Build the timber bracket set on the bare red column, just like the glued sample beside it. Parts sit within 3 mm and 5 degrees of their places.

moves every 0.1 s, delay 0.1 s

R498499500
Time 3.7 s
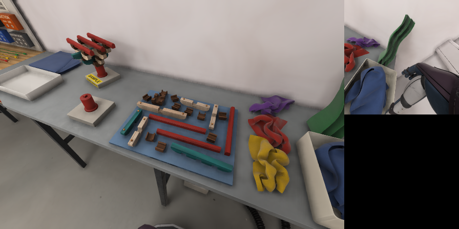C546 R640559277500600500568500573081t513490603i518589604m503589605r489590602l476588586e609540200 E543546

R499497500
R499490500e500491499
R498481500e500482499
R498474500e500476500
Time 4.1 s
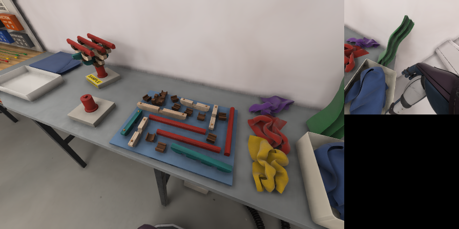C546 R640559277500600500568500573081t513490603i518589604m503589605r489590602l476588586e609541200 E543546

R498472500e500476501
R499472500e500475501
R499475500e500476500
R498479500e500478499
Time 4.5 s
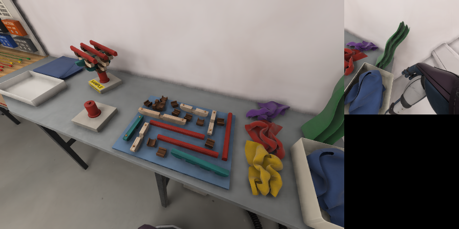C546 R640557277500600500568500573081t513490603i518589604m503589605r489590602l476588586e609540200 E543546

R498487500e500484497
hold
hold
hold
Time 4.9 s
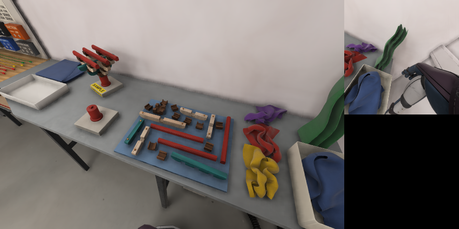C546 R640559277500600500568500573081t513490603i518589604m503589605r489590602l476588586e609540199 E543546

hold
hold
B500501502
B501502508
B502504516
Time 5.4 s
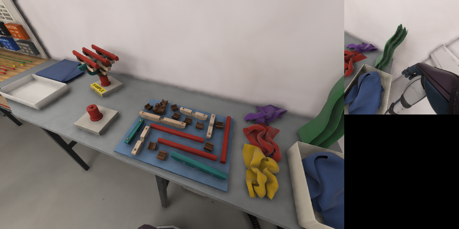C546 R640559277500600500568500573081t513490603i518589604m503589605r489590602l476588586e609540200 E543546

R498499502 B503506526
B504509534
B505511542
B505513550
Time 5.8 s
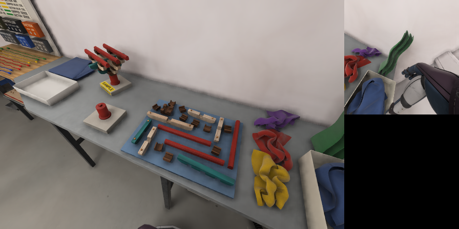C546 R639559278500600500568500573081t513490603i518589604m503589605r489590602l476588586e609540200 E543546

B506515557
B506517562
B507518567
B507519572
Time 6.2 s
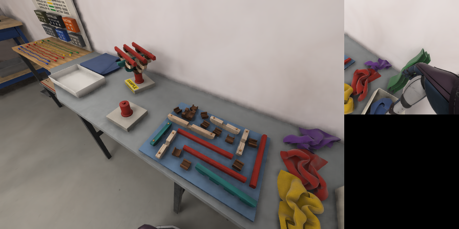C546 R639559278500600500568500573081t513490603i518589604m503589605r489590602l476588586e609540200 E543546

B508520578
B508521579
B508522581
B508522583
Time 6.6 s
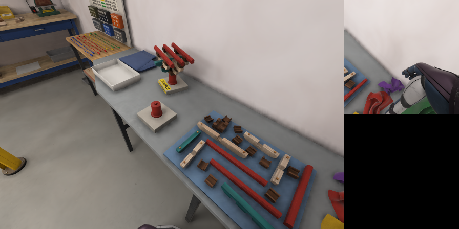C546 R639559278500600500568500573081t513490603i518589604m503589605r489590602l476588586e609540200 E543546

B508522583
B508521581
B508521580
B508521577
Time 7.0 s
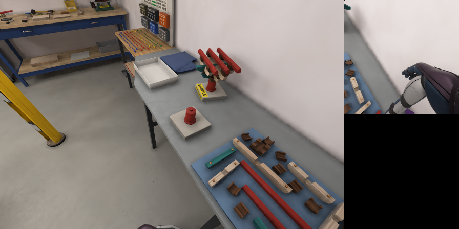C546 R639559278500600500568500573081t513490603i518589604m503589605r489590602l476588586e609540204 E543546

B507519572
B507518569
B507516563
B506515557
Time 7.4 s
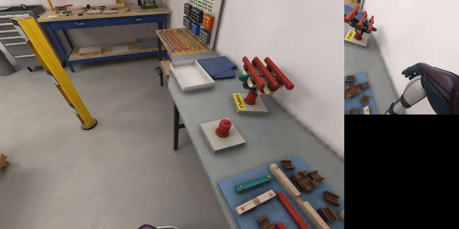C546 R639559277500600500568500573081t513490603i518589604m503589605r489590602l476588586e609540199 E543546

B505513550
B504511542
B504509534
B503507525
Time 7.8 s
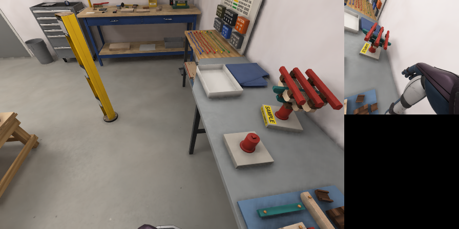C546 R639559277500600500568500573081t513490603i518589604m503589605r489590602l476588586e609540199 E543546

B502504517
B501502508
hold
hold
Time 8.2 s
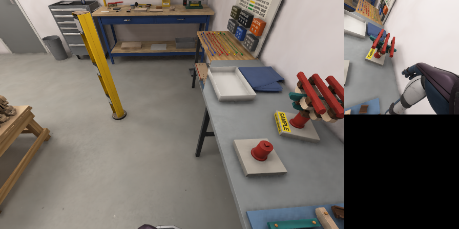C546 R640559277500600500568500573081t513490603i518589604m503589605r489590602l476588586e609540199 E543546

hold
hold
hold
E490500
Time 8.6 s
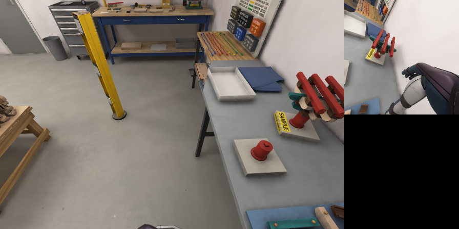C546 R639559278500600500568500573081t513490603i518589604m503589605r489590602l476588586e609540200 E543546

E468501
E437502
E405504
E377505
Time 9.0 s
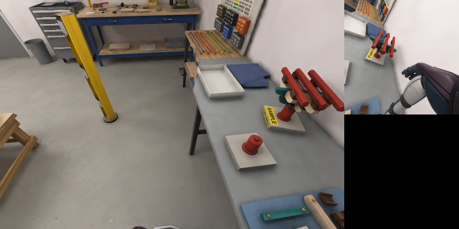C546 R633559293500600500560500580081t513490603i518589604m503589605r489590602l476588586e611540212 E537546

E357505
E348505
E350505
E363505
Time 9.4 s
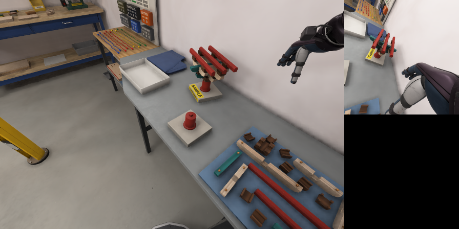C547 R577558355500600500507500600081t513490603i518589604m503589605r489590602l476588586e603539275 E504547

E386504
E416503
E451502
hold
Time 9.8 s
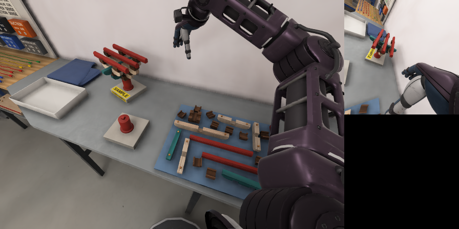C549 R503558376500600500455500589081t513490603i518589604m503589605r489590602l476588586e565539320 E473548

hold
hold
hold
hold
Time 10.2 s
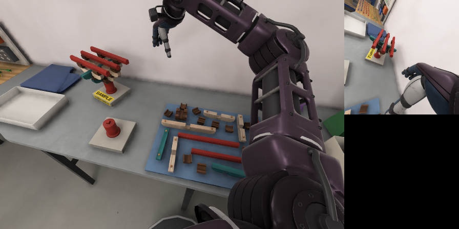C549 R491558376500600500448500586081t513490603i518589604m503589605r489590602l476588586e558539325 E469549

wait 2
Rr500498500
Ri501500500m501500500r500479500l501492504
Ri502500500r501453487l503466504
Rm502500500r502449465l506447487
Rr502465454l505455465
Rr501489468l503477462
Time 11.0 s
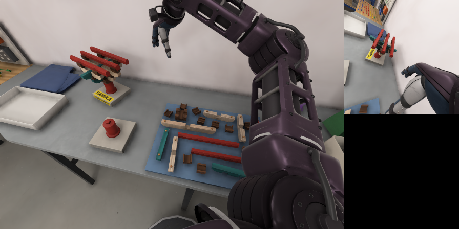C549 R491558376500600500448500586081t513490603i519589604m504589605r490546590l479555590e558539325 E469549

Rr501499485l500496475
Rr500500496l500500493
R500501498500499500500t500501500i500499500m500499500r500500498l501500498
R503510497500496500500r500500498l501500498e509503497
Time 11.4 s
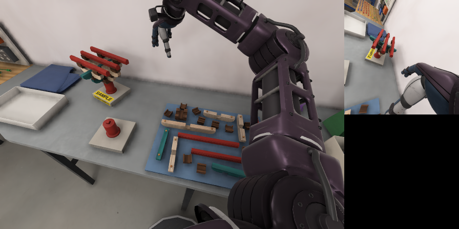C549 R491558376500600500448500586081t513489603i520589604m505589605r492534558l482532552e558539325 E469549

R508521496500491500500i500497501r500500499e517504494
R512532495500486500500t500502501i500499501m500498500l500500499e524508491
R515540494500483500500t500504501i500497501m500499500l500500499e526513490
R516545494500482500500t500503501m500496500
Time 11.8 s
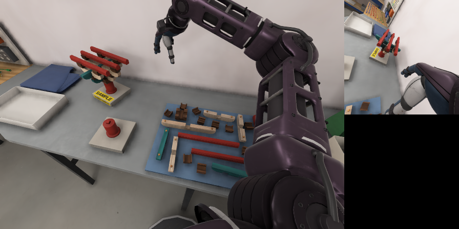C549 R494565375500600500439500579081t513491603i520587605m505588605r492534556l482532550e563540324 E469549

R516546494500482500500t500503501i500497500m500499500
R516546494500481500500t500511502i500499500m500495500r500500499l500501499
R516546493500481500500t500504500i501501499m500495500r500499500l500501500
R516545494500482501500i501502498r500500501
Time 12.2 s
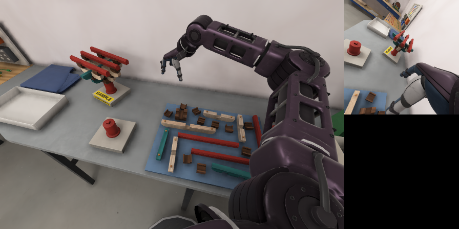C549 R501584373501600500421501561075t513496605i519580607m505586605r492534555l482532550e572548320 E469549

R516545494500482501500t500499499m500496500r500500501l500500501
R516544494500482500500
R515544494501481500500t500503500i500498499m500496500
R515545494501481500500t500504500i500498500m500498500r500500499
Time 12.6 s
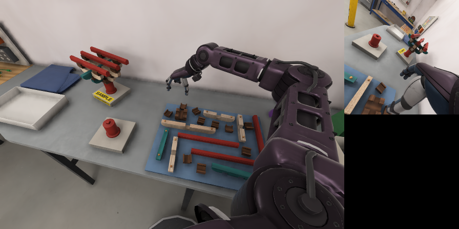C549 R507602371500600500408500539069t513499605i520581605m505580605r492534556l482533550e576555317 E469549

R515542494500483500500t500515500i499492501m500493499r500500498l500500498e498511501
R510532496500489500500t500505501i500496501m500496500r500500499l500500499e498508500
R505521498501494500500t500514500i499490501m500492500r500500498l500500498
R501512498500497499500t500493499i500501499m500503500r500500501l501500501
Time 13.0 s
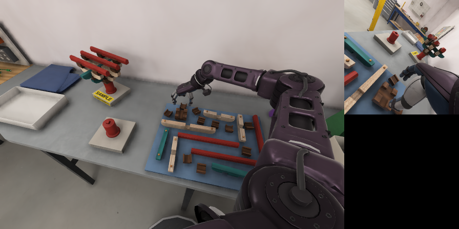C549 R513619370499600500402499518054t513509605i520576606m505574605r492534555l482533549e575559317 E469549

R500505498m500504500
R499502498500499500500
R500501499
Rt500498500i500501500
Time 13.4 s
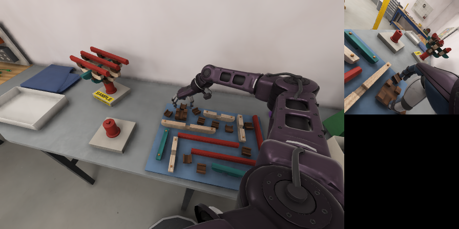C549 R513622369500600500401500515060t513504604i520576605m505576605r492534555l482533550e575561317 E469549

hold
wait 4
R499499498
hold
R499498498
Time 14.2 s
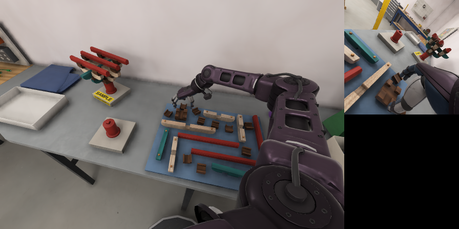C549 R513623369500600500401500514063t513502604i520577605m505577605r492534556l483533550e575561317 E469549

hold
R499499499
hold
R499502499
R497512497
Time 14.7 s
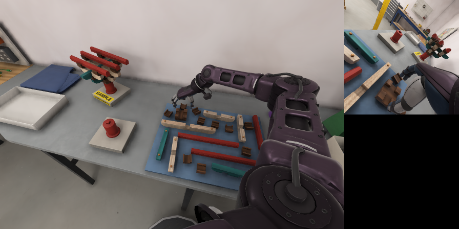C549 R513622369500600500401500514063t513502604i520577605m505577605r492534556l483533550e575561317 E469549

R495522496500501499500
R495528496
R496529498
R497525498
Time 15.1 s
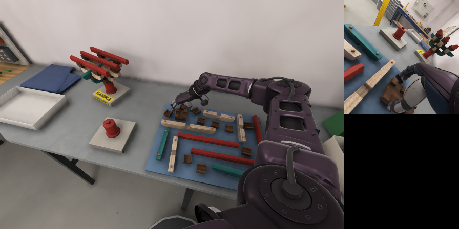C549 R512631368501600500401501515063t513502604i520577605m505577605r492534556l483533550e573564318 E469549

R499519498
R499511499
R500505499
hold
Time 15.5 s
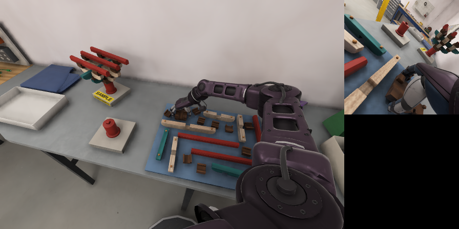C549 R512638368500600500401500515063t513502604i520577605m505577605r492534556l483533550e571568318 E469549

hold
Rt500502500i500497500m500499500
Rt500506500i500494500m500495500
Ri500494500
Rt500506500i500494500m500495500
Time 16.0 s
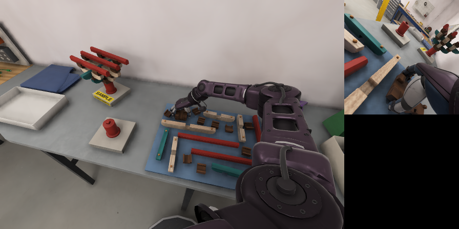C549 R512639368500600500401500515057t513504604i520574605m505574605r492534556l483533550e571568318 E469549

Rt500501500i500498500m500499500
Rt500509500i500496500m500497500r500500499l500500499
Rt501516499i500493500m500494499r500500497l500500498
Rt501521498i499490500m500491499
Rl500500498
Ri499488500m500490499r500500498l501500498
R499498499r500500498
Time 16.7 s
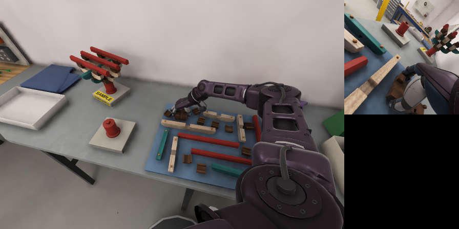C549 R512639368500600500401500515053t513507604i520572605m505573605r492534553l482533548e571568318 E469549

R499491499r500500498l501500498
R499482499t501520498i499489499r500500498l500500498
R493473497
R482467493r500500498l500500498e502484502
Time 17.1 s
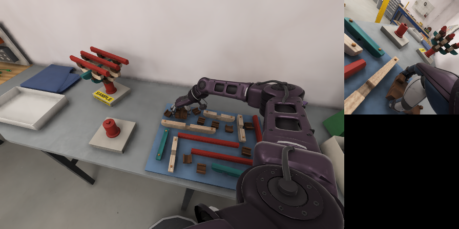C549 R511635368501600500401501515053t513506604i520572606m506572605r492533551l483533546e572567318 E469549

R468470488500501500500
R458478485
R453485484500501500500r500501499l500501499
R453487484500501501500
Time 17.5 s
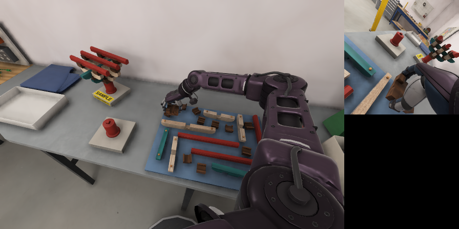C549 R498623364501600500401501516053t513506604i520571605m506572605r492533549l482533544e570562320 E469549

R460489485500501501500
R470491488
R482494493t502520498r499501499l500501499
hold
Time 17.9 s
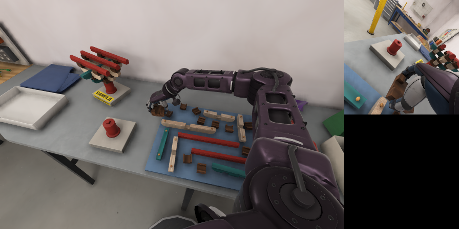C549 R484620359500600500402500518053t513506604i520571605m506572605r492534548l482534543e563561324 E469549

R498499498
Re499496501
hold
Rr500501499
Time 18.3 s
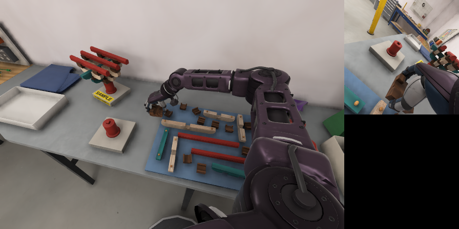C549 R483620359500600500402500517053t513506604i520571605m506572605r491535547l482535543e562560325 E469549

hold
R497499498
R487496494501501500500
R474492490
R460489485501501500500
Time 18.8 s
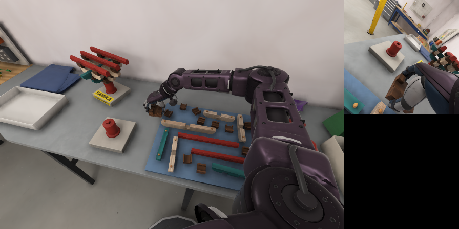C549 R482619358500600500402500518053t513506604i520571605m506572605r491536547l482535542e561560325 E469549

R451486482500501500500
R447485481500502500500
R447485482501502500500
R448486481501502500500e456491507
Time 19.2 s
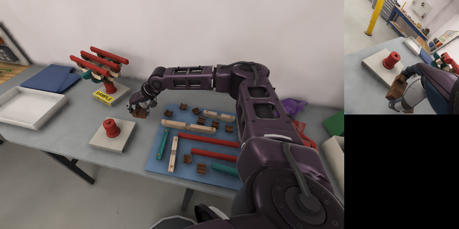C549 R463614352500600500402500520053t513506604i520571605m506572605r491536547l482535542e548558329 E469549

R448485480
R448485481501501500500
R452488482501502500500
R466496487
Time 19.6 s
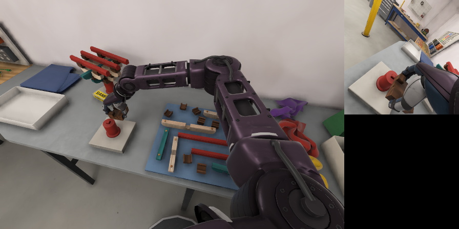C549 R442609345501600501402500522053t513506604i520571605m506572605r491536547l482535542e530555331 E469549

R480503492
R492504496
R497502497
hold
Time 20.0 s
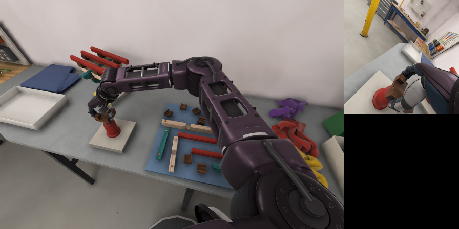C549 R432609342501600502403500523053t513506604i520571605m506572605r491536547l482535542e521556330 E469549

R499500498
hold
hold
hold
R500499499
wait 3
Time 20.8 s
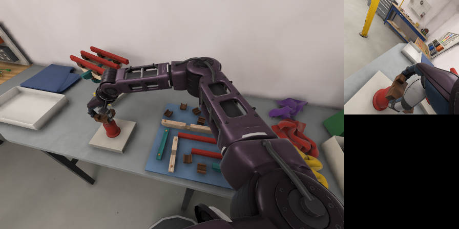C549 R432609341500600502403500523053t513506604i520571605m506572605r491536547l482535542e521556330 E469549

hold
R499504499
R498509500
R498512500501500500500
R499511499t500520498i500490499
R499510498
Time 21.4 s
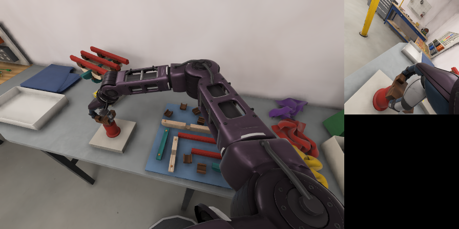C549 R432611342500600502403500523053t513506604i520571605m506572605r491536547l482535542e520558330 E469549

R500509498
R500506498e498499500
R500503499e500498500
hold
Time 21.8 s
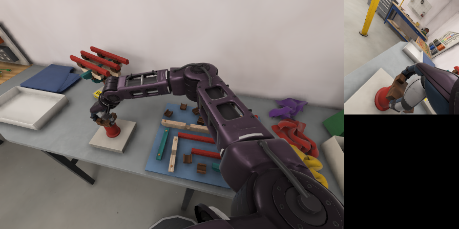C549 R432616342500600503403500523053t512506604i520571605m506572605r491536547l482535542e519559330 E469549

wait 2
Rt501510500i500495500m499495500
Rt499500500i500499500m500499500
Rt500498500i500502500m500502500
Rt500496500i500504500m500504500
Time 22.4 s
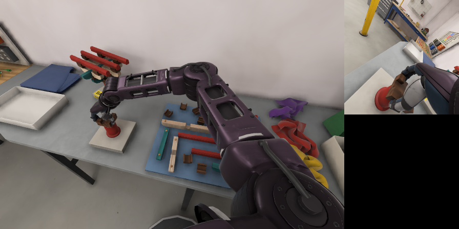C549 R432616342500600503403500523054t512505604i521572605m505572606r491536547l482535542e519559330 E469549

Rt500493500i500509500m500508500r500500501l500500501
Rr500498505l500499503
Rt500496500i499504500m500504500r500499504l501498505
Rr500498504l500499503
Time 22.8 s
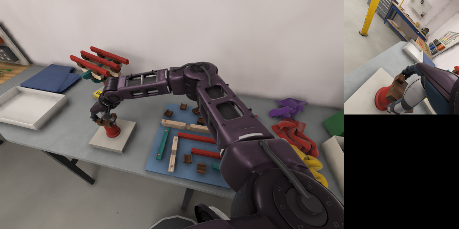C549 R432616342500600503403500523065t512500604i521578605m506578606r491536547l482535543e519559330 E469549

R499493498t500501500r500500504
R500481498500501500500r500500504l500500501
R509472500500504500500t500504501i500498501m500499500l501499504
R525472503500509500500t501509501i500495501m500496500r500500501l501499502
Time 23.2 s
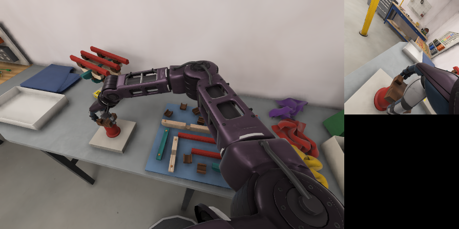C549 R432614342500600503403500523070t512498604i520580605m506580606r492534553l482534546e520557330 E469549

R540481507500514500500t500503500i500499500m500499500r500500501l500500502
R550495509500517500500t500507500i500497500m500497500r500500499
R554504509500518500500t500498500i500502500r500500501l500500501e548498499
R554508509499519500500t500505500i500497500m500494499r500500499l501500500
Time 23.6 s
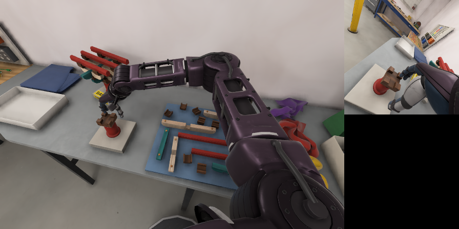C549 R446605345500600503408499540061t513504605i520577606m506578606r492534555l482533549e534553331 E469549

R554507509499519500500t500499500i500501500m500500499r500500501l501500501
R555508509499519499500t500507500i500497500m500498500r500500499l500500499
R555508509500519499500t500498499i500498499r500500501l500500501
R554508509500520500500t500501500i500499500m500496500l500499500
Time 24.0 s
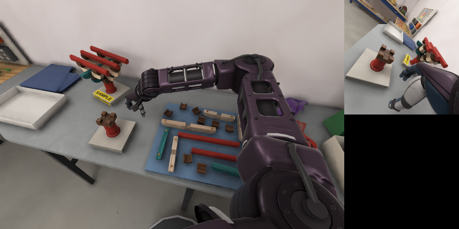C549 R468608349500600502422499563057t513507605i520577606m506575605r492534555l482533550e553554328 E469549

R554507509500519500500t500498499i500499499m500498500l500500501e539501483
R554507509499519499500t500504500i500499500m500498500e539499481
R554507509499519499500t500509500i500496500m500496500r500500498l500501498e535499480
R555508510500520500500t500502500i500498500m500498500r500500499l501500500
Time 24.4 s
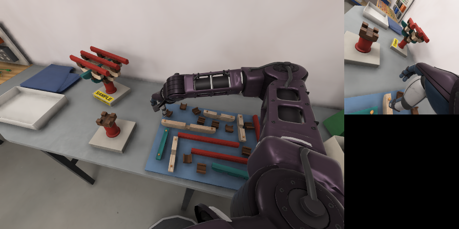C549 R487611352500600502439499579054t513507605i520575605m506572605r492534556l482533550e569555322 E469549

R554508509500519500500t500506499i500495500m500495499r500500499l500500499
R554508509500519500500t500496500i500498500m499500500r500500501l500500501
R555507510500519499500t500501500i500499500m500499500
R554507510500519499500t500497500i500499500
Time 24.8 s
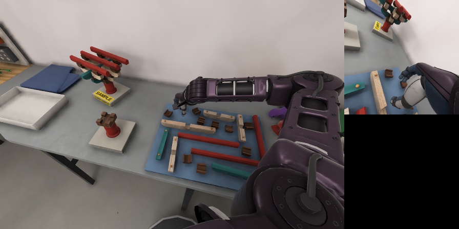C549 R512615357500600501466500594043t513513604i520570605m505568605r492534555l482533549e582556312 E469549

R554507510500519500500t500503500m500499500
R554507510500519500500t500508499i500496500m500496500r500500499l500500499
R555508509500520500500t500502500i500499500m500499500r500499500l501500500
R554508509500520500500t500508499i500495500m500496500r500500499l501500499
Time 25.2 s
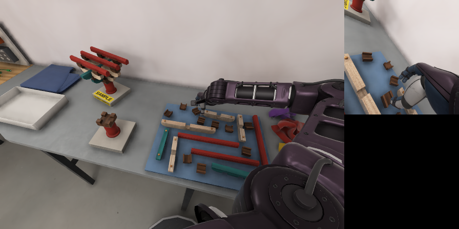C549 R535618361500600500492500600042t513514604i520569605m505568605r492534555l482533550e592555303 E469549

R554507510500519500500t500500501i500499500m500499500r500500501l500500501
R552507510500519499500t500505500i500497500m500497500r500500499l500500499
R543508508500516499500t500496500m500499500r500500501l500500501
R528509505500510499500
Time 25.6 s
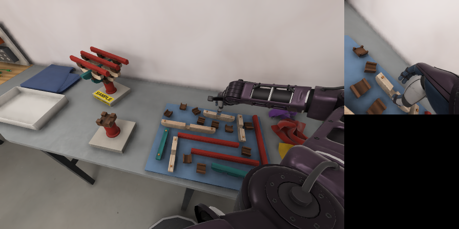C549 R554621365500600500516500599035t513518604i520566605m505565605r492534555l482533550e596554296 E469549

R514508502500505500500
R506506501t500498500
R502503500
hold
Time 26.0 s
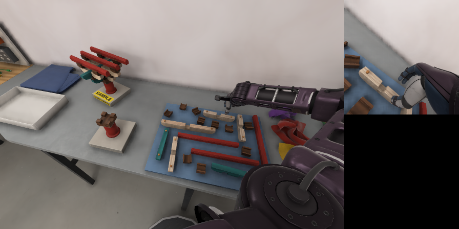C549 R565625367500600500529500596037t513515604i519564605m505564605r492534556l482533550e597554295 E469549

hold
R499500499500501500500
hold
hold
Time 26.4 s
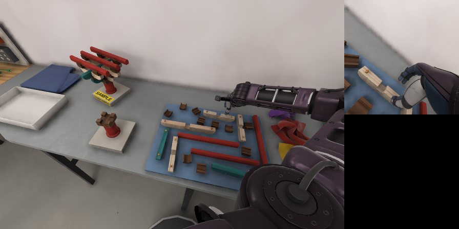C549 R565625367500600500530500595037t513514604i519564605m505564605r492534556l482533550e597554295 E469549

R499499500
R499500500
R498508500
R498516500501500499500
R498522501
R498524501
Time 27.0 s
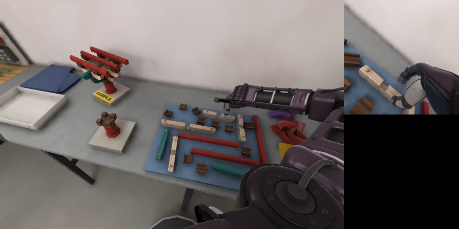C549 R565628367500600500530500595037t513514604i519564605m505564605r492534556l482533550e596555297 E469549

R498522500500501500500
R499517499
R499509499
hold
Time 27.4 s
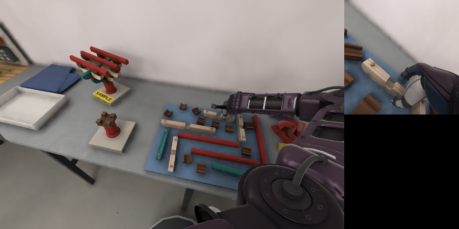C549 R565637368501600500531500595037t513514604i519564605m505564605r492534556l482533550e593557300 E469549

hold
Rt500505500i500495500m500495500
hold
Ri500495500
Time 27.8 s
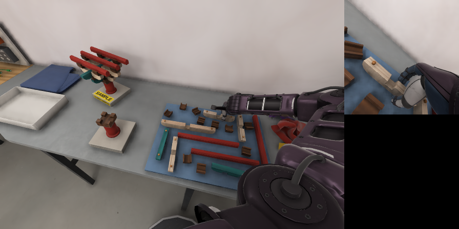C549 R565638368501600500531500595033t513516604i520562605m505562605r492534556l482533550e593557301 E469549

Rt500504500i500495500m500495500
Rt500503500i500495500
Rt500503500i500495500m500496500
Rt500504500i500495500m500495500
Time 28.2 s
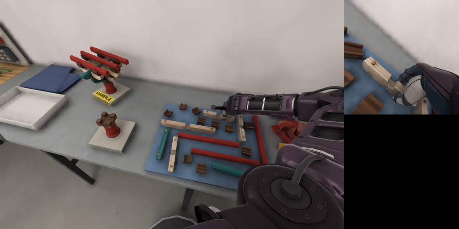C549 R565638368501600500531499595023t513521604i520556605m505556605r492534556l482533550e593557301 E469549

Rt500504500i500495500
Rt500504500i500494500m500495500
Rt500501500i500498500m500499500
Rt501508498i500496498m500497498r500500499l500500499
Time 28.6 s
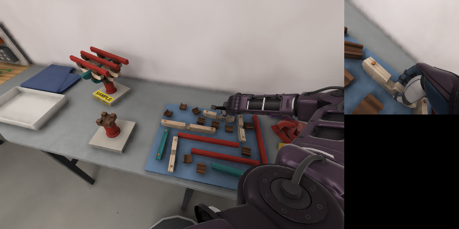C549 R565638368501600500531499595018t513523605i520553606m505553605r492534556l482533550e593557301 E469549

Rt501517495i499493497m500494497r500500497l500500498
Rt502522492i498490496m499491496
Rt502520493l501500498
R499496499t502520493i498489496m499490496r500500498l501500498
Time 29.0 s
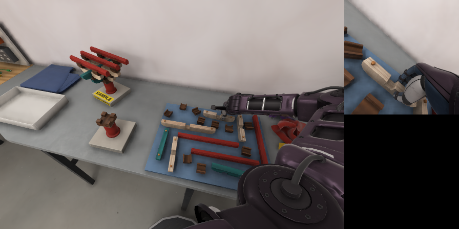C549 R565638368501600500531499595015t513525604i520552605m505552605r492534553l482533549e593557301 E469549

R499486499i499488496r500500498
R497475499r500500498l500500498
R485469496r500500498l500500498
R470469494500499500500
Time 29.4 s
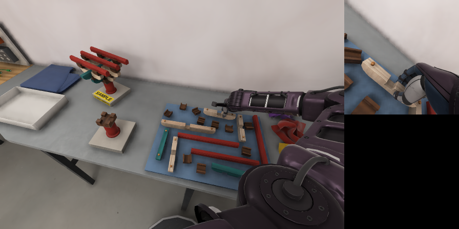C549 R564633367501600500531499595015t513524604i520552605m505552605r492534551l483533547e594556299 E469549

R456475492i498489496r500500498l500500498
R448483490500499501500
R446487490500499501500e483502522
R448488490500499501500r500501498l500501499e480501524
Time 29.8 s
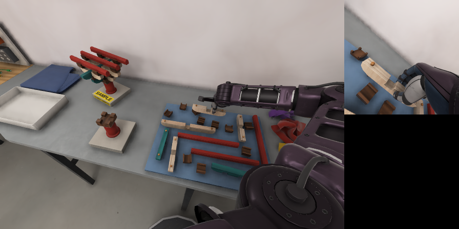C549 R549623365500600501530499595015t513524604i520551605m505552605r492533549l482533545e592556302 E469549

R458490492500499501500e480500521
R470493493
R484496496
hold
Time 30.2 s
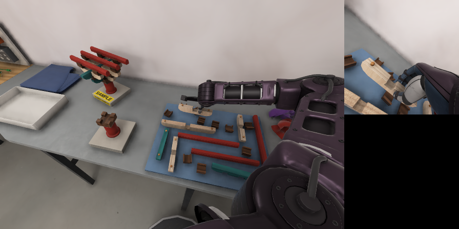C549 R532619361499600501529499596015t513524604i520551605m505552605r492534548l482534544e585556310 E469549

Rr499501499l500501499
hold
hold
R487497497500499500500
R474494494
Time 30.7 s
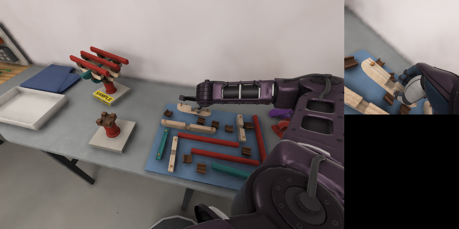C549 R531619361499600501529500596015t513524604i520551605m505552605r491535547l482535543e584556311 E469549

R462492492500499500500e477494520
R457490492
R453488491500499500500
R450488490500499500500e450464526
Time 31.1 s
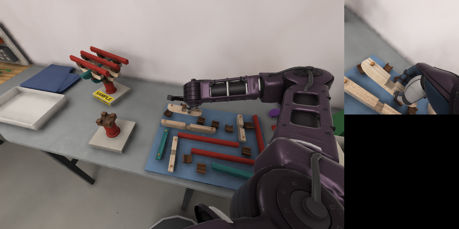C549 R518616359499600501527500596015t513524604i520551605m505552605r491535547l482535543e575554318 E469549

R448487489e445462523
R447487489501499500500e445469517
R445487488e444475512
R445487489500499500500e441472506
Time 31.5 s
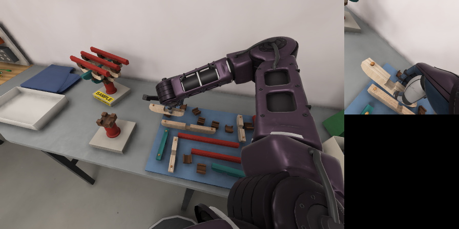C549 R500613355499600501526499596015t513524604i520551605m505552605r491535547l482535543e554541327 E469549

R446487489500498500500e440469500
R446487489e440470494
R447487488500499501500t503521493r500501500e442474489
R446486488500499501500e447482487
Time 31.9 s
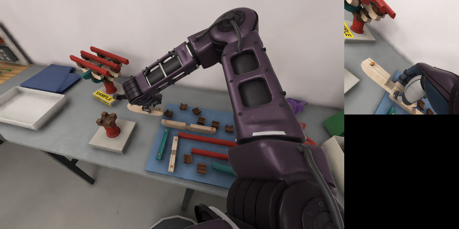C549 R476607351499600502524499597015t513524604i520551605m505552605r491535547l482535543e529529328 E469549

R447486488e453491487
R446487488e453495485
R448490489501498500500e456500484
R449493489501498501500e459505484
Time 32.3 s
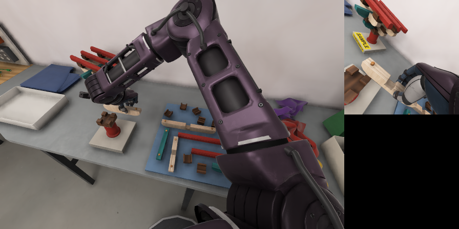C549 R454602347498600501524499597015t513524604i520552605m505552605r491536547l482535543e508524322 E469549

R461501491
R479511494
R493513498
R499509499
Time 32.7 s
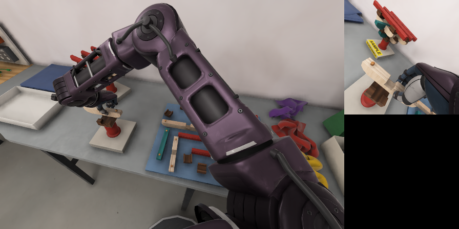C549 R439602344498600502522499598015t513524604i520552605m505552605r491536547l482535543e496528318 E469549

R500503499
hold
hold
hold
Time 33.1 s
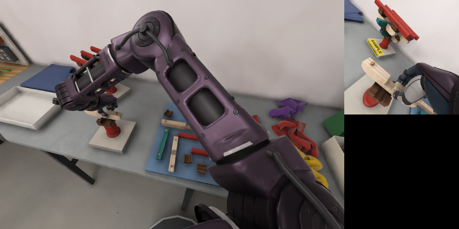C549 R438605344497600502522499598015t513524604i520552605m505552605r491536547l482535543e494529318 E469549

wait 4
R501502499500498501500
R501505499500497501500i497488496m500492497
R501508499
R500508499
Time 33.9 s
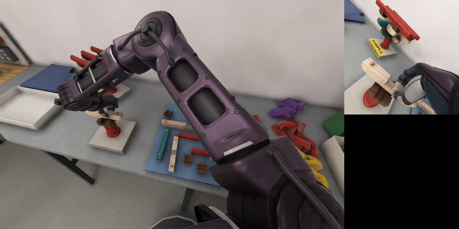C549 R438606344496600502520499598015t513524604i520552605m505552605r491536547l482535543e495530318 E469549

R500507499
R500507498
R500505498501501500500
R500502498501502500500
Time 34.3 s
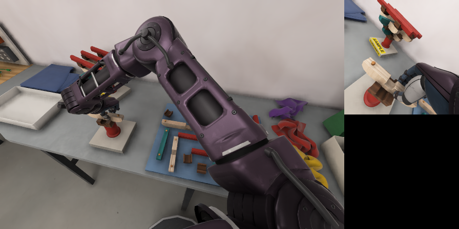C549 R439609344496600502519499598015t513525604i519552606m505552605r491536547l482535543e495532319 E469549

R500500498
hold
hold
hold
hold
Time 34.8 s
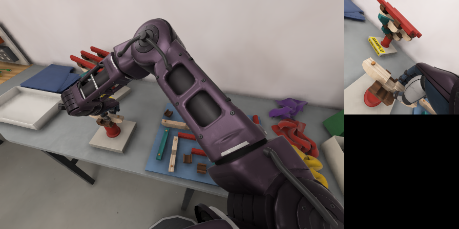C549 R439610344496600503521498598015t513525604i519552606m505552605r491536547l482535543e494533318 E469549

R500500498
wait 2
Rt501510497i500494498m500495498
Rt500499500i500499500m500499500
Rt500498500i500502500m500502500
Rt500496500i499504500m500504500
Rt500492500i500511500m500510500r500500501l500500501
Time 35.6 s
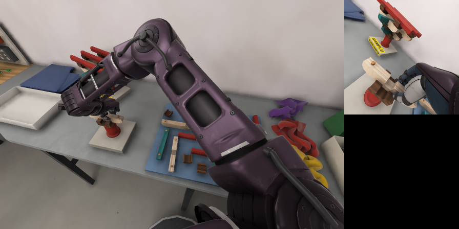C549 R439610344496600503521498598018t513522605i519553606m505553605r491536547l482535543e494533318 E469549

R500500499t500492500m500509500r500497503l501497503
Rt500496500i501506499r500498505l500499503
Rm500502500r500499503l501499505
Rr500500502l500500504
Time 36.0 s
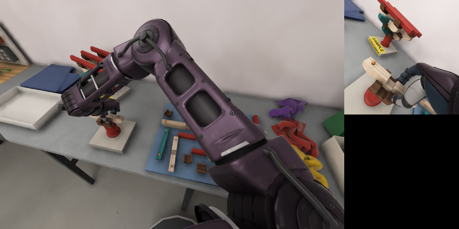C549 R439610344497600503521498598034t513516604i519563606m505561605r491534549l482534544e494533318 E469549

Rr500501503
R500492498l500499502
R500479498r500501503l500500501
R505472498500496500500r500500502l501500501e513479500
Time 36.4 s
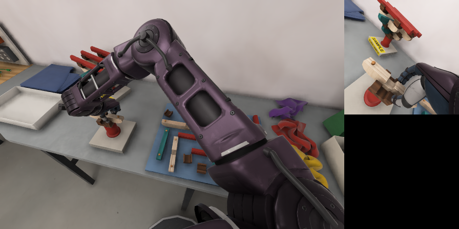C549 R439609344496600503521498598034t513516604i519563605m505562605r491534553l482533549e494532318 E469549

R514475497500488500500e524476504
R521486496499482500500e532480508
R524498496499480499500r500499501
R524506496500480499500e535499512
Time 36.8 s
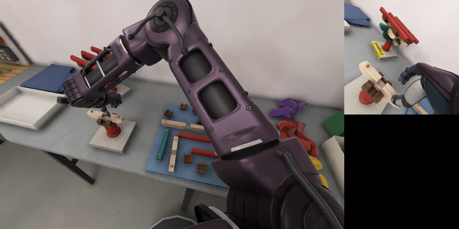C549 R443601343496600502507498600034t513516604i519563605m505562605r491534555l482533550e503524320 E469549

R524509495500480499500e538509515
R523510495500480499500m500501500e540513515
R524510495499480499500e544519515
R523509495500480500500e544522512
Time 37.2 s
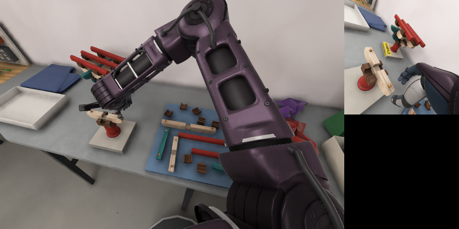C549 R453604342497600501479499598034t513516604i519563605m505562605r492534556l482533550e518526325 E469549

R524509496500480500500e546522509
R523509496500480500500t500499500i500501500e543519505
R523510495500480499500e541518502
R523510495500480499500e540517499
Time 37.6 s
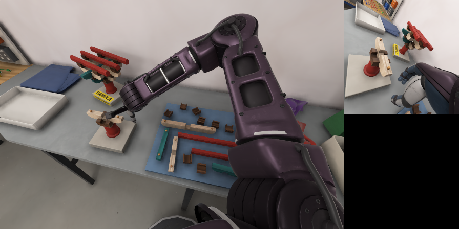C549 R463608340497600500453499588035t513516604i519563605m505563605r492534556l482533550e535534329 E469549

R523509496500480500500e541518496
R523509496500481500500e539517494
R524510496500480499500e538513492
R524510495500480499500e534512491
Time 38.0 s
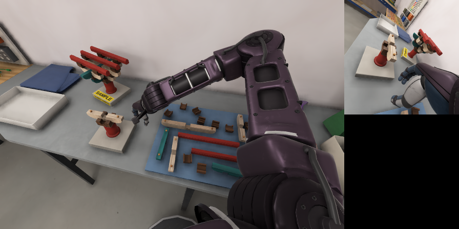C549 R471611339498600499432499574036t513515604i519563605m505563605r492534556l482533550e551541328 E469549

R523509495501480500500e533515489
R523510496501480500500m500501500e531514488
R524512496501480500500e529512487
R523515496500480499500e525513488
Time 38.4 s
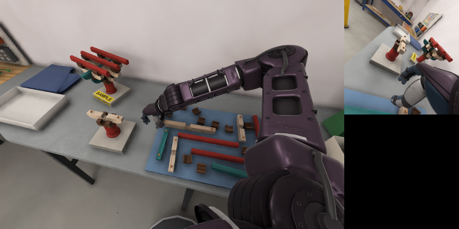C549 R482616338499600500413499549036t513515604i519564605m505563605r492534556l482533550e565546324 E469549

R521523496500481499500e517514491
R516527497500485499500
R510525498501492500500
R503518499501496500500
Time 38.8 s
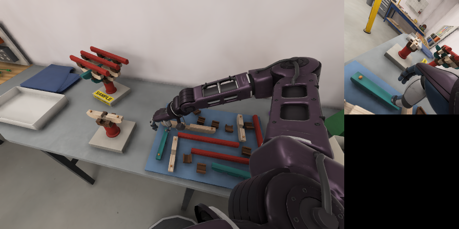C549 R489623337500600500404500528036t513515604i519564605m505564605r492534556l482533550e571551320 E469549

R501511498
R500505499
hold
hold
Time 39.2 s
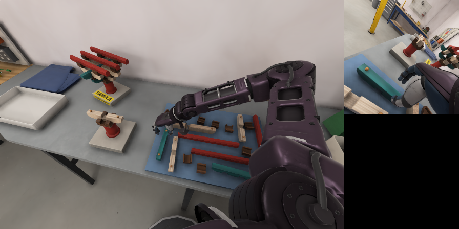C549 R491629336500600500403500522036t513515604i519564605m505564605r492534556l482533550e571553320 E469549

R499500499
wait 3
R500508497
R500517496500499500500
R500521497
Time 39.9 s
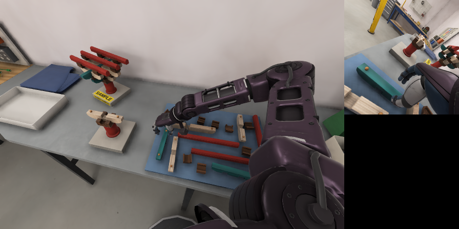C549 R491631336500600500403500522036t513515604i519564605m505564605r492534556l482533550e571554321 E469549

R500518499
R500511499
hold
hold
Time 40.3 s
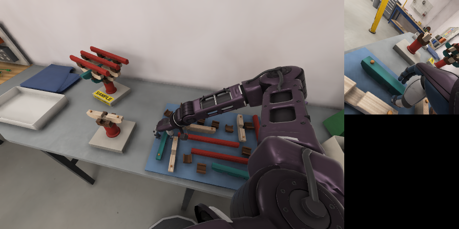C549 R492638336500600500402500521036t513515604i519564605m505564605r492534556l482533550e569557321 E469549

Rt500505500i500496500m500495500
hold
Rm500495500
Rt500504500i500496500m500495500
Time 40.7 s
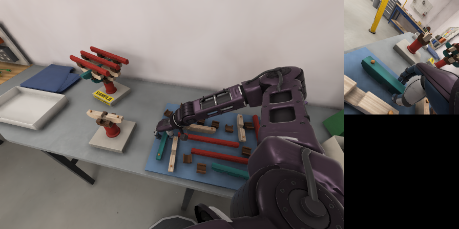C549 R492638336500600500402500522029t513519604i519560605m505560605r492534556l482533550e569557321 E469549

Rt500504500m500495500
R499500499i500497500m500495500
Rt500504500i500497500m500495500
Rt500504500i500497500m500495500
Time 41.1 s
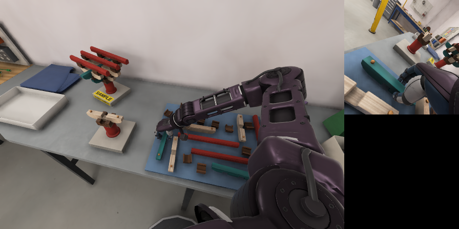C549 R492638336500600500402500522021t513522605i519557605m505555605r492534556l482533550e569557321 E469549

Rt500504500i501497501m500499500
Rt500499500i500497501
Ri500496500m500500499
R500499499t500503499i500498499m500498499
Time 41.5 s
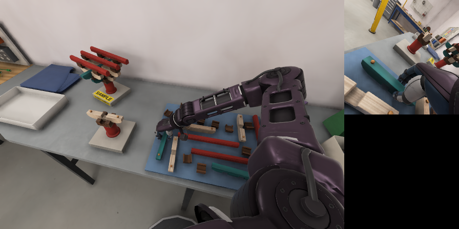C549 R492638336500600500402500522018t513523605i520554606m505554606r492534556l482533550e569557322 E469549

R500496499t500512497i500496498m500495498r500500499l500500499
R499488499t501520494i499493498m499491497r500500497l500500498
R498478499t502524492i498490497m499489496
R496466499t502522492l501500498e509489495
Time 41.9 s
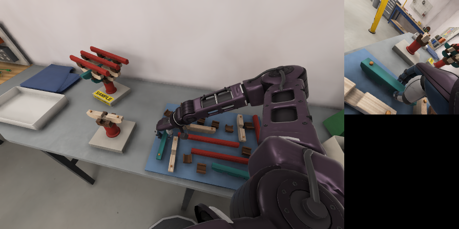C549 R492635336500600500402500522015t513525604i520553605m505553605r492534554l482533549e570556321 E469549

R495458500i498489496m500489495r500500498l501500498e509487496
R493463501i499489496r500500498e505488497
R492474501499500500500r500500498l500500498
R494487500
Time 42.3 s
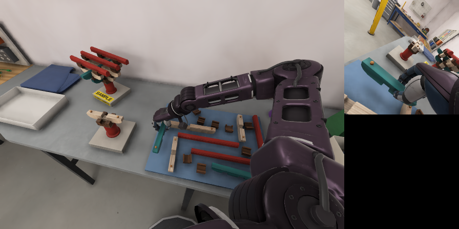C549 R490621336500600500402500522015t513526604i520553605m506553605r492533552l483533547e572552320 E469549

Rr500500498l500500498
R499499499
hold
Rr500501498l500501499
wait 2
R499500499
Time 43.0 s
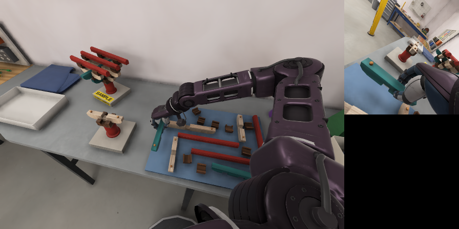C549 R489619337500600500402500522015t513525605i520553605m506553605r492534549l482534544e572551320 E469549

hold
Rt503521492r500501499l500501499
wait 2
R497486500
R492473501
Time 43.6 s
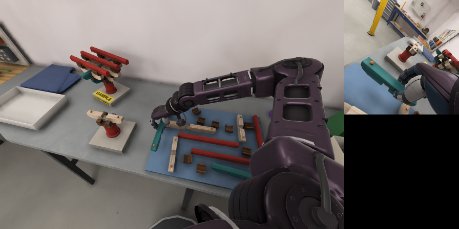C549 R489619337500600500402500522015t513525604i520553605m506553605r492535547l482535543e572551320 E469549

R480464505t502521492r499501499
R466464508499500500500
R453471512498500500500
R446480513498500501500e450487519
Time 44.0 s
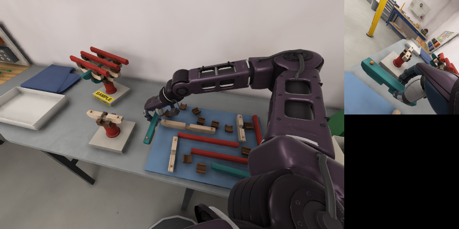C549 R481607339500600499402500522015t513525604i520553605m506553605r491536547l482535543e567546323 E469549

R444486514498500501500e448489516
R444486514498500501500
R444486514498500501500
R444487514
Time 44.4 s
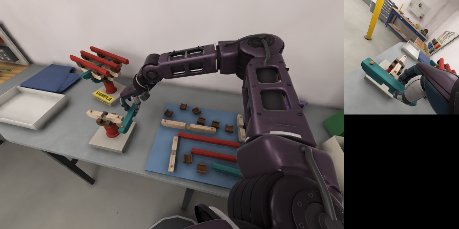C549 R460599344499600495402500522015t514525604i520553605m506552605r491536547l482535543e547541329 E469549

R445491514499500502500
R450495513499500502500
R466505508499501501500
R484513504
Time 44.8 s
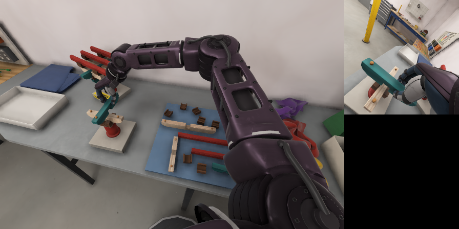C549 R438596350498600492402499521015t514525604i520553605m506552605r491536547l482535543e525543330 E469549

R495513501
R499508500
hold
hold
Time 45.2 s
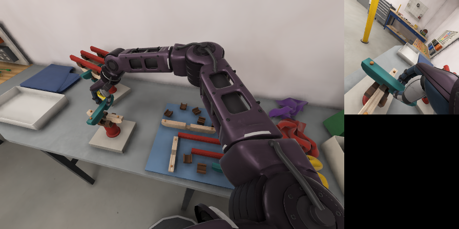C549 R434600352497600492402499522015t514525604i520553605m506552605r491536547l482535543e520547330 E469549

hold
hold
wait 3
R500498498
hold
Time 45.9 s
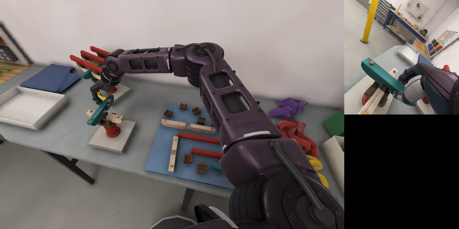C549 R434600352497600492402499522015t514525604i520553605m506552605r491536547l482535543e520547330 E469549

hold
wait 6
R500504498499499501500e501501500
R501509498498498501500
R501513499
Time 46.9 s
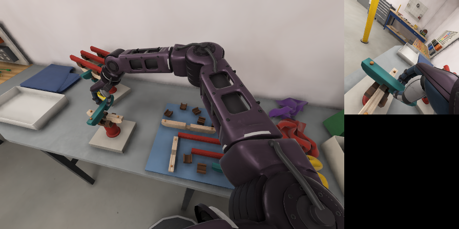C549 R434601351497600492402499522015t514525604i520553605m506552605r491536547l482535543e520547330 E469549

R500514499
R499513498
R499511498
R500509498
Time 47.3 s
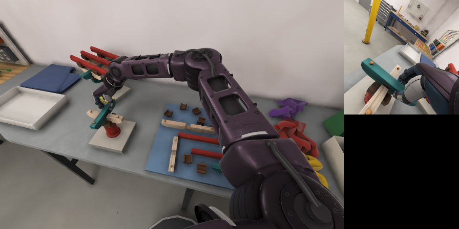C549 R434606351497599490402499520015t514525604i520553605m506552605r491536547l482535543e520551330 E469549

R500509498
R500506499
R499503499500499500500
hold
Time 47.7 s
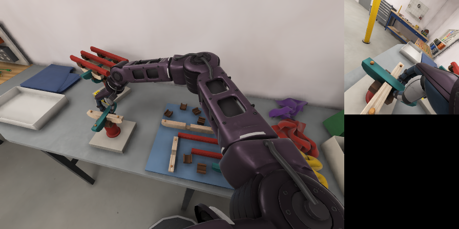C549 R434610351497599490402499520015t514525604i520553605m506552605r491536547l482535543e519553330 E469549

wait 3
Rt501516495i499493498m499491496
Rt500505499i500498500m500497499
Rt500499500i500501500m500501500
Rt500497500i500503500m500503500
Rt500495500i500505500m500505500
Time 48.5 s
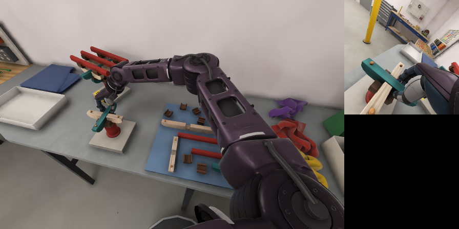C549 R434610351497599490402499520017t514524605i521554606m506553605r491536547l482535543e519553330 E469549

Rt500491500i500510500m500510500r500500503l501498502
Rt499493500i500507500m500508500r500499503l501498503
Rt499496500m499505500r500498506l500498505
Rm499501500r500500504l500499504
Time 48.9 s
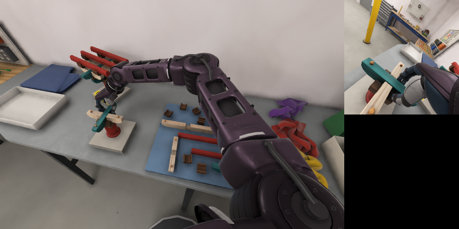C549 R434610351497599490402499520033t513517605i520562606m506562605r491535549l482534544e519553330 E469549

Rr500500503
R500497499r500500502
R500486499t500501500r500500502l501500501
R503475500t500500499l501500502
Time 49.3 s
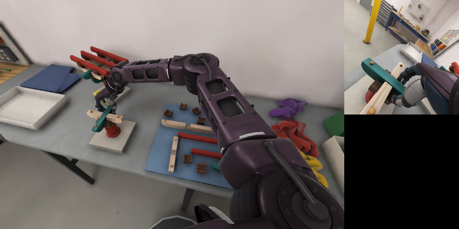C549 R434610351497599490402499520035t513516605i520563606m505563605r491535553l482533548e519553330 E469549

R516475506r500500501
R532483512501501500500t500498500i499501500m500502500l500500501e529489503
R545497518r500499501e539496502
R549509520502501499500t500498501i500502500m500502500
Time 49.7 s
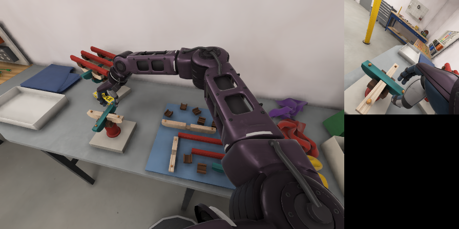C549 R440602354497599491402498520035t513516604i520563606m505563605r491534555l482532550e526549331 E469549

R549517520502501499500t500499500i500502500
R550518520502501499500t500498500i500503500m500502500
R550518520502501499500i500502500
R550517520502501499500t500498500i500502500m500502500e531510495
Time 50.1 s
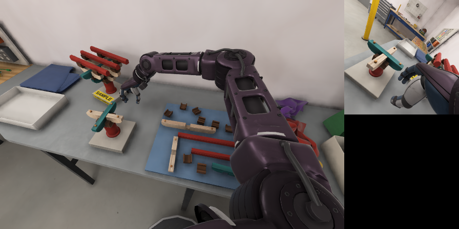C549 R460607363497600493402498522039t513514605i520565606m505565605r491534556l482532550e541552330 E469549

R550517520502502499500t500498500e527508495
R550518520t500498500i500502500m500502500
R550518520502501499500t500498500
R550517521502501499500t500498500i500502500m500502500
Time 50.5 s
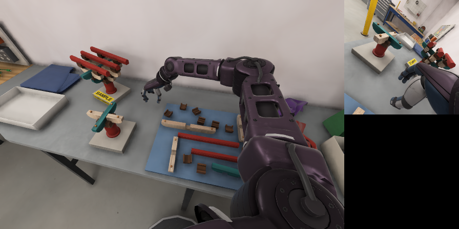C549 R478614370498600495403499523043t512512605i520567606m505567605r491534556l482532550e553556328 E469549

R550517521502501498500t500498500i500502500m500502500
R550517520502502499500t500498500i500502500m500502500
R549517520502502499500i500502500m500502500
R547516519502501499500e505509497
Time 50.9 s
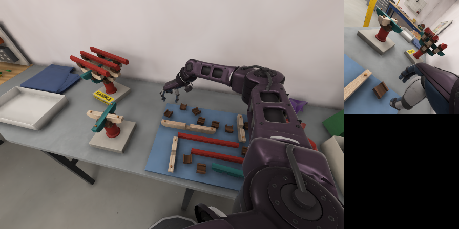C549 R500622380499600498403499525048t512509605i520569606m505570605r491534556l482532550e560561325 E469549

R533515513e499507499
R519513507
R507509502
R503505500
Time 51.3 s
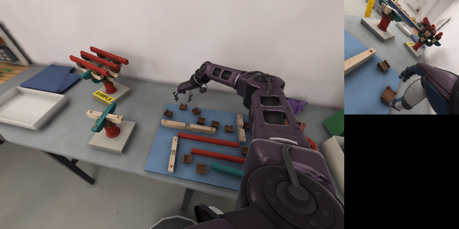C549 R515628386499600500403499526049t512509605i520571606m505571605r491534556l482532550e561565324 E469549

R501502500
hold
hold
hold
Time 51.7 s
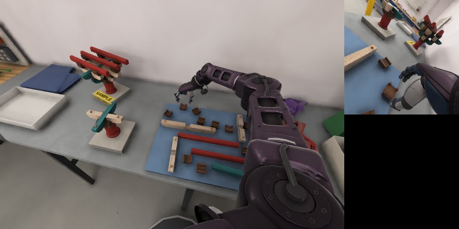C549 R516630387499600500403500526049t512509605i520571606m505571605r491534556l482532550e560566324 E469549

R499507498501500499500
R499514498
R499519498
R499519498
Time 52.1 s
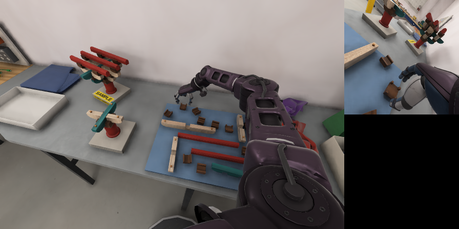C549 R516634387500600500403500526049t512509605i520571606m505571605r491534556l482532550e559567324 E469549

R499518498
R500514498501500500500
R500508498
R500502499
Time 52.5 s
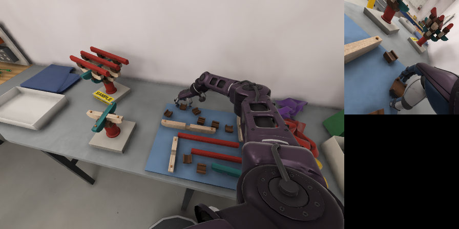C549 R516640387500600501403500525049t512509605i520571606m505571605r491534556l482532550e557572324 E469549

hold
Rt500505500i500495500m500495500
hold
Rm500495500
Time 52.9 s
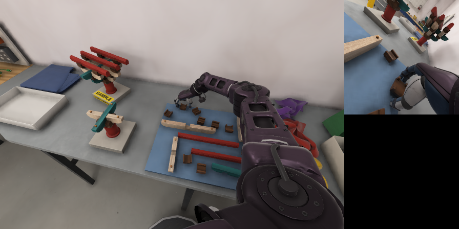C549 R516641387500600501403500526048t512509605i520570606m505570605r491534556l482532550e556572324 E469549

Rt500504500i500495500m500495500
Rt500504500i500495500m500495500
Rt500504500i500494500m500495500
Rt500504500i500494500m500495500
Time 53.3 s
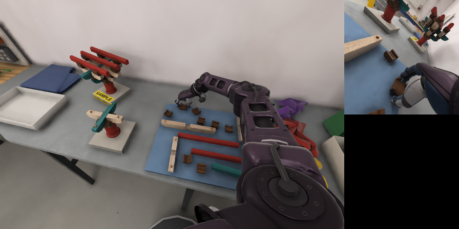C549 R516641387500600501403500525034t512515605i520562606m505562605r491534556l482532550e556572324 E469549

Rt500505500i500494500m500495500
R500497498t500501500i500498500m500499500
R500488498t501506499i500497499m500499499r500500499
R498477498t501512497i499496498m500497498r500500498l500500498
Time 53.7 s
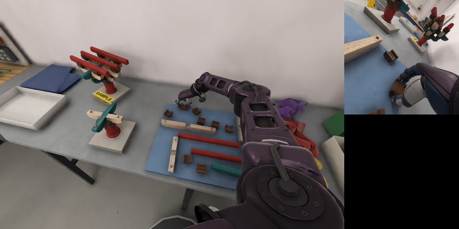C549 R516641387500600501403500525031t512516605i520559606m505560606r491534556l482532550e557572324 E469549

R488468495t501515497i499494498m500494498r500500497l501500498
R478464492t501513497i499493498e509477501
R466469488500499500500i499492498m500493498r500500498l501501498e501480504
R461477485t501513497r500500498e496485505
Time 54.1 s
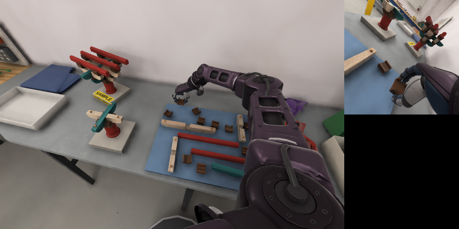C549 R512630385500600501403500526030t512518604i520560605m505560605r491534553l482532548e561565324 E469549

R465485486i499492499r500500498l500500498
R475490490
R487494495r500500498l500500498
hold
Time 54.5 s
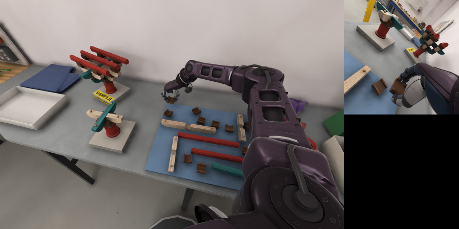C549 R498622381501600501403500525029t512517604i520559606m506560605r492534551l482533546e559560326 E469549

hold
Rr500501498l500501498
hold
R493497496
R481492492
R467486488r500501499l500501499
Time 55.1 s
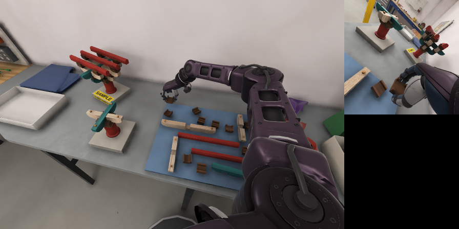C549 R497622380500600501403500525029t512517604i520559606m506559605r492534548l482534543e558560326 E469549

R456482484
R450480482500499500500e476485508
R447479480
R447479480
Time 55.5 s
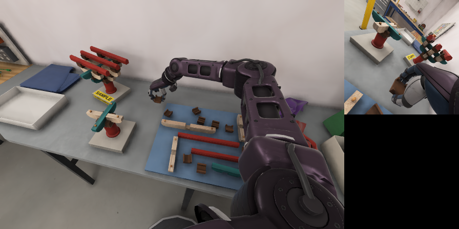C549 R481616375500600501403500524029t512517604i520559606m506559605r492535547l482535542e552556328 E469549

R447479480
R448479481499500501500
R447478481e461487503
R448479481e461485500
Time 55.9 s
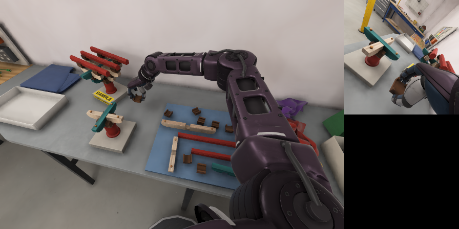C549 R462609369501600501403500524029t512517604i520559606m506559605r492535547l482535542e539551331 E469549

R448479481e458486498
R457485483
R471495488
R485502494
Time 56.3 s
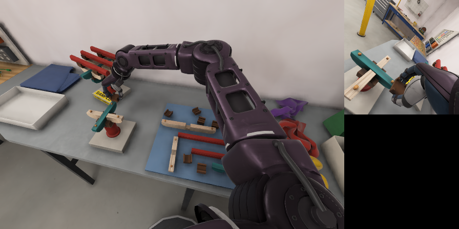C549 R442600362500600500403500524029t512517604i520559606m506559605r492535547l482535542e523546330 E469549

R494503497
R497501498
hold
hold
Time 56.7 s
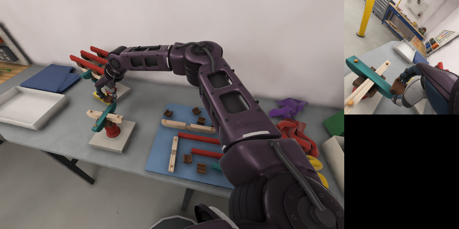C549 R436601360500600500403500524029t512517604i520559606m506559605r492535547l482535542e519546330 E469549

hold
hold
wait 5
R500503499500499499500
R500507499
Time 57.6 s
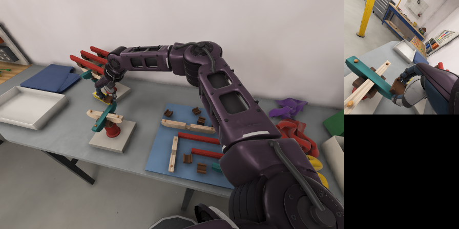C549 R436601360500600500403500524029t512517604i520559606m506559605r492535547l482535542e519546330 E469549

R499509499
R499508499
R500505498
R500502498
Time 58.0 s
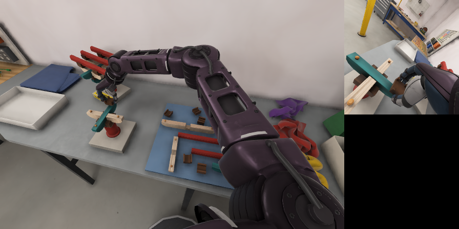C549 R436604360501600500403501523029t512517604i520559606m506559605r492535547l482535542e518548330 E469549

hold
hold
Rt502510498i500494499m499496499r500501500
Rt501503500i500498500m500498500
Rt500499500i500501500m500501500r500499500
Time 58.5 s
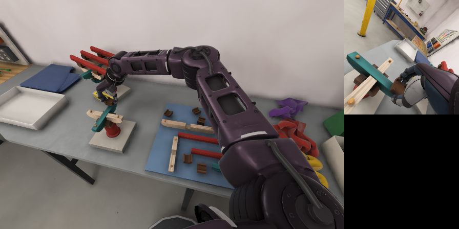C549 R436605360501600500403501523030t513517604i520559606m505560605r492536547l482535542e518549330 E469549

Rt499497500i500503500m500503500r500499500
Rt499495500i500505500m500505500
Rt500492500i500510500m500508500r500499503l501498502
Rt500495500i500507500l501498505
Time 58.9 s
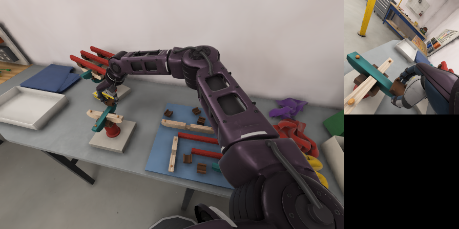C549 R436605360501600500403501523037t512513605i520563606m505563605r492535547l482535542e518549330 E469549

Rr500499506l500499504
Rl500500502
Rl500500503
R500498499r500500502l500500502
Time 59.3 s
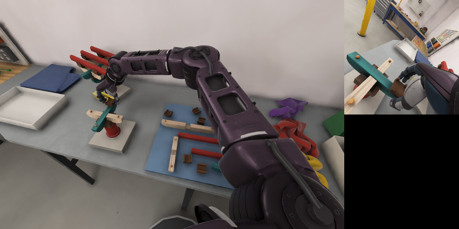C549 R436605360501600500403501523047t512509604i520569606m505569605r492534553l482533547e518549330 E469549

R500486499r500500502l500500502
R503475499l500500501
R519474498500501500500l500500501
R537483499e537485503
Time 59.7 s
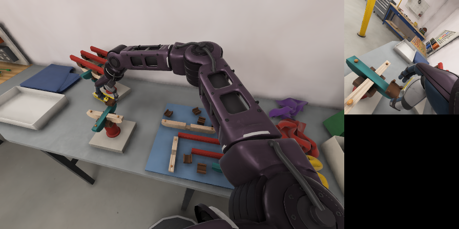C549 R437599360500600500403500523047t512509604i520569606m505569605r492534555l482533549e519546330 E469549

R551497500500502500500
R556509500500502500500m500501500l501500501
R556517500500503500500
R556517500
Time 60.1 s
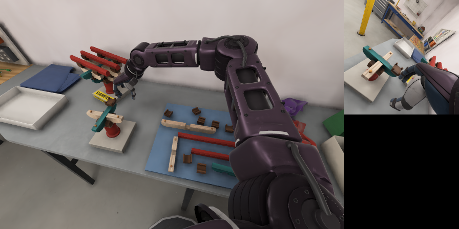C549 R457599360500600500403500526047t512509604i520569606m505569605r492534555l482533550e537543330 E469549

R556517500500502499500e549508490
R556517500500502499500i500501499e547508487
R556517500499503500500e546509484
R556517499499503500500t500499500i500501500e543510482
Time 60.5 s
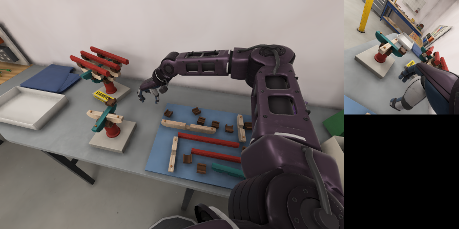C549 R479606361500600501404500529048t512509604i520569605m505570605r492534555l482533550e557547327 E469549

R556517500e542510479
R556517500500502499500e538509478
R556517500500503500500
R556517500500503500500m500501500
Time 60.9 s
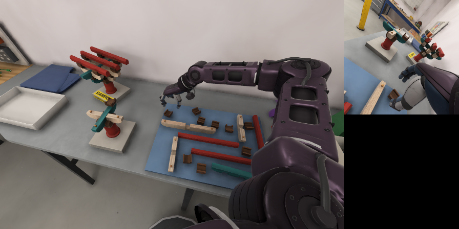C549 R499612361500600500405500532049t512509604i520570606m505570605r492534555l482533550e574551319 E469549

R556517500500502500500
R556517501500502499500
R553518501500502499500
R547520500500502500500
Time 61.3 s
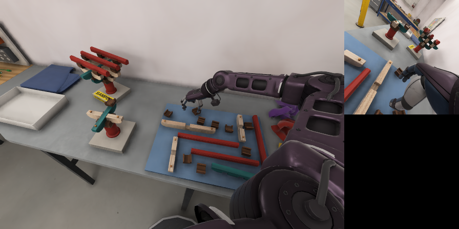C549 R525620362500600500407500536049t512508604i520570606m505570605r492534555l482533550e586554309 E469549

R531521500500502500500
R515520500
R504514500
R500508500
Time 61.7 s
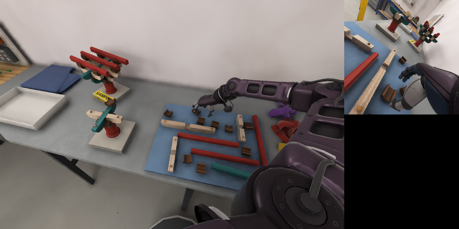C549 R536628362499600500407499538049t512508604i520570606m505571605r492534555l482533550e590556305 E469549

hold
R500501499
hold
hold
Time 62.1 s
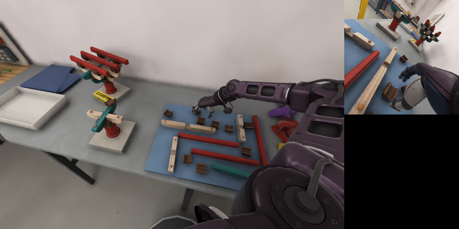C549 R537630362500600500407500538049t512508604i520570606m505571605r492534555l482533550e589556305 E469549

hold
hold
hold
R498499499
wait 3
R498507499
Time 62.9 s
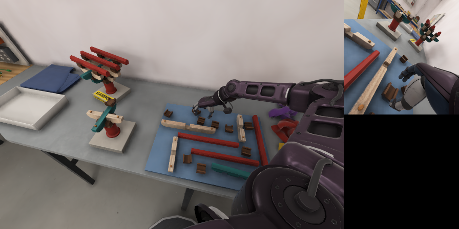C549 R536630362500600500407500538049t512508604i520570606m505571605r492534555l482533550e589556305 E469549

R498514499
R498519499
R499519499
R499517499
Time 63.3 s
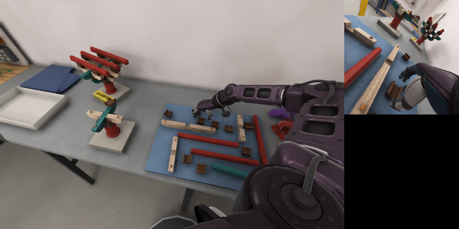C549 R536636362500600500407500538049t512508604i520570606m505571605r492534555l482533550e588557307 E469549

R499514499
R499508499
hold
hold
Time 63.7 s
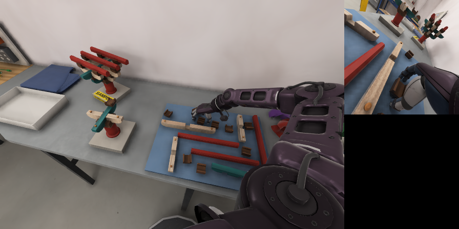C549 R536641362500600500407500538049t512508604i520570606m505571605r492534555l482533550e586559308 E469549

Rt500505500i500496500m500495500
hold
Rt500505500i500496500m500495500
Rt500504500i500495500m500495500
Rt500504500i500495500m500495500
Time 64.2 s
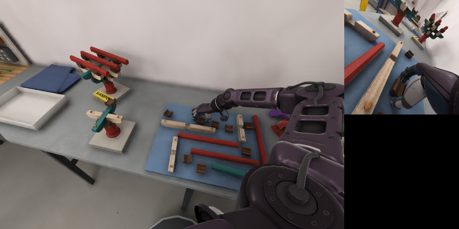C549 R536641362500600500407500538042t512512605i520567606m505566605r492534555l482533550e586559308 E469549

Rt500504500i500494500m500495500
Rt500504500i500494500m500495500
Rt500504500i500494500m500495500
R499497499t500501500i500498500m500499500
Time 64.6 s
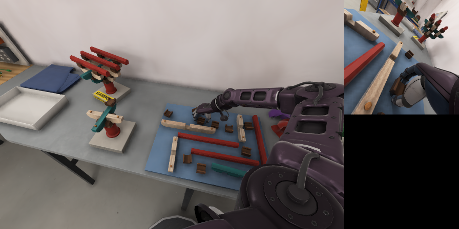C549 R536641362500600500407500538033t512516605i520561606m505561605r492534555l482533550e586559308 E469549

R499488499t501506499i499497499m500498499l500500499
R497477499t501512497i499495498m500497498r500500498l500500498
R488468497501499500500t501515497i499494498m500495498
R476465496t501513497r500500497l500500498
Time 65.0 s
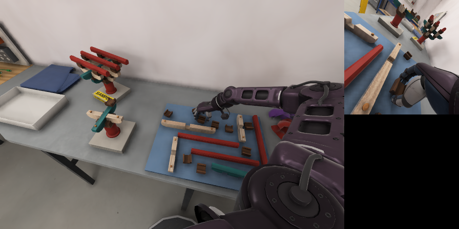C549 R536636362500600500407500538030t513516605i520559606m506560605r492534555l482533549e587558307 E469549

R464470495500499500500t501513497i499492498m499493498l501500498e495492507
R458478495499498500500r500500498e489492513
R463486496r500500498l500500498
R474490496500499500500
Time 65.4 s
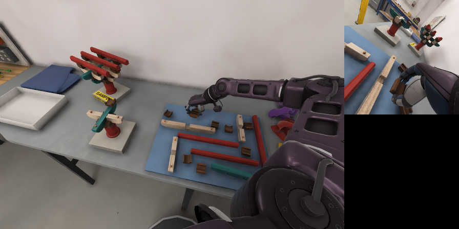C549 R524625361500600500407500536029t512517604i520559605m505559605r492534552l483533547e586555309 E469549

R487494497r500500498l500500498
R495497498
Rm500494499r500500498l500501498
hold
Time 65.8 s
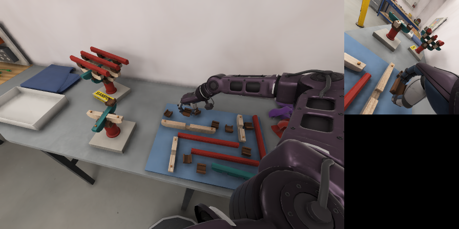C549 R517622360500600500406500535029t512517604i520559605m505559605r492533550l482533545e584554311 E469549

hold
R487495498m500494498r499501499l500501499
R473490496500499500500
R457485494500498500500
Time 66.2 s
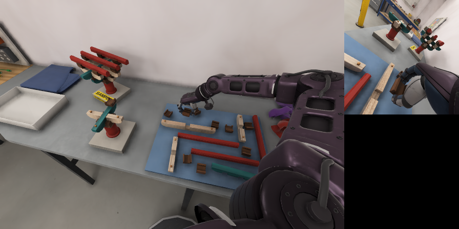C549 R517622360500600500406500535029t512517604i520559605m505559605r492533549l482534544e583554311 E469549

R449482493500498500500
R446480493500498500500r500501499e468489521
R445479493500498500500e466487521
R445480492500498500500e462487520
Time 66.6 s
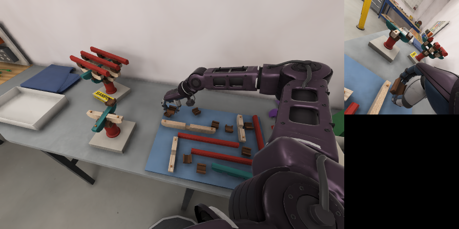C549 R497615357500600500406500533029t512517604i520559605m505559605r491534548l482535543e573551319 E469549

R444479492500498500500
R445479493500498500500
R445479493500498500500
R445480492500498500500
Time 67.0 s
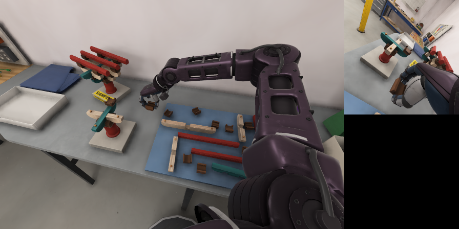C549 R478607355500600500405500530029t512517604i520559605m505559605r491535547l482535543e557545326 E469549

R445480492e453488508
R445480492501498501500e451487505
R445479492501498501500
R445479492501498500500
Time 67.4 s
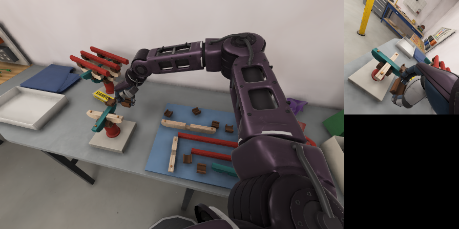C549 R453599352501600500404501528029t512517604i520559605m505559605r491535547l482535543e538541330 E469549

R445480492500498500500
R446484492
R449490493500498501500
R458505494
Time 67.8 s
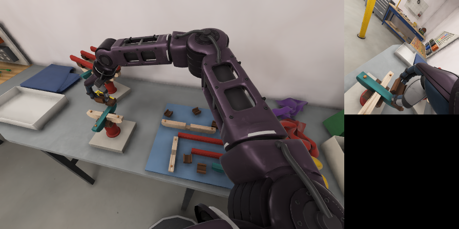C549 R434592350501600499403501525029t512517604i520559605m505559605r491535547l482535543e517539329 E469549

R469521495501499500500e466513491
R483526497
R494523499
R499515499
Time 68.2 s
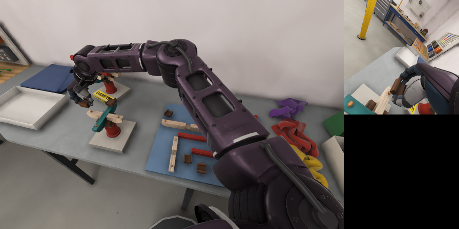C549 R418597348501600499403501523029t512517604i520559605m505559605r491535547l482535543e504544325 E469549

R500507499
hold
hold
hold
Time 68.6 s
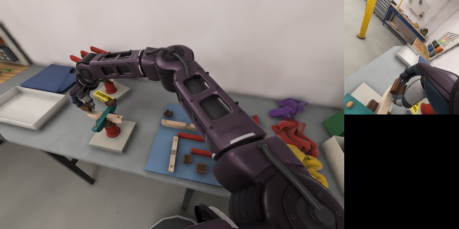C549 R417601348500600500403500523029t512517604i520559605m505559605r491535547l482535543e503547325 E469549

hold
Rt500513498i500493499r500501500
R501500498
hold
hold
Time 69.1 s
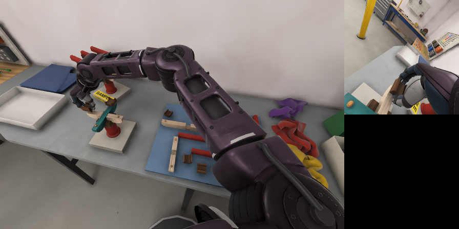C549 R417601348500600500403500523029t512517604i520559605m505559605r492536547l482535543e503547325 E469549

hold
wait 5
R499502498500501500500t502514497i499494499
R498505498500503500500
R498507498
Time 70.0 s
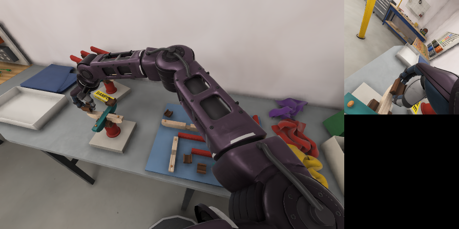C549 R417602348500600500403500524029t512517604i520559606m505559605r492536547l482535543e503547325 E469549

R499507499
R500504499
R500502499
hold
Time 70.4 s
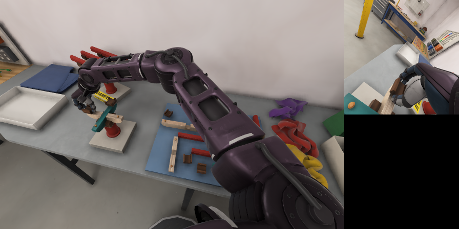C549 R417604348500600500403501526029t512517604i520559606m505559605r492536547l482535543e503548325 E469549

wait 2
Rt501507499i499497499m500497499
Rt500501500i500499500m500499500
Rt500498500i500502500m500502500
Rt500496500i500504500m500504500
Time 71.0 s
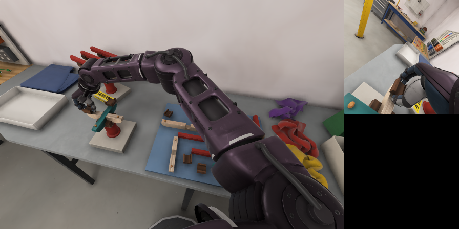C549 R417605348500600500403500526031t512516605i520559606m505560605r492536547l482535543e502548325 E469549

Rt500492500i500511500m500510500r500500501l500500501
Rr500499504l500499503
Rt500496500i500506500m500505500r500499503
Rt501500500r500499505l501498504
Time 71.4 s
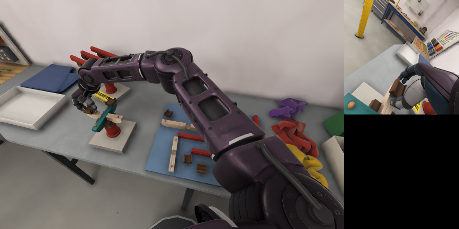C549 R417605348500600500403500526046t512510605i520568606m505568606r492535549l482535544e502548325 E469549

R500493498i500499500r500499504l500500503
R500480498r500499504
R508469499l500500501
R522465500l500500501
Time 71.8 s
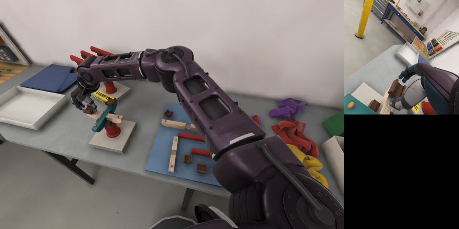C549 R417601348500600500403500526047t513510605i520569606m505569606r492534554l482534548e503546325 E469549

R538475501r500500501e540477509
R550493501500501500500
R556509502
R557515502500501499500l501499501
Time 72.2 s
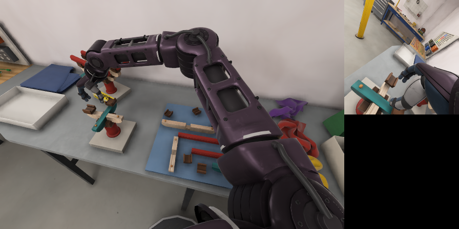C549 R430592349500600500404500527047t513510605i520569606m505569605r492534555l482534549e517538329 E469549

R556517502
R556517501e553505499
R556517501499501500500e551507496
R557516501e552508492
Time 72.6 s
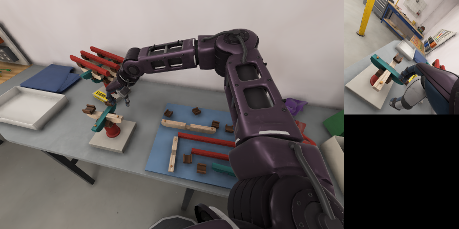C549 R453599350500600501404500527047t513510605i520569606m505569605r492534556l482533550e539540330 E469549

R556516501
R556515502500501499500
R555515502
R556516502500501499500
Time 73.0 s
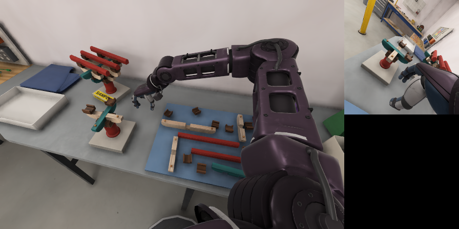C549 R475605351500600500404500529047t513510605i520569606m505569605r492534556l482533550e559544326 E469549

R556516502
R556516502500501500500
R556516502
R555516502
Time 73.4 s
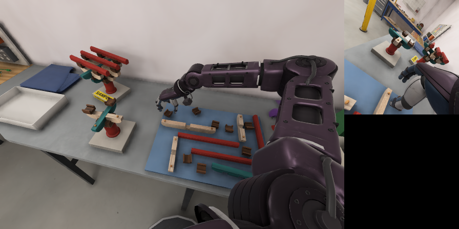C549 R498611353500600501405500530047t513510605i520569606m505569605r492534556l482533550e577549316 E469549

R555515502500501499500
R556515502
R555516502500501500500
R555516503500501500500
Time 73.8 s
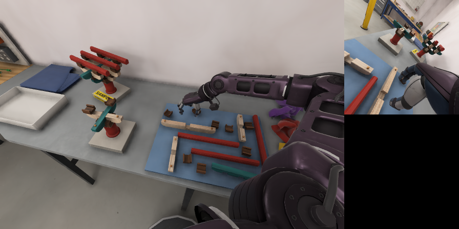C549 R521618354500600501405500531047t513510605i520569606m505569605r492534556l482533550e590553305 E469549

R555515503
R554515502500501499500
R545515502
R529514501
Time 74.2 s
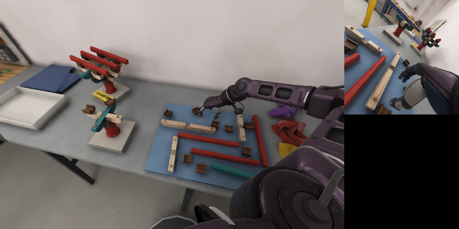C549 R544624355499600500405499532047t513510605i520569606m505569605r492534556l482533550e596555296 E469549

R514511500
R506507500
R502503500
R500501500
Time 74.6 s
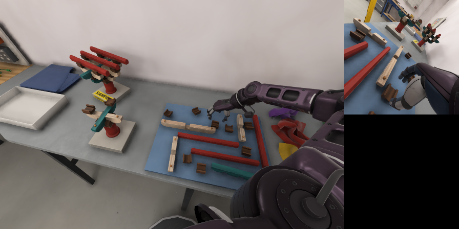C549 R552629355500600500405500533047t513510605i520569606m505569605r492534556l482533550e597555295 E469549

hold
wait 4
R498500500
hold
hold
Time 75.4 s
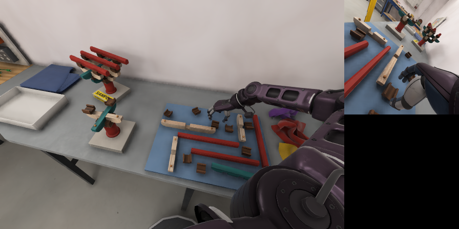C549 R552629356500600500405500533047t513510605i520569606m505569605r492534556l482533550e597555296 E469549

R499499499
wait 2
R499507499t500498500i500502500m500502500
R500514499
R500518499500501500500
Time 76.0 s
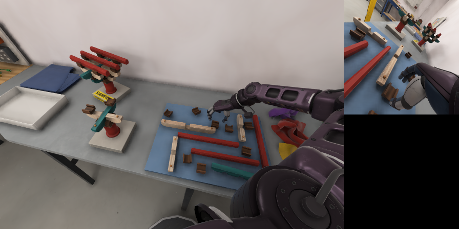C549 R552630356500600501405500533047t513510605i520569606m505569605r492534556l482533550e596555296 E469549

R499518499
R499517499
R499514499
R499508499
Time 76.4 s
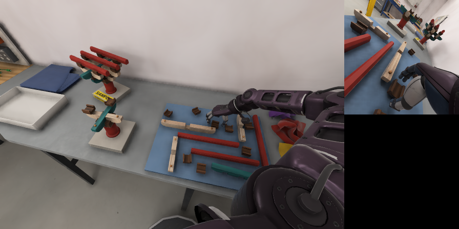C549 R552637355500600500406500533050t513508605i520571606m505571605r492534556l482533550e594556299 E469549

hold
hold
Rt500505500i500497500m500495500
hold
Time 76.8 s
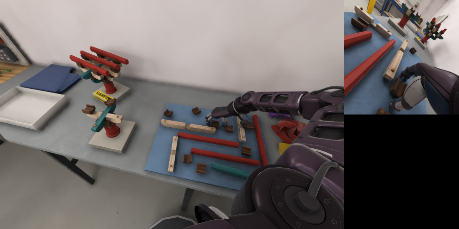C549 R552640355500600501406500533050t513508605i520571606m505571605r492534556l482533550e593557300 E469549

Ri500497500m500495500
Rt500504500i500495500m500495500
Rt500504500m500495500
Rt500504500i500494500m500495500
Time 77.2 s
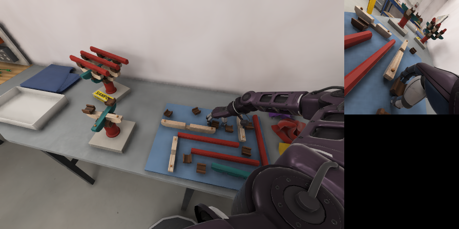C549 R552640355500600501406500533039t513513605i520566606m505564606r492534556l482533550e593557300 E469549

R499500499t500504500i500494500m500494500
Rt500504500i500493500m500494500
R499498499t499500500i500493500m500499500
R499489499t500502499i499497499m500498499
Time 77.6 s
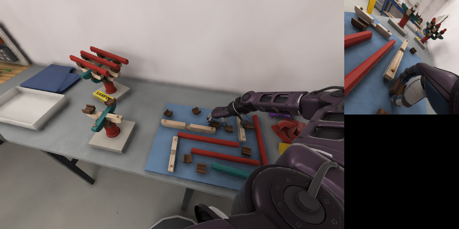C549 R552640355500600501406500533032t513516605i520560606m505560606r492534556l482533550e593557300 E469549

R498479499t501508498i499497498m500497498r500500499l500500499
R490470498t502515497i499496498m500494498r500500497l500500498
R480467497500499500500t502516497i499494499m500494498
R467472496t501514497l501500498
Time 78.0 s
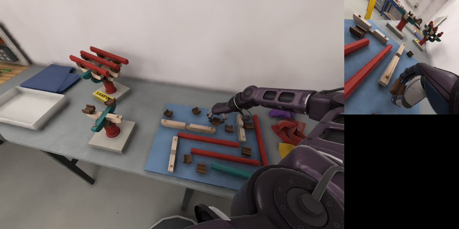C549 R550631355500600501406500533030t513517604i520559605m505559605r492534554l482533549e596556297 E469549

R458480494499499500500t501513498r500500498l501501498
R454485494499499500500r500500498
R456487494500498500500r500500498l500500498
R465489495
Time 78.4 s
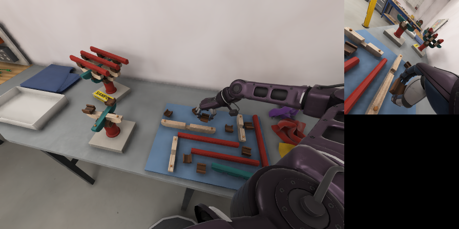C549 R537624353500600500405500532030t513517604i520559606m506559605r492534552l483534547e595555299 E469549

R475492496500499501500r500500498l500500498
R487496497
hold
Rt500513497r500501498l500501499
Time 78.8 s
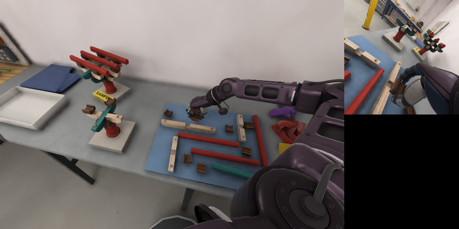C549 R526621352500600500405500530030t513517605i520559606m506559605r492533550l482533545e592555302 E469549

hold
hold
hold
R489496498
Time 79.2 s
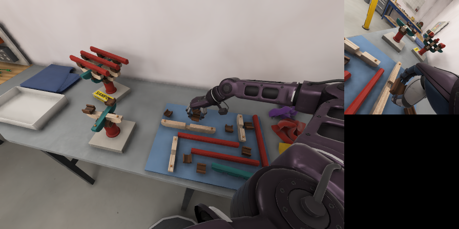C549 R526621352499600500405499530029t512517604i520559606m506559605r492534548l482534544e592555302 E469549

R476493496500499500500i500493498r499501499l500501499
R462489495
R452486494500498500500
R448485493500498500500
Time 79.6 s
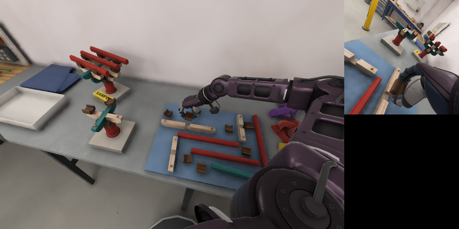C549 R515618351500600500404500530029t512517604i520559605m506559605r491535547l482535543e589554306 E469549

R448485492500498500500e473493526
R448484492500498500500
R448484492501498500500
R448485492500498500500
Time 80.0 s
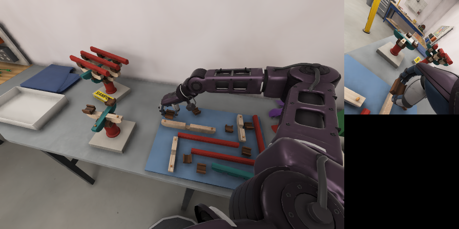C549 R495612348500600500404500527029t512517604i520559605m506559605r491535547l482535543e578552316 E469549

R448485492500498500500
R449485493500498500500t502513497i499494499r500501500e460489519
R448484493501498500500
R449484492500498500500
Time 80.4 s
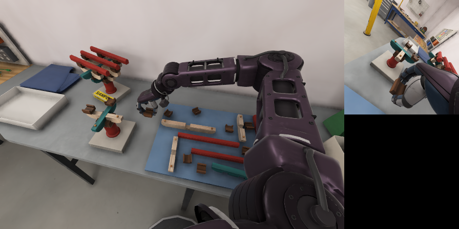C549 R474606345500600500403500524029t512517604i520559605m506559605r491536547l482535543e562549325 E469549

R449484492500498501500
R450485492500498501500
R452487492501498501500
R466495494
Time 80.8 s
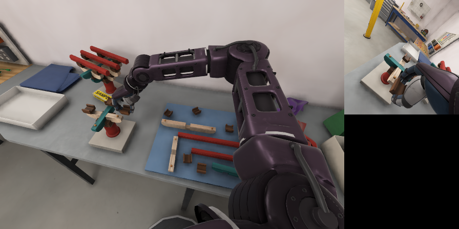C549 R454600343500600499402500521029t513517604i520559605m506559605r491536547l482535543e544546330 E469549

R480502496500499500500
R492505498
R497503498
hold
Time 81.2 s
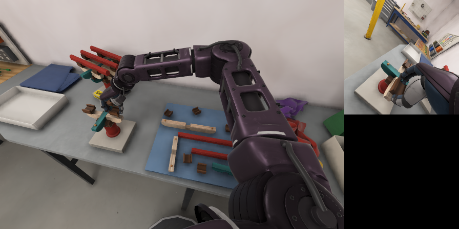C549 R446600342500600499402500520029t513517604i520559605m506559605r491536547l482535543e535546331 E469549

hold
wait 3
R501500498
hold
hold
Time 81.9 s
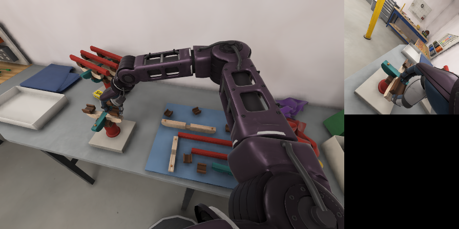C549 R446600341500600499402500520029t513517604i520559605m506559605r491536547l482535543e535546331 E469549

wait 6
R499503499501501500500
R498506499
R498507498e498499500
R499506498
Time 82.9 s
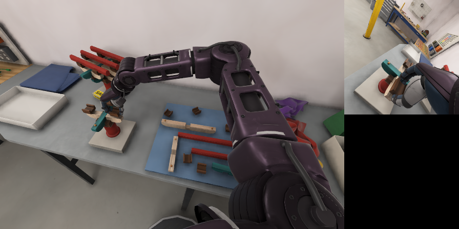C549 R446601342500600500402500521029t513517604i520559605m506559605r491536547l482535543e534547331 E469549

R500504499
R500503499
hold
hold
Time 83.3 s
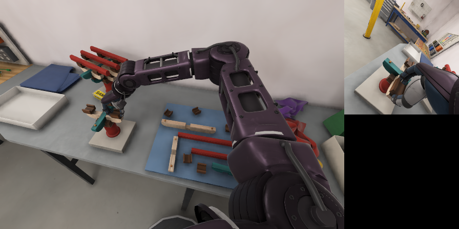C549 R446604342500600500402500521029t513517604i520559605m506559605r491536547l482535543e534547331 E469549

hold
R500499498
hold
Rt501507499i500497499m499497499
Rt500499500i500499500m500499500
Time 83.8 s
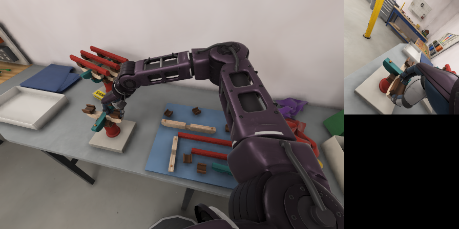C549 R446604342500600500402500521030t513517604i520559605m506559605r491536547l482535543e534547331 E469549

Rt500498500i500502500m500502500
Rt500496500i500504500m501504500
Rt500493500i500511500m500510500r500500501l500500501
Rt500493500i500509500r500499504l500498504
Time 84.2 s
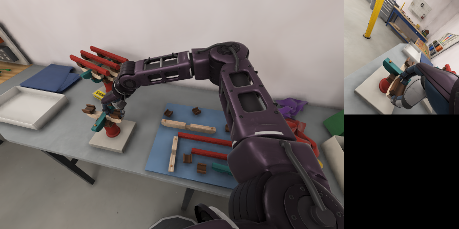C549 R446604342500600500402500521036t513514604i520562606m506562605r491536547l482535543e534547331 E469549

Rt500497500i500505500r500499503l500499503
Rm500502500r500498505l501498504
R500493498r500500503l500500502
R500480498r500501503l500500502
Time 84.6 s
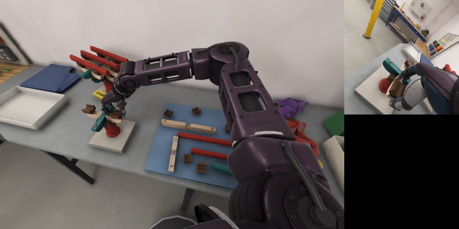C549 R446604341500600500402500521047t513509604i520569606m506569605r491534552l482534547e534547331 E469549

R509473499r500500502l500500501
R526476500l500500501
R542488502
R550502503r500500501l501500501
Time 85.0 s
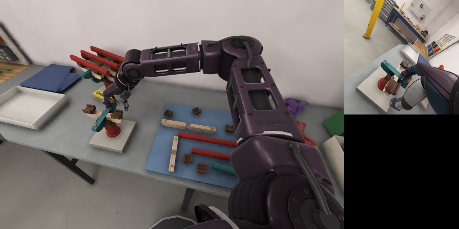C549 R453595342500600501402500521047t513510604i520569606m506569605r491534554l481534548e540543330 E469549

R554512503m500499500r500500501e548506489
R554515502
R554515502
R554516502l500499501
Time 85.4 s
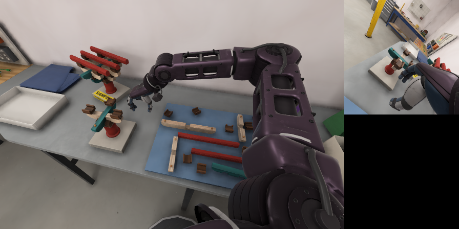C549 R474600343500600501402499521047t513510604i520569606m506569605r491534555l482534549e559546326 E469549

R554516502t500501500
R554515503
R554515503
R553515503
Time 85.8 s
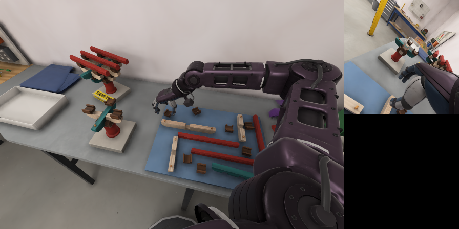C549 R496606345500600500402499521046t513510604i520569606m506568605r491534555l482533550e577551316 E469549

R554516503500501499500i499499500
R553515503
R554515503
R553515503
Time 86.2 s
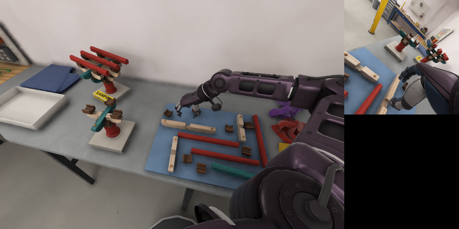C549 R518612346500600501402500521045t513510604i520568606m506568605r491534555l482533550e590553304 E469549

R554516503m500499500
R553516503
R553515503
R553515503
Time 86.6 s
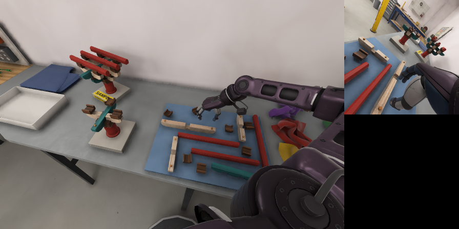C549 R540619348500600500402500522045t513510604i519568606m506568605r491534555l482533550e598554294 E469549

R553515503t500501500i500499500e506504486
R552515503e504505490
R543514503e501505497
R527514502
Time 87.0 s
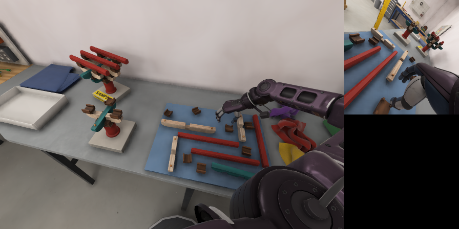C549 R559624349500600500402499522044t513511604i519567606m506568605r491534555l482533550e601555288 E469549

R514511501
R505507500
R502503500
R500501500
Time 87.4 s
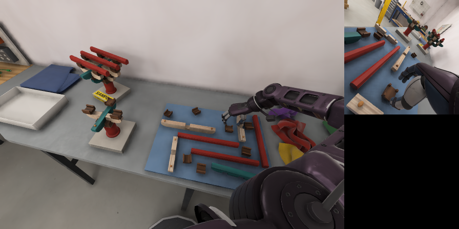C549 R568629350500600500402500521044t513511604i519567606m506568605r491534555l482533550e600556289 E469549

hold
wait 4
R498499500
hold
hold
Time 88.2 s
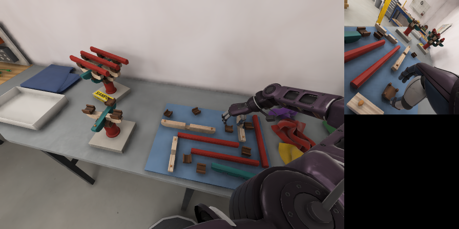C549 R568630350500600500402500521044t513511604i519567606m506568605r491534555l482533550e600556289 E469549

hold
R499507500500499500500t500504500i500498500m500498500
R499514500t500509499i500496499m500496499r500500498l500501498
R499519499500499500500t500503500i500498500m500498500r500499500l501500500
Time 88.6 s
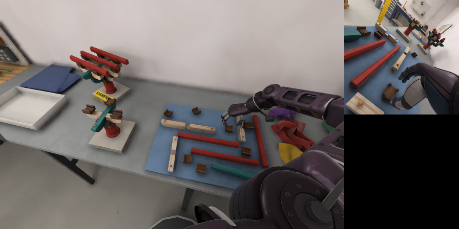C549 R568630350500600500402500521043t513512604i519567606m506567605r491534555l482533550e600556290 E469549

R499519499t499498500i500501500m500501500
R499516499r500500501l500500501
R499512500m500501500
R499507500
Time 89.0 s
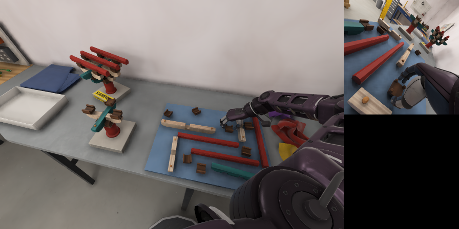C549 R568638350500600500402500520040t513514604i519566605m506566605r492533555l482533550e597556294 E469549

R499504499
hold
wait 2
Rt500505500i500495500m500495500
hold
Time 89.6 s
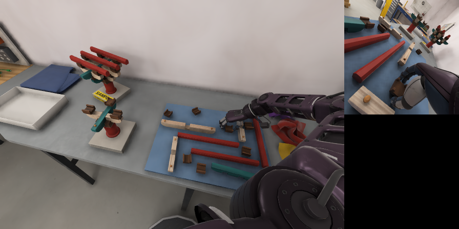C549 R568640350500600500402500520041t512512604i519566605m506566605r492534555l482533550e597557296 E469549

Rt500505500i500495500m500495500
Rt500504500i500495500m500495500
Rt500499500i500495500m500495500
Rt500501500i500499500m500499500
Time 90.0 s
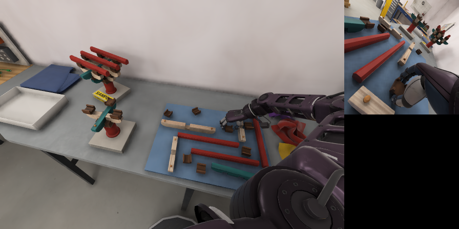C549 R568640350500600500402500520032t512517604i520561606m506561605r492534555l482533550e597557296 E469549

Rt501507499i500498499m500498499r500500499l501500499
Rt501514498i500497499m499497499r500500497l501500498
R499493499t501514497i500495499m499495498
R499481499t501514497i499493499m499493498l501500498
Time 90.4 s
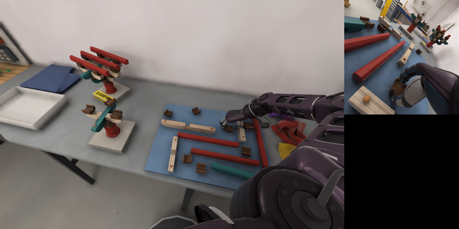C549 R568640350500600500402500520031t513517604i520560605m506560605r492534554l482533549e597557295 E469549

R491470498m500493498r500500498l500500498
R477465496t501512498r500500498
R462468495r500500498l500500498
R452475494
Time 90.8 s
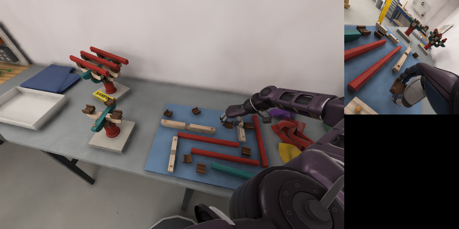C549 R565632350500600501402500520029t513518604i519560606m505560605r492534552l482533547e600556290 E469549

R454483494t501513497r500500498l500501498
R464488494
R477493496
Rr500501498l500501498
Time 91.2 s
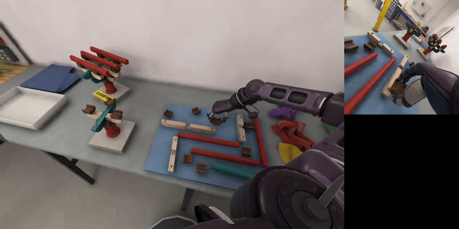C549 R547622347500600501402500520029t513518604i519560606m505560605r492534550l482534545e600555291 E469549

R496499499
hold
hold
R496488499r500501499
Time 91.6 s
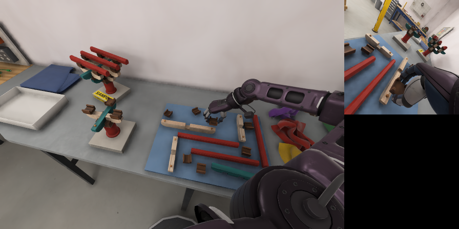C549 R544622347500600500402500520029t513518604i519560606m505560605r492535548l482535543e599555291 E469549

R490477498
R475474496
R460478494
R449483493
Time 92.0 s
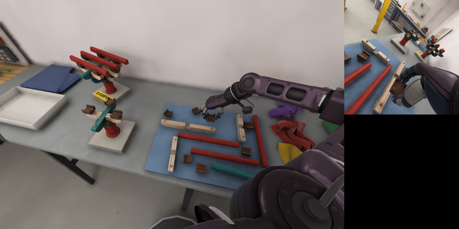C549 R538614346500600500402500520029t513518604i519560606m505560605r492535547l482535543e599554291 E469549

R445487492
R445489492
R446489492
R446488492
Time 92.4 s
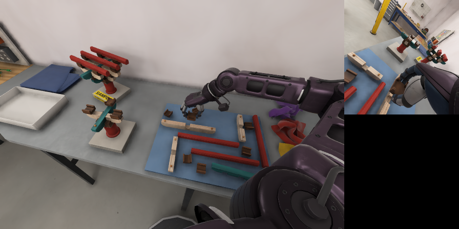C549 R520609343500600500402500520029t513518604i519560606m505560605r492535547l482535543e594553300 E469549

R445488492
R445489491
R445489491
R446488491
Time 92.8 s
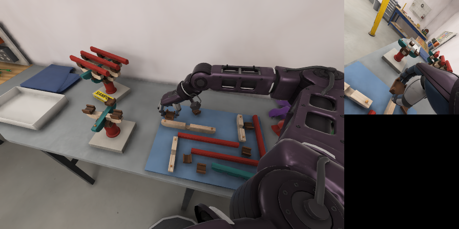C549 R495604340501600500402500520029t513518604i519560606m505560605r492535547l482535543e582553313 E469549

R446488492
R445488492
R446489492
R446489491t500513497r499501500e452483517
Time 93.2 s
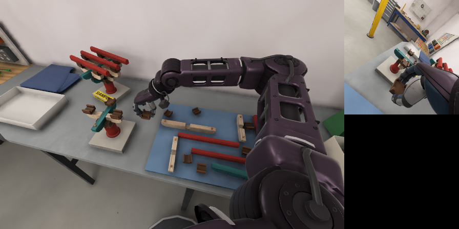C549 R474600337501600500402501520029t513518604i519560606m505560605r492535547l482535543e565551324 E469549

R446488491
R447488491
R447489490
R447489491
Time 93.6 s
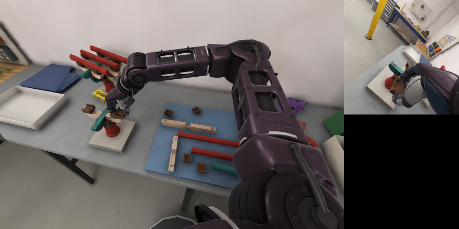C549 R452594334501600500402501520029t512518604i519560606m505560605r491536547l482535543e544545330 E469549

R448491492500501501500
R454501492
R462513493e463505497
R478519496
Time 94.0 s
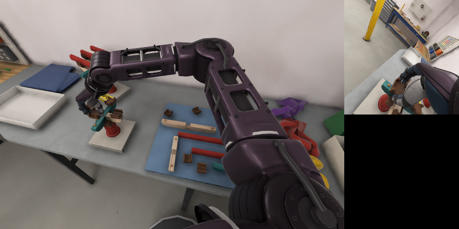C549 R433593331500600500402500521029t512518604i519560606m505560605r491536547l482535543e524544330 E469549

R491519498
R499514499
R500507499
hold
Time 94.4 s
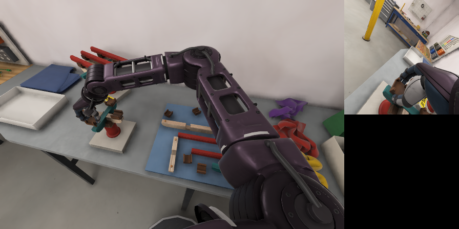C549 R429600331500600500402500521029t512518604i519560606m505560605r491536547l482535543e518549330 E469549

hold
hold
hold
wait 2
R500499498
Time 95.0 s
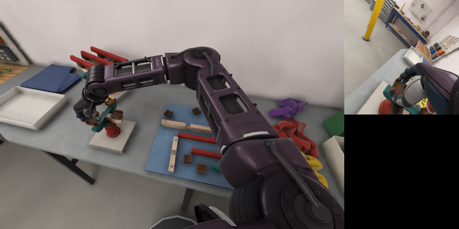C549 R429601331500600500402500521029t512518604i519560606m505560605r491536547l482535543e518549330 E469549

hold
R500500498
R500500498
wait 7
R499502498500500499500
R499506498500501499500
R499508498
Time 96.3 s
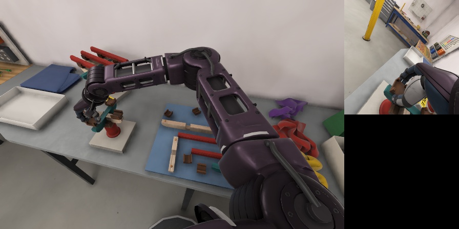C549 R429602330500600500402500521029t512518604i519560606m505560605r491536547l482535543e518549330 E469549

R499507498
R500505498
hold
hold
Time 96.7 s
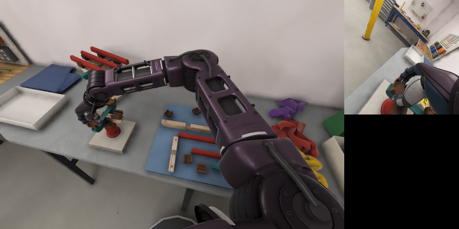C549 R429604330501600500402501522029t512518604i519560606m505560605r491536547l482535543e517551330 E469549

hold
Rt501507499i500496499m500497499
Rt501500500i500499500m500499500
Rt500498500i500502500m500502500
Rt500496500i500505500m500504500
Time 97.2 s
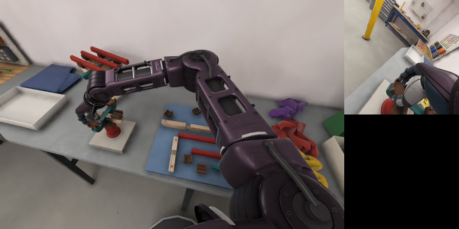C549 R429605330501600500402501522031t512516605i520560606m505560605r491536547l482535543e517551330 E469549

Rt500492500i500510500m500509500r500500501l500500501
Rt500493500i500508500r500500503l501498502
Rt500496500i500504500r500499503l500498504
Rr500498506l500499503
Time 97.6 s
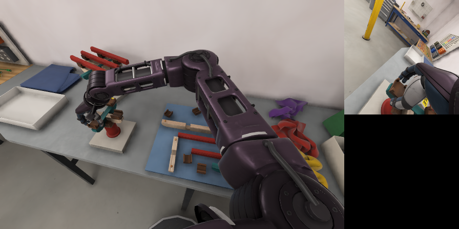C549 R429604330501600500402501522045t512510605i520568606m505568606r491536548l482534544e517551330 E469549

R499493498l500500502
R499480498r500500503l500501503
R505466500500503500500r500500502
R515458502500507500500l501500501
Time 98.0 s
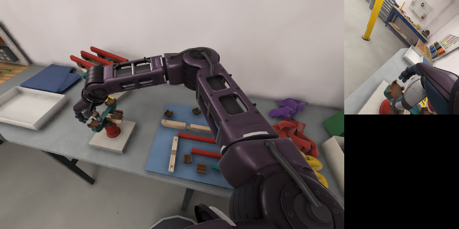C549 R429600330501600500403501522047t512509604i520569606m505569605r491534554l481533548e518549330 E469549

R528466504500513500500t501501500m500499500l501499502e526476501
R537485506500517500500r500499501
R542503508500519499500t501504500i500498500m500498500
R543514509500520499500t500509499i500496499m500496499r500500499l500500499
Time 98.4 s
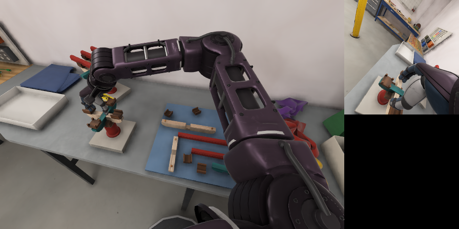C549 R438589332500600500407500537046t513510604i520569606m505569605r491534555l482533550e527541330 E469549

R543518508500520500500t500503500i500499500m500498500r501500500l501500500
R543520508500520500500t500498500m499500500l501500500
R544521508500521499500t500496500i500501500m500501500r500500501l500500501e534510497
R543520508500521499500e530507495
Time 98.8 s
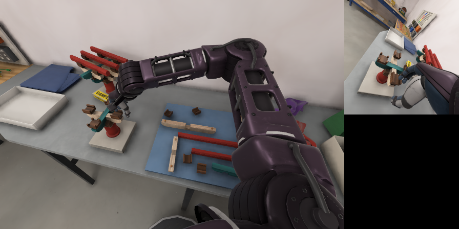C549 R458596337500600500423500564041t513513604i520567605m505567605r492534555l483533550e542544330 E469549

R542520508500520499500
R543519508500520500500
R543519508500520500500t500501500i500499500m500499500
R543520508500520499500
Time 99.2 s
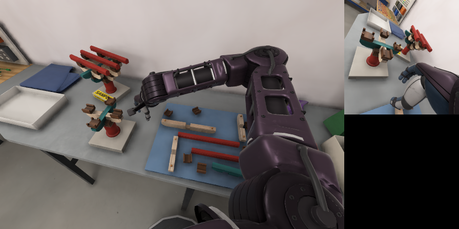C549 R476604341500600500445500584043t513512604i520567605m505567605r492534556l482533550e554548328 E469549

R544520509500520499500t500504500
R543519509500520500500t500508500i500497500m500497500r500500498l501500498
R543520509500521500500t500503500i500499500m500499500r500500499l501500500e527507487
R543520508500520499500t500498500e523505487
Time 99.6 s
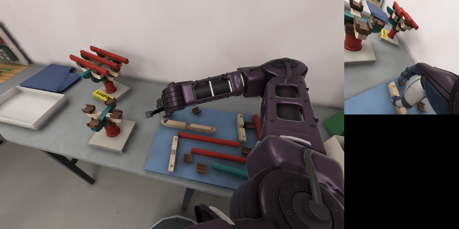C549 R494612345500600499471500596036t513517604i520565605m505565605r492534555l482533549e566553323 E469549

R543519508501520499500t500496500r500500501l500500501
R543519508501520499500
R543520508500520500500t500499500i500499500
R542519509500520500500
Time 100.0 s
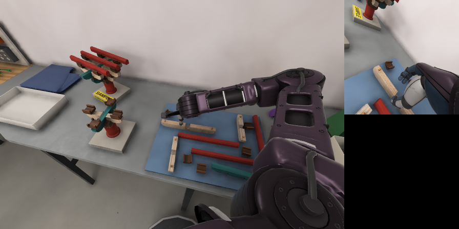C549 R511621348500600500499500600039t513514604i520565605m505565605r492534556l482533550e575556318 E469549

R535518507500517499500t500501500m500499500
R523516504500511499500
R512512502500506500500
R505507501501503500500
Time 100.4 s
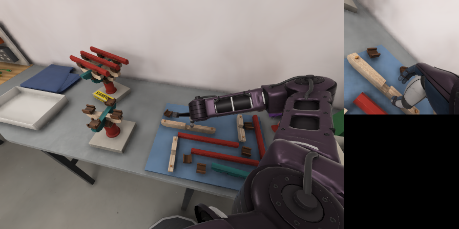C549 R524628351500600500519500598037t513514604i520564605m505564605r492534556l482533550e581558313 E469549

R501504500
hold
hold
hold
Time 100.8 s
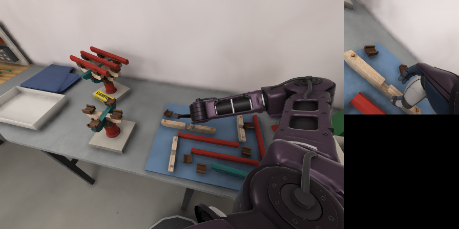C549 R525630351500600500521500598037t513514604i520564605m505564605r492534556l482533550e581559313 E469549

R500499499
R500501499
R499508500499501499500
R499517500
R499520500
R499518500
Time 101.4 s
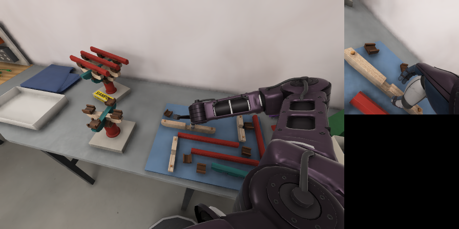C549 R525633351501600499521500598037t513514604i520564605m505564605r492534556l482533550e579560314 E469549

R499511499
hold
hold
Rt500504500i500496500m500495500
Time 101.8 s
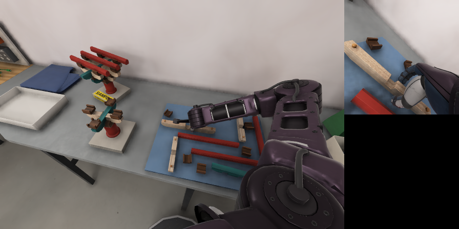C549 R525638351501600499521500598037t513514604i520564605m505564605r492534556l482533550e578562315 E469549

hold
Rt500504500i500496500
Rt500504500i500496500m500495500
Ri500496500
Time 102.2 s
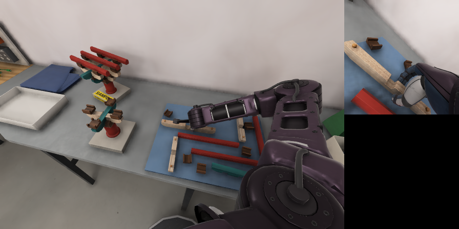C549 R525638351501600499521500598029t513518604i519560605m505559605r492534556l482533550e578562315 E469549

Rt500503500i500496500m500496500
Rt500504500i500496500m500495500
Ri500496500
Rt500504500i500496500m500495500
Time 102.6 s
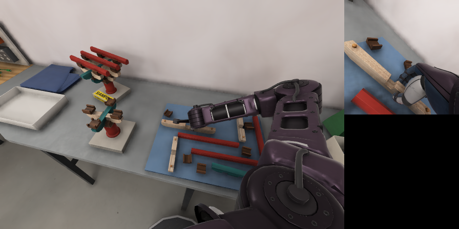C549 R525638351501600499521500598020t513522604i519555605m505554605r492534556l482533550e578562315 E469549

Rt500504500i500496500m500500499
Rt500499500i500495500m500501500
R499499499t500507498i500497499m500496498r500500499l500500499
R499496499t501515495i499494497m500492497r500500498l500500498
R499488499t502522492i499491496m499489496l501500498e503493499
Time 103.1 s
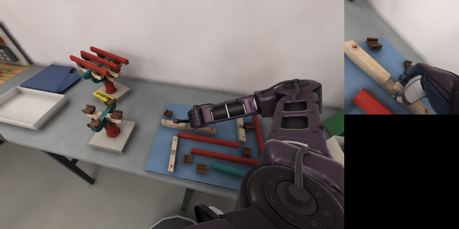C549 R525638351501600499521500598018t513522605i520552606m505553605r492534555l482533550e578562315 E469549

R500478499t502521493r500500497l501500498e506489497
R500465500l501501498
R500457499r500500498
R499461499i498491497r500500498l500500498
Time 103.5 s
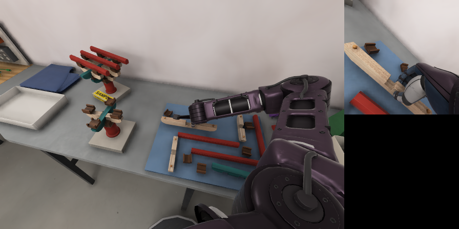C549 R525629351501600499521500598015t513524604i520552605m505552605r492534553l483533547e580558314 E469549

R499472499
R499485500r500500498l500500498
hold
Ri499490497r500500498l500501498
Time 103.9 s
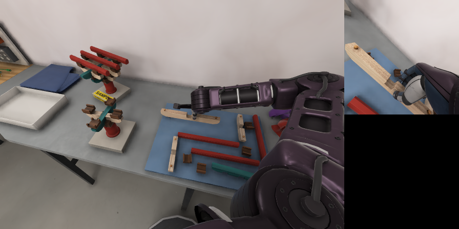C549 R525618351501600500521500598015t513525604i520552605m505552605r492534551l482533546e583555312 E469549

hold
hold
Rr500501499l500501499
hold
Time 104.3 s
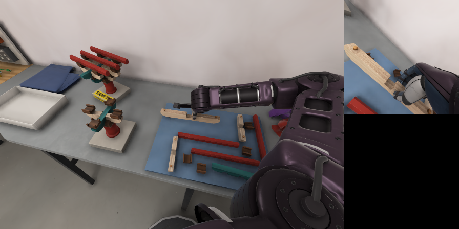C549 R525617351501600499521500598015t513525604i520552605m504552605r492533549l482534544e583555312 E469549

R498499500
hold
Rt501519493r500501499
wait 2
R498488499
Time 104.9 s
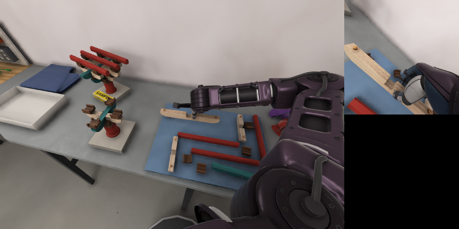C549 R525617352501600499521500598015t513525604i520552605m504552605r492535548l482535543e583555312 E469549

R496475499
R490465498e493464504
R484461497e487453507
R475462497500500500500e478453510
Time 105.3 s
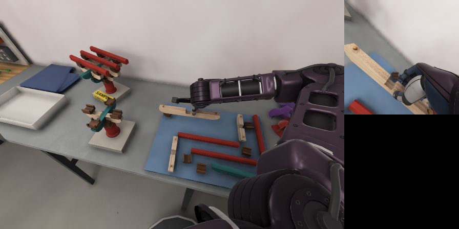C549 R524611352501600499521500598015t513525604i520552605m504552605r492535547l482535543e581548313 E469549

R464467497501500501500e466458514
R454475496e457462517
R448483495500499501500e449468517
R445488494500499501500e444471514
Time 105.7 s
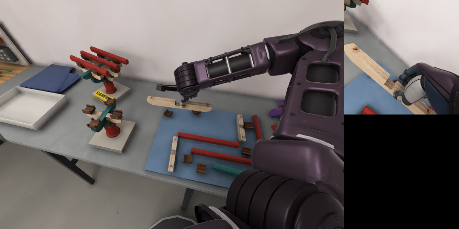C549 R510597350500600500521500598015t513525604i520552605m504552605r492535547l482535543e568531318 E469549

R445489494e443474510
R445489493501500502500e442474504
R446489493e446481501
R447489494501499502500e448484497
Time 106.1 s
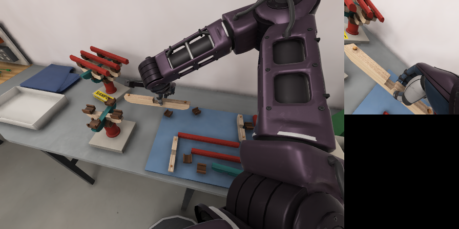C549 R488593348499600501521500598015t513525604i520552605m504552605r492535547l482535543e545519323 E469549

R447490494e448485493
R446489494501499502500e449489491
R446489493e453497492
R447490493e457502492
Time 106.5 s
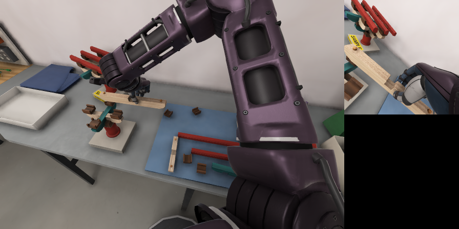C549 R469589347497600501520499598015t513525604i520552605m504552605r492535547l482535543e523513320 E469549

R448490494501499502500e456501488
R451498494e458505488
R458509494e463513491
R472518496501500501500e473517496
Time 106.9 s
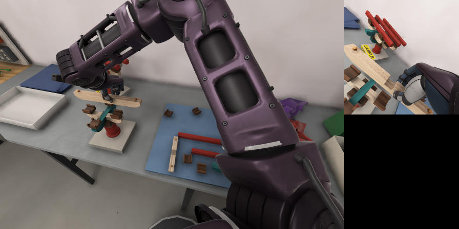C549 R446586345495600502519499598015t513525604i520552605m504552605r492535547l482535543e506514316 E469549

R486520498e485514500
R497514499e494508502
R500508499e498504501
R500503498
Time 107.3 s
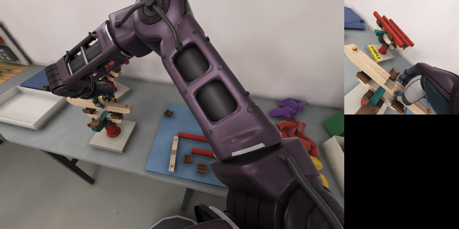C549 R438593344495600503519499598015t513525604i520552605m504552605r492535547l482535543e498520315 E469549

R500501498
hold
hold
hold
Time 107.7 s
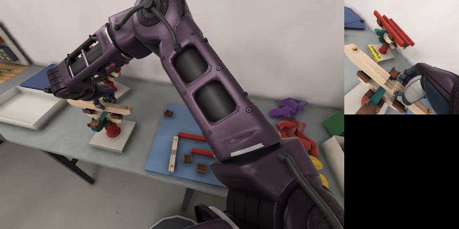C549 R438594344494600503519498598015t513525604i520552605m504552605r492535547l482535543e497521315 E469549

hold
hold
R501498498i498489496r499501500
hold
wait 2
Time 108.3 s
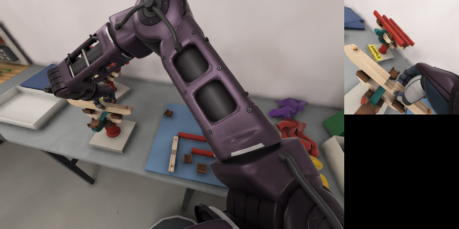C549 R439594344494600503519498598015t513525604i520552605m504552605r491536547l482535543e498520315 E469549

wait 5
R499503498501500501500
R499508498501500502500
R499510498
R500509499
R500506499
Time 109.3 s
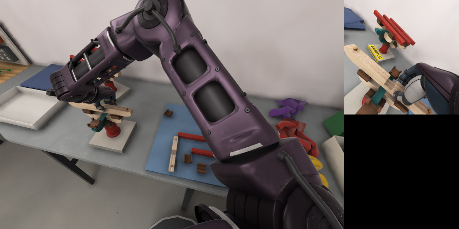C549 R438596344493600503519498598015t513525604i519552605m504552605r491536547l482535543e497522316 E469549

hold
R500500498t500519494
hold
hold
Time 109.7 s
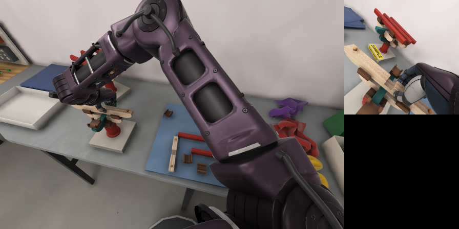C549 R438598344493600504519498598015t513525604i519552605m504552605r491536547l482535543e497523316 E469549

hold
R500500498t500514496i499492498m500492497
Rt500505499i500497499m500497499
Rt500499500i500501500m500501500
Rt500497500i500503500m500503500
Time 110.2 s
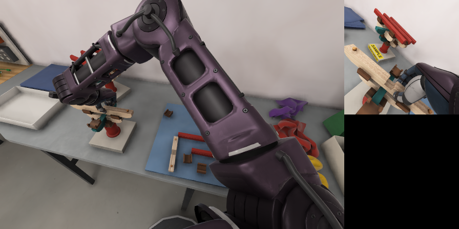C549 R438598344493600504519498598015t512524604i519552605m505552605r491536547l482535543e497523316 E469549

Rt500495500i500505500m500505500
Rt500492500i500510500m500510500r500500501l500500501
Rt500494500i500508500r500498505l500498505
Rt500497500i500505500m501505500r500499504l500499503
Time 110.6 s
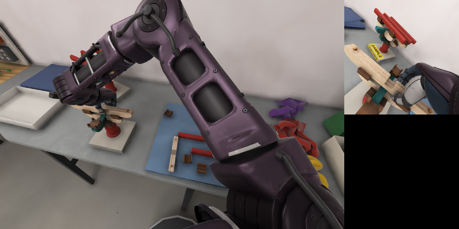C549 R439598344493600503519498598029t513518605i520560605m505559605r491536548l482535543e497523316 E469549

Rl501498503
Rr500500502l501499502
R500497499l501499502
R500487499
R502475498501498500500r500500502l500500501
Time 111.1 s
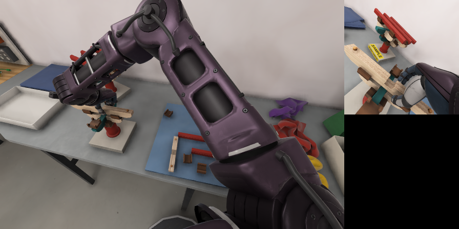C549 R439598344493600503519498598034t512516605i520563605m506562605r491534553l482532548e497523316 E469549

R510470495501493500500l500500501
R519474493500487499500l500500501e530476501
R524484492500483499500r500500501l500500501
R526494491499481499500
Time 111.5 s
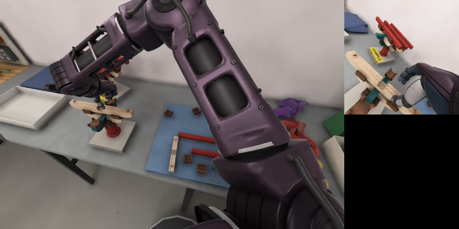C549 R442588343493600503510497599034t512516605i520563605m506562605r491534554l482532549e505515316 E469549

R526501491499481499500e541499511
R526503491499481499500m500501500r500499501e543507514
R526503490500481499500e544512514
R527503490500480499500e545515512
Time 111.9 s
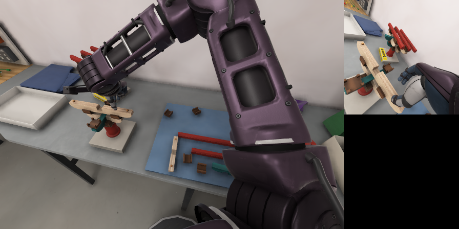C549 R453587339493600501484498599034t512516605i520563605m506562605r491534555l482532550e521514320 E469549

R527503490500481498500e544514508
R526502491500481499500t500499500i500501500e544514505
R525502490500481499500e544517503
R526503490500480499500e546521501
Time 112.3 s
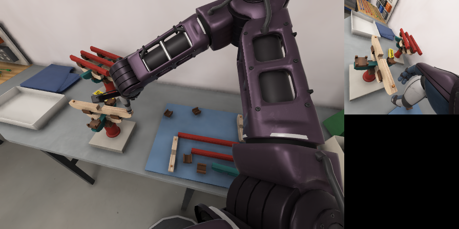C549 R462589336495600500461498592034t512516605i520563605m506563605r491533556l482532550e538519324 E469549

R526503491500481499500
R526503491500481499500e543518494
R526503490500481499500e542519491
R526503490500480498500e541520489
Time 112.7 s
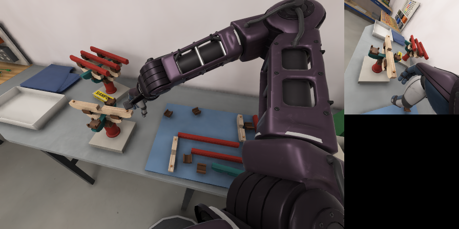C549 R474590333496600499435498576036t512515605i520563605m506563605r491533556l482532550e556527323 E469549

R526503491501481498500e540520487
R526503491501481499500e538522485
R526504490501481499500e536522483
R526506491501480499500i500501500m500501500e534521481
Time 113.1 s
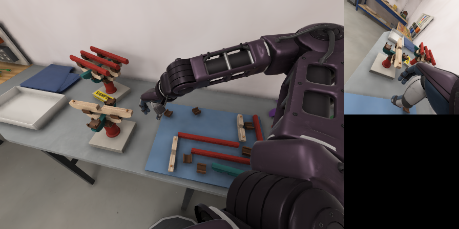C549 R485591329498600499417499555036t512515605i520563605m506563605r491533556l482532550e572535318 E469549

R525510491501480499500e530522481
R524514491500481499500
R523523492500483499500
R520530493501485499500
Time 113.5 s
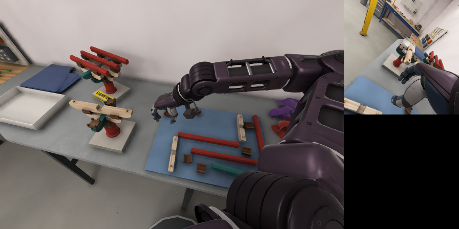C549 R496595326499600500405499531036t512515605i520564605m506564605r491533556l482532550e584544311 E469549

R514535495501489499500
R508536497500493500500e504514497
R503536498500497500500e500511502
R500535499e496509505
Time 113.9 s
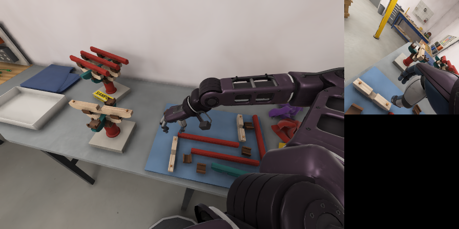C549 R502608324500600500401500515037t512515605i520564605m506564605r491533556l482532550e588550307 E469549

R499534499
R499534499
R499528499
R499521499
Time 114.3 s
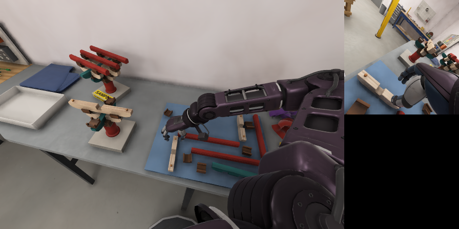C549 R502620323500600500401500514037t512515605i520564605m506564605r491533556l482532550e585552310 E469549

R499513499
R499507499
R499503499
hold
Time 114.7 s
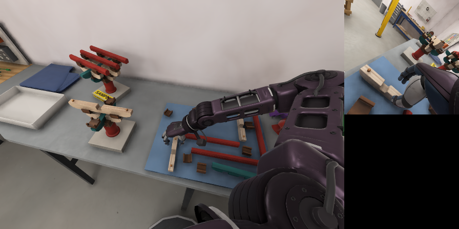C549 R502628323500600500401500514037t512515605i520564605m506564605r491533556l482532550e583554311 E469549

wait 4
R499500500
hold
R498500500
hold
hold
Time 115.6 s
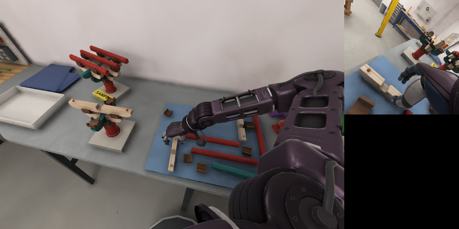C549 R502628324500600500401500514037t512515605i520564605m506564605r491533556l482532550e583554312 E469549

hold
R500509499
R500518498
R500522499
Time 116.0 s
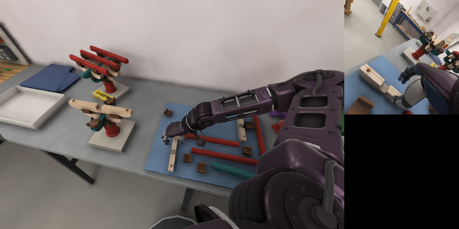C549 R502629324500600500401500514037t512515605i520564605m506564605r491533556l482532550e583554312 E469549

R499518499
R499511499
hold
hold
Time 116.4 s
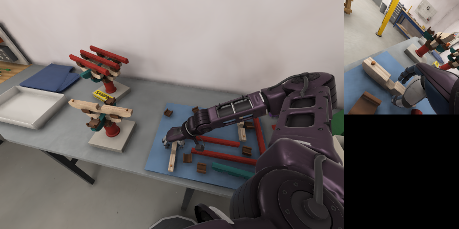C549 R502636323500600500401500514037t512515605i520564605m506564605r491533556l482532550e580557314 E469549

Rt500505500i500495500m500495500
hold
Rt500505500i500495500m500495500
Rt500505500i500495500m500495500
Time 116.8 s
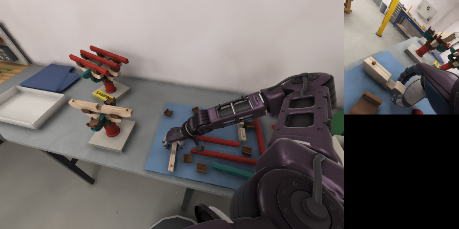C549 R502637323500600500401500514030t512518605i520561605m506561605r491533556l482532550e580557314 E469549

Rt500504500i500495500m500495500
Rt500504500i500495500m500495500
Rt500504500i500495500m500495500
Rt500504500i500495500m500495500
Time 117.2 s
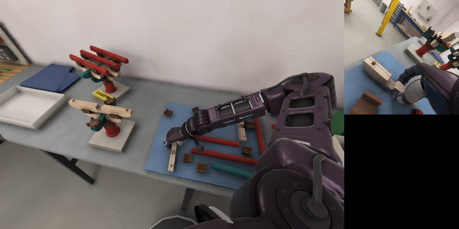C549 R502637323500600500401500514020t513523605i520555605m506555605r491533556l482532550e580557314 E469549

Rt500501500i500498500m500499500
R499499499t501509497i500496498m499497498r500500499
R499496500t502517494i499493497m499494496r500500497l501501498
R499488500t502522492i499490497m499491496
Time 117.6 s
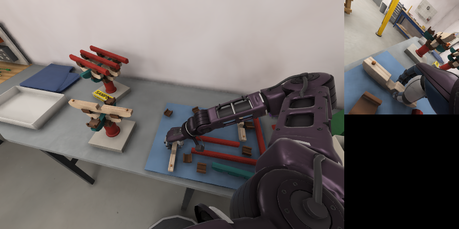C549 R502637323500600500401500514017t513523605i520553606m505553606r491533556l482532550e580557314 E469549

R499478499t502520493i498490497
R499465499m500490496r500500498l501500498
R499458499i498489496r500500498
R500462499m500491496r500500498l500500498
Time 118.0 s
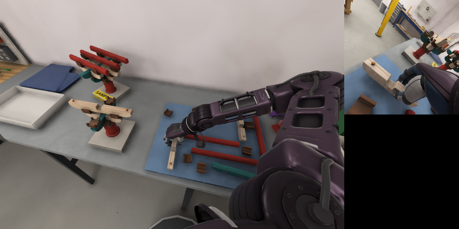C549 R502629324500600500401500515015t513526604i520553605m505553605r491534553l482533548e583554312 E469549

R499472499
R499486499500500499500r500500498l500500498
R499495499
hold
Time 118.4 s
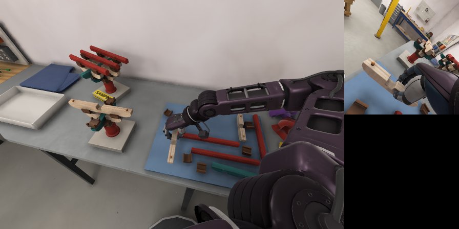C549 R502617324500600500401500515015t513525604i520553605m505553605r492533551l482533546e587552308 E469549

Ri499490497r500501498l500501499
hold
R499493499
R498480499
R498465500r500501499l500501499
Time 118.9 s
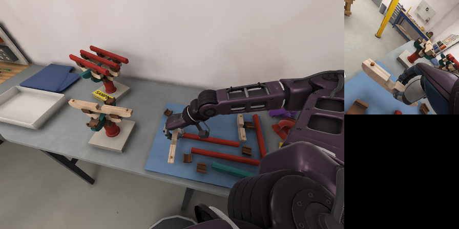C549 R502617323500600500401500515015t513525604i520553605m505553605r492534548l482534544e587552308 E469549

R499453500
R496446501500503500500
R490446504500508500500
R482454509499513500500
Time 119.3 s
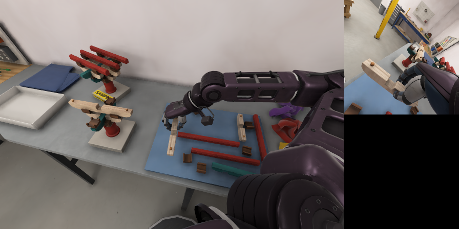C549 R502602324500600501401500515015t513525604i520553605m505553605r492535547l482535543e589549306 E469549

R476468512499516500500
R474482514499518500500
R474490514499520501500
R474495514499520501500
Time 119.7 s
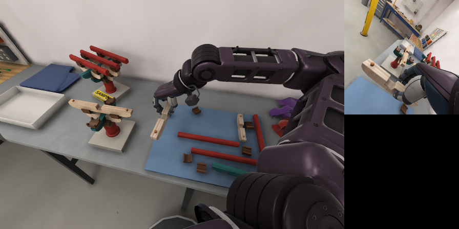C549 R494585328500600499407501536015t513525604i520553605m505553605r492535547l482535543e582543312 E469549

R473498513500520501500
R473500513500520501500
R474501513500519501500
R474501514499519501500
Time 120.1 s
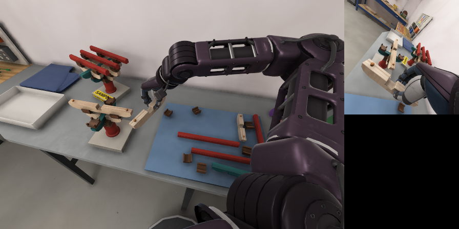C549 R483584334499600498421500561015t513525604i520553605m505553605r492535547l482535543e570538320 E469549

R474501514499520501500e466490514
R474501513500520501500e466490512
R474500513501520501500
R474501513500519501500e464493508
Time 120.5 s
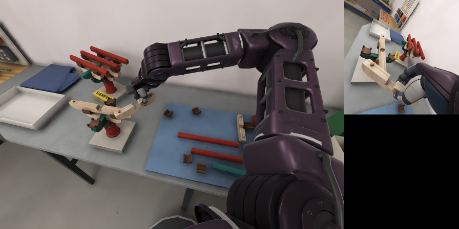C549 R473585340497600498440500580015t513525604i520553605m505553605r492535547l482535543e556535325 E469549

R474500513500520501500e462488505
R474501513500520501500e461484502
R474500513500520501500e459485500
R474500513500519501500e459484497
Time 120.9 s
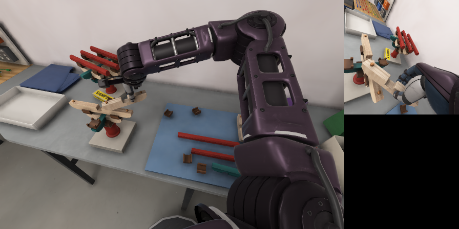C549 R463586346495600498465500594015t513525604i520553605m505553605r492535547l482535543e541530327 E469549

R474500513501519501500e458486495
R475500513501520501500e458489493
R474500513501520501500i498489496m499492497r500501499e457491491
R474502513501520501500e456494489
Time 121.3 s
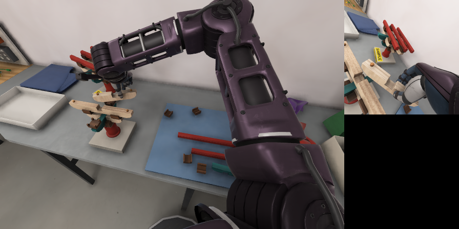C549 R453586352494600499491500600015t513525604i520553605m505553605r492535547l482535543e524525326 E469549

R475506512501519501500e456499488
R479511510501516501500e463506490
R487515505501509501500e477509495
R494515502501504501500
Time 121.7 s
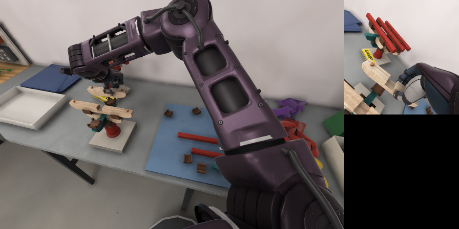C549 R444588357493600501515500599015t513525604i520553605m505553605r492536547l482535543e506525322 E469549

R499509500
R500504499
R500501498500500500500
hold
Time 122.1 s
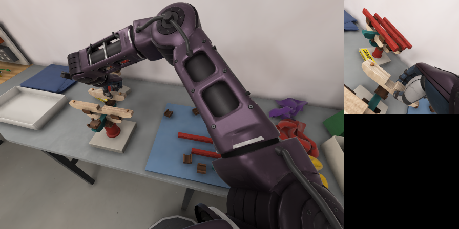C549 R442593359492600503521499598015t513525604i520553605m505553605r492536547l482535543e503527321 E469549

R499499498
hold
hold
hold
hold
R500499498
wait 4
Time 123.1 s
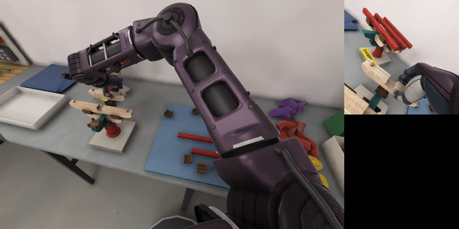C549 R442594359492600502521499598015t513525604i520553605m505553605r492536547l482535543e504528321 E469549

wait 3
R500503498501501501500
R500508498501501502500
R500511498501501502500
R500511499
R500507498
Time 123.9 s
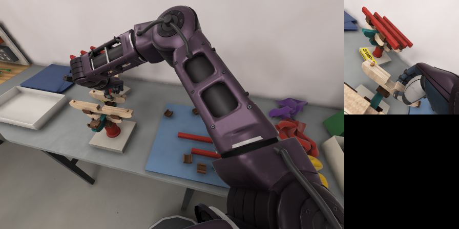C549 R442596358490599503522499598015t513525604i520553605m505553605r492536547l482535543e504529322 E469549

R500503498
hold
Rt501520493
hold
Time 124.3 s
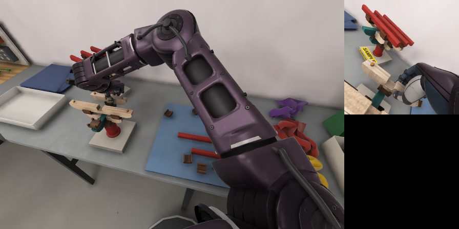C549 R442599358490599504522499598015t513525604i520553605m505553605r492536547l482535543e503530322 E469549

hold
hold
Rt502518494m500493498
Rt501508498i499495499m500497499
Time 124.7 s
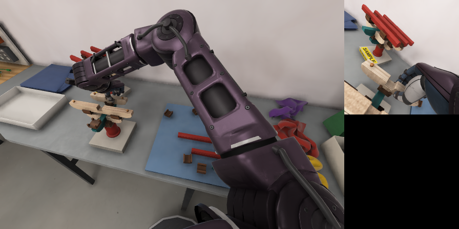C549 R442599358490599504522499597015t512525604i520552605m505553605r492536547l482535543e503530322 E469549

Rt500499500i500501500m500501500
Rt500497500i500503500m500502500
Rt500496500i500505500m500504500
R500500498t500492500i500509500m500509500r500500501l500500501
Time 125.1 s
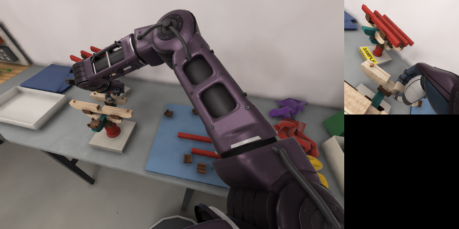C549 R442599358490599504522499597017t512524604i520553606m505554605r492536547l482535543e503530322 E469549

Rt501493500i500507500m500507500r500498505l500500503
Rt501496500r500499504l500499503
Rr500499506l501498505
hold
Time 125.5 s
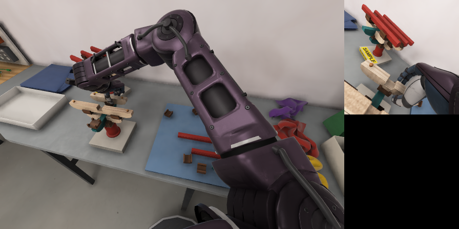C549 R442599358490599504522499598033t512516604i520562605m505562605r492534550l481535545e503530322 E469549

Rr500499504
R499490498r500500502l500500501
R500479498l500500501
R512474498500496500500r500500501l500500501
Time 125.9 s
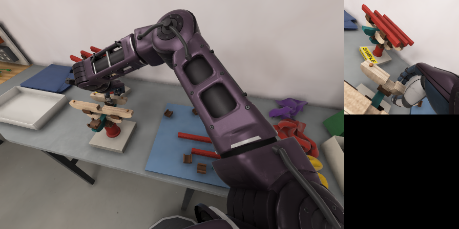C549 R442598358490599504522499597033t513516604i520562605m505562605r492534555l482533549e504530322 E469549

R528476496500491499500t500499500e535477503
R543489495500487499500e550481506
R550503494500484499500e557492508
R553513494499483498500e563503509
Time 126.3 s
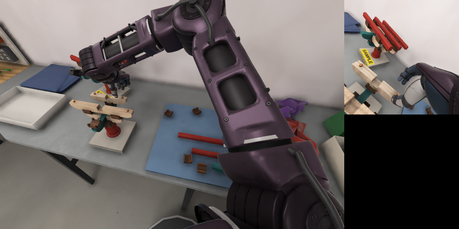C549 R451589357490599503512498599034t513516604i520562605m505562605r492534556l482533550e516522323 E469549

R552515494499482498500e568516508
R551515493500483499500e571528505
R552515493500483499500i500501500m500501500e572535499
R553515493500483499500e572533490
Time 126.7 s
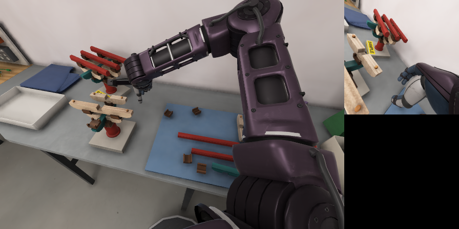C549 R472595355492600500487499599034t512516604i520562605m505562605r492534556l482533550e543527326 E469549

R553515494500482498500e569533482
R553515494500482498500e564532475
R552515494500483499500e561530468
R553516494500483499500e558529462
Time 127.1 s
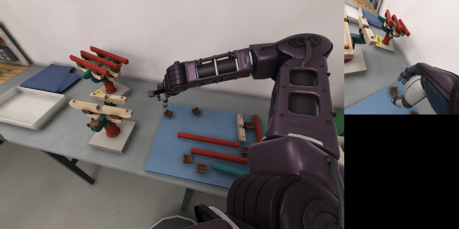C549 R491600353493600499466499594035t512516604i520563605m505563605r492534556l482533550e570540320 E469549

R553515493500483499500
R553515494501483498500
R552515494501483498500t500499500i500501500
R552515494501482498500
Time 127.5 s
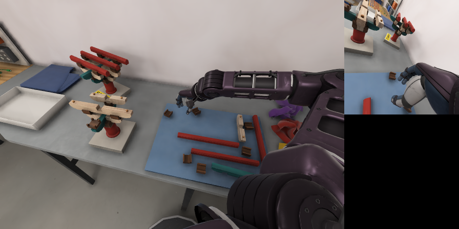C549 R512607351495600498445499584035t512516604i520563605m505563605r492534556l482533550e590551304 E469549

R552515494501482499500e525520458
R552516495501482499500e519518463
R551515495501482499500e513515470
R552515495501482498500e510512474
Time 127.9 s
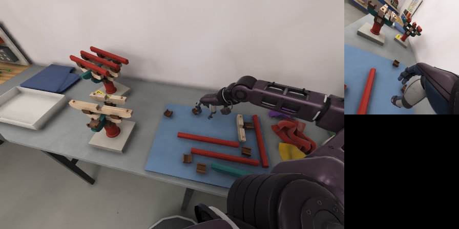C549 R536614349497600498425499566036t512515604i520564605m505563605r492534556l482533550e601559288 E469549

R552515494501482498500m500501500e507510479
R553516494501482498500e504511484
R552515494501482499500
R551515494501482499500
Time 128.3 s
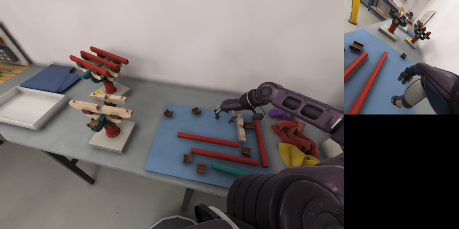C549 R555619347498600499412499548036t512515604i520564605m505564605r492534556l482533550e604564278 E469549

R549515495501483498500
R538514496501487498500e498498509
R523513498500491499500e498494508
R510510499
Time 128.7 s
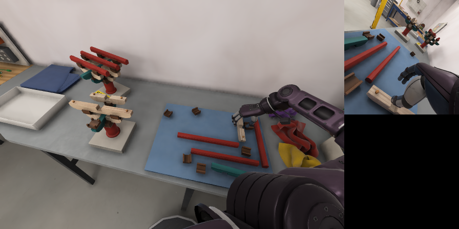C549 R577627344499600500403499525037t512515604i520564605m505564605r492534556l482533550e604566278 E469549

R504506500500498499500
R501502500
hold
R499500499
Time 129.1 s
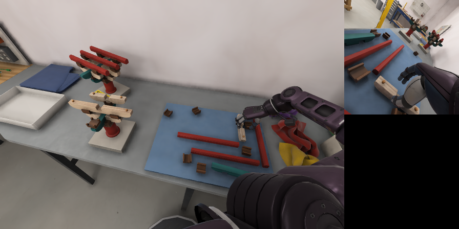C549 R581629344499600500402499520037t512515604i520564605m505564605r492534556l482533550e603564280 E469549

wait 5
R498499501
hold
hold
R499500500
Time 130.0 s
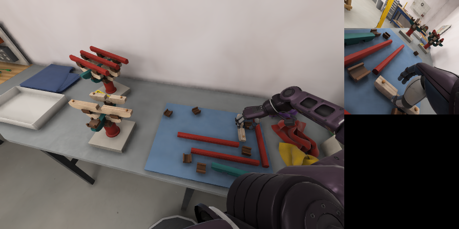C549 R581629344499600500402500520037t512515604i520564605m505564605r492534556l482533550e603564280 E469549

hold
hold
R499506499
R498515499501500499500
R498520499
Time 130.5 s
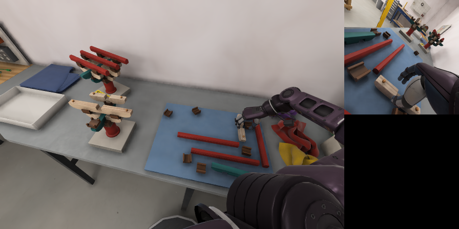C549 R581631345500600500402500520037t512515604i520564605m505564605r492534556l482533550e603564280 E469549

R499519499
R499513500
hold
hold
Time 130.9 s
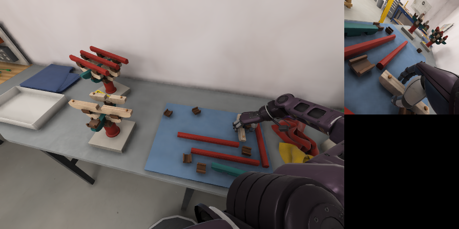C549 R580637345500600501402500520037t512515604i520564605m505564605r492534556l482533550e602565283 E469549

Rt500502500i500497500m500498500
Rt500505500i500495500m500495500
Ri500495500
Rt500504500i500495500m500495500
Rt500504500i500495500m500495500
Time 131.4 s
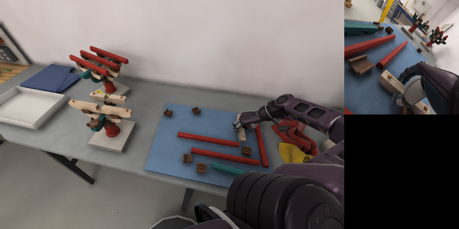C549 R580637345500600501402500520029t512518604i520560605m505560605r492534556l482533550e602565283 E469549

Rt500504500i500495500m500495500
Rt500504500i500494500m500495500
Rt500504500i500494500m500495500
Rt500504500i500494500m500495500
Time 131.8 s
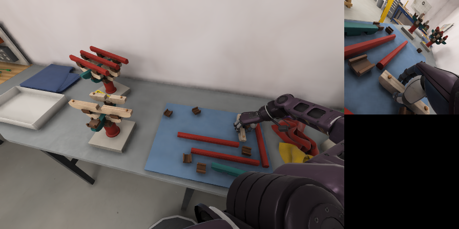C549 R580637345500600501402500520019t513522604i520554606m505555605r492534556l482533550e602565283 E469549

Rt500502499i499498499m500499499
Rt501510497i499495498m500496498r500500499l500500499
Rt502518494i498492497m500493496r500500497l500500498
Rt502522493i498490497m500491496l501500498
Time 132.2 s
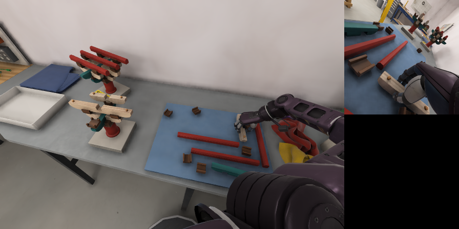C549 R581637345500600501402500520017t512523604i520552605m505553605r492534555l482533550e602565283 E469549

R499498499t502520493i498490496l501500498
R499497499t502520493i498489496m499490496r500500498l501501498
R498489499r500500498l500500498
R498478500r500500498l500500498
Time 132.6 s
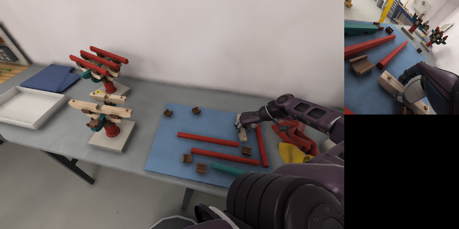C549 R581637344500600501402500520015t512525604i519552605m505552605r492534552l483533547e602565283 E469549

R491466499500502500500
R481458498500505500500i499489496r500500498l500500498
R475464497500507500500
R474476497500507500500
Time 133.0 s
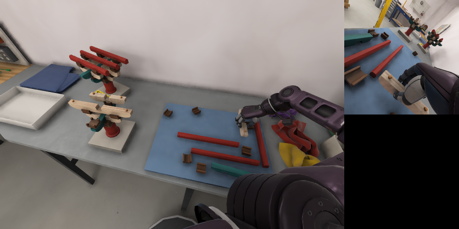C549 R577625344500600501403500523015t512525604i519552605m504552605r492534550l482533545e604563278 E469549

R481489498500505500500r500501498l500501499
hold
hold
R499500500
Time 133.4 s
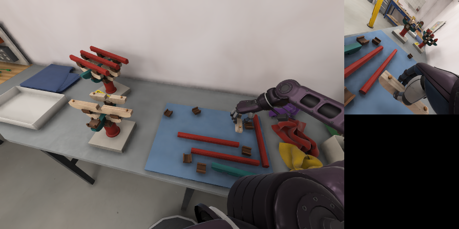C549 R570619344501600501405500530015t512525604i520552605m504552605r492534548l482534544e605562275 E469549

Rr499501499l500501499
R495498500500501500500
R484495499500504500500
R471491497500508500500e500500499
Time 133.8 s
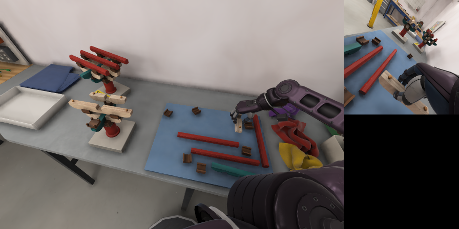C549 R570619344500600501405500530015t512525604i520552605m504552605r492535547l482535543e605562275 E469549

R457486496500512500500e500498500
R448482496501515500500e499493505
R444482495501516500500e498492510
R444482495501516501500e495491517
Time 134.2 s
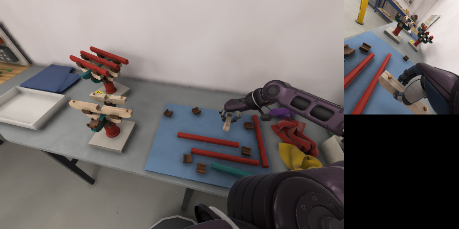C549 R555615343501600501411501545015t512525604i520552605m504552605r491535547l482535542e605561276 E469549

R444482495500516501500e492492524
R443481495500516501500e487493532
R443482496500517501500
R444482496500517501500
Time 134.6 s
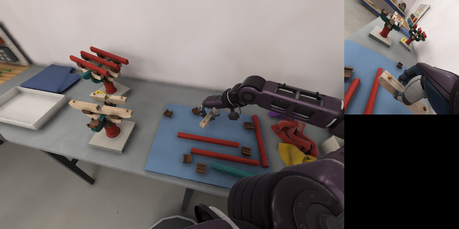C549 R533608341502600502422500563015t512525604i520552605m504552605r491535547l482535542e602558285 E469549

R444482495500517500500
R444482495500516500500
R443481495500516500500
R443482495500517500500
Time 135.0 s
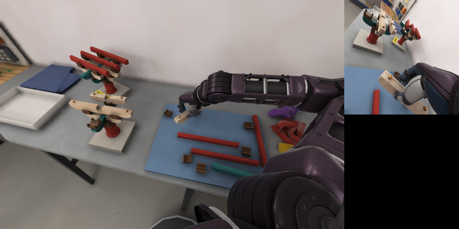C549 R511600339502600501439500579015t512525604i520552605m504552605r491535547l482535542e590551305 E469549

R443482495501517500500e435472544
R444482495501516500500e430462534
R445481495500516500500e427453522
R445481494500516500500e423449510
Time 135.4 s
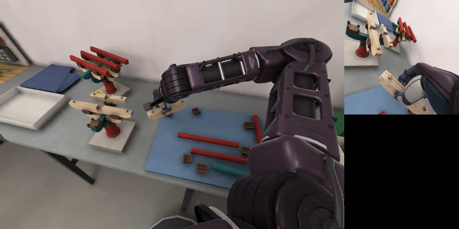C549 R488593337503600501458500591015t512525604i520552605m504552605r491535547l482535542e564539323 E469549

R444481494500516500500e422450499
R444481494501516500500e423453488
R444481494501516500500e425458478
R445482494501516500500e428464471
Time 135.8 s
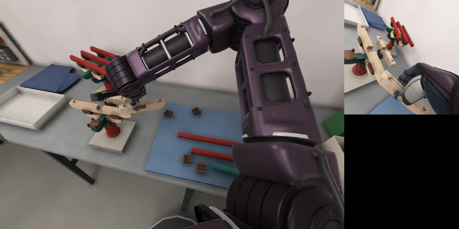C549 R466586336503600501480500598015t512525604i520552605m504552605r491535547l482535542e533519324 E469549

R445481494500516500500e431472465
R445481495500516500500e435486467
R445484494501516500500e439501470
R448492494501515500500
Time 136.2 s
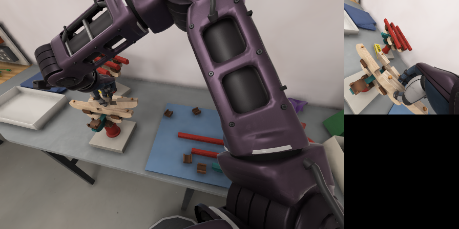C549 R447580335504600500500500600015t512525604i520552605m504552605r491535547l482535542e505508311 E469549

R454506495500513500500
R464519496500510500500e457528483
R478530498501506500500e470527490
R489532498501503501500e482525500
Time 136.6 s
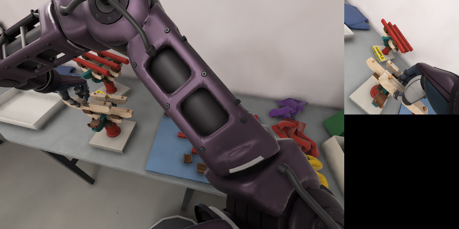C549 R426580333505600499522500598015t512525604i520552605m504552605r491535547l482535542e484516303 E469549

R497529499e493520506
R500521500e496516507
R501513499
hold
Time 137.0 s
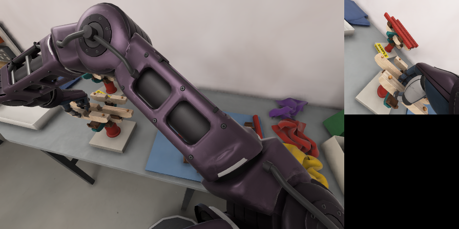C549 R423592333504600499524500597015t512525604i520552605m504552605r491535547l482535542e480525304 E469549

R500501499
Rt501520493r500501500
hold
hold
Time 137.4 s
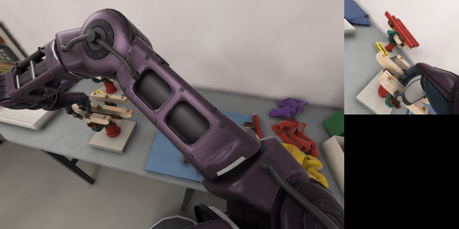C549 R423593333504600499524500597015t512525604i520552605m504552605r491536547l482535542e480526304 E469549

hold
hold
R501499498
R502499497
hold
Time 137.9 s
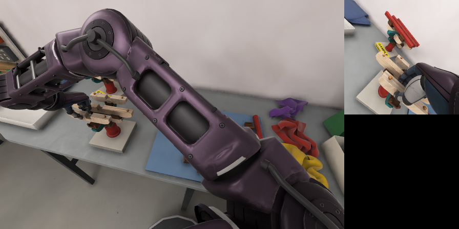C549 R423593332504600499524500597015t512525604i520551605m504552605r491536547l482535542e480526304 E469549

hold
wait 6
R500502499500502498500
R500505500501503497500e491504493
R500507500501502497500
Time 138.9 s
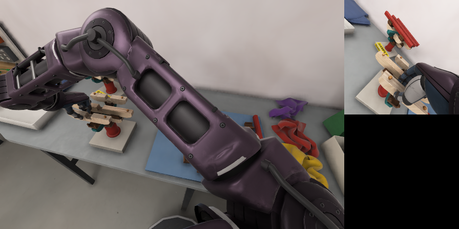C549 R423593332504600499524500597015t512525604i520551605m504552605r491536547l482535542e479526304 E469549

R500507498
R501508498
R500507499
R500505499
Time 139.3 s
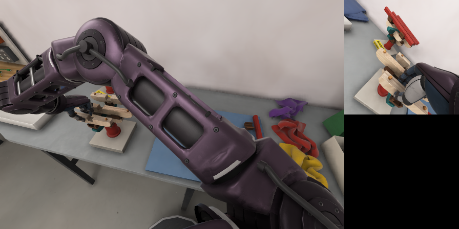C549 R424597332508600500527498596015t512525604i520551605m504552605r491536547l482535542e477528303 E469549

R500502498
hold
hold
R500500499500501500500
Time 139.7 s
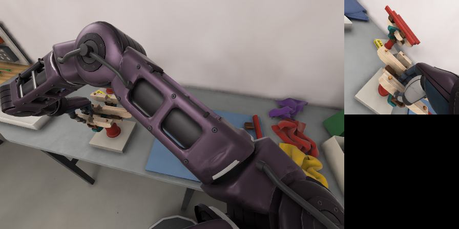C549 R424599332507600500527498596015t512525604i520551605m504552605r491536547l482535542e477529303 E469549

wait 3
Rt501510497i499495498m500495498
Rt501500500i500499500m500499500
Rt500498500i500502500m500502500
Rt500496500i500504500m500504500
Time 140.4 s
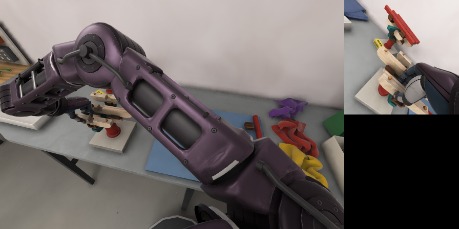C549 R423599332507600500528498596016t512524604i520552605m504553605r491536547l482535542e477529303 E469549

Rt500492500i500511500m500510500r500500501l500500501
Rm500509500r500500503l500498504
Rt501496500i500507500r500499503l500499503
Ri500502500m501502500r500498505l501498505
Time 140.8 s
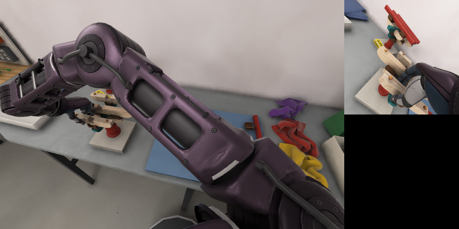C549 R423599332507600500528498596031t512517604i520561605m504561605r492536548l482535544e477529303 E469549

Rr500499503l500500503
Rr500500503
R501492498r500500502l500500501
R501480498l501499502e503486496
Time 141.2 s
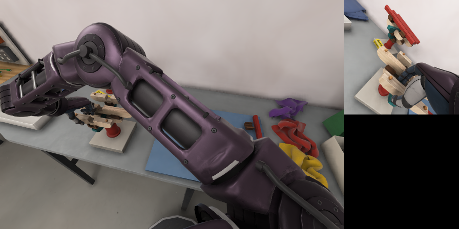C549 R423599332507600500528498596034t512516604i520563605m505563605r492535553l482534548e477529303 E469549

R506470497500496500500
R515466495500490500500r500500501e526469508
R525473494500484500500e538472519
R529487493500481501500e539475518
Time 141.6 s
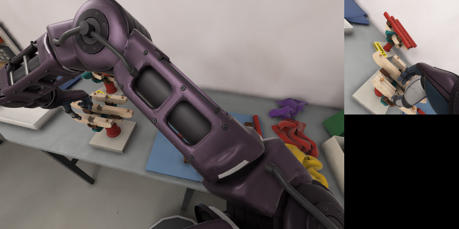C549 R426589332507600500522498598034t513516604i520563605m505563605r492534554l482533550e482521303 E469549

R531500492500480501500r500499501e537478514
R531506491500480500500
R530508491499480500500
R530509491499480500500
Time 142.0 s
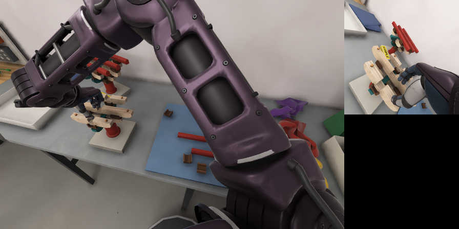C549 R438587329506600503494497600034t513516604i520563605m505563605r492534555l482532550e497511310 E469549

R531509491499480500500e539502519
R531509491500480500500e540507520
R531509491500480500500
R531509491499480500500
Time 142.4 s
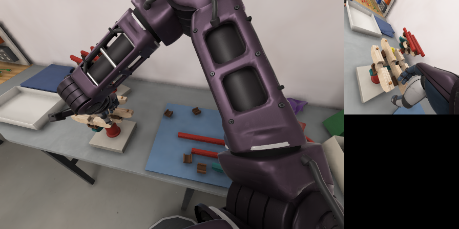C549 R450590326505600504467498594034t513516604i520563605m505563605r492534556l482532550e512511317 E469549

R531509491499480500500e546515515
R530509491499480500500e550524517
R530509491500480500500e552527514
R530509491500480500500e553529509
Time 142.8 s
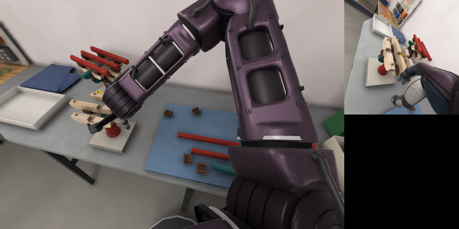C549 R461594323503600504444498583034t513516604i520563605m505563605r492534556l482532550e530517323 E469549

R530509491500480500500e556533505
R530509491499480500500e557535500
R530509492499480500500e557535494
R531509492499480500500e556532487
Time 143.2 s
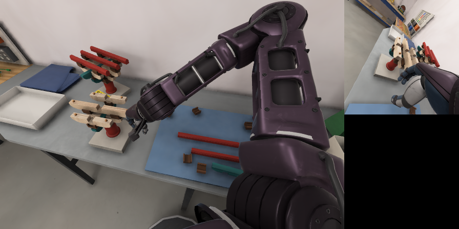C549 R475598319502600505421498562034t513516604i520563605m505563605r492534556l482532550e552529325 E469549

R531510492500480500500t500499500i500501500m500501500e551528481
R530509492500480499500e548527478
R530509492499479499500e545526474
R530509492499479500500e542522471
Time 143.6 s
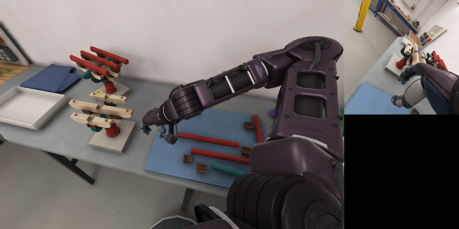C549 R487601316500600504407499537035t512515604i520563605m505563605r492534556l482532550e573541319 E469549

R530509492500480500500e538521469
R530509492500480500500e533520469
R529509492500480499500
R529509492500480499500
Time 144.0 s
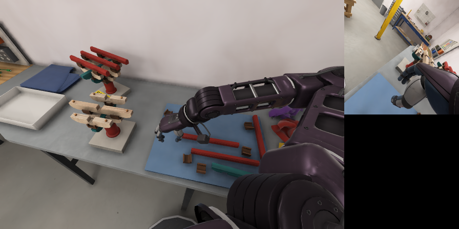C549 R498605314499600504401499513036t512515604i520564605m505564605r492534556l482532550e588550307 E469549

R529510492499479499500
R529509492499479500500
R530509492500479500500
R530509492500479499500
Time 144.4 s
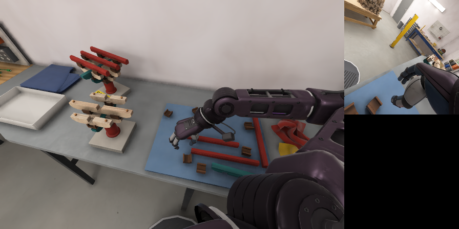C549 R512609310498600502402499482036t512515604i520564605m505564605r492534556l482532550e597555296 E469549

R530509492500479499500
R529509492500479499500
R529509493500480498500
R530509493500479498500
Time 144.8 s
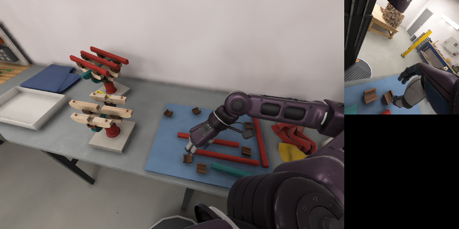C549 R523612307497600502409498458036t512515604i520564605m505564605r492534556l482532550e601558287 E469549

R530510493500479498500e504499491
R530510493500479499500e503493494
R530509492500479498500e503490495
R530509492500479498500e503489496
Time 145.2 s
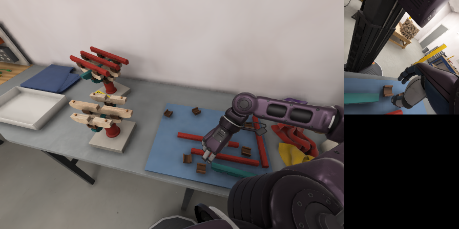C549 R535616304498600501425499434036t512515604i520564605m505564605r492534556l482532550e603558283 E469549

R529509493500479498500e502489498
R530510493500479499500e501489499
R529511493500480499500
R529513492500480499500
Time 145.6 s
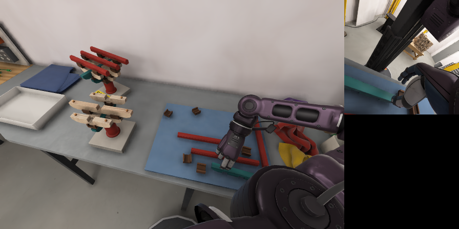C549 R549620301498600500449499414036t512515604i520564605m505564605r492534556l482532550e604553281 E469549

R524516494500483498500
R515518496500489498500
R506516498500495499500
R501511499
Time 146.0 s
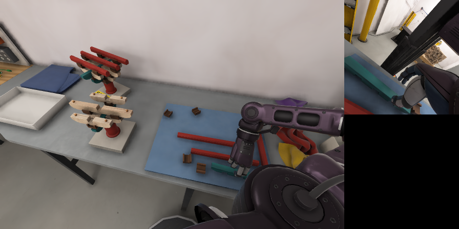C549 R559627299500600500470500405036t512515604i520564605m505564605r492534556l482532550e604553281 E469549

Re495489511
R499502500
hold
hold
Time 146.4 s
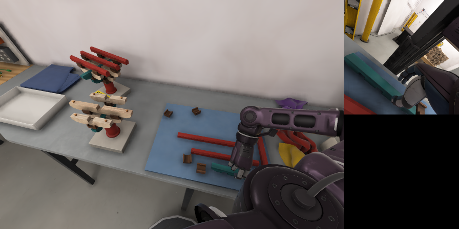C549 R559630298500600500471500404036t512515604i520564605m505564605r492534556l482532550e604553282 E469549

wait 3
R498500501
R497500502
hold
hold
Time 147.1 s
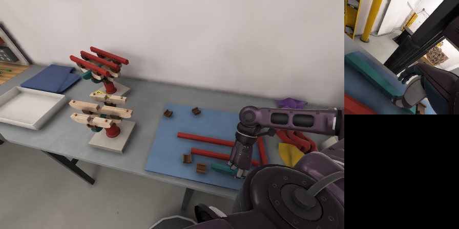C549 R559630299500600500471500404036t512515604i520564605m505564605r492534556l482532550e603553283 E469549

hold
R499508500
R498517500
R498521500
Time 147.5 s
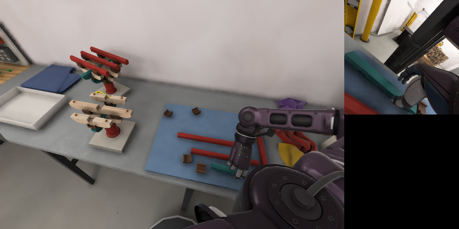C549 R559632299500600500471500404036t512515604i520564605m505564605r492534556l482532550e603553284 E469549

R498518500
R499510500
hold
R499500499
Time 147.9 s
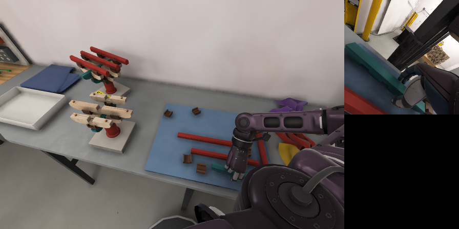C549 R559638299500600500471500404036t512515604i520564605m505564605r492534556l482532550e601554288 E469549

Rt500505500i500495500m500495500
hold
Ri500495500m500495500
Rt500504500i500495500m500495500
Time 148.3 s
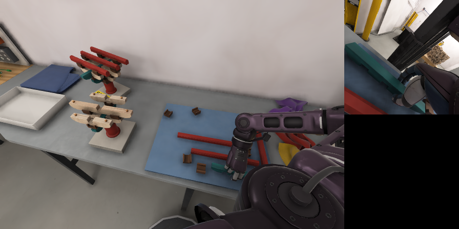C549 R559638299500600500471500404028t513519604i520559605m505560605r492534556l482532550e601554288 E469549

Rt500503500i500495500m500495500
Rt500503500i500494500m500495500
Rt500504500i500494500m500494500
Rt500504500i500494500m500494500
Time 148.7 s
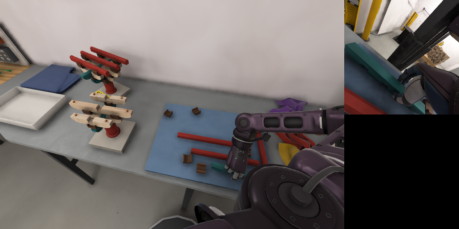C549 R559638299500600500471500404019t513522604i520554606m505554606r492534556l482532550e601554288 E469549

Rt500499500i500499500m500494500
R499499500t501507498i499496498m500497498r500500499
R499497500t501516495i498493497m499495496r500500498l500500498
R499488500t502523492i498490496m499493495r500500497
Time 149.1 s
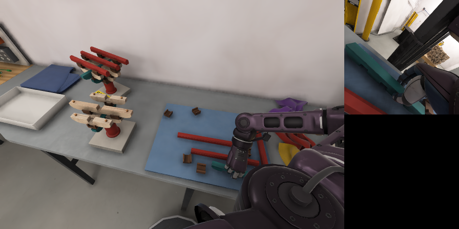C549 R559638299500600500471500404017t513522604i520551605m506551606r492534555l482532550e601554288 E469549

R497478500m499492496l501500498
R489469504500503499500i499489496m500491496r500500498l501500498
R478466509500507499500r500500498
R467470514500511499500t502520493r500500498l500500498
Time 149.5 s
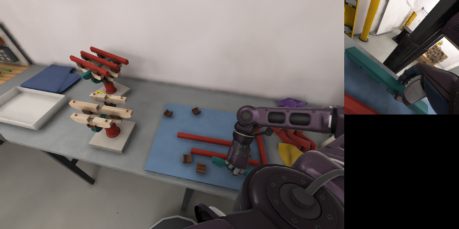C549 R556628300500600500469500405015t513524604i520551605m505551605r492533552l483533547e602553285 E469549

R461477516499513500500
R465485514499512500500r500500498l500500498
R475490510499508500500
R487495505500504500500
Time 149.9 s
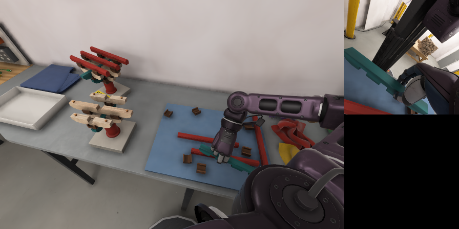C549 R543620305501600499454500411015t513524604i520551605m506551605r492533550l482533545e600553290 E469549

Rr500501498l500501499
hold
hold
hold
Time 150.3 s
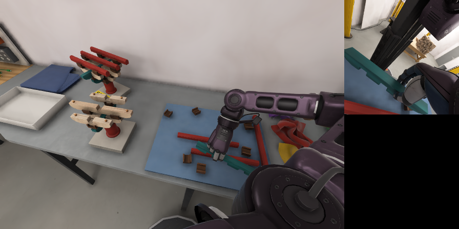C549 R541619307501600499452500412015t513524604i520551605m506551605r492534548l482533544e599554293 E469549

R488495504500504500500r500501499l500501499
R476490510500508499500
R463484516499512499500
R455481519499515499500
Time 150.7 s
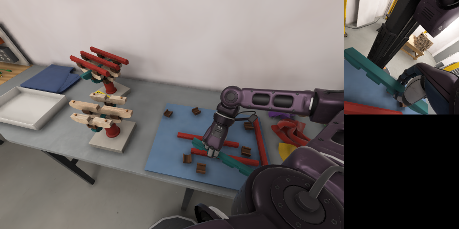C549 R535617309501600499446500416015t513524604i520551605m506551605r492535548l482534543e597554295 E469549

R451480520499517499500
R450479521499517499500r499501499
R450479520499517500500
R450479520500517500500
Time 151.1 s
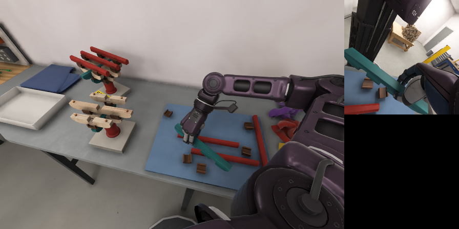C549 R516609317503600497428500430015t513524604i520551605m506551605r492535547l482535543e588554306 E469549

R451479520500517500500
R451479520499517499500
R451479520499517500500
R451479521499517500500
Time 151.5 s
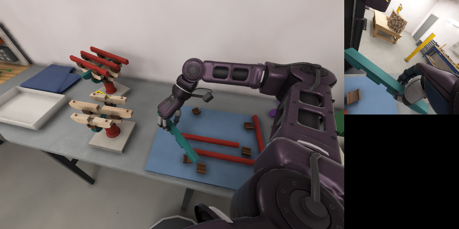C549 R497600326503600495414500449015t513524604i520551605m506551605r491536547l482535543e576553317 E469549

R452479521500517500500e465485518
R451479520500517500500e463483517
R451479520500517500500e461484515
R451479520499518500500e462486512
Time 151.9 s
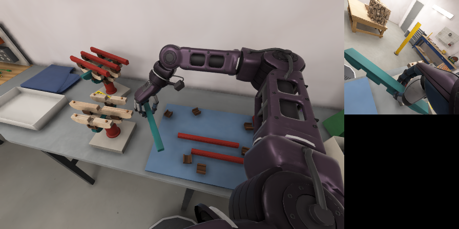C549 R480594333502600493405500468015t513524604i520551605m506551605r491536547l482535543e562549325 E469549

R451479521499518500500
R452480521500517500500
R452479520500517500500t503521493m499491497l500501500
R452480520500517500500
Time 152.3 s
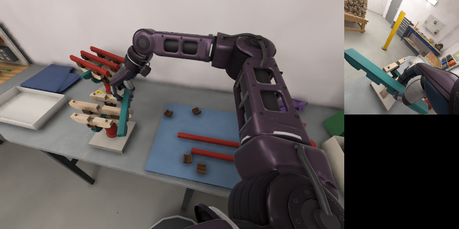C549 R457584343501600491400500494015t513524604i520551605m506551605r491536547l482535543e545543329 E469549

R453484520500517500500e454487500
R455491519500516501500e455490498
R462505516500513501500
R473521511500510500500
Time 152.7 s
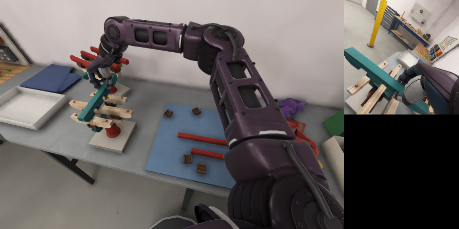C549 R439579351498599489401500516015t513524604i520551605m506551605r491536547l481536543e527538330 E469549

R486526506
R496523502
R500515500501501501500
R501508499
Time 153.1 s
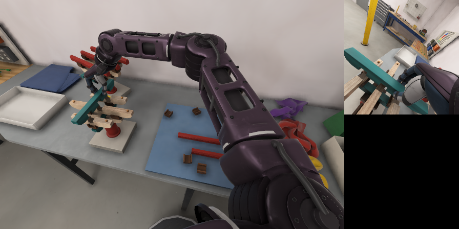C549 R434588353498599489403500523015t513524604i520551605m506551605r491536547l481536543e519542329 E469549

hold
hold
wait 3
R500499497
hold
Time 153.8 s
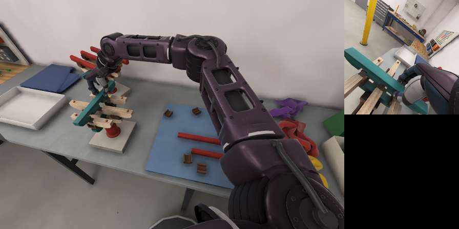C549 R434589353497599489403500524015t513524604i520551605m506551605r491536547l481536543e520543330 E469549

hold
hold
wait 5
R500500497504498500500
R500501496506497500500
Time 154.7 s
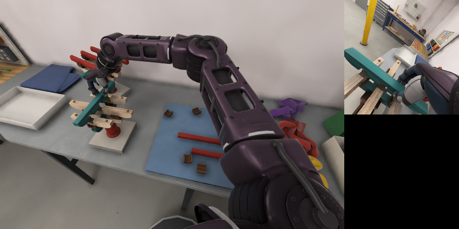C549 R434589353497599490403499523015t513524604i520551605m506551605r491536547l481536543e520543330 E469549

R499504497506498500500
R499508498
R500510498
R500510498
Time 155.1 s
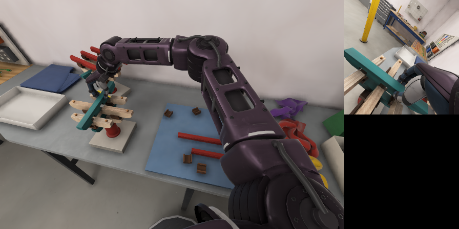C549 R434591353497600496402498521015t513524604i520551605m506551605r491536547l481536543e520543330 E469549

R500506498
hold
hold
R499500499
R499501499
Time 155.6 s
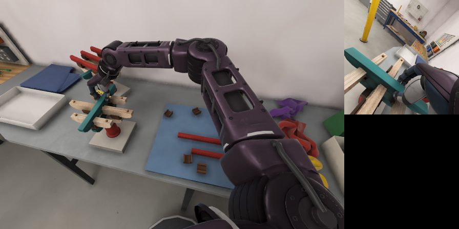C549 R434594352497600496402498521015t513524604i520551605m506551605r491536547l481536543e521544330 E469549

R499503499
hold
hold
R501499498
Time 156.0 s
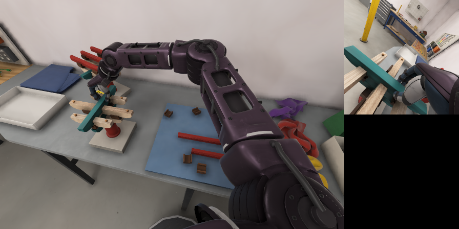C549 R433595353497600496402498521015t513524604i520551605m506551605r491536547l481536543e520545330 E469549

hold
hold
hold
R500501498
R500503498e499498500
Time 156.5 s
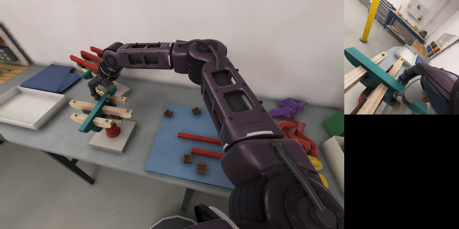C549 R434595353497600496402498521015t513524604i520551605m506551605r491536547l481536543e521545330 E469549

hold
hold
R500502499498500500500
R500503500497501501500
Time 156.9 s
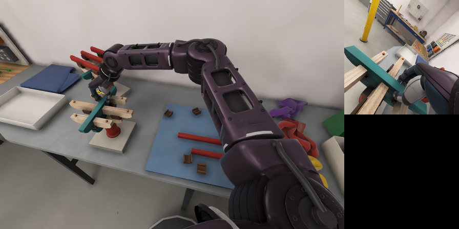C549 R434596352497600496402498521015t513524604i520551605m506551605r491536547l481536543e521545330 E469549

R500505500496501501500
R500504500496501501500
R500503499
R500502499499500500500
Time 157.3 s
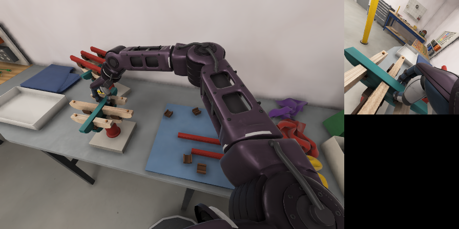C549 R434598353496599491403498522015t513524604i520551605m506551605r491536547l481536543e520547330 E469549

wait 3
Rt501511497i499495498m499495498
Rt500499500i500499500m500499500
Rt500498500i500502500m500502500
Rt500496500i500504500m500504500
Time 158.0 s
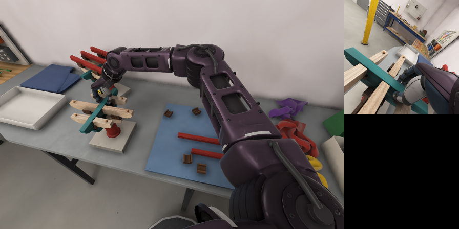C549 R434599353496599490403498522016t513523604i521552605m505552605r491536547l481536543e520548330 E469549

Rt500492500i500510500m500511500r500500501l500500501
Ri500510500m500510500r501497503l501498504
Rt500496500i499507500m500507500r500498505l500499503
Ri499502500r500499503l501498504
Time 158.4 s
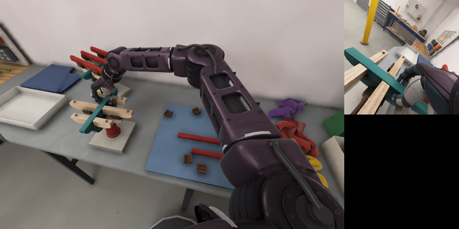C549 R434599353496599490403498522028t513518604i521558605m505559606r491536547l481535543e520548330 E469549

Rt500501500r500500502l500500502
Rr500501503
R499493498l500500501
R500482498m500499500r500501503l500500501
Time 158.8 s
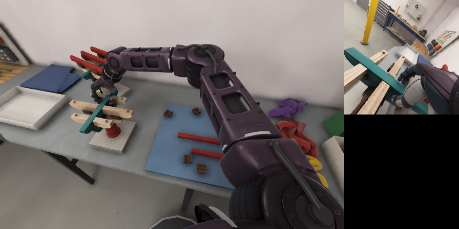C549 R434599353496599490403498522034t513516604i520562605m505563606r492534552l482534548e520548330 E469549

R508474501500501500500t500499500i500501500m500501500r500500502l500500501
R522474506501503500500
R536483511502505499500t500498500i500502500m500502500
R545498514502507499500i500502500r500499501l501500501e539493501
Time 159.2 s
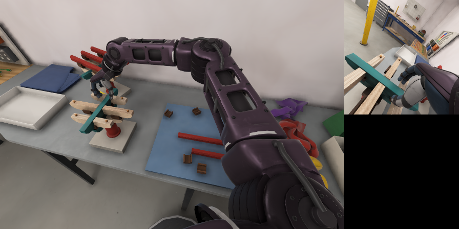C549 R438591354496599490403498524035t513515604i520563605m505563606r492534555l481534549e525544330 E469549

R549509516502507499500t500497500i500503500m500502500e542498499
R549513516502507499500
R549512516502507498500t500497500i500503500m500503500l500499500
R549512516502507498500l500499500
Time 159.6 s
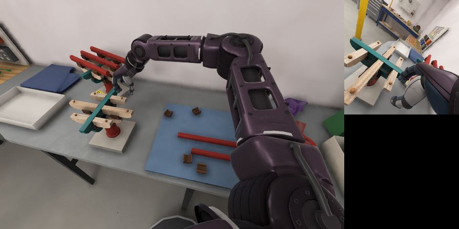C549 R454591360496600493405498532039t513513604i520565605m506565606r492534556l482534549e541542330 E469549

R549513515502507498500t500497500i500503500m500503500
R549513515502507498500e534504491
R547515515502507498500t500497500i500502500m500503500
R543519514502506498500
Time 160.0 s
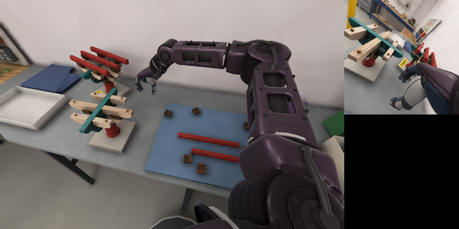C549 R474597367497600497409499541045t513511604i520568605m506568606r492533556l482533550e556545327 E469549

R536525512502505498500i500502500
R528530509502504499500
R519534506501503499500i500501500
R512535503
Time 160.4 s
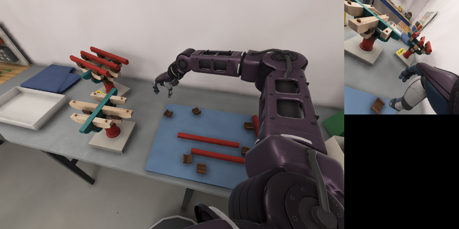C549 R492607373499600500413500549049t513508604i520570605m506570606r492533556l482533550e564549324 E469549

R505535501
R501534499e496511501
R500530499e494510502
R500523499501501500500e496509501
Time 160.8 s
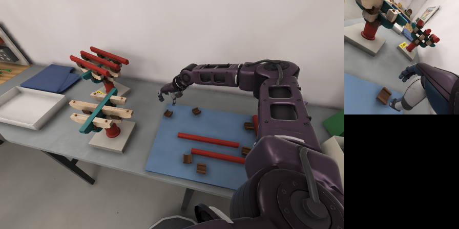C549 R495622374500600499413500550050t513508604i520571605m506570606r492533556l482533550e564555324 E469549

R500516499e498507500
R499509498e497503501
R499504498e498502501
hold
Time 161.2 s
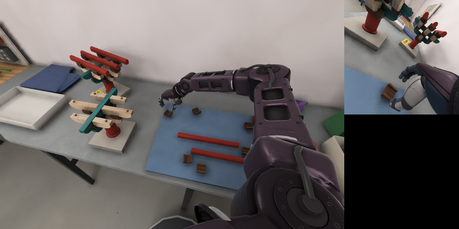C549 R495629375500600500414500551050t513508604i520571605m506570606r492533556l482533550e562558325 E469549

R500500499
hold
hold
hold
R500509498
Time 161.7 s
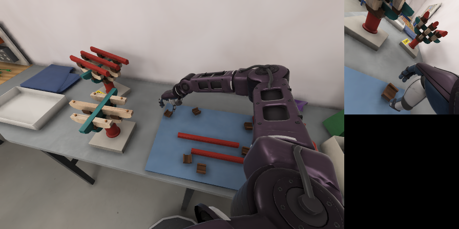C549 R495630374500600500414500551050t513508604i520571605m506570606r492533556l482533550e562558325 E469549

R500519498
R500524499
R500520499
R500512499
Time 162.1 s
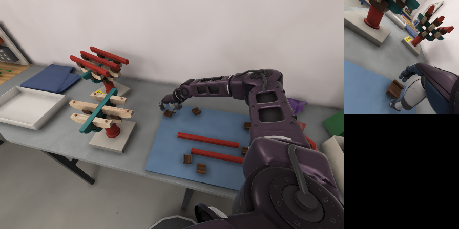C549 R495637374500600500414500551050t513508604i520571605m506570606r492533556l482533550e560561325 E469549

hold
hold
Rt500506500i500495500m500495500
hold
Ri500495500m500494500
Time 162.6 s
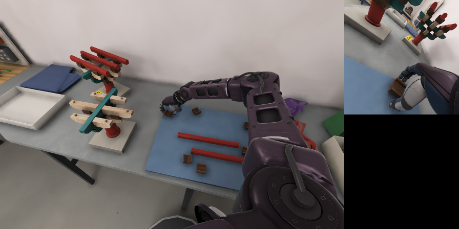C549 R496639374500600500414500551048t513509604i520570605m506570606r492533556l482533550e559563325 E469549

Rt500504500i500495500m500494500
Rt500504500i500495500m500494500
Ri500495500m500494500
Rt500504500i500495500m500494500
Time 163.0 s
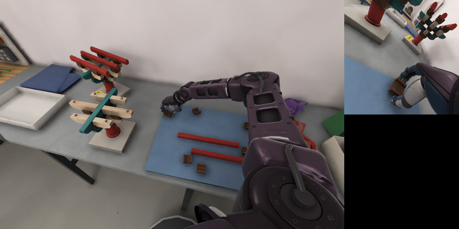C549 R496639374500600500414500551035t513515604i520563605m506562606r492533556l482533550e559563325 E469549

R499500498t500499500i500495500m500499499
R499498498t500501500i500499500m500498499
R499489498t500506499i500498499m500497498r500500499
R499477499t501512498i500497499m500494499r500500498l500500498
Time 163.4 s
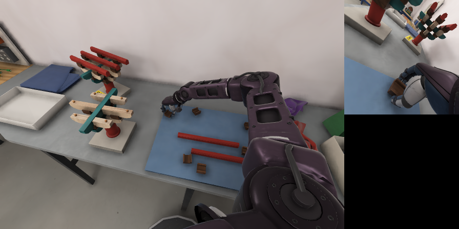C549 R495639374500600500414500551032t513514605i520559606m506559605r492533556l482533550e559563325 E469549

R497464498500502500500t501515497i499495498m499493498r500500497l501500498
R494457496500504500500i499494499e508477499
R492462495500506500500m499492498r500500497l501501498e504478500
R492473496500506500500
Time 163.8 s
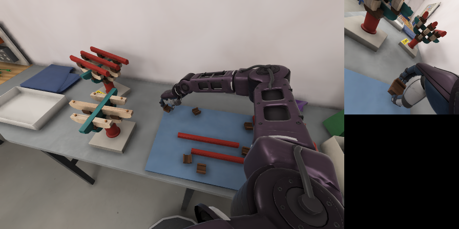C549 R494627374500600500415500553030t513517604i520559605m505559605r492533553l482533548e562556325 E469549

R494487497500504500500r500500498l500500498
Rm500493498r500500498l500500498
hold
Rr500500498l500500498
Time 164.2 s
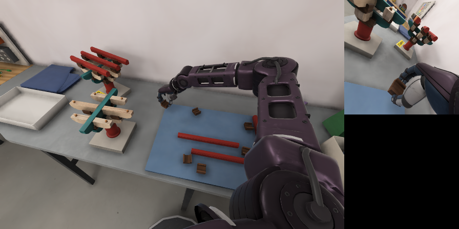C549 R492620373500600501419500558029t513517604i520559605m505558606r492533551l482533546e563553325 E469549

hold
R498493498500502500500
R494484496500504500500r500501499l500501499
R488477494500509500500
R481477491500514500500
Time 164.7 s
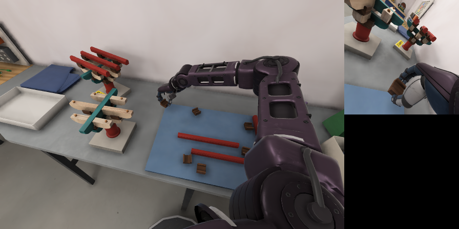C549 R491618373500600500420500560029t513517604i520559605m505558606r492533549l482534544e563552324 E469549

R477478490500517500500
R475479489500518499500t500513498r500501499l500501500
R475479489500519499500
R475479489500519500500e478487506
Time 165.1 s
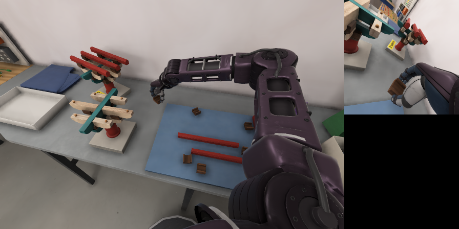C549 R483609370500600500435500576029t513517604i520559605m505558606r492534548l482535543e559548326 E469549

R475479490500519500500
R475480489500519500500r499501499
R475480489500519500500
R475479489500519500500e467484503
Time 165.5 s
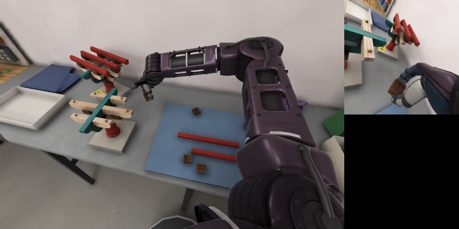C549 R474601366500600500457500590030t513517605i520559605m505558606r492535547l482535543e548543329 E469549

R475479489500519500500e464477500
R475479489500519500500e460472497
R475479489500519499500e459469493
R475479489500519499500e457468489
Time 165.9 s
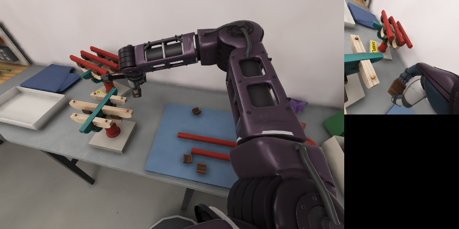C549 R465593362500600500480500598030t513517605i520559605m505558606r491536547l482535543e534534329 E469549

R476481489500518499500e458472486
R477484489500518500500e459478485
R481493491500515500500e465485486
R488505494500509500500e475492490
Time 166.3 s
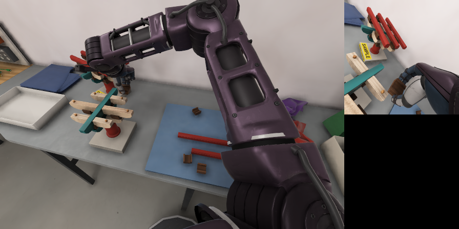C549 R454585358501600499509500600030t513517605i520559605m505558606r491536547l482535543e517523324 E469549

R494511497500504500500e485496494
R498509498e491497496
hold
R499500498501500500500
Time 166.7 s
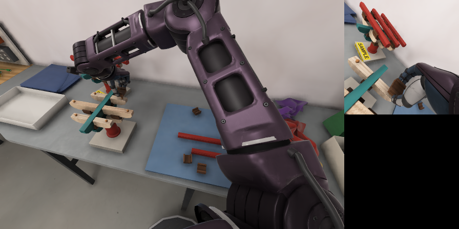C549 R451588357501600499518501598030t513517605i520559605m505558606r491536547l482535543e510521321 E469549

hold
hold
hold
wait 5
R500503498500501500500
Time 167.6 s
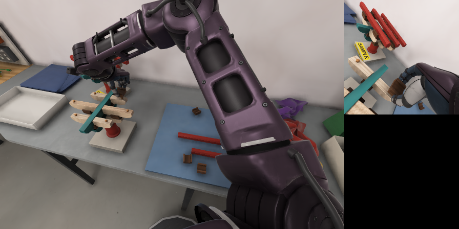C549 R451588357500600500518500598030t513517605i520559605m505558606r491536547l482535543e509520321 E469549

R500506497499501499500
R500508497
R499507498
R499505498
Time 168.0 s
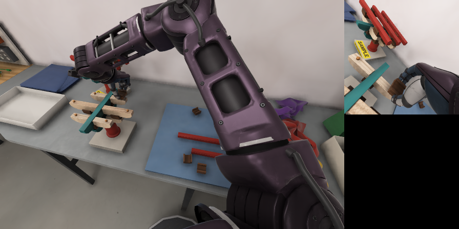C549 R451591357501600499519501598030t513517605i520559605m505558606r491536547l482535543e509522321 E469549

hold
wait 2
Rt500507499i500497499m500497499
Rt501500500i500499500m500499500
Rt500498500i500502500m500502500
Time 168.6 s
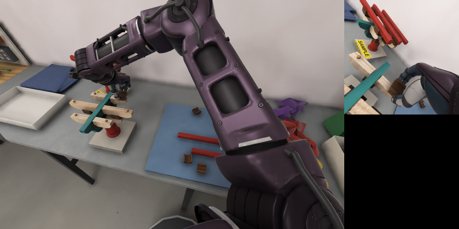C549 R451592357501600499519501598030t513517605i520559605m505558606r491536547l482535543e508522321 E469549

Rt500496500i500504500m500504500
Rt500492500i500510500m500511500r500500501l500500501
Rr501497503l500498504
Rt500497500i500506500m500506500r500499505l500499503
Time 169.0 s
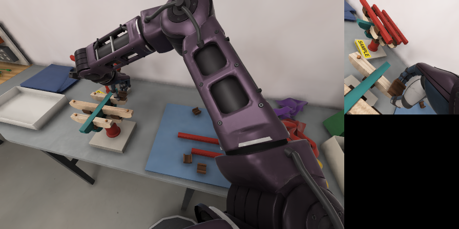C549 R451592357501600499519501598038t513512605i520563605m505563606r491536547l482535543e508522321 E469549

Rr500499503l501498505
R500493498m500500499r500500502
R501481499r500500502
R511481501501498500500
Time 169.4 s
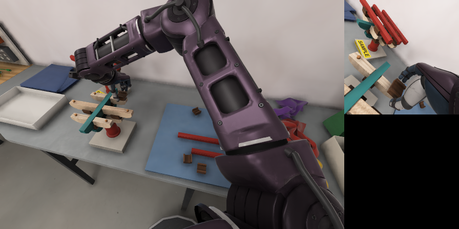C549 R451591357501600499519501598048t513509605i520569605m505569606r492534551l482533548e509522321 E469549

R529495506501493500500r500500502l500500501e533491505
R543512510500489500500r500500502l500500501e546497509
R550522512499488501500e552506511
R549525512500488501500r500500502e557521513
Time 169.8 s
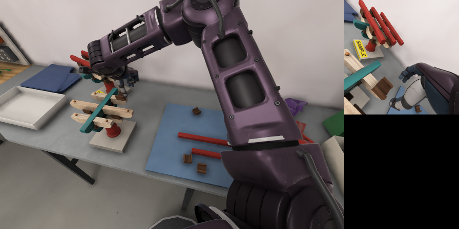C549 R461589359501600500511500599048t513509605i520569605m505569605r492534554l482533550e520519323 E469549

R548526511500489500500e562535513
R548525511500489500500m500501500e562537507
R549525512500488500500e560537500
R549526511501488500500e558538494
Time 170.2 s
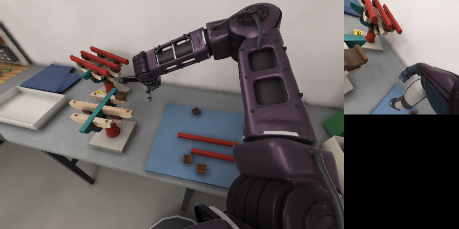C549 R480599364501600499494501600048t513509605i520569605m505569605r492534555l482533550e544530327 E469549

R549526512501488500500e555533488
R549526512500489500500t500499500i500501500e549529484
R549526512500489500500e544524481
R548525512500488500500m500501500e539522480
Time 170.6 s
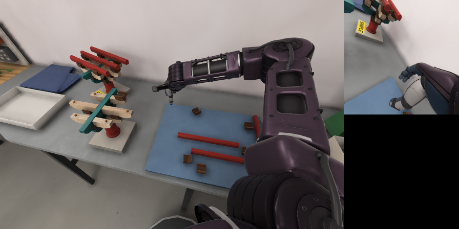C549 R500610370501600500477500597048t513509605i520569605m505570605r492534556l482533550e565543323 E469549

R549525512501488500500e533517480
R549525512501489500500e527513482
R548526511500489501500e521512483
R539523509500490500500e514511488
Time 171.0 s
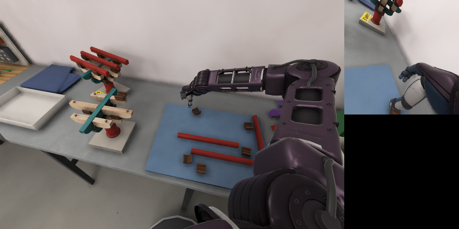C549 R520621375501600500462500592049t513508605i520570605m505571605r492534556l482533550e578551315 E469549

R525519506501494500500
R512513503501497500500
R504507501
R501503499500499500500
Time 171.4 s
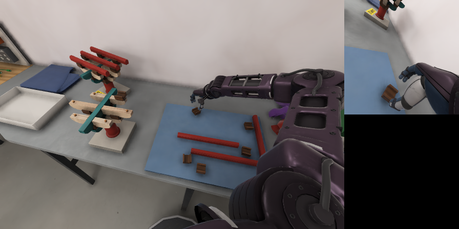C549 R531628378500600500453500588049t513508605i520570605m505571605r492534556l482533550e582554312 E469549

R500502499
hold
hold
hold
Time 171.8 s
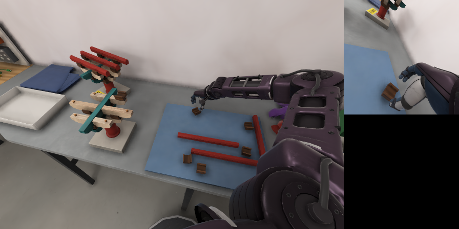C549 R532630378500600500452500588049t513508605i520570605m505571605r492534556l482533550e582554313 E469549

hold
hold
R499499499
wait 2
R498510499
R498520499500500499500
R499524499
R500520499
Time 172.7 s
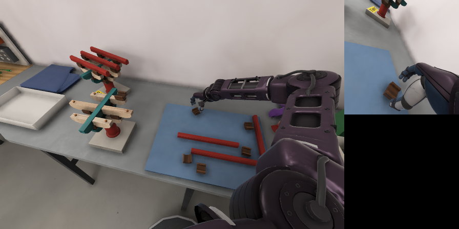C549 R532634378500600500452500588050t513508605i520570605m505571605r492534556l482533550e580555314 E469549

R499512498
hold
hold
Rt500504500i500495500m500495500
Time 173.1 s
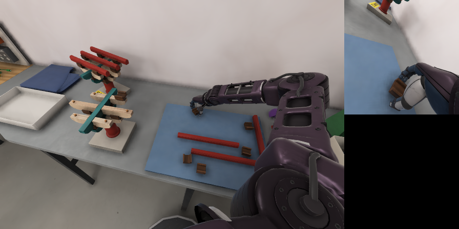C549 R532639378501600500452500588050t513508605i520570605m505571605r492534556l482533550e578557315 E469549

hold
Rt500504500i500495500
Rt500504500i500495500m500495500
Rt500504500i500495500m500495500
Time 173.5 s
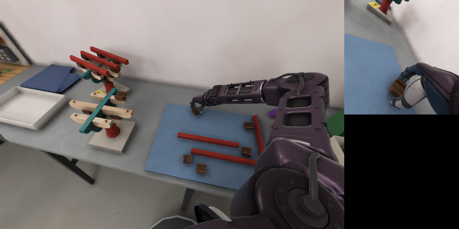C549 R532639378501600500452500588041t513512605i520565605m505566605r492534556l482533550e578557315 E469549

Rt500504500i500495500
Rt500505500i500495500m500495500
Rt500505500i500495500m500496500
R500498499t500500499i500499500m500495500
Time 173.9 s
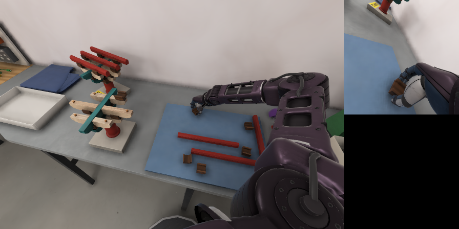C549 R532639378501600500452500588032t513516605i520560606m505561605r492534556l482533550e578557315 E469549

R500489499t500504499i500498499m500499499
R499477499t501510498i500496499m500498499r500500498l500500499
R495464497500501500500t501515497i499494498m500497498l501500498
R492458495500502500500i499494499m500495499r500500497
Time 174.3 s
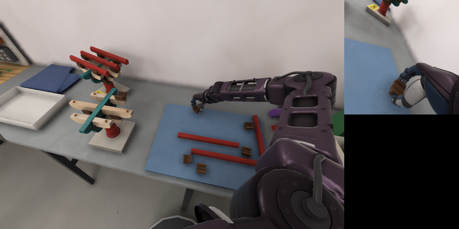C549 R532633378501600500452500588031t513516604i520559605m505560605r492534555l482533549e580556314 E469549

R490464494500503500500i499493499l501500498
R490476494500503500500m500494499r500500498l501500498
R492488496m500494498r500500498
Rr500500498l500500498
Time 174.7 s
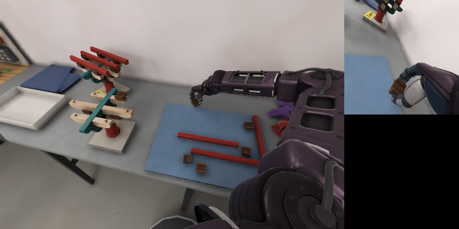C549 R528621376500600500456500590030t513518604i520559606m505560605r492534552l483533547e584553311 E469549

hold
Rr500500498l500500498
hold
R494497496500502500500
R485492491500504500500r500501498l500501499
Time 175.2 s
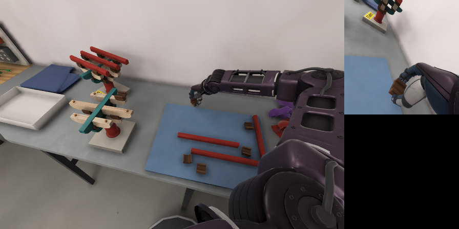C549 R528620376500600500456500590029t513517604i520559606m506560605r492533550l482533545e583553311 E469549

R473486485500507500500
R463481480500510500500
R458479477500512500500
R455477476500513500500
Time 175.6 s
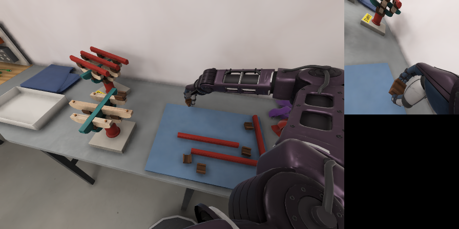C549 R519616371500600500464500593029t513517604i520559606m506560605r492534548l482534544e581552313 E469549

R455477475500513500500r499501499l500501499
R455478475500513500500
R455478475499513500500e459481521
R455477475499513500500e454470519
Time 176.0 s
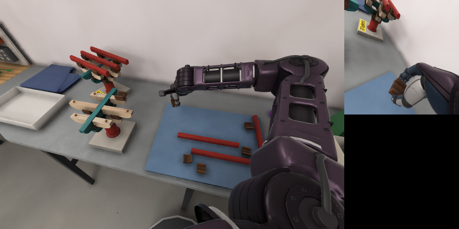C549 R504608363500600500479500598029t513517604i520559606m506560605r492535548l482535543e570549321 E469549

R455476475500513500500e447462515
R455477475500513500500e443460510
R455477475500513500500e437453502
R456477476500513500500e437452494
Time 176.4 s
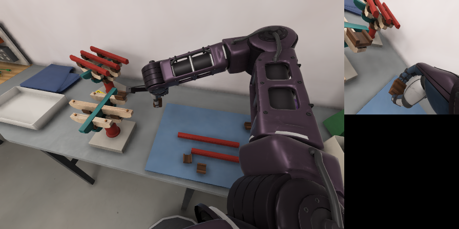C549 R484598352500600500500500600029t513517604i520559606m506560605r491535547l482535543e549535327 E469549

R457477476500513500500e439457487
R457477475500512500500e440463481
R464484479500510499500e451473481
R476495485500507500500e466485486
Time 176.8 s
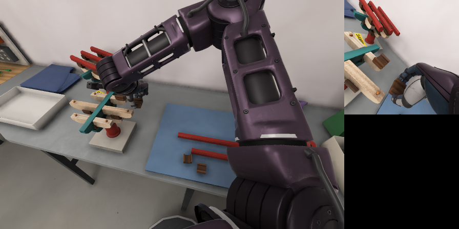C549 R469590344500600500516500599029t513517604i520559606m506560605r491535547l482535543e525518323 E469549

R489503492e482495493
R496503497e490496495
R498501499500500500500e495496497
hold
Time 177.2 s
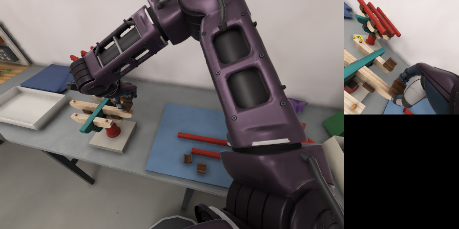C549 R460588339500600500524500597029t513517604i520559606m506560605r491535547l482535543e515514319 E469549

hold
hold
hold
hold
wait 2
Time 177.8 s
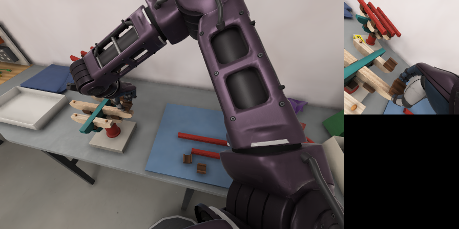C549 R460589339500600500524500597029t513517604i520559606m506560605r491535547l482535543e514513318 E469549

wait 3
R499503498500501500500e497499498
R500507498e495499497
R500508498e494498497
R500507499e495498497
R499504499e496499498
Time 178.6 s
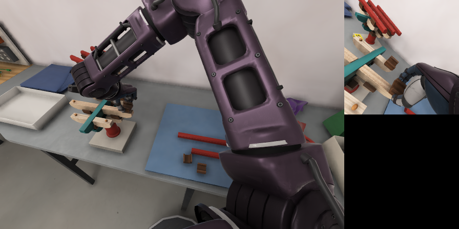C549 R460591339500600500525500597029t513517604i520559606m506560605r491535547l482535543e513513318 E469549

R499502498
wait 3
Rt501506499i500496499m500497499
Rt499500500i500499500m500499500
Rt500498500i500502500m500502500
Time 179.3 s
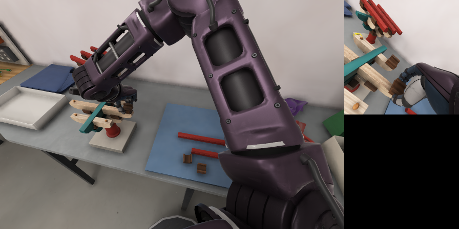C549 R460592339500600500525500597029t513517604i520559606m506560605r491535547l482535543e511512317 E469549

Rt500496500i500505500m500504500
Rt500493500i500511500m500509500r500500501l500500501
Ri500509500r501498503l500499503
Rt500497500i500505500m500505500r500499505
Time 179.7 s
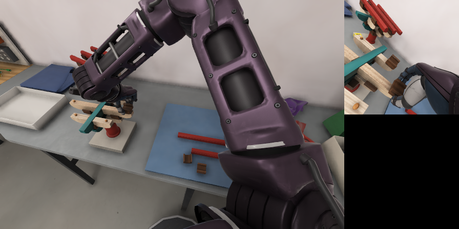C549 R460592339500600500525500597038t513513604i520564606m506564605r491535547l482535543e511512317 E469549

Rl501498504
R500493499r500500502l500500503
R500481499r500500502e503484491
R511478500l500500501e512478489
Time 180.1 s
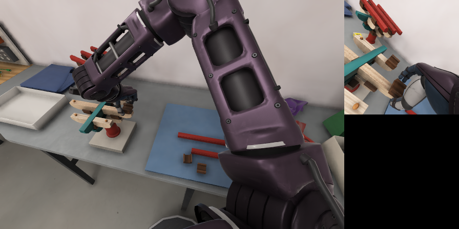C549 R460591339500600500525500597047t513510604i520569606m506569605r491534552l482533547e512512317 E469549

R531489501500499500500r500500502l500500501e527483495
R547504504500498500500t500499500r500500502e541493504
R554513506500498500500l500500501e546500507
R554516505500498500500r500500502e547505507
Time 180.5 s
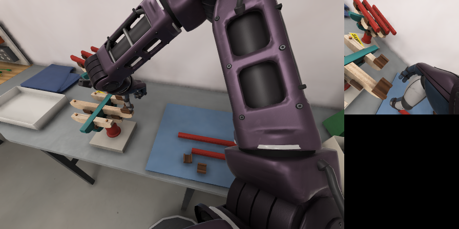C549 R470587340500600500524500597047t513510604i520569606m506569605r492534554l481534549e522506315 E469549

R553517504500498500500r500500501l501499501e550510507
R553517504500498499500m500501500e558522509
R553517504500498499500e567535509
R554518505500498499500e573545503
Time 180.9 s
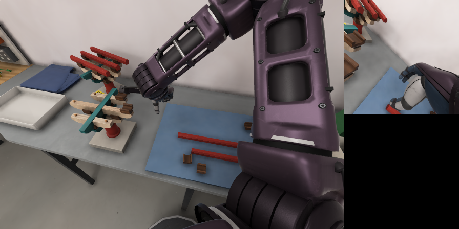C549 R492594343500600500520500598047t513509604i520569606m506569605r492534555l482533550e543510318 E469549

R554518506501498500500e574550493
R553518505500498500500e571555483
R553517504500498500500e569558472
R553517504500498499500e565562462
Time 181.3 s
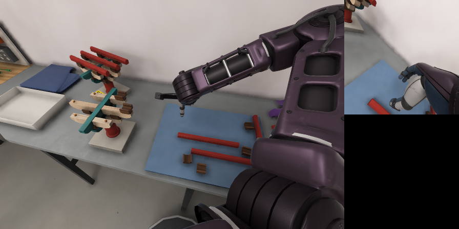C549 R513601345499600500517500599048t513509604i520569606m506570605r492534556l482533550e572530316 E469549

R553518504501498499500
R553518505501498500500t500499500i500501499e546559448
R553518505500498500500e537543446
R555518505i500501500e527528449
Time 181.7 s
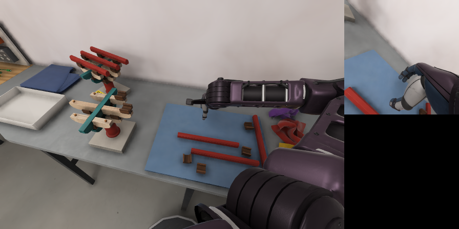C549 R535608347499600500514500599048t513509604i520569606m506570605r492534556l482533550e594554299 E469549

R555517505500498499500e521513454
R553516506501498499500e516503461
R553517506501498499500e512502466
R553517506501498500500m500501500e508504471
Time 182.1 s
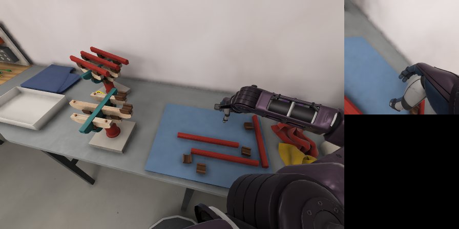C549 R554615349500600500511501599049t513508604i520570605m506570605r492534556l482533550e604561280 E469549

R553517506500498500500e506505475
R552517505500498500500
R551517505500498499500
R542516505
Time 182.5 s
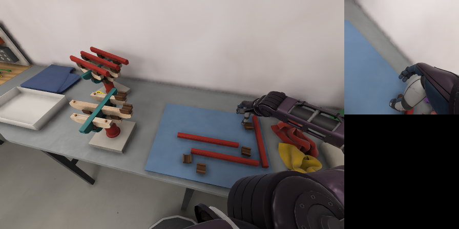C549 R579623352499600500508500600049t513508604i520570606m506571605r492534556l482533550e607563270 E469549

R527514503
R513511502
R504507501501499500500
R501503501
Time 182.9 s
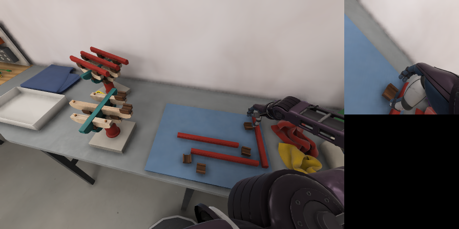C549 R592629353500600500507500600050t513508604i520570606m506571605r492534556l482533550e607561269 E469549

R500501500500500500500
hold
hold
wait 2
R498500500
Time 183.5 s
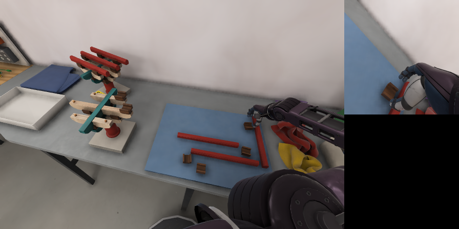C549 R593630354500600500506500600050t513508604i520570606m506571605r492534556l482533550e607561269 E469549

hold
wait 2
R498510500
R498520501500499499500e498505507
R498524501e497507509
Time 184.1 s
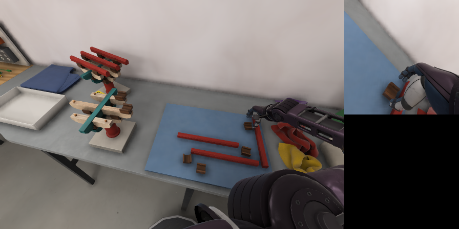C549 R592631354500600500506500600050t513508604i520570606m506571605r492534556l482533550e607562270 E469549

R498521500
R498512500
R499504499500500500500
R499500499
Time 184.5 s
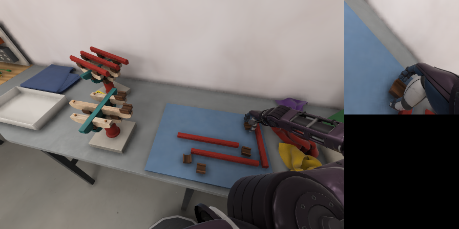C549 R592639354501600500506500600050t513508604i520570606m506571605r492534556l482533550e606564273 E469549

Rt500506500i500495500m500495500
hold
hold
Rt500504500i500495500m500495500
Rt500504500i500494500m500495500
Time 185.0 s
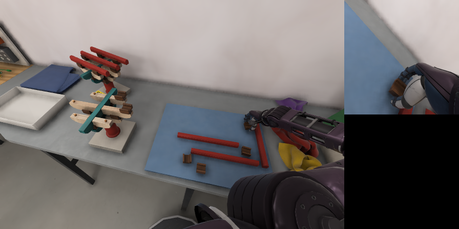C549 R592639354500600500505500600040t513513604i520566606m506566605r492534556l482533550e606564273 E469549

Rm500495500
Rt500504500i500494500m500495500
Rt500499500i500499500m500495500
R499498500t500501500i500498500m499500500
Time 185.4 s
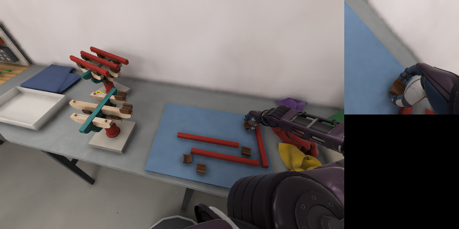C549 R592639354500600500505500600032t513516604i520561606m506561605r492534556l482533550e606564273 E469549

R499489500t500506499i499497499m499499499r500500499
R497478500t501512498i499494499m500497499r500500498l500500498
R487468500t501514497i499493498m500495498
R475465501500501500500r500500497l501500498
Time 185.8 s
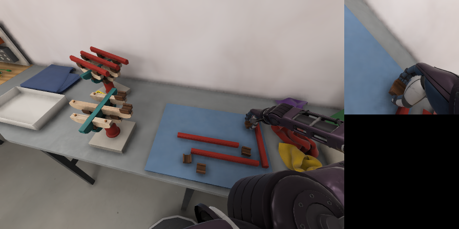C549 R592637354500600500506500600031t512516604i520560606m505560605r492534555l482533550e606562272 E469549

R464470503t501513497i499492498m500494498l501500498
R458477504500501500500t501513498r500500498e497500512
R462485503500501500500r500500498l500500498e496502514
R473490502r500500498l500500498
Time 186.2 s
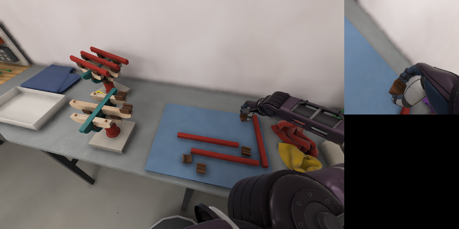C549 R582624355500600500507500600029t512517604i520559605m505560605r492533552l483533547e606561273 E469549

R486495500
Rr500500498l500500498
hold
R499500500
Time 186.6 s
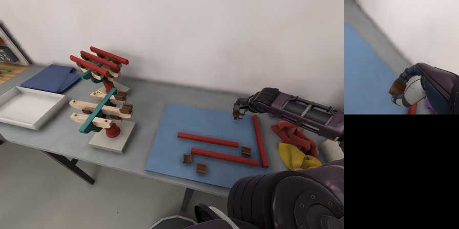C549 R573621355500600500507500600030t512517605i520559605m506560605r492533550l482533544e605561275 E469549

Rt501513497r500501499l500501499
hold
R497499499500501500500
R487495497
R474490495500501500500r500501499l500501499
R460485492
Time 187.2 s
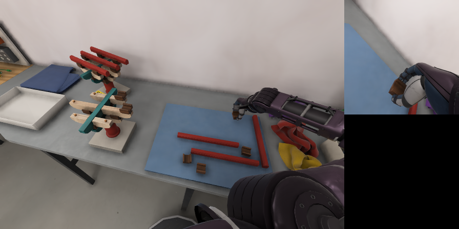C549 R572621355500600500508500600029t512517604i520559605m506560605r492534548l482534543e605561276 E469549

R451482490499502500500
R446481489
R445480489500502500500r499501499
R445480488500502500500
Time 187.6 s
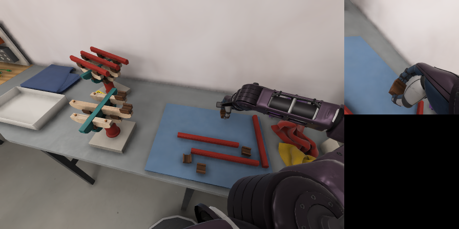C549 R556614352500600500510500599029t512517604i520559605m506560605r492535548l482535542e602559284 E469549

R447482488
R458487491
R472491495e485490522
R483493496499501500500
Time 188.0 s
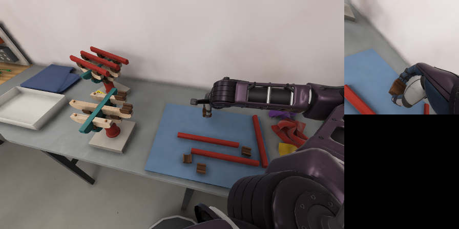C549 R535607347500600500512500599029t512517604i520559605m506560605r491536547l482535542e594553300 E469549

R486493496
R485493496500501500500
R483493496e484471514
R477492494e476467518
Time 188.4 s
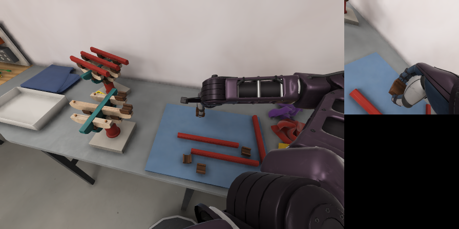C549 R527604346500600500513500599029t512517604i520559605m506560605r491536547l482535542e589548306 E469549

R465486492500501500500e463460524
R452483489500502500500e447456529
R445481488500502500500e438457527
R445480488499502500500e436459518
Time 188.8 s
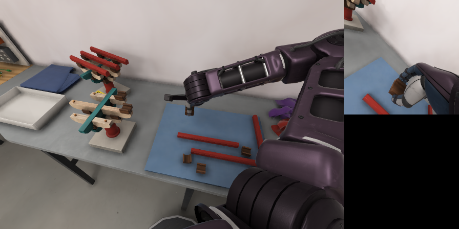C549 R517600343500600500515500599029t512517604i520559605m506560605r491536547l482535542e574532315 E469549

R446480488e434456507
R446479488500502500500e434457499
R446480487e436463493
R446480487500502500500e440469487
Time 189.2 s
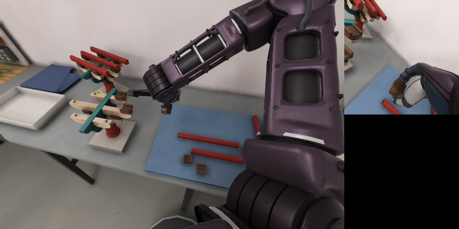C549 R493591338501600500518500598029t512517604i520559605m506560605r491536547l482535542e547514320 E469549

R447480487e444475483
R447479487500501501500e447479480
R446479487500501501500e451486481
R447481488500502500500e454495484
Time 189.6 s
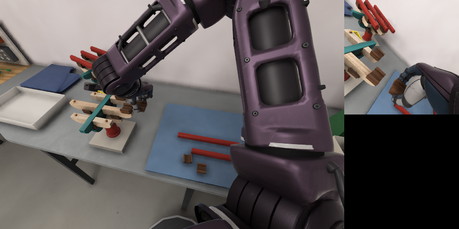C549 R471583334501600500520500598029t512517604i520559605m506560605r491536547l482535542e523503313 E469549

R447486488500502500500e456502487
R452495489e459508490
R462512490500501501500e463514494
R474524493
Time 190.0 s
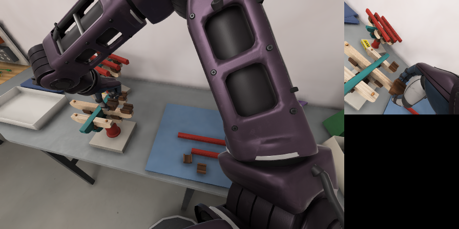C549 R453578330501600500523500597029t512517604i520559605m506560605r491536547l482535542e505503308 E469549

R487526496
R495520498
R500511499
R500505499
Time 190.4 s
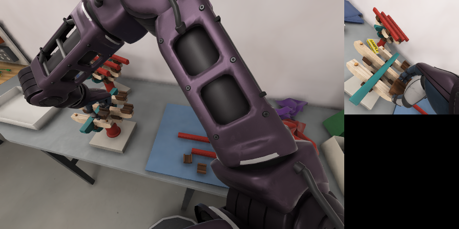C549 R444586328500600499524501597029t512517604i520559605m506560605r491536547l482535542e497509308 E469549

hold
hold
hold
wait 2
R502500498
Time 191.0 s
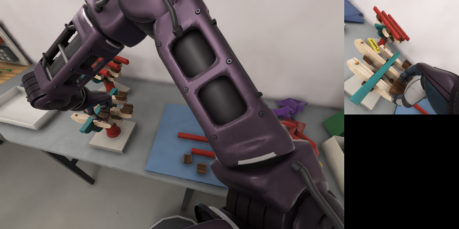C549 R443589328500600500523500597029t512517604i520559605m506560605r491536547l482535542e496510308 E469549

hold
R501499498
R500499498
hold
hold
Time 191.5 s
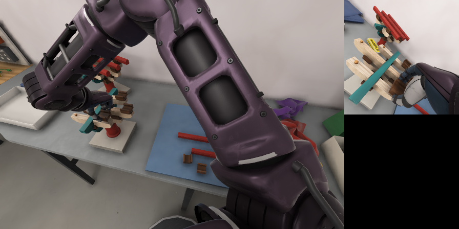C549 R444589327500600500523500597029t512517604i520559605m506560605r491536547l482535542e497510308 E469549

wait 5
R500503499500501499500
R500506499501502499500
R499508499
R499507499
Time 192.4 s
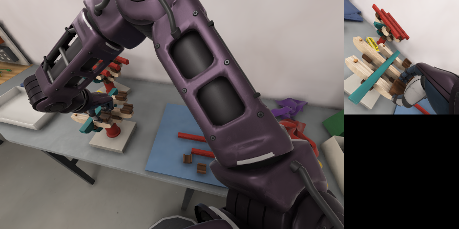C549 R444590328501600500525500597029t512517604i520559605m506560605r491536547l482535542e496511308 E469549

R500504499
R500502499
hold
hold
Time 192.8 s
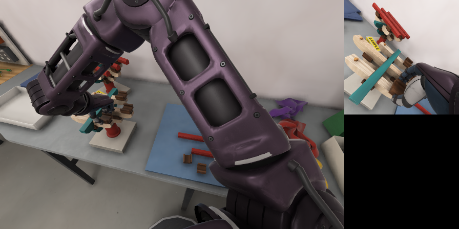C549 R444592328501600500525499597029t512517604i520559605m506560605r491536547l482535542e495512308 E469549

hold
Rt501507499i500496500m500497500
Rt500499500i500499500m500499500
Rt500498500i500502500m500502500
Rt500496500i500504500m500504500
Rt500493500i500510500m500509500r500500501l500500501
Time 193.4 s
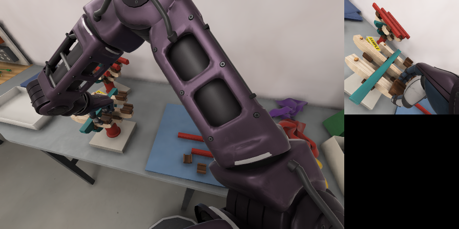C549 R444592328501600500525499597032t512515605i520560606m506560605r491536547l482535542e495512308 E469549

Ri500508500r501497503l500499502
Rt500496500r500498505l501498505
Rr500499503l500499503
R500493498r500500503
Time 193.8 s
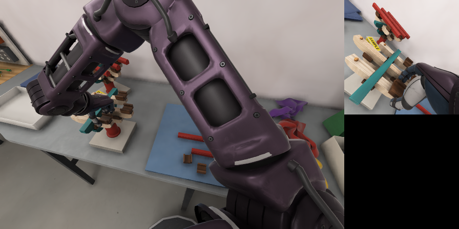C549 R444592328501600500525499597047t512509605i520569606m506569605r492534550l482534544e495512308 E469549

R500481499r500501503l500500501
R507471500500498500500
R521466503500494500500r500501503l501500501e532476499
R535476506500489500500t500501500r500500502l500500501e544477504
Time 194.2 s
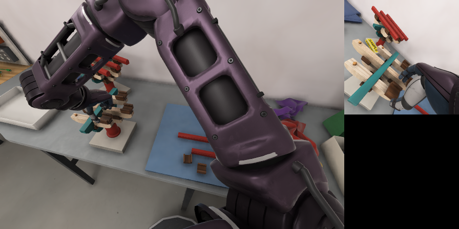C549 R445586328501600500524499597048t512509604i520569606m506569605r492534553l482533547e498509308 E469549

R546496509500486500500l500500501e551487511
R551512511500484500500i500499500m500499500r500499501l500499502e553497516
R552519511500484500500e557505518
R552519510500484499500l500500501e563517521
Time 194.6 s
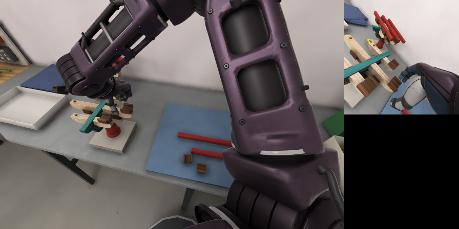C549 R461582332500600501506499600047t512510604i520569606m506569605r492534555l482533548e517503312 E469549

R552520509500484499500l501500501e571530522
R552519508500484500500e578542518
R552520507500484500500e584552510
R552520505500484500500e585559497
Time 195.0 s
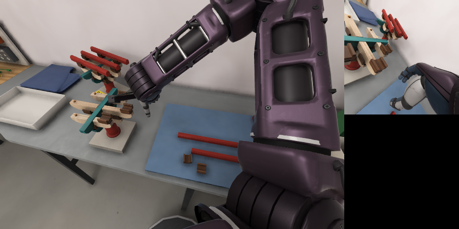C549 R482590336500600500483500599046t512510604i520568606m506568605r492534556l482533550e545513320 E469549

R552520503500484500500e584565483
R552519500500484500500e579566468
R552520498500484500500e573564454
R552520496500483500500t500501500
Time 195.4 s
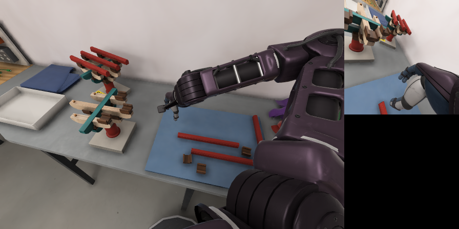C549 R500598337500600500464500593046t512510604i520568606m506568605r492534556l483533550e578538314 E469549

R553520494500483499500e552552436
R553520492500484499500e542540432
R553520490501484499500e530531433
R551519489501484500500i500499500m500499500e522523436
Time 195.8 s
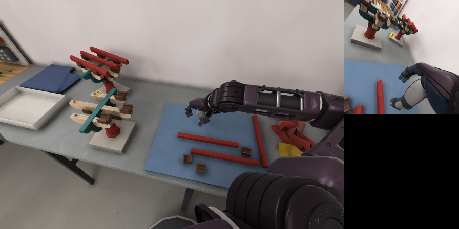C549 R521605336500600500443500582045t512510604i520568606m506568605r492534556l483533550e600559290 E469549

R550519486500483500500e515515442
R550520485500483499500e510508449
R550520483500483499500e506505456
R550520483500484499500e503505462
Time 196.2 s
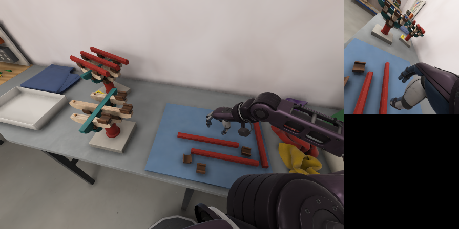C549 R543614331499600500426499568044t512511604i520568606m506568605r492534556l483533550e607566266 E469549

R550519483500484499500e500507469
R549519483500483499500t500501500e499506476
R548519483500483499500e498508483
R539518486500486499500
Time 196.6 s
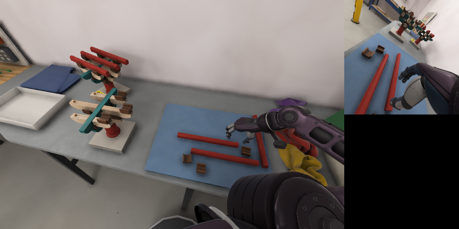C549 R566622323499600500412499547044t512511604i520567606m506568605r492534556l483533550e607568252 E469549

R524516492500491499500
R511512496
R504507499499498499500
R501503500
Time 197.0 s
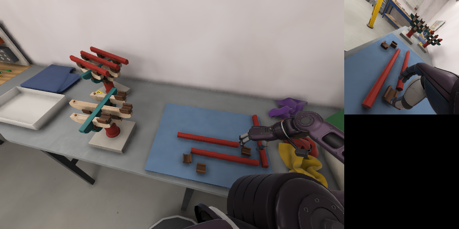C549 R577629319499600501406499535044t512511604i520567606m506567605r492534556l483533550e606571249 E469549

hold
R499500500
hold
hold
hold
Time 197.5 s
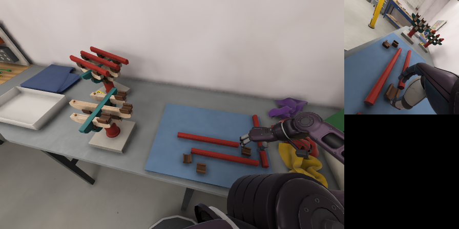C549 R578630319500600500406500534044t512511604i520567606m506567605r492534556l483533550e607571250 E469549

hold
R497500502
hold
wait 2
R498507500
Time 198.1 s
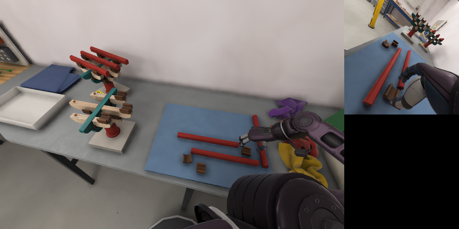C549 R578630319500600500406500534044t512511604i520567606m506567605r492534556l483533550e607571250 E469549

R497515501501500500500
R498520501
R498519501
R498516500
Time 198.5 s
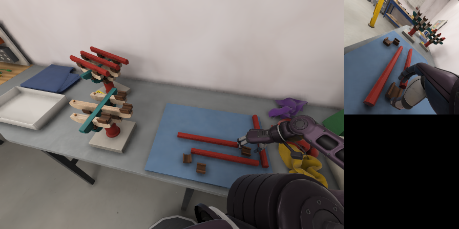C549 R577635320500600501406500534044t512511604i520567606m506567605r492534556l483533550e606573251 E469549

R498513500
R499508500
R499504500
hold
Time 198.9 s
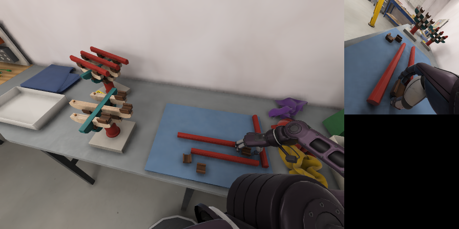C549 R577640320500600501406499534044t512511604i520567606m506567605r492534556l483533550e606575252 E469549

hold
hold
Rt500505500i500495500m500495500
hold
Ri500495500m500495500
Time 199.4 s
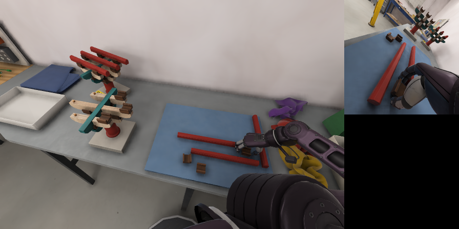C549 R577641320500600501406499534042t512512605i520567606m506567605r492534556l483533550e606575252 E469549

Rt500504500i500494500m500495500
Rt500504500i500494500m500495500
Rt500504500i500494500m500495500
R499494500t500502499i500498499m500499499
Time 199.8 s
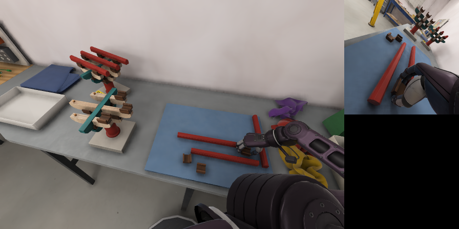C549 R577641320500600501406499534031t512516605i520560606m506560605r492534556l483533550e606575252 E469549

R499483500t501508499i499497499m499498499r500500498l500500499
R497471500t501514497i499495498m499496498l500500498e502491496
R494460501t501514497i499494498r500500497e503488495
R492460501t501514497i499492498m500494498l501500498e503488497
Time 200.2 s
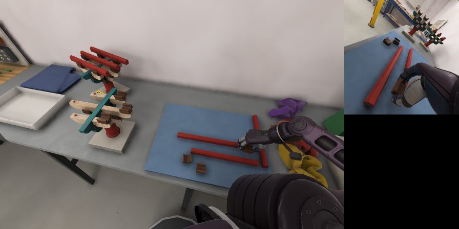C549 R577633320500600501406500534030t512517604i520560605m505560605r492533554l482533548e606573251 E469549

R490468501r500500498l501500498e502491499
R491481501r500500498
R495491501i499492499r500500498l500500498
R498498500
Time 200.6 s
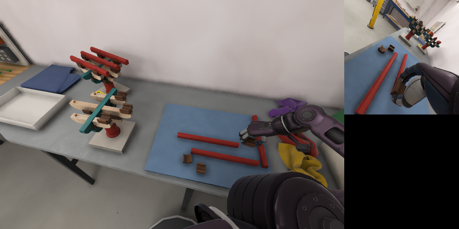C549 R574622320500600501406500534029t512518604i520560605m505560605r492533552l483533546e607569250 E469549

Rr500500498l500500498
hold
R497498500
R491490501r500501498l500501499
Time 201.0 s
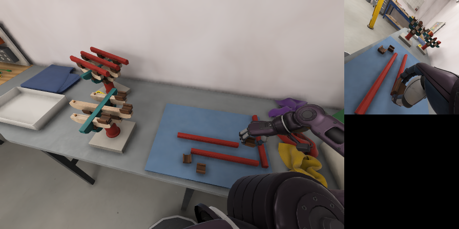C549 R574621320500600501406500534029t512518604i520560606m505560605r492533550l482533544e607569250 E469549

R481482502500499500500
R465479503
R452481504500499500500
R444482505e501492527
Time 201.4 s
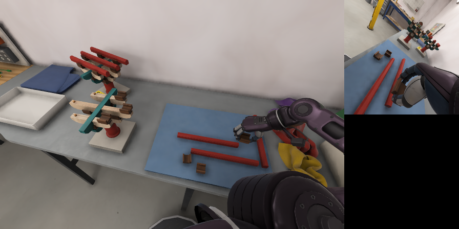C549 R567616320500600501406500533029t512518604i520559606m505560605r492534548l482534544e607566252 E469549

R441482505500499500500r499501499l500501499e499494534
R441483505500499500500e497492540
R443483505501499500500e494489544
R443483504501499501500e490490547
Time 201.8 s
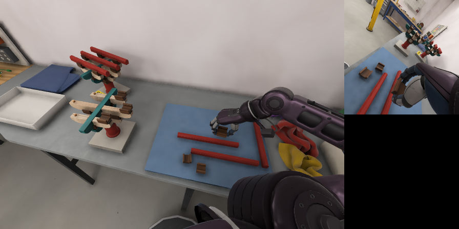C549 R542608323501600501405501532029t512518604i520559606m505560605r491535548l482535543e607563265 E469549

R442482504501499501500
R443482504500499500500r500501499
R443483504500499500500
R442483504500499500500
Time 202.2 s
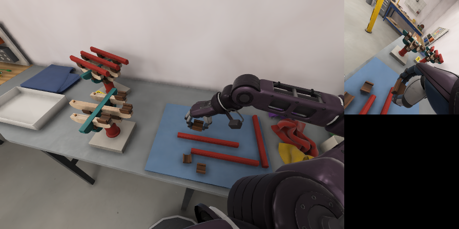C549 R519601324501600502405501530029t512518604i520559606m505560605r491535547l482535543e602557286 E469549

R442483504
R442482504501499501500
R443482503501498501500e454477543
R443482504
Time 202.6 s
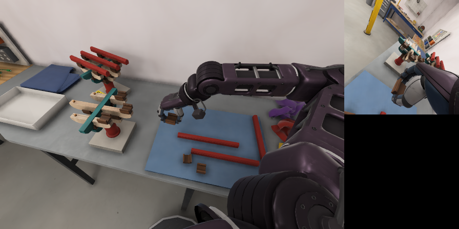C549 R499595326501600502404501529029t512518604i520559606m505560605r491536547l482535543e587549308 E469549

R443482504501499500500
R443482503
R444483503501499500500
R444483504
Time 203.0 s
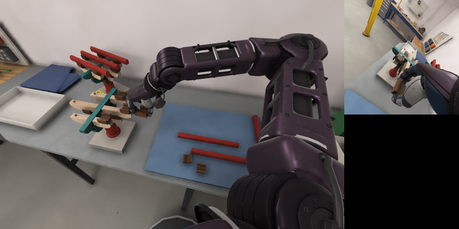C549 R474587328502600503404501527029t512518604i520559606m505560605r491536547l482535543e565539323 E469549

R443482504e445483512
R443482504500499500500e446483507
R444482503
R445482503501499501500
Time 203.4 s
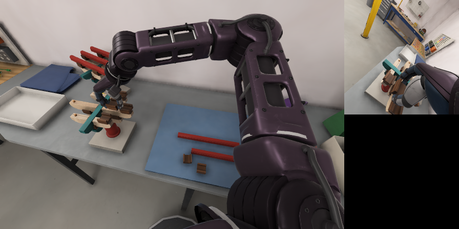C549 R451580330503600503403502526029t512518604i520559606m505560605r491536547l482535543e542532328 E469549

R445483504501499501500
R445485505
R446489504501499500500
R452502503e453505490
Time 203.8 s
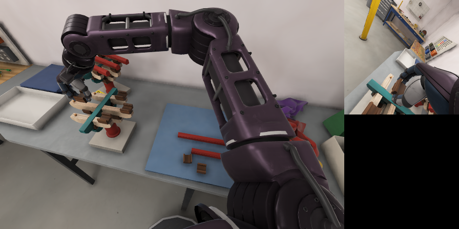C549 R429573332503600503403502525029t512518604i520559606m505560605r491536547l482535543e520530327 E469549

R460516503502499501500e461510491
R474528503
R487534502
R496532501
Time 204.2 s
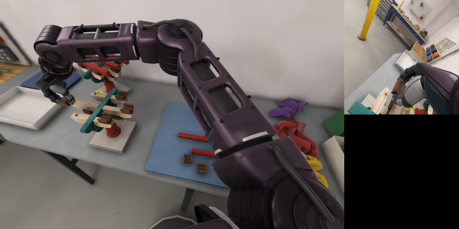C549 R415579333503600504403502523029t512518604i520559606m505560605r491536547l482535543e504534323 E469549

R500524500500500500500
R500515499
R500508499
hold
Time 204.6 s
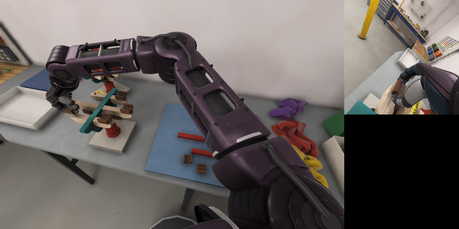C549 R414589333503600504403502523029t512518604i520559606m505560605r491536547l482535543e502539324 E469549

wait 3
R500499498
R501499497
hold
hold
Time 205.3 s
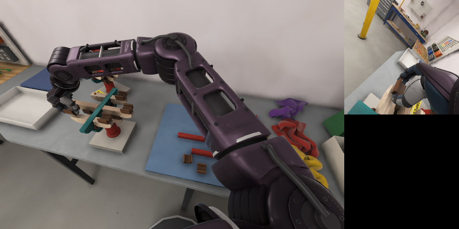C549 R414590333502600504403501524029t512518604i520559606m505560605r491536547l482535543e502540324 E469549

hold
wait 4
Rt500513497m500494499
hold
R500502498
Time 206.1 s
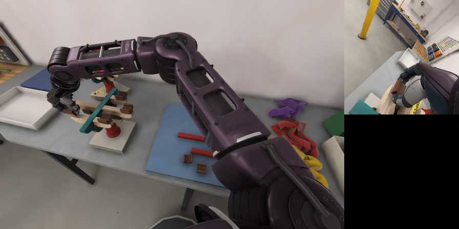C549 R414590333502600504403501524029t512518604i520559606m505560605r491536547l482535543e503540324 E469549

R500505497500499501500
R500507497
R500507498
R499505499
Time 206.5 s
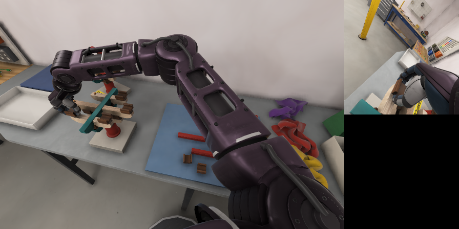C549 R414591332502600504403501523029t511518604i520559606m506560605r491536547l482535543e503541325 E469549

R499503499
hold
hold
Rt502513498
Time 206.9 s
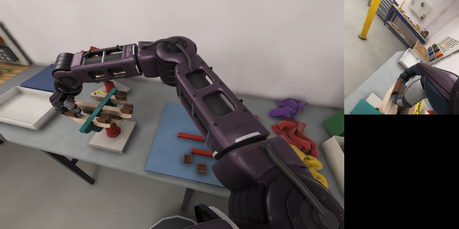C549 R414593333501600504403501523029t511518604i520559606m506560605r491536547l482535543e503542325 E469549

hold
hold
Rt501508499i500495499m500496499
Rt500501500i500499500m500499500
Rt500498500i500502500m500502500
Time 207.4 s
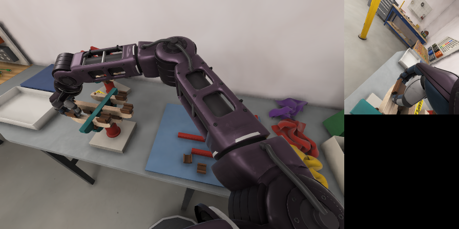C549 R414593333501600504403501523030t512517605i520559606m506560605r491536547l482535543e503542325 E469549

Rt500496500i500504500m500504500
Rt500493500i500509500m500508500r500499501l500500501
Rt501492500i500509500m500508500r500498503l501498502
R500499498t501496500i500506500m500505500r500499505l500499504
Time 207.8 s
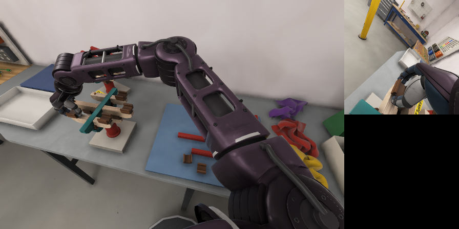C549 R414593333502600504403501523035t511515605i520562606m506563606r491536547l482535543e503542325 E469549

Rl500499503
R500494498r500500502
R500482498r500501503l501500504e500487498
R503469498500499500500
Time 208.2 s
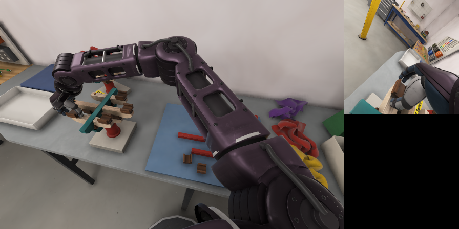C549 R414593332502600504403501523047t512509605i520569606m506569606r491534552l482533546e503541325 E469549

R511459496500494500500
R522460494500489500500r500500501l500500501
R532474493500484500500
R538490492500481500500r500499501
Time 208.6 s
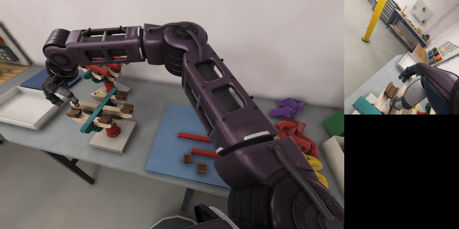C549 R419579331501600504401500515047t512509605i520569606m506569606r491535554l482533550e508534325 E469549

R540504492499480500500
R541510491499480499500m500501500
R540512490499480499500e536512506
R540512490499480499500
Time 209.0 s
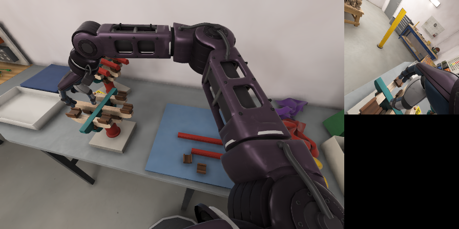C549 R434578329500600504401500489047t512509605i520569606m506569606r492534555l482533550e523538329 E469549

R540513490499480500500
R541513491499480500500
R541513491499480499500
R540513491499479499500t500499500
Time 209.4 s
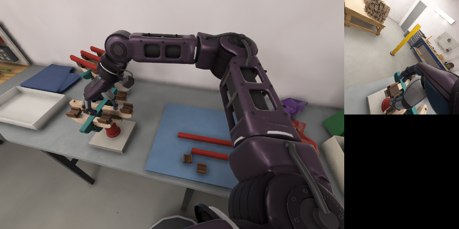C549 R450582325498600503408500462048t512509605i520569606m506570606r491534555l482533550e537543330 E469549

R540513491499479499500
R540513491499480499500
R540512491500480499500
R540513490500480499500i500501500e526507493
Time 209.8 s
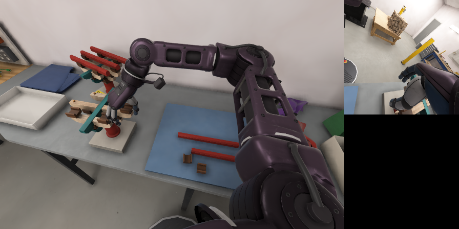C549 R467587322498600502422500438048t512509605i520569606m506570606r491534555l482533550e549549329 E469549

R540513490499480499500
R540513491499479499500
R540513491500479499500
R540512491500480498500m500501500
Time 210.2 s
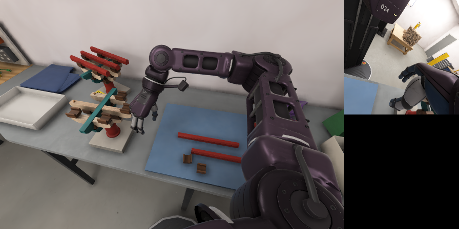C549 R483592319498600501442500418049t512509605i520570606m506570606r491534555l482533550e559552326 E469549

R540513491500480498500t500499500
R540514491499480498500
R540517491499480499500
R538522491499481499500e516478490
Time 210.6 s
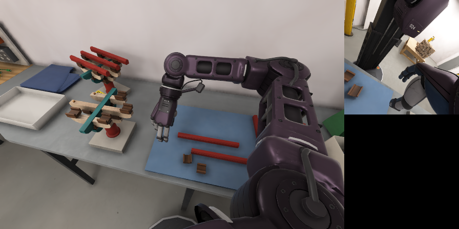C549 R499597316499600501467500406050t512508605i520570606m506571606r491534555l482533550e567552322 E469549

R533529492500483499500e510486493
R526535494500486499500e507497496
R517538496500491499500e501507500
R510538497500495499500
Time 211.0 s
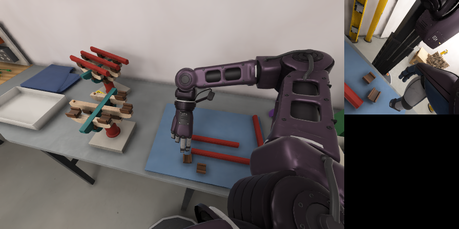C549 R512609313499600500490500401050t512508605i520570606m506571606r492534555l482533550e572547320 E469549

R504537498
R501533499
R500528499
R499520499
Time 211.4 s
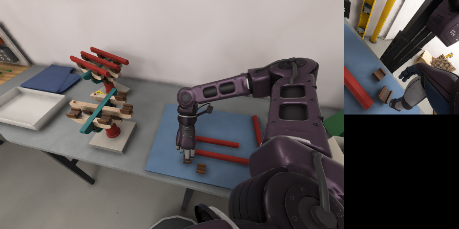C549 R515624312500600499494499400050t512508605i520570606m506571606r491534555l482533550e570552321 E469549

R499511499
R499505499
hold
hold
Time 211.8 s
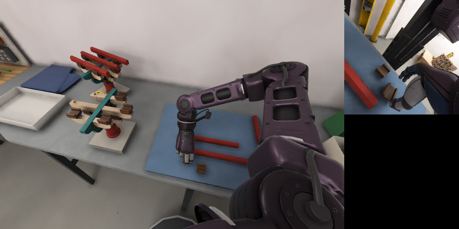C549 R515630312500600499494499400050t512508605i520570606m506571606r492534555l482533550e569554322 E469549

hold
R500507500501499500500
R501515500
R501520500
R500520499
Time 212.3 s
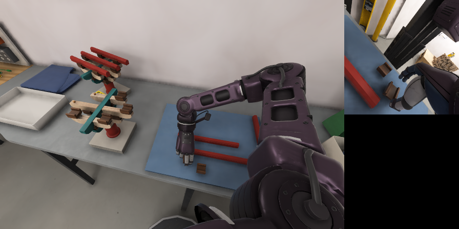C549 R516633313500600500495500400050t512508605i520570606m506571606r491534555l482533550e568556322 E469549

R500518499
R500514499
R500508499
hold
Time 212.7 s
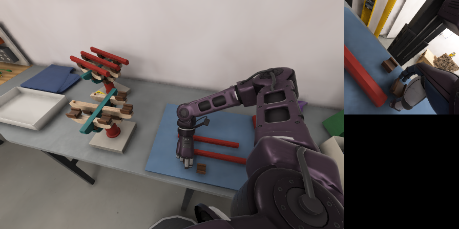C549 R516641312500600500495500400050t512508605i520570606m506571606r492534555l482533550e566559323 E469549

hold
Rt500505500i500496500m500495500
hold
Ri500496500m500494500
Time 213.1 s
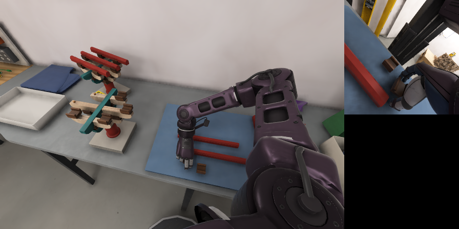C549 R516641312500600500495500400046t512510605i520569606m506569606r491534555l482533550e566559323 E469549

Rt500504500i500494500m500494500
Rt500504500m500494500
Rt500504500i500494500m500494500
Rt500504500i500493500m500494500
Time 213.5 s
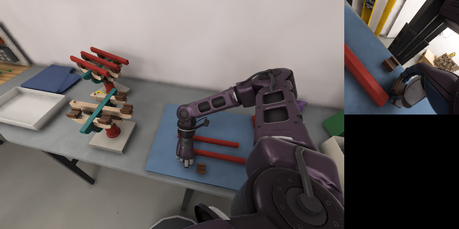C549 R516641312500600500495500400036t512514605i520563606m506562606r492534555l482533550e566559323 E469549

Rt500505500i500493500m500494500
R499498499t500501499i500498499m500498499
R499489499t501507499i499497499m499497499
R499477499t501513498i499496499m499496498r500500498l500500498
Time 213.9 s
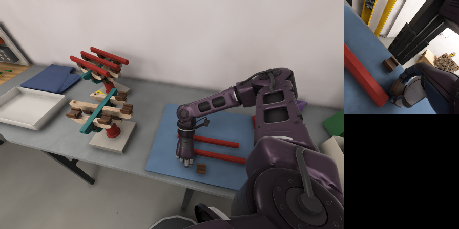C549 R516641312500600500495500400032t512514605i520558606m506558606r491534555l482533550e566559323 E469549

R499464500t501516497i499494499m499494498
R500457499i499493498r500500498l501500498
R500462499i499491498m500492497r500500498l501501498
R499473499r500500498
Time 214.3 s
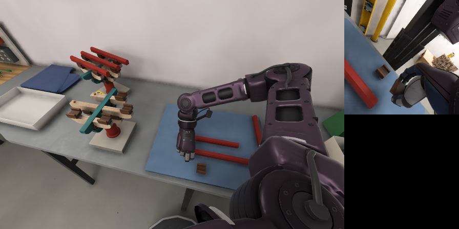C549 R516626312500600501495501400029t512517605i520559606m505558606r492534553l482533548e570555321 E469549

R499486500r500500498l500500498
R499495499
Ri499493498m500493498r500500498l500500498
hold
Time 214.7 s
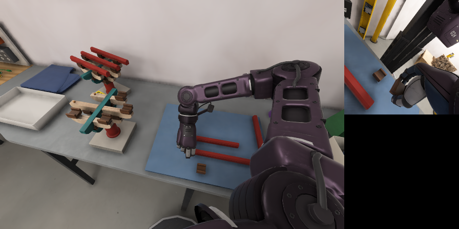C549 R516621312500600500495500400029t512516605i520558606m505558605r492534551l482533546e572552320 E469549

hold
Rr500501498l500501498
hold
R499500500
hold
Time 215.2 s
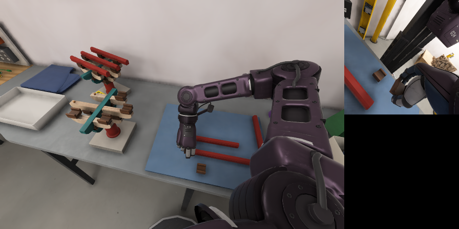C549 R516621312500600500495500400029t512516605i520558605m506558605r492535548l482535543e572552320 E469549

Rr500501499
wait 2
R499486499
R499471499e505487496
R499456499e505472495
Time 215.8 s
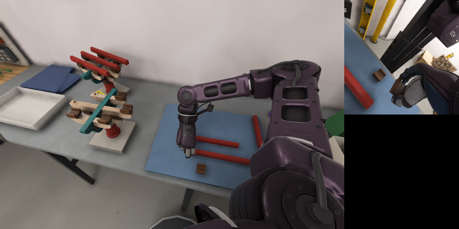C549 R516620312500600500495500400029t512516605i520558605m506558605r492536547l482535543e572552320 E469549

R498448499e500458495
R491444502500503500500e497453494
R483446505500507500500e489455496
R471458509500513499500e481465501
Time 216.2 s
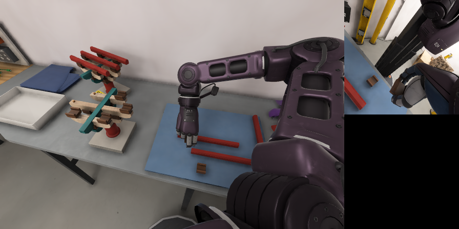C549 R515602313499600501495501400029t512516605i520558605m506558605r492536547l482535543e573537318 E469549

R461470513499517499500
R454483515499520500500e473492511
R454492516500520500500e474503513
R454496515500520501500e476506512
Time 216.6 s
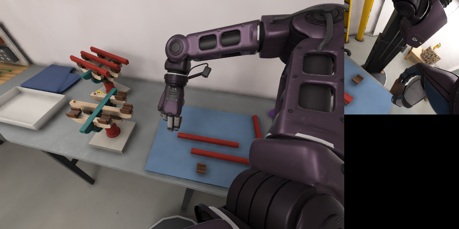C549 R501586318500600500473500404029t512516605i520558605m506558605r492536547l482535543e564527320 E469549

R454497515500521501500e476505511
R454497514500521501500e475505510
R454497515501521500500e474507510
R454498515501520500500e474508509
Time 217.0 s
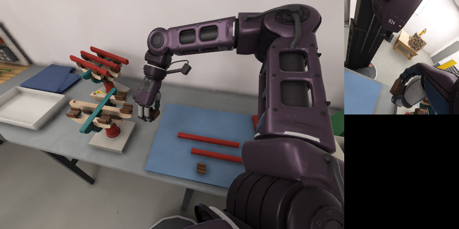C549 R485585323500600500450500413029t512516605i520558605m506558605r492536547l482535543e553528324 E469549

R454498515500520501500e473507508
R454498514500521501500e472505506
R454497515501521501500
R454497515501521501500
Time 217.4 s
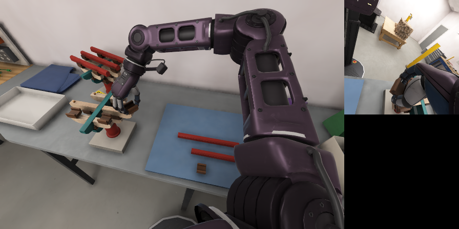C549 R467584330501600500428500431029t512516605i520558605m506558605r492536547l482535543e541530327 E469549

R454497515501521501500
R454498514501520501500
R454498514501520501500
R454497514500521501500
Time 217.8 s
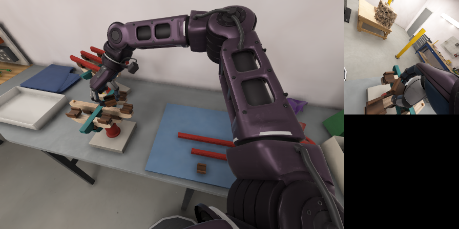C549 R449582336501600500411501454029t512516605i520558605m506558605r492536547l482535543e527529328 E469549

R454497515500521500500
R454498515501521500500
R455498515501520500500
R455498514501520501500
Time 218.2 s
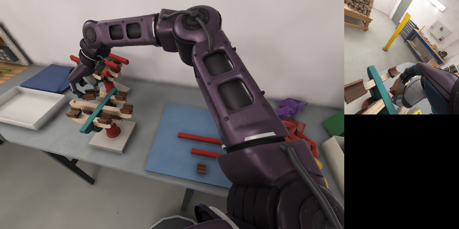C549 R430581342501600499402501480029t512516605i520558605m506558605r492536547l482535543e511529324 E469549

R455500514501521501500e453516483
R458508513502519501500e452524482
R464518512501516500500e454534478
R477524507501511500500e468530485
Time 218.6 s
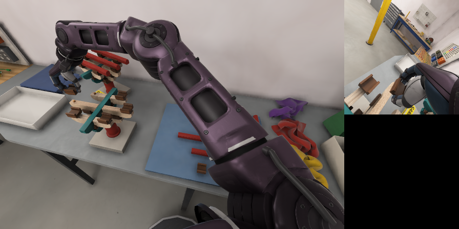C549 R411581349500600500401500511029t512516605i520558605m506558605r492536547l482535543e492534318 E469549

R490524503e486523494
R498516501
R500509500
hold
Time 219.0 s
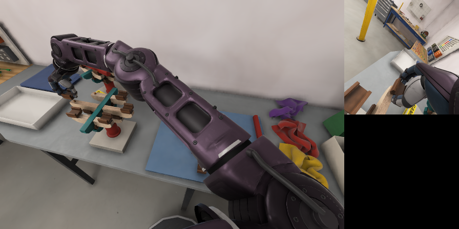C549 R405589351500600500402500520029t512516605i520558605m506558605r492536547l482535543e484544314 E469549

R500501498500501500500
R500500499
hold
hold
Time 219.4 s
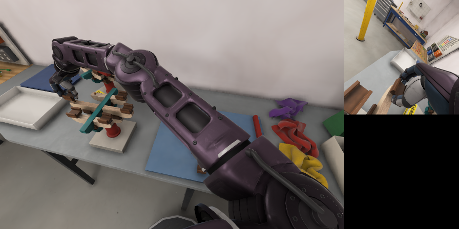C549 R404590352500600500402500521029t512516605i520558605m506558605r492536547l482535543e484544314 E469549

hold
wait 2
R501499497
hold
hold
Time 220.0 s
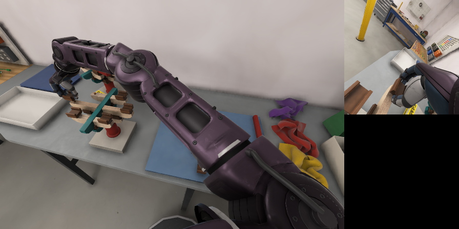C549 R405590351500600500402500521029t512516605i520558605m506558605r492536547l482535543e484544314 E469549

hold
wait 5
R500503498
R500507498
R500508498
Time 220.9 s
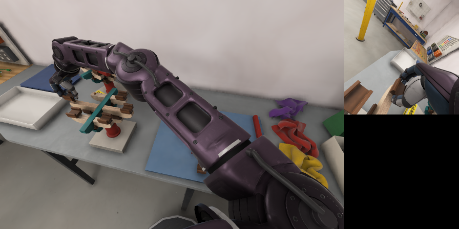C549 R405590351500600500402500521029t512516605i520558605m506558605r492536547l482535543e485544314 E469549

R500507499e500509501
R500504499t500515497i500493499m499493498
R501503499
hold
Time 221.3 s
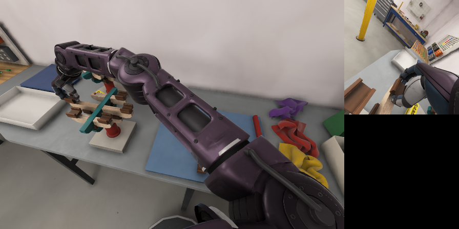C549 R404593351500600500402500521029t512516605i520558605m506558605r492536547l482535543e485547315 E469549

hold
hold
Rt501507499i500497499m500496499
Rt501500500i499500500m500499500
Rt500498500i500502500m500502500
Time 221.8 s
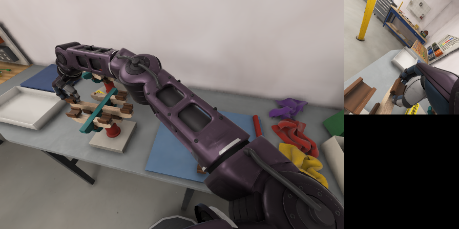C549 R405594351500600500402500521030t511516604i521558606m505558606r492536547l482535543e485547315 E469549

Rt500496500i500504500m500504500
Rt500492500i500512500m500512500r500500501l500500501
Ri500510500m500510500r500499504l501498502
Rt501497500i500506500m500506500r500499503l500498504
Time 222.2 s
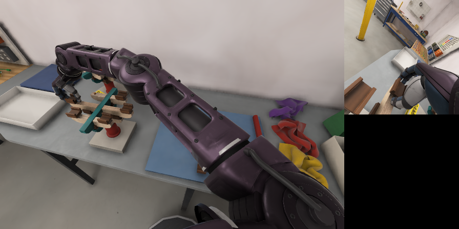C549 R405594351500600500402500521043t512510605i520566606m505566606r492536548l482535543e485547315 E469549

Rt501501500m500501499r500499505l500499503
R500493498r500499504l500500502
R500480498r500499504l500500501
R504467497500498500500l500500501
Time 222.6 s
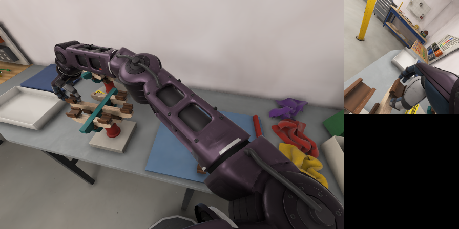C549 R405593351500600500402500521047t512509605i520569606m505569605r492534553l482533547e485547315 E469549

R512457493500495500500l500500501
R525461489500491500500r500500501l500500501
R539474484500486500500l500500501
R549491480500482500500l500500501
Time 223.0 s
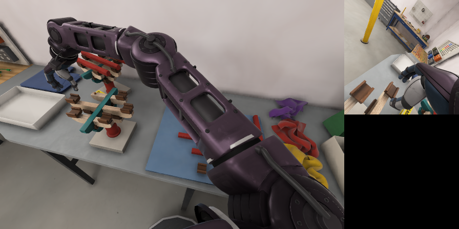C549 R409579349500600500401500515047t513510605i520569606m505569605r492534555l482533548e492538319 E469549

R553504478500481500500l501500502
R552510478499480499500t500499500m500501500
R552513478499480499500
R551513477499480499500
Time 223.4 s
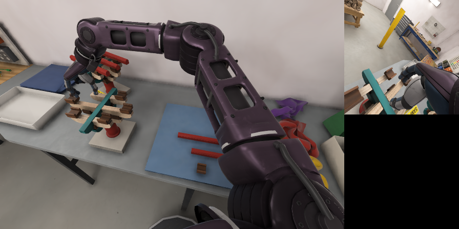C549 R431579341500600501401500486047t513509605i520569606m505569605r492534556l482533550e515536328 E469549

R552513477499481500500
R552513477499480500500
R552513478499480499500
R551513478499480499500i499501499e541512497
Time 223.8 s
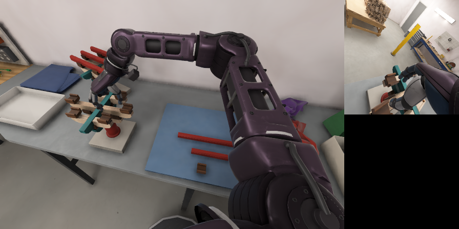C549 R452584332499600501408500461048t512509605i520569606m505570605r492534556l482533550e535542330 E469549

R551513478499481499500e541509494
R551513478499481499500
R552514477499480499500
R552513478500480500500
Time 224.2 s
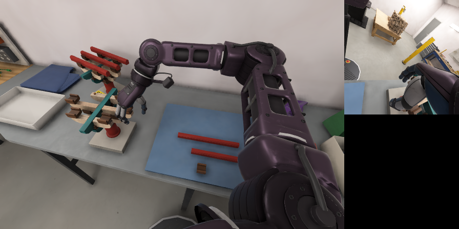C549 R470588325500600501419500441048t512509605i520570605m505570605r492534556l482533550e552546328 E469549

R551513478500480499500
R552513478499480499500
R551513478499481499500
R552513478499481499500t500499500m500501500
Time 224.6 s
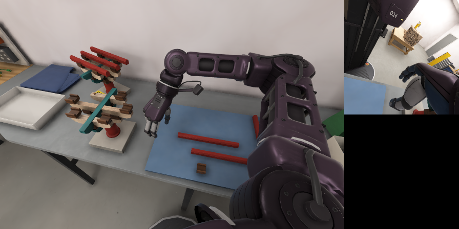C549 R494594316499600501441500419049t512509605i519570605m505570605r492534556l482533550e567551323 E469549

R552512478499480499500
R549514479499481499500
R544518481500483499500
R539523483500485499500
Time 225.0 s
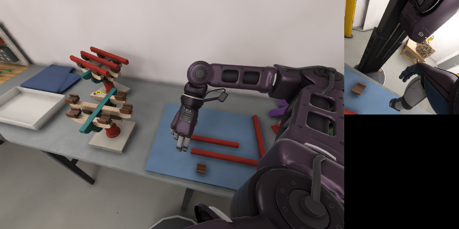C549 R514600308499600500464500407050t512508605i519570605m505571605r492534556l482533550e581553314 E469549

R532529486499487499500
R523534489499491499500
R514537493500494499500
R507536496e499502503
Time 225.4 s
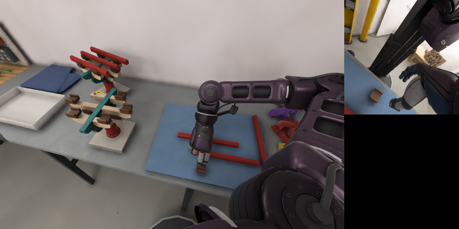C549 R525610303500600500478500403050t512508605i519570605m505571605r492534556l482533550e588553307 E469549

R503536498500498500500e495500507
R500532499
R500526500
R499518500
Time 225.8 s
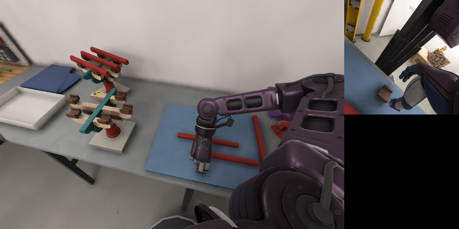C549 R527625302500600499481499402050t512508605i519570605m505571605r492534556l482533550e586554309 E469549

R499510500
R499504499
R499501499
hold
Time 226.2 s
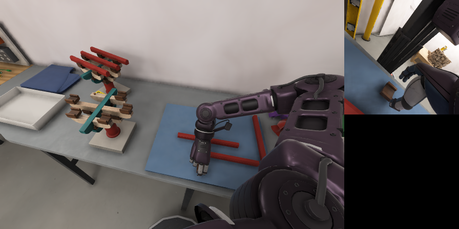C549 R527630302500600500481500402050t512508605i519570605m505571605r492534556l482533550e584555311 E469549

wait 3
R499500500
hold
R499500500
hold
hold
R500510500501502500500
R500520500501503500500
R500524499
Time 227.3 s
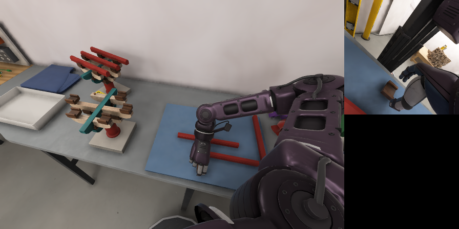C549 R527631303500600500480500402050t512508605i519570605m505571605r492534556l482533550e584556311 E469549

R500521499
R499512499
hold
R499500499
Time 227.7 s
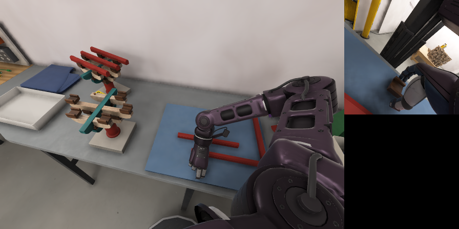C549 R527640303500600500479500402050t512508605i519570605m505571605r492534556l482533550e581558313 E469549

Rt500505500i500494500m500495500
hold
Rm500495500
Rt500504500i500496500m500495500
Rt500504500i500496500m500495500
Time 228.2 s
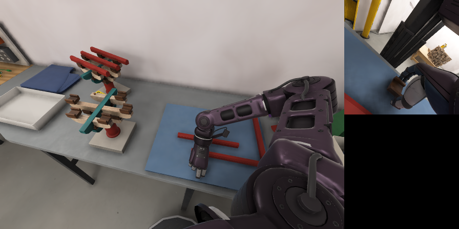C549 R527640303500600500479500402041t513512605i519565605m505566605r492534556l482533550e581558313 E469549

Rt500504500m500495500
Rt500504500i500496500m500495500
Rt500505500i500496500m500495500
R499498500t500500499m500501500
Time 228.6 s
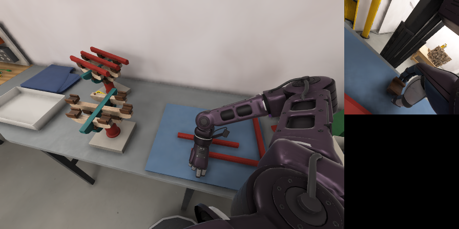C549 R527640303500600500479500402033t513516605i519561605m505561605r492534556l482533550e581558313 E469549

R499489500t500504499i501500500m500499499
R500477500t501509498i500498499m500497498r500500498l500500499
R500464499t501515497i500496499m500494498l500500498
R500457499i499495499r500500497
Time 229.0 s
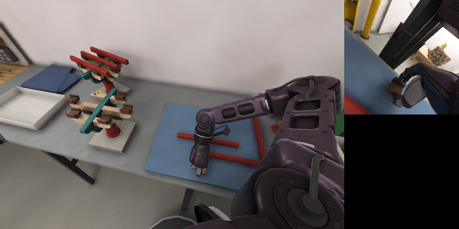C549 R527635303499600501478500402031t513516604i520560605m505560605r492534555l482533550e583557311 E469549

R499463499i499494499m500494499l501500498
R499473499t501512498r500500498l501500498
R499486499m500493498r500500498
Rr500500498l500500498
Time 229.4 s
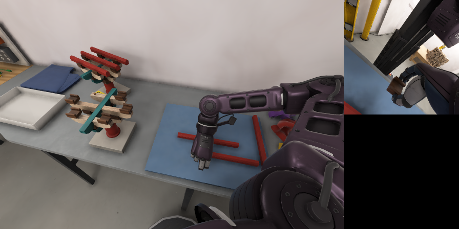C549 R527622303499600501479501402030t513518604i520560605m506560605r492534553l483533548e588554307 E469549

hold
Rr500500498l500500498
hold
R499492500
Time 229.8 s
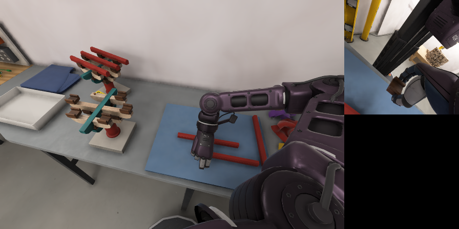C549 R527620303500600500479500402030t513518604i520560605m506560605r492533550l483533545e588554307 E469549

R499480500r499501498l500501499
R498472500500501500500
R496472500500503499500
R495475501500503499500
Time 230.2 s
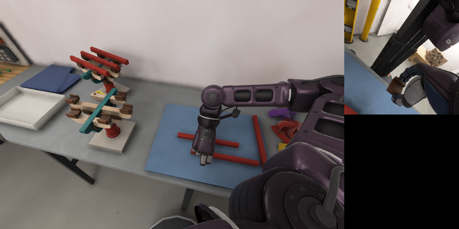C549 R527612303499600501478500403030t513518604i520560605m506560605r491534548l482534544e589553306 E469549

R495477502500503500500r500501499l500501499
R495477502500504500500
R491475504500508500500
R483472509500514500500e496483502
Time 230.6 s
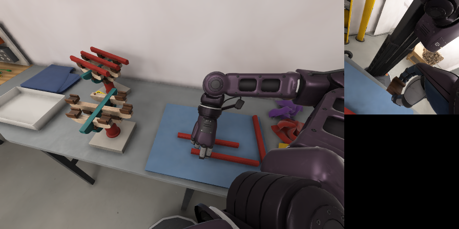C549 R525602304500600501472501404030t513518604i520560605m506560605r492535547l482535543e590549305 E469549

R477475512500518500500e494486505
R475480514500520500500e493491506
R475487513499520500500e495498506
R476491513500520500500e494497506
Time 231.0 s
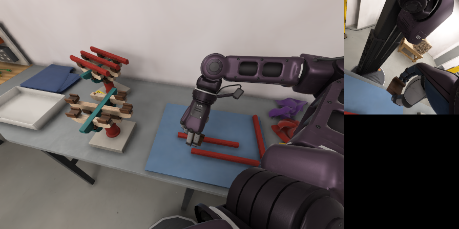C549 R517593309500600500449501414030t513518604i520560605m506560605r492535547l482535543e587543307 E469549

R476494513500520500500e494498506
R475495513500521501500e493498506
R476495513500520501500e495498505
R476495512501520501500e492498506
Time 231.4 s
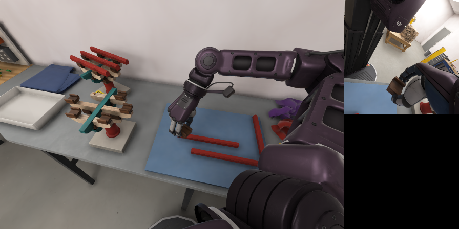C549 R507590314500600500427500432030t513518604i520560605m506560605r492535547l482535543e584542310 E469549

R476495512501520500500
R476495512500520500500
R476494513500521501500
R476495513500520501500
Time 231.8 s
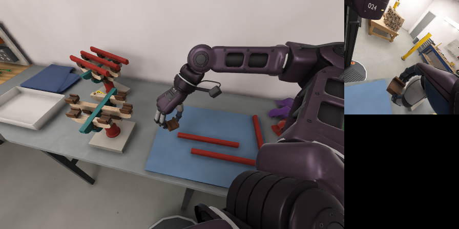C549 R499589319501600500413501451030t513518604i520560605m506560605r492535547l482535543e580540313 E469549

R476495512500520500500
R476495512501520500500
R476495512501520500500
R476495512501520501500
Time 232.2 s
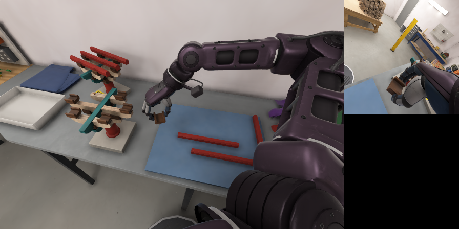C549 R490587324501600500402501478030t513518604i520560605m506560605r492535547l482535543e575536316 E469549

R476495512500520501500
R476495512500520500500
R476495513500520500500
R476494512501520500500
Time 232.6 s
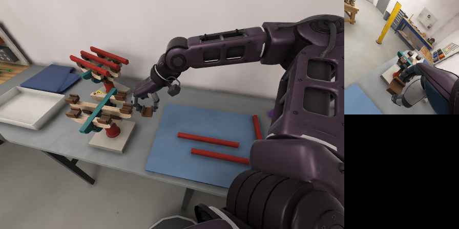C549 R479585330500600499400501509030t513518604i520560605m506560605r492535547l482535543e567531319 E469549

R476494512501520501500
R476495512500520501500
R477495512500521500500
R476495512500521500500
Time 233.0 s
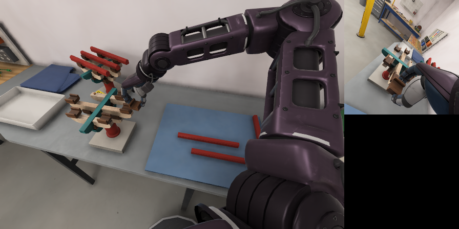C549 R471583335500600500406500533030t513518604i520560605m506560605r492535547l482535543e558524321 E469549

R476494512501520500500
R476495512501520500500
R476495512501520500500
R476495512500520501500
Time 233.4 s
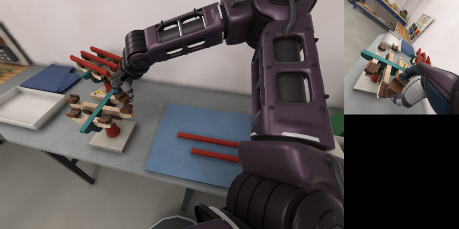C549 R460581341500600500421500561030t513518604i520560605m506560605r492535547l482535543e545520323 E469549

R476494512500520501500
R476495511500520500500
R476495511501521500500e463492496
R476495512501520500500e463493494
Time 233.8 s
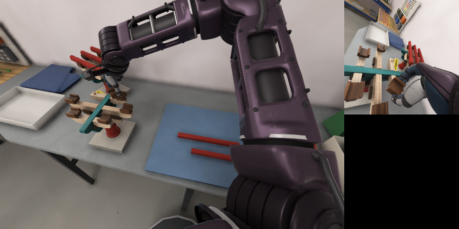C549 R451579347500600499441501581030t513518604i520560605m506560605r492535547l482535543e532517323 E469549

R476494512501520500500
R477495512501520500500
R477495511501520500500
R476495511500520500500
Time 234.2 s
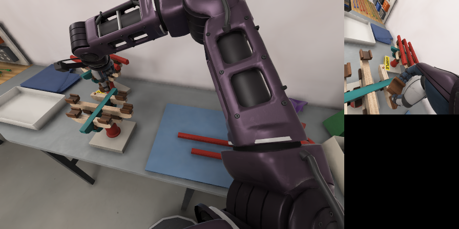C549 R443577352500600500463500593030t513518604i520560605m506560605r492535547l482535543e517516320 E469549

R476495512501520500500
R476496512501520500500
R476499512501520500500
R476503512501520500500
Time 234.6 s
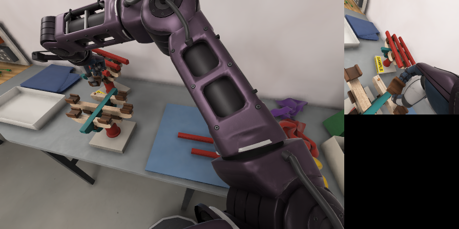C549 R432575358500600500494500600030t513518604i520560605m506560605r492535547l482535543e501519317 E469549

R477512511501518500500
R480522509501516500500e458544484
R487528506501512500500e469543488
R494527503501507500500e485532494
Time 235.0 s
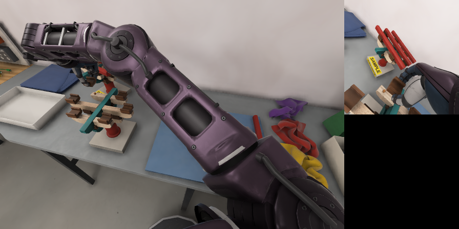C549 R424581362500600500519500598030t513518604i520560605m506560605r492535547l482535543e483532310 E469549

R499518501
R500510499
R500504499
hold
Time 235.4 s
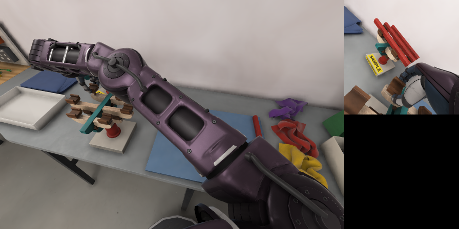C549 R423589363500600500522500597030t513518604i520560605m506560605r492535547l482535543e479542309 E469549

hold
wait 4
R501499498
hold
hold
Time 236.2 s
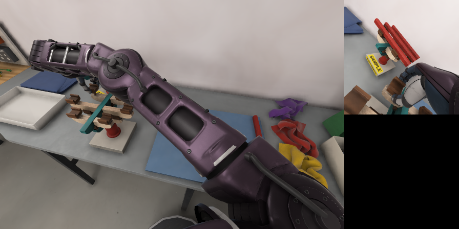C549 R423589363500600501522499598030t513518604i520560605m506560605r492535547l482535543e479542309 E469549

hold
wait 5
R501502498
R502506498500500501500
R502507499
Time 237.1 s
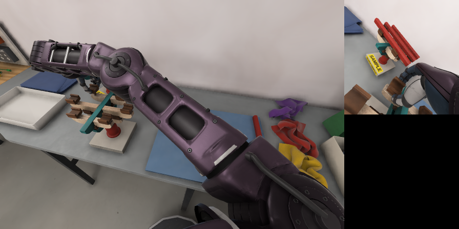C549 R423590363500600501522499598030t513518604i520560605m506560605r492535547l482535543e480541310 E469549

R501506499
R500504499
R500503498
hold
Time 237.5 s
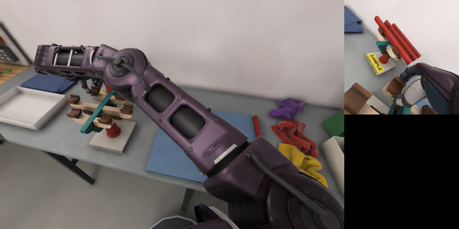C549 R423592363499600501522500598030t513518604i520560605m506560605r492535547l482535543e481542311 E469549

hold
hold
hold
R500496499
R500492499
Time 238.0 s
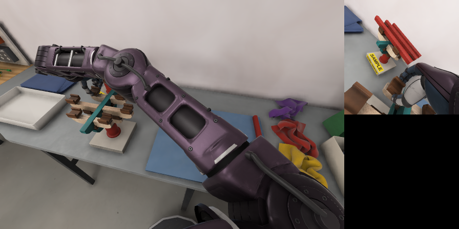C549 R423592363499600501522500598030t513518604i520560605m506560605r492535547l482535543e481542311 E469549

R500490499
R500491498
R500494498
hold
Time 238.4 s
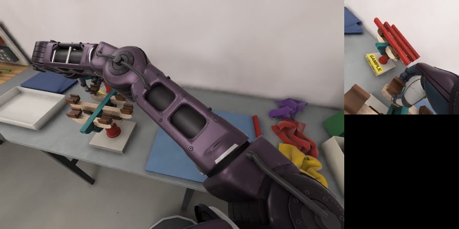C549 R423589363499600500522500598030t513518604i520560605m506560605r492535547l482535543e481541310 E469549

R500498499
hold
hold
hold
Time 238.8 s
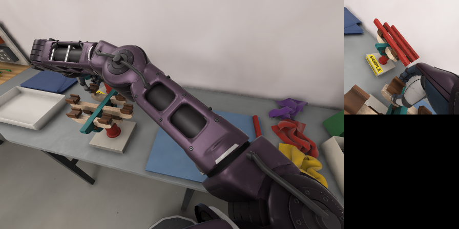C549 R423588363499600500522500598030t513518604i520560605m506560605r492535547l482535543e481541310 E469549

hold
R500503499500501498500
R500507499
R500509499500500498500
R500507499
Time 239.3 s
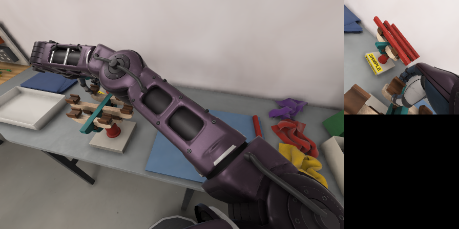C549 R423590363501600500523500597030t513518604i520560605m506560605r492535547l482535543e479542309 E469549

R500505499
hold
R500501499
hold
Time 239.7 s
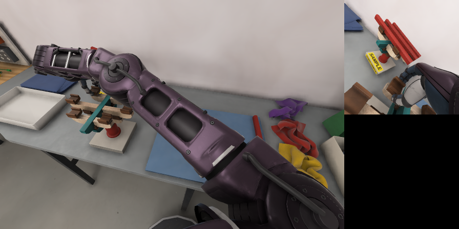C549 R423592363502600500523499597030t513518604i520560605m506560605r492535547l482535543e479544309 E469549

hold
hold
Rt500506499i500497499m499497499
Rt499500500i500499500m500499500
Rt500498500i500502500m500502500
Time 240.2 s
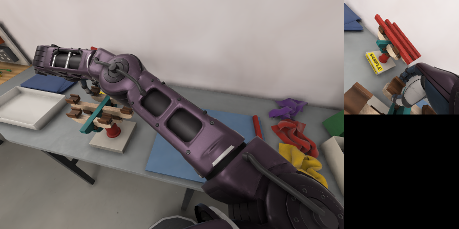C549 R423592363502600500523499597030t513517604i520560605m505560605r492535547l482535543e478544309 E469549

Rt500496500i500505500m501504500
Rt500493500i500509500m500509500r500500501l500500501
Ri500507500l501498502
Rt500496500r500499505l500498504
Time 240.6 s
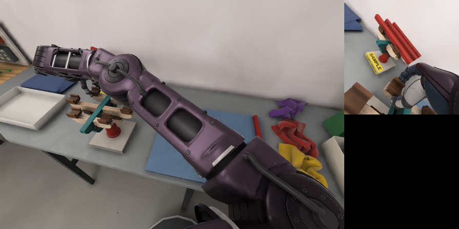C549 R423592363502600500523499597042t513512605i520566605m506566605r492535548l482535543e478544309 E469549

Rt500499500r500499504l500499503
R500492499l500500502
R501480499r500500502l500501503
R507471501
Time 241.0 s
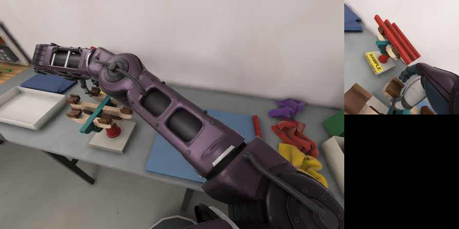C549 R423590363502600500523499597047t513510605i520569605m506569605r492534552l482533547e478544309 E469549

R519467506r500500502l500500501
R533478513t500501500m500499500r500500502l501499502e533468518
R544497518
R549513521i500499500r500500502l500500501
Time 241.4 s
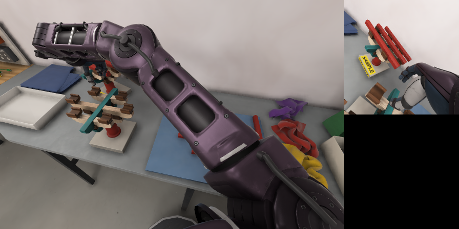C549 R432580367502600501523499597046t513510605i520569605m506569605r492534554l482533549e486533313 E469549

R549519521l500500501
R548520519t500503500i500498500m500499500l500499500e544498520
R549520515t500508499i500496500m500496499r500500499l500500499e544497516
R549519510500499500500t500503500i500499500m500499500r500500499l500500499e545499514
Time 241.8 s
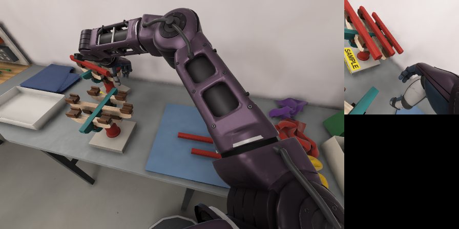C549 R452588375502600500523499597044t513511605i520567605m506568605r492534556l482533550e504530322 E469549

R551519505t500499500r500500501e547499511
R552519499r500500501l501500501e549499508
R552519493e548499505
R551519487t500499500m500499500e549500502
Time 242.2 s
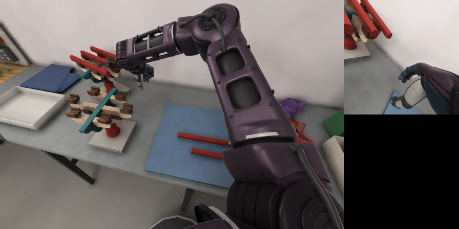C549 R473596377501600501522499598042t513513604i520566605m506567605r492534556l482533550e523529327 E469549

R549518482
R548517478499500500500t500501500i500499500
R548516474
R546515471t500504500m500499500
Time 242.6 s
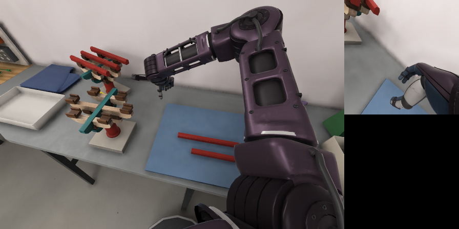C549 R490603371501600501521499598042t513512604i520566605m506566605r492534556l483533550e543530327 E469549

R545515469500500500500t500501500
R543515467
R543514466
R543514465i500499500e554531476
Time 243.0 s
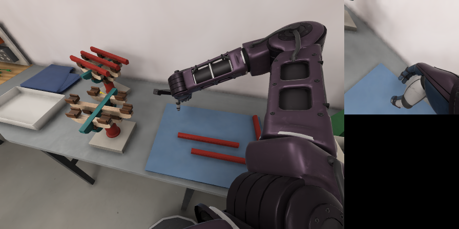C549 R511610358500600501521499598039t513514604i520566605m506565605r492534556l483533550e562534323 E469549

R542515466499500500500e557541469
R543515466t500503500m500499500e555540462
R543515466t500508499i500497500m500496499r500500498l500500498e549533455
R538518469t500501500i500499500m500499500r500500499l499500500
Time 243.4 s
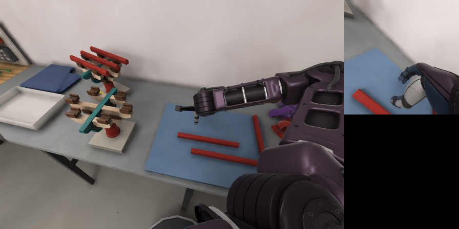C549 R528616344500600500521500598037t513515604i520565605m506565605r492534556l483533550e584548311 E469549

R530525475t500498500l499500500
R521528483r500500501l500500501
R510525492
R503519497
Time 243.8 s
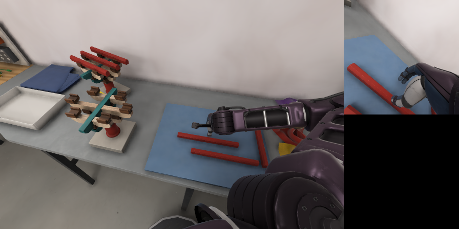C549 R539625336500600500521500598036t513515604i520564605m506564605r492534555l482533550e596556297 E469549

R499511499
R499505500
hold
R499500499
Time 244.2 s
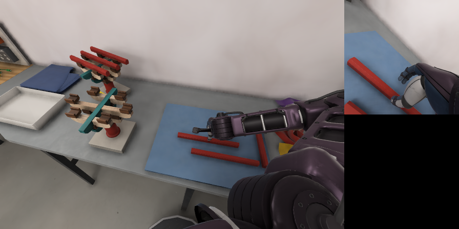C549 R540629335500600500521500598037t513514604i520564605m506564605r492534556l482533550e595556298 E469549

R499500499
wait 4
R498500500
hold
R498500500
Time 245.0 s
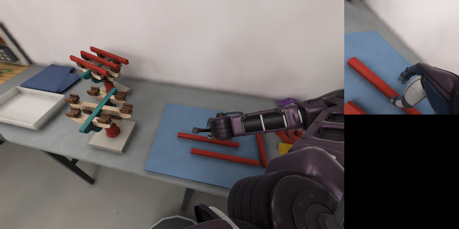C549 R540630335500600500521500598037t513514604i520564605m506564605r492534556l482533550e595556299 E469549

hold
R499500500
hold
R499504500
R499511499501500500500
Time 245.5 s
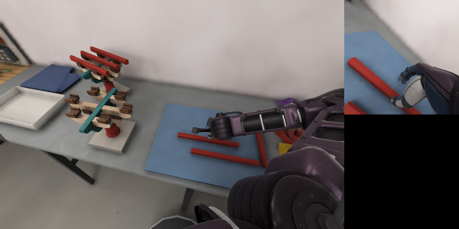C549 R540630336500600500521500598037t513514604i520564605m506564605r492534556l482533550e594556299 E469549

R499517499
R499520500
R499519500e493503508
R499517499e494505506
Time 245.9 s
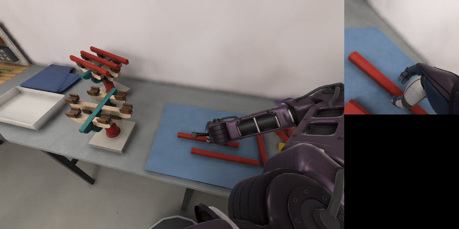C549 R540637336500600501521499598037t513514604i520564605m506564605r492534556l482533550e591556303 E469549

R499512499e496505504
hold
R499501499500499500500
hold
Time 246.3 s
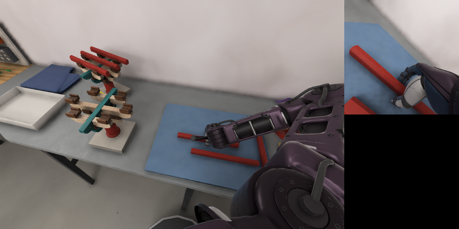C549 R540641335500600500521500598037t513514604i520564605m506564605r492534556l482533550e589558305 E469549

Rt500505500i500496500m500495500
hold
Rt500505500i500496500
Rt500504500i500496500m500495500
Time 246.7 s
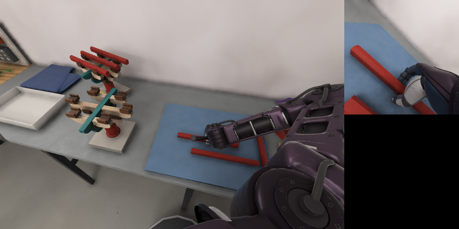C549 R540641335500600500520500598031t513517604i520561605m506561605r492534556l482533550e589558305 E469549

Rt500504500i500496500m500495500
Rt500504500i500496500
Rt500504500i500496500m500495500
Rt500504500i500496500m500495500
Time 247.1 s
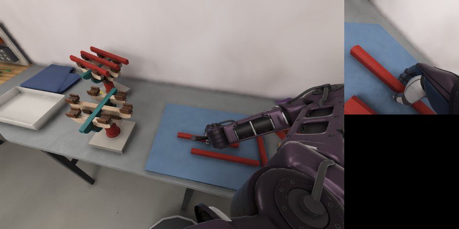C549 R540641335500600500520500598021t513522604i520556605m506555605r492534556l482533550e590558305 E469549

Rt500504500i500496500m500495500
Rt500499500i500496500m500501500
Rt500504499i500499500m499498499
R499499500t501512496i499496498m499494497r500500498l500500498
R499494500t502520493i499493497m499490496
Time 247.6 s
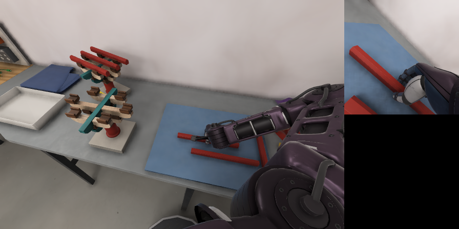C549 R540641335500600500520500598018t513523605i520553605m505553605r492534556l482533550e590558305 E469549

R499485500t502522493i499491497m500489496r500500497l501500498
R496475502l501500498
R491467506t501520493r500500498
R482466511m499489495r500500498l500500498
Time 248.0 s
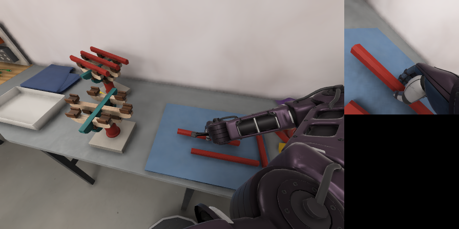C549 R539634336500600500520500598015t513526604i520553605m506553606r492534553l483533548e592557302 E469549

R473471517r500500498l500500498e487497515
R472480518e480498520
R477487515500501500500r500500498l500501498
R486492509
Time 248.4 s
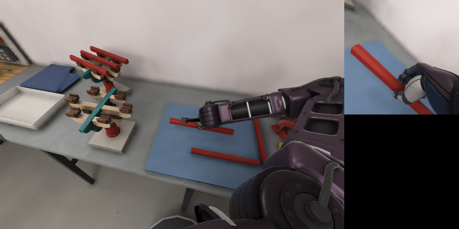C549 R531624342500600500520500598015t513526604i520553605m505553606r492534551l482533546e588555307 E469549

hold
R498498500r500501498l500501498
hold
hold
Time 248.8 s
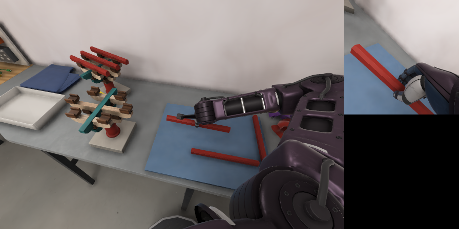C549 R527622344500600500521500598015t513526604i520553605m505553606r492534549l482534544e585555310 E469549

R499489506
R499477512i498490497r499501499
R499465520
R498457524
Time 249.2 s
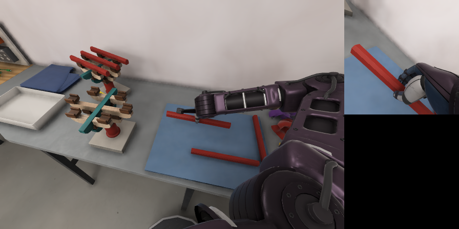C549 R527617347500600500521500598015t513526604i520553605m505553606r492535547l482535543e586554309 E469549

R496452527
R492452526e490465506
R482455522e480460512
R472458516501500499500e473461515
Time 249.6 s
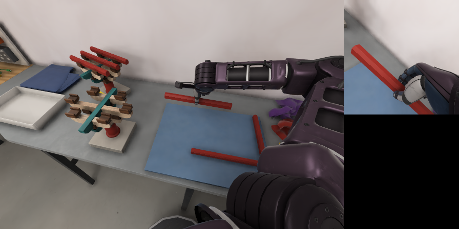C549 R525598358500600500521500598015t513526604i520553605m505553606r491535547l482535543e584545310 E469549

R459468507e463465519
R450478499e457467519
R446487492e451471518
R444492489e446468513
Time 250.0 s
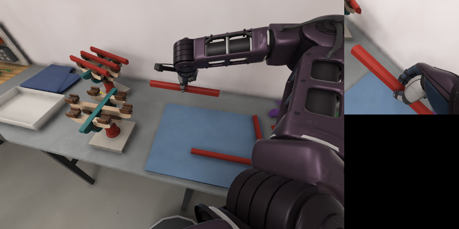C549 R508587361501600501521499598015t513526604i520553605m505553606r491535547l482535543e570530317 E469549

R445494488e442466507
R445493488e441470503
R446493487e442475499
R446494487500500500500e444483498
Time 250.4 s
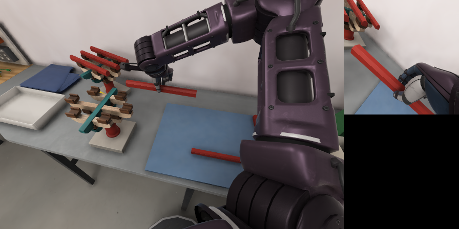C549 R487584356501600501521499598015t513526604i520553605m505553606r491535547l482535543e547517321 E469549

R446494488e446490496
R445493488e445490491
R447494488e447494488
R446493487501500500500e449499488
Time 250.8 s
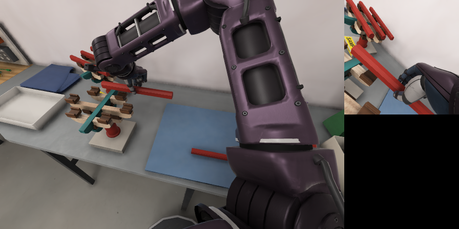C549 R465582352501600501521499598015t513526604i520553605m505553606r491535547l482535543e524512319 E469549

R446494487e452507489
R446494488e453510488
R448498488e455514487
R453502489501499500500e458517487
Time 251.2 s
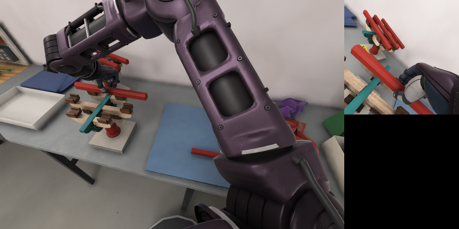C549 R443580348502600501522499598015t513526604i520553605m505553606r491535547l482535543e504513314 E469549

R469510492e471516491
R485514495
R497512498
R500506499
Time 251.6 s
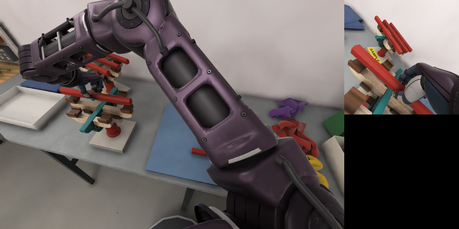C549 R433584345502600501521498598015t513526604i520553605m505553606r491535547l482535543e492519311 E469549

hold
R500500499
hold
hold
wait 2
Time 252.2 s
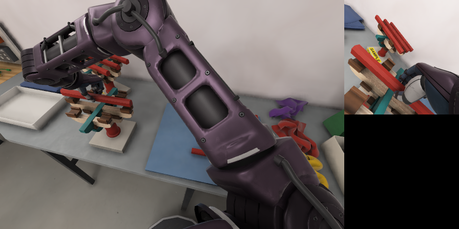C549 R432585346502600502521498598015t513526604i520553605m505553606r491535547l482535543e491520311 E469549

R501499497
hold
hold
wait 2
Rt501519493r500501500
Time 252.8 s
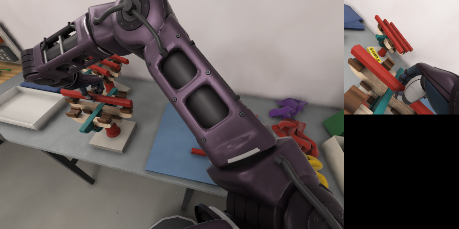C549 R433585345502600502521498598015t513525604i520553605m505553606r491536547l482535543e491520311 E469549

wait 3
R500503498
R500507498
R500509498500500501500
R500508499
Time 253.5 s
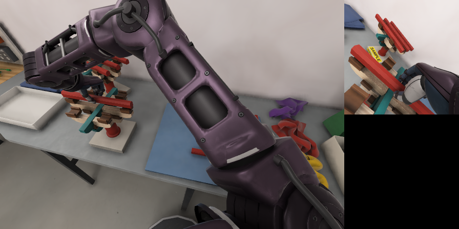C549 R432587345502600502521498598015t513525604i520553605m505553606r491536547l482535543e491521311 E469549

R501505499
hold
R500500498
hold
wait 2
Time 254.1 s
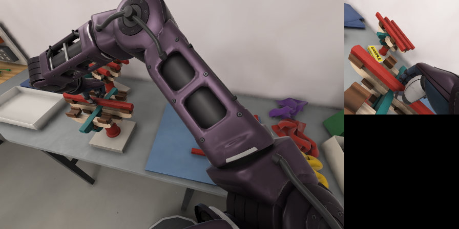C549 R433590345501600502521498598015t513525604i520553605m505553605r491536547l482535543e491522312 E469549

Rt501514495i499493497m500491496
Rt500505499i500497499m500497499
Rt500499500i500501500m500501500
Rt500497500i500504500m500504500
Rt500496500i500506500m500505500
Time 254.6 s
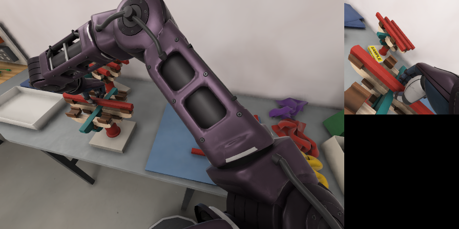C549 R433590345501600502521498598017t513524605i520553605m506553606r491536547l482535543e491522312 E469549

Rt500492500i500509500m500510500r500498502l500500502
Rt500494500i500506500m500507500r500498505l500499502
Rr500500504l501498505
Rr500500503l500499503
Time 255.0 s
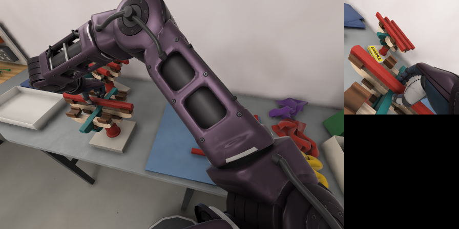C549 R433590345501600502521498598032t513517605i520562605m506562606r491534549l482535544e491522312 E469549

Rr500500502
R500497498l500500501
R500487499r500500502l500500501
R502474499500499500500
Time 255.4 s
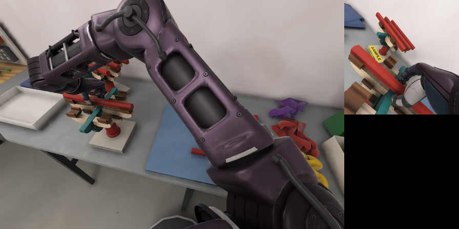C549 R433589345501600502521498598034t513516604i520562605m506563605r491534552l481533547e491522312 E469549

R509462498500497500500r500500502l500500501e515476497
R519458497500495500500l501500501e526470498
R535471497500491500500l501500501
R547490497500488500500r500499501l501500501
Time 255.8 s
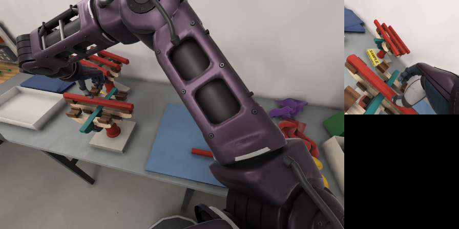C549 R435579345501600502518498598034t513516604i520562605m506563605r491534554l481533548e497513311 E469549

R554506498500486499500l500500501
R554514497500486499500e558493512
R552518496500486500500e557499510
R552518495499486500500e560506509
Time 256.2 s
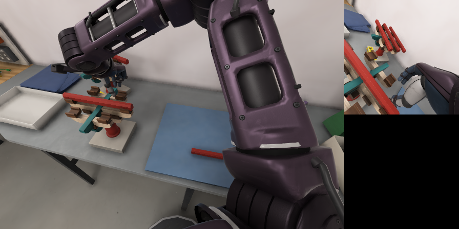C549 R456576344500600502499498600034t513516604i520562605m506563605r492533555l482533549e519507316 E469549

R553518495499486499500e565519511
R553518496499486499500i500501500e568527508
R552519496499486500500e572536504
R552518496500486500500e575548498
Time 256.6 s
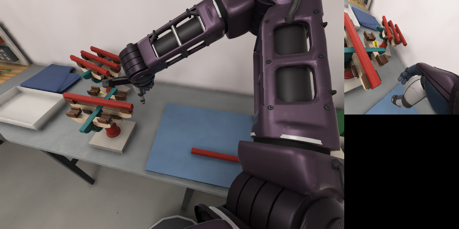C549 R475583343500600502481498598034t513516604i520562605m506563605r492533555l482533550e545514320 E469549

R552518496500486499500e575556489
R552518496500486499500e574557477
R552519496500486500500e567559466
R552518496500486500500t500499500m500501500e561557457
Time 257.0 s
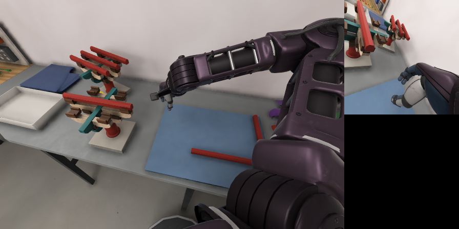C549 R498591342500600501460499591034t513516604i520563605m506563605r492533555l482533550e575534316 E469549

R553518497500487499500
R553518497500487499500
R553518497500486499500
R553519497500485500500
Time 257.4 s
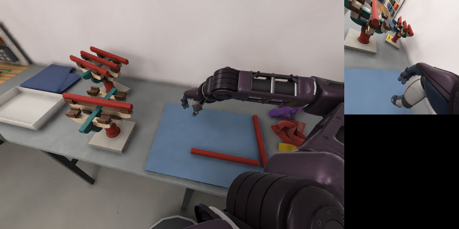C549 R520599340499600501443499582035t513515604i520563605m506564605r492533555l482533550e596555296 E469549

R552518498500485500500e518527450
R552518498500486499500i500501500e512523456
R552518498500486499500e508517463
R551519497500486499500e505511470
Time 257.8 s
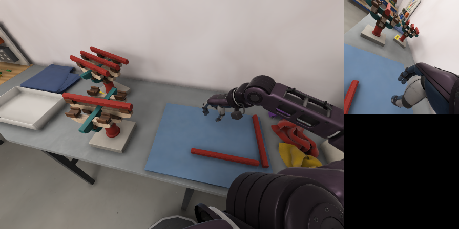C549 R541606340499600501428499569036t513515604i520563605m506564605r492533555l482533550e604566276 E469549

R552519497500485499500e502509479
R552518497500485499500t500499500e500510485
R552518498500485499500e499509492
R551518498500485499500e500500499
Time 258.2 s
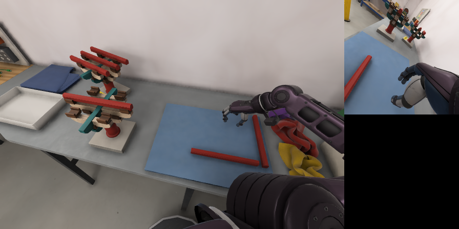C549 R563614338499600501415498553036t513515604i520564605m506564605r492533555l482533550e606571266 E469549

R551518498500486498500e502489506
R551518497500486498500e503480512
R551518497500486498500e501479518
R547517498500487499500e498481524
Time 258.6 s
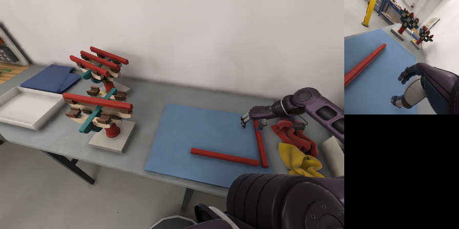C549 R581621337499600500408499538037t512514604i520564605m506564605r492533555l482533550e606568266 E469549

R534516499500490499500e497484525
R519514500500494499500e496490518
R508509500500497498500e497494511
R503504500e498495507
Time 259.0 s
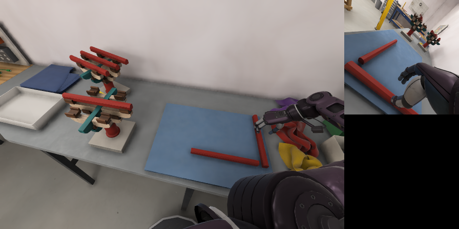C549 R599628336499600500403499522037t512514604i520564605m506564605r492533555l482533550e605562275 E469549

hold
hold
R498500500
hold
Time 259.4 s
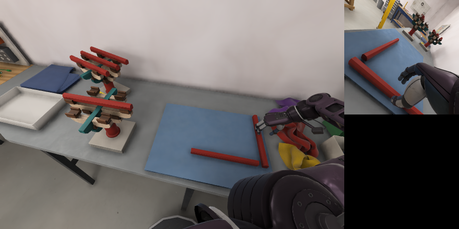C549 R600630337500600500402500521037t512514604i520564605m506564605r492533555l482533550e605561276 E469549

hold
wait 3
R498499501
R497499501
hold
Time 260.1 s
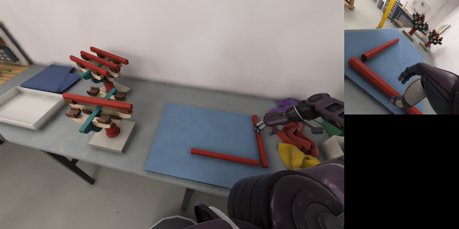C549 R600630337500600500402500521037t512514604i520564605m506564605r492533555l482533550e605561276 E469549

hold
hold
R498507499
R497515499500500501500
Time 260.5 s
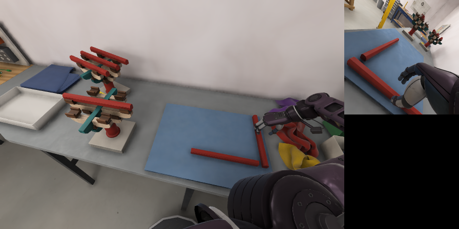C549 R599630337500600500402500521037t512514604i520564605m506564605r492533555l482533550e605561276 E469549

R498520500
R499519500
R498517500
R498514499
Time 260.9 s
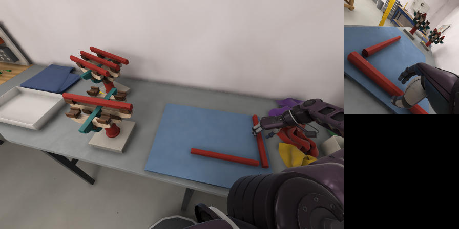C549 R599637337499600500402499521037t512514604i520564605m506564605r492533555l482533550e604563280 E469549

R499509499
hold
hold
Rt500505500i500496500m500494500
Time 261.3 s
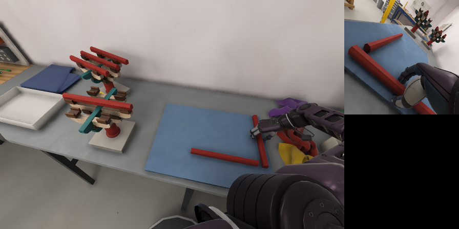C549 R599641337499600500402499521037t512514604i520564605m506564605r492533555l482533550e603564282 E469549

hold
Rt500505500i500496500
Rt500504500i500496500m500494500
Rt500504500i500496500m500494500
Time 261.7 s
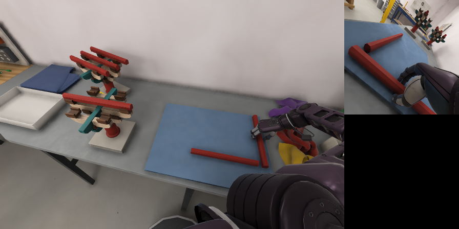C549 R599641337499600500402499521028t513519604i520560605m506558606r492533555l482533550e603564282 E469549

Rt500504500i500496500m500494500
Rt500504500i500496500m500494499
Rt500504500i500496500
Rt500499500i500496500m499499499
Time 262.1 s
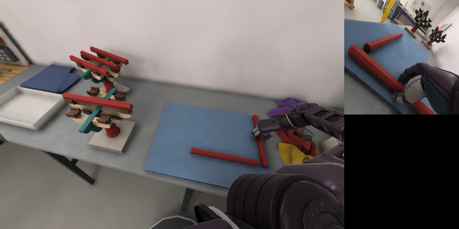C549 R599641337499600500402499521019t513522605i520556605m506553606r492533555l482533550e603564281 E469549

R498498499i500496500
R498496499i500496500
R498488500i500496500
R498477500t500504499i499500500
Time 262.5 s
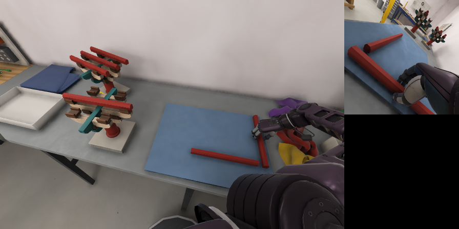C549 R599641337499600500402499521019t512521605i520552605m505552605r492533555l482533550e603564281 E469549

R496465500t501512498i499497499m500496499r500501499
R493458499500501500500t502519495i499494497m500492497r500500497l500500498
R491463500500502500500t502521493i499491497m500491496l501500498
R491474501500502500500t499500501i501498501m500497501r500500501l500500501
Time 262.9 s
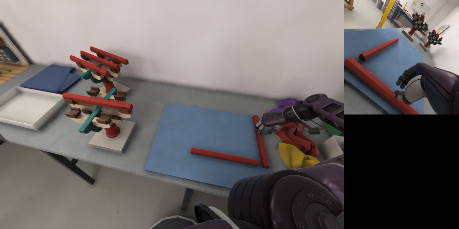C549 R598628337499600500402499522006t513530603i519548604m505549604r492534555l482533549e605560276 E469549

R493486501t499494503i501501502
R496495500500501500500t499495504i501499502m500500503l500500502
Rt500500502i500496501m500497501
Rt500503501i500495500m500496500
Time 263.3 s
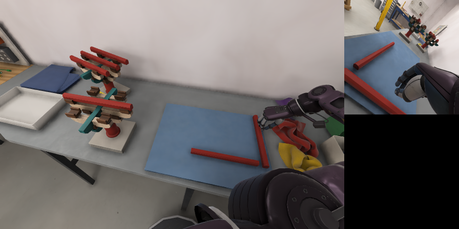C549 R596621337500600501403500524002t513532604i520546605m505545605r492534555l482533550e606559273 E469549

Rt500505500
R502504500500499500500t500503500i500499500m501500500
R507512499500498500500t500495500i501507501m501508501
R509517499t500492500i501509500m500510500
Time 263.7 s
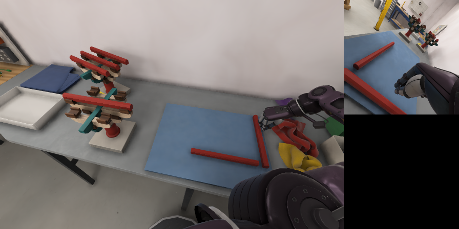C549 R596622337499600501403499524000t513534605i520543606m505542605r492534555l482533550e606559273 E469549

R507517499500499499500t500480500i500520500m500520500
R503513499500499499500t500483499
R500508499t500488499i499514499
R499504500
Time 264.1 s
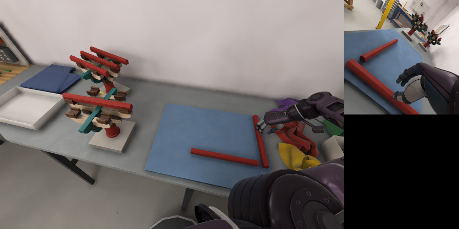C549 R599629337500600500402500522027t513519605i521558606m506560606r492534555l482533550e605560276 E469549

hold
hold
hold
hold
R500507499
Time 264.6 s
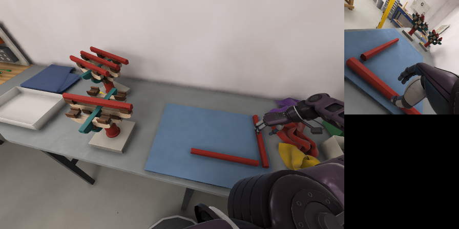C549 R600630337500600501402500522037t513514604i520564605m506564606r492534555l482533550e605561276 E469549

R500515499499499500500
R500519500
R499519500
R499517499
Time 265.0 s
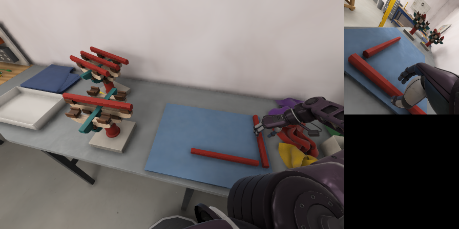C549 R600635337500600500402500521037t513514604i520564605m506564606r492534555l482533550e604562279 E469549

R499514499
R498508499
R498503500
hold
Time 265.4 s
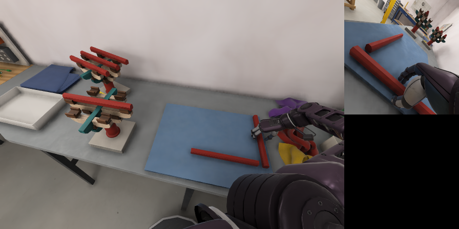C549 R600641337500600500402500521037t513514604i520564605m506564606r492534555l482533550e603564282 E469549

Rt500505500i500495500m500494500
R499499499
Rt500505500i500495500m500494500
Rt500504500i500495500m500494500
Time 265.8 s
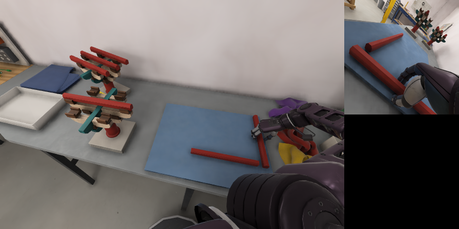C549 R600641337500600500402500521030t513517604i520561605m506560606r492534555l482533550e603564282 E469549

Rt500503500i500495500m500494500
Rt500503500i500495500m500494500
Rt500504500i500494500m500494499
Ri500494500m500494499
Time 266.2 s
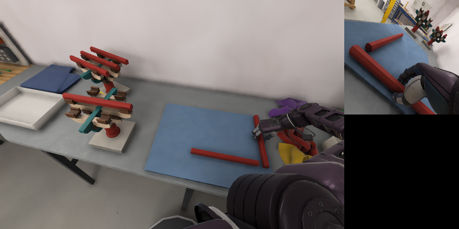C549 R600641337500600500402500521022t513521604i520556605m506554606r492534555l482533550e603564282 E469549

Rt500499500i500494500m500499499
R498498499t500502499i500499499m499498499
R498496499t500511498i499496499m499495498r500500499l500500499
R499487499t501520495i499494497m499492497r500500497l500500498
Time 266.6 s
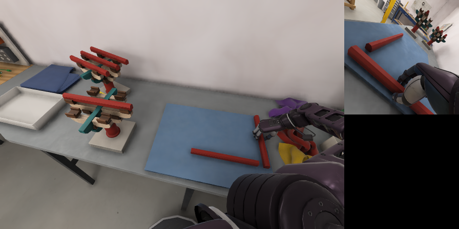C549 R600641337500600500402500521018t513521605i520551606m506551606r492534555l482533550e603564282 E469549

R499477499t502523493i498490497m499490496l501500498
R498465499t502521493i498490496l501500498
R497457500t502521493i498488496m500488495r500500498l501501498
R497461500500501500500r500500498
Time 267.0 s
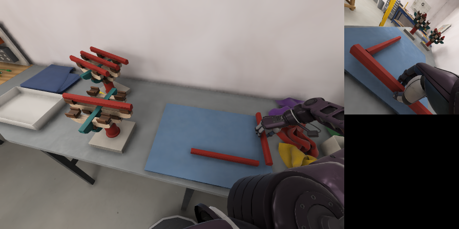C549 R600635337500600500402500521015t513524604i520551606m505551606r492534553l482533548e604561278 E469549

R496472500r500500498l500500498
R496486500
R497494500t502522492r500500498l500500498e500495501
hold
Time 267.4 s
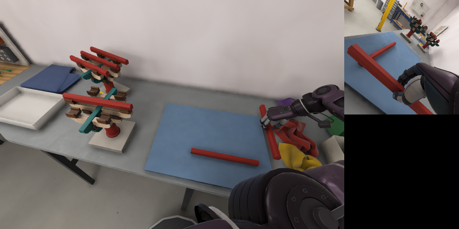C549 R599621337500600500402500522015t513523605i520550605m506550606r492534551l482534546e606558274 E469549

hold
Rr500501498l500501498
R492497501500502500500
R481493502500505500500
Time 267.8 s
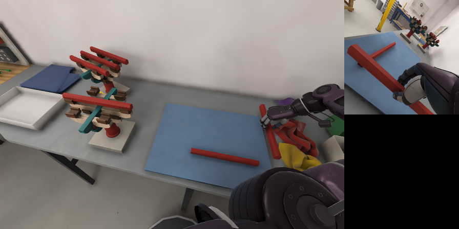C549 R599621337500600500402500522015t513523605i520550606m506551606r492534549l482534544e606557274 E469549

R467488504500509500500
R456483505500512500500
R449480507501514500500i498489496r500501499
R447479507501514500500
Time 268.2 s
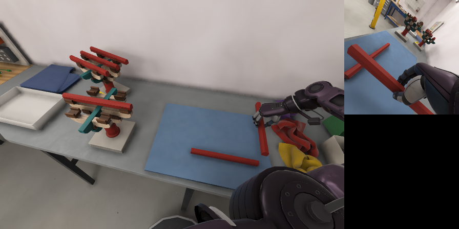C549 R588617338500600500405500532015t513523604i520550606m506551606r492535548l482535543e607555270 E469549

R446479507501515501500
R446479507500515501500
R446479508500515501500
R446479508500515501500
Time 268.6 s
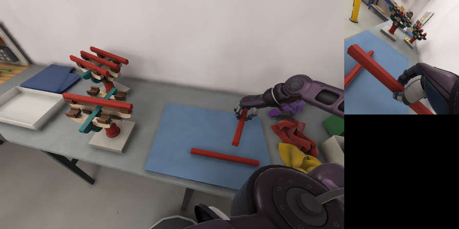C549 R567608341500600501414500551015t513523604i520551606m506551606r492536547l482535543e607550270 E469549

R446479507501515501500e494498521
R446479507501515501500
R446479507500515500500
R446480507500515500500
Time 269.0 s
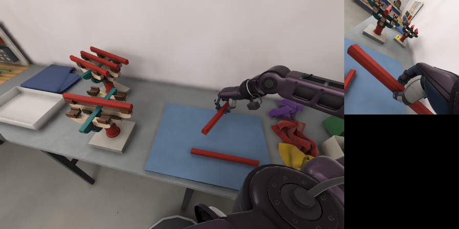C549 R546600345500600501426499567015t513523604i520551606m506551606r492536547l482535543e605548278 E469549

R446479507500515501500
R446479508500515501500
R447480507500515500500
R445479507501515500500
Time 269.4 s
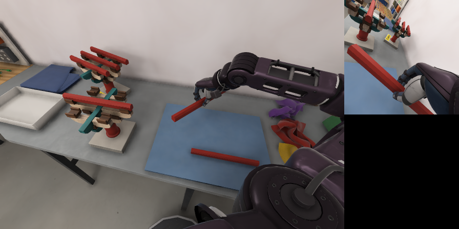C549 R525592348501600501441499581015t513523604i520550606m506551606r492536547l482535543e597551295 E469549

R449480506501514500500
R455483505500512500500
R459485504500511500500e461482531
R458484505500512500500e458453524
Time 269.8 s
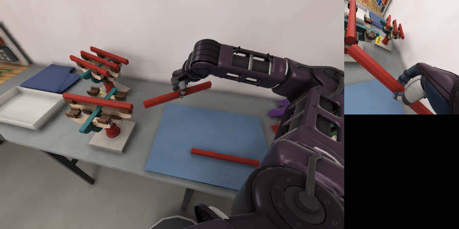C549 R505584350501600501458499591015t513523604i520550606m506551606r492536547l482535543e580553314 E469549

R453480506501513500500t503522492r499501500e451441520
R449478506501515499500e443445516
R447478506501515499500e437451510
R447478507501515500500e435456503
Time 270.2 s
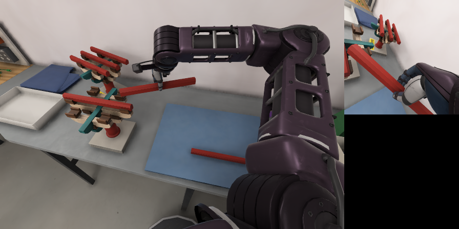C549 R486578353502600501475499597015t513523604i520551606m506551606r491536547l482535543e559533324 E469549

R448479506501514500500e435461496
R448479505500514500500e433464489
R448479506500514500500e431468482
R447480506501515500500e429475476
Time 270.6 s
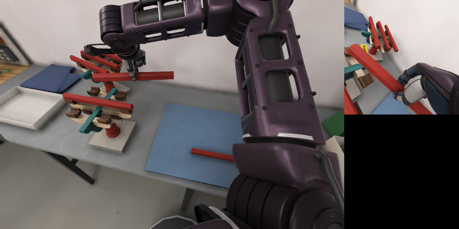C549 R468570356503600501493499600015t513523604i520551606m506551606r491536547l482535543e533517322 E469549

R448482505501514500500e428486473
R451493505501513500500e434502477
R456506504501511500500e441519485
R469522503501508500500e458526494
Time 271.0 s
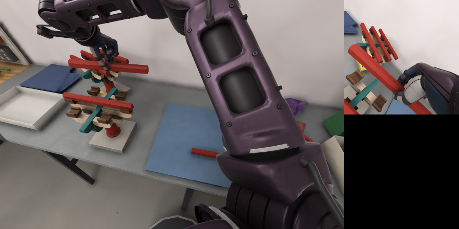C549 R448563359503600500514499599015t513523604i520551606m507551606r491536547l482535543e504510313 E469549

R482532501501505500500e475524499
R493535500e488519503
R498535499e495516505
R500531499e499515507
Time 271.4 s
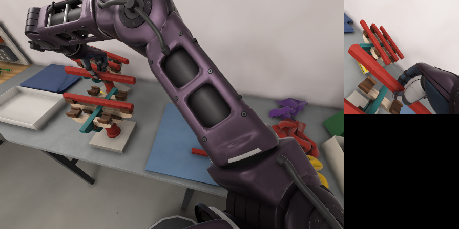C549 R436574361504600501524498597015t513523604i520551606m507551606r491536547l482535543e492520311 E469549

R500525499e500514507
R500516498
R500508498
hold
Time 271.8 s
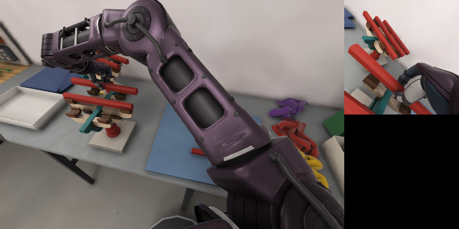C549 R436584361504600501524498597015t513523604i520551606m507551606r491536547l482535543e492525314 E469549

hold
R500500499
hold
hold
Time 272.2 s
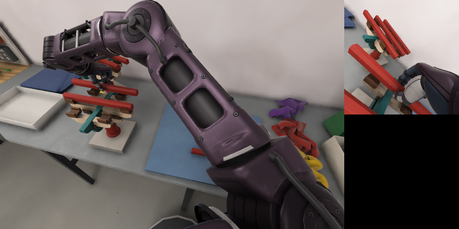C549 R436585361503600501524498597015t513523604i520551606m507551606r491536547l482535543e491525314 E469549

hold
hold
R501499497
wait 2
R500499498
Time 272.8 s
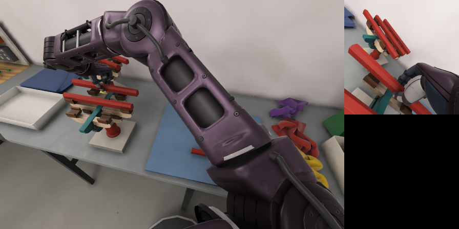C549 R436585360503600501524498597015t513523604i520551606m507551606r491536547l482535543e492525314 E469549

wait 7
R500502498
R500506498500499500500
R500508498
R500508498500499500500
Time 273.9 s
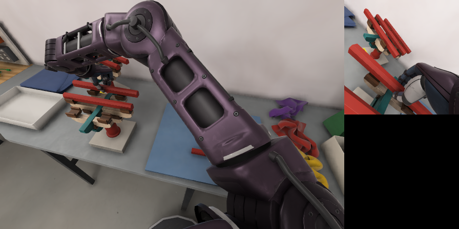C549 R436587360503600501523498597015t513523604i520551606m507551606r491536547l482535543e492526314 E469549

R500505498i498490496m498488494
R500502498
hold
hold
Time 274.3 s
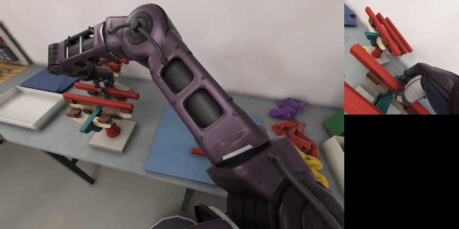C549 R436589360503600501523498597015t513524604i520551605m505550606r491536547l482535543e492527315 E469549

hold
Rt501511497i500495498m500494497
Rt500499500i500499500m500499500
Rt500498500i500502500m500502500
Rt500496500i500504500m500504500
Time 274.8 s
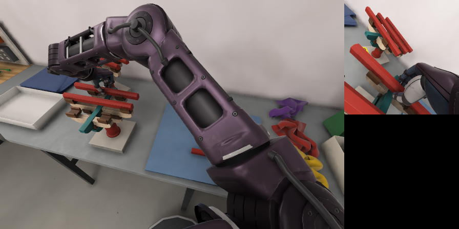C549 R436589360503600501523498597017t513522605i520552606m506551606r491536547l482535543e492527315 E469549

R500500499t500492500i500512500m500513500r500500501l500500501
Ri500510500m500511500r500500503l501498502
Rt499497500i500507500r500499503l500498504
Rm500502500r500498506l500499503
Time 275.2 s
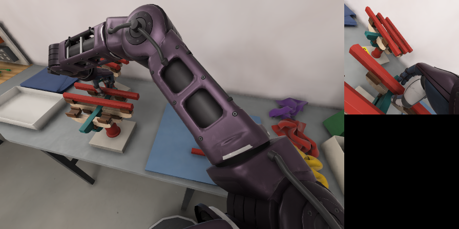C549 R436589360503600501523498597035t513515605i520562606m506562606r491536549l482534544e492527315 E469549

Rl500500502
R500499498t500501500r500500503l500501503
R500492498r500500502
R500479499m500499499l501500501
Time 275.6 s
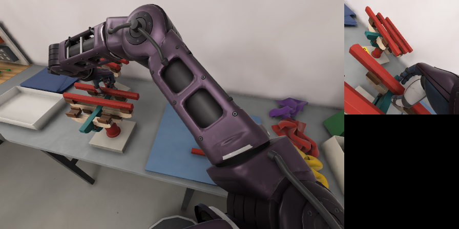C549 R436589360503600501523498597034t513516605i520563606m506563606r491535554l481533548e492527315 E469549

R501464498500498500500l501500501
R504452497500496500500r500499501e511474494
R510452495500492500500l500500501e520469496
R519464492500487500500
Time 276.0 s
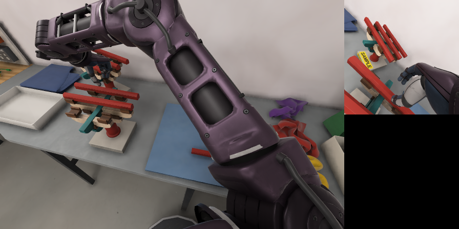C549 R438574360503600501519498598034t513516605i520563605m506562605r491534555l482534549e495521314 E469549

R525481489500482500500
R527494489500480500500
R527503489500480500500m500501500
R526509488499480500500
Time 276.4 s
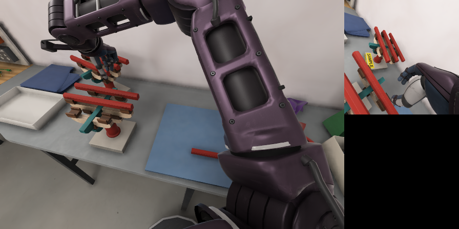C549 R447568356503600503494498600034t513516605i520563606m506562605r491533556l482533550e510511315 E469549

R526512488499480500500
R526513488499480500500
R526513488500481500500e544513510
R526513488500481500500
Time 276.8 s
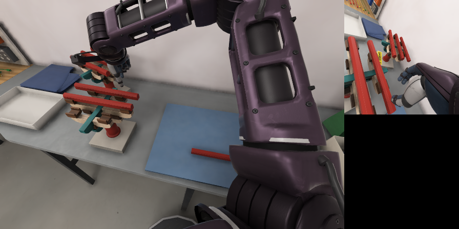C549 R458573352502600503467498594034t513516605i520563606m506563605r491533556l482533550e528511319 E469549

R526513489499480500500
R526513489499480500500e544524505
R526513488499480500500
R527513489500480500500
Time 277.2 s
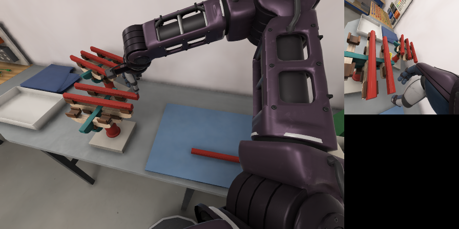C549 R468578348501600503442498581034t513516605i520563606m506563605r491533556l482533550e545518322 E469549

R526513489500480500500
R526513488500481500500e539523494
R526513488499481500500e537527493
R526513489499480500500
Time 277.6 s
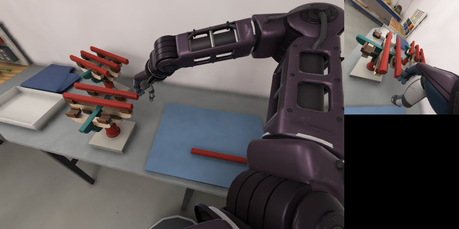C549 R479584343500600503422498562034t513516605i520563605m506563605r491533556l482533550e562527321 E469549

R526513490500480500500
R526513489500480500500
R525513489500480499500t500499500i500501500
R525513489500480499500e524523486
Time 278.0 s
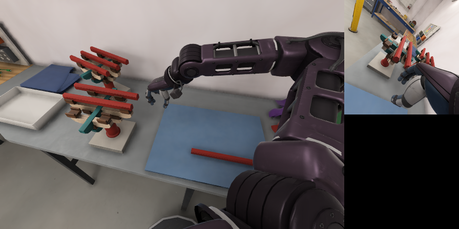C549 R490589339499600502408498538034t513516605i520563606m506563605r491533556l482533550e575536316 E469549

R526514489499480499500
R527514489499480500500
R526513490500480500500
R525513490500480499500
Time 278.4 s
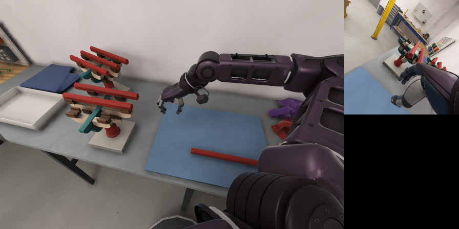C549 R499594336499600501401499515035t513515605i520563606m506563605r491533556l482533550e584545310 E469549

R526513489500479499500
R526513489500479499500
R526513489500480500500m500501500
R526513489500480499500
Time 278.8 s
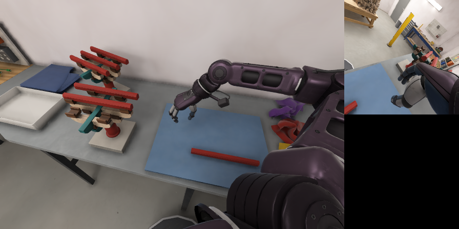C549 R510599332499600501401499487035t513515605i520564606m506563605r491533556l482533550e590550304 E469549

R526514490500480499500
R525514490500480499500
R525513490500480499500
R526513489500480499500
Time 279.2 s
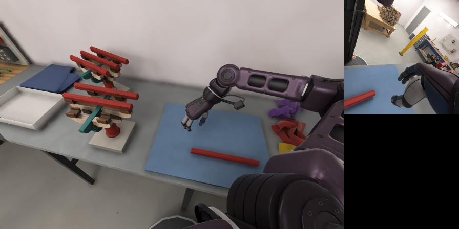C549 R522606327499600501410499457036t513515605i520564606m506564605r491533556l482533550e594553300 E469549

R525513489500480499500
R525513490500480499500
R525513490500480499500
R526514489500480499500
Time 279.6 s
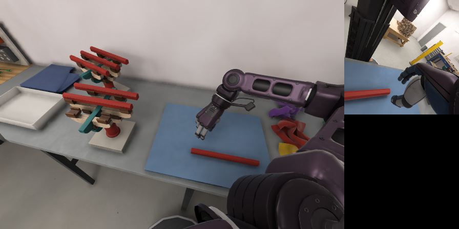C549 R533611323499600501425499433036t513515605i520564606m506564605r491533556l482533550e596554297 E469549

R522512490500482499500
R515508493500487499500
R510505496500492499500e501497500
R509505496499493499500e501496500
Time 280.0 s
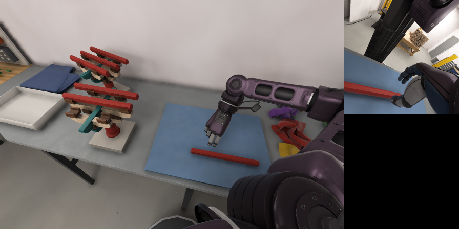C549 R541615320499600500442500419036t513515605i520564606m506564605r491533556l482533550e597555295 E469549

R508505496500493500500
R508505496500493500500
R510505495500492500500
R512506494500490499500
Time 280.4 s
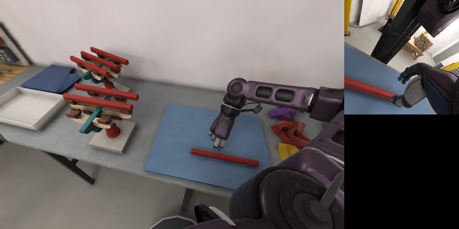C549 R545618318499600500450499413036t513515605i520564606m506564605r491533556l482533550e597554295 E469549

R514507494500489499500
R516509493500487499500
R520514492500484500500
R520518491500484500500
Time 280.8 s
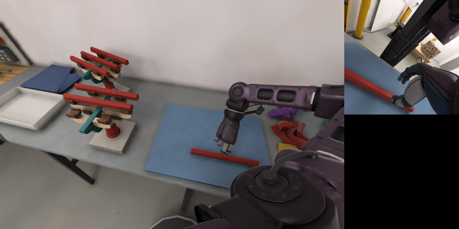C549 R550621316499600500462500407036t513515605i520564606m506564605r491533556l482533550e597551295 E469549

R514520494500489499500
R506518497500495499500
R501512499
R500506499500499500500
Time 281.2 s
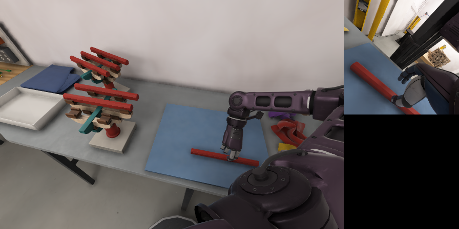C549 R556629314500600500478500402036t513515605i520564606m506564605r491533556l482533550e596551296 E469549

hold
R499501499
R499500499
hold
hold
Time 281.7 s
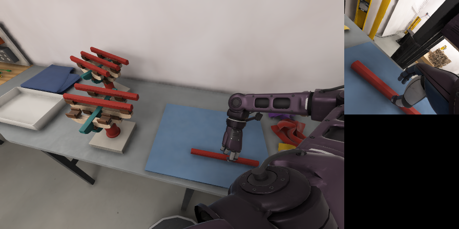C549 R557630314499600500479500402036t513515605i520564606m506564605r491533556l482533550e596552297 E469549

hold
hold
R499500501
Re498500503
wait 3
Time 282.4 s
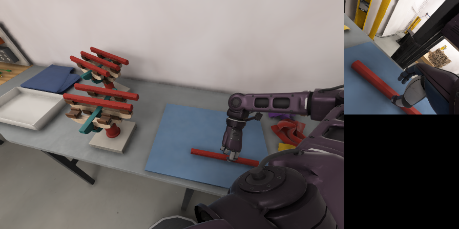C549 R557630314500600500479500402036t513515605i520564606m506564605r491533556l482533550e596552297 E469549

R499507500
R500515500
R500521500
R500520500
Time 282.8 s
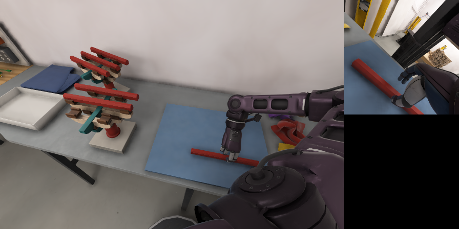C549 R557632314499600500479500402036t513515605i520564606m506564605r491533556l482533550e595553298 E469549

R499518499
R499515499
R499508499
hold
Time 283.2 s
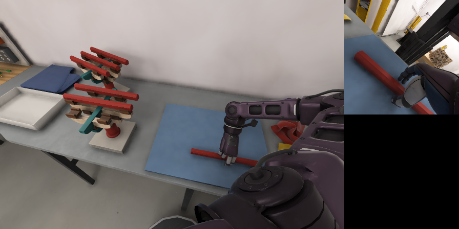C549 R557641314499600500479500402036t513515605i520564606m506564605r491533556l482533550e594558299 E469549

R499500500
Rt500506500i500494500m500495500l501499501
hold
Ri500494500
Rt500505500i500494500m500495500
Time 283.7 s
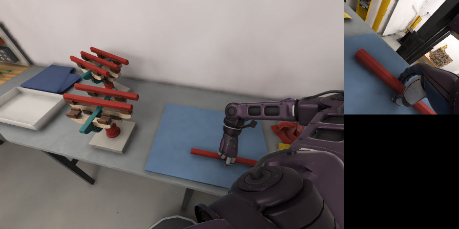C549 R557642314500600500479500402029t513519605i520559606m506560605r491533556l482533550e594558299 E469549

Rt500505500i500494500m500495500
Ri500494500
Rt500504500i500494500m500495500
Rt500500499i500499499m500495500
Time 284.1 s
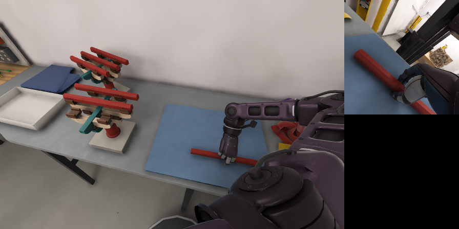C549 R557642314499600500479500402019t513523605i520554606m506556605r491533556l482533550e594558299 E469549

Rm500495500
R499499500t500508498i499495498m500499499l500500499
R499493499t501517496i499491498m499497498r500500498l500500498
R499483499t502524492i498488497m499493496
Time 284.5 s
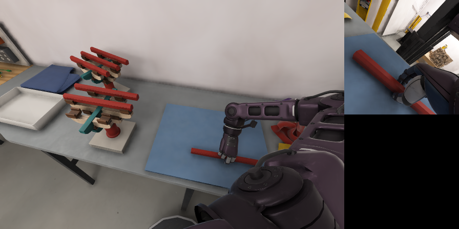C549 R557642314499600500479500402018t513522604i520552605m506552606r491533556l482533550e594558299 E469549

R498473500500501500500t503523492i498487496m499491496r500500497l501500498
R496465500500503500500m500490495l501501498
R494463500500504500500r500500498
R492469500499505500500r500500498l500500498
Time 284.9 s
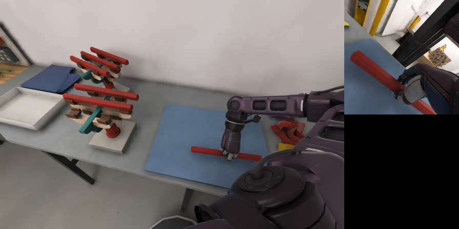C549 R556634314499600500478500403015t512525604i520552606m505553605r491533553l482533548e596553297 E469549

R491477501499505500500r500500498l500500498
R494487501
R497495500m499491496r500500498l500500498e498492501
Re499494501
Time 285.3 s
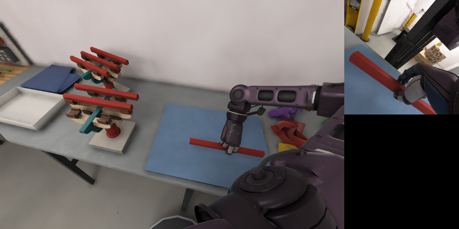C549 R554622315500600500471500404015t512525604i521552606m506553605r492533551l482533545e597548296 E469549

hold
Rt504522492i497487495r500501498l500501499
hold
R497493500500502500500
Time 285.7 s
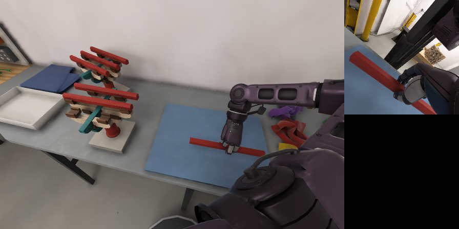C549 R553621315499600500471499404015t512525604i521552606m506553605r492533549l482533544e596546296 E469549

R494481500500504500500
R487474501500509500500e499482498
R479476502500515500500e497483501
R472482503500519500500e496487503
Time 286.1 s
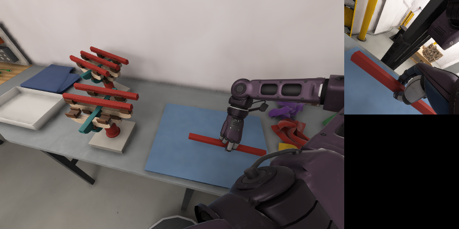C549 R552617315499600500468499405015t512525604i520552606m506553605r492534548l482534544e596543295 E469549

R470486504500520500500e497494503
R470489504500520500500
R471490503500520501500
R470490503500521501500
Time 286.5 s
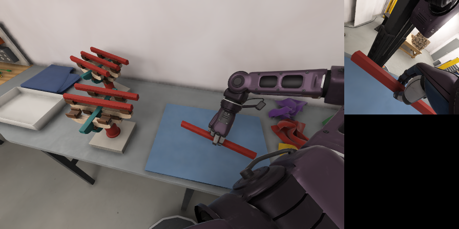C549 R540610316500600500442500419015t512525604i519552606m506553605r492534548l482534544e595540296 E469549

R470490503500521501500
R470490504500520501500t505522492r500501499l500501499
R470490504500520501500
R470490503500520500500
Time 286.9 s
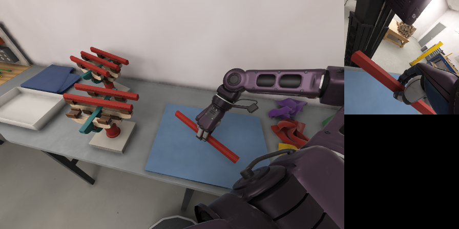C549 R529606318500600500421499439015t512525604i519552606m506553605r492534548l482534543e595542297 E469549

R471490503500520500500
R470489503500521501500t503522492i498486495m499492497r500501500
R470489503500521501500
R470490503500520501500
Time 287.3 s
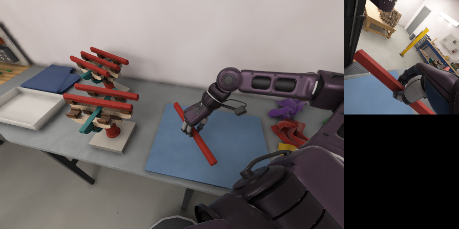C549 R517602319499600500407499463015t513525605i519552606m506552605r492535547l481535543e595548299 E469549

R470490504499520500500e488542512
R469490504499520500500e484540514
R469490503500521500500e479534516
R469490503500521500500e476525518
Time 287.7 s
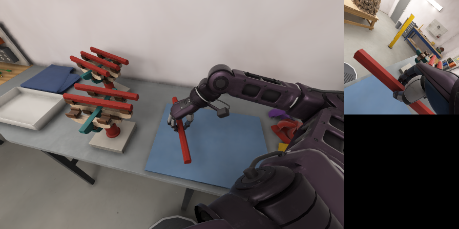C549 R507598321499600499401499487015t513525605i519552606m505552605r492536547l481535543e590564303 E469549

R470489503500521500500e477516519
R470489503500520501500e475507520
R471489502500520501500e473501521
R470489502500521501500e470499522
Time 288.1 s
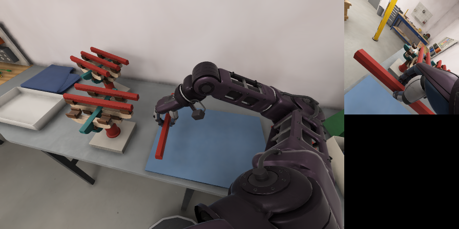C549 R495595322499600500401499516015t513525605i519552606m505552605r492536547l481535543e580572311 E469549

R471490502500521500500e468495522
R470490503500520500500e468483523
R470490502500520500500t502521493e470468523
R470489502500520500500e469458521
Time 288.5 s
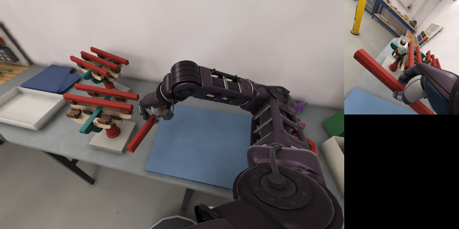C549 R484591324499600500410499543015t513525605i519552606m505552605r492536547l481535543e567570321 E469549

R471489502501520501500e469452517
R471489502501520501500
R472489503500521500500e464448509
R471489503500520500500e458444503
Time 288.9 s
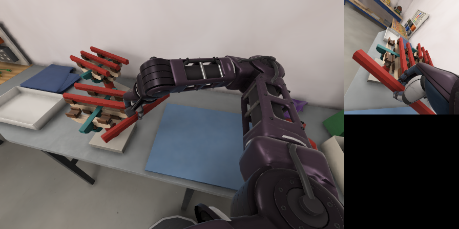C549 R472586325498600501425498566015t513525605i519551606m505552605r492536547l481535543e553552328 E469549

R471489503500521500500e457446498
R471489502501520500500e456454494
R471488502501521500500e455458490
R471489502501520500500e455462486
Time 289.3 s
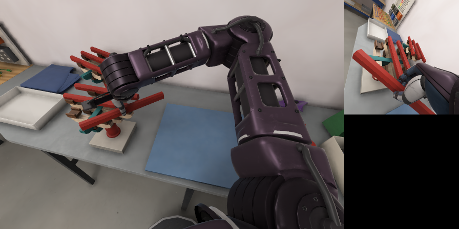C549 R461583327499600501447499585015t513524605i519551606m505552605r492536547l481535543e536531328 E469549

R471490502500520500500e457467483
R471489502500520500500e456472480
R471489501501520500500e456475477
R471489501501520500500e456479474
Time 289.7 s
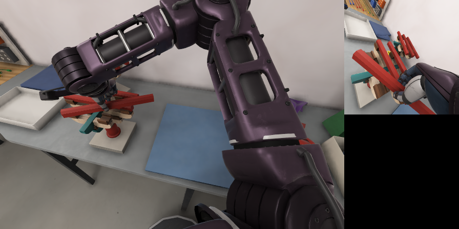C549 R448578329499600501477499597015t513524605i519551606m505552605r492536547l481535543e518518322 E469549

R471490502501520501500e457483472
R471493502500520501500e457488471
R471497502500520500500e455494470
R473506502501519500500e456504473
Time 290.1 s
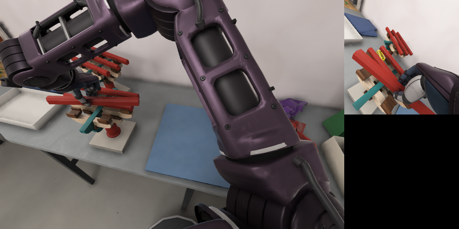C549 R438575330499600502502498600015t513524605i519551606m505552605r492536547l481535543e500510311 E469549

R475517501501517500500e459514478
R482524501501512500500e469520487
R491525500500507500500
R498518500
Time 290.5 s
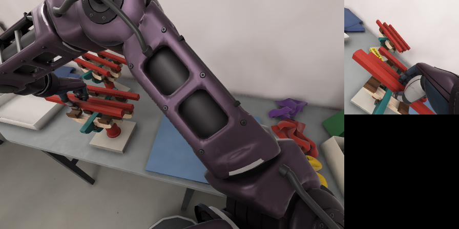C549 R427581332500600502528498596015t513524605i519551606m505552605r492536547l481535543e484515302 E469549

R500510499t501522492m500493497
R500504498
R500501498
hold
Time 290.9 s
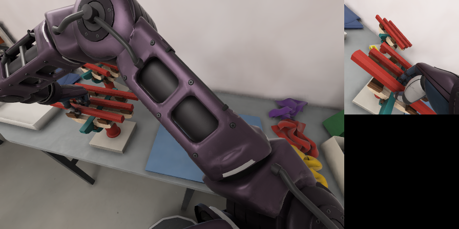C549 R426586332500600502531498595015t511525605i519551606m506553605r492536547l481535543e482519302 E469549

Rt504521493
hold
hold
hold
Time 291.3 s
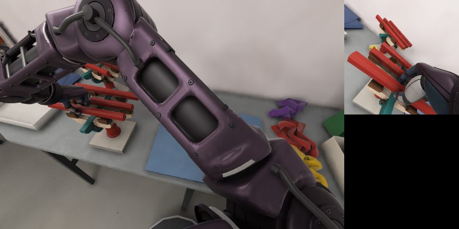C549 R426586332500600502531498595015t511525605i519551606m506553605r492536547l481535543e482519302 E469549

R501499498
hold
R501499498
hold
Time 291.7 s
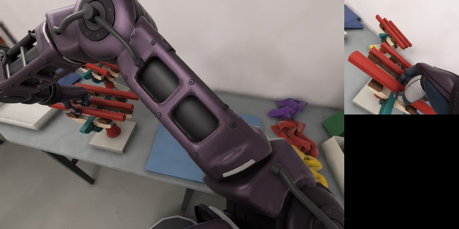C549 R426586331500600502531498595015t511525605i519551606m506553605r492536547l481535543e482518303 E469549

hold
hold
Rt505521493
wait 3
R500502499500501498500
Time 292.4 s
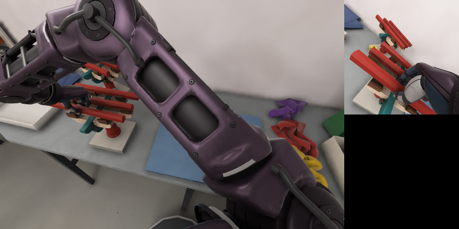C549 R426586331500600502531498595015t512524605i519551606m506553605r492536547l481535543e482518303 E469549

R500506500499502497500e492505496
R500509500e493505497
R500509499500500499500e496505500
R500506498e498505501
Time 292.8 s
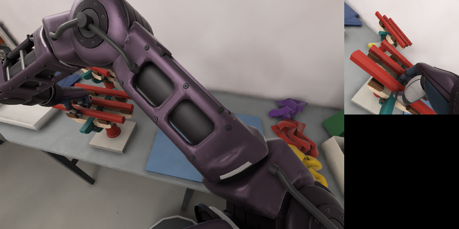C549 R426588332503600501532498595015t512524605i519551606m506553605r492536547l481535543e481520302 E469549

Re499503501
R500500498
hold
hold
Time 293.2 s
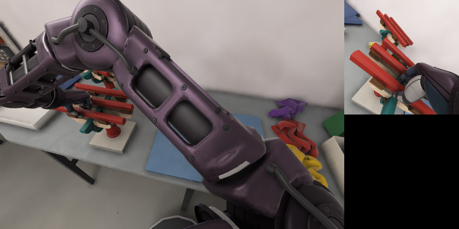C549 R426590332503600502532497595015t512524605i519551606m506553605r492536547l481535543e480521302 E469549

hold
R501499499500499500500
R501499499500498500500
R500499499500498500500
R500499498500498500500e502502504
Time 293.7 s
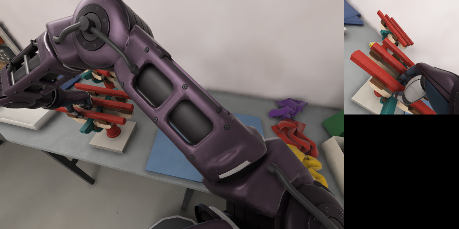C549 R426590332503600501530498595015t512524605i519551606m506553605r492536547l481535543e481521302 E469549

hold
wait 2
Rt503516495i499489496m499494498
Rt501506499i500496499m500498499
Rt500499500i500501500m500501500
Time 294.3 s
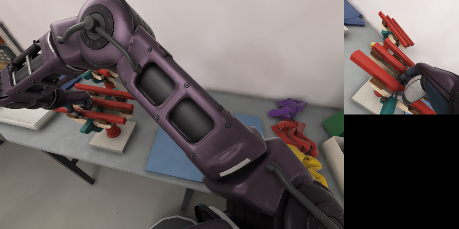C549 R426590331503600501529498596015t512524605i520551606m506553605r492536547l481535543e481522303 E469549

Rt500497500i499503500m500503500
Rt500495500i500505500m500505500
Rt500491499i500512499m500510500r500500503l500499503
Rt500494499i500509499m500507500r500499503
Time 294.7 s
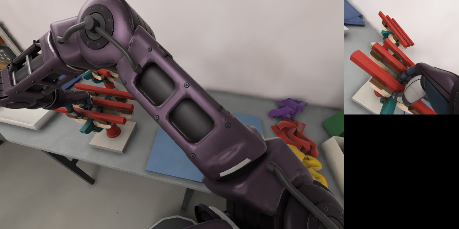C549 R426590331503600501529498596021t512521605i519554606m506555605r492536547l481535543e481522303 E469549

Rt500497500i500506500r500500504l501498505
Ri500501500r500500503l500500503
Rr500500503
R500498499l500500501
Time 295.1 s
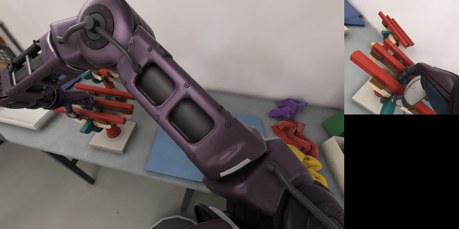C549 R426590331503600501529498596035t512515605i520563605m506562605r492535551l482533547e481522303 E469549

R500488499r500500502l500500501e501492496
R500475499r500499503l501499502e503483491
R501460499r500500501e505474486
R505453498500499500500r500499501e510469486
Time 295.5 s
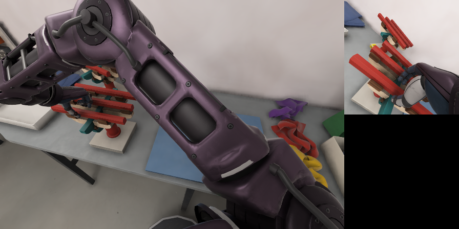C549 R426587331503600501529498596034t512516605i520562605m506562605r492535554l481534548e482518302 E469549

R518457498500493500500e528468500
R533468498500487501500r500499501e545467510
R544480499499483501500e556468514
R547488498499482501500
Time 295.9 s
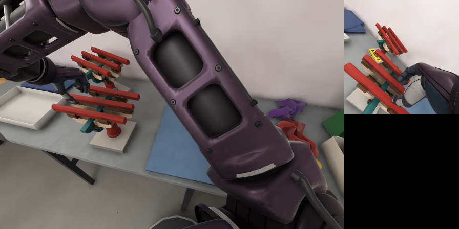C549 R431571331503600502523498597034t512516605i520562605m506562605r492534555l482533550e492506301 E469549

R546493497499482501500
R543494496499483501500
R534496497499487500500
R523497497499491500500
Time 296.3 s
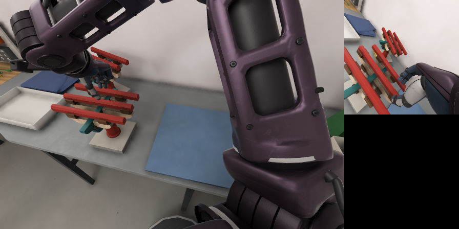C549 R451566331500600501495499600034t512516605i520562605m506562605r492534556l482533550e515497306 E469549

R511499498499495499500
R504499499
R501499499500499500500
hold
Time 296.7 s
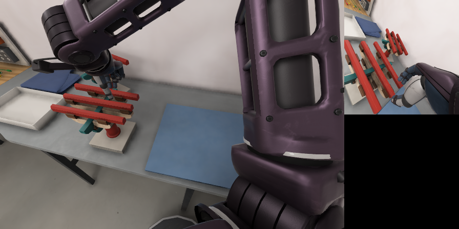C549 R457565330500600500486500599034t512516605i520562605m506562605r492534556l482533550e524496307 E469549

R500500499500500500500
hold
hold
hold
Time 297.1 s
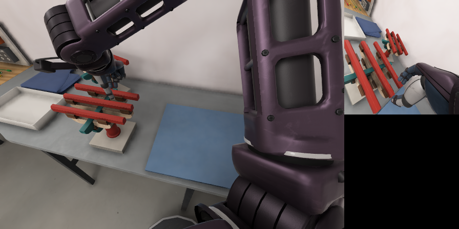C549 R458565330500600500486500599034t512516605i520562605m506562605r492534556l482533550e525497307 E469549

hold
R498500499
hold
hold
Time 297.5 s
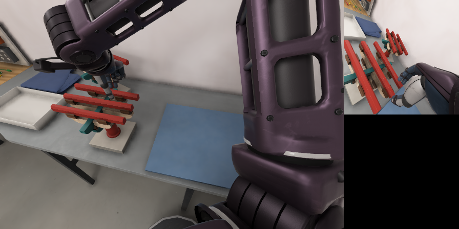C549 R457565330500600500486500599034t512516605i520562605m506562605r492534556l482533550e524497307 E469549

hold
hold
hold
hold
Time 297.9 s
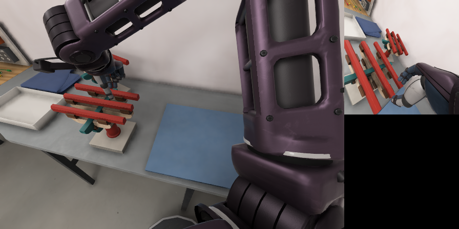C549 R457566330500600500486500599034t512516605i520562605m506562605r492534556l482533550e524497308 E469549

hold
hold
hold
hold
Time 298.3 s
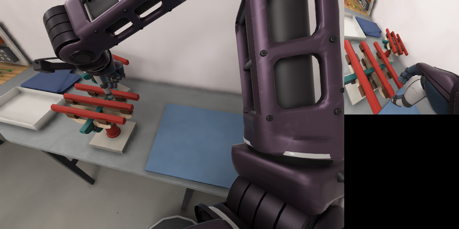C549 R457566330500600500486500599034t512516605i520562605m506562605r492534556l482533550e524497307 E469549

done
